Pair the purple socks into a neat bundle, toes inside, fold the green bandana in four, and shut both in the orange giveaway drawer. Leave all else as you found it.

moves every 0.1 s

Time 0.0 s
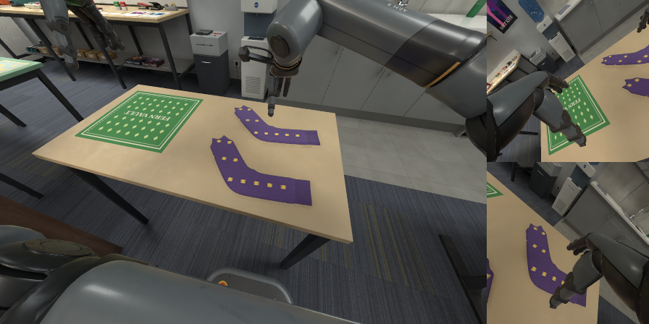C550 R520560365500600500521500598096t517487622i529606624m506607625r482607621e587524288 L419522347500600500478500402096t517513622i529394623m506393625r482393621e377537270 E512550

hold
R500498500 L500498500
R500495500e500495500 L500495500e500495500
R500490500e500490500 L500490500e500490500
R500485500e500485500 L500485499e500486500
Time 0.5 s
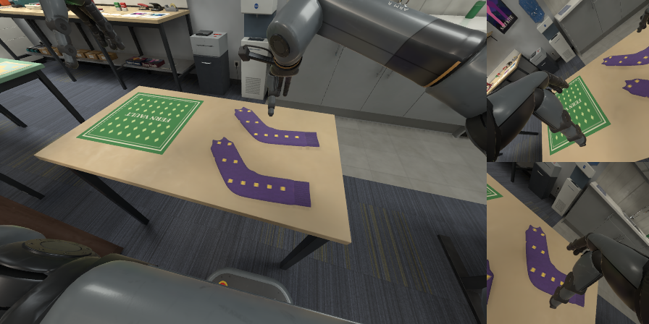C550 R520560365500600500521500598096t517487622i529606624m506607625r482607621e587524288 L419522347500600500478500402096t517513622i529394623m506393625r482393621e377537270 E512550

R500481499e500482500 L500481499e500481500
R500477499e500479500 L500476500e500477500
R500473500e499476500 L500473500e501473500
R500475500e499477500 L501476500e500476500
R500478500e500478500 L500478500e500478500
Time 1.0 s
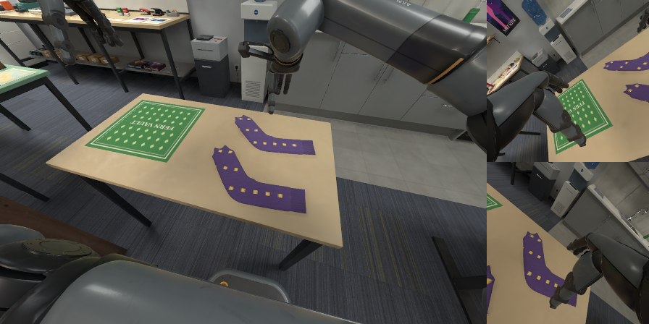C550 R520559365500600500521500598096t517487622i529606623m506607625r482607621e587524288 L419520347500600500478500402096t517513622i529394623m506393625r482393621e377536270 E512550

R500480500e500479500 L500479500e500479500
R500480500e500480500 L500481500e500481500
R500480499e500480500 L500480499e500481500
R500480500e500480500 L500480499e500480500
R500479500e500480500 L500479500e500479500
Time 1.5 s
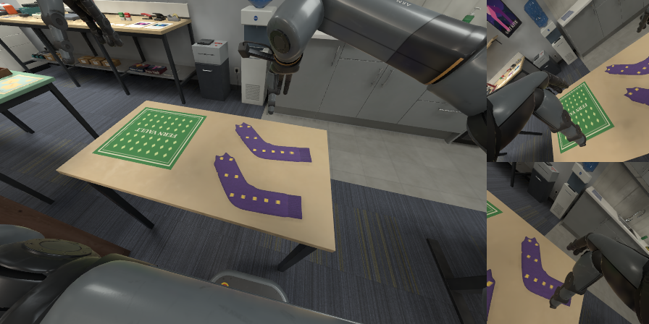C550 R520559365500600500521500598096t517487622i529606624m506607625r482607621e587524288 L419520347500600500478500402096t517513622i529394623m506393625r482393621e377536270 E512550

R500480500e500480500 L501480500e500480500
R501482500e501480500 L501481500e500481500
R501479500e500479500 L500479500e500479500
R500479500e500479500 L500479500e500479500
R500479499e500479500 L500479500e500480500
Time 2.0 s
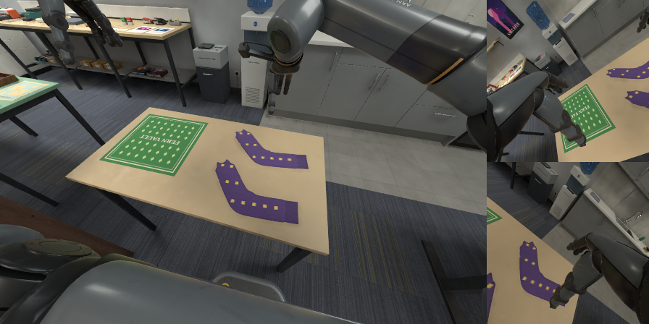C550 R520559365500600500521500598096t517487622i529606623m506607625r482607621e587523288 L419520347500600500478500402096t517513622i529394623m506393625r482393621e377535270 E512550

R500480499e500480500 L500480500e500480500
R500479500e500480500 L500480500e500480500
R500479500e500480500 L500479499e500480500
R500481500e500480500 L500480499e500481500
R500482500e500481500 L500481500e500482500
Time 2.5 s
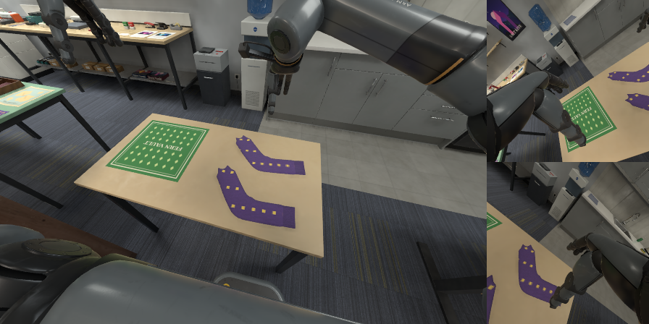C550 R520559365500600500521500598096t517487622i529606623m506607625r482607621e587524288 L419520347500600500478500402096t517513622i529394623m506393625r482393621e377536270 E512550

R500481500e500481500 L500482500e500481500
R500480500e500481500 L500481500e500481500
R500482500e500481500 L500482500e500482500
R500486499e501483500 L500485500e499486501
R500491499e501488500 L500491500e499491501
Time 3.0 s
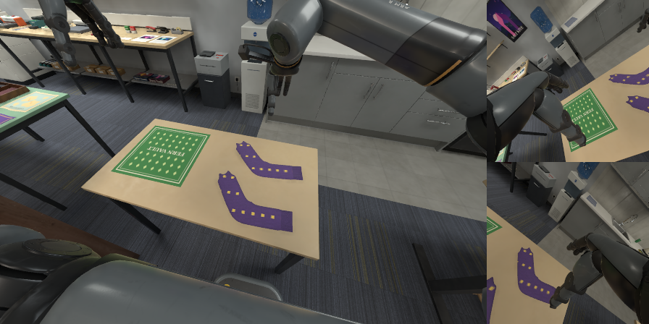C550 R520560365500600500521500598096t517487622i529606623m506607625r482607621e587524288 L419522347500600500478500402096t517513622i529394623m506393625r482393621e377537270 E512550

R500496500 L500496500
hold
hold
hold
hold
E494499
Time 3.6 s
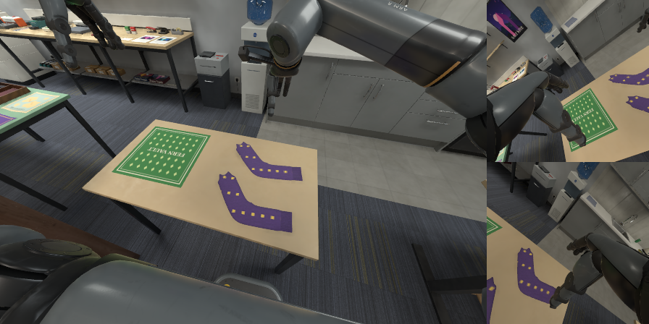C550 R520560365500600500521500598096t517487622i529606623m506607625r482607621e587524288 L419522347500600500478500402096t517513622i529394623m506393625r482393621e377537270 E512550

E476497
E446494
E413491
E384487
E363485
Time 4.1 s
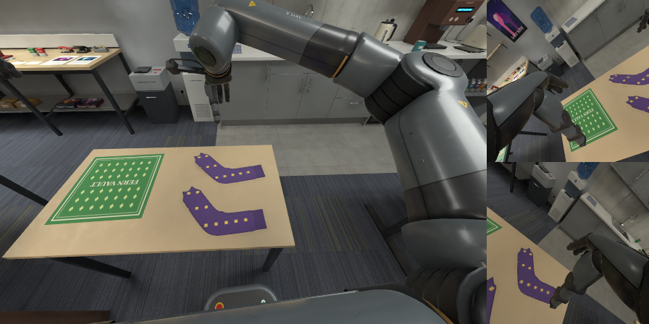C547 R466561362500600500482500598096t517487622i529606623m506607625r482607621e557524316 L379523308500600500517500401096t517513622i529394623m506393625r482393621e370538220 E490547

E352484
E353484
E366485
E389488
E420491
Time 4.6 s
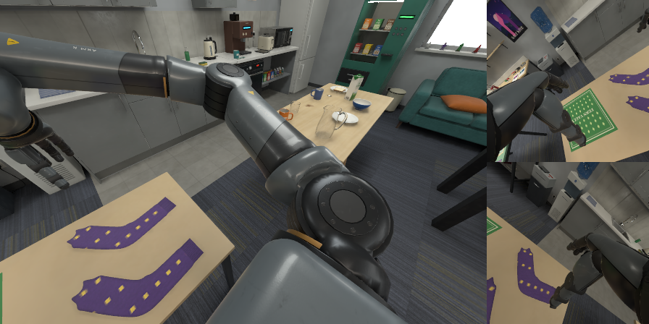C543 R389563312500600500425500566096t517487622i529606623m506607625r482607621e488526333 L355525215500600500575500434096t517513622i529394623m506393625r482393621e402539141 E451543

hold
hold
hold
hold
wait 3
L500501500
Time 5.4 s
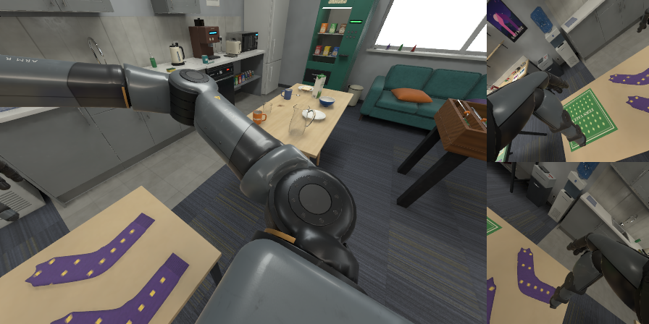C542 R376563293500600500415500553096t517487622i529606623m506607625r482607621e472527330 L358525192500600500584500446096t517513622i529394623m506393625r482393621e416540126 E442542

L498505502
L493516505502500499500
L487531508503499499500
L482546511504499498500e501526497
L479558511505498498500
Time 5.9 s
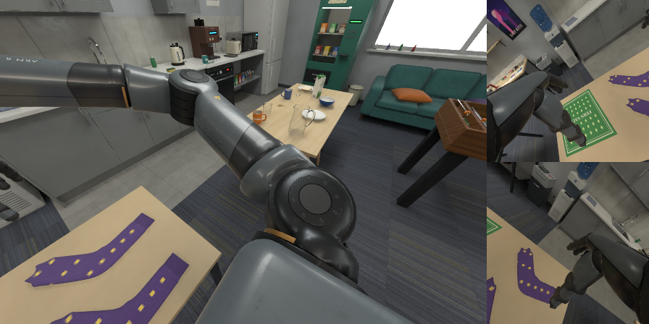C542 R376563293500600500415500553096t517487622i529606623m506607625r482607621e472527330 L353537196502600504585501447096t517513622i529394623m506393625r482393621e416547126 E442542

L480569509504497499500
L482576506502496500500e507549501
L486580505500496500500e510556505
L492582508498497501500e513557509
L500583513497498502500e517557513
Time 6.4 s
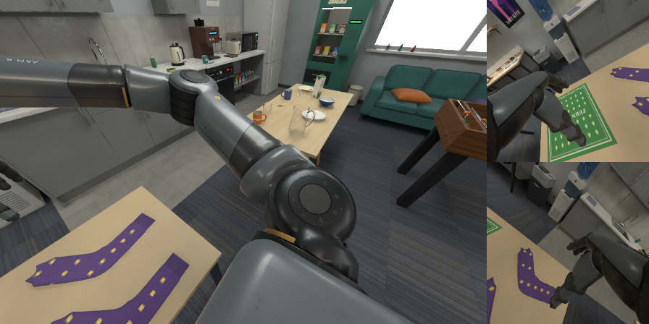C542 R376564294500600500415500553096t517487622i529606623m506607625r482607621e472527330 L344579200503600507588501453096t517513622i529394623m506393625r482393621e420574128 E442542

L509579519497499503500e522556516
L518571525498501504500e525553520
L525561531499502505500e528549523
L529550535499503505500e530544525
L531539537500503505500e530537526
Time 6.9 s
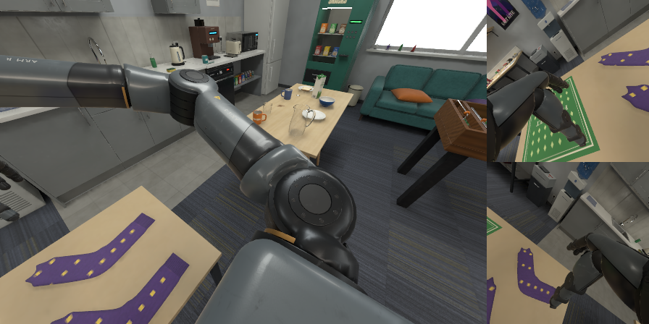C542 R376563294500600500415500553096t517487622i529606623m506607625r482607621e472527330 L354615214496600503587505451096t517513622i529394623m506393625r482393621e434601139 E442542

L530527537502503505500e529531525
L528518533503503505500e527526523
L525510529503502505500e524520520
L520505523502501504500e519514517
L514502516502501503500e514509512
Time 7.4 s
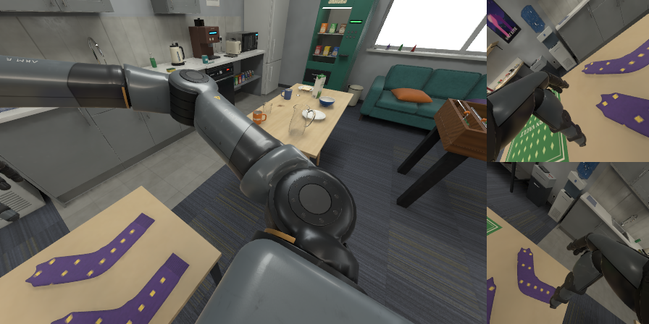C542 R376564293500600500415500553096t517487622i529606623m506607625r482607621e472527330 L367624231487599508584515449096t517513622i529394623m506393625r482393621e448614150 E442542

L508500510501501502500e508505507
hold
hold
hold
R500500500
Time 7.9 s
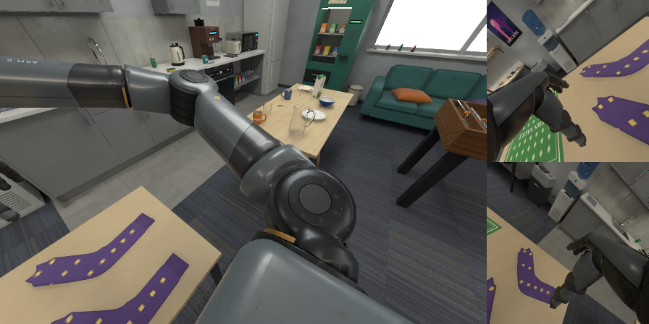C542 R376564293500600500415500553096t517487622i529606623m506607625r482607621e472527330 L369624233485599509584517448096t517513622i529394623m506393625r482393621e450615152 E442542

R499502497498500501500 L501500500
R498505490494499502500
R496508482489499503500
R495510474484499504500
R494511467479499505500e499516503
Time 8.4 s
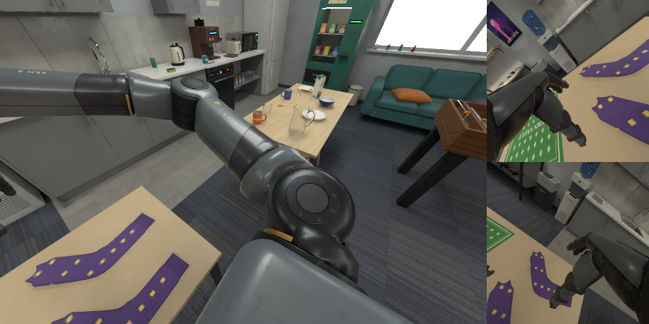C542 R375567286496599484415505552096t517487622i529606623m506607625r482607621e471531331 L369624233485599509584517448096t517513622i529394623m506393625r482393621e450615152 E442542

R494510460474499505500e499519503
R495506455468500506500e501525505
R495500451463502506500e502529505
R496493452457504505500e503535504
R497483455452507503500e505539504
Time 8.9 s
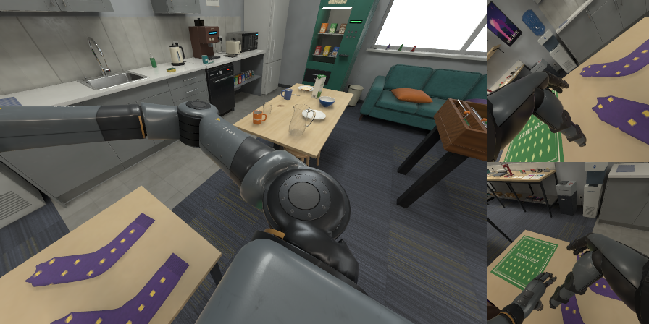C542 R371567259486570430414526544096t517487622i529606623m506607625r482607621e471545333 L370624233485599509584517448096t517513622i529394623m506393625r482393621e450615152 E442542

R497473463447509502500e507540503
R496463475443511500500e510541502
R495457493439514497500e512545500 L500500500
R497452511432515493500e516549498
R502452531424514488500e522552496
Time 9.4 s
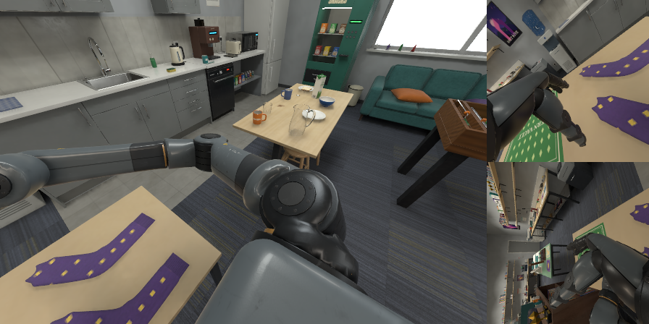C542 R368543250466474410423563511096t517487622i529606623m506607625r482607621e476567333 L369624233485599509584517448096t517513622i529394623m506393625r482393621e450615152 E442542

R507458552418513484500
R509472573415512481500
R511492589414511481500
R514516598415511483500
R519540600416512484500e539549477
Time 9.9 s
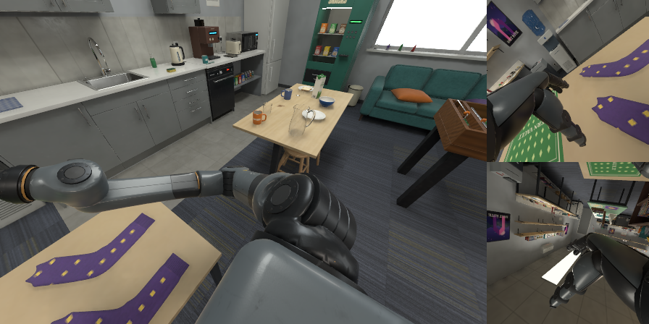C542 R372533294434428521438538431096t517487622i529606623m506607625r482607621e493593328 L369624233485599509584517448096t517513622i529394623m506393625r482393621e450615152 E442542

R526559593418513486500e541541477
R534573581422515488500e541536475
R541582567426517490500e541531473
R546585550431518491500e540525473
R550583534437520491500e538520473
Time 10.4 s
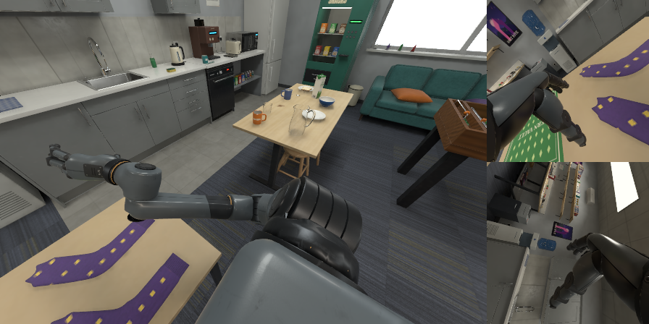C542 R391575336443528577420459457096t517487622i529606623m506607625r482607621e516610316 L369624233485599509584517448096t517513622i529394623m506393625r482393621e450615152 E442542

R553578521443521491500e535516474
R553569510450520492500e533512476
R550560502456520493500e530509479
R546550496463519493500e525506481
R541540493469516493500e521504483
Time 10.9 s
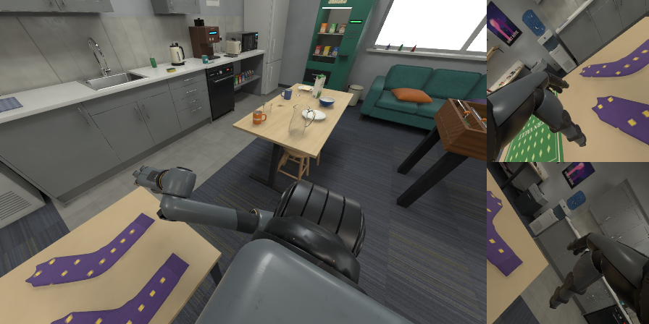C542 R419613340473589536411462527096t517487622i529606623m506607625r482607621e533616304 L369624233485599509584517448096t517513622i529394623m506393625r482393621e450615152 E442542

R534530492475513494500e517502486
R527522492481511495500e513501490
R519515494487508496500e509500493
R511509496493504497500e504500496
R504503498497502498500e501500499
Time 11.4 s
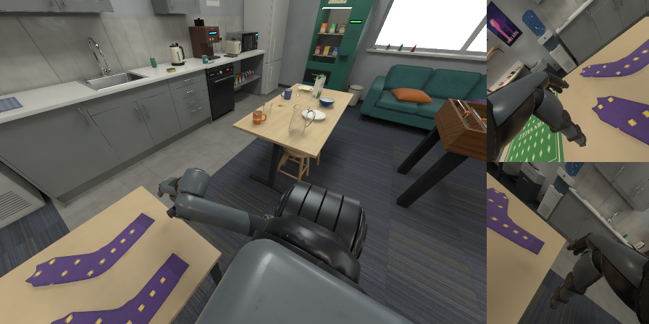C542 R433624335485598510416482551096t517487622i529606623m506607625r482607621e540617298 L369624233485599509584517448096t517513622i529394623m506393625r482393621e450615152 E442542

hold
R500500500500500500500
hold
hold
E514502
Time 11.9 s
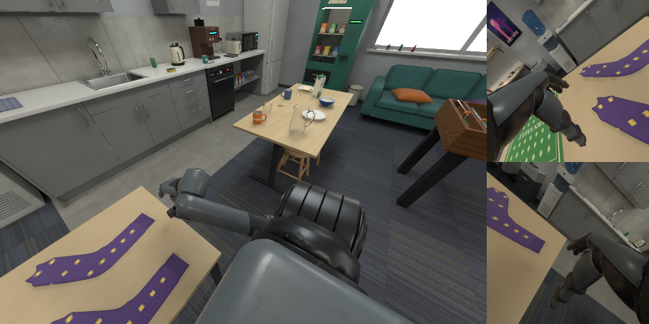C542 R433624335485598509416483552096t517487622i529606623m506607625r482607621e540617298 L369624233485599509584517448096t517513622i529394623m506393625r482393621e450615152 E442542

E541504
E576508
E607511
E630514
E639514
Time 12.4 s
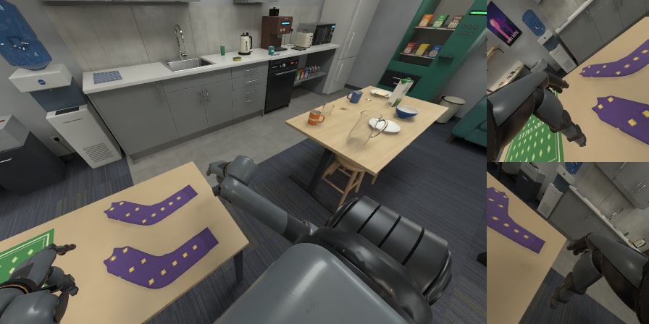C544 R481623352490598514444483581096t517487622i529606623m506607625r482607621e566616276 L383623284490599514556517419096t517513622i529394623m506393625r482393621e425614178 E465544

E634514
E616512
E585509
hold
hold
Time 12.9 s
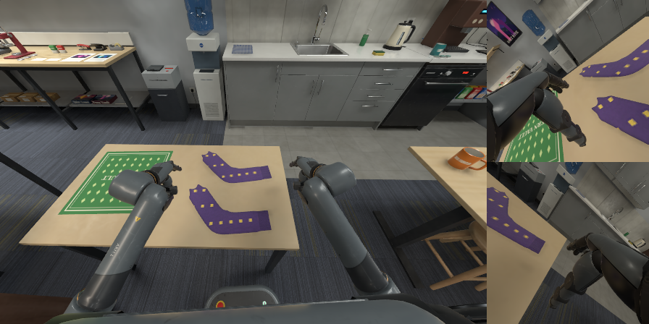C548 R553622342499598517497483598096t517487622i529606623m506607625r482607621e582614232 L433622338499599517503517402096t517513622i529394623m506393625r482393621e410613226 E498548

hold
hold
hold
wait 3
B500500496
B500500491
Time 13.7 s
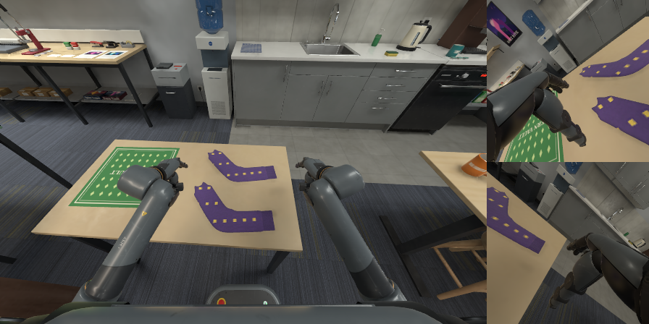C548 R556622340500598517499483598096t517487622i529606623m506607625r482607621e582614230 L436622340500599517501517401096t517513622i529394623m506393625r482393621e410613228 E500548

B500500484
B500500479
R501500500 L501500500 B500500473
B500500468
B500500463
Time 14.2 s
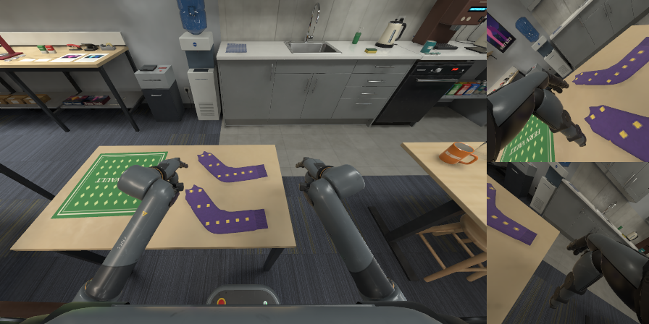C548 R556622340500598517499483598096t517487622i529606623m506607625r482607621e582614229 L436622340500599517501517401096t517513622i529394623m506393625r482393621e410613230 E500548

B500500459
B500500454
R501499500 B500500449
L501500500 B500500444
B500500440
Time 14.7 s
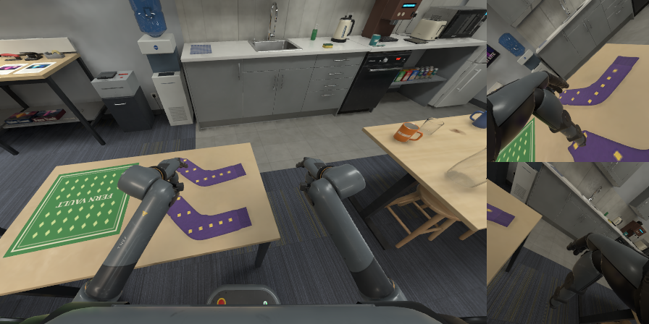C548 R556622340500598517499483598096t517487622i529606623m506607625r482607621e582614230 L436622340500599517501517401096t517513622i529394623m506393625r482393621e410613228 E500548

B500500436
R500500499 B500500433
B500500429
B500500426
R501500500 L501499500 B500500423
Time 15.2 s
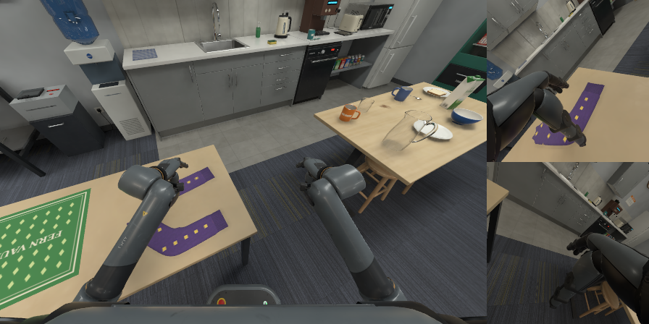C548 R556622340500598517499483598096t517487622i529606623m506607625r482607621e582614229 L436622340500599517501517401096t517513622i529394623m506393625r482393621e410613229 E500548

B500500420
B500500418
L500500500 B500500416
B500500415
B500500414
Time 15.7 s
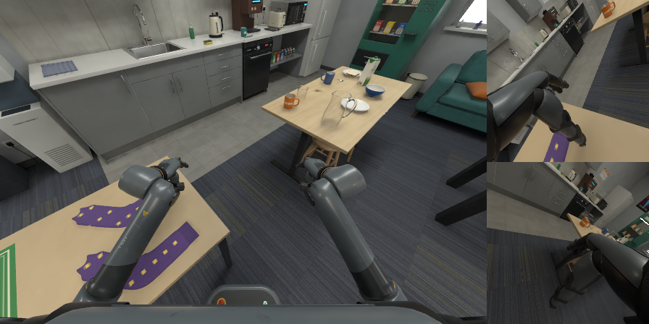C548 R556622340500598517499483598096t517487622i529606623m506607625r482607621e582614229 L436622340500599517501517401096t517513622i529394623m506393625r482393621e410613229 E500548

B500500413
B499500413
B499500412
B500500413
B500500414
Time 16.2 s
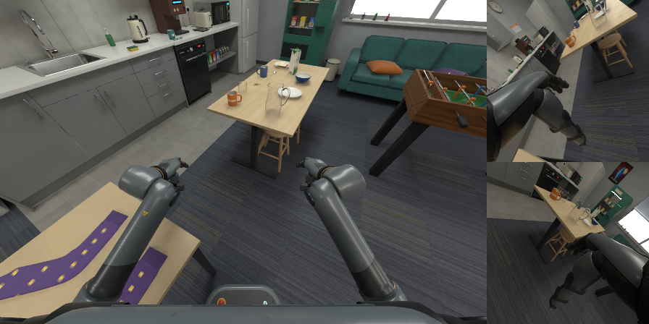C548 R556622340500598517499483598096t517487622i529606623m506607625r482607621e582614230 L436622340500599517501517401096t517513622i529394623m506393625r482393621e410613229 E500548

B500500415
B500500417
B500500419
B500500421
B500500424
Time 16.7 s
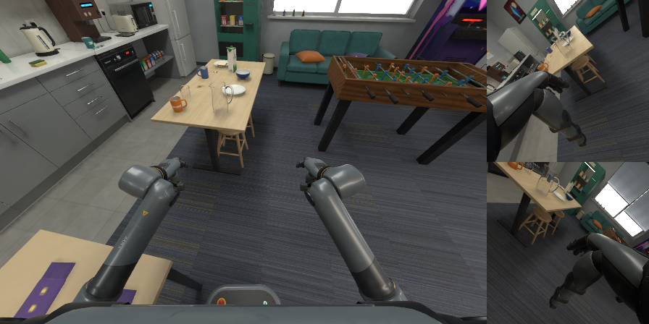C548 R556622340500598517499483598096t517487622i529606623m506607625r482607621e582614229 L436622340500599517501517401096t517513622i529394623m506393625r482393621e410613229 E500548

B500500427
B500500430
B500500434
B500500438
R499500500 B500500442
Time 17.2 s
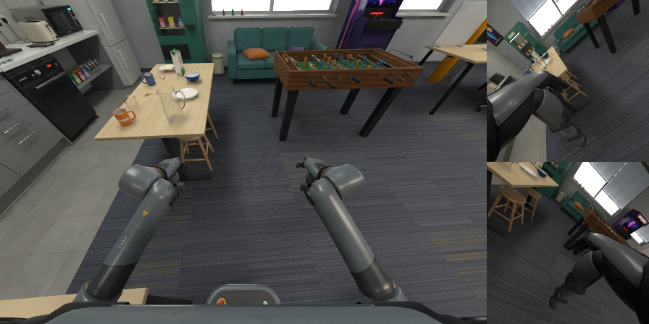C548 R556622340500598517499483598096t517487622i529606623m506607625r482607621e582614227 L436622340500599517501517401096t517513622i529394623m506393625r482393621e410613231 E500548

L499500500 B500500446
B500500451
B500500456
B500500461
B500500466
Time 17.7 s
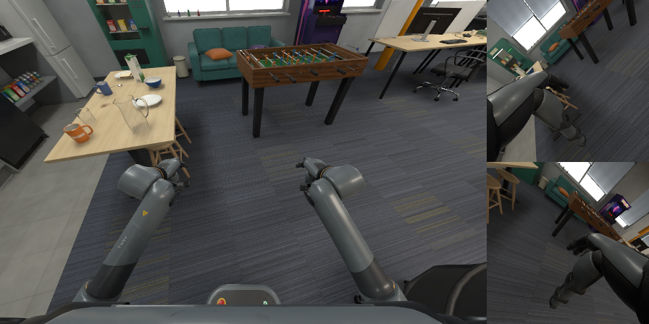C548 R556622340500598517499483598096t517487622i529606623m506607625r482607621e582614230 L436622340500599517501517401096t517513622i529394623m506393625r482393621e410613229 E500548

R499500500 L499500499 B500500471
B500500477
B500500482
B500500488
L499500500 B500500493
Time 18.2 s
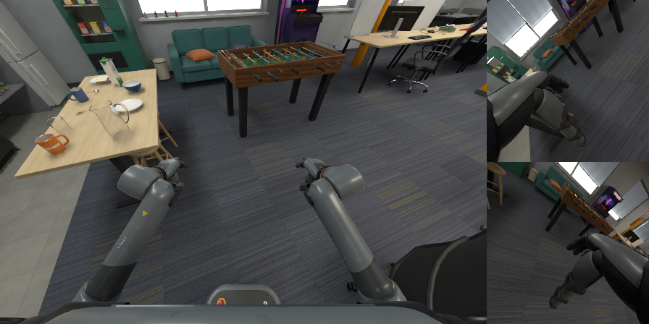C548 R556622340500598517499483598096t517487622i529606623m506607625r482607621e582614230 L436622340500599517501517401096t517513622i529394623m506393625r482393621e410613228 E500548

B503500501
B511500511
R499500501 B524501526
R498501504 B538501540
L498503504 B549502550
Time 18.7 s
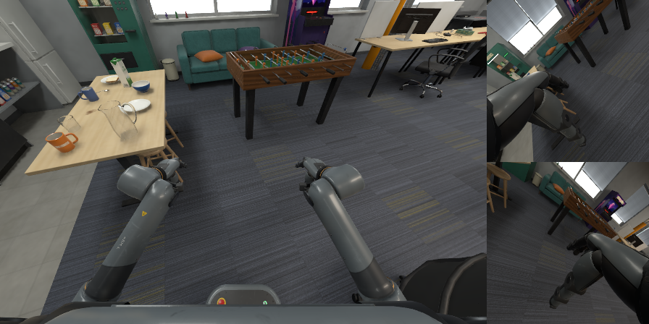C548 R555621341500598518499482598096t517487622i529606623m506607625r482607621e581614231 L435621340499598518501518402096t517513622i529394623m506393625r482393621e410613230 E500548

L498502503 B557503556
B560503561
B561503559
R499500499 B558503557
B552503552
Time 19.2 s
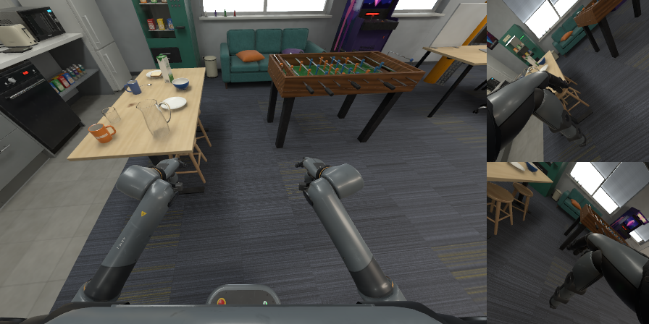C548 R555622340500599517499483599096t517487622i529606623m506607625r482607621e582614230 L435622339500599517501517401096t517513622i529394623m506393625r482393621e410613228 E500548

B543502542
B531501528
R501498497 L501498497 B518501515
R502498496 L502498497 B507500506
B503500507
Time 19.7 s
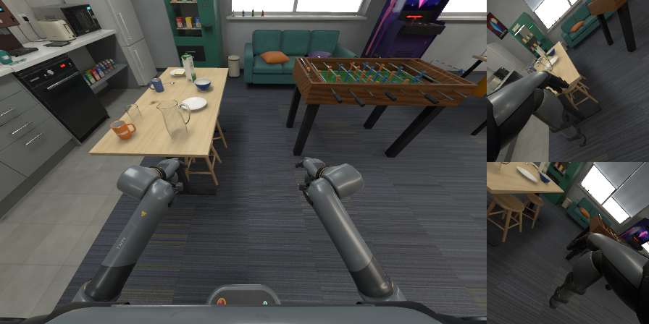C548 R556622340500599517499483599096t517487622i529606623m506607625r482607621e582614229 L435622339500599517501517401096t517513622i529394623m506393625r482393621e410613228 E500548

B506501517
B511501529
R498501503 B516501538
L498501502 B520501546
B523502554
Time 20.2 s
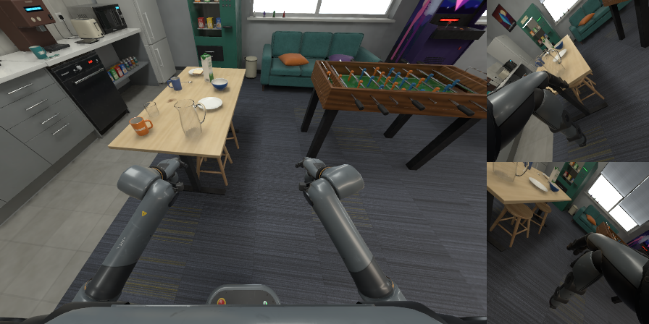C548 R555622340500598517499483598096t517487622i529606623m506607625r482607621e582614230 L435622339500599517501517401096t517513622i529394623m506393625r482393621e410613228 E500548

B526502560
R499500501 L499500499 B529502565
B531502569
R499500501 B532503575
B534503578
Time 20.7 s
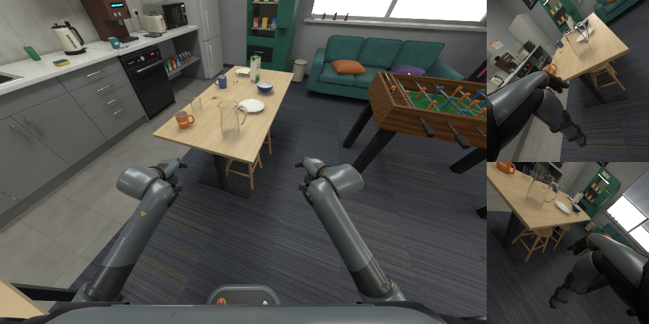C548 R555622340500599517499483599096t517487622i529606623m506607625r482607621e581614230 L435622339500599517501517401096t517513622i529394623m506393625r482393621e409613228 E500548

B534503579
B534503578
B534503579
B534503576
B532503573
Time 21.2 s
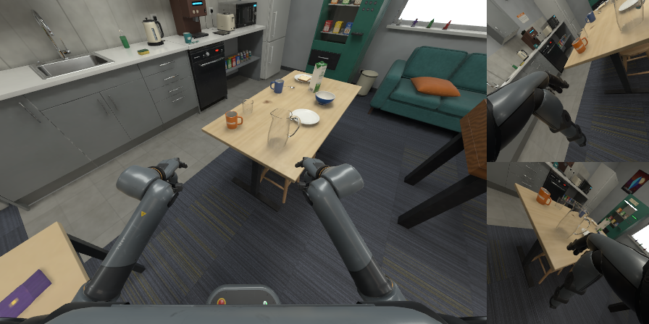C548 R555622340500599517499483599096t517487622i529606623m506607625r482607621e581614234 L435622339500599517501517401096t517513622i529394623m506393625r482393621e409613227 E500548

B530503569
B528502563
B525502556
B521502549
B518502543
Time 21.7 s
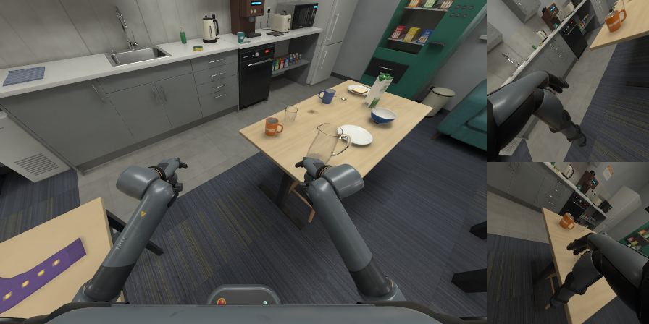C548 R555622340500599517499483599096t517487622i529606623m506607625r482607621e582614230 L435622339500599517501517401096t517513622i529394623m506393625r482393621e410613228 E500548

B514501533
R501500499 L501500500 B510501524
B506501515
R502499498 L502499499
B503501504
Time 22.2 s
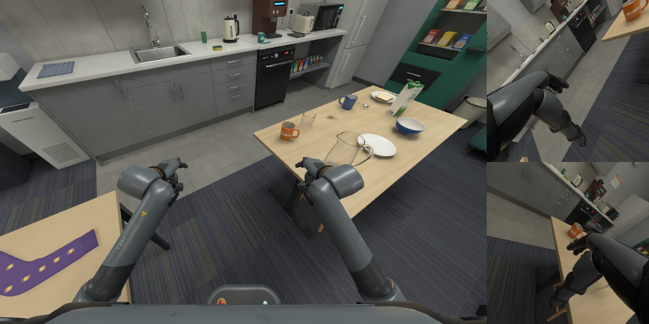C548 R555622340500599517499483599096t517487622i529606623m506607625r482607621e582614230 L435622339500599517501517401096t517513622i529394623m506393625r482393621e410613228 E500548

B508501507
B515501510
B520501511
B526501511
L500500501 B531501512
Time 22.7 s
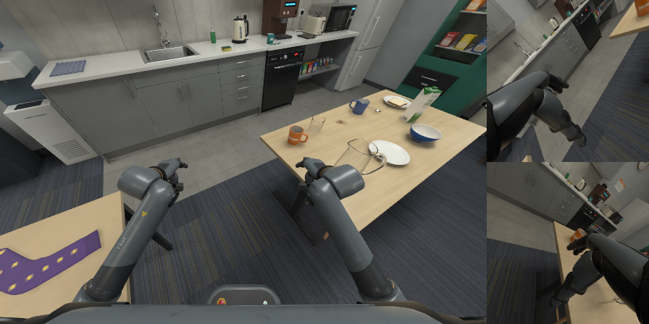C548 R556622340500598517499483598096t517487622i529606623m506607625r482607621e582614232 L436622339500599517501517401096t517513622i529394623m506393625r482393621e410613229 E500548

B536501514
B541501517
B546501520
R499501502 L499501501 B550501523
B554501526
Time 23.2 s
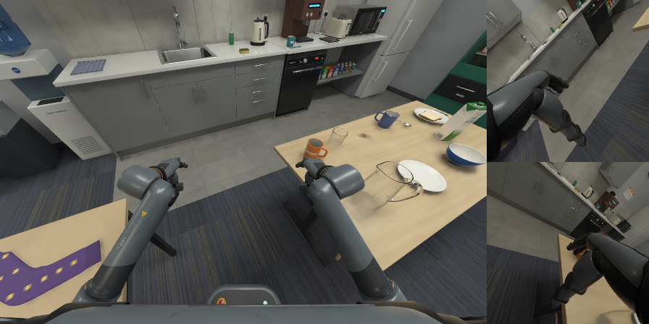C548 R555622340500598517499483598096t517487622i529606623m506607625r482607621e582614230 L435622340500599517501517401096t517513622i529394623m506393625r482393621e410613228 E500548

B558501529
B561501532
B564501535
B567501537
B569502539
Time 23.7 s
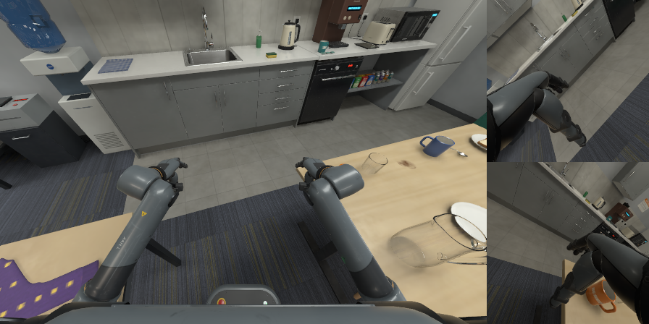C548 R555622340500598517499483598096t517487622i529606623m506607625r482607621e582614230 L435622339500599517501517401096t517513622i529394623m506393625r482393621e410613228 E500548

B571502542
B573502542
B574502542
B574502544
B573503545
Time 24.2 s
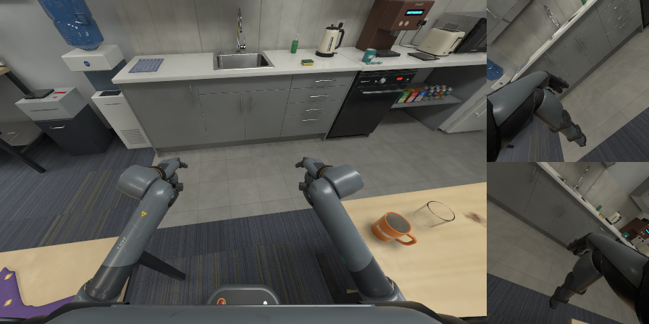C548 R555622340500599517499483598096t517487622i529606623m506607625r482607621e582614230 L435622339500599517501517401096t517513622i529394623m506393625r482393621e410613228 E500548

B573503545
B573503544
B571502541
B569502540
B567502540
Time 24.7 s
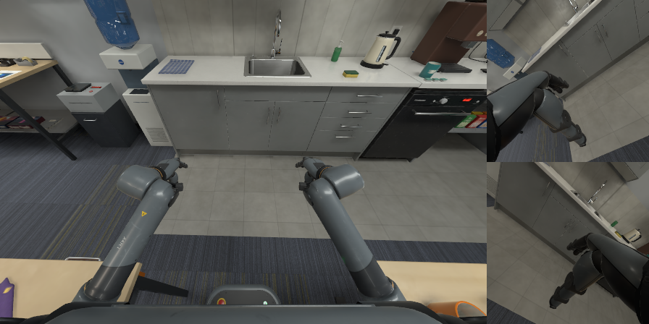C548 R555622340500599517499483599096t517487622i529606623m506607625r482607621e582614230 L435622339500599517501517401096t517513622i529394623m506393625r482393621e410613228 E500548

B564503540
B561502537
B558502534
B555502531
B551502530
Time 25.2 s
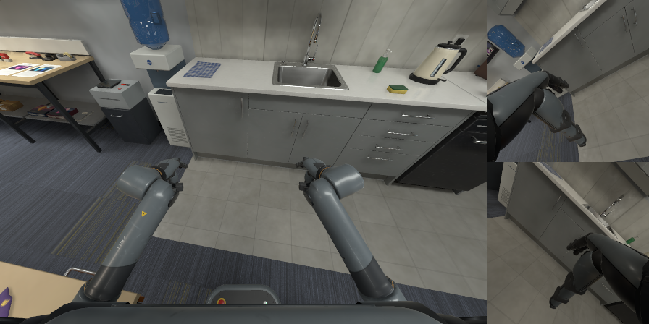C548 R555622340500599517499483599096t517487622i529606623m506607625r482607621e582614230 L435622339500599517501517401096t517513622i529394623m506393625r482393621e410613228 E500548

B546501526
B541501523
B536501521
B531501519
B525501514
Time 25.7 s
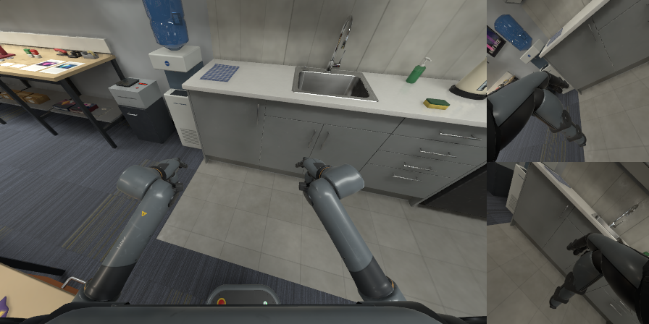C548 R555622340500599517499483599096t517487622i529606623m506607625r482607621e582614230 L435622339500599517501517401096t517513622i529394623m506393625r482393621e410613228 E500548

B520501511
R501499498 L501499499 B514501508
B508501505
B504501503
B504501506
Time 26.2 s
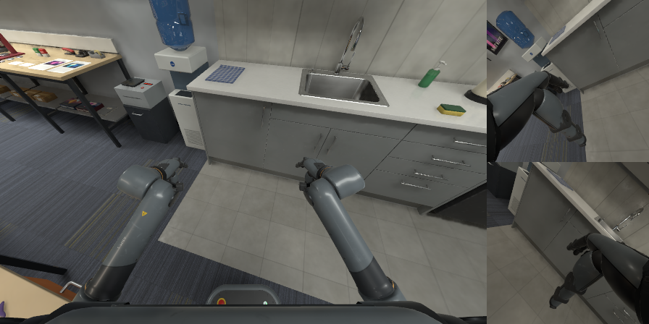C548 R556622340500599517499483599096t517487622i529606623m506607625r482607621e582614230 L436622339500599517501517401096t517513622i529394623m506393625r482393621e410613228 E500548

B508501512
B513501519
B519501524
R499501502 L499501501 B525501528
B530501532
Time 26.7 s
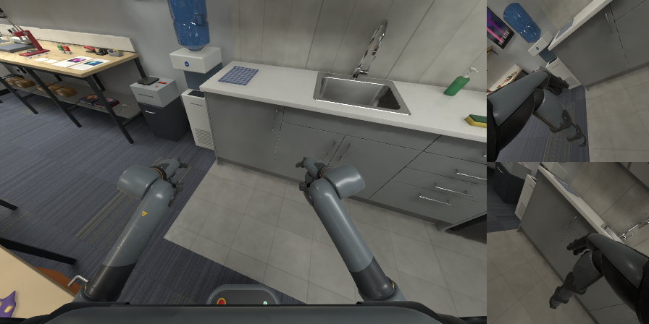C548 R556622340500598517499483598096t517487622i529606623m506607625r482607621e582614230 L436622340500599517501517401096t517513622i529394623m506393625r482393621e410613229 E500548

B534501537
R499500501 L499501501 B539502545
B544502552
B548503556
L499501501 B552503560
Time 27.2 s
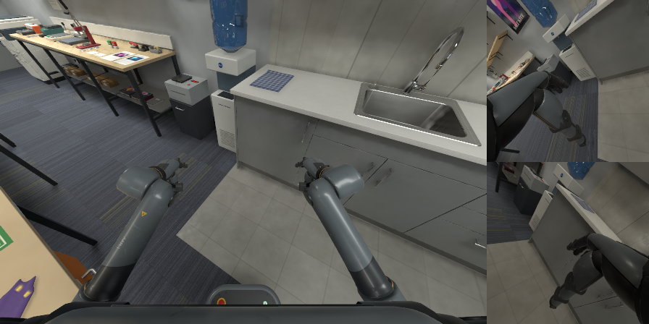C548 R555622340500598517499483598096t517487622i529606623m506607625r482607621e582614230 L435622339500599517501517401096t517513622i529394623m506393625r482393621e410613228 E500548

L499500500 B555503566
B558504570
R499500501 B561504574
R498500501 B563505576
B565505578
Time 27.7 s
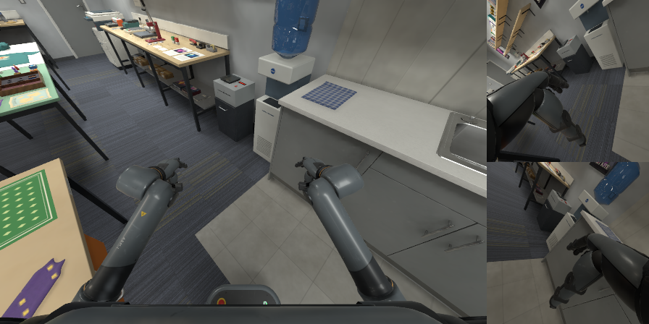C548 R555622341500598517499483598096t517487622i529606623m506607625r482607621e581614230 L435622339500599517501517401096t517513622i529394623m506393625r482393621e410613228 E500548

B567505581
B568505581
B568506583
B569506583
B569506581
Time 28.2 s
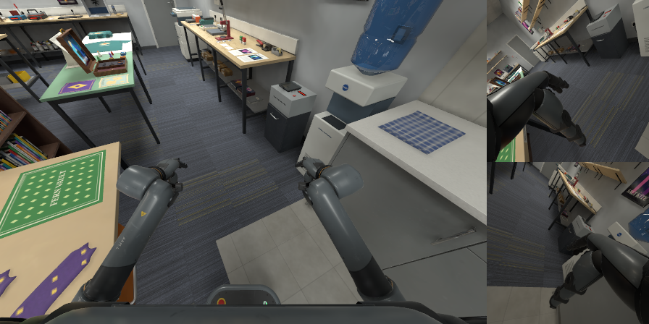C548 R555622341500599517499483599096t517487622i529606623m506607625r482607621e581614230 L435622339500599517501517401096t517513622i529394623m506393625r482393621e409613228 E500548

B567505580
B566505579
B565505577
B563505575
B560505572
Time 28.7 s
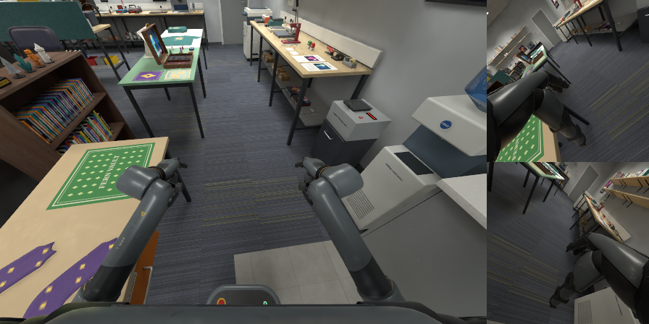C548 R555622340500599517499483599096t517487622i529606623m506607625r482607621e581614230 L435622339500599517501517401096t517513622i529394623m506393625r482393621e410613228 E500548

B558504568
B555504563
B551503558
B547503554
B542502548
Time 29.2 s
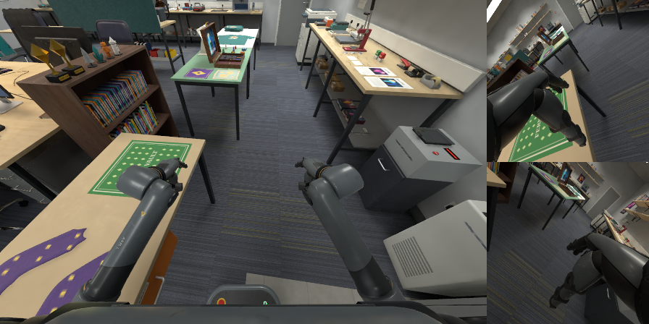C548 R555622340500599517499483599096t517487622i529606623m506607625r482607621e581614234 L435622339500599517501517401096t517513622i529394623m506393625r482393621e409613228 E500548

B538502543
R501499498 B534502537
L501499499 B529501532
B523501524
B518501517
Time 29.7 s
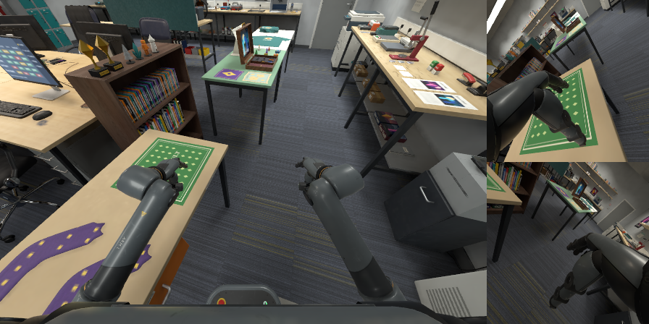C548 R555622340500599517499483599096t517487622i529606623m506607625r482607621e582614229 L435622339500599517501517401096t517513622i529394623m506393625r482393621e410613227 E500548

R501499498 L501499499 B513501513
B508500507
B503500503
B500500506
B501500515
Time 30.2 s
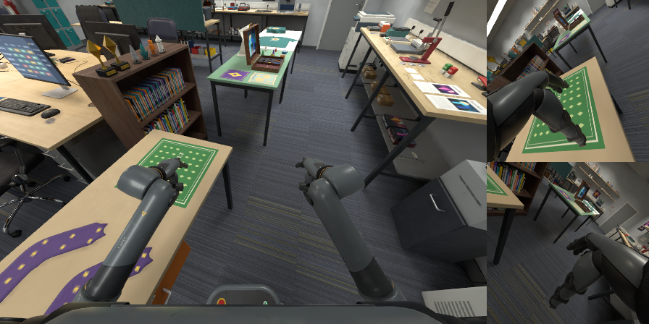C548 R556622340500599517499483599096t517487622i529606623m506607625r482607621e582614230 L436622339500599517501517401096t517513622i529394623m506393625r482393621e410613228 E500548

B502500526
B503500534
L498501500 B504501540
R499500500 L499500499 B505501547
B505501553
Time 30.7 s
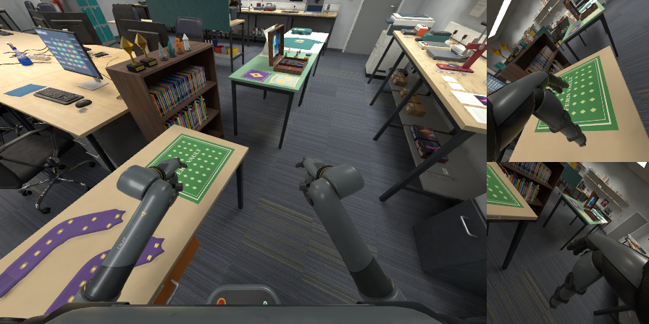C548 R555622340500598517499483598096t517487622i529606623m506607625r482607621e581614232 L435622339500599517501517401096t517513622i529394623m506393625r482393621e410613227 E500548

R499500500 B506501558
L499500500 B507501564
B507501569
B507501573
B507501576
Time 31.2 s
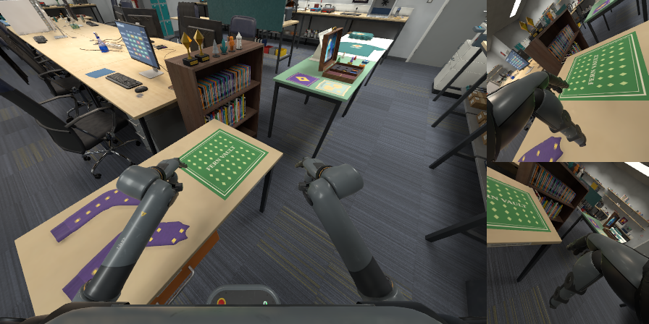C548 R555622340500599517499483599096t517487622i529606623m506607625r482607621e581614233 L435622339500599517501517401096t517513622i529394623m506393625r482393621e409613226 E500548

B508501579
R499500500 B508501581
R499500501 B508501582
B508501582
B508501581
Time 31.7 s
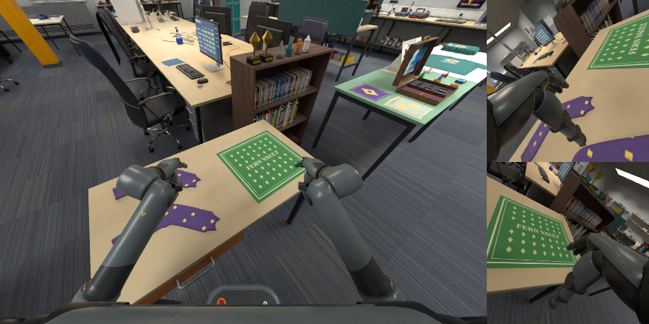C548 R555622341500599517499483599096t517487622i529606623m506607625r482607621e582614230 L435622339500599517501517401096t517513622i529394623m506393625r482393621e410613228 E500548

B508501579
B507502576
B507502573
B506502569
B506502564
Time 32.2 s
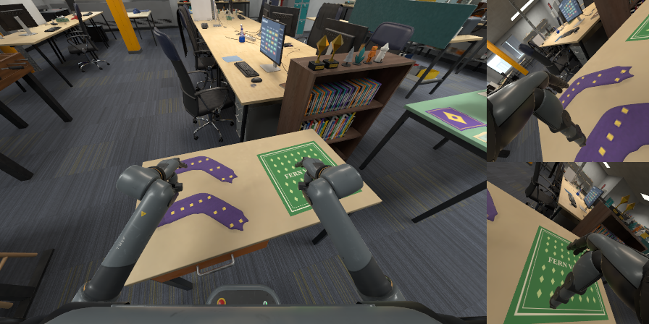C548 R555622341500599517499483599096t517487622i529606623m506607625r482607621e582614230 L435622339500599517501517401096t517513622i529394623m506393625r482393621e410613228 E500548

R501500499 B505502558
B505502551
B504501544
B503501537
L501500500 B502501530
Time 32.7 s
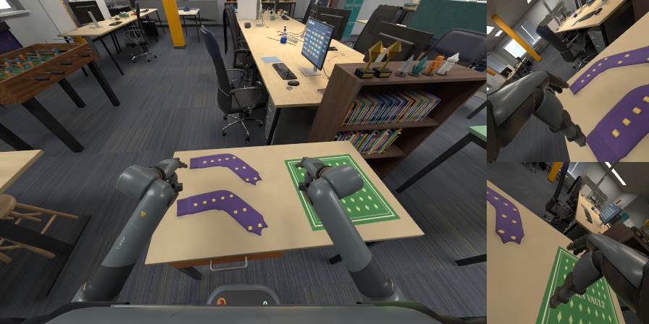C548 R555622340500599517499483599096t517487622i529606623m506607625r482607621e582614231 L435622339500599517501517401096t517513622i529394623m506393625r482393621e410613227 E500548

R501499499 B502501523
B501501515
R501500500 L501500501
hold
R501500499 L501499499
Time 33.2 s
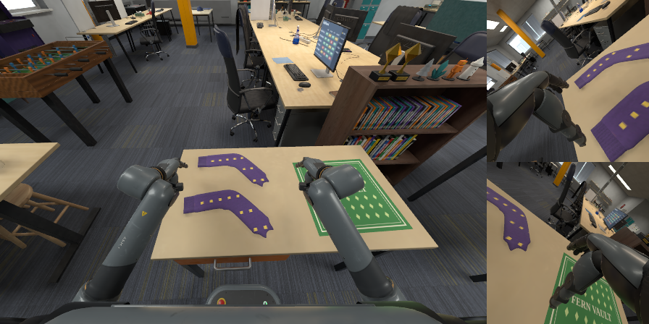C548 R555622340500599517499483598096t517487622i529606623m506607625r482607621e582614230 L436622340500599517501517401096t517513622i529394623m506393625r482393621e410613228 E500548

hold
L500500500
hold
hold
R499500500500501500500 L500500501m500501500r500501500 B500500500
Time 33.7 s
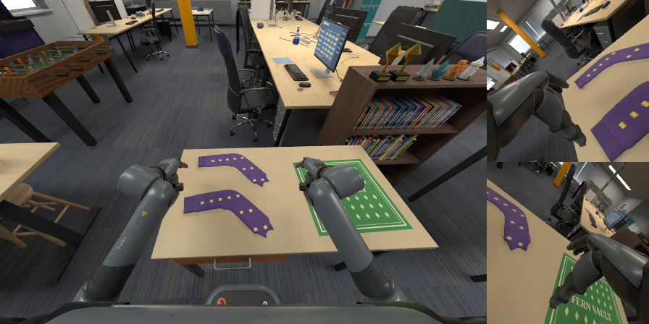C548 R556622340500598517500483598096t517487622i529606623m506607625r482607621e582614230 L436622340500599517501517401096t517513622i529394623m506393625r482393621e410613228 E500548

R493501502499504500500t500506502i499494501m500494500r501494500 L501501507499500500500t500495502i499506501m500506500r501506500
R486503505498508501500t500511502i499489501m500488500r501488500 L502503515498499500500t500489502i499511501m500512500r501512500
R479506508498513501500t500511501i499489501m500488500r501488500 L503506523497498500500i499511501m500512500r501512500
R474507509497516501500t500512500i499488500m500488500r501488500 L503507528497498500500t500489500i499512500m500512500r501512500
R471507509497517501500t500510500i499488500m500488500r501488500 L503507530497498500500t500490500i499512500m500512500r501512500
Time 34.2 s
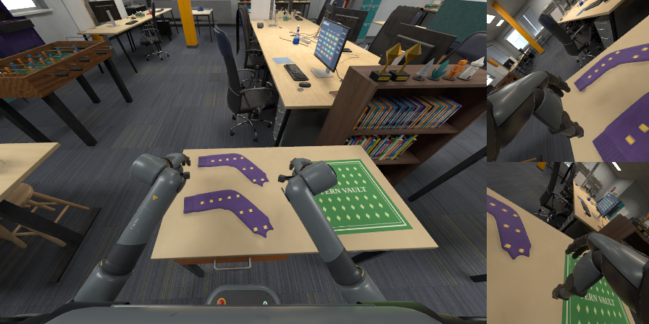C548 R546624343501599513521487597074t517501624i528591625m506592625r483592621e573617236 L437624350499599513503513401074t517500624i528409625m506408625r483409621e412613239 E500548

R470507509497518502500t500512500i499489500m500488500r501488500 L504507530497498500500t500490500i499511500m500512500r501512500
R470507509496518502500t500513500i499489500m500488500r501488500e480500529 L505507531497498500500t500489500i500504500m500506500r500505500
R470507510496518501500t500506500i500498500m500499500r500495500e491495535 L505507531497498500500t500496500i500505500m500505500r500505500
R471507510496518501500t501518498i499490499m500496499r500496500e493493537 L504507531497498500500t500497500m500503500
R471508510497518502500t500501500i500497500m500497500r500498500e488492535 L504507532497498499500t500497500m500503500
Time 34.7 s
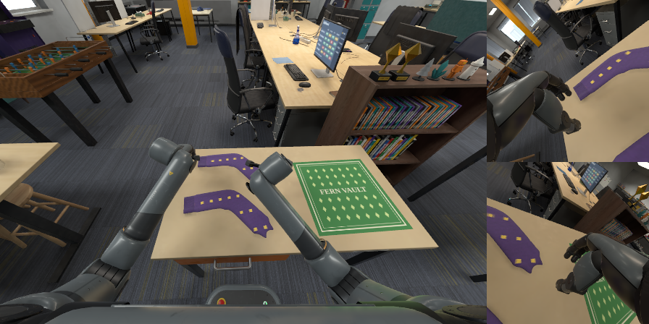C548 R529629348502600506553494585044t518519623i526577624m506581624r485579621e562617253 L439629367499600506507506400054t517490624i527419625m506419625r484419621e416611256 E500548

R471508511497518502500t500504500i500496500m500497500e477492531 L504508532497498499500t500491499i500504499m500503499
R471509513496518501500t499495500i500502500m500497500e467492526 L503509533497498500500t500499500i500501500m500501500
R474513519497515501500i500501500m500499500e468490524 L502514537497498500500t500496500i500503500m500502500
R481518525498511501500 L502519538498499500500t500502500i500499500m500499500
R490519525499506501500t500499500 L501519532i500499500
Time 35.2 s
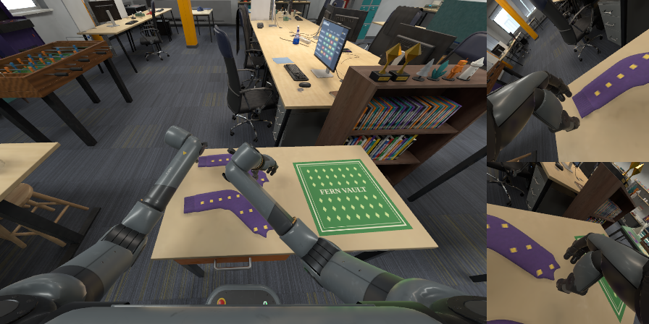C548 R517635357501600500574499568045t517516623i526577625m506578624r485578621e548611268 L441635384500600500510499400047t517485624i526422625m506421624r484419621e422604274 E500548

R496516520 L500515523m500499500
R500508510 L500508511
R500501503
hold
hold
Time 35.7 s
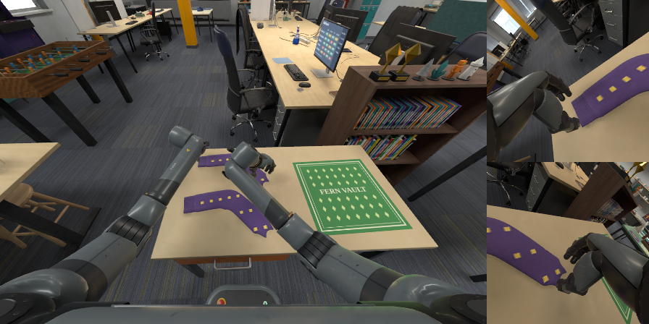C548 R516639362500600500575500567045t517516623i526577625m506578624r485578621e546609271 L441639391500600500510500400050t517486623i527420625m506420624r484419621e424602279 E500548

R500502501 L500502501
R499509506 L502509503
R498517512 L504516504500499500500
R498521511 L503521504
R499521507 L502521503
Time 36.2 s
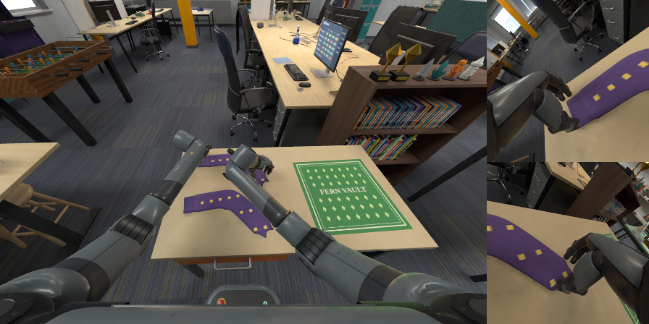C548 R515647366500600500575500567045t517516623i526577625m506578624r485578621e544608273 L442647392500600500511500401050t517486623i527420625m506420624r484419621e426602279 E500548

R500514502 L501514500
R500506500 L500506499
R500503499 L500504499
R500503500 L500503500
R500503500 L500503500
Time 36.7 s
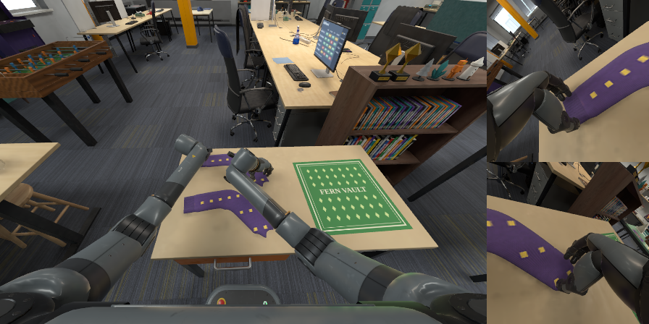C548 R515650367500600500575500567045t517516623i526577625m506578624r485578621e544608273 L442650392500600500511500401050t517486623i527420625m506420624r484419621e427602280 E500548

R500503500 L500503500
R500503500 L500504499
R501503500 L500503500
R500503500 L500503500
R500503500 L500503500
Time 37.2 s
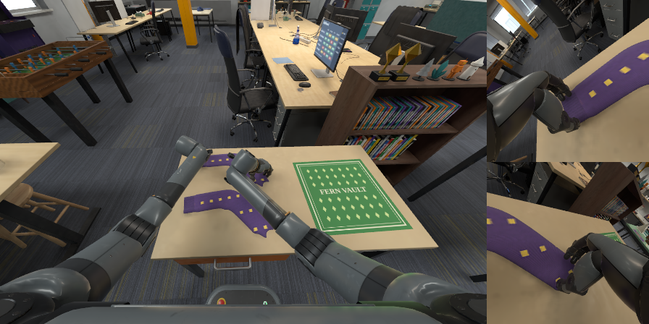C548 R515652367500600500575500567045t517516623i526577625m506578624r485578621e544608273 L442652392500600500511500401050t517486623i527420625m506420624r484419621e428602279 E500548

R500503500 L500503500
R501503499 L500503500
R500503499 L501503500
R500502500 L500503499
L500502500
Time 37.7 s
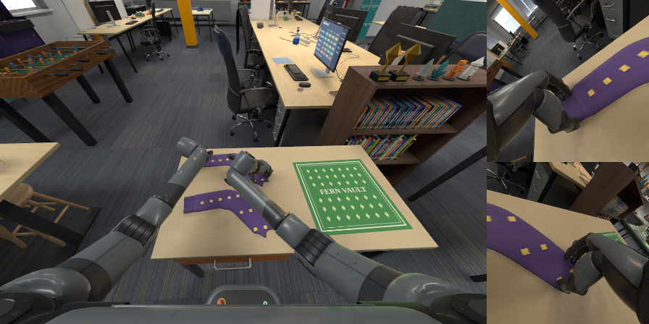C548 R515654367500600500575500567045t517516623i526577625m506578624r485578621e544609273 L442653392500600500511500401050t517486623i527420625m506420624r484419621e428603279 E500548

hold
hold
R500501500
R500502500 L500502499i500499500
R500503500 L500503499
R500503500
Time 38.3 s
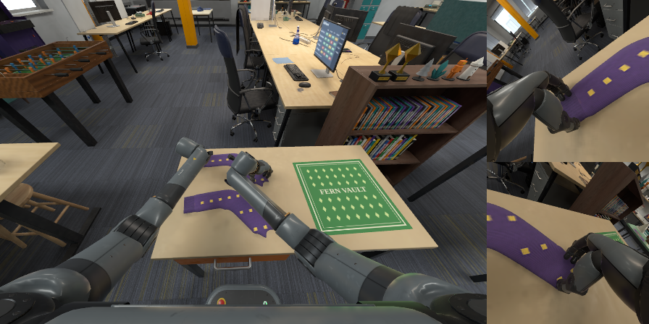C548 R515654367500600500575500567045t517516623i526577625m506578624r485578621e544609273 L442654392500600501511501401050t517486623i527420624m506420624r484419621e428603279 E500548

R500504500 L500504500
Lm500500501
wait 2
Li500500501
hold
Rt500502500i500499500m500498500r500498500 Lt500498500i500501500m500502500r500502500
Rt500505500i500495500m500495500r500495500 Lt500495500i500505500m500505500r500505500
R500504501 L500505500
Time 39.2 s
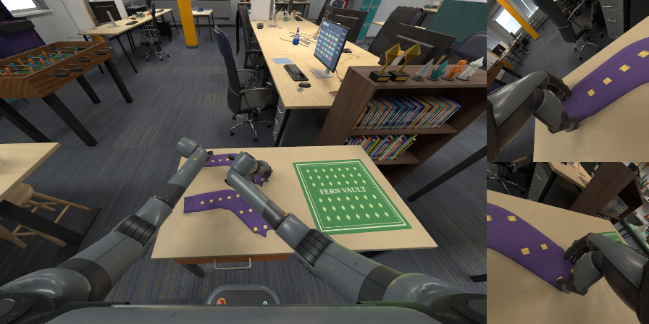C548 R515654367500600501575500567043t517517623i526576625m506576624r485576621e544609273 L442654393500600501511501401047t517485623i526421625m506422625r485421621e428603280 E500548

Rm500495500r500495500 Lt500496500i500505500m500505500r500505500
R500505500t500504500i500495500m500496500r500495500 Lt500496500i499506500m500505500r500505500
Rm500496500r500495500 Lm500505500r500505500
R500504500t500504500i500495500m500496500r500495500 Lt500496500i499506500m500505500r500505500
Rt500504500i500495500m500496500r500495500 L500506499t500496500i499506500m500505500r500505500
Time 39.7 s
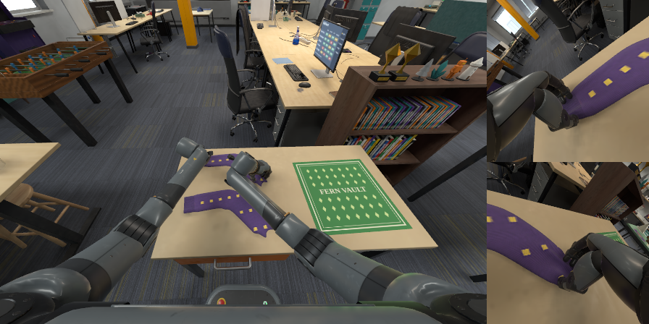C548 R515654367500600501574500567032t516521623i526570625m506569624r485568621e544608273 L442654393500600501511501401034t517479624i526427625m506429624r485429621e428603280 E500548

Rt500504500i500495500m500496500r500495500 Lt500496500i499506500m500505500r500505500
Rt501504500i500495500m500496500r500494500 Lt500496500i499506500m500505500r500505500
Rt501504500i500495500m500496500r500494500 Lt500496500i499507499m500505500r500505500
R501505500t500504500i500495500m500496500r501494500 L500505499t500496500i499507499m500505500r500505500
Rt500505500i500495500m500496500r501494500 Lt500496500i499506500m500505500r500505500
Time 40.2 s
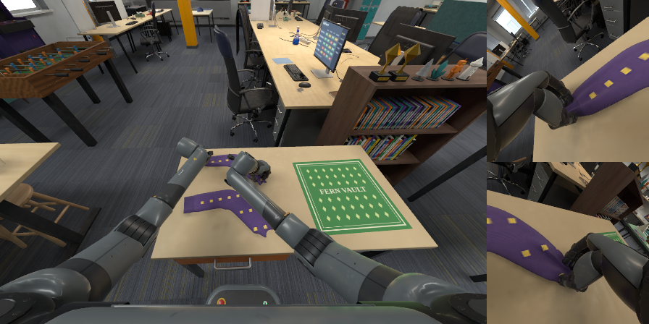C548 R515654367500600501574500567021t517525623i525563625m506564624r486560621e544608273 L442654393500600501511501401021t517474624i525436624m506437624r486436621e428603280 E500548

Rt500505500i500495500m500496500r501494500 Lt500496500i500504500m500505500r500505500
Rt500505500i500495500m500496500r501494500 Lt500495500i500504500m500505500r500505500
Rt500505500i500495500m500496500r501494500 L499506499t500495500i499505500m500505500r500505500
R501504499t500505500i500495500m500496500r501494500 Lt500495500m500505500r500506500
Rt500505500i500495500m500496500r500495499 Lt500495500i500505500m500504500r500506500
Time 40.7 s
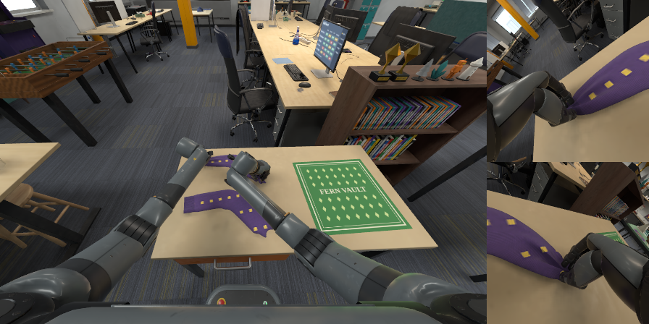C548 R515654367500600501574500567008t517532624i524556625m506558624r487551622e544609273 L442654393500600501511501401008t517468624i524443625m506444624r487444621e428603280 E500548

R500505500t500505500i499495500m500496500 Lt500494500i499505500m500505500r501506500
Rt500505500i499495499m500496500 L500505499t500494500i499505500m500505500r501506500
Rt500506500i499494499m500495500r500499500 Lt500493500i499506500m500505500
Rt500507500m500495500 L500506500t500492499i499507499m500506500
R501505500t501502499m500495500 Lt501483494i499510496m500505497
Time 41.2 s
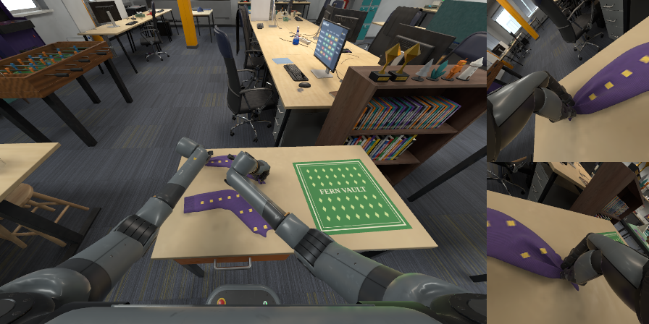C548 R515654367500600501574500567000t516535625i524551625m506553625r487548621e544608273 L442653393500600501511501401001t517465625i524447626m506449626r487452621e428603280 E500548

R501505500t501508498m500498499 Lt504466485i498519491m500510494
R501505500t503525490i499487494m500493496 L499506499t507452473i498527486m500515491
Rt506540481i498479490m500489494 L499505499t507452473
Rt507546474i498474486m500486492
hold
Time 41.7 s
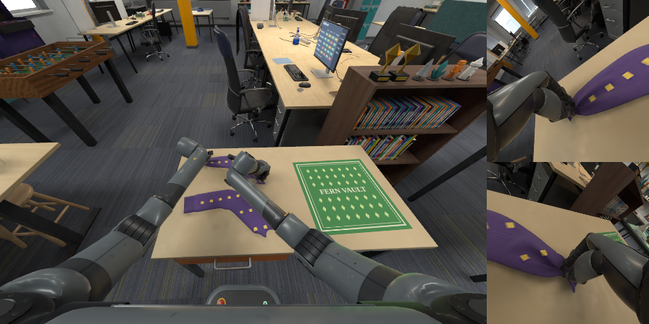C548 R515654367500600500574500567000t516541623i523546624m506552625r487547621e544608273 L442653393500600501511501401000t515463625i524449625m506449625r487452621e428603280 E500548

L500505500
R500504500t508540476
hold
R500505501
L500506499
hold
R500504500 L501505500
hold
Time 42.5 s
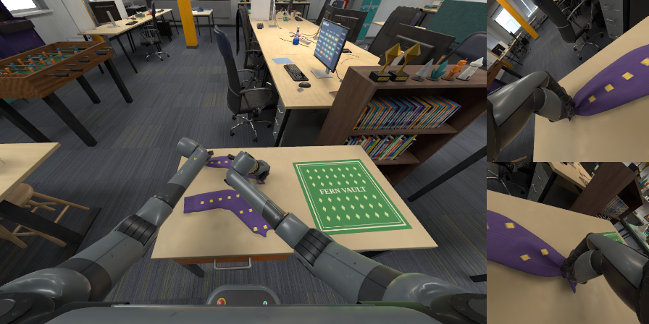C548 R515654367500600500574500567000t515541623i523546623m506552625r487547621e544608273 L442653393500600501511501401000t515463624i524450625m506449625r487452621e428603280 E500548

R499505501
L501506499
hold
hold
R500504500 L500505500
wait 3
R499493499502500500500e507501499 L501495497501500500500
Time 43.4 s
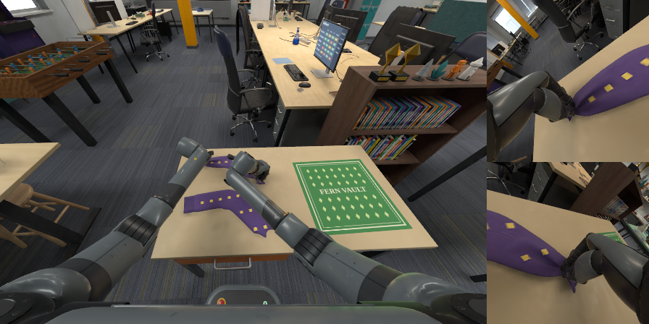C548 R515654367500600500574500567000t515541623i523546623m506552625r487547621e543608273 L442653393500600501511501401000t515463624i524450625m506449625r487452621e428603280 E500548

R499481496504500500500e515502499 L501483494504500500500
R499470492506500501500e521502500 L501470490506500500500
R498464486507500501500e520503497 L501464484507500500500
R498465479507499500500e515506490 L501465477507500500500
R498470474506499500500e511508484 L499471471506499500500
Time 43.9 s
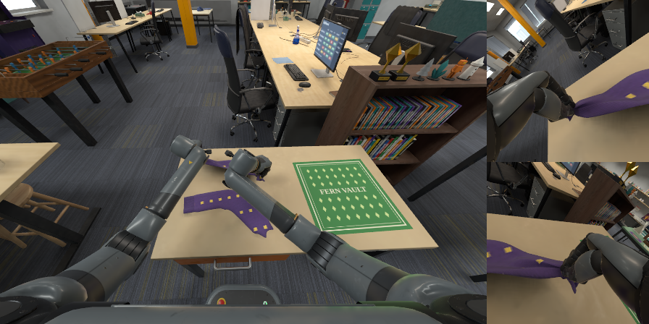C548 R514639361499599512574493567000t515541623i523546623m506552625r487547621e552610271 L443639385500599511511511401000t514462624i524451625m506448626r487452621e423608270 E500548

R498477469505499500500e510510480 L498477466505499500500
R499482466505499500500e510510479 L498482464505499500500
R499486468504499500500 L499486465504499500500
R500489473503499500500 L499489470502499500500
R500494485 L499494483501499500500
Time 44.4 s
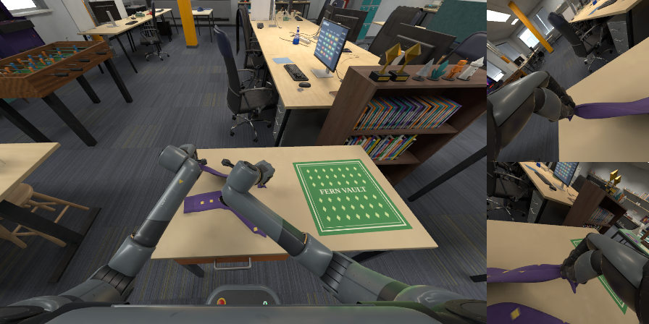C548 R513629347499598520573487567000t515541623i523546623m506552625r487547621e558615260 L442629369499598520513520403000t514461624i524451625m506448626r487452621e419614253 E500548

hold
hold
hold
hold
R500499499
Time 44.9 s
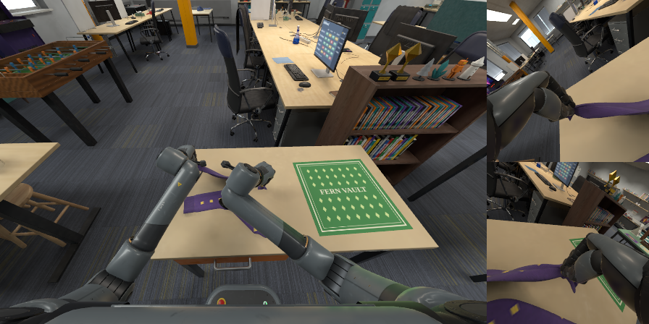C548 R513628344499598521573487568000t515541623i523546623m506552625r487547621e558615259 L442629366499598520513520403000t514461624i524451625m506448626r487452621e419614251 E500548

hold
R500500500
hold
hold
hold
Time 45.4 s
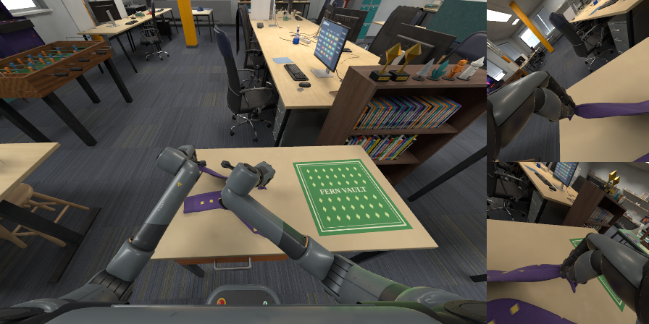C548 R513628344499598521573487568000t515541623i523546623m506552625r487547621e558615259 L442629366499598520513520403000t514461624i524451625m506448626r487452621e419614251 E500548

R504503490500499499500 L502502486500499499500
R507506480500498499500 L504505473500498499500
R507508473499498499500 L505507465500497500500
R505511470499498499500 L503509463499497500500
R502515470498499499500e512503479 L499514465498498499500
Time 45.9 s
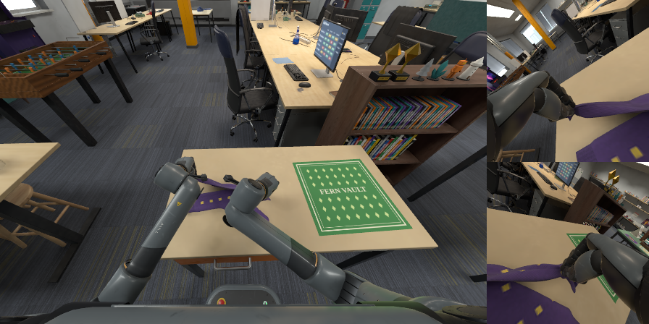C548 R516633332500598520570486570000t515541623i523546623m506552625r487547621e563617251 L443632351499598519518519403000t514461624i524451625m506448626r487452621e420617239 E500548

R498518471497499500500 L496518467497499499500
R495520471496500500500 L494521469496500500500
R493523471495500500500 L493522471495500500500
R492525472494500500500 L493524473494500500500
R493525475493500500500 L494526475494500500500
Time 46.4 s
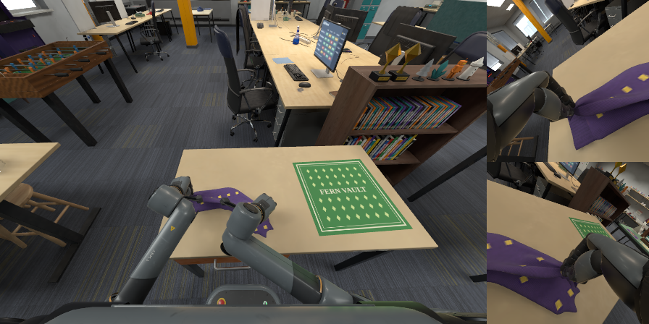C548 R513645316500599511570492571000t515541623i523546623m506552625r487547621e565619240 L440645334500599511518511402000t514461624i524451625m506448626r487452621e419616222 E500548

R494523479494500500500 L495524479494500500500e495496483
R496520484495500499500 L495520484494500500500
R498511491 L497511491
R499503498498500500500 L499504497
hold
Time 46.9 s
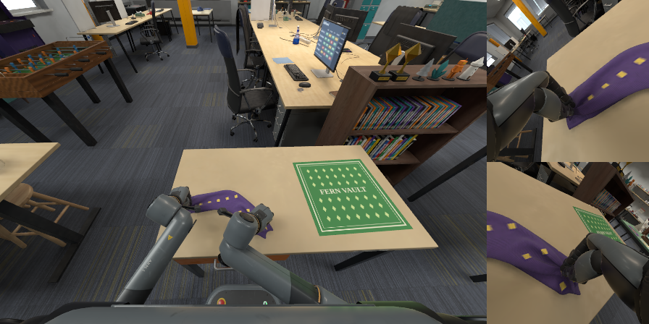C548 R511651310500600505570497572000t515541623i523546623m506552625r487547621e564619235 L439651328500600505518505402000t514461624i524451625m506448626r487452621e417614216 E500548

R501500500
Rt508539477i498479488 Lt509457475
R500500500t505526487i499489494m500494496r499507501 Lt507469485i499513494m500507495r499494501
Rt502498498i501510500m500510499r499515501 Lt503496496i501492500m500490499r499487501
Rt502480501i502526501m500516500r498523500 Lt503516500i502479501m500477501r498477500
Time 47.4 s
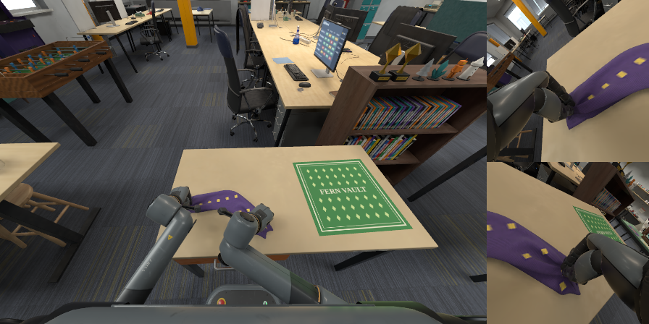C548 R511652310500600504570497572000t515542622i524551624m506557624r487557622e564619235 L439651328500600505518505402000t515460622i524446625m506443625r487444622e417614216 E500548

Rt502474501m500521500r498517500 Lt503522500i502478500m500480499r498482500
Ri502520501r499509499 Lt502523501i502480499m500486499r499491499
Rt500490500m500508500r499508500 Lt500510500i501491499m500496498r499494499
Li500498500
Lt499499500m500501500
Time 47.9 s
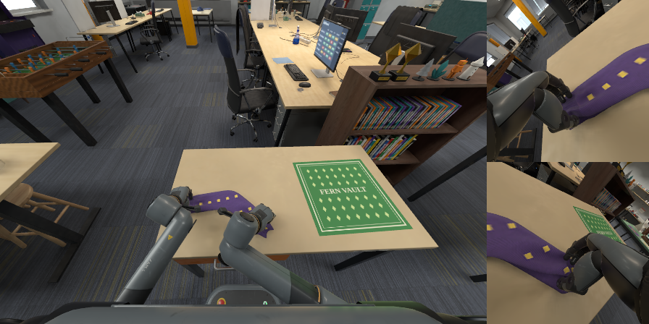C548 R511652310500600504570497572041t517518623i526574625m506575625r485574621e564619235 L439651328500600505518505402039t517481623i526425624m506426624r485428621e417614216 E500548

Rt500501500
R500498500 L500498500
R500488500 L500488500
R500478500501498500500 L500478500500502500500
R500479500501492500500e501500495 L500479500500507500500
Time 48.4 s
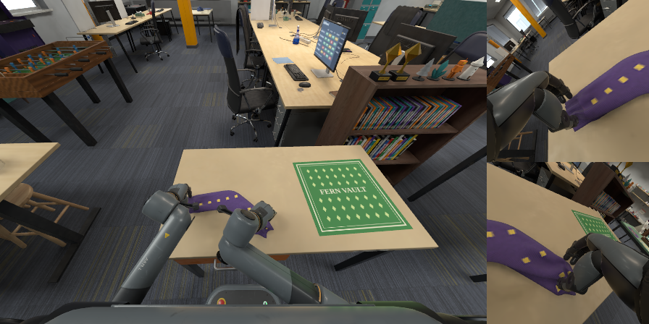C548 R511645310500600505568496574040t517519623i526575625m506575625r485575621e563619236 L439645328500600505516505401038t517480623i526426625m506427624r485426621e417614217 E500548

R501487500500486500500 L500487500500513500500
R501494500501483500500 L500494499501517499500
R500498500501482500500 L499498500501518499500
R500500500501482499500 L499500500500518499500
R500500500501482499500 L499499500500518500500
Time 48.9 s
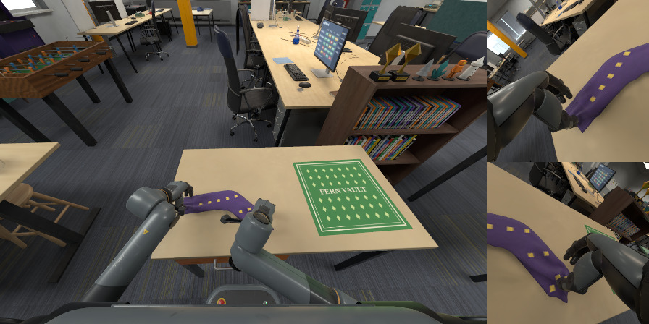C548 R511643311499600507541494591040t517519623i526575625m506575625r485575621e572618234 L439643328502600506484506402038t517480623i526426625m506427624r485426621e405609218 E500548

R501500500501482500500 L499499500501518500500
R501500500501482500500 L500500500501518499500
R501500501501482500500 L499501500500518499500
R500500501501482500500e526488504 L499501500500518499500
R501500501501482500500 L499500500501518499500
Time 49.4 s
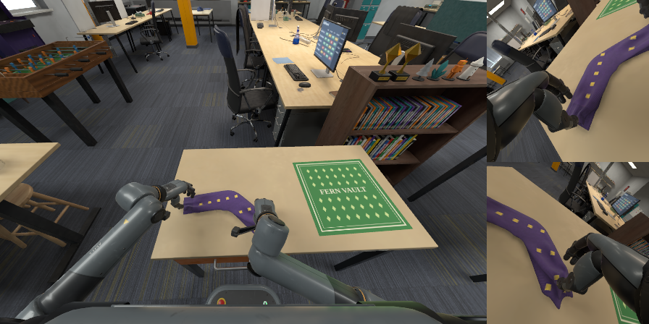C548 R512643311498600508507492599040t517519623i526575625m506575625r485575621e586613235 L439643328505600506451507413038t517480623i526426625m506427624r485426621e393600222 E500548

R501500500500481500500 L499500500501518499500
R501500500500481500500 L499500500500518500500
R500500501501482500500 L499500500500518500500
R500500501501482500500 L500500500500519499500
R501500500501482500500 L500500500500518499500
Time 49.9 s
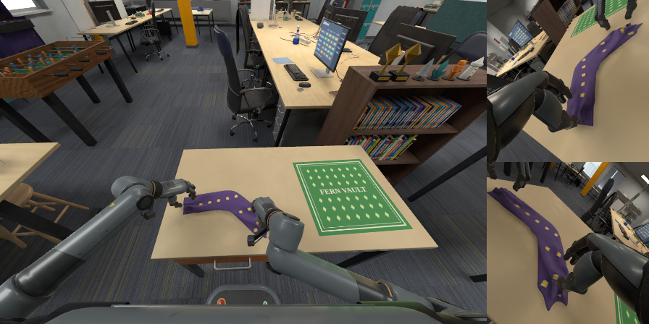C548 R512643311495600508472491596040t517519623i526575625m506575625r485575621e598605237 L439643328507600505424509435038t517480623i526426625m506427624r485426621e383591229 E500548

R501500500501482500500e522481510 L499500500501518499500
R501500500501482500500 L499500499500518499500
R501500500500482500500 L500499500500518500500
R501500501500482500500 L500500500500518500500
R501500501501483500500 L499500500500517499500
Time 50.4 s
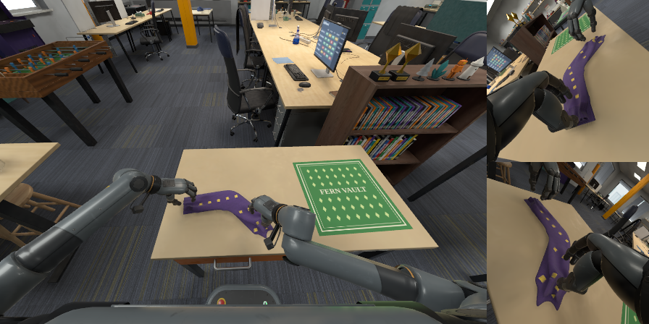C548 R512643311493599508442490581040t517519623i526575625m506575625r485576621e608594244 L438643328509600503407510464038t517480623i526426625m506427624r485426621e381587237 E500548

R500500500501484500500 L500500500501516499500
R500500500500487500500 L500499500501513500500
R501500501500491500500 L500499500500509500500
R501500501500495500500 L500500500499505500500
hold
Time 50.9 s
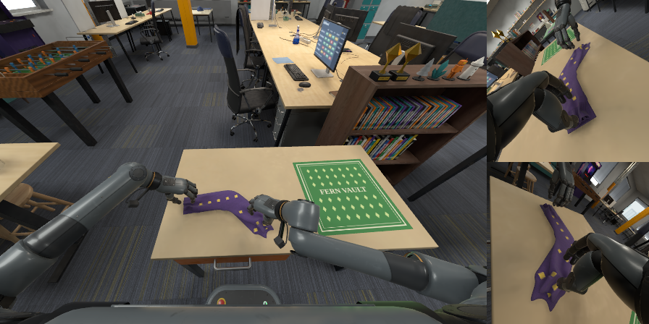C548 R512643311492599507428490569040t517519623i526575625m506575625r485576621e612587249 L439643328511599502402511482038t517480623i526426625m506427624r485426621e381587243 E500548

hold
hold
R500504497 L497505500
R502513491 L493513500501499500500
R502520489500501500500 L493519499
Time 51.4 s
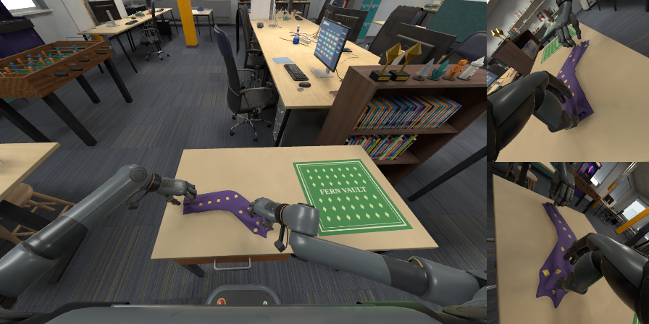C548 R513647309492599507429490569040t517519623i526575625m506575625r485576621e612588247 L437646328511599502402511481038t517480623i526426625m506427624r485426621e382587242 E500548

R501522492 L496521498
R500517497 L498517499
R501510500 L499510501
R500505500 L500505501
R500503500 L501503500
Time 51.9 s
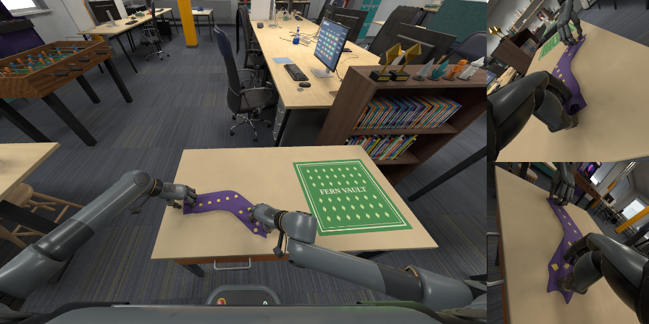C548 R513653308492599507429490570040t517519623i526575625m506575625r485576621e610591243 L436653328511599502402511481037t517480623i526426625m506427624r485426621e383590242 E500548

R500503500 L501503499
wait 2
L500504500t501499501
hold
Rt500499501 Lt501499501
hold
Lt501499500
hold
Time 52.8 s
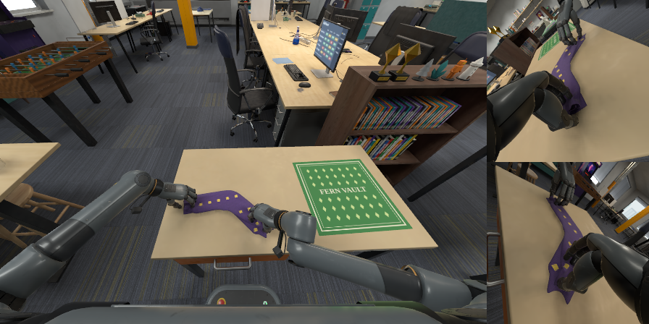C548 R513653308493599507429490570040t517519624i526575625m506575625r485576621e610592244 L436653328510599503402510481037t517480624i526426625m506427624r485426621e383590243 E500548

R500503501t500506500i500495500m500495500r500495500 L501504500t501494500i499506500m500505501r500505500
R499503502 L502503500t500494500m500505500
R498503502i500495500m500495500r500495500 L504503500i499506500m500505500
R498503502t501506500i500495500m500495500r500494500 L504503500t500494500i499507500m500506500r500505500
R498502503t501505500i500495500m500495500r500494500 L504503501t500494500i499507500m500505500r500505500
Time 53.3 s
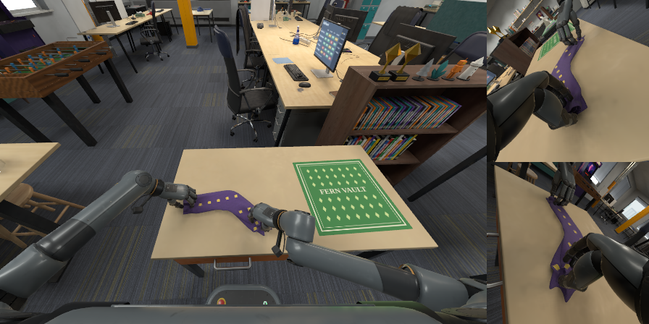C548 R512653309493599507429490570027t516525624i525568625m506569625r486568621e609592245 L437653328510599503402510481025t516475624i525434625m506434625r486433621e383590243 E500548

R498502503t501505500i499495500m500495500r501494500 L504503501i499507500m500505500
R498503503t500505500i499494500m500495500r501494500 L503503500t500493499i499507499m500506499r500505500
R498503502t500505500i499495500m500495500r501494500 L503503500t500493499i499507499m500505500r500505500
R498503502t500505500i499494500m500495500r501494500 L503502500i499507499m500505500r500505500
R499503503t500506500i499494500m500494500r501494500 L503502501t501495500m500505500r500505500
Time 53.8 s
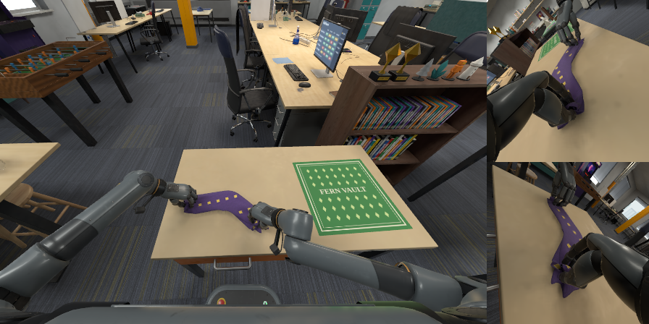C548 R511653310492599507429489570014t517531624i525561625m506562625r486560621e608593246 L439653329510599503402511481010t516468623i524443625m506441625r486440621e384591243 E500548

R499503503t500506500i499494500m500494500r501494500 L503502501t501496500i499506500m500505500r500505500
R498503502t500506500i499493500m500494500r501494499 L503503500t500496500i499505500m500505500r500505500
R498503502t500506499i499493499m500494499r501494499 L503503500t500494500i499506500m500505500r500505500
R498503503t500507499i499492499m500494499r501494499 L503503500i500505499m500505500r500505500
R499503502500500500500t500503499i499492498m500494499r500495500 Lt501492500m500505500r500505500
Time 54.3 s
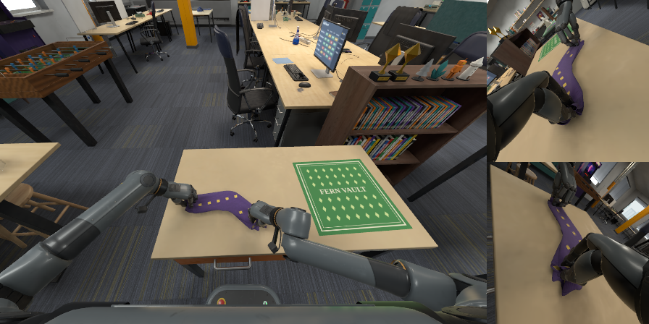C548 R510653311492599507429489570003t516535625i524554626m506555625r487552621e607594247 L440653329511599503402511481001t516466625i524449625m506447625r487447621e384591244 E500548

R500503501m500494499r500496500 Lt501496499m500505500r500505500
Ri500497499m500494499 L501504500t503479493i499511496m500505497r500504500
Rt502513496i499493497m500497498 Lt505463483i498520490m500510494
R501504500t504530489i499484494m500493496 L500503500t508453473i498527485m500513492
Rt506543478i498476488m500489493
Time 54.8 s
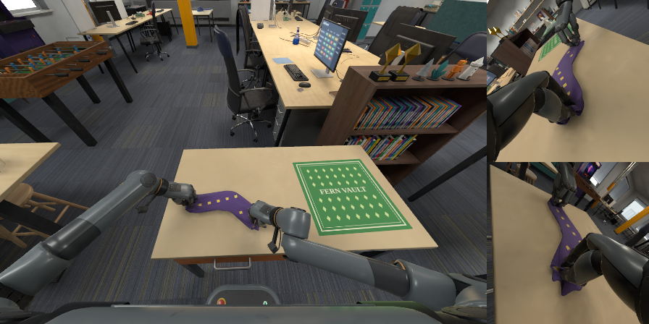C548 R509653311492599508429489569001t516535624i524552625m506552625r487548621e607594247 L441653329511599503402511481000t515463624i524451624m506449625r487452621e385591244 E500548

Rt507545475i498473486m500487493
Ri498473486 Lt509456475
Rm500487492
R499497502499500498500t508543475
R496487505497499496500m500486492
R490478509494497494500
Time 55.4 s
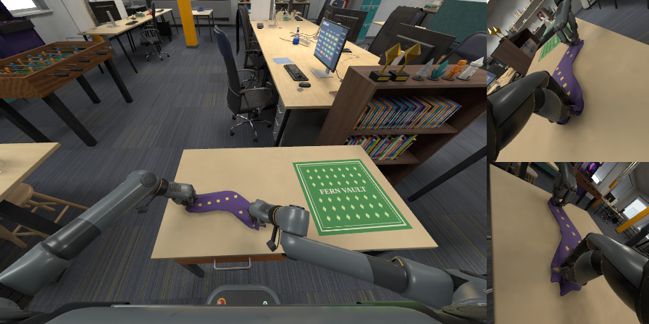C548 R509651312495600506428492569000t515538624i524552625m506553625r487548621e607593250 L440653329511599503402511481000t515462624i524451625m506449625r487452621e385591244 E500548

R486474512491495491500
R484475513490494489500
R483481513489494487500
R483487513489494487500
R484491512490494487500
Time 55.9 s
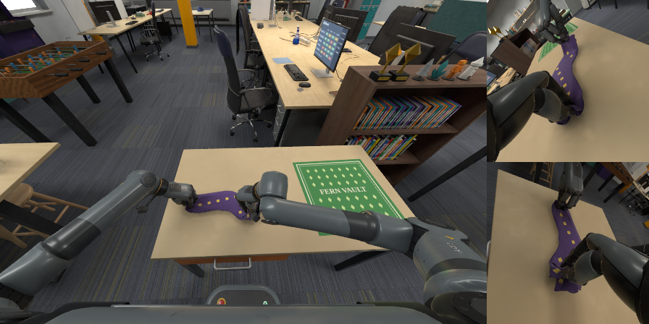C548 R501640318515598488423519561000t515538624i524552625m506553625r487548621e596589275 L441653329511599503402511481000t515462624i524451625m506449625r487452621e385591244 E500548

R485495512490494487500
R485499512491494486500
R484502512491494486500
R484505512491495486500
R484508512492495486500
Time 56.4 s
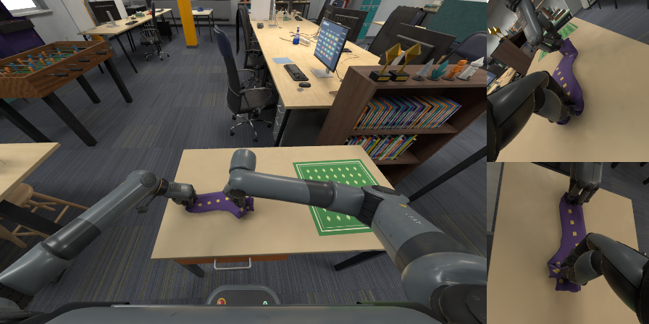C548 R494639323542587474426549546000t515538623i524552625m506553625r487548621e576585293 L441653329511599503402511481000t515462624i524451625m506449625r487452621e385591244 E500548

R484511512492494486500
R484514511492494486500
R485515510493494486500
R488515509494495488500
R491514507495496490500
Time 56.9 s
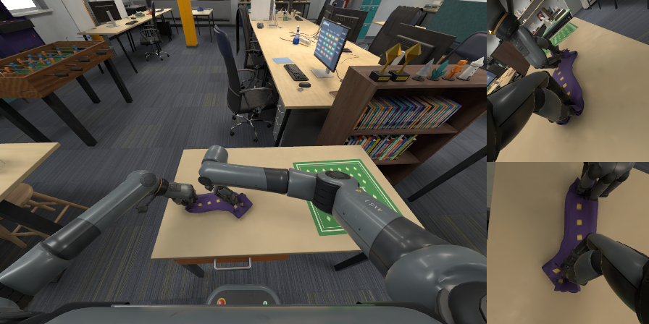C548 R487646329565569468438573530000t515538623i524552625m506553625r487548621e551581300 L441653329511599503402511481000t515462624i524451625m506449625r487452621e385591244 E500548

R494510504497497493500
R497505502
hold
hold
hold
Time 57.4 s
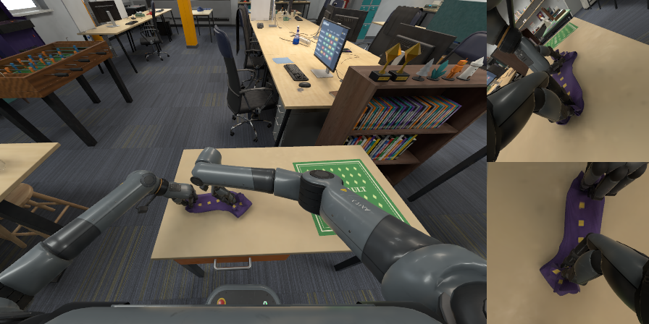C548 R485648330570564468442577526000t515538623i524552625m506553625r487548621e543580300 L440653329511599503402511481000t515462624i524451625m506449625r487452621e385591244 E500548

hold
hold
hold
Rt507534482i498480490m500491494r500504501
Rt503511495i500499498m500504499r499508500
Rt502490500i501515501m500513500r498519501
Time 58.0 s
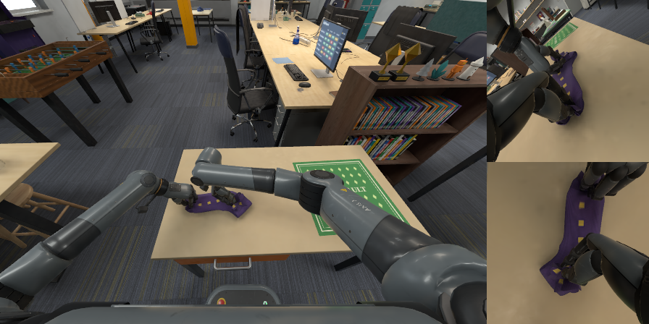C548 R485648330570564468442577526000t515539623i524553626m506554625r487551621e544580300 L441653329511599503402511481000t515462624i524451625m506449625r487452621e385591244 E500548

Rt502484500i502518499m500515500r499516500
Rt502481501i502518499m500516500r499509499
Rt500489501i501509499m500508500r499507499
Rt500497500i500502500m500503500
R500500501t500501500i500498500
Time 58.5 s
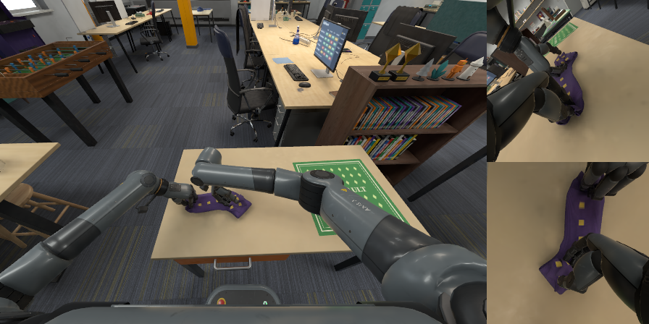C548 R485648330570564468442577526032t517522624i526572625m506570624r485570621e544580300 L441653329511599503402511481000t515462624i524451625m506449625r487452621e385591244 E500548

R496492502
R492482504501501501500
R494474505503503504500
R502472506505506507500
R511478506507509510500m500499500e537497503 L500503499
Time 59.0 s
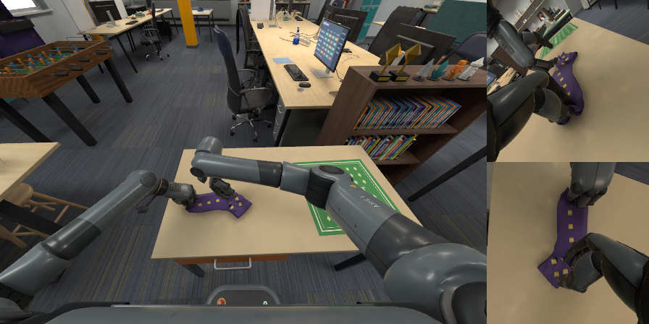C548 R483638332565569468439572532031t517523623i526570625m506571624r485570621e548578302 L441653329511599503402511481000t515461624i524451625m506448625r487452621e385591244 E500548

R518486505508510512500 L500502499
R520490504509510512500 L504493500499502503500
R520491503509510511500 L509482501499503505500
R520491502508510511500 L515472502499505507500
R521491502508510512500 L521468501498507510500i498525486
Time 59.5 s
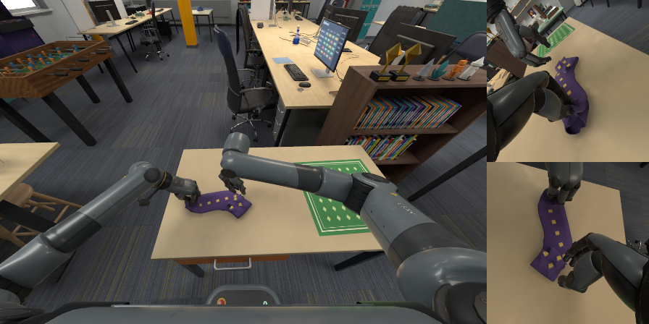C548 R494632334539588472433548557030t517523623i526570625m506570624r485570621e572580297 L445644329502600501401502487000t514459623i524453624m506447626r487452621e384589247 E500548

R522491502508510512500 L527469501498509513500
R523492502509510511500 L530472502499510515500
R527493504509511510500 L532478501500510515500
R533494506509511510500 L533483500500511515500m500516491
R541496507509512508500 L533488498501511515500t510460476
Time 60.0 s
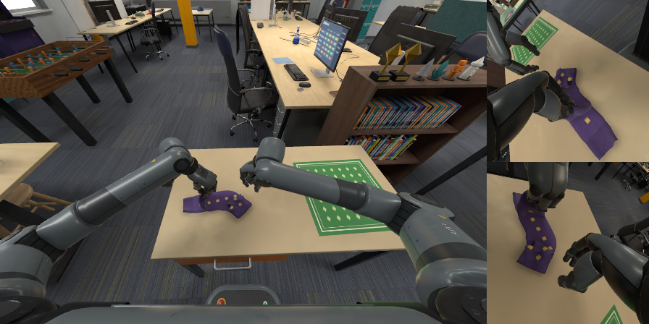C548 R508628336516597483439523576030t517523623i526570625m506570624r485570621e593583284 L461632330475597502403474506000t513459623i523453624m506447626r487452621e389586266 E500548

R548498509509512506500 L533491497501510515500
R551499510509512505500 L533496496502510515500
R551499510509512504500e533488464 L532500496503511515500
R551499510509512504500e529486464 L533504494503511515500
R551499511509512504500e525486464 L533507492504510515500
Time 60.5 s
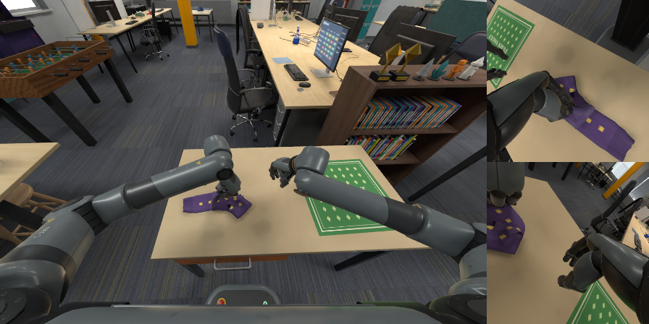C548 R535627343504600498458504591030t517523623i526570625m506570624r485570621e612578265 L478631328449585513418448522000t513458623i523453624m506446626r487452621e405586284 E500548

R551500511509512504500e521486465 L533511491505510514500
R551500510509512504500e518486466 L533515490505511514500
R549500509509512504500e514488469 L531519490505511514500
R545500509508511503500 L530521490506510514500
R536500508507509503500 L526521490505509512500
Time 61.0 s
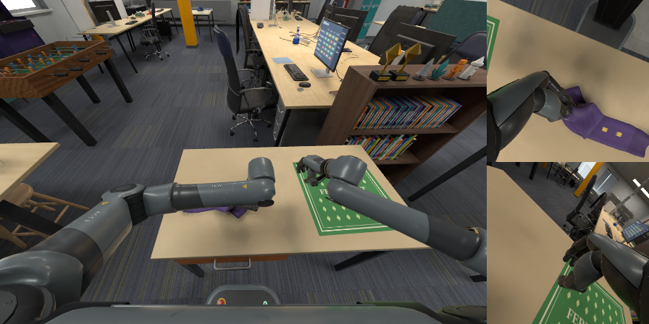C548 R559627348498599512476488596030t517523623i526570625m506570624r485570621e620571247 L492639324434569530438427529000t513458623i523453624m506446626r487452621e426587294 E500548

R527500506505507502500 L520518491504508509500
R515500503503504501500 L511512495503505505500
hold
R500500500
hold
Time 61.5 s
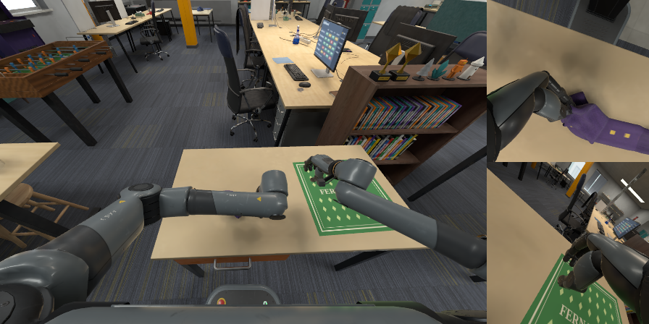C548 R567627350497598518483482597030t517523623i526570625m506570624r485570621e621570243 L498644322430561538447421530000t513458623i523453624m506446626r487452621e435588295 E500548

L500500499
hold
hold
hold
hold
hold
hold
hold
hold
hold
hold
hold
hold
hold
hold
Lt510462477
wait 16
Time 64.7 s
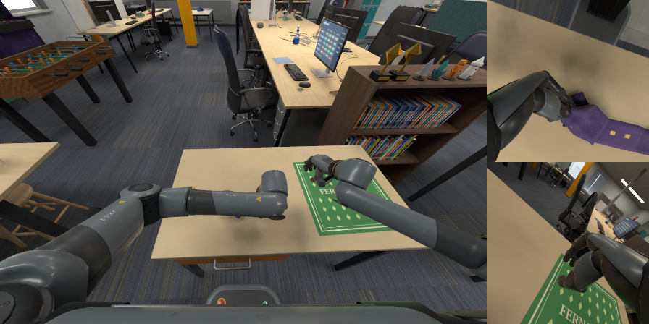C548 R567627350497598518483482597030t517523623i526570625m506570624r485570621e621570243 L498644321430561538447421530000t512457622i523454624m506445627r487452621e434588295 E500548

hold
Lm500519490
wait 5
Lt510463478i498522487m500518490
Lt508476488i499510495m500510493r499493501
Lt505502499i501490501m500493497r499486501
Lt504522502i502475502m500482498r498478500
Lt505527502i502475501m500483498
Lt504526501i502476499m500485499r499490499
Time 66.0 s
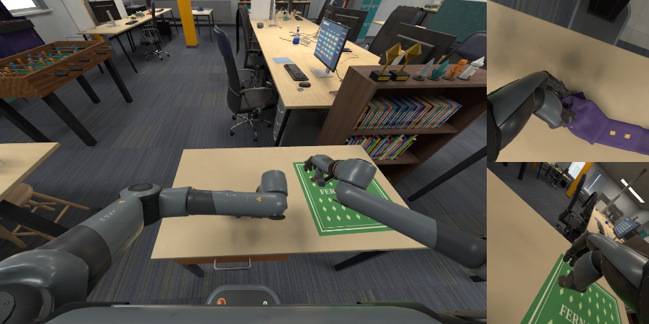C548 R567627350497598518483482597030t517523623i526570625m506570624r485570621e621570243 L498644321430561538447421530030t517476624i526431625m506428625r485431621e434588295 E500548

Lt501511500i501490499m500494500r499492500
Lt500502500i500497500
Lm500501500
Lm500501500
L501499499
L508496493
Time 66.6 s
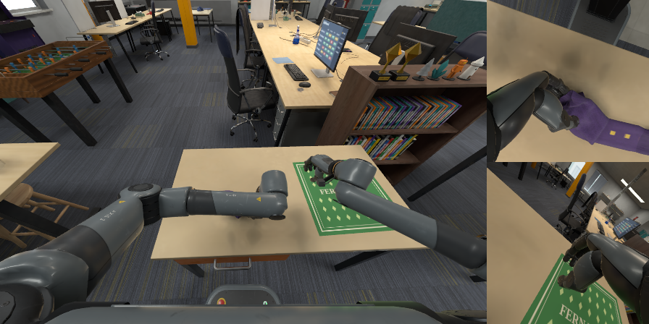C548 R567627350497598518483482597030t517523623i526570625m506570624r485570621e621570243 L498644321430561538447421530041t517482624i526425625m506425624r485425621e434588295 E500548

L514491486499499498500
L514484486497497494500
L510479490495496489500
L503478496494495486500
L498479501494494485500
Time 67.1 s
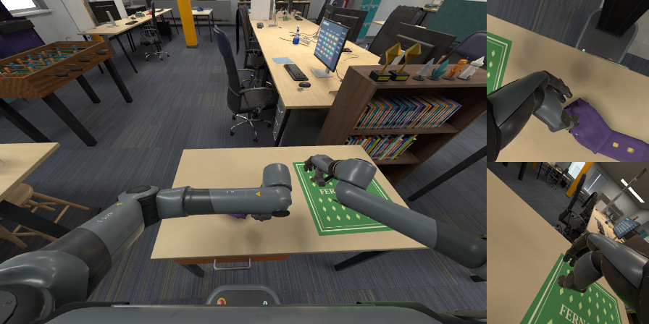C548 R567627350497598518483482597030t517523623i526570625m506570624r485570621e621570243 L504636316439573530434432531040t517482624i526425625m506425625r485425621e433589294 E500548

L495480504493493485500
L493480505493494485500
L483483506494494485500
L471487507494494485500
L459493509495494486500
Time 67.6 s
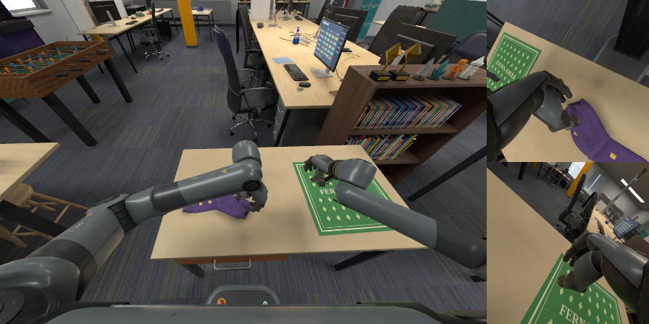C548 R566627350497598518483482597030t517523623i526570625m506570624r485570621e621570243 L497627318460590515414457529040t517482624i526425625m506425625r485425621e417591287 E500548

L451497510496494487500
L447499510496494488500
L447499510496494488500
L448500510496494488500
L448503510497493488500
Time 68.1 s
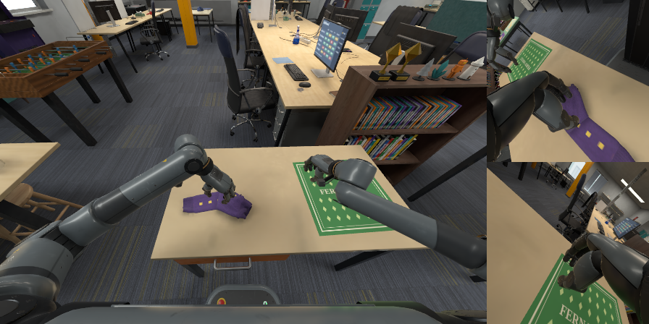C548 R567627350497598518483482597030t517523623i526570625m506570624r485570621e621570243 L470626323482598505404482521040t517482624i526425625m506425625r485425621e394590268 E500548

L450509509498490489500e477498462
L453516507498488490500e483501462
L456521506499486491500
L459523505500485491500
L463522504500486492500
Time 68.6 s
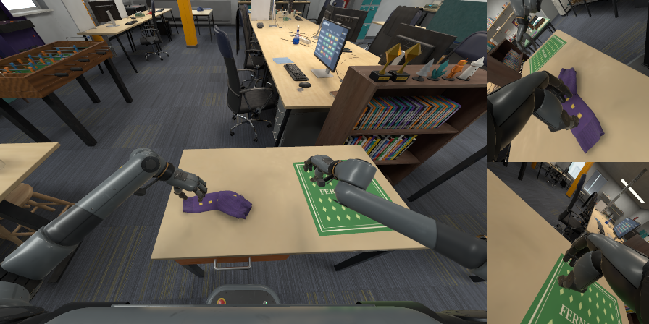C548 R567627350497598518483482597030t517523623i526570625m506570624r485570621e621570243 L448633326500600501400500501040t517482624i526425625m506425625r485425621e385590249 E500548

L467520504500487494500
L473516503500489495500
L481512502500493496500
L490506501500496498500
hold
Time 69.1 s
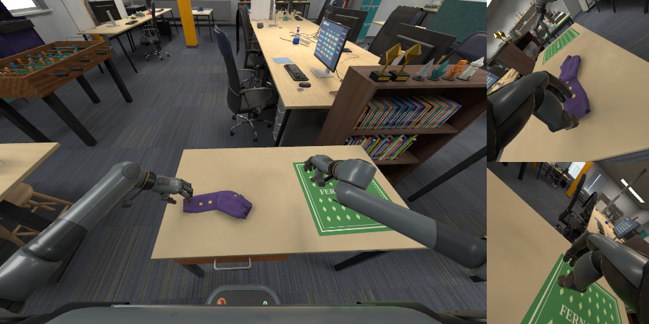C548 R567627350497598518483482597030t517523623i526570625m506570624r485570621e621570243 L434642328511599502402511482040t517482624i526425625m506425625r485425621e384591240 E500548

hold
hold
hold
L502502500
L509509501
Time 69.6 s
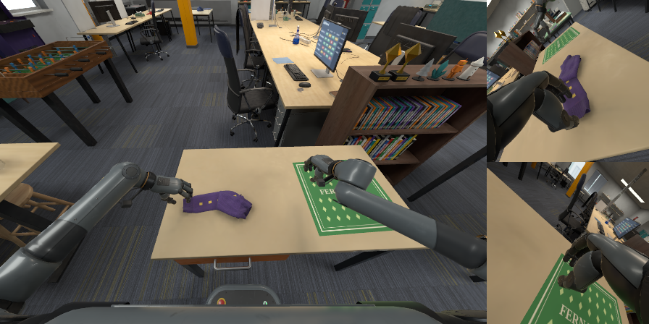C548 R567627350497598518483482597030t517523623i526570625m506570624r485570621e621570243 L434642328511599502402511481040t517482624i526425625m506425625r485425621e384591240 E500548

L516517502500501501500
L515523503
L509524502
L504516500
L502507499
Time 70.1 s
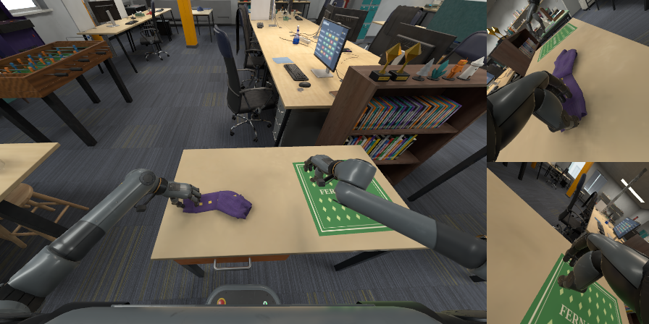C548 R567627350497598518483482597030t517523623i526570625m506570624r485570621e621570243 L440653329510599502402510482040t517482624i526425625m506425625r485425621e388595242 E500548

L500503499
L500504500
L500503500
hold
hold
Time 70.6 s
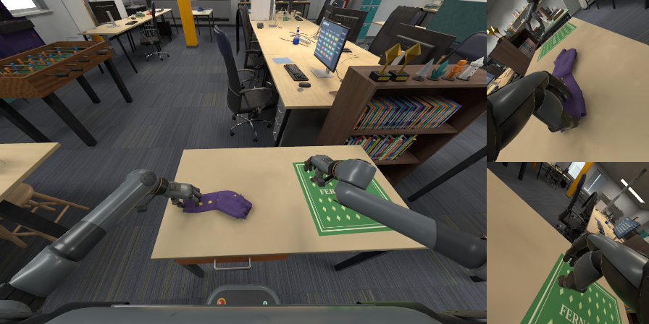C548 R567627350497598518483482597030t517523623i526570625m506570624r485570621e621571243 L440653329510600502402510482041t517482624i526425625m506425625r485425621e388595243 E500548

hold
hold
L500503500t500495500i499506500m500505500r501506500
L502503500
L503503500i499506500m500505500r501506500
L503503500t500496500i499506500m500505500r501506499
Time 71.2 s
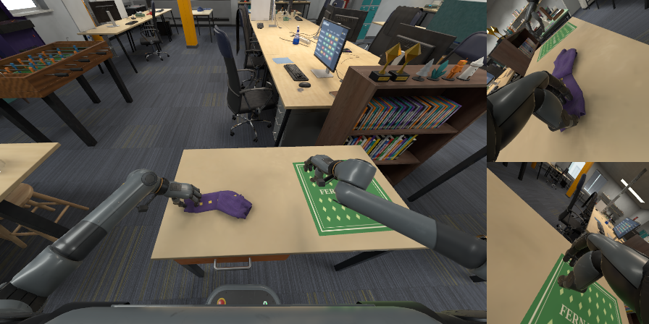C548 R567627350497598518483482597030t517523623i526570625m506570624r485570621e621571243 L441653330510600502402510482032t517479624i526431625m506430625r485431621e388596243 E500548

L503503500t500496500i499506500m500505500r501506500
L503502500t500496500i499506500m500505500r501506500
L503502500t500495500i499506500m500505500r500505500
L504502500t500495500i499506500m500505500r501506500
L504502500t500495500i499507500m500505500r501506500
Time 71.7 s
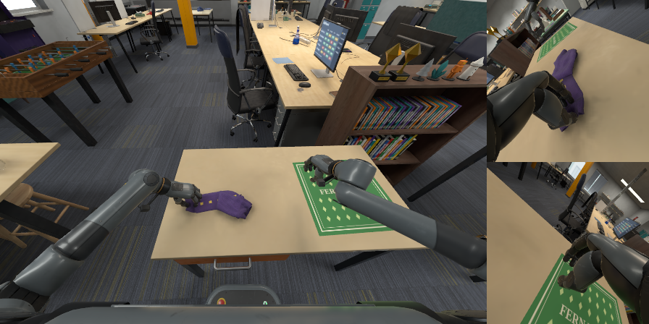C548 R567627350497598518483482597030t517523623i526570625m506570624r485570621e621571243 L442653330510600502402510482018t516474624i525440625m506438625r486440621e389596244 E500548

L503502500t501495500i499507500m500505500r500505500
L503502500t501494500i499507499m500505500r501506500
L503503500t501494500i499507499m500505500r501506500
L504503500t500494500i499507499m500505500r501506500
L504502500t500494500m500505500r501506499
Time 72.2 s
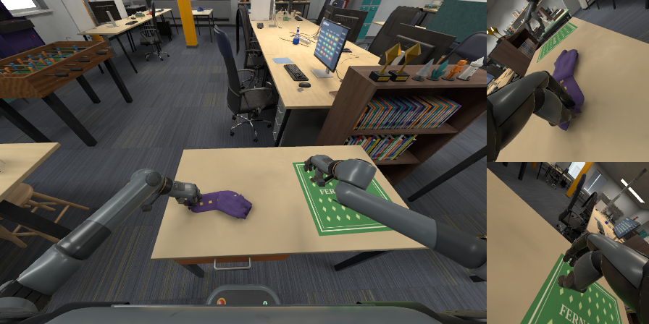C548 R567627350497598518483482597030t517523623i526570625m506570624r485570621e621571243 L444653330510599502402510482003t517467624i524450625m506445625r487449621e389596244 E500548

Lt500494500m500506500
L501503500t500493499m500506499
Lt500492499m500506499r500501500
Lt501488497i500506498m500503498
Lt503472489i499516493m500508496
Lt506459478i498525487m500512492
Lt507455474i498527485m500514492
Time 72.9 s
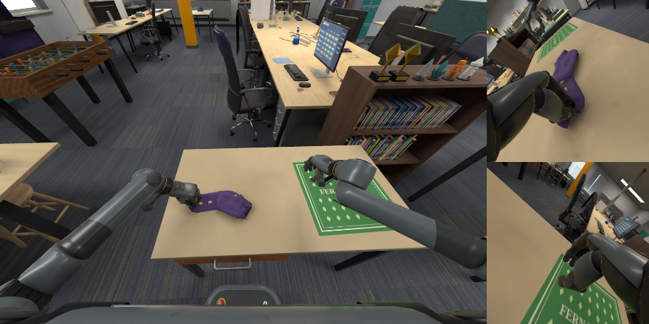C548 R567627350497598518483482597030t517523623i526570625m506570624r485570621e621571243 L444653330510599502402510482000t517464624i524450625m506449625r487452621e389597244 E500548

hold
hold
L505491500499501502500t507457475
L510479501498503505500
L517471502499506508500
L522470502499508512500
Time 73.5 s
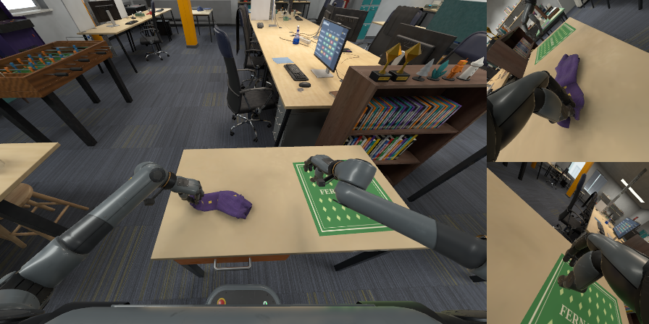C548 R567627350497598518483482597030t517523623i526570625m506570624r485570621e622570243 L448646330503600501401503487000t516462624i524451624m506449625r487452621e389595248 E500548

L526474501499509514500
L528479501499510514500
L529485500499510515500i498525486
L528488501500510515500
L528492500501510515500
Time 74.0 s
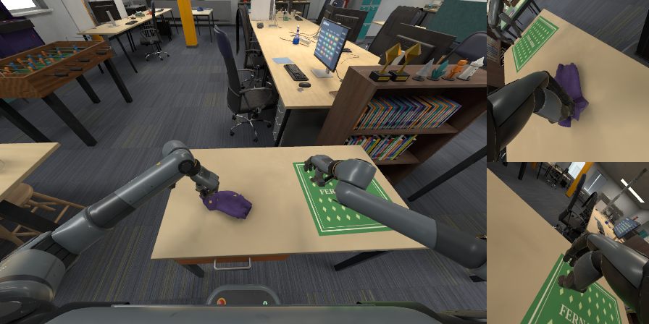C548 R567627350497598518483482597030t517523623i526570625m506570624r485570621e621571243 L461636331478598501402478503000t516462623i524451624m506449625r487452621e394591267 E500548

L528495498502510515500
L527498498502510515500
L527500497502510514500
L528503496503511514500
L528506495504511514500
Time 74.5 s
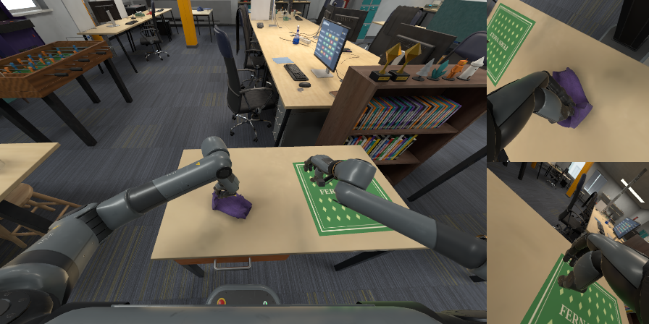C548 R567627350497598518483482597030t517523623i526570625m506570624r485570621e621571243 L474634330453588510414452519000t515461623i524451624m506449625r487452621e408590282 E500548

L528509494505510514500
L527511493505510514500
L526514492506510514500
L525516491506510513500
L520515491505509511500
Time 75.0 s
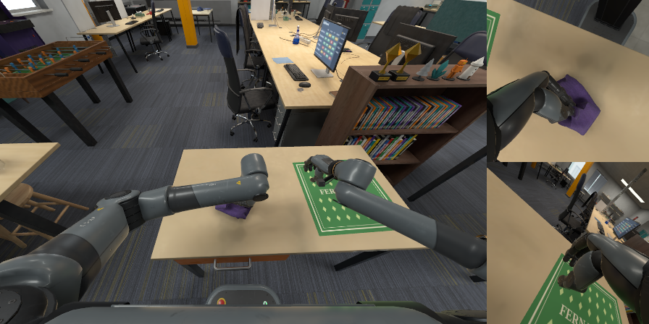C548 R567627350497598518483482597030t517523623i526570625m506570624r485570621e621570243 L490641327434569530438427529000t516461623i524451624m506449625r487452621e425590291 E500548

L515513493504507508500
L508508496503504505500
hold
hold
hold
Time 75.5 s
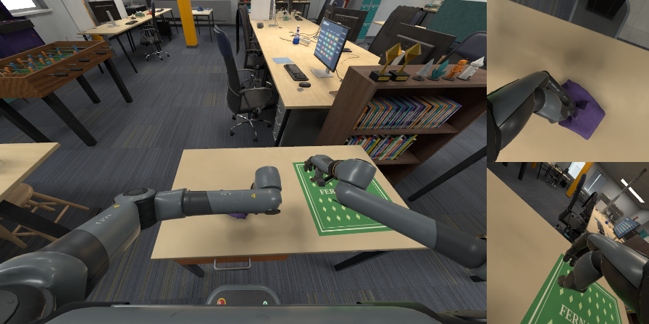C548 R567627350497598518483482597030t517523623i526570625m506570624r485570621e621571243 L494644325430561538446421529000t516461623i524451624m506449625r487452621e431590293 E500548

hold
hold
Lt507462479i498522488m500512493r500499500
Lt504480491i500505497m500501497r499491501
Lt502505499i501487500m500487500r499486501
Lt501516500i502480500m500483500r498483500
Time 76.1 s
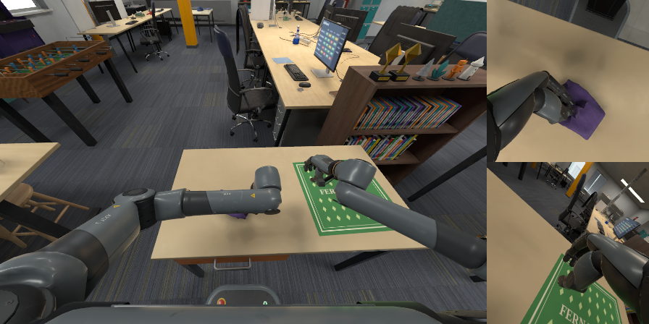C548 R567627350497598518483482597030t517523623i526570625m506570624r485570621e621571243 L494644325431561538446421530001t516461622i524445624m506441624r486442622e431590293 E500548

Lt502519501i502481499m500483500r499489500
Li501486500m500490500r499490499
Lt500505500i500495500m500497500
Li500500501
L504498496t500499500r500498500
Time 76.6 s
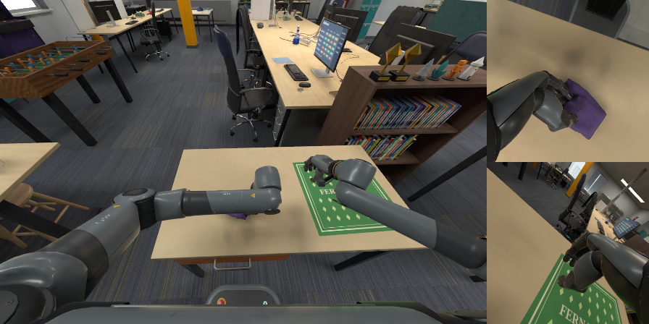C548 R567627350497598518483482597030t517523623i526570625m506570624r485570621e621570243 L494644325431561538446421530031t517477623i526429625m506429624r485430620e431590293 E500548

L511495489
L516490484499498497500
L516485485498495493500
L510482491497492490500e494496502
L503483497496490488500e485492503
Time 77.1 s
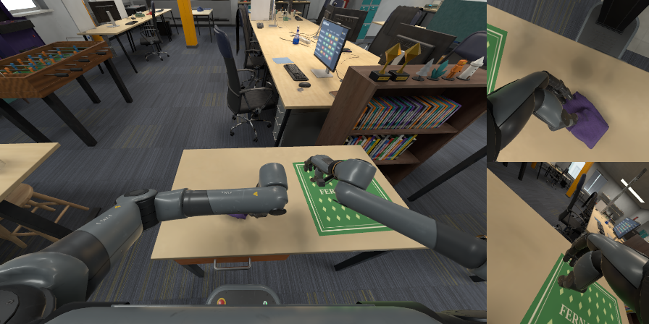C548 R567627350497598518483482597030t517523623i526570625m506570624r485570621e621571243 L500637318435570530435429527030t517477623i526430625m506429624r485430621e432591293 E500548

L498483502495489486500e482497499
L497484503495489486500
L498484502495489486500
L498484502495489486500
L494485503496489487500
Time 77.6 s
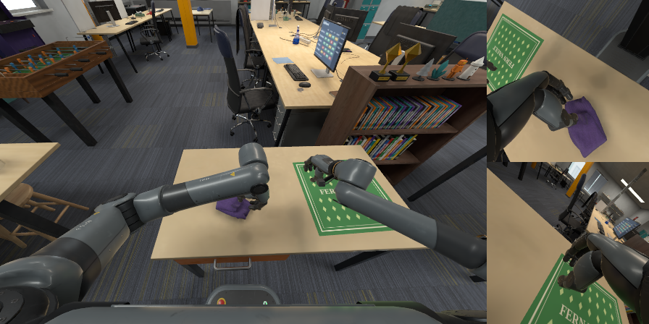C548 R567627350497598518483482597030t517523623i526570625m506570624r485570621e621570243 L500629319452587511414451517030t517477623i526430625m506429624r485430621e423591289 E500548

L487488505498488488500
L478492508500487489500
L469495510501485490500
L463498512502485491500
L461499513503485492500
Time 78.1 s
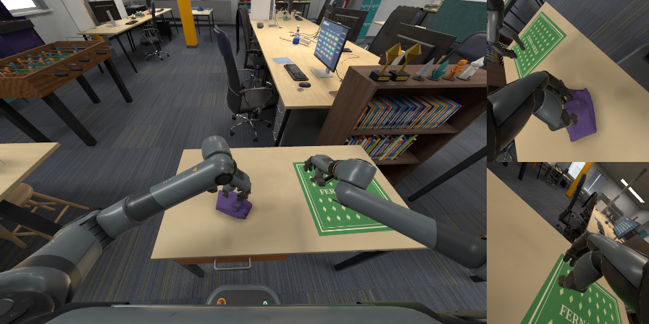C548 R567627350497598518483482597030t517523623i526570625m506570624r485570621e621570243 L488626323467595502406468495030t517477623i526430625m506429624r485430621e408594278 E500548

L461499512503485492500
L462499512503485491500
L462499512503485491500
L462499512503485492500
L461499512502484492500e484501468
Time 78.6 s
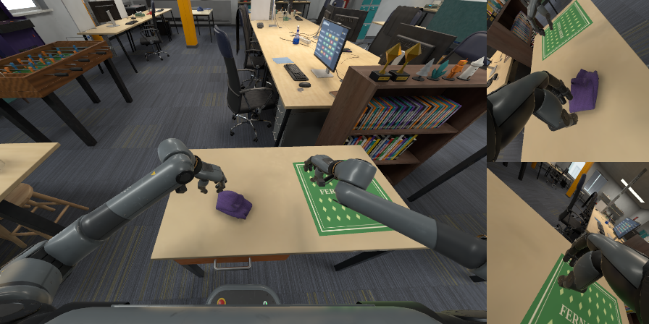C548 R567627350497598518483482597030t517523623i526570625m506570624r485570621e621570243 L466625330485599501408486464030t517477623i526430625m506429624r485430621e393594261 E500548

L461499512502484492500
L462499512503485492500
L462499512503485492500
L462500511503485492500
L465500510503486492500
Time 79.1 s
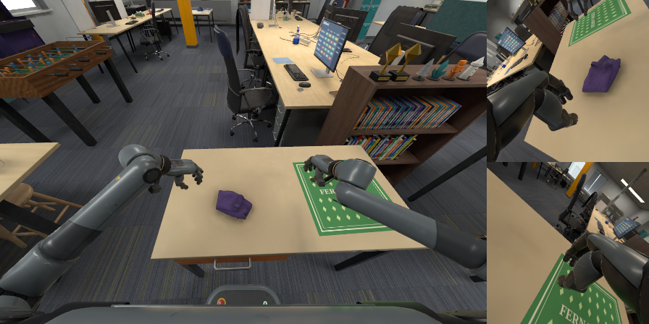C548 R567627350497598518483482597030t517523623i526570625m506570624r485570621e621570243 L445625337500600504421503439030t517477623i526430625m506429624r485430621e387594245 E500548

L470500509503488494500
L477499507502491495500
L485500505501494497500
L493500502
L498500500500499500500
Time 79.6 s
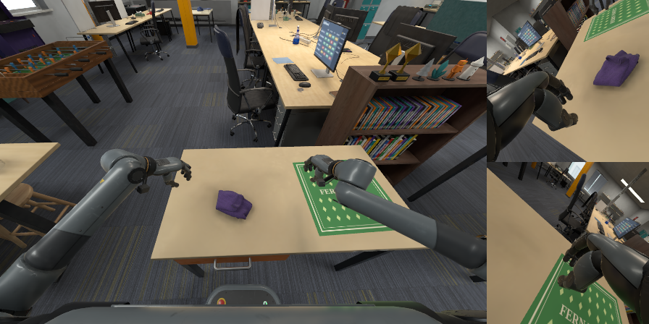C548 R567627350497598518483482597030t517523623i526570625m506570624r485570621e621570243 L437624339507600507430509430030t517477623i526430625m506429624r485430621e386594238 E500548

hold
L501500500
B500500501
B500500507
B500500515
B500500525
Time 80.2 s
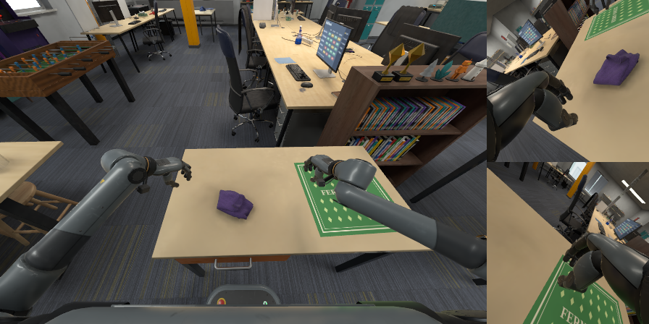C548 R566627350497598518483482597030t517523623i526570625m506570624r485570621e621570243 L437624339506600506430509429030t517477623i526430625m506429624r485430621e386594238 E500548

R499500500 L498500500 B500500533
B500500540
R499500500 L499500499 B500500547
B500500553
R499499500 B501500559
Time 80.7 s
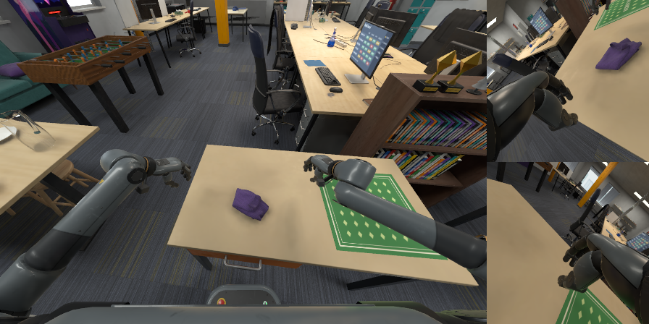C548 R566627350497598518483482597030t517523623i526570625m506570624r485570621e621571243 L436624339506600506430509429030t517477623i526430625m506429624r485430621e386594238 E500548

L499500500 B501500565
R499500501 B500500570
B500500575
B500500578
B500500581
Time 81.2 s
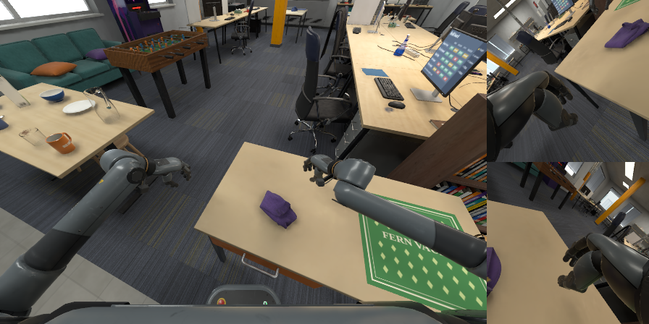C548 R566627350497598518483482597030t517523623i526570625m506570624r485570621e620571247 L436624339507600506430509429030t517477623i526430625m506429624r485430621e385594234 E500548

B500500583
L500500499 B501500584
R499500500 B501500584
B500500583
B500500581
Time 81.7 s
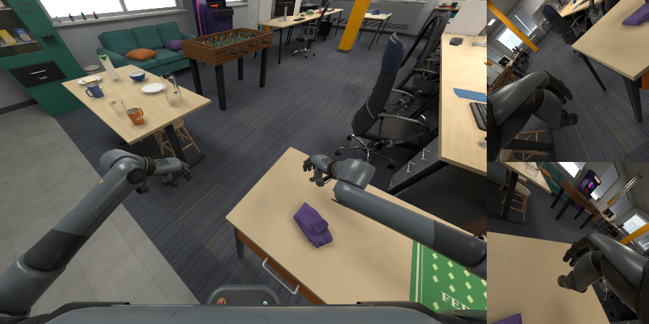C548 R566627350497598517483482597030t517523623i526570625m506570624r485570621e621571243 L436624339507600506430509429030t517477623i526430625m506429624r485430621e386594237 E500548

B500500579
B501500576
B501500572
R501500500 B500500567
B500500561
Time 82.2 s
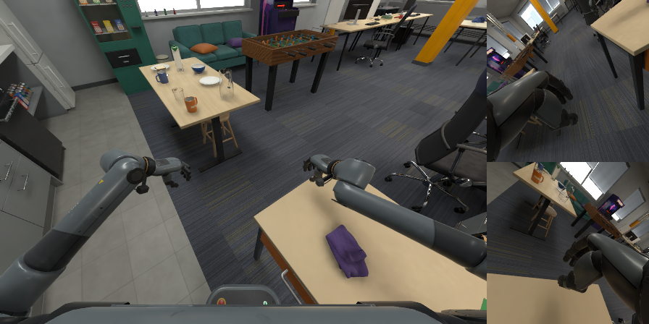C548 R566627350497598517483482597030t517523623i526570625m506570624r485570621e620571246 L436624339507600506430509429030t517477623i526430625m506429624r485430621e385594235 E500548

B500500555
B500500548
R501500500 L501500501 B500500541
B500500533
R501500499 B500500525
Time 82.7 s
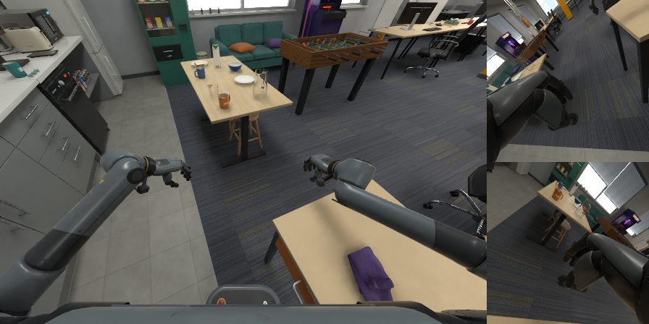C548 R566627350497598518483482597030t517523623i526570625m506570624r485570621e621571243 L437624339507600506430509429030t517477623i526430625m506429624r485430621e386594238 E500548

B500500517
R501500499 L501499500 B500500509
B499500502
B493500497
B485500494
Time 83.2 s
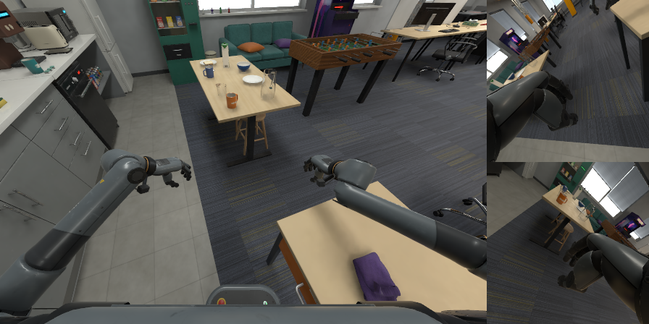C548 R567627350497598517483482597030t517523623i526570625m506570624r485570621e621571242 L437624339507600506430509429030t517477623i526430625m506429624r485430621e386594237 E500548

B477500491
L500498497 B470500487
B462501484
B455501482
B450501482
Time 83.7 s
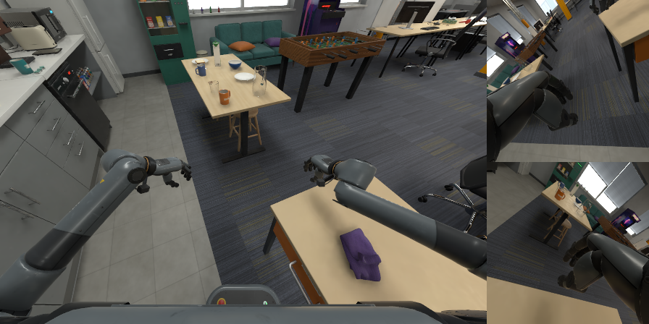C548 R567627350497598517483482597030t517523623i526570625m506570624r485570621e621571242 L437624339507600506430509429030t517477623i526430625m506429624r485430621e386594237 E500548

B445501482
B440501479
R500499499 B435501477
L501499499 B432502475
B430502473
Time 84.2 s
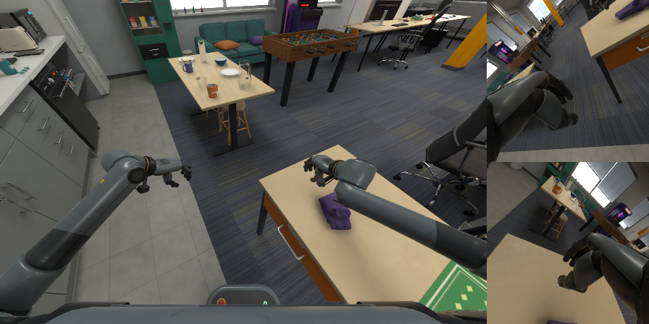C548 R567627350497598518483482597030t517523623i526570625m506570624r485570621e621570243 L437624339507600506430509429030t517477623i526430625m506429624r485430621e386594238 E500548

B429502474
B429502476
B430502475
R500500500 B431502476
B433501477
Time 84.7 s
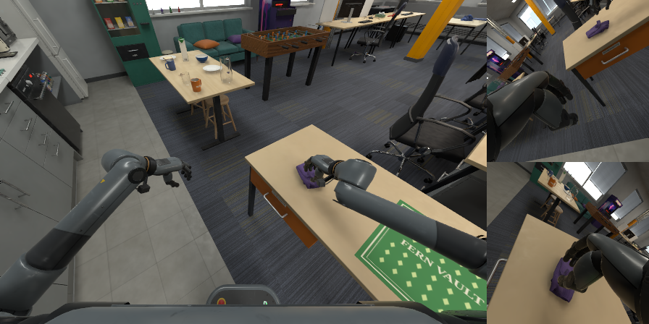C548 R567627350497598518483482597030t517523623i526570625m506570624r485570621e621570243 L437624340506600507430509429030t517477623i526430625m506429624r485430621e386594238 E500548

B436501478
B440501478
B445501479
B451501482
R499500502 L499501501 B457501484
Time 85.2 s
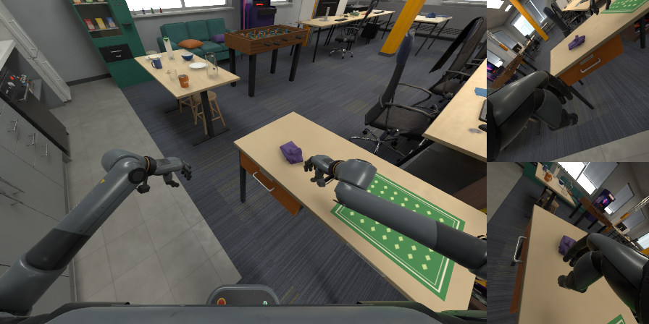C548 R567627350497598518483482597030t517523623i526570625m506570624r485570621e621570243 L437624340506600507430509429030t517477623i526430625m506429624r485430621e386594239 E500548

B464501487
B471500491
B478500494
B486500495
R500501501
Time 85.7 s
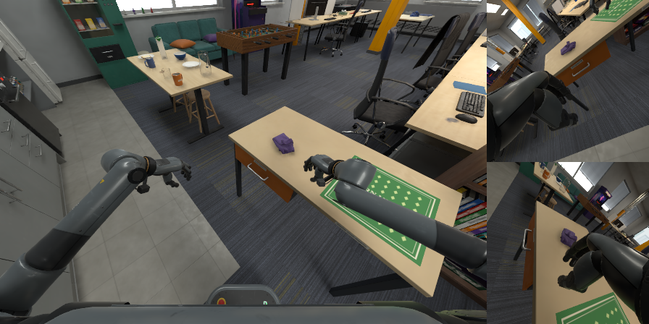C548 R567627350497598518483482597030t517523623i526570625m506570624r485570621e621571244 L437624340507600507430509429030t517477623i526430625m506429624r485430621e386594239 E500548

B503500492
B510500480
L501501502 B516500464
R502501500 B522499450
L502500501 B527499438
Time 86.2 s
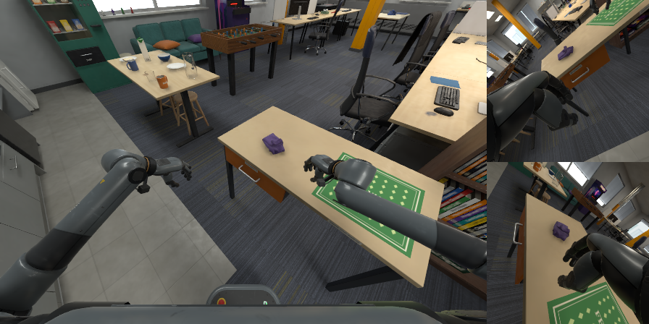C548 R567627350497598518483482597030t517523623i526570625m506570624r485570621e622570243 L437624340507600507430509429030t517477623i526430625m506429624r485430621e386594239 E500548

B531498431
R501501501 L501500501 B534498427
L501500501500501500500 B535498425
B533498428
B531498432
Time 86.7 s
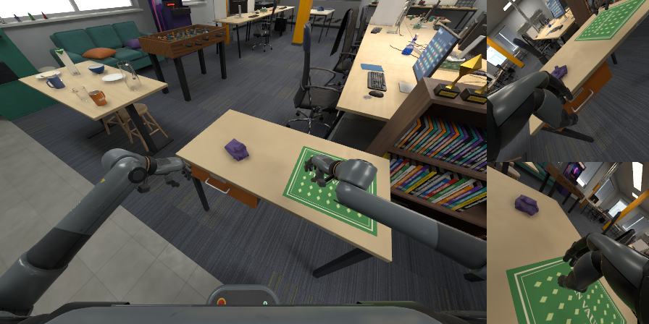C548 R567627350497598518483482597030t517523623i526570625m506570624r485570621e622570241 L437624340507600506429509430030t517477623i526430625m506429624r485430621e387594243 E500548

B527498441
B522499452
R499499499 L499499498 B516499467
L498499498 B509499482
R498499499
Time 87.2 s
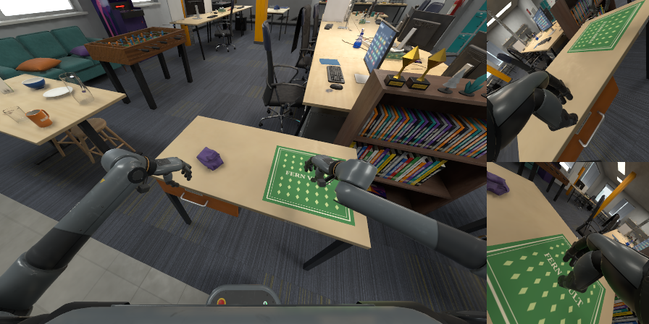C548 R567627350497598517483482597030t517523623i526570625m506570624r485570621e621570242 L437624339506600506429509430030t517477623i526430625m506429624r485430621e386594239 E500548

R498499499 L498499498500499500500
hold
hold
hold
hold
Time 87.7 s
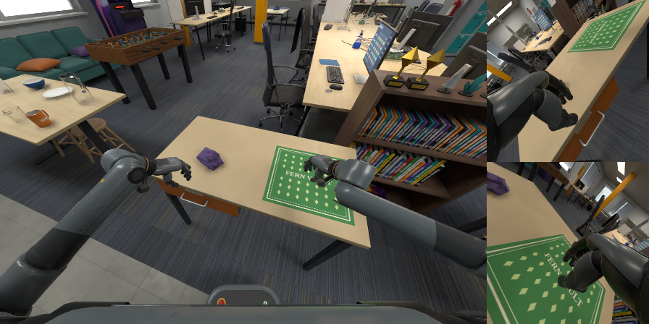C548 R567627350497598518483482597030t517523623i526570625m506570624r485570621e621571243 L437624339506600506430509429030t517477623i526430625m506429624r485430621e386594238 E500548

hold
B500500500
R500504500e500505500 L500505500e500505500
R500513500e500513500 L500513500e500513500
R500520500e500519500 L500519500e500519500
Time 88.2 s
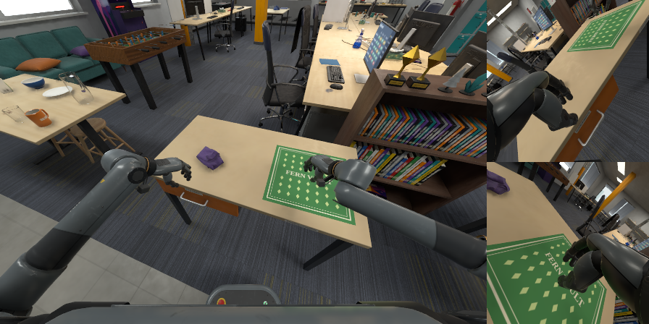C548 R567627350497598518483482597030t517523623i526570625m506570624r485570621e621571243 L437625340506600506430509429030t517477623i526430625m506429624r485430621e386594238 E500548

R500521500e500521500 L500520500e500521500
R500517500e500518500 L500518500e500519500
R500510500e500511500 L500510500e500512500
hold
L500500500
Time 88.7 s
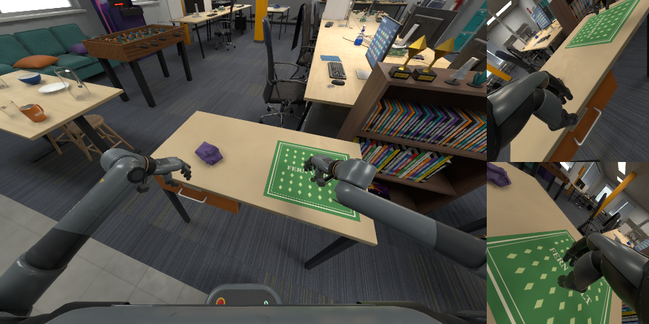C548 R567627350497598518483482597030t517523623i526570625m506570624r485570621e621571243 L437624339506600506430509429030t517477623i526430625m506429624r485430621e386594238 E500548

hold
hold
L498500500t500501500i500499499m500499500r500499500
L488501500501502499500t500502500i500497499m500498500r500498500
L475502500503504497500i500497500
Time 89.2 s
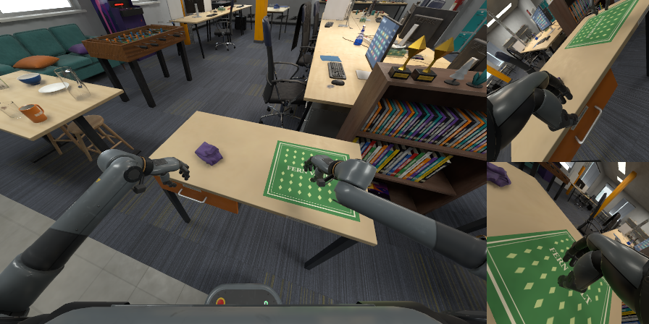C548 R567627350497598518483482597030t517523623i526570625m506570624r485570621e621571243 L435624340507600507429510430032t517477623i526429624m506429624r485429621e385593238 E500548

L462504501504506495500
L454505502504507494500
L450509501506506493500
L453512500508505491500
L469519497509501489500
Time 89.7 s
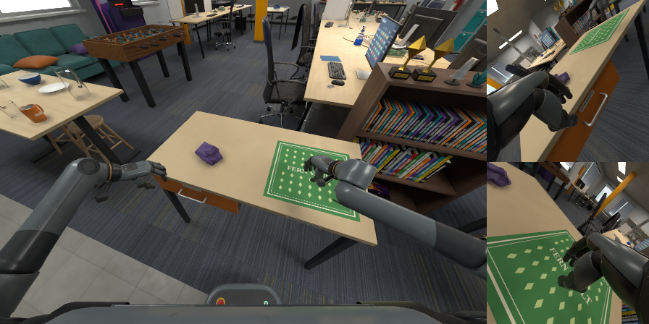C548 R567627350497598518483482597030t517523623i526570625m506570624r485570621e621571243 L410629340523596518425529441035t517479623i526427625m506428624r485428621e384592232 E500548

L488524496510496488500
L501528494510493488500
L508528494510491489500
L511528494510491489500
L512527494510491488500
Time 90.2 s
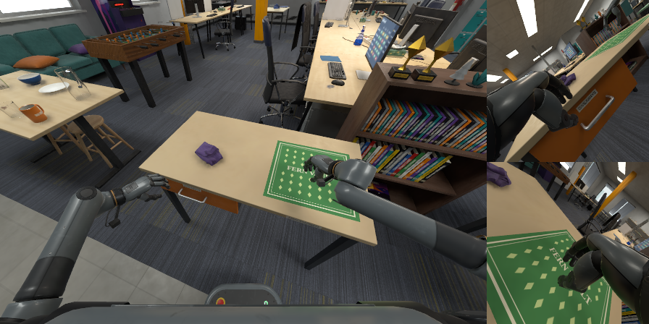C548 R567627350497598518483482597030t517523623i526570625m506570624r485570621e621571243 L412642339538585538440553440035t517479623i526427625m506427624r485428621e397604223 E500548

L512528493509491487500
L512528493509491488500
L512528494510491488500
L513529495510491488500
L515531498510492488500
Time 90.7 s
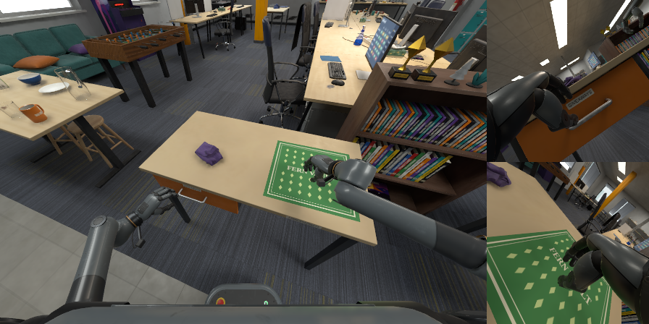C548 R567627350497598518483482597030t517523623i526570625m506570624r485570621e621571243 L419658336548563561469577445035t517479623i526427625m506427624r485428621e416614219 E500548

L517533503509492488500
L520531512506494491500e516508524
L521527519504497495500e505504528
L516519519e499501525
L512513515500499500500e496499518
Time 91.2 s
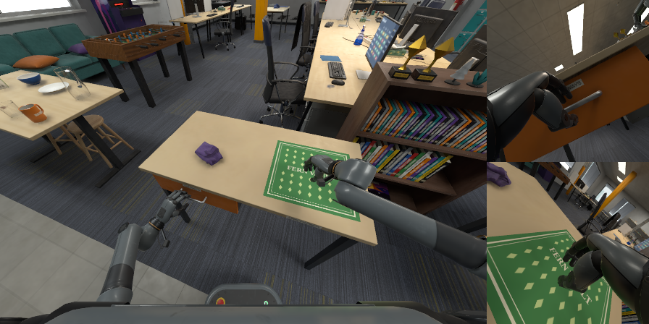C548 R567627350497598518483482597030t517523623i526570625m506570624r485570621e621571243 L429671344550551570482585451035t517479623i526427625m506427624r485428621e424618232 E500548

L505506508e495498509
hold
L500500500
hold
Lt500498500i500503500m500502500r500502500
Lt500495500i499505500m500504500r500504500
Li499505500m500504500
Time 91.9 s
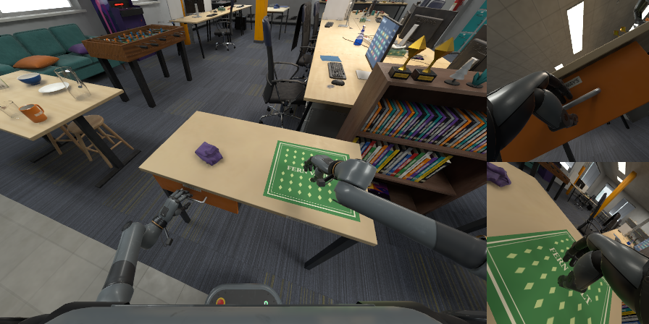C548 R567627350497598518483482597030t517523623i526570625m506570624r485570621e621571243 L429672345549552570482585450031t517477623i526429625m506429624r485429621e423618234 E500548

Li499505500m500504500r500504500
Lt500497500i499506500m500504500r500504500
Lt500497500i499506500m500504500r500504500
Li499506499m500504500r500504500
Lt500497500i500501499m500504500r500504500
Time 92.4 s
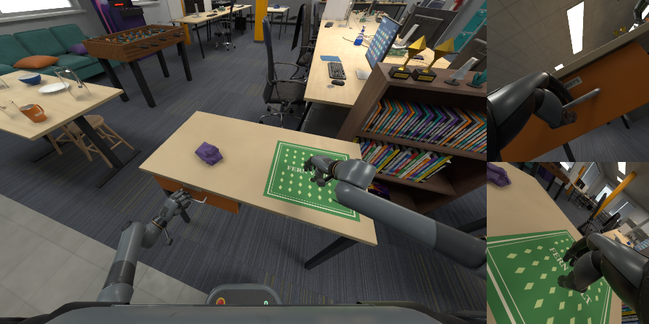C548 R567627350497598518483482597030t517523623i526570625m506570624r485570621e621571243 L429672345549552570482585450020t517472623i525436625m506435624r486435621e423618234 E500548

Lt500497500m500505500r500504500
Lt500497500m500499500r500504500
Lt500496500i500499500m500499500r500499500
hold
Lt500496500
Lt500496500
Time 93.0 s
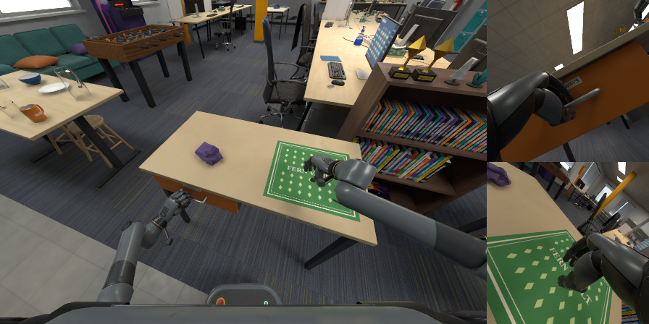C548 R567627350497598518483482597030t517523623i526570625m506570624r485570621e621571243 L429672345549552570482585450015t517466623i525435624m506435625r486436621e423618234 E500548

hold
Lt499497500
Lt499497500
Lt500497500
Lt500497500
Lt500498500
Lt501495498i500503499m500503499r500501500
Lt502488495i499507498m500505498r500502499
L499500498t502483492i499510497m500507497r500503499
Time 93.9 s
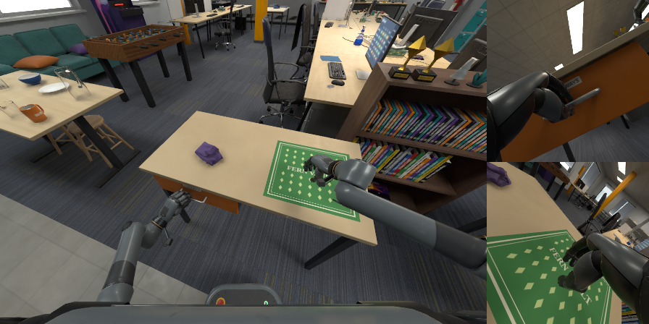C548 R567627350497598518483482597030t517523623i526570625m506570624r485570621e621571243 L429672345549552570482585450008t517460623i525436624m506435625r486435621e423618234 E500548

L496500489499500500500t502484493
L492500479t502485494
L488500468498500501500t502489496m500508497r500505498
L486502462497500501500i500504499m500507498r500503499
L486500462t501496499m500501500
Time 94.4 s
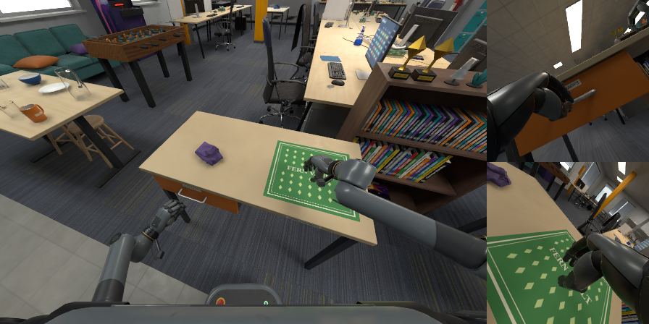C548 R567627350497598518483482597030t517523623i526570625m506570624r485570621e621571243 L425672333548554569481583448000t517450619i525440623m506441622r486439620e422617223 E500548

L489500469499500500500t499513504i500495501m500497502r500498501
L495500484t499508504i500500501m500502501r500503501
Lm500502501
Li500502501m500504501r500504500
Lt500503501i500502501m500500501r500501500
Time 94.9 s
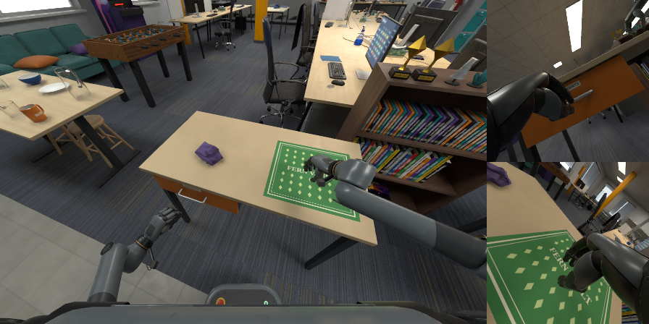C548 R567627350497598518483482597030t517523623i526570625m506570624r485570621e621571243 L422672325548555568481583447001t517458623i525439624m506442624r486441621e422616216 E500548

L501497506t500513500i500496500m500493500r499494500
L502493515501500500500t500518500i501490500m500487500r499490500
L504491523502500499500r499490500
L506492526502500499500
L508496527i500498500r500497500
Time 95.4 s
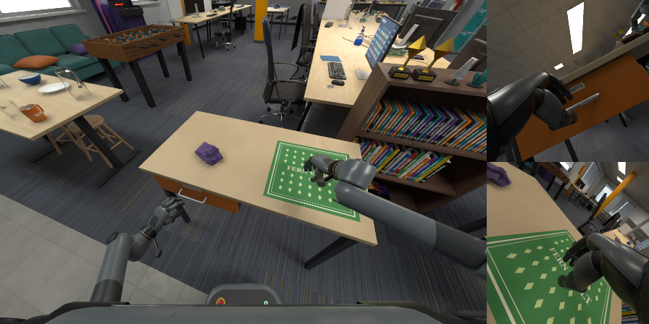C548 R567627350497598518483482597030t517523623i526570625m506570624r485570621e621571243 L424669335549553570482584449029t516476623i526430625m506430625r485431621e422617222 E500548

L510500526501500500500
L510504522
L509506516
L506505509500500500500
hold
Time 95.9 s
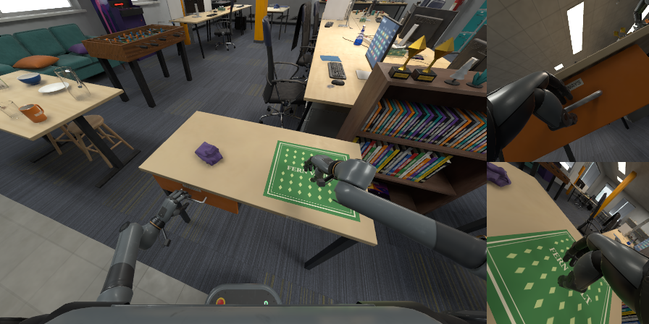C548 R567627350497598518483482597030t517523623i526570625m506570624r485570621e621571243 L429671344549552570482585450030t516476623i526430625m506430625r485430621e424618232 E500548

L500501500
hold
L500500500
L501500501
L502502503
L503503504
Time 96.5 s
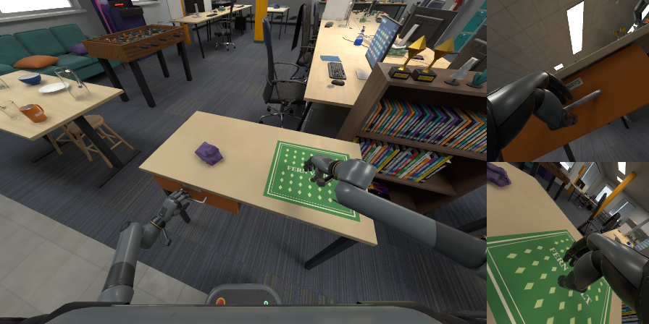C548 R567627350497598518483482597030t517523623i526570625m506570624r485570621e621571243 L429671345549552570482585450030t516476623i526430625m506430625r485430621e424618233 E500548

L503503504
L503503504
L502502504
L502503503
L503503504501500500500
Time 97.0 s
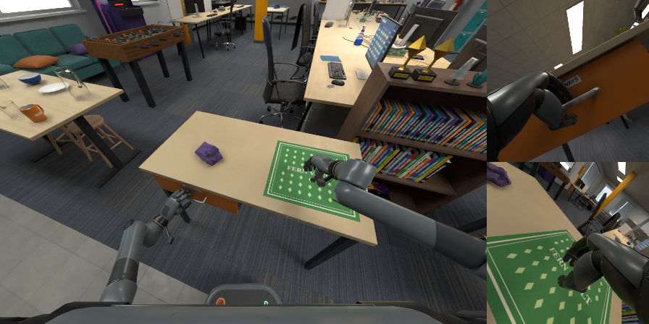C548 R567627350497598518483482597030t517523623i526570625m506570624r485570621e621571243 L430673347549552570482585450030t516476623i526430625m506430625r485430621e425618236 E500548

L503502504
L503502504
L502502503
L500500500
hold
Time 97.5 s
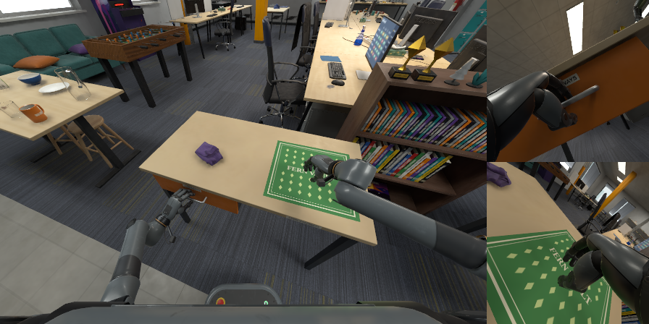C548 R567627350497598518483482597030t517523623i526570625m506570624r485570621e621571243 L431674348549551571482585451030t516476623i526430625m506430625r485430621e425618239 E500548

hold
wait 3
Lt500499500i500501500m500502500r500501500
Lt500495500i500505500m500505500r500504500
Lm500505500
Lt500495500i499505500m500506500r500505500
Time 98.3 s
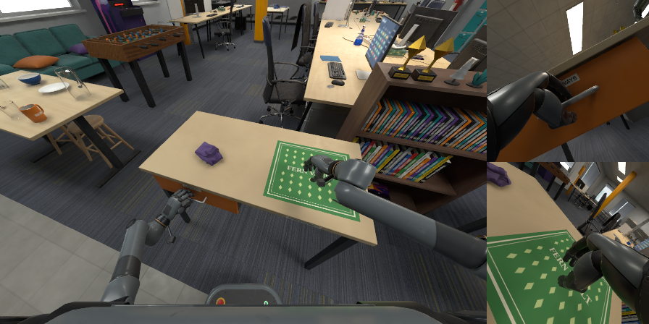C548 R567627350497598518483482597030t517523623i526570625m506570624r485570621e621571243 L431674348549551570482585451021t516472623i525434625m506434625r486433621e425618238 E500548

Lt500496500i499506500m500506500r500504500
Lt500497500m500506500r500504500
Lt500496500i499506500m500506500r500504500
Lt500496500i499506500m500506500r500504500
Lt500496500i499506500m500506500r500505500
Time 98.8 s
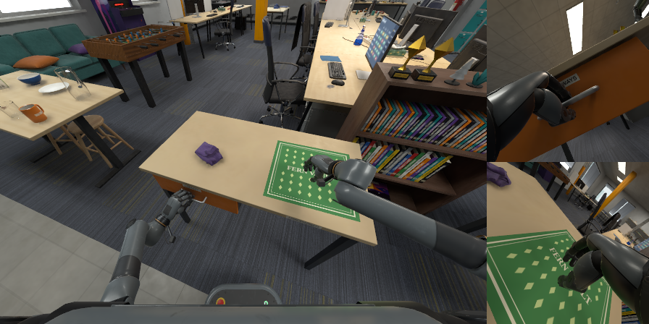C548 R567627350497598518483482597030t517523623i526570625m506570624r485570621e621571243 L431674348549551570482585451008t517467623i524442625m506443625r486440621e425618238 E500548

Lt500496500i499506499m500506499r500505500
Lt500496500i500501499r500505500
Lt500496500m500503500r500505500
L499501499t500496500r500505500
L497500492499500500500t500496500
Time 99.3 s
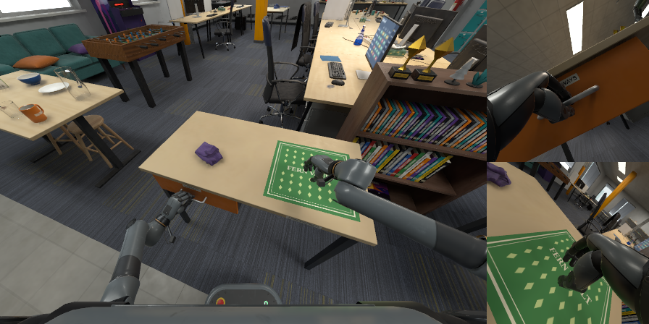C548 R567627350497598518483482597030t517523623i526570625m506570624r485570621e621571243 L431674348549551570482585450000t517461624i524442625m506449625r487447621e425618238 E500548

L493499482t500498500r500503500e494499481
L489500471499500501500t501490496i499509497m500504498
L486500463498500501500t503479490i499516494m500508495r500504498
L485500459498500500500t505468482i498523490m500512493r500506497
L485499459498500500500i498522490
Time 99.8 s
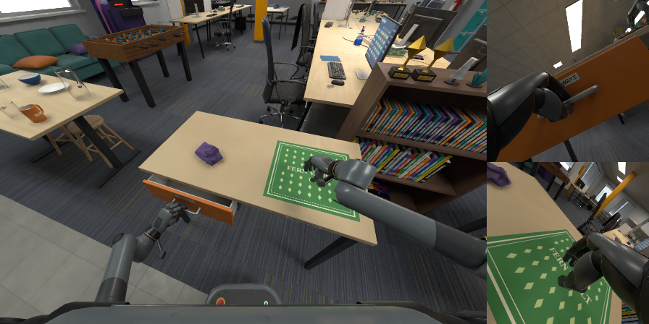C548 R567627350497598518483482597030t517523623i526570625m506570624r485570621e621571243 L426674333548554569481583448000t517456622i524443625m506450624r487450620e423617224 E500548

L485498459498500501500i498522490
L484498459498501501500r500502499e494492468
L484498459e493490470
L484498459498500500500
L484498459498500501500
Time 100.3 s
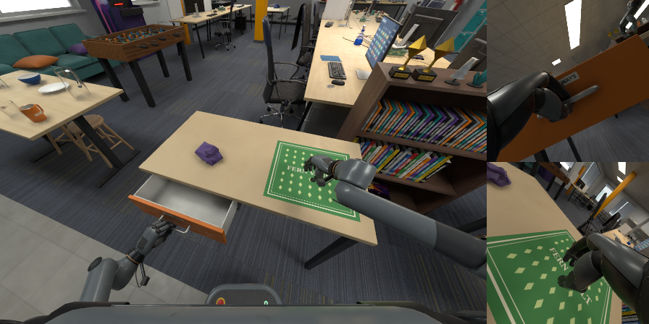C548 R567627350497598518483482597030t517523623i526570625m506570624r485570621e621571243 L419674312548558566480580444000t517455621i524444624m506451624r487451620e422613208 E500548

L484497459498500501500
L484497459498500501500
L483497459
L484497460498501501500e496487479
L484497461e495487480
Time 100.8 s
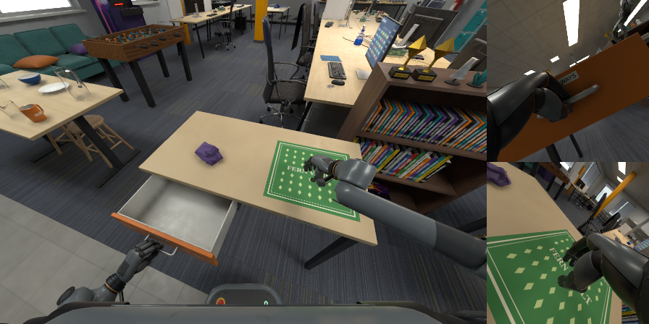C548 R567627350497598518483482597030t517523623i526570625m506570624r485570621e621571243 L411674289547562563478577440000t517455621i524444624m506451623r487451619e422608195 E500548

L486497466499500500500e497489484
L488497473499500500500
L492497483
L495497492
hold
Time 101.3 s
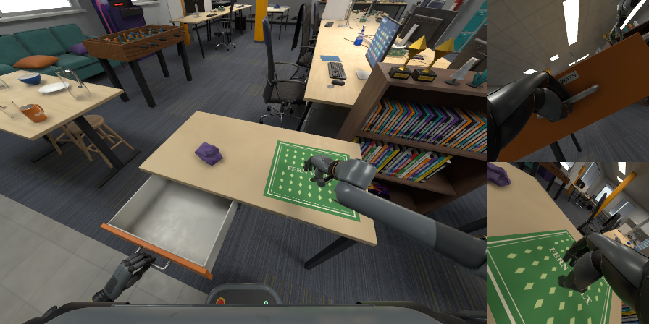C548 R567627350497598518483482597030t517523623i526570625m506570624r485570621e621571243 L407674280547563562478577439000t517455621i524444624m506451623r487451619e421605191 E500548

hold
L500500500
Lr500501500
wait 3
Lt502486494i499511496m500505498
Lt500499500i500501500m500501500r500500499
Lt500501500i500499500m500499500r500499500
Lt500501500i500499500m500498500r500498500
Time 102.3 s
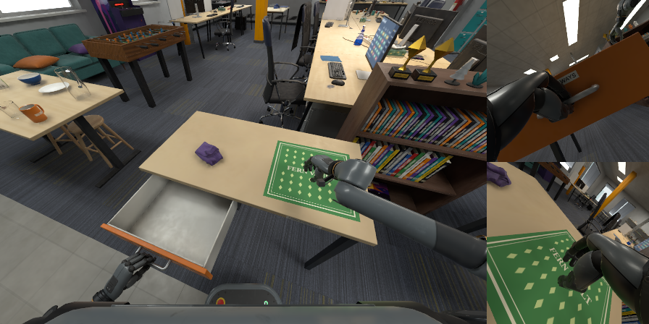C548 R567627350497598518483482597030t517523623i526570625m506570624r485570621e621571243 L407675280547562563478577440000t517457622i524442625m506450624r487451619e421605191 E500548

Lt500501499i500498500m500497500r500497501
Lt500502499i500498499m500497499r500496500
Lt499510500i501491499m500491499r499488501
Lt499520502i501486500m500485501r499484501
Lt500517502i501488500m500484501r499486501
Li500495501r499490500
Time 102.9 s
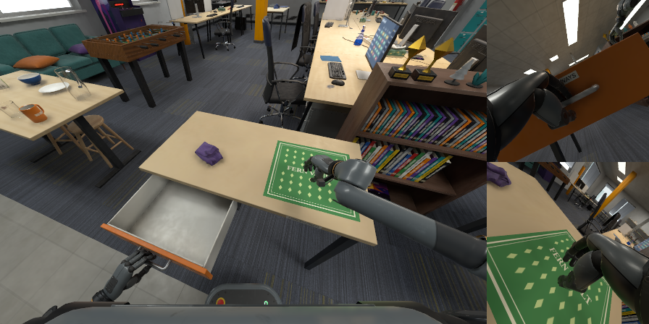C548 R567627350497598518483482597030t517523623i526570625m506570624r485570621e621571243 L407674280547562563478577440024t517473623i526430624m506435624r486435621e421605191 E500548

Li500501500
Lm500496501
L497495496i500501500m500496501
L491486490m500496501
L485479485498503502500m500499500
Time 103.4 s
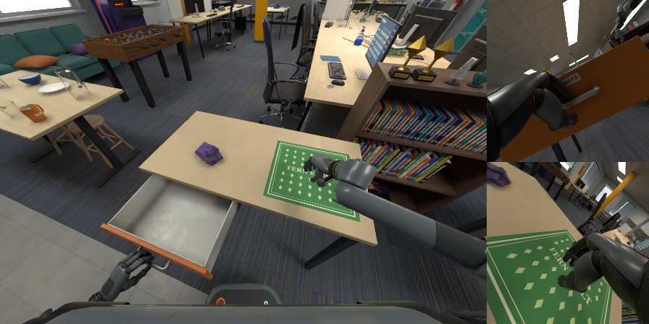C548 R567627350497598518483482597030t517523623i526570625m506570624r485570621e621571243 L405672278547563563478577440031t517477623i526430625m506429625r485430621e421603189 E500548

L481473486497507505500
L481472491497510508500m500501500
L484475498497513509500
L487477503496514509500e472482499
L488477504495514509500
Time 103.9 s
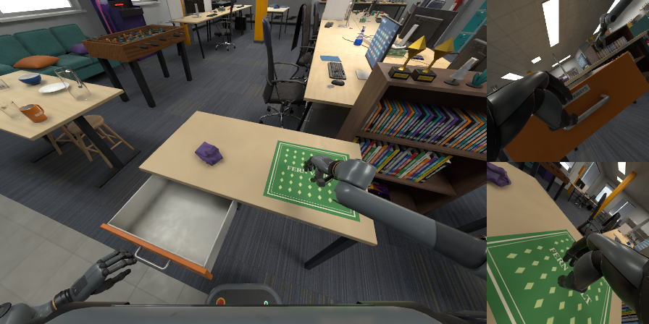C548 R567627350497598518483482597030t517523623i526570625m506570624r485570621e621571243 L397658274548573549456568441031t517477623i526430625m506430625r485430621e410594184 E500548

L488477503496514510500
L488477503496514510500
L489477507495514510500
L491477512495513510500
L498479523495511510500
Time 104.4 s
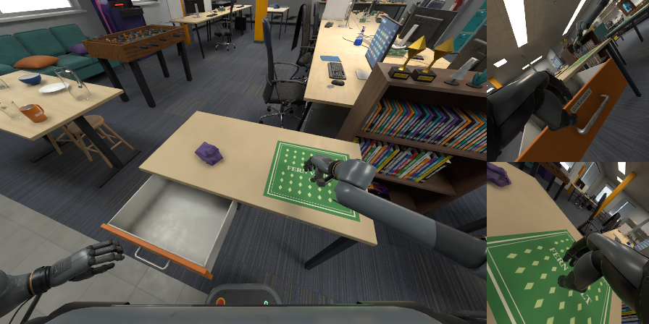C548 R567627350497598518483482597030t517523623i526570625m506570624r485570621e621571243 L391646277543585529430552451030t517477623i526430625m506430625r485430621e397585187 E500548

L506482537495507510500e476490520
L513485547495504509500e476492525
L515487550496502508500e478496530
L515488550496502508500e479496533
L516487549496502508500e480495537
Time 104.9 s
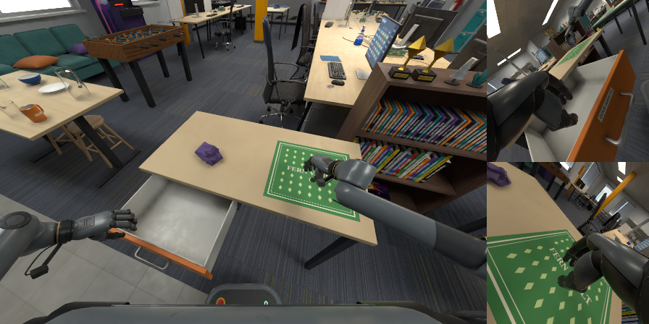C548 R567627350497598518483482597030t517523623i526570625m506570624r485570621e621571243 L397639300530594517419535454030t517477623i526430625m506430625r485430621e384581201 E500548

L516487549496501508500e482495540
L517488549496501508500e484495543
L519488548497500507500e487495544
L521487547497497506500
L524486545498495505500
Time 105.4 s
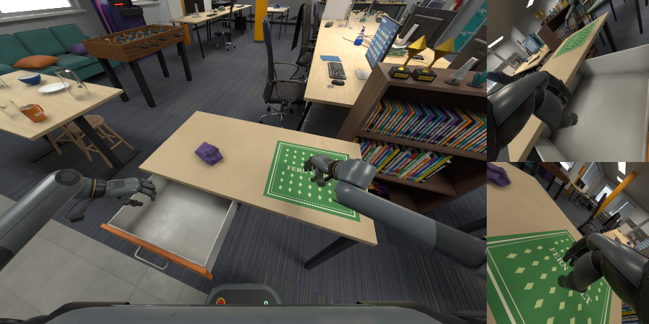C548 R567627350497598518483482597030t517523623i526570625m506570624r485570621e621571243 L406632326517598509415519452030t517477623i526430625m506430625r485430621e376578225 E500548

L527486543498493504500
L529486543498492503500
L529486543498491504500
L528487541499492504500
L526487538499492503500
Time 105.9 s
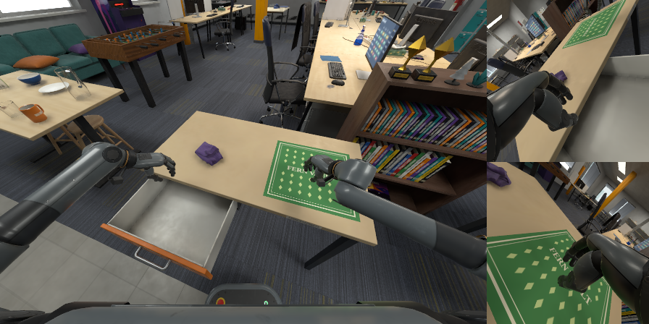C548 R567627350497598518483482597030t517523623i526570625m506570624r485570621e621571243 L420625348508599506421510439030t517477623i526430625m506430625r485430621e377578246 E500548

L522489533499493502500
L518492525499495502500
L512496516
L505498507
L502499501501499500500
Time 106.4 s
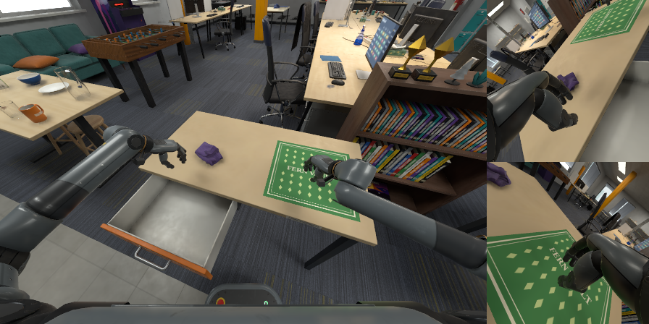C548 R567627350497598518483482597030t517523623i526570625m506570624r485570621e621571243 L428621360505600504426506433030t517477623i526430625m506430625r485430621e381579258 E500548

hold
L500500499500500500500
B500500497
B500500487
B500500471
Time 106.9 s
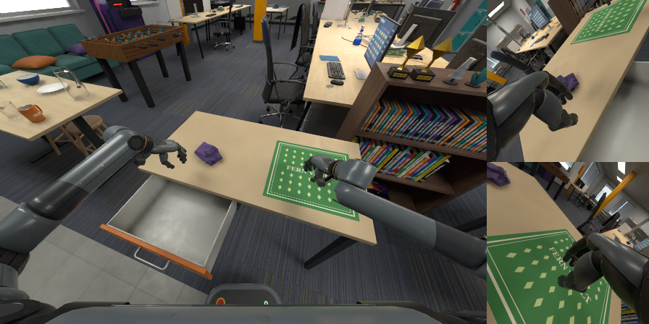C548 R567627350497598518483482597030t517523623i526570625m506570624r485570621e622571243 L428621360505600504426507433030t517477623i526430625m506430625r485430621e381579258 E500548

R501500499 L501500501 B500500455
R502500499 B500500443
L503499500 B500500435
R501500500 B500500430
R501500499 B500500427
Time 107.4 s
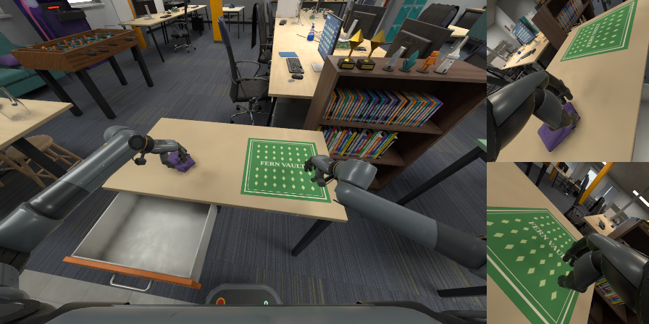C548 R567627350497598518483482597030t517523623i526570625m506570624r485570621e621570243 L428621360505600504426507433030t517477623i526430625m506430625r485430621e381580258 E500548

L500500500 B500500427
B500500430
B500500437
B500500447
R499499500 B500500459
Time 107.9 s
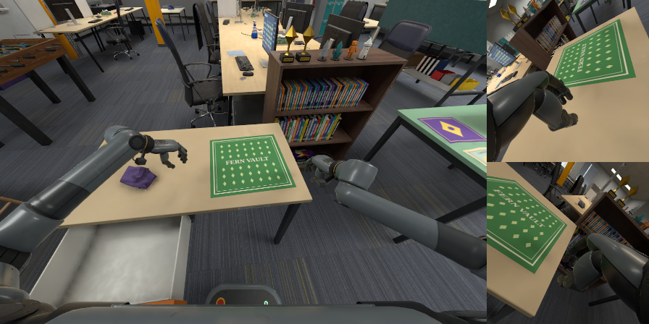C548 R567627350497598518483482597030t517523623i526570625m506570624r485570621e621570242 L428621360505600504426506433030t517477623i526430625m506430625r485430621e381580259 E500548

L498500499 B500500473
R498500501 B500500488
R498500501 L498500499
L498500500
hold
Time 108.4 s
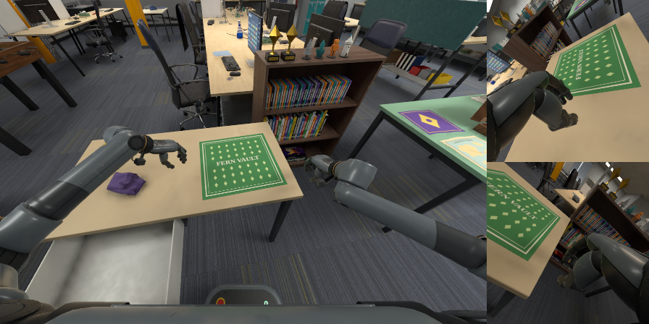C548 R567627350497598518483482597030t517523623i526570625m506570624r485570621e621571243 L428621360505600504426506433030t517477623i526430625m506430625r485430621e381579258 E500548

hold
hold
R495500505t500495500i500505500m500505500r500505500 L503501501500496500500t500505500i500495500m500495500r500495500
R490499510499500500500t500490500i501510500m500511500r499510500 L506501502499492500500t500511500i501489500m500489500r499489500
R486499514498499499500t500485500i501515500m500516500r499514500 L509502503499489500500t500516500i501485500m500484500r499485501
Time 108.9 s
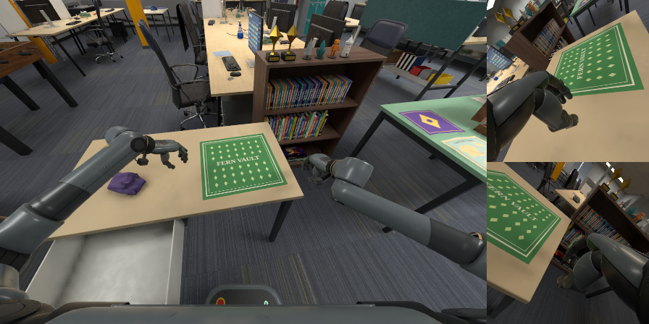C548 R565627352497598517483483597038t517519623i526574625m506574624r485575621e620572246 L429621360505600504430506429039t517481623i526426625m506425625r485425621e382580258 E500548

R483499517497499499500t500482500i502517500m500518500r499516500 L511502505500486501500t500518500i502483500m500483500r498483500
R481499520497499500500t500481500i502518500m500518500r498517500 L513502505499484501500t500518500i502482500m500482500r498483500
R479499521497499500500t500481500i502518500m500518500r498518500 L514502505499483500500t500518500i502482500m500482500r499486500
R479499521497500499500t500484498i501515499m500516500r499515500 L514502505499483500500t500516499i501485499m500484500r499488500
R479499521498500499500i501509498 L514503505499483500500i501491498r499492500
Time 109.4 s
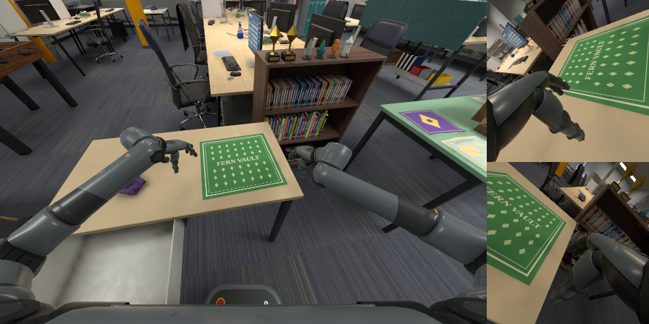C548 R554627363498599511482489598094t517491623i529603625m506602625r483601621e613578260 L436623363503600503454504411094t517508623i529397625m506398625r483401621e385585260 E500548

R479498521498499499500r499506500 L514502505500483500500r499493500
R479498521497499500500 L514502505500483501500r500495500
R479499520497499500500 L514502505499484501500
R479499521498499499500 L514502506499484500500
R479499521498499499500 L514502506499483500500
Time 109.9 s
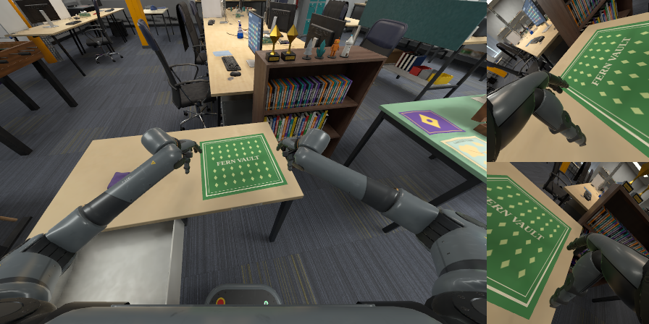C548 R543626374499600506480494598096t517488622i529606623m506607625r482607621e603582275 L443624366501600502484502401096t517513622i529394623m506393625r482393621e393592264 E500548

R479498521498499500500 L514503505499483501500
R479499521498500500500 L514503506499483501500
R479500523498500499500 L513504507499484501500
R480506525498499499500 L510508512500486501500
R483510528498499500500 L507513517500488500500
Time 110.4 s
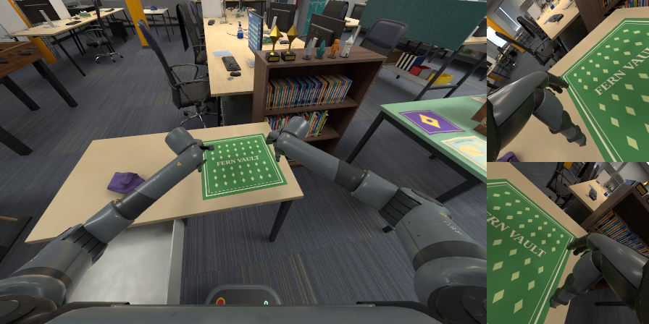C548 R532626385500600501479499598096t517488622i529606623m506607625r482607621e589581288 L449626370500600500513500401096t517513622i529394623m506393625r482393621e404596272 E500548

R489513525 L503515518500493500500
R494512519 L500513516
R498507509 L498508509
R500502502 L499502502500500500500
hold
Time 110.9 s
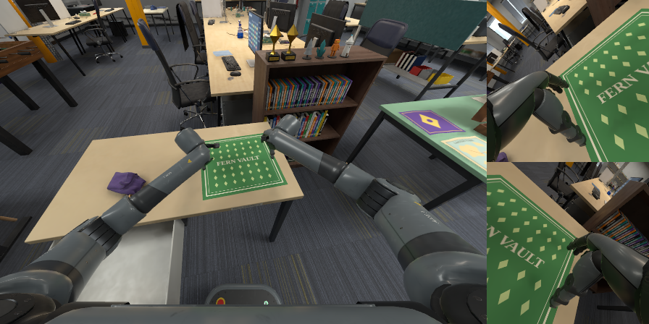C548 R528632394500600500478500598096t517488622i529606623m506607625r482607621e581581293 L450632377500600500522500402096t517513622i529394623m506393625r482393621e409597276 E500548

hold
hold
L500500500
hold
hold
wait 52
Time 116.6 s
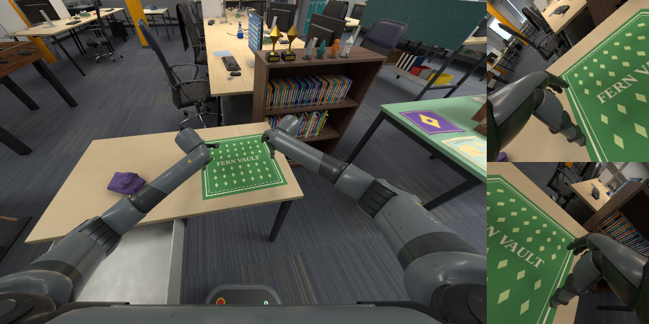C548 R528632394500600500478500598096t517488622i529606623m506607625r482607621e581581293 L450632377500600500521500402096t517513622i529394623m506393625r482393621e409597276 E500548

R500507501 L502507501
R501518504500500499500 L505517502
R502525504 L506524502
R501525502 L504525502
R500519500 L502519501
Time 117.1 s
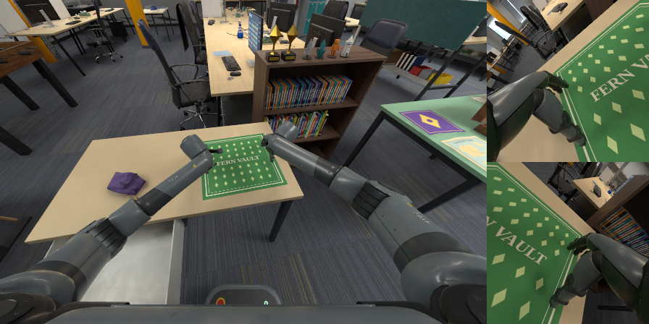C548 R529640395500600500478500598096t517488622i529606623m506607625r482607621e578584293 L452639378500600500522500402096t517513622i529394623m506393625r482393621e412599275 E500548

R499510499 L500509500
R500504500 L499503499
R500503500 L500503499
R500504500 L500503500
L500504501
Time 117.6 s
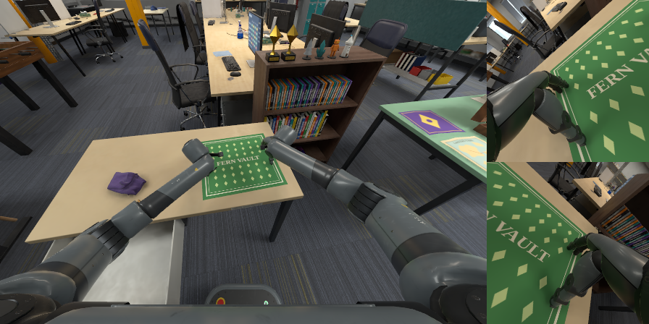C548 R529644396500600501478499598096t517488622i529606623m506607624r482607621e576585293 L452644378500600500522500402096t517513622i529394623m506393625r482393621e412600275 E500548

hold
R500504500 L500504500
hold
L500504500
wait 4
Rm500500501
Rt500502501i500498501m500499501 Lt500497501i500502501
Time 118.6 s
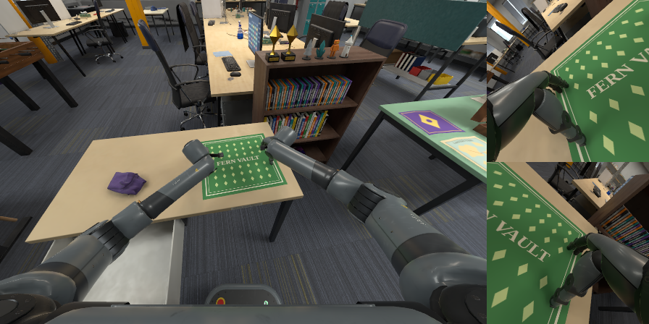C548 R529644396500600501478499598096t517488622i529606623m506607624r482607621e576585293 L452644378500600501522501402096t517513622i529394623m506393625r482393621e412600275 E500548

Rt500511502i499490502m500494501r500495500 Lt500489502i499510502m500505500r500505500
Rm500495500
Rm500495500r500495500 Lm500505500
Rt500505500i500496500m500495500r500496500 Lt500494500i500503499m500506500r500504500
Rt500505500i500496500m500494500r500495500 L500505500t500495500i500503499m500506500r500504500
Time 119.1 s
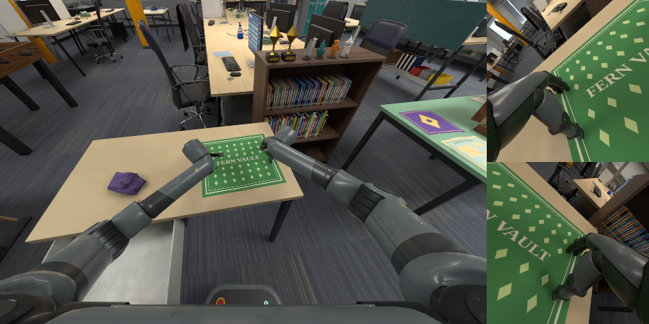C548 R529644396500600501478499598086t517497624i528596625m506604624r483601621e576585293 L452644378500600501521501402087t517503624i528404625m506396624r483399621e412600275 E500548

R501505500t500505500 Lt500495500i500504500m500506501r500504500
Rt500506500i500496500m500494501r500495500 Lt500493500i499506500m500507501r500504500
Rt500507500i500496500m500494501r500495500 Lt500493500i499506500m500507501r500504500
Rt500507500i500496500m500494501r500495500 Lt500493500r500504500
Rt500507500i500496500r500495500 Lt500492500i499506500m500506500r500504500
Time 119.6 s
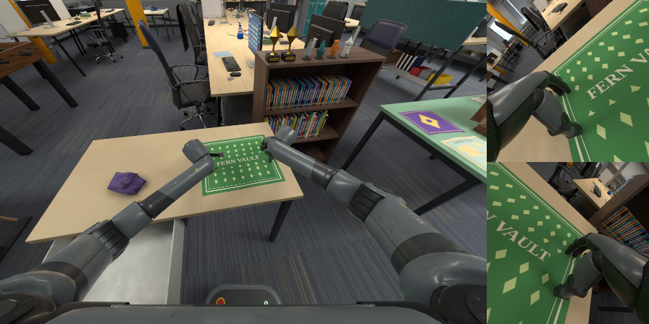C548 R529644396500600501478499598074t517504623i528591625m506598624r483593621e576585293 L452644379500600501521501402074t517497623i527411624m506403624r483405621e412600275 E500548

Rt500506500i500495500m500495500r500495500 Li499506500m500506500r500504500
R501505500t500506500m500495500r500495500 L499504500t500493500i499506500m500506500r500505500
Rt500506500i500495500m500495500r500495500 Lt500494500i499506500m500506500r500505500
Ri500495500m500495500r500495500 L500505500t500494500i499506500m500506500r500505500
Rt500505500i500495500m500495500r500495500 L500505500t500494501m500505501r500505500
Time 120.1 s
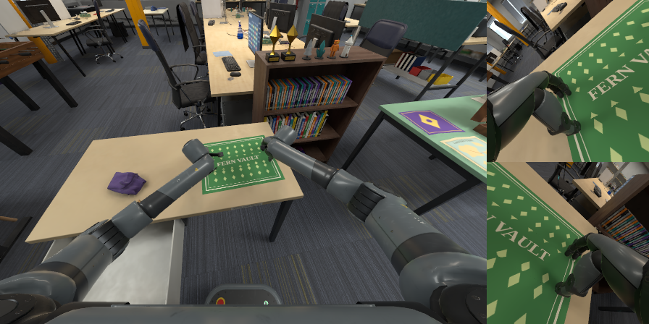C548 R529644396500600501478499598063t517510623i527586625m506592624r484586621e576585293 L452644378500600501521501402060t516491623i527418624m506411624r484412621e412600275 E500548

Rt500505500i500495500m500495500r500495500 Li500505501m500505501r500505500
Ri500495500m500495500r500495500 Li500505500m500505500r500505500
R500505500t500504500i500495500m500495500r500495500 Li500505500m500505500r500505500
Rt500504500i500495500m500495500r500495500 Li499506500m500505500r500505500
Rt500504500i500495500m500495500r500495500 L499505500t501496500m500505500r500505500
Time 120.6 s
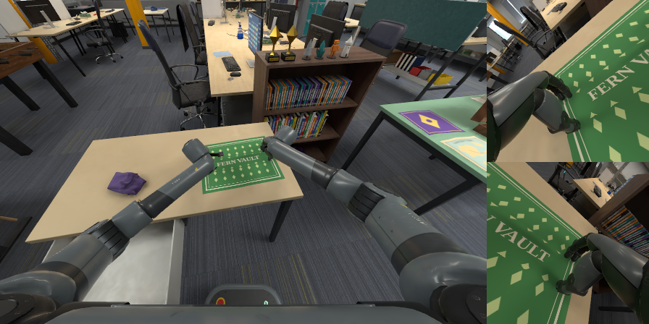C548 R529644396500600501478499598053t516513623i527581625m506585624r485579621e576585293 L452644378500600500521500402052t516489624i526424625m506417624r484419621e412600276 E500548

Ri500495500m500495500r500495500 Li500505500m500505500r500505500
Rt500504500i500495500m500495500r500495500 L499505500t501496500i499506500m500505500r500505500
Ri500495500m500495500r500495500 Lt500496500i499506500m500505500r500505500
Rt500504500i500495500m500495500r500495500 Lt500495500i499506500m500505500r500505500
Ri500495500m500495500r500495500 Lt500495500i499506500m500505500r500505500
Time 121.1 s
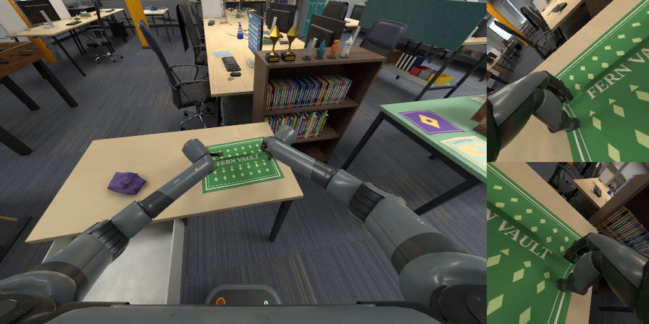C548 R528644396500600501478499598043t516517623i526576625m506577624r485571621e576585293 L452644378500600501521500402041t517486624i525431625m506426624r485427621e412600275 E500548

Rt500504500i500495500m500495500r500495500 L499504500t500494500i499506500m500505500r500505500
Ri500495500m500495500r500495500 Li499506499m500505500r500505500
Rt501504500i500495500m500496500r500495500 L499505500t500494499i499507499m500505500r500505500
Rt501504500i500495500m500496500r500495500 Lt500493500i499506500m500505500r500505500
Rt500504500i500495500m500496500r500495500 Lm500505500r500505500
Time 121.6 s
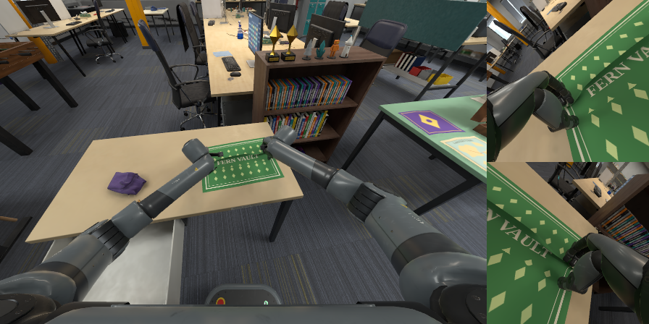C548 R528644396500600501478499598032t517521623i526569625m506570624r486563621e576585293 L452644378500600500521500402028t517481624i525440624m506433624r486435621e412600276 E500548

Rt500504500i500495500m500496500r500495500 Lt500493500i500504500m500505500r500505500
Rt500504500i500495500m500496500r500495500 Lt500493500i499506500m500505500r500505500
Rt500505500i500495500m500496500r500495500 Lt500491499m500505500r500506500
Rt500505500i500495500m500496500r500495500 Li499506500m500505500r500506500
Rt500505500i500495500m500496500r500494500 Lt501492499i499506499m500505500r501506500
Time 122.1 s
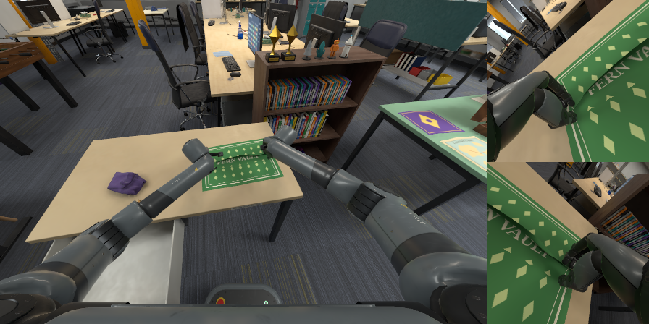C548 R528644396500600501478499598021t516525623i525562625m506564624r487556621e576585293 L452644378500600500521500402012t516472624i524447625m506441625r487443621e412600276 E500548

Rt500505500i500495500m500495500r501494500 L499504501t500494500m500505500r501506500
Rt500505500i500495500m500495500r501494500 Lt500495500m500505500r501506500
R501505500t500506500i500495500m500495500r500495500 L500505501t500495500m500505500r501506500
Rt500506500i500495500m500495500 L499505501t500493500i500501500m500505500
Rt501506500i500495500m500495500 Lt501493500m500505500
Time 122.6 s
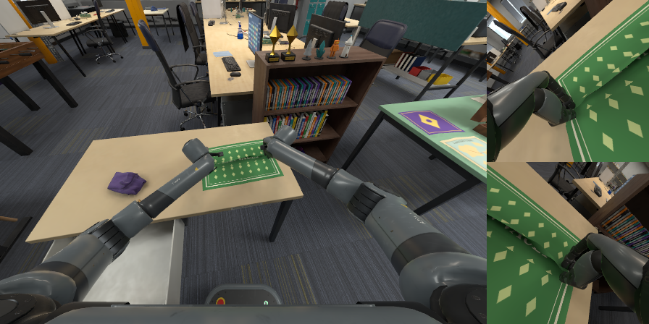C548 R528644396500600500478500598008t516531624i524555625m506557624r487548621e576585294 L452644378500600500521500402001t516468624i524452624m506448625r487451622e412600276 E500548

Rt501506500i499495500m500495500 L499505501t501492500m500505500
Rt501507500i499494499m500495500 L499505501t501491499
Rt500507500m500495500 Lt501490499
Rt500507500m500495500 Lt501489498
Rt501513496i499494498m500496498 L499505501t501485496i500504499m500504498
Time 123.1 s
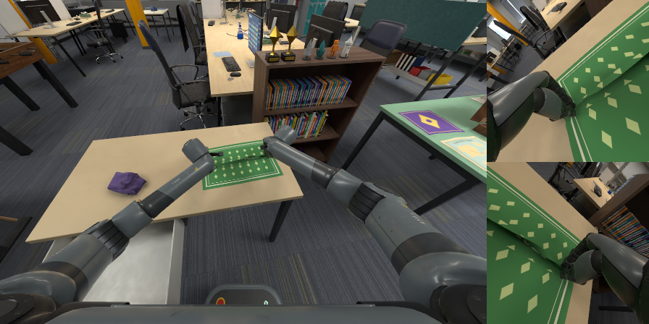C548 R528643396500600500478500598000t516535625i524551625m506551626r487547621e576585294 L452643378500600500521500402000t516464625i523453624m506451626r487452621e412600276 E500548

Rt504529488i499483493m500491495 Lt504469487i499513494m500509495
Rt507543477i498474487m500486492 L499504502t507456476i498521488m500513492
R501505501t507546473i498473485m500485492 Lt508454473i498522487m500515491
L499504501
Rt508545474
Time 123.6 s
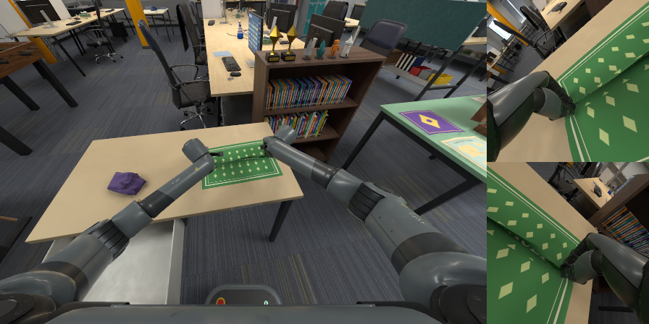C548 R528644396500600500478500598000t515538624i524549624m506551625r487547621e576585293 L452644378500600500522500402000t515460624i523455623m506451625r487452621e412600276 E500548

hold
Rt509543475
hold
hold
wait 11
R500493502 L499493502
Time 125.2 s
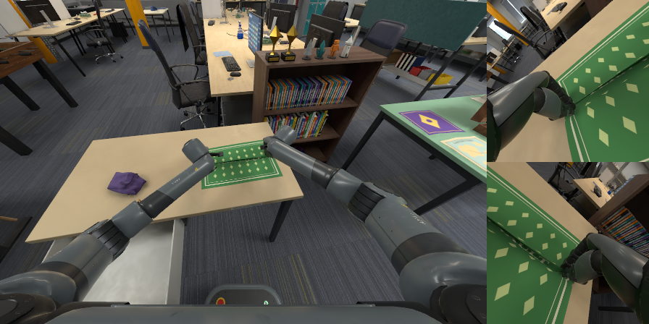C548 R529644396501600501478499598000t513539624i524548624m506551625r487547621e576585293 L452644378500600500521500402000t515460624i523455623m506451625r487452621e412600275 E500548

R500481504 L499480505
R499469507 L499468507
R499464506 L499464506
R498462506 L498462507
R497463506 L499463507
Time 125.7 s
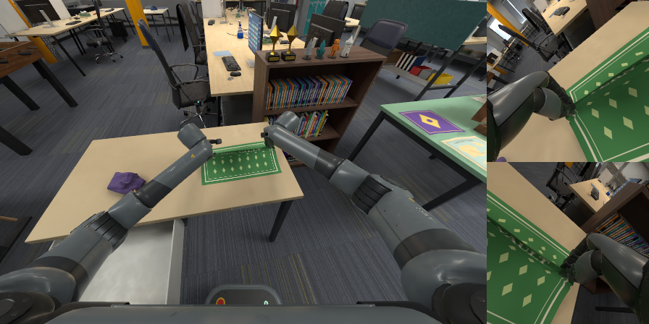C548 R528628399500600500478500598000t513539624i524548624m506551626r487547621e577579296 L452628381500600500521500402000t515460624i523455623m506451625r487452621e412596280 E500548

R498464507 L498464507
R498464507 L499464507
R498466506 L499465507e499485513
R499469506 L499469505
R499482503 L499482503
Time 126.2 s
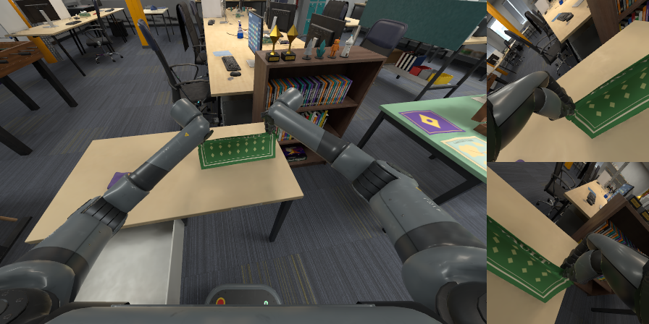C548 R527610402500600500478500598000t513539624i524548624m506551626r487547621e577572300 L451609384500600500521500402000t515460624i523455623m506451625r487452621e412589286 E500548

R500494501 L500494501
R500500500
hold
hold
hold
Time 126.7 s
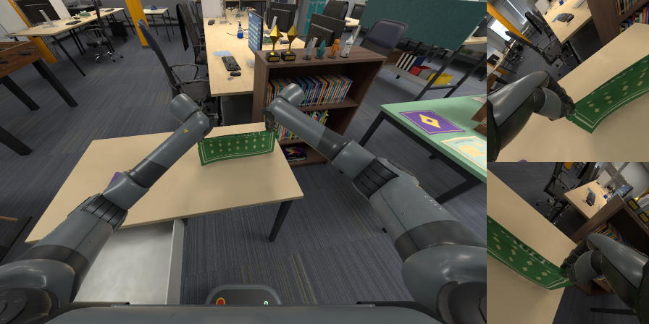C548 R527608402500600500478500598000t513539624i524548624m506551626r487547621e576571300 L451608385500600500521500402000t515460624i523455623m506451625r487452621e412588287 E500548

hold
hold
hold
R500500500
hold
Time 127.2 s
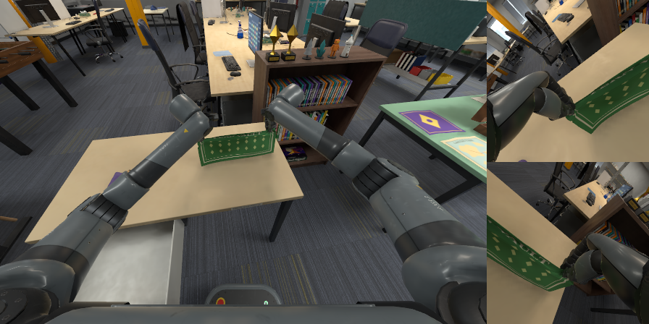C548 R527608402500600500478500598000t513539624i524548624m506551626r487547621e576571300 L451608385500600500521500402000t515460624i523455623m506451625r487452621e412588287 E500548

hold
hold
hold
L500500500
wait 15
Ri498476486
hold
hold
hold
hold
hold
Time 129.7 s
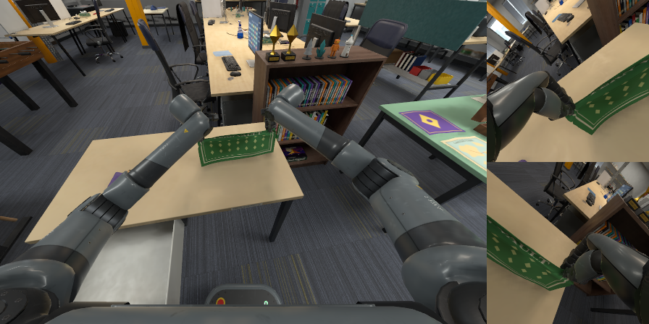C548 R527608402500600500478500598000t513539624i524548624m506551626r487547621e576571300 L451608385500600500521500402000t515460624i523455623m506451625r487452621e412588287 E500548

R502508489503500501500e515507491 L502508489504499501500
R505516478506500501500 L505516478507499502500
R508521469508500502500 L507520469508500502500
R508521466509500502500 L508520466509500502500
R507523465510500502500 L508523465509500502500
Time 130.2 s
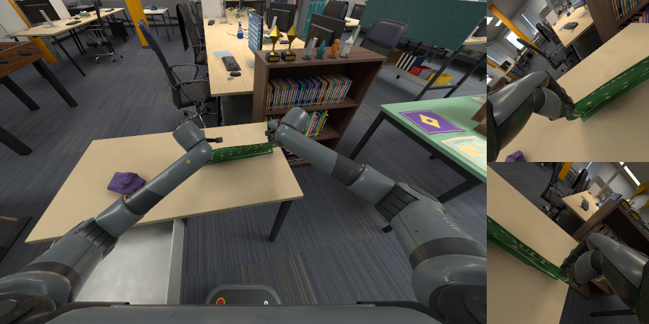C548 R529616391498599511478489597000t513539624i523547624m506551626r487547621e589580289 L453616374497599512522512403000t515460624i523455623m506451625r487452621e407597275 E500548

R507524467510500502500 L507525466509500502500
R507526468509500502500 L507526468509500502500
R507526468509500503500 L508526468509500502500e491511467
R507526467509500503500 L508526467509500502500
R507526467509500502500 L507526467509500502500
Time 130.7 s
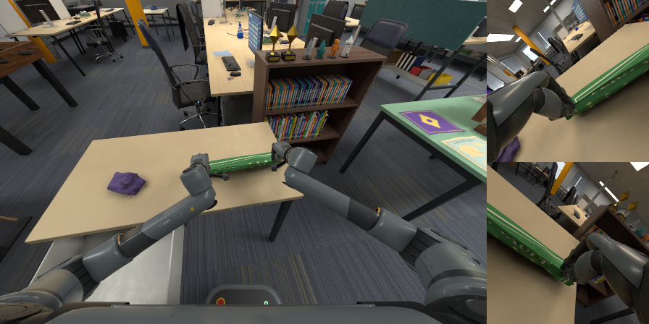C548 R533631372494595530479469593000t513539624i523547624m506551626r487547621e599593268 L458630355493595530522531407000t515460624i523455623m506451625r487452621e402604256 E500548

R507525467509500502500 L507525468509501502500
R507524469509500502500 L507524469509501502500
R506521473508500502500 L506520473508500501500
R505517480506500501500e497512470 L505515479506500501500e498502484
R502510489 L503509489
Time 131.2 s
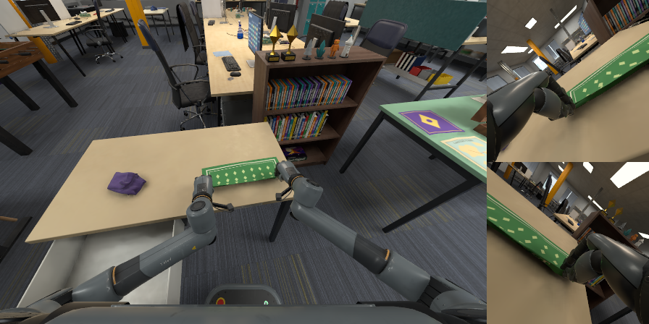C548 R536641359491590543480456588000t513539624i523547624m506551626r487547621e599602246 L461640341491590543520544413000t515460624i523455623m506451625r487452621e401607241 E500548

hold
hold
hold
hold
hold
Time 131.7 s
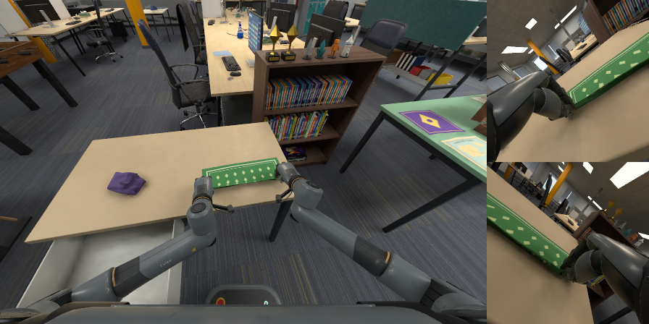C548 R536641358491590543480456588000t513539624i523547624m506551626r487547621e599602245 L461641341491590543520544413000t515460624i523455623m506451625r487452621e401607241 E500548

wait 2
Ri498477487m500485491 Lt509457475i498521488m500515492
Rt508531484i499487493m500493495r499507501 Lt506469484i499511494m500506495r499494501
Rt505504497i501510501m500511499r499517501 Lt503496496i501489501m500488499r499486501
Rt504481500i502526501m500526501r498526500 Lt502520500i503472502m500472502r498475501
Rt504475501i503530501m500523500r498524499 Lt502528500i502474501m500476500r498475500
Rt502473501i502525499m500517499 Lt501526501i502479501m500483499r499484499
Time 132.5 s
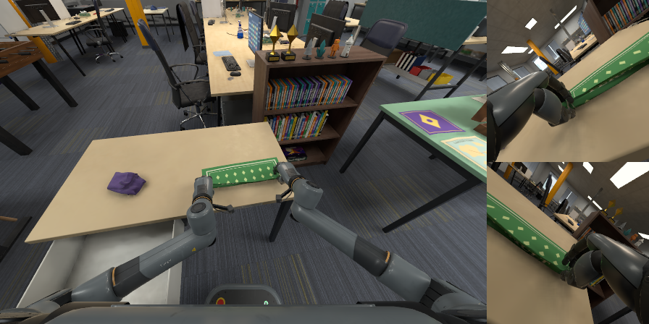C548 R536641358491590543480456588014t516534623i525562625m506567626r486567622e599602245 L461641341491590543520544413013t516466623i525439625m506433626r486434623e401607241 E500548

Rt500488500i501511499 Lt500512500i501489500m500494498r499492498
Rt500493500i500502500
Rt500495500 Lt500503500
Rt500494500
R501501500 L500500500t500503500
R501494496t500494501 L501493496t500504500
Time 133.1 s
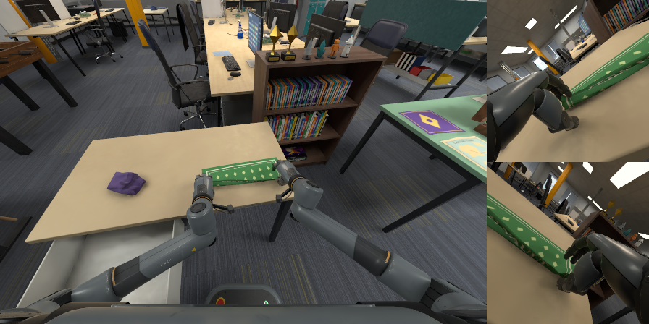C548 R536641359491590543480456588044t517517623i526578625m506578624r485578621e600602245 L461640341491590543520544413044t517483623i526422625m506423624r485422621e401607241 E500548

R502486492t500494501 L501485492
R503476490498498500500t500499501 L501476490498502500500t500501500
R503471491495496499500t500503500 L501471491494504499500t500499500
R501474497492494498500 L500475497491506499500t500498500
R499482502489493497500 L499481503490507499500e491491514
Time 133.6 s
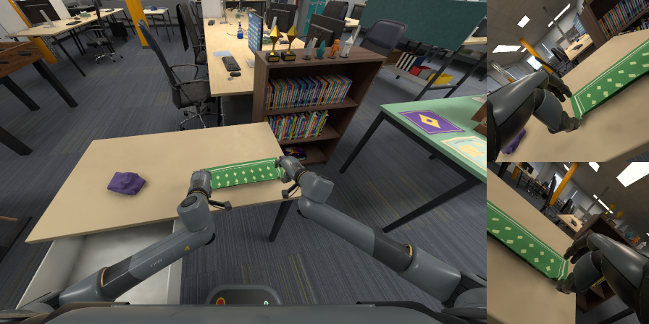C548 R538630355490592538476460589048t517514624i526578625m506578624r485578621e608592249 L462630337493592538516539409047t517486623i526422625m506423624r485422621e398605241 E500548

R499486504490493497500 L499486505490506499500e492491515
R500489504492494498500t500501500 L499489503492505499500
R500493501495496499500 L500492501496504499500
R500497500498499500500 L500497500498502500500
hold
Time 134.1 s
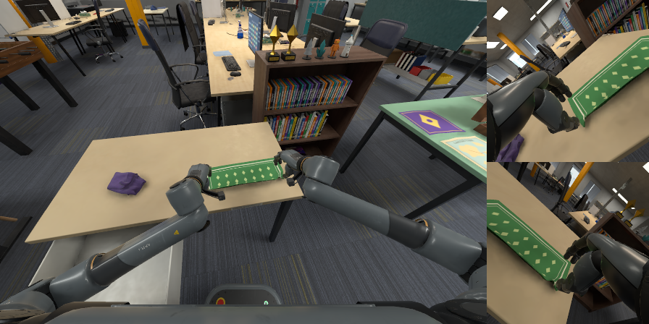C548 R537625355491597524466474590046t517516624i526578625m506578624r485578621e613582257 L461624338498597526507526404045t517484623i526422625m506423624r485422621e395602245 E500548

hold
R497500500499496499500t500502500i500498500m500499501r500499500 L503500505500504500500t500502500i500498499m500497500r500498500
R494500500499491498500t500504500m500500501 L506500511499509501500t500508500i501492499m500492500r499492500
R491500501498487498500t500511499i500494499m500498500 L507501516497513501500t500509500i501490500m500490500r499491500
R488501501497484498500t500502500i500498500r500499500 L509501518496515501500t500508500
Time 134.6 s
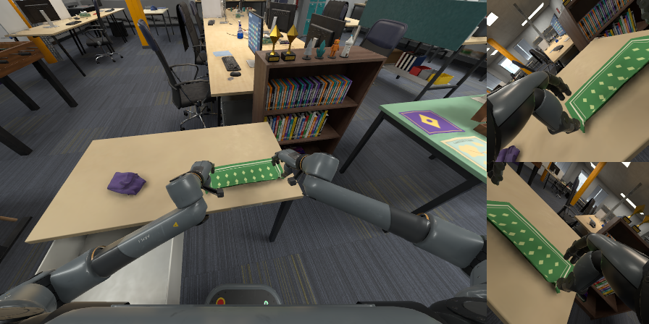C548 R535625355490597522458476588042t517518624i526576625m506578625r485577621e614578260 L463624341499597524499524403054t517488623i527418624m506418624r484418621e394600250 E500548

R487500501497483497500t500498500i500501500e502477520 L509501520496516501500
R487500501498483497500e500476521 L509501520497517501500
R488500501497483497500e498479520 L510500520497517501500
R488500501497483497500e496481520 L510500520496517502500
R488500501497483497500 L510501521496517502500
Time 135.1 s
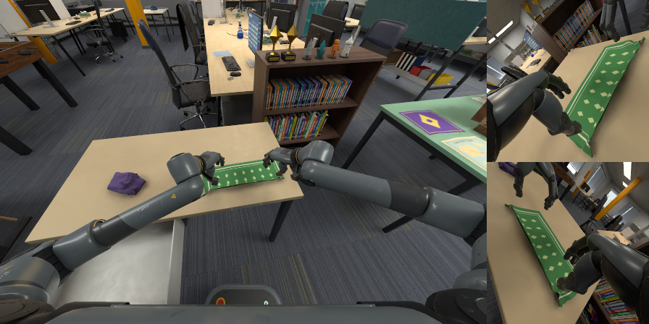C548 R528625355490599513429484569041t517518623i526576625m506576624r485576621e613567271 L469625352503599516465516408065t517494623i527412625m506412624r484413621e392593262 E500548

R488500501497483497500 L510501521497517501500
R487500500497482497500 L510501520497517501500
R487500501497482497500 L509500520496517501500
R486500501497483497500 L510500520496517501500
R486500500497483497500 L511500520497517501500
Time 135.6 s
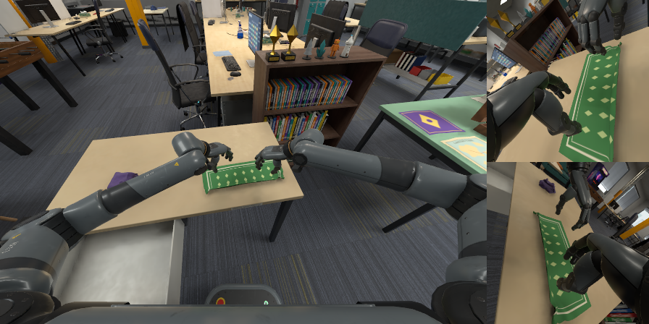C548 R521626356493600506410491543042t517518623i526576625m506576624r485576621e607561282 L475625363504600508437509423065t517494623i527412625m506412624r484413621e395584276 E500548

R485501499497483498500 L512502518497517501500
R484502499498482498500 L514502516497517501500
R482503497499482498500 L517504512498517502500
R480504496500483498500 L519504509499518502500
R479505495500483498500 L521505507499518501500
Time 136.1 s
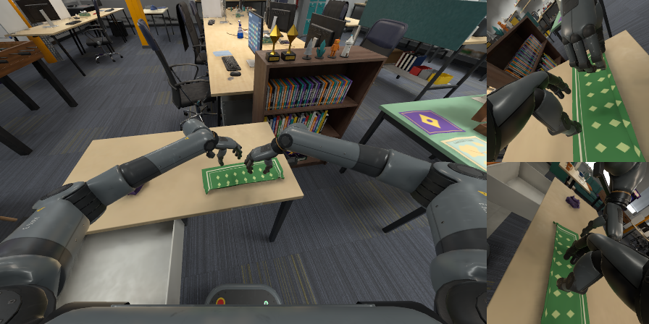C548 R511627354496600501401496511042t517518623i526576625m506576624r485576621e598563291 L483627371503600502415503448065t517494623i527412625m506412624r484413621e405578289 E500548

R478506495500483498500 L521505506499517501500
R480506496500483498500 L519505506500516502500
R482505496500485498500e478501514 L517505506500515502500
R485503497500488498500 L515504504500512501500
R489502498500492499500 L511502502500508501500
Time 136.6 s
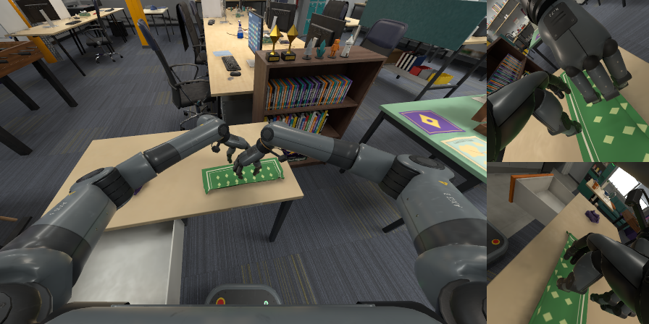C548 R501630352500600500402500482042t517518623i526576625m506576624r485576621e586565298 L493630374501600500403501474065t517494623i527412625m506412624r484413621e418576298 E500548

R495501498500496500500 L505501501500504501500
hold
L500500500500500500500
R500500500 L500499500
R500502500
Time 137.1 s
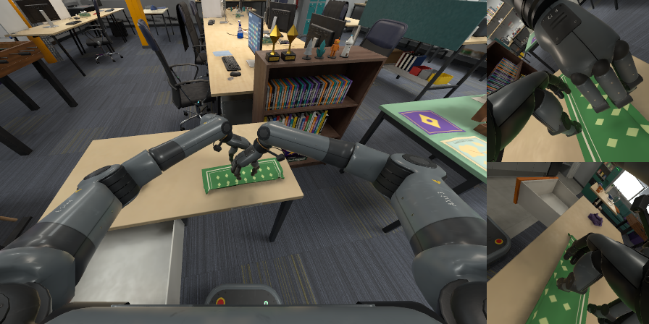C548 R500630352500600500402500478042t517518623i526576625m506576624r485576621e584566299 L495630374500600500402500478065t517494623i527412625m506412624r484413621e420575299 E500548

R501512499
R503523498
R503528498499500499500
R501525499
R500516500
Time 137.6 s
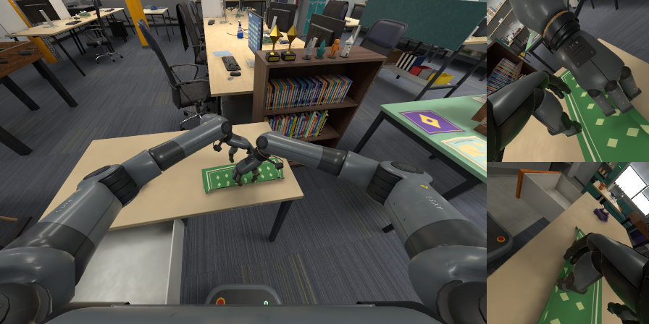C548 R501642351501600499402500478042t517518623i526576625m506576624r485576621e582571298 L495630374500600500403500478065t517494623i527412625m506412624r484413621e420575299 E500548

R499507500
R500503500
R500503499 L500500500
R500503500
R500503500
R501503500
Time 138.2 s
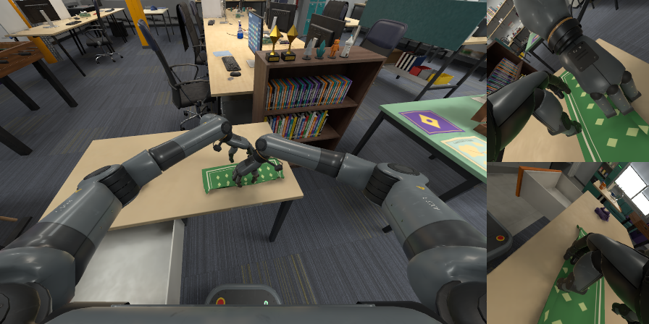C548 R501644352500600500402500478042t517518623i526576625m506576624r485576621e581572298 L495630375500600500403500478065t517494623i527412625m506412624r484413621e420575299 E500548

Rm500500501
Rm500501501
hold
R501504500500500500500
hold
Rt500502500i500497500m500498501r500497500
R501503500t500505500i500495500m500496500r500495500
Rm500495500r500495500
Ri500495500m500495500r500495500
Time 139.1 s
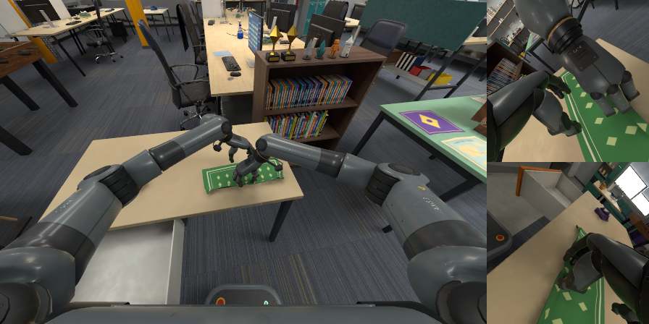C548 R501644352500600500402500478035t517520624i526572625m506572624r485571621e582572298 L495630374500600500403500478065t517494623i527412625m506412624r484413621e421575299 E500548

Rt500504500i500495500m500496500r500495500
Rt500504500i500495500m500496500r500495500
Rt500504500i500495500m500496500r500495500
Rt500505500i500495500m500496500r500495500
Rt500505500i500495500m500496500r500495500
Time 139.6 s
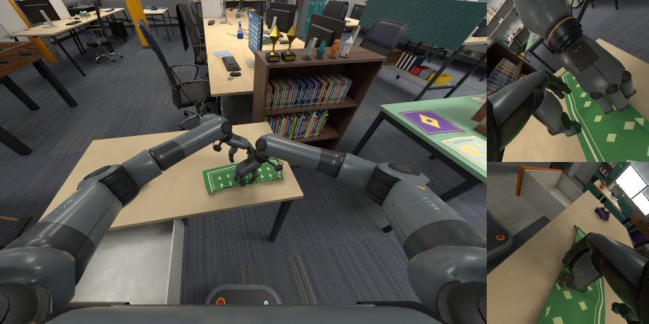C548 R501644352501600500402501478027t517523624i525565625m506566624r486565621e582572298 L495630374500600500403500478065t517494623i527412625m506412624r484413621e420575299 E500548

Rt500506500i500495500m500496500r500495500
Rt500506500i500495500m500496500r500495500
Rt500506500i500495500m500496500r500495500
Rt500507500i500495500m500496501r500495500
Rt501507500i500495500m500496501r500495500
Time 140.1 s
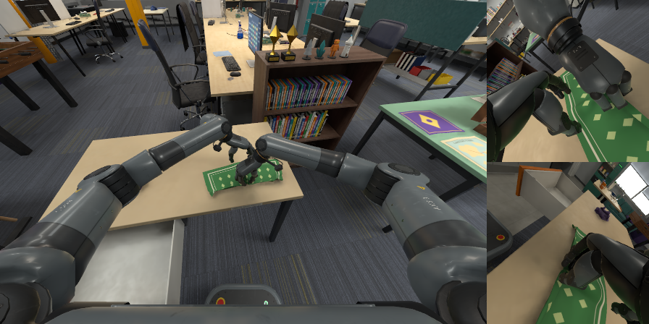C548 R501643352501600500402501478013t516529624i524557625m506560625r487557621e582572298 L495630375500600500403500478065t517494623i527412625m506412624r484413621e420575299 E500548

Rt501507500i499495500m500495500r500494500
R500503499t501507500i499494500m500494500r501494500
Rt500507500i499494500m500494500r501494500
Rt500508500i499494499m500494500r500495500
Rt500508499m500494499
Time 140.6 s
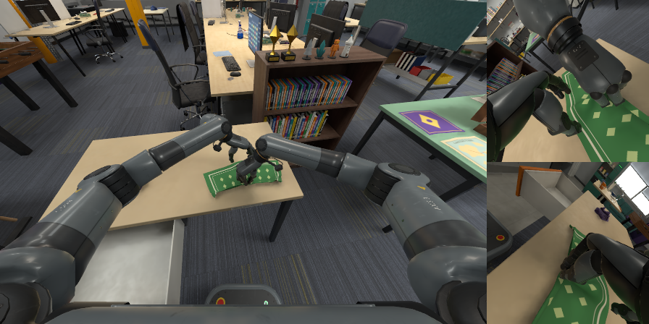C548 R501643352501600500402501478000t516536625i524551625m506552625r487548621e582572298 L495630375500600500403500478065t517494623i527412625m506412624r484413621e420575299 E500548

Rt501511497i500494498m500497499
Rt504528489i499484493m500492496
R500503500t507542478i498475487m500488493
Rt508546473i498472485m500486492
Rm500487492
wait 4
Lt500497500i500501500m500501500r500501500
L502508500t500494500i500505500m500505500r500505500
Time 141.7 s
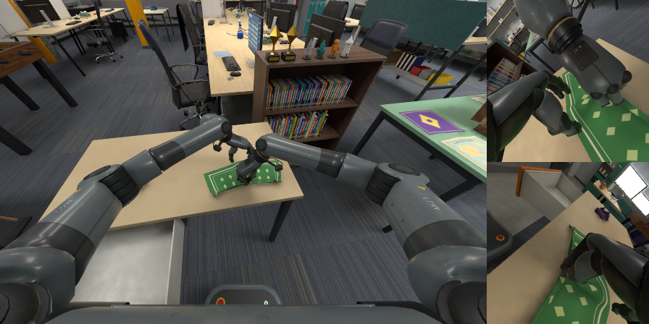C548 R501643351501600500402501478000t515539624i524550625m506552625r487547621e582572298 L495630374500600500403500478065t517494623i527412625m506412624r484413621e420575299 E500548

L506519500
L506524499500501500500t500498500i500501500m500501500
L503524500t500489500i500505500m500502500
L501518500t500499500i500501500m500500501
Rt509543475 L500510500t500491500i500506500m500503500
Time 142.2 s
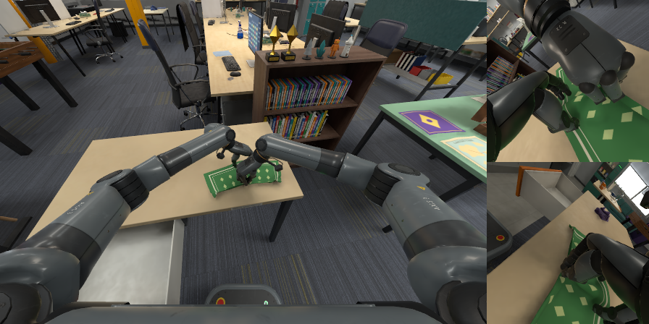C548 R501643351501600500402500478000t514539624i524550625m506552625r487547621e582572298 L497641374500600500402500478050t517484623i527419625m506417624r484418621e425579298 E500548

L500504500t500504500i500499500m500501500
L500503500t500504500i500499500
L500503500
L500503500
L500503500
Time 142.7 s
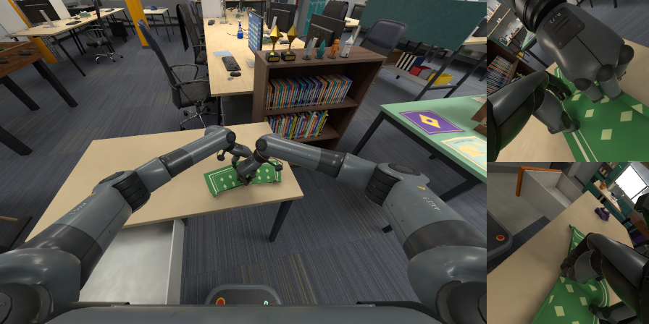C548 R501643351501600500402501478000t514539624i524550625m506552625r487547621e582572298 L497643374500600500402500478054t517488623i527418625m506418624r484418621e426580298 E500548

L500503500
hold
hold
hold
hold
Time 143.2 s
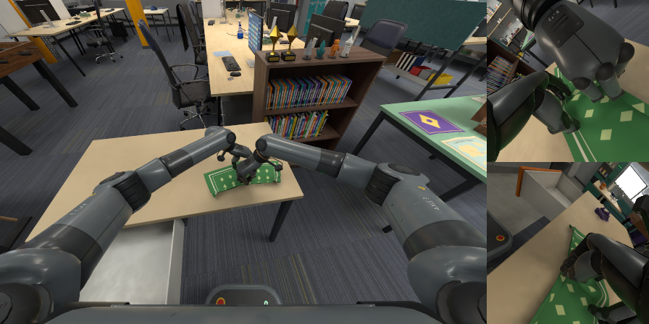C548 R501644351500600500402500478000t514542623i523542622m506553625r487547621e582572298 L497643374500600500402500478054t517488623i527418625m506418624r484418621e426580298 E500548

Ri499481489
hold
L500502501
L500503501
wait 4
Lm500500501
hold
hold
Lt500495500i500505500m500505500r500505500
L499503500
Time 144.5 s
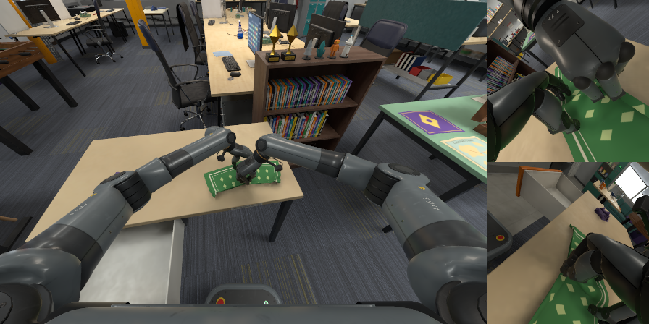C548 R501644352500600500402500478000t513542623i523542622m506553625r487547621e582572298 L497643375501600501402501479053t517488623i527419625m506419625r484418621e426580298 E500548

Lt500495500m500505500r500505500
Lt500496500i500505500m500505500r500505500
Lt500496500i500505500m500505500r500505500
L499504500t500496500i500505500m500505500
Lt500496500i500505500m500505500r500504500
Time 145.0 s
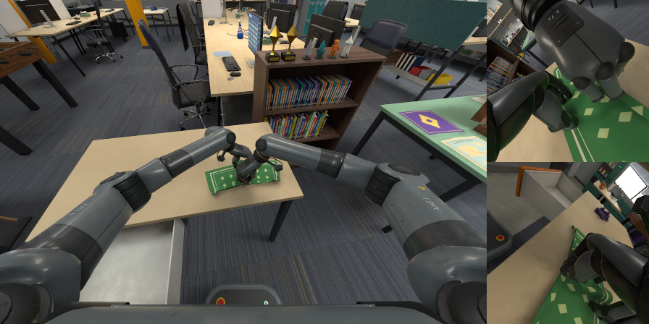C548 R501644352500600500402500478000t513542623i523542622m506553625r487547621e582572298 L497643375501600501402501478040t517482624i526425625m506427625r485426621e426580298 E500548

Lt500496500i500505500m500505500r500504500
L499503500t500496500i500505500m500505500r500504500
Lt500496500i500505500m500505500r500504500
Lt500495500i500505500m500505500r500504500
Lt500495500i500505500m500505500r500504500
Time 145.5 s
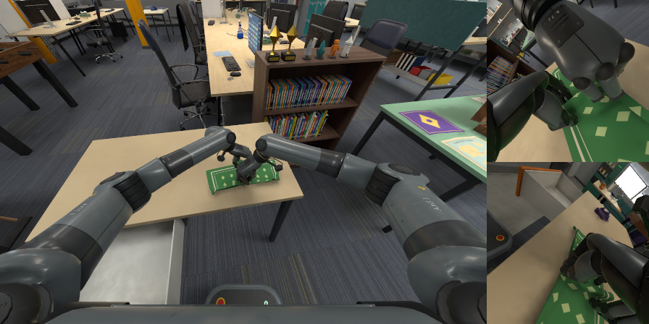C548 R501644352500600500402500478000t513542623i523542622m506553625r487547621e582572298 L497643374501600500402501478028t517477624i525431625m506434625r486432621e426580298 E500548

Lt500495500i500505500m500505500r500504500
Lt500495500i500505500m500505500r500504500
Lt500495500i500505500m500505500r500504500
Lt500495500i500505500m500505500r500504500
Lt500495500i499505500m500505500r500504500
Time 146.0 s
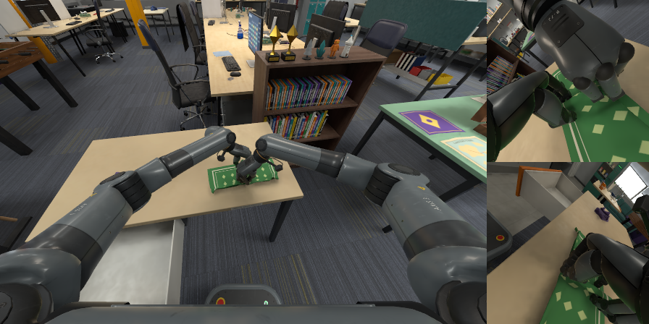C548 R501644352500600500402500478000t513542623i523542622m506553625r487547621e582572298 L497643374501600500402501478015t516471624i525438625m506442625r486438621e426580298 E500548

Lt500494500i499505500m500505500r500504500
Lt500494500i499506500m500505500r500504500
Lt500494500i499506500m500506500r500504500
Lt501494500i499506500m500506500r500504500
Lt501493500i499506500m500505500r500504500
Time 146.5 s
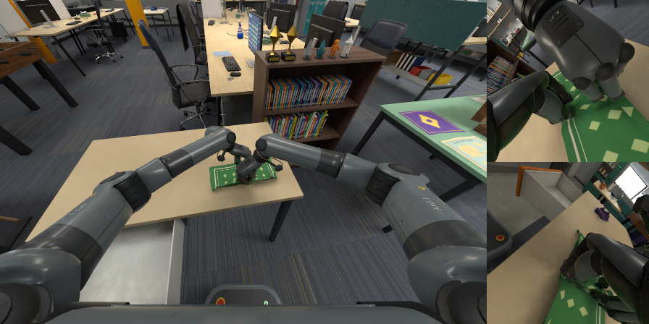C548 R501644352500600500402500478000t513542623i523543622m506553625r487547621e582572298 L497643374500600500402501478001t516465624i524446625m506449625r487444621e426580298 E500548

Lt501492499i499507499m500504499r500505500
Lt501488496i499507497m500505497r501507500
Lt504470488i499517493m500510495
Lt507457477i498525488m500515492
Lt508454474i498528486m500516491
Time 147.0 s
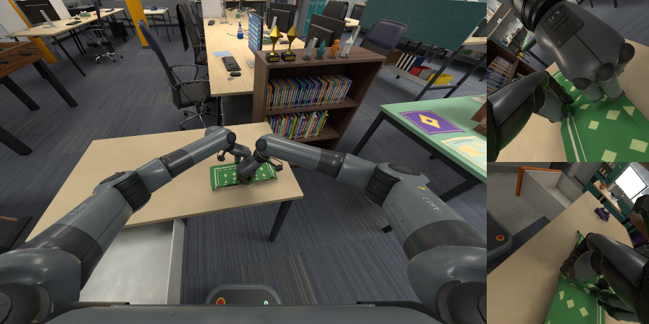C548 R501644352500600500402500478000t513542623i523543622m506553625r487547621e582572298 L497643374500600501402500478000t516464625i524448625m506450626r487452621e426580298 E500548

hold
hold
L499503501499500500500
hold
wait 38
R501500500 L499502500
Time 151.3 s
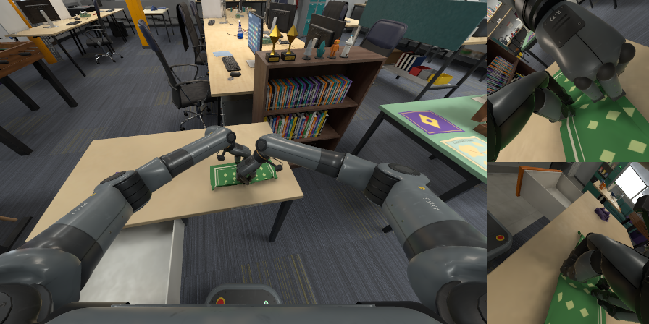C548 R501644352500600500402500478000t513542623i523543622m506554625r487547621e582572298 L497643375500600500402500479000t516464625i524449625m506450626r487452621e426580298 E500548

R501491500 L499493500
R500479501 L500481500
R499469500 L501470500
R500465499 L501466500
R500464500 L500466500
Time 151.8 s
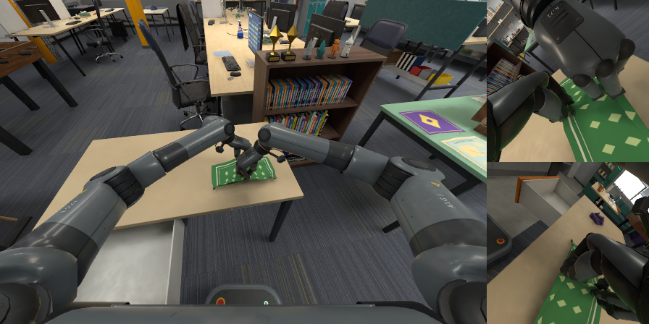C548 R501630351500600500402500478000t513542623i523543622m506554625r487547621e585567298 L497630374500600500402500479000t516464625i524449625m506449626r487452621e423577299 E500548

R500464501e506484502 L500466500
R500464500e506482502 L500466501
R500464500e505483502 L500466500
R500465500e503485502 L500466500
R500465500e502486502 L500466500
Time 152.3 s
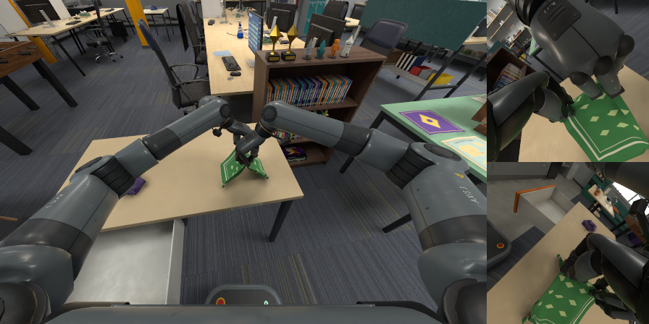C548 R501610351500600500402500478000t513542623i523542622m506554625r487547621e588559299 L497612374500600500402500479000t516464625i524449625m506449626r487452621e420570301 E500548

R500468500e503485501 L500469500
R500473500 L500475499
R500484500 L500486500
L500495500
hold
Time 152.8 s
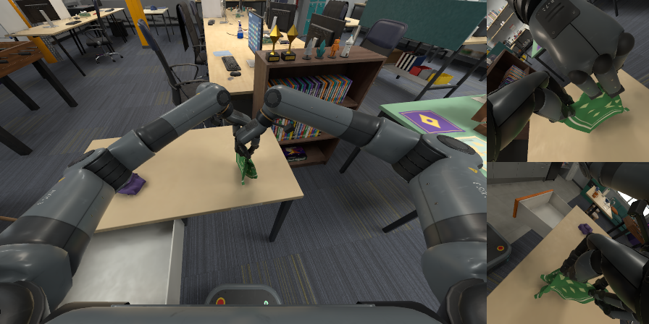C548 R501601351500600500402500478000t513542623i523542622m506554625r487547621e588554300 L497603374500600500402500479000t516464625i524449625m506449626r487452621e419566302 E500548

hold
R500500500
hold
hold
hold
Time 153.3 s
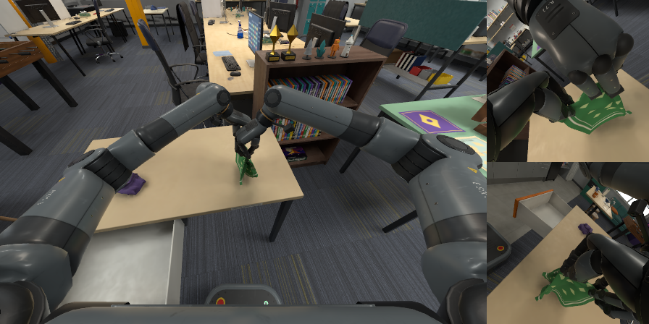C548 R501601351500600500402500478000t513542623i523542622m506554625r487547621e588554300 L497603374500600500402500479000t516464625i524449625m506449626r487452621e419566302 E500548

hold
hold
L500500500
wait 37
B500500503
B500500513
B500500529
R498500500 L498500500 B500500545
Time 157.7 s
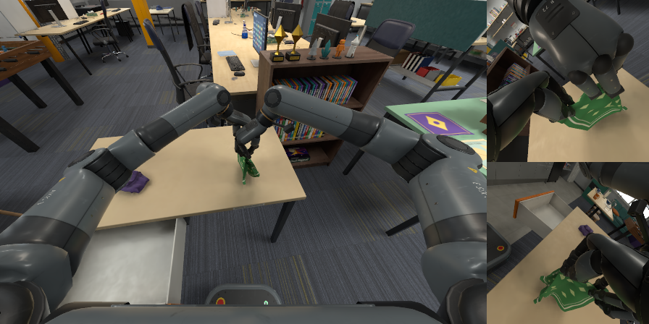C548 R501601351500600500402500478000t513543623i523542622m506555626r487547621e587554300 L496603374500600500402500479000t516464625i524449625m506449626r487452621e418566302 E500548

B500500557
R497499500 L497500500 B500500565
R498499499 L498500499500499500500 B500500570
B500500573
R500500499m500482491 B500500574
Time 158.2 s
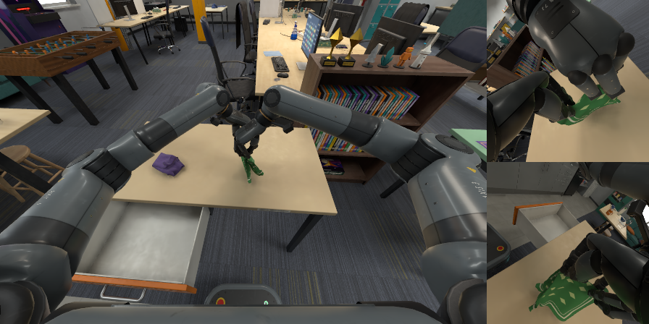C548 R500601351500600500402500478000t512543623i523542622m506555626r487547621e588554300 L496603374500600500402500478000t516464625i524449625m506449626r487452621e418566302 E500548

B500500570
B500500563
B500500553
B500500541
L502499500 B500500527
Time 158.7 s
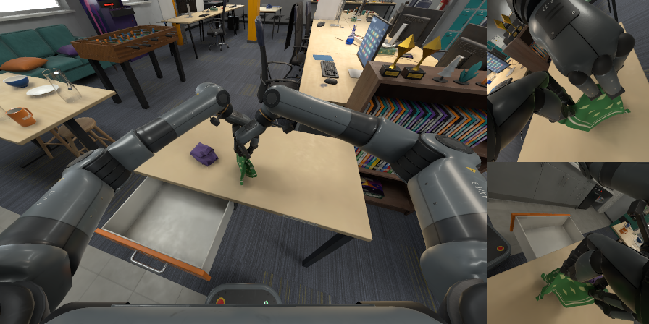C548 R500601351501600500402500478000t512543623i523541621m506556626r487547621e587554301 L496603374500600500402500478000t516464625i524449625m506449626r487452621e418566301 E500548

R502500500 B500500512
R503500500 L503500500
hold
hold
hold
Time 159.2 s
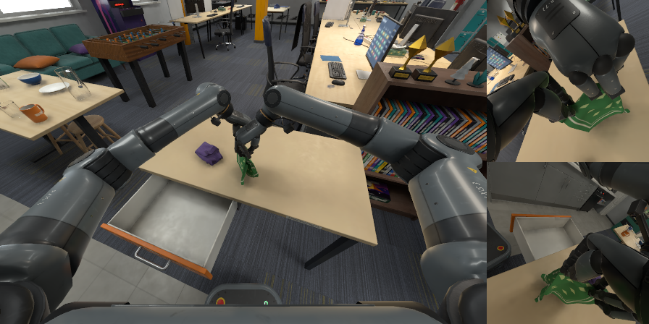C548 R501601351500600500402500478000t512543623i523541621m506556626r487547621e588554300 L497603374500600500402500478000t516464625i524449625m506449626r487452621e418566302 E500548

hold
hold
hold
hold
hold
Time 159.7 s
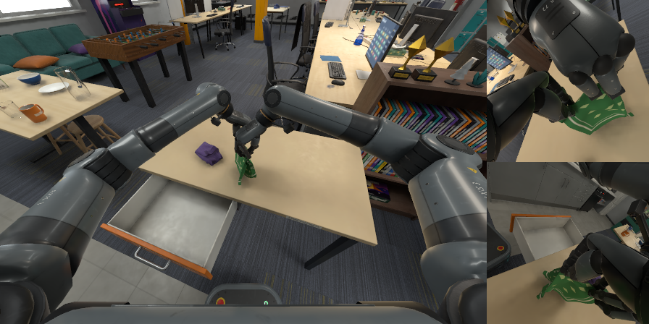C548 R501601351500600500402500478000t512543623i523541621m506556626r487547621e588554300 L497603374500600500402500478000t516464625i524449625m506449626r487452621e419566302 E500548

hold
hold
hold
hold
hold
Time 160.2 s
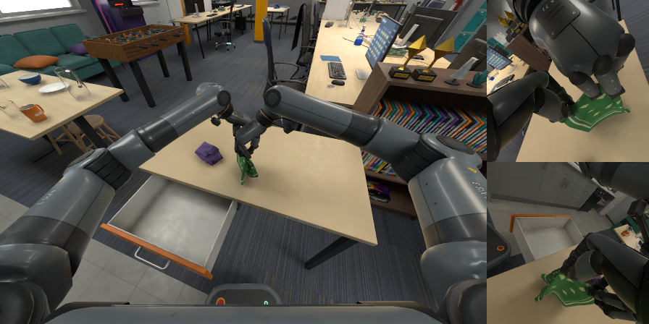C548 R501601351500600500402500478000t512543623i523541621m506556626r487547621e588554300 L497603374500600500402500478000t516464625i524449625m506449626r487452621e419566302 E500548

hold
hold
hold
hold
hold
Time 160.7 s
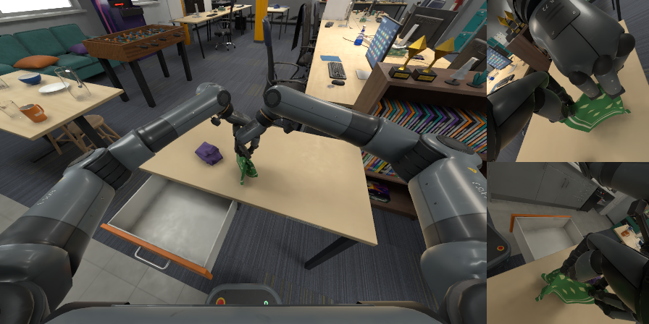C548 R501601351500600500402500478000t512543623i523541621m506556626r487547621e588554300 L497603374500600500402500478000t516464625i524449625m506449626r487452621e419566302 E500548

hold
hold
hold
hold
hold
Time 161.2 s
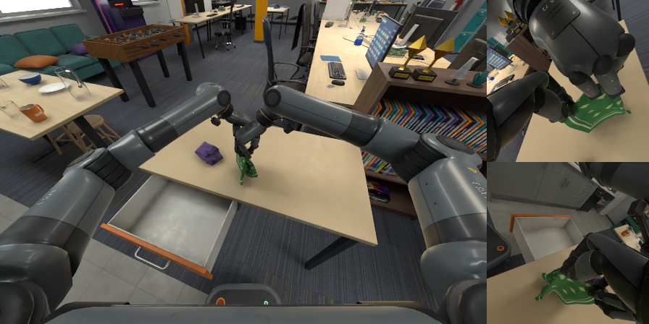C548 R501601351500600500402500478000t512543623i523541621m506556626r487547621e588554300 L497603374500600500402500478000t516464625i524449625m506449626r487452621e419566302 E500548

hold
hold
hold
B500500508
B500500525
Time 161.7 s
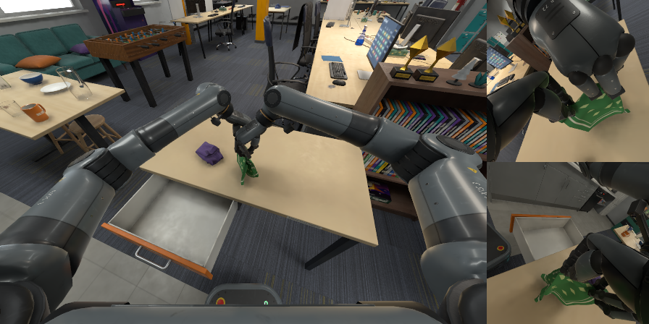C548 R501601351500600500402500478000t512543623i523541621m506556626r487547621e588554299 L497603374500600500402500478000t516464625i524449625m506449626r487452621e419566303 E500548

R499500500 L498500500 B500500543
B500500551
R496500500 B500500546
B500500530
R503499499 L503499499
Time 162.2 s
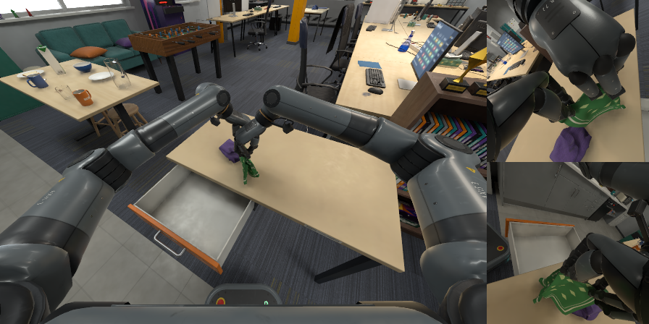C548 R501601351501600500402501478000t512543623i523541621m506556626r487547621e589554299 L497603374501600500402500478000t516464625i524449625m506449626r487452621e420566302 E500548

R505499499 L505499499
hold
hold
R498500500
hold
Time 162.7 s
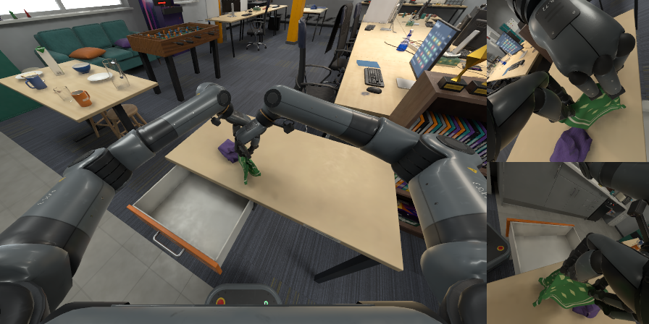C548 R501601351500600500402500478000t512543623i523541621m506556626r487547621e588554299 L497603374500600500402500478000t516464625i524449625m506449626r487452621e419566302 E500548

hold
hold
hold
hold
hold
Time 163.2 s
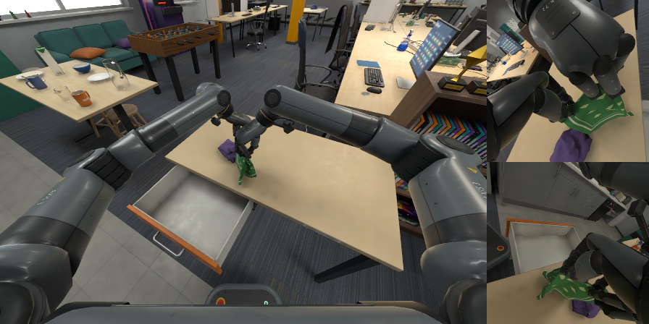C548 R501601351500600500402500478000t512543623i523541621m506556626r487547621e588554300 L497603374500600500402500478000t516464625i524449625m506449626r487452621e419566302 E500548

hold
hold
hold
hold
hold
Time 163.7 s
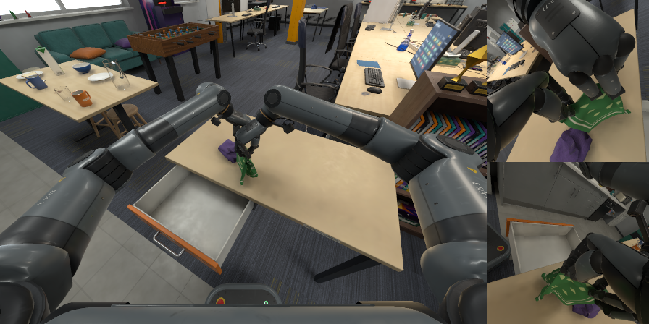C548 R501601351500600500402500478000t512543623i523541621m506556626r487547621e588554300 L497603374500600500402500478000t516464625i524449625m506449626r487452621e419566302 E500548

R492499490500504500500 L495500490500504500500
R484499479500509500500 L491499479500509500500
R478499471501512500500 L486499471500512500500
R475499467501514500500 L485498467500514500500
R474499465500515501500 L484499466499515500500
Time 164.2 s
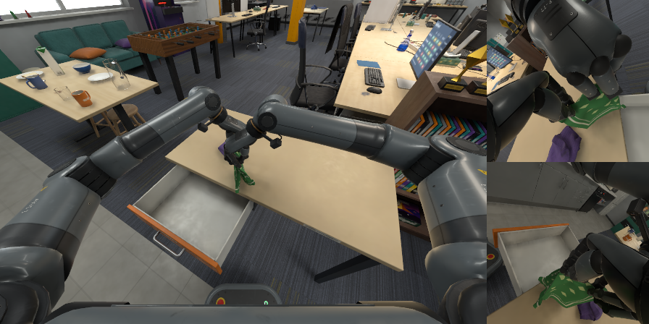C548 R491601338501600500400501498000t512543623i523541621m506556626r487547621e592553298 L491603361500600501400500497000t516464625i524449625m506449626r487452621e411568298 E500548

R474499466500515501500 L484499466499515500500
R474501466500514501500 L485501466499515500500
R475503465500514501500 L486503464499515500500
R476507465500515501500e494507503 L486506463499515500500
R476509465500515501500 L486509463500514500500
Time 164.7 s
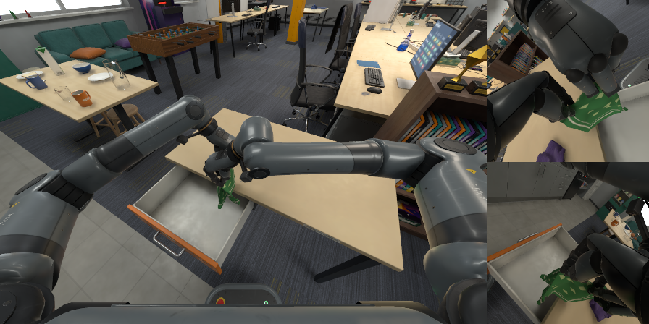C548 R477602320500600500403500525000t512544622i523541621m506556626r487547621e590554298 L483605342500600501403500525000t516464625i524449625m506449626r487452621e400570290 E500548

R476511465500514500500 L487512462499514500500e482502483
R477513466500514500500t511538477 L488514462499514500500
R481519469500513500500 L490520466499513500500
R487527473500510500500 L494527470499510500500
R494534481501506501500 L500534479499507501500
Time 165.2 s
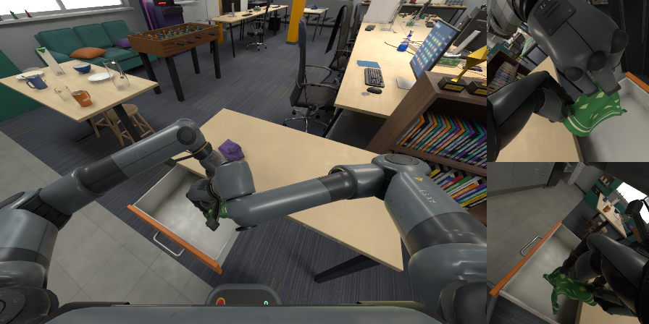C548 R467613303500600500411500545000t512545622i523540621m506557627r487547621e581567300 L478616324500600500411500545000t516464625i524449625m506449626r487452621e392573281 E500548

R501540488501503501500i499484490 L504539488
R506542493500502500500 L507542492500501500500
R506543495 L506542493500501500500
R502542497e501520489 L502541496500501500500
R496542499t511533479m500478489e495518492 L495540499
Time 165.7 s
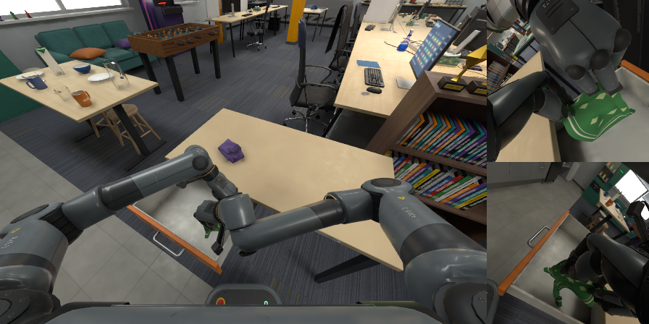C548 R469636300500600500412500548000t512548621i523539620m506559628r487547621e581580294 L480638321500600500412500548000t516464625i524449625m506449626r487452621e394582277 E500548

R484533508 L483532507500500499500
R473525514499500499500 L472524514500500498500
R467520518 L466518518499500498500
R465519520500500499500 L465517519499500498500
R467520520500500499500 L467518519499500497500
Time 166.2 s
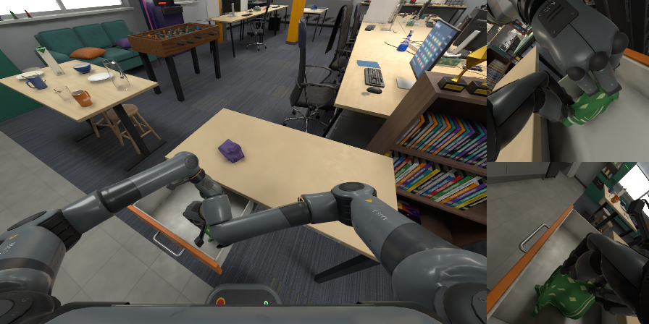C548 R453649308502600499412503548000t512550620i523538620m506560628r487547621e566587295 L465651329504600498412504548000t516464625i524449625m506449626r487452621e394584274 E500548

R468521518499500499500 L468520518498500497500
R469524518499500498500e461502501 L469523516498500497500
R471527517499500498500e461502499 L470525516498500497500
R473529516e462504494 L473528516498501497500
R475531515500500499500e461506490 L475529514498501497500
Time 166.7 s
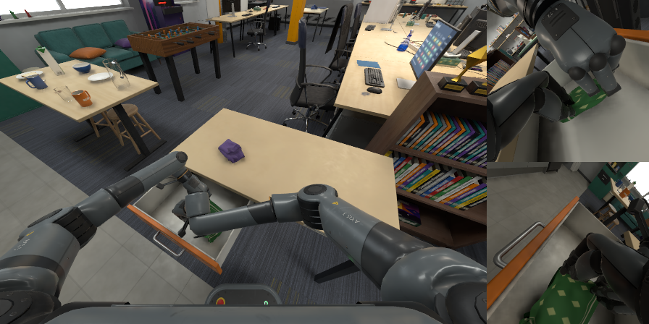C548 R438664316506600496412507548000t512550620i523538620m506560628r487547621e544589294 L449664337511599494413512548000t516464625i524449625m506450626r487452621e398587277 E500548

R477532514499500498500e458502488 L477531513499500498500
R479533512499500498500e456497488 L478530512499500498500
R483528510e461498487 L482526509499500498500
R487521508500501499500 L486521507499500499500
R493511505t510530481 L492512504
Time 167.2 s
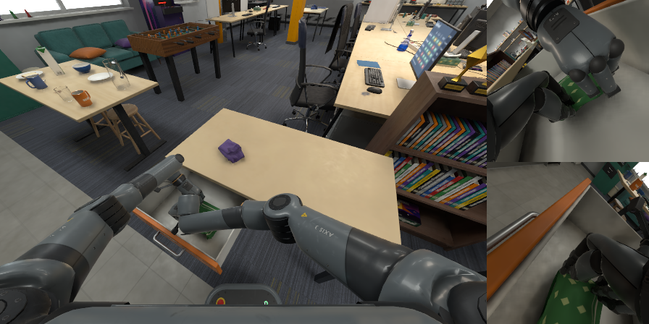C548 R428679321510599494413511548000t512551620i523538620m506560629r487547621e523588287 L440678342515598492414518548000t516464625i524449625m506450626r487452621e413589286 E500548

hold
hold
hold
hold
hold
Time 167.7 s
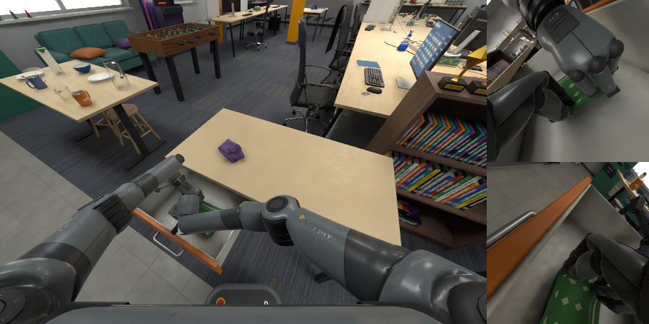C548 R428679322509599495413511548000t512551620i523538620m506560629r487547621e521589286 L439678342515599492414517548000t516464625i524449625m506450626r487452621e415589287 E500548

hold
hold
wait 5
L500500500500500499500
hold
hold
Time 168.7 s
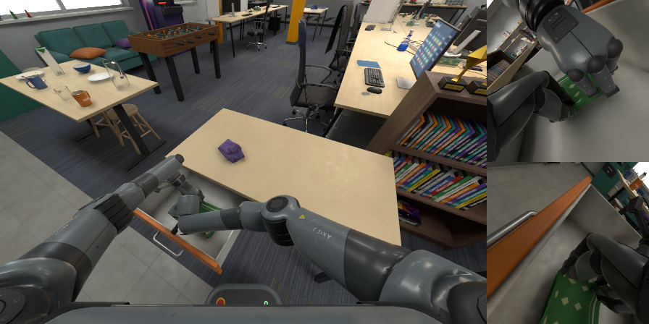C548 R428679322509599495413511548000t512551620i523538620m506560629r487547621e521589286 L439679342515598492414517547000t516464625i524449625m506450626r487452621e415589287 E500548

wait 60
Rt510529482i499487492m500478488r500501500 Lt508455474i498526486
Rt508516491i500498498m500486492r499506500 Lt505468484i499516492m500507494r500495501
Rt504493501i501516504m500499495r499513500 Lt502492495i500497499m500493498r499486501
Rt502478504i503529506m500507497r499516501 Lt501508499i501490499m500487500r498483500
Rt502474504i502524505m500508497r499510499 Lt501511500i501485499m500486500r499486500
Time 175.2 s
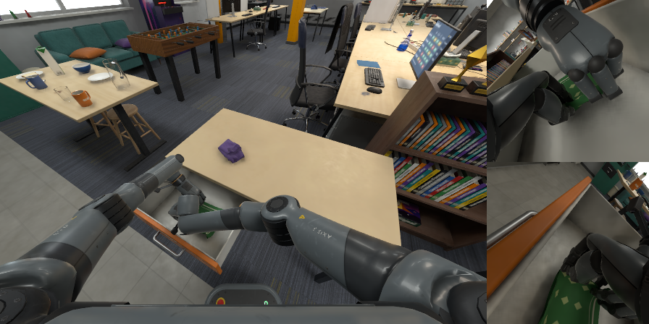C548 R428679322509599495413511548000t512544620i524550622m506563625r486561622e521589286 L439679342515598492414517547006t517464622i524443624m506441625r486439621e415589287 E500548

Rt503470505i502519504m500506498r499509500 Lt501514501i501486499m500488500
Rt504487502i501509500m500503499 Lt500507500i501493500m500495499r500497500
Rt503498501m500499500 Lt500502500i500499500m500499500
R499498500501500501500m500499500 L498499501500500501500t500499500
R495489502502499503500t500503500 L491496504502499504500
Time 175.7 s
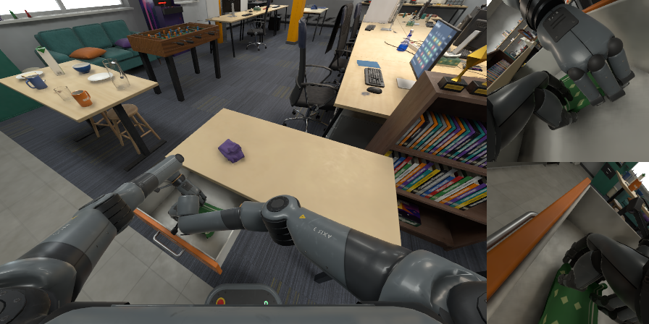C548 R428678322508600496413509548025t517525624i525567624m506567624r486567621e521589286 L438678343514599492413516547024t517473623i525433624m506433625r486434621e415589287 E500548

R493479504503499505500 L484492509504497507500m500501500
R497469502503500506500 L480483511505496509500
R504462499502500505500 L481473510505495509500
R513460495501501503500e535490521 L488463506503494506500e465483486
R519461492501502502500e536489519 L497456503501492503500e468481487
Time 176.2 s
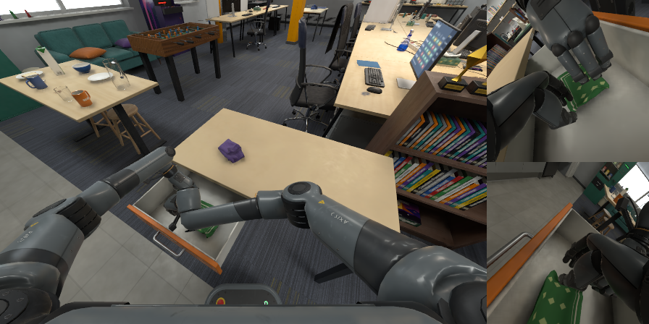C548 R429660321500600500413500549024t517526624i525567624m506567624r486567621e534586294 L430664348500600500408500540023t517473623i525433624m506434625r486434621e400584282 E500548

R524462492501502501500 L502454501500491501500e473482486
R527464491500502500500 L505454500500490500500e477483487
R528465490499503500500 L507454501500489499500e479482488
R527467491499503499500 L507456501500489499500
R525470492499502499500 L506460501500490499500
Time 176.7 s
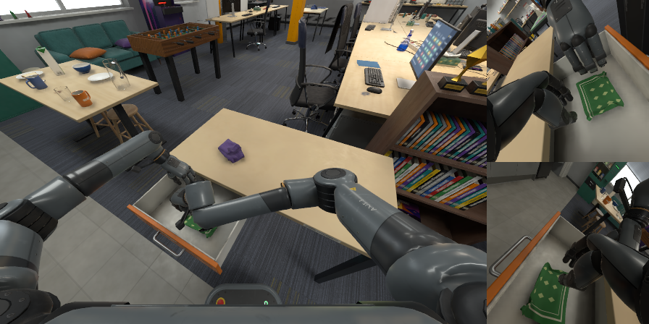C548 R443640317499600501415499553024t517526624i525567624m506567624r486567621e553580301 L432640348500600501402500521023t517473623i525433624m506434625r486434621e387574274 E500548

R520475493499501499500 L505467501500491499500
R511486496 L503481501
R504496499
hold
hold
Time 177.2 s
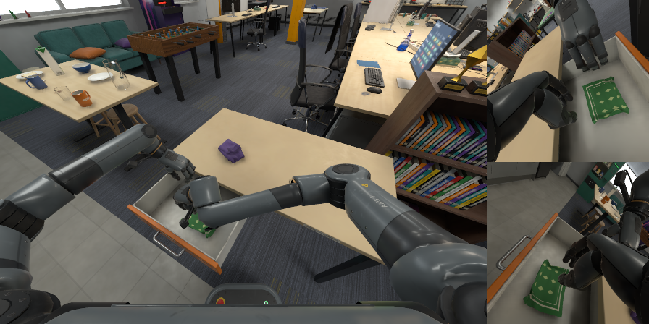C548 R448635316500600500415499553024t517526624i525567624m506567624r486567621e559577302 L434633348501600500401500515023t517473623i525433624m506434625r486434621e385571272 E500548

R512497504500501500500 L508495509500497500500t500504500i500496500m500495500r500495500
R525494509500502500500 L518491519500494500500t500510500i501490500m500490500r499490500
R537492515500502500500 L526488529500492500500t500515500i501485500m500485500r499485500
R543491518500502501500e539484497 L530486534500491501500t500518500i502483500m500483500r498483500
R546490519500502501500e542482494 L532484536500490501500t500519500i502483500m500482500r499484500
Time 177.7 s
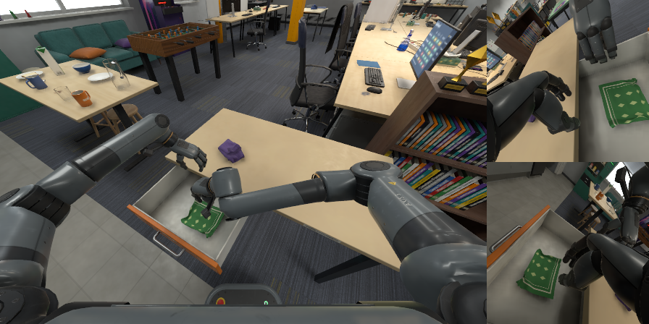C548 R464632322499600501417498556024t517526624i525567624m506567624r486567621e573573301 L445627361500600500400500502056t517489623i527417624m506417625r484416621e391571281 E500548

R546489519500502500500 L532484536500490500500t500519500i502482500m500482500r498483500
R545489519500502500500 L531484536500489500500t500518499i501485501m500482500r498482500
R546490519500502500500 L531485537501488500500t500515498i501488500m500485500r499484499
R547490519500502500500 L533488538501487500500i501493499
R546490519500502500500 L533492537501485500500i500496499e533490524
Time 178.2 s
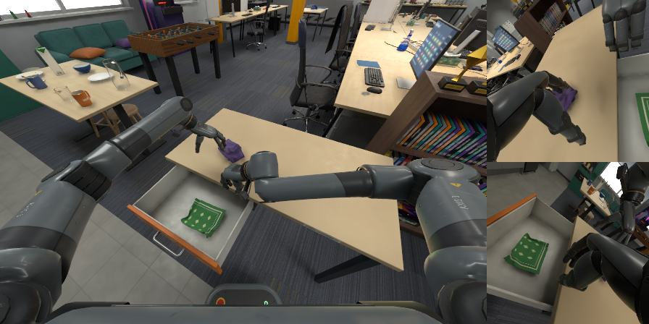C548 R489626333498600502420497559024t517526624i525567624m506567624r486567621e594563293 L462620382501600499402500480096t517512622i529396624m506394625r482394621e408569296 E500548

R546490519500503500500 L532496534501484501500
R547491519500503500500e528476480 L529499532501483501500
R547493517501504501500e525477479 L527502529501483500500
R548495517501505501500 L523503526502485500500
R549498516501506501500 L518503520502488500500
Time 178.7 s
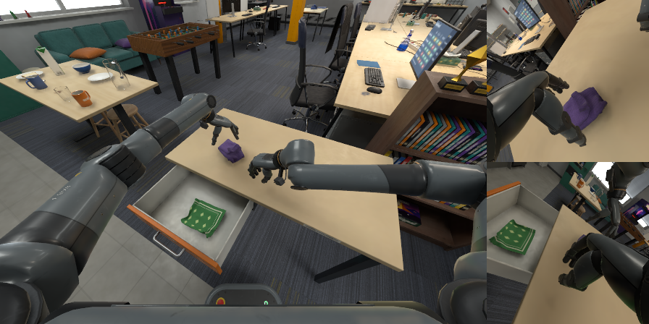C548 R513622342497600503424495564024t517526624i525567624m506567624r486567621e609552282 L476620396500600499411499454096t517513622i529395624m506393625r482393621e426565304 E500548

R548499515501507501500 L513501515501491500500
R546500513501507501500 L507501508501495500500
R541500513501507501500
R533500510501505501500
R524500507501504501500
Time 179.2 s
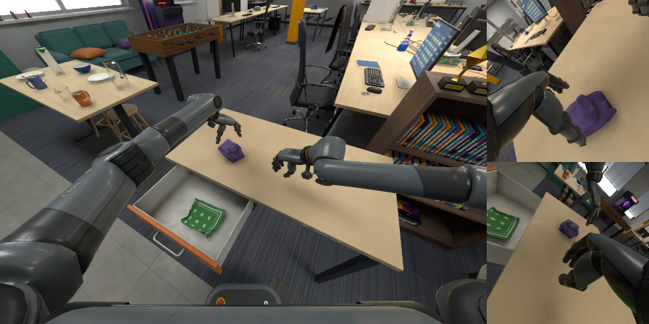C548 R537622350494600506432492573024t517526624i525567624m506567624r486567621e617546271 L480620401500600500415500447096t517513622i529395624m506393625r482393621e432564306 E500548

R513500504
hold
hold
hold
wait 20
R501500500 L499500500 B500500499
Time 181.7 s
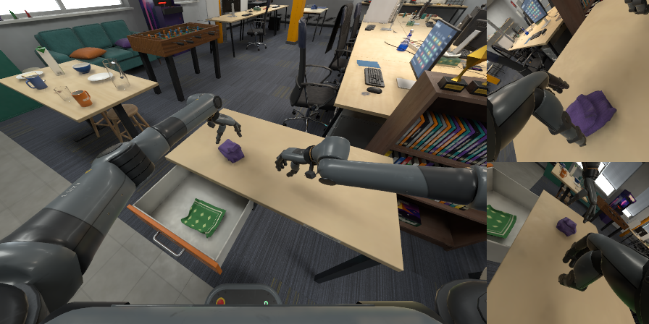C548 R539622350494600506433491574024t517526624i525567624m506567624r486567621e617545269 L480620401500600500415500447096t517513622i529395624m506393625r482393621e431564306 E500548

R502500499 L497500500 B500500496
R504500499500501500500 L495500500500499500500 B500500492
R506500498500502500500 L494500499 B500500488
R507500497 L492499499500499500500 B500500485
R507500497500501500500 L488499499500498500500 B500500482
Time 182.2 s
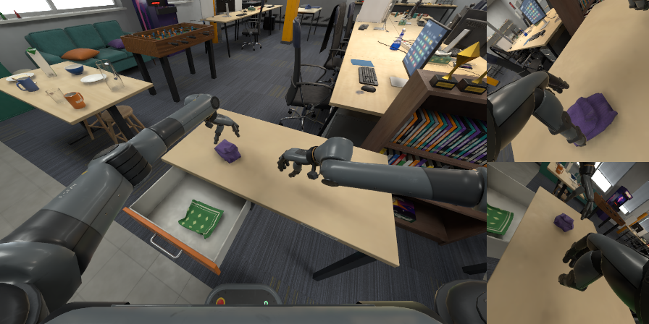C548 R541622350494600506435491575024t517526624i525567624m506567624r486567621e619544267 L477621400500600500416500446096t517513622i529395624m506393625r482393621e430565306 E500548

R506500497500501500500 L485500498500497500500 B500500480
R505499498500501500500 L480500497500497500500 B500500479
R503499499500501500500 L477500496500497500500 B500500479
R502500499 L475500496500496500500 B500500479
L475500496500496500500 B500500479
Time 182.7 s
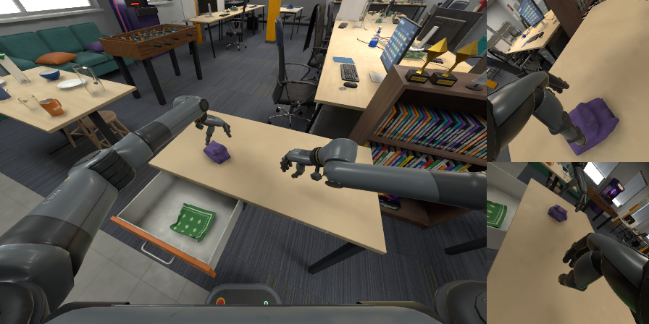C548 R544622349494600507436491576024t517526624i525567624m506567624r486567621e619543266 L466620399500600500419500441096t517513622i529395624m506393625r482393621e419567302 E500548

L475500495500496500500 B500500480
R499500500 L476500495500496500500 B500500482
R498500501 L477500495499496500500 B500500484
R496500502500499500500 L479500495499497500500e484496492 B500500487
R494500502 L481500495500497500500e485498493 B500500490
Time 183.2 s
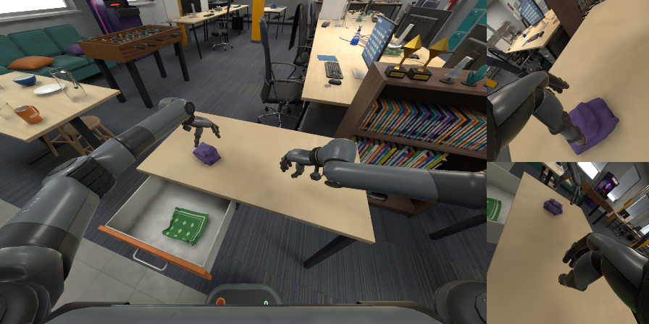C548 R543622349494600507436491576024t517526624i525567624m506567624r486567621e619544266 L453621396500600500424500435096t517513622i529395624m506393625r482393621e409567297 E500548

R493500502500498500500 L484500496e488500493 B500500494
R492499502 L487500496500498500500
R492499502500499499500 L489500497
R494500502500499499500 L491500498500499500500
R497500501500499500500
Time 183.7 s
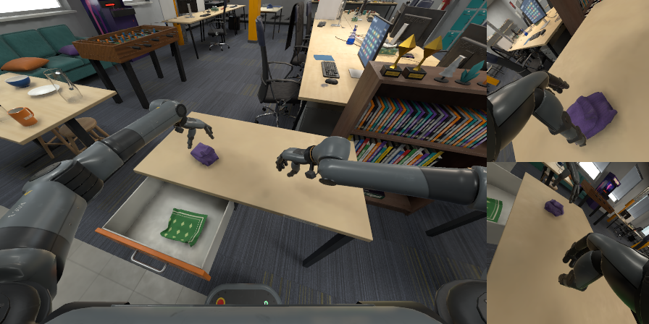C548 R539622350495600506434492574024t517526624i525567624m506567624r486567621e617545269 L447620394500600500426500433096t517513622i529395624m506393625r482393621e404567294 E500548

R499500500 L498500499
hold
hold
hold
hold
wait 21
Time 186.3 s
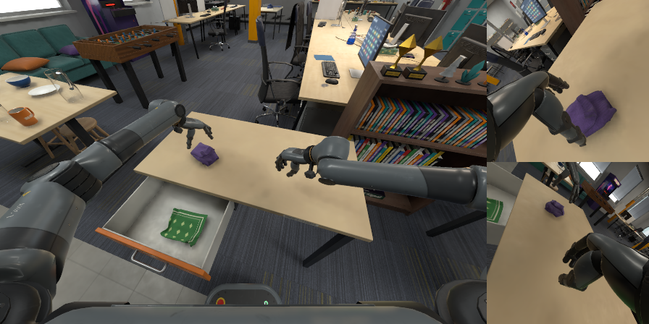C548 R539622350495600506433492574024t517526624i525567624m506567624r486567621e617545269 L446621394500600500426500433096t517513622i529395624m506393625r482393621e404567294 E500548

L500503500500499500500
L501512501500497500500
L502522501500496500500
L502527502500496500500
L501528502500496500500
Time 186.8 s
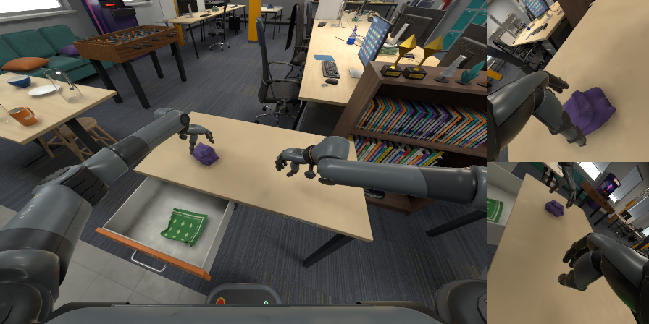C548 R539622350495600506433492574024t517526624i525567624m506567624r486567621e617545269 L446629395500600500429500429096t517513622i529395624m506393625r482393621e406571294 E500548

L501528501500497500500
L501528500
L500524500
L500518500501500500500
L500510500
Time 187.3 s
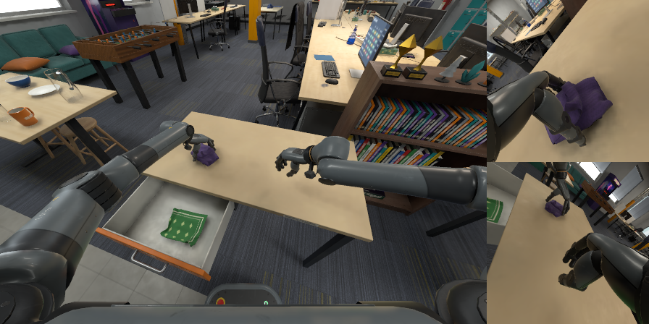C548 R539622350495600506434492574024t517526624i525567624m506567624r486567621e617545269 L447643395500600500431500427096t517513622i529395624m506393625r482393621e411576294 E500548

L500504499
L500503499
Li500498499
L500503500
hold
Li500497499m500499500
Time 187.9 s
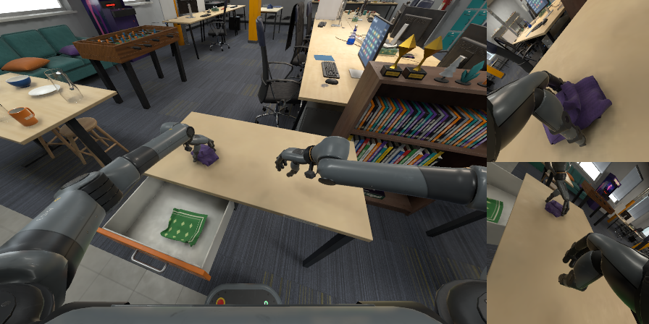C548 R539622350495600506434492574024t517526624i525567624m506567624r486567621e617545270 L447643396500600501431501427096t517513622i529396624m506393625r482393621e411577294 E500548

Li500496498
hold
Li500497499
hold
hold
Li500499500
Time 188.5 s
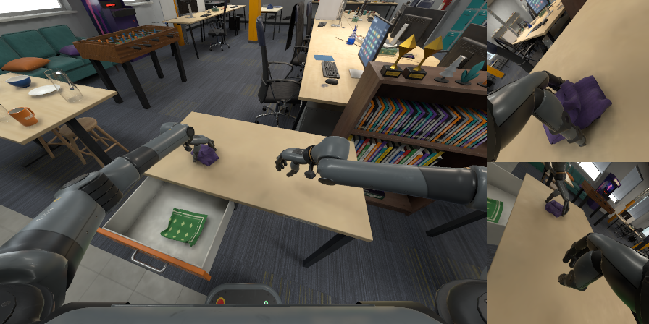C548 R539622350495600506433492574024t517526624i525567624m506567624r486567621e617545270 L447643395500600501431501427096t517513622i529392623m506393624r482393621e411577294 E500548

Li500501500
Lt500497501i500502501m500501500r500502500
Lt500487502i499507502m500506500r501507500
Lt500482502i499512502m500512500r501512500
Lt500484501i498516501m500513500r501513500
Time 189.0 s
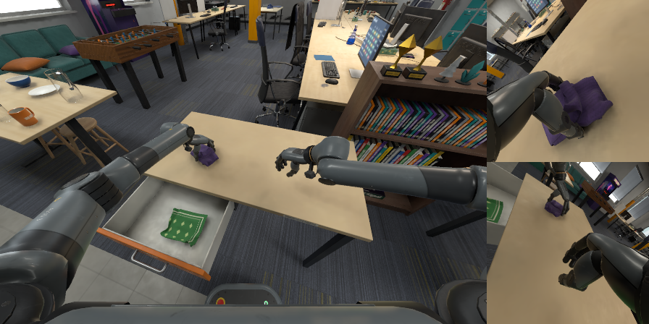C548 R539622350495600506433492574024t517526624i525567624m506567624r486567621e617545269 L447643395500600501431501427082t517499624i528402625m506399624r483402621e411577294 E500548

L499503499t500488500i499512500m500513501r501513500
Lt500489500i499510500m500513501r501513500
Lt500487500i499511500m500513501r501513500
Lt500485500i499512500m500512500r501512500
Li499511500m500512500r501512500
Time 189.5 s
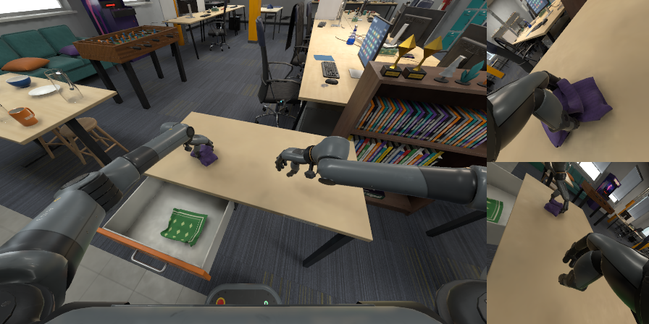C548 R539622350495600506434492574024t517526624i525567624m506567624r486567621e617545270 L447643396500600501431501427049t517483624i527420625m506416624r485422621e411577294 E500548

Lt500490500i499512500m500512500r501512500
L500503500t500491500i499512500m500512500r501512500
Lt500490499i499513499m500512500r501510500
Lt500490499i499507499m500512500r500505500
Lt500494499i499506499m500505500r500504500
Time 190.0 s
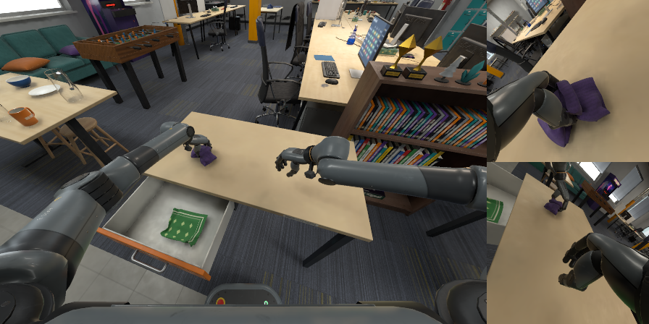C548 R539622350495600506433492574024t517526624i525567624m506567624r486567621e617545270 L447643395500600500431500427023t516474624i525435624m506435624r486436621e411576294 E500548

Lt500495500i500503500m500505500
Lt500496500
Lt500497500i500500501m500500501
Lt502481495i499510497m500505498r500505500
Lt504468488i499518494m500509497
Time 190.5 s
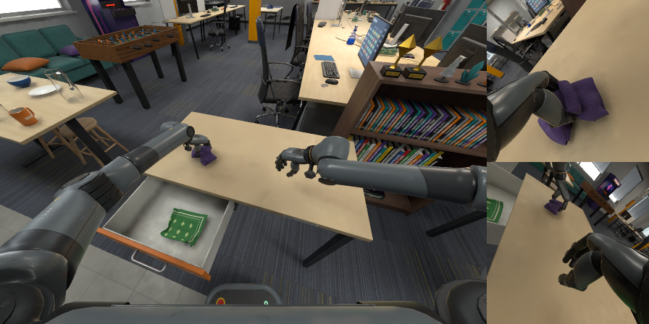C548 R539622350495600506433492574024t517526624i525567624m506567624r486567621e617545270 L447643395500600500431500427014t517468623i525438625m506438624r486440621e411576294 E500548

L500502499t504469488i499518493m500510496r500505500
L500502499t503480492i499513495m500507498
Lt502485495i499511497m500505499
Lt501488496i499509497m500504499r500502500
Lt501491497i499508498m500503499r500502500
Lt501494498i499507498m500503499r500503500
Lt501496499i500505499m500502499
L499495499t500497500i500504500m500501500
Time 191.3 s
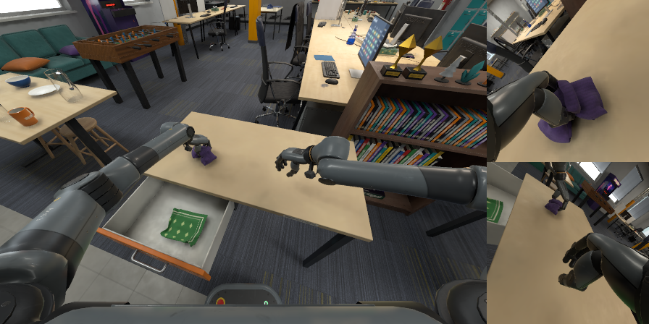C548 R539622350495600506434492574024t517526624i525567624m506567624r486567621e617545270 L447643395500600501431501427012t517468623i525438625m506439624r487444622e411576294 E500548

L499484498t500497500
L496473495i500504499
L492466490
L486467483t500496499
L481472478
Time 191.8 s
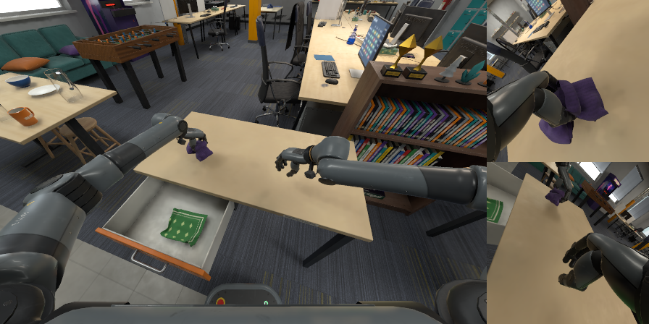C548 R539622350495600506433492574024t517526624i525567624m506567624r486567621e617545269 L444631392500600501431500427015t517470624i525438625m506439625r487445621e401573289 E500548

L477479475t500497500
L477484476
L483491482i500503500
L493496492
Li500503499r500501499
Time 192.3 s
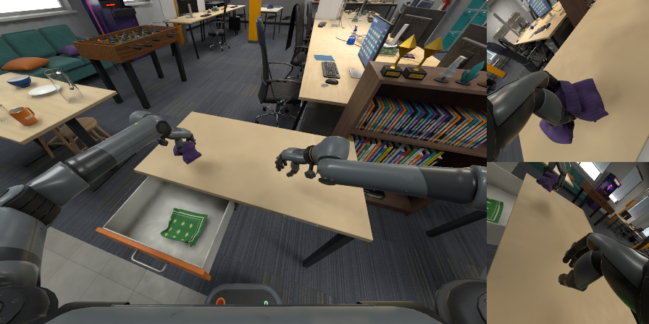C548 R539622350495600506433492574024t517526624i525567624m506567624r486567621e618545270 L434623381500600501431500427015t516471624i525438626m506439625r487445621e389569280 E500548

Li500504499m500502500r500502499
hold
hold
Lr500501500
L497500498500501500500t501495499
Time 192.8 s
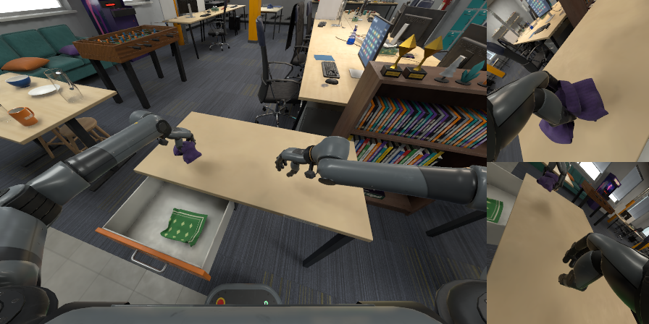C548 R539622350495600506433492574024t517526624i525567624m506567624r486567621e617545269 L434623381500600500431500427015t516471624i525438625m506440625r487446621e389569280 E500548

L488501490500505500500
L477501480499511499500
L468502472499515499500
L463502469500517500500e483491480
L462502467499518500500e484489479
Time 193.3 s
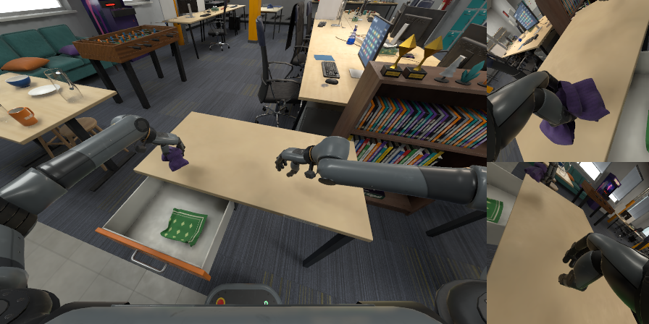C548 R539622350495600506433492574024t517526624i525567624m506567624r486567621e617545269 L422623370500600500418500443015t517470624i525438626m506440625r487446621e383567272 E500548

L462503467499518500500
L463506464499517500500
L464509462499516500500
L467513460499514500500
L470517459499512500500
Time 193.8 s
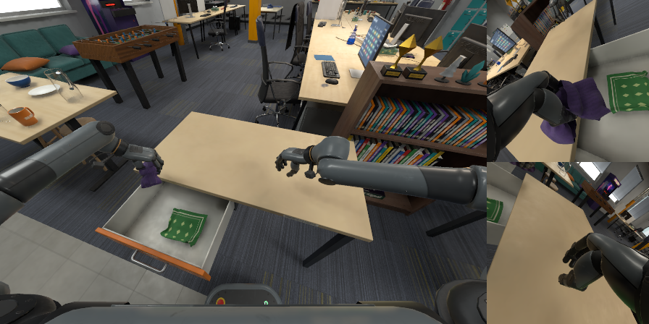C548 R539622350495600506433492574024t517526624i525567624m506567624r486567621e617545269 L402627350500600500405500470014t517470624i525439625m506440625r487446621e376563260 E500548

L473521458499511500500
L475525460499510500500
L480532467499509500500
L485540476499506500500e501510495
L492548487499503500500
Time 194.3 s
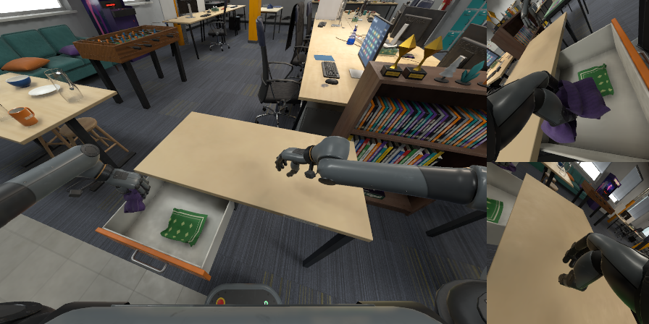C548 R539622350495600506433492574024t517526624i525567624m506567624r486567621e617545270 L390643332500600500401500487014t517470624i525439625m506441625r487446621e373564251 E500548

L497551495
L500552498
L500551499
L500549500500501501500
L500543501
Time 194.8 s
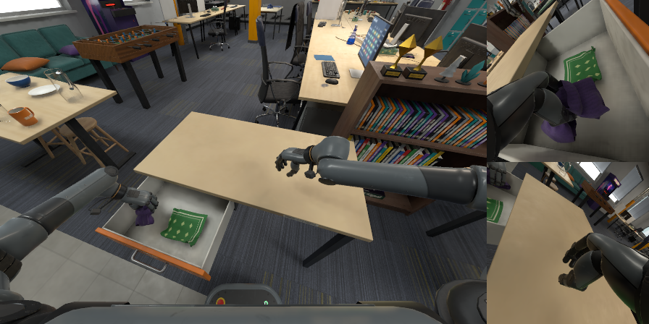C548 R539622350495600506434492574024t517526624i525567624m506567624r486567621e617545269 L390671330501600499401500488014t517470624i525439625m506441625r487446621e381580257 E500548

L501534500
L501524499
L500512499
hold
hold
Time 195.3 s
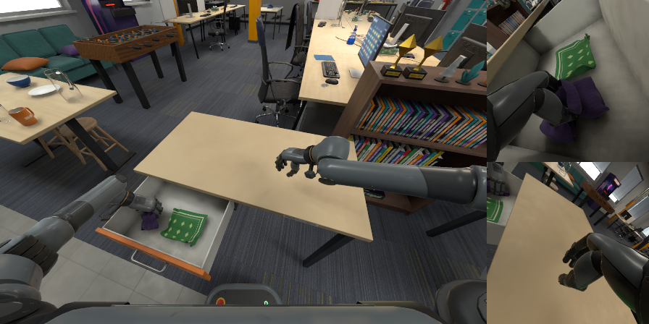C548 R539622350495600506434492574024t517526624i525567624m506567624r486567621e617545269 L390682330500600499401500488014t517470624i525439625m506441625r487446621e387586261 E500548

L500500500
Lt500497499
Lt499504500i500495500m500493501r499491502
Lt499517500i502482500m500480501r498479502
Lt500523500i502475500m500475500r497469500
Lt500522499i502478499m500482499
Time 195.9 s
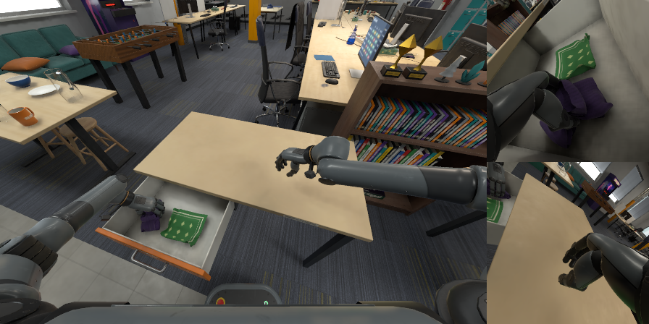C548 R539622350495600506433492574024t517526624i525567624m506567624r486567621e617545269 L390682330500600499401500488051t517487625i527419626m506420626r485422622e387586261 E500548

Lt500512499i501488499m500488499
Li500496499r499493499
hold
hold
hold
L500497500
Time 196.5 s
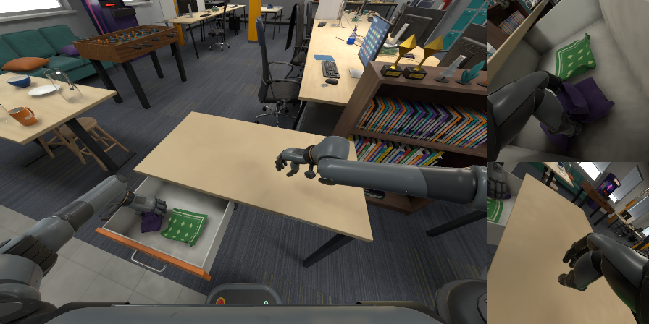C548 R539622350495600506433492574024t517526624i525567624m506567624r486567621e617545269 L390682330500600499401500488066t517495624i527412625m506412625r484412621e387586261 E500548

L500488500e492491496
L500477500e486485492
L500466500e483480487
L500459500e482477485
L499454499e482474486
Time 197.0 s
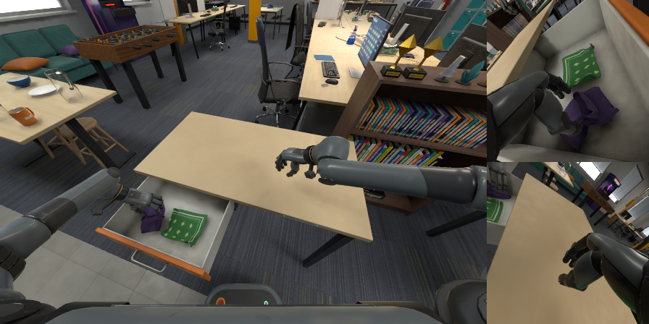C548 R539622350495600506433492574024t517526624i525567624m506567624r486567621e617545269 L390668331499600500401499488066t517495624i527412625m506412625r484412621e380578256 E500548

L499452498500499499500e483471485
L495453493500496498500
L490457486501492496500
L485466478501488495500
L482476473502486494500
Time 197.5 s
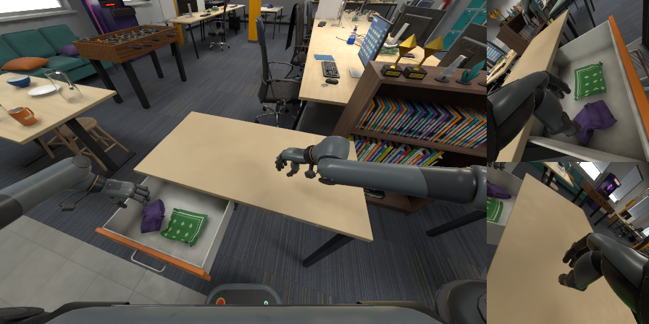C548 R539622350495600506433492574024t517526624i525567624m506567624r486567621e617545269 L387646326502600501402503480066t517495624i527412625m506412625r484412621e371560243 E500548

L481482471502485493500
L481486472502485494500
L484489476501487495500
L488491482501491496500e500483486
L494495491500495498500
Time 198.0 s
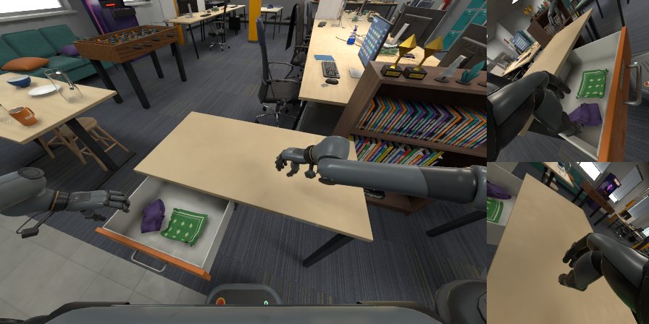C548 R539621350495600506433492574024t517526624i525567624m506567624r486567621e617545269 L378637312511599506411513456066t517495624i527412625m506412625r484412621e369544231 E500548

L498499497
hold
hold
L496502488501499498500t500496500i500504500m500503500r500503500e501502488
L492503475502497497500t500490500i499509500m500509500r501509500e501505476
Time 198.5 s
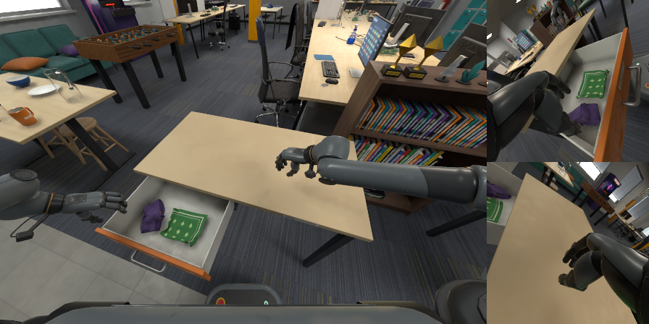C548 R539622350495600506433492574024t517526624i525567624m506567624r486567621e617545269 L377637309513599507413515453065t517494624i527412625m506412625r484412621e369544228 E500548

L489504466503495496500t500487500i499512500m500512500r501512500e502510465
L488504464503495495500t500488500i499512500m500512500r501512500e504515460
L487504463503495495500t500490500i499512500m500513500r501512500e508520458
L488506464502495496500t500491500i499512500m500513500r501512500e511525460
L489507464502495495500t500491500i499512500m500513500r501512500e515528461
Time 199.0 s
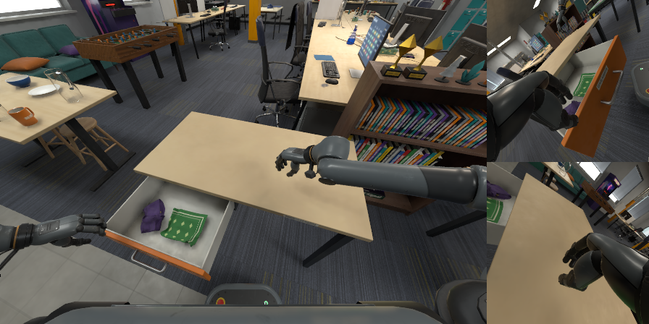C548 R539622350495600506433492574024t517526624i525567624m506567624r486567621e617545269 L371639291520597514419525446031t517478624i526431625m506431625r485430621e373552207 E500548

L490510465503495494500t500490500i500505500m500506500r500505500e518531465
L492520472504494494500t500491500i499506500m500505500r500505500e519539475
L496531482505494494500t501492497i500506498m500504498r500503500e517541488
L501537491505495493500t500499500i500502500m500502500e513538501
L503538497505494493500t501495499i500503499m500502499r500502500e511533507
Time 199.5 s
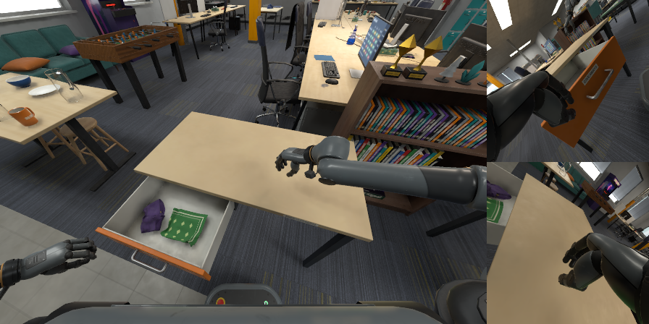C548 R539621350495600506433492574024t517526624i525567624m506567624r486567621e617545270 L367651278530592525429539441009t517466622i525441624m506441624r486439621e382572197 E500548

L504538500505494494500t501484495i499508497m500505498e510532511
L505536503506494494500t500500501i500500501m500499500e511531514
L508528514506494495500m500498501
L511518525505495496500i500495502
L512508533504496497500
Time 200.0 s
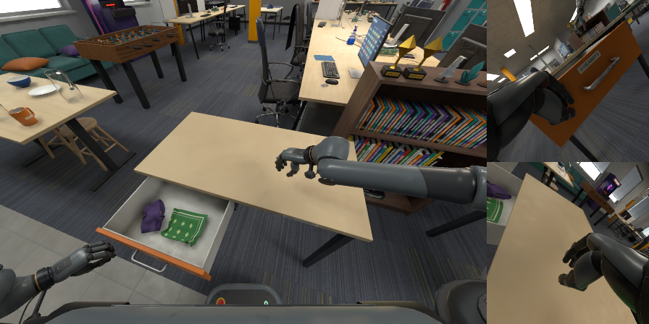C548 R539622350495600506434492574024t517526624i525567624m506567624r486567621e617545270 L371668284536585538441553439008t517465624i525441625m506440625r486440621e388588205 E500548

L512501535503496497500t500501500
L512498537503496497500
L512498538504496497500r500496501e502510515
L512498539504496497500r500494501e502510516
L512498539504496498500r499493502e503510517
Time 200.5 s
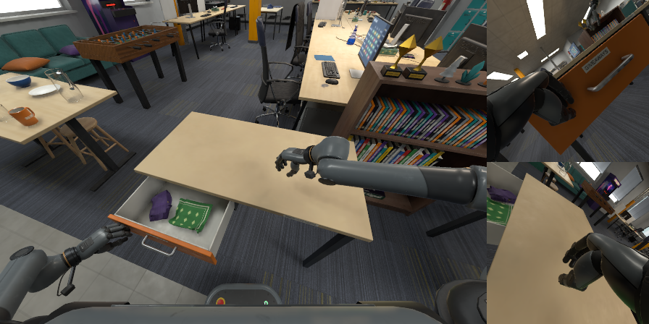C548 R539622350495600506433492574024t517526624i525567624m506567624r486567621e617545270 L378668303538580546449560439010t517466624i525440625m506440625r487444620e390595213 E500548

R501500500 L512498539504496498500r499492502
L513498538504496497500r499492502
L512498538504496497500r499492502
L512498538504496497500r499492502
L512498538505496497500
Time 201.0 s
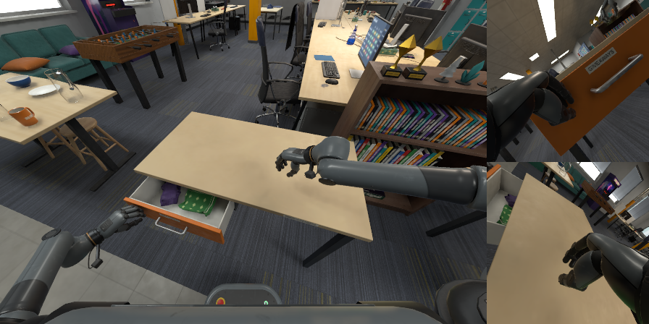C548 R539622350495600506433492574024t517526624i525567624m506567624r486567621e617545269 L384668323539574554457567439010t517466624i525440625m506440625r486441620e393601224 E500548

R500500501 L512498537505496497500e507508523
L512499537505495497500e507507524
L512499538505495497500
L512499538506496497500
L511499536506496498500r500494502
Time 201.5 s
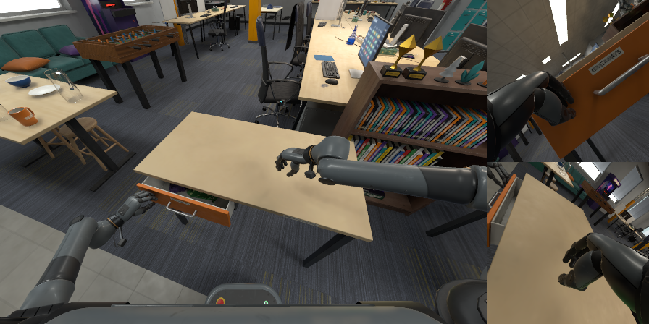C548 R539622350495600506434492574024t517526624i525567624m506567624r486567621e617545270 L391667343539566565467575443010t517466624i525440625m506440625r486439621e399606238 E500548

L510499530504496498500
L508499523503497498500r500495502
L504499513r500496501
Lr500497501
hold
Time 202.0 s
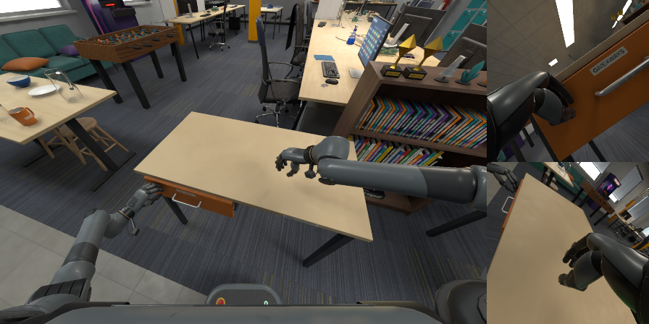C548 R539622350495600506433492574024t517526624i525567624m506567624r486567621e617545269 L394667352538561569471579446010t517466624i525440625m506440625r486438622e402607246 E500548

hold
R500500500 Lr500498501
Lm500499500
L499499501
L500499503r500499500
L500499505
L500499506
L500499506m500498501
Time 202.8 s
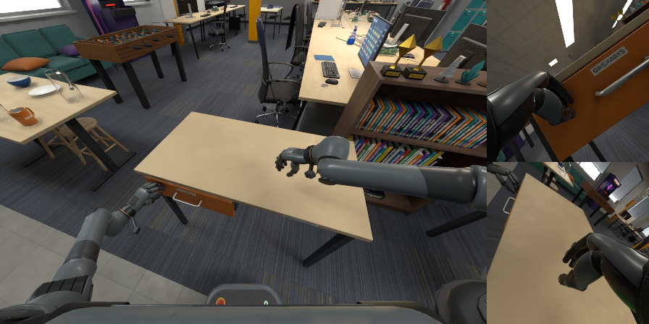C548 R539622350495600506433492574024t517526624i525567624m506567624r486567621e617545270 L394667354538561569471579446009t517466624i525440625m506441624r486439621e403607248 E500548

L501499506m500497501
L501499506r500499500
L501499506
L500499506500500501500
L500498506m500496501
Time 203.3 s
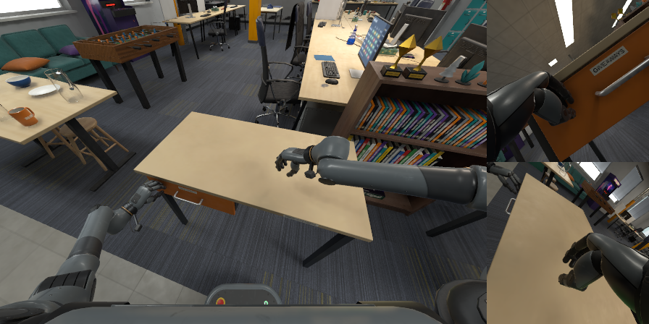C548 R539622350495600506433492574024t517526624i525567624m506567624r486567621e617545270 L395667356537561569471579446009t517466624i525440625m506441624r486439621e403607250 E500548

L501498507
L501499507
L501499506m500496502
L500500500
Lr500499501
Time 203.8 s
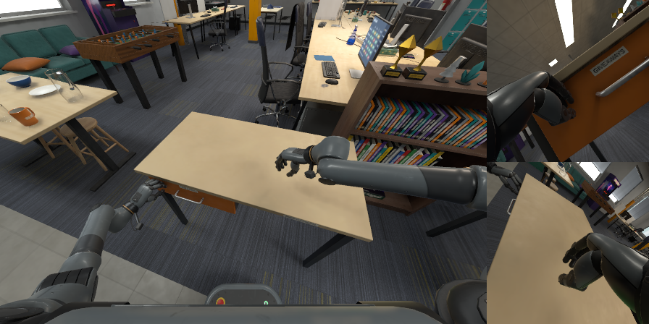C548 R539622350495600506433492574024t517526624i525567624m506567624r486567621e617545270 L396667358537561570471579446010t517466624i525440625m506440625r486439621e403606251 E500548

Lm500495502
Lr500501500
hold
hold
L496495492t500504500i500497500m500492501r500497500
L492491482499500501500t500509500i501491500m500485501r499491500
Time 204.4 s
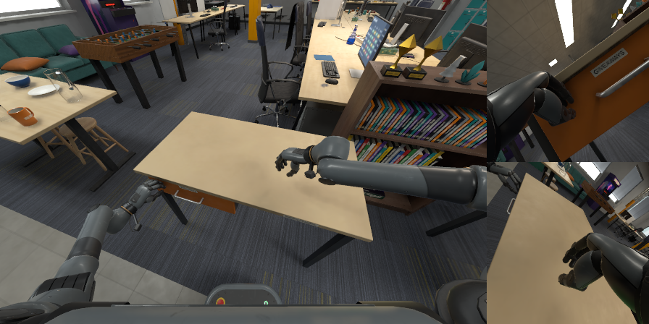C548 R539622350495600506433492574024t517526624i525567624m506567624r486567621e617545269 L395666355537562569470579446015t517468624i525439625m506435626r486438621e403607249 E500548

L488486472497501502500t500515500i501486500m500485499r499490500
L487481468495503503500i501488500m500491499r499489500
L488480470492506505500m500497499
R499500500 L490480475490508507500m500501500e473478473
L492482480489510507500e472474482
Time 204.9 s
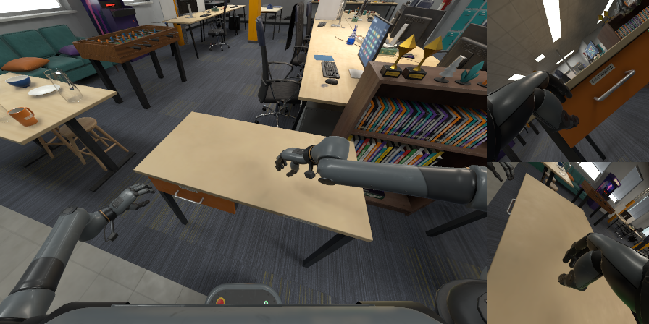C548 R539622350495600506433492574024t517526624i525567624m506567624r486567621e617545270 L389656340537574556458567439040t517481624i526425625m506424625r485425621e393602229 E500548

R501500500 L495483484490510507500m500501500e475474489
L496484487490509507500
L496486487491507506500
L496489490493506505500
L497493492495505504500
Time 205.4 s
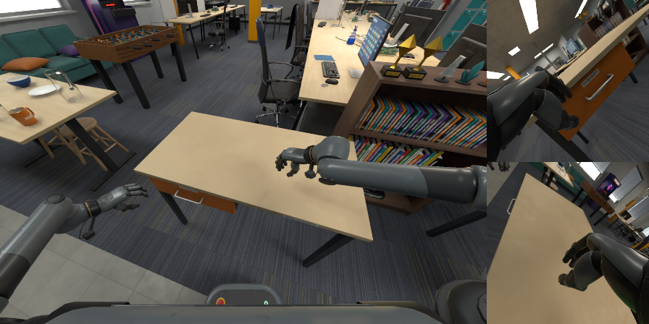C548 R539622350495600506433492574024t517526624i525567624m506567624r486567621e617545269 L387650333534586538442551437040t517482624i526425625m506425625r485425621e382589225 E500548

L498496496497503502500
hold
hold
R500500500
hold
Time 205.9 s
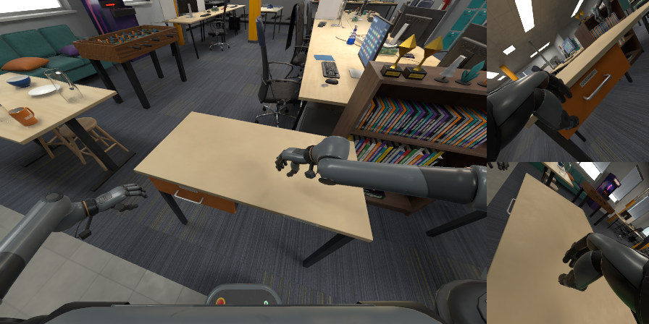C548 R539622350495600506433492574024t517526624i525567624m506567624r486567621e617545269 L386649332534587536440550437040t517482624i526425625m506425625r485425621e381587225 E500548

hold
hold
hold
hold
hold
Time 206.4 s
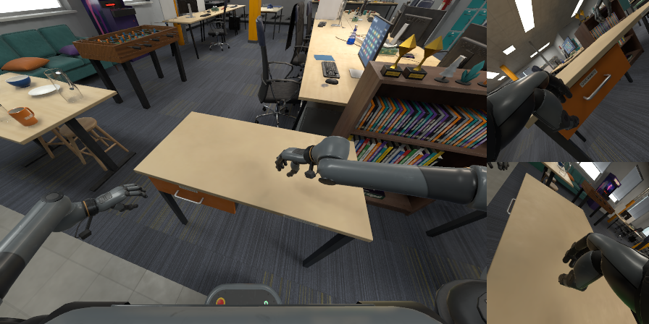C548 R539622350495600506433492574024t517526624i525567624m506567624r486567621e617545269 L386649332534587536441550437040t517482624i526425625m506425625r485425621e381587225 E500548

done
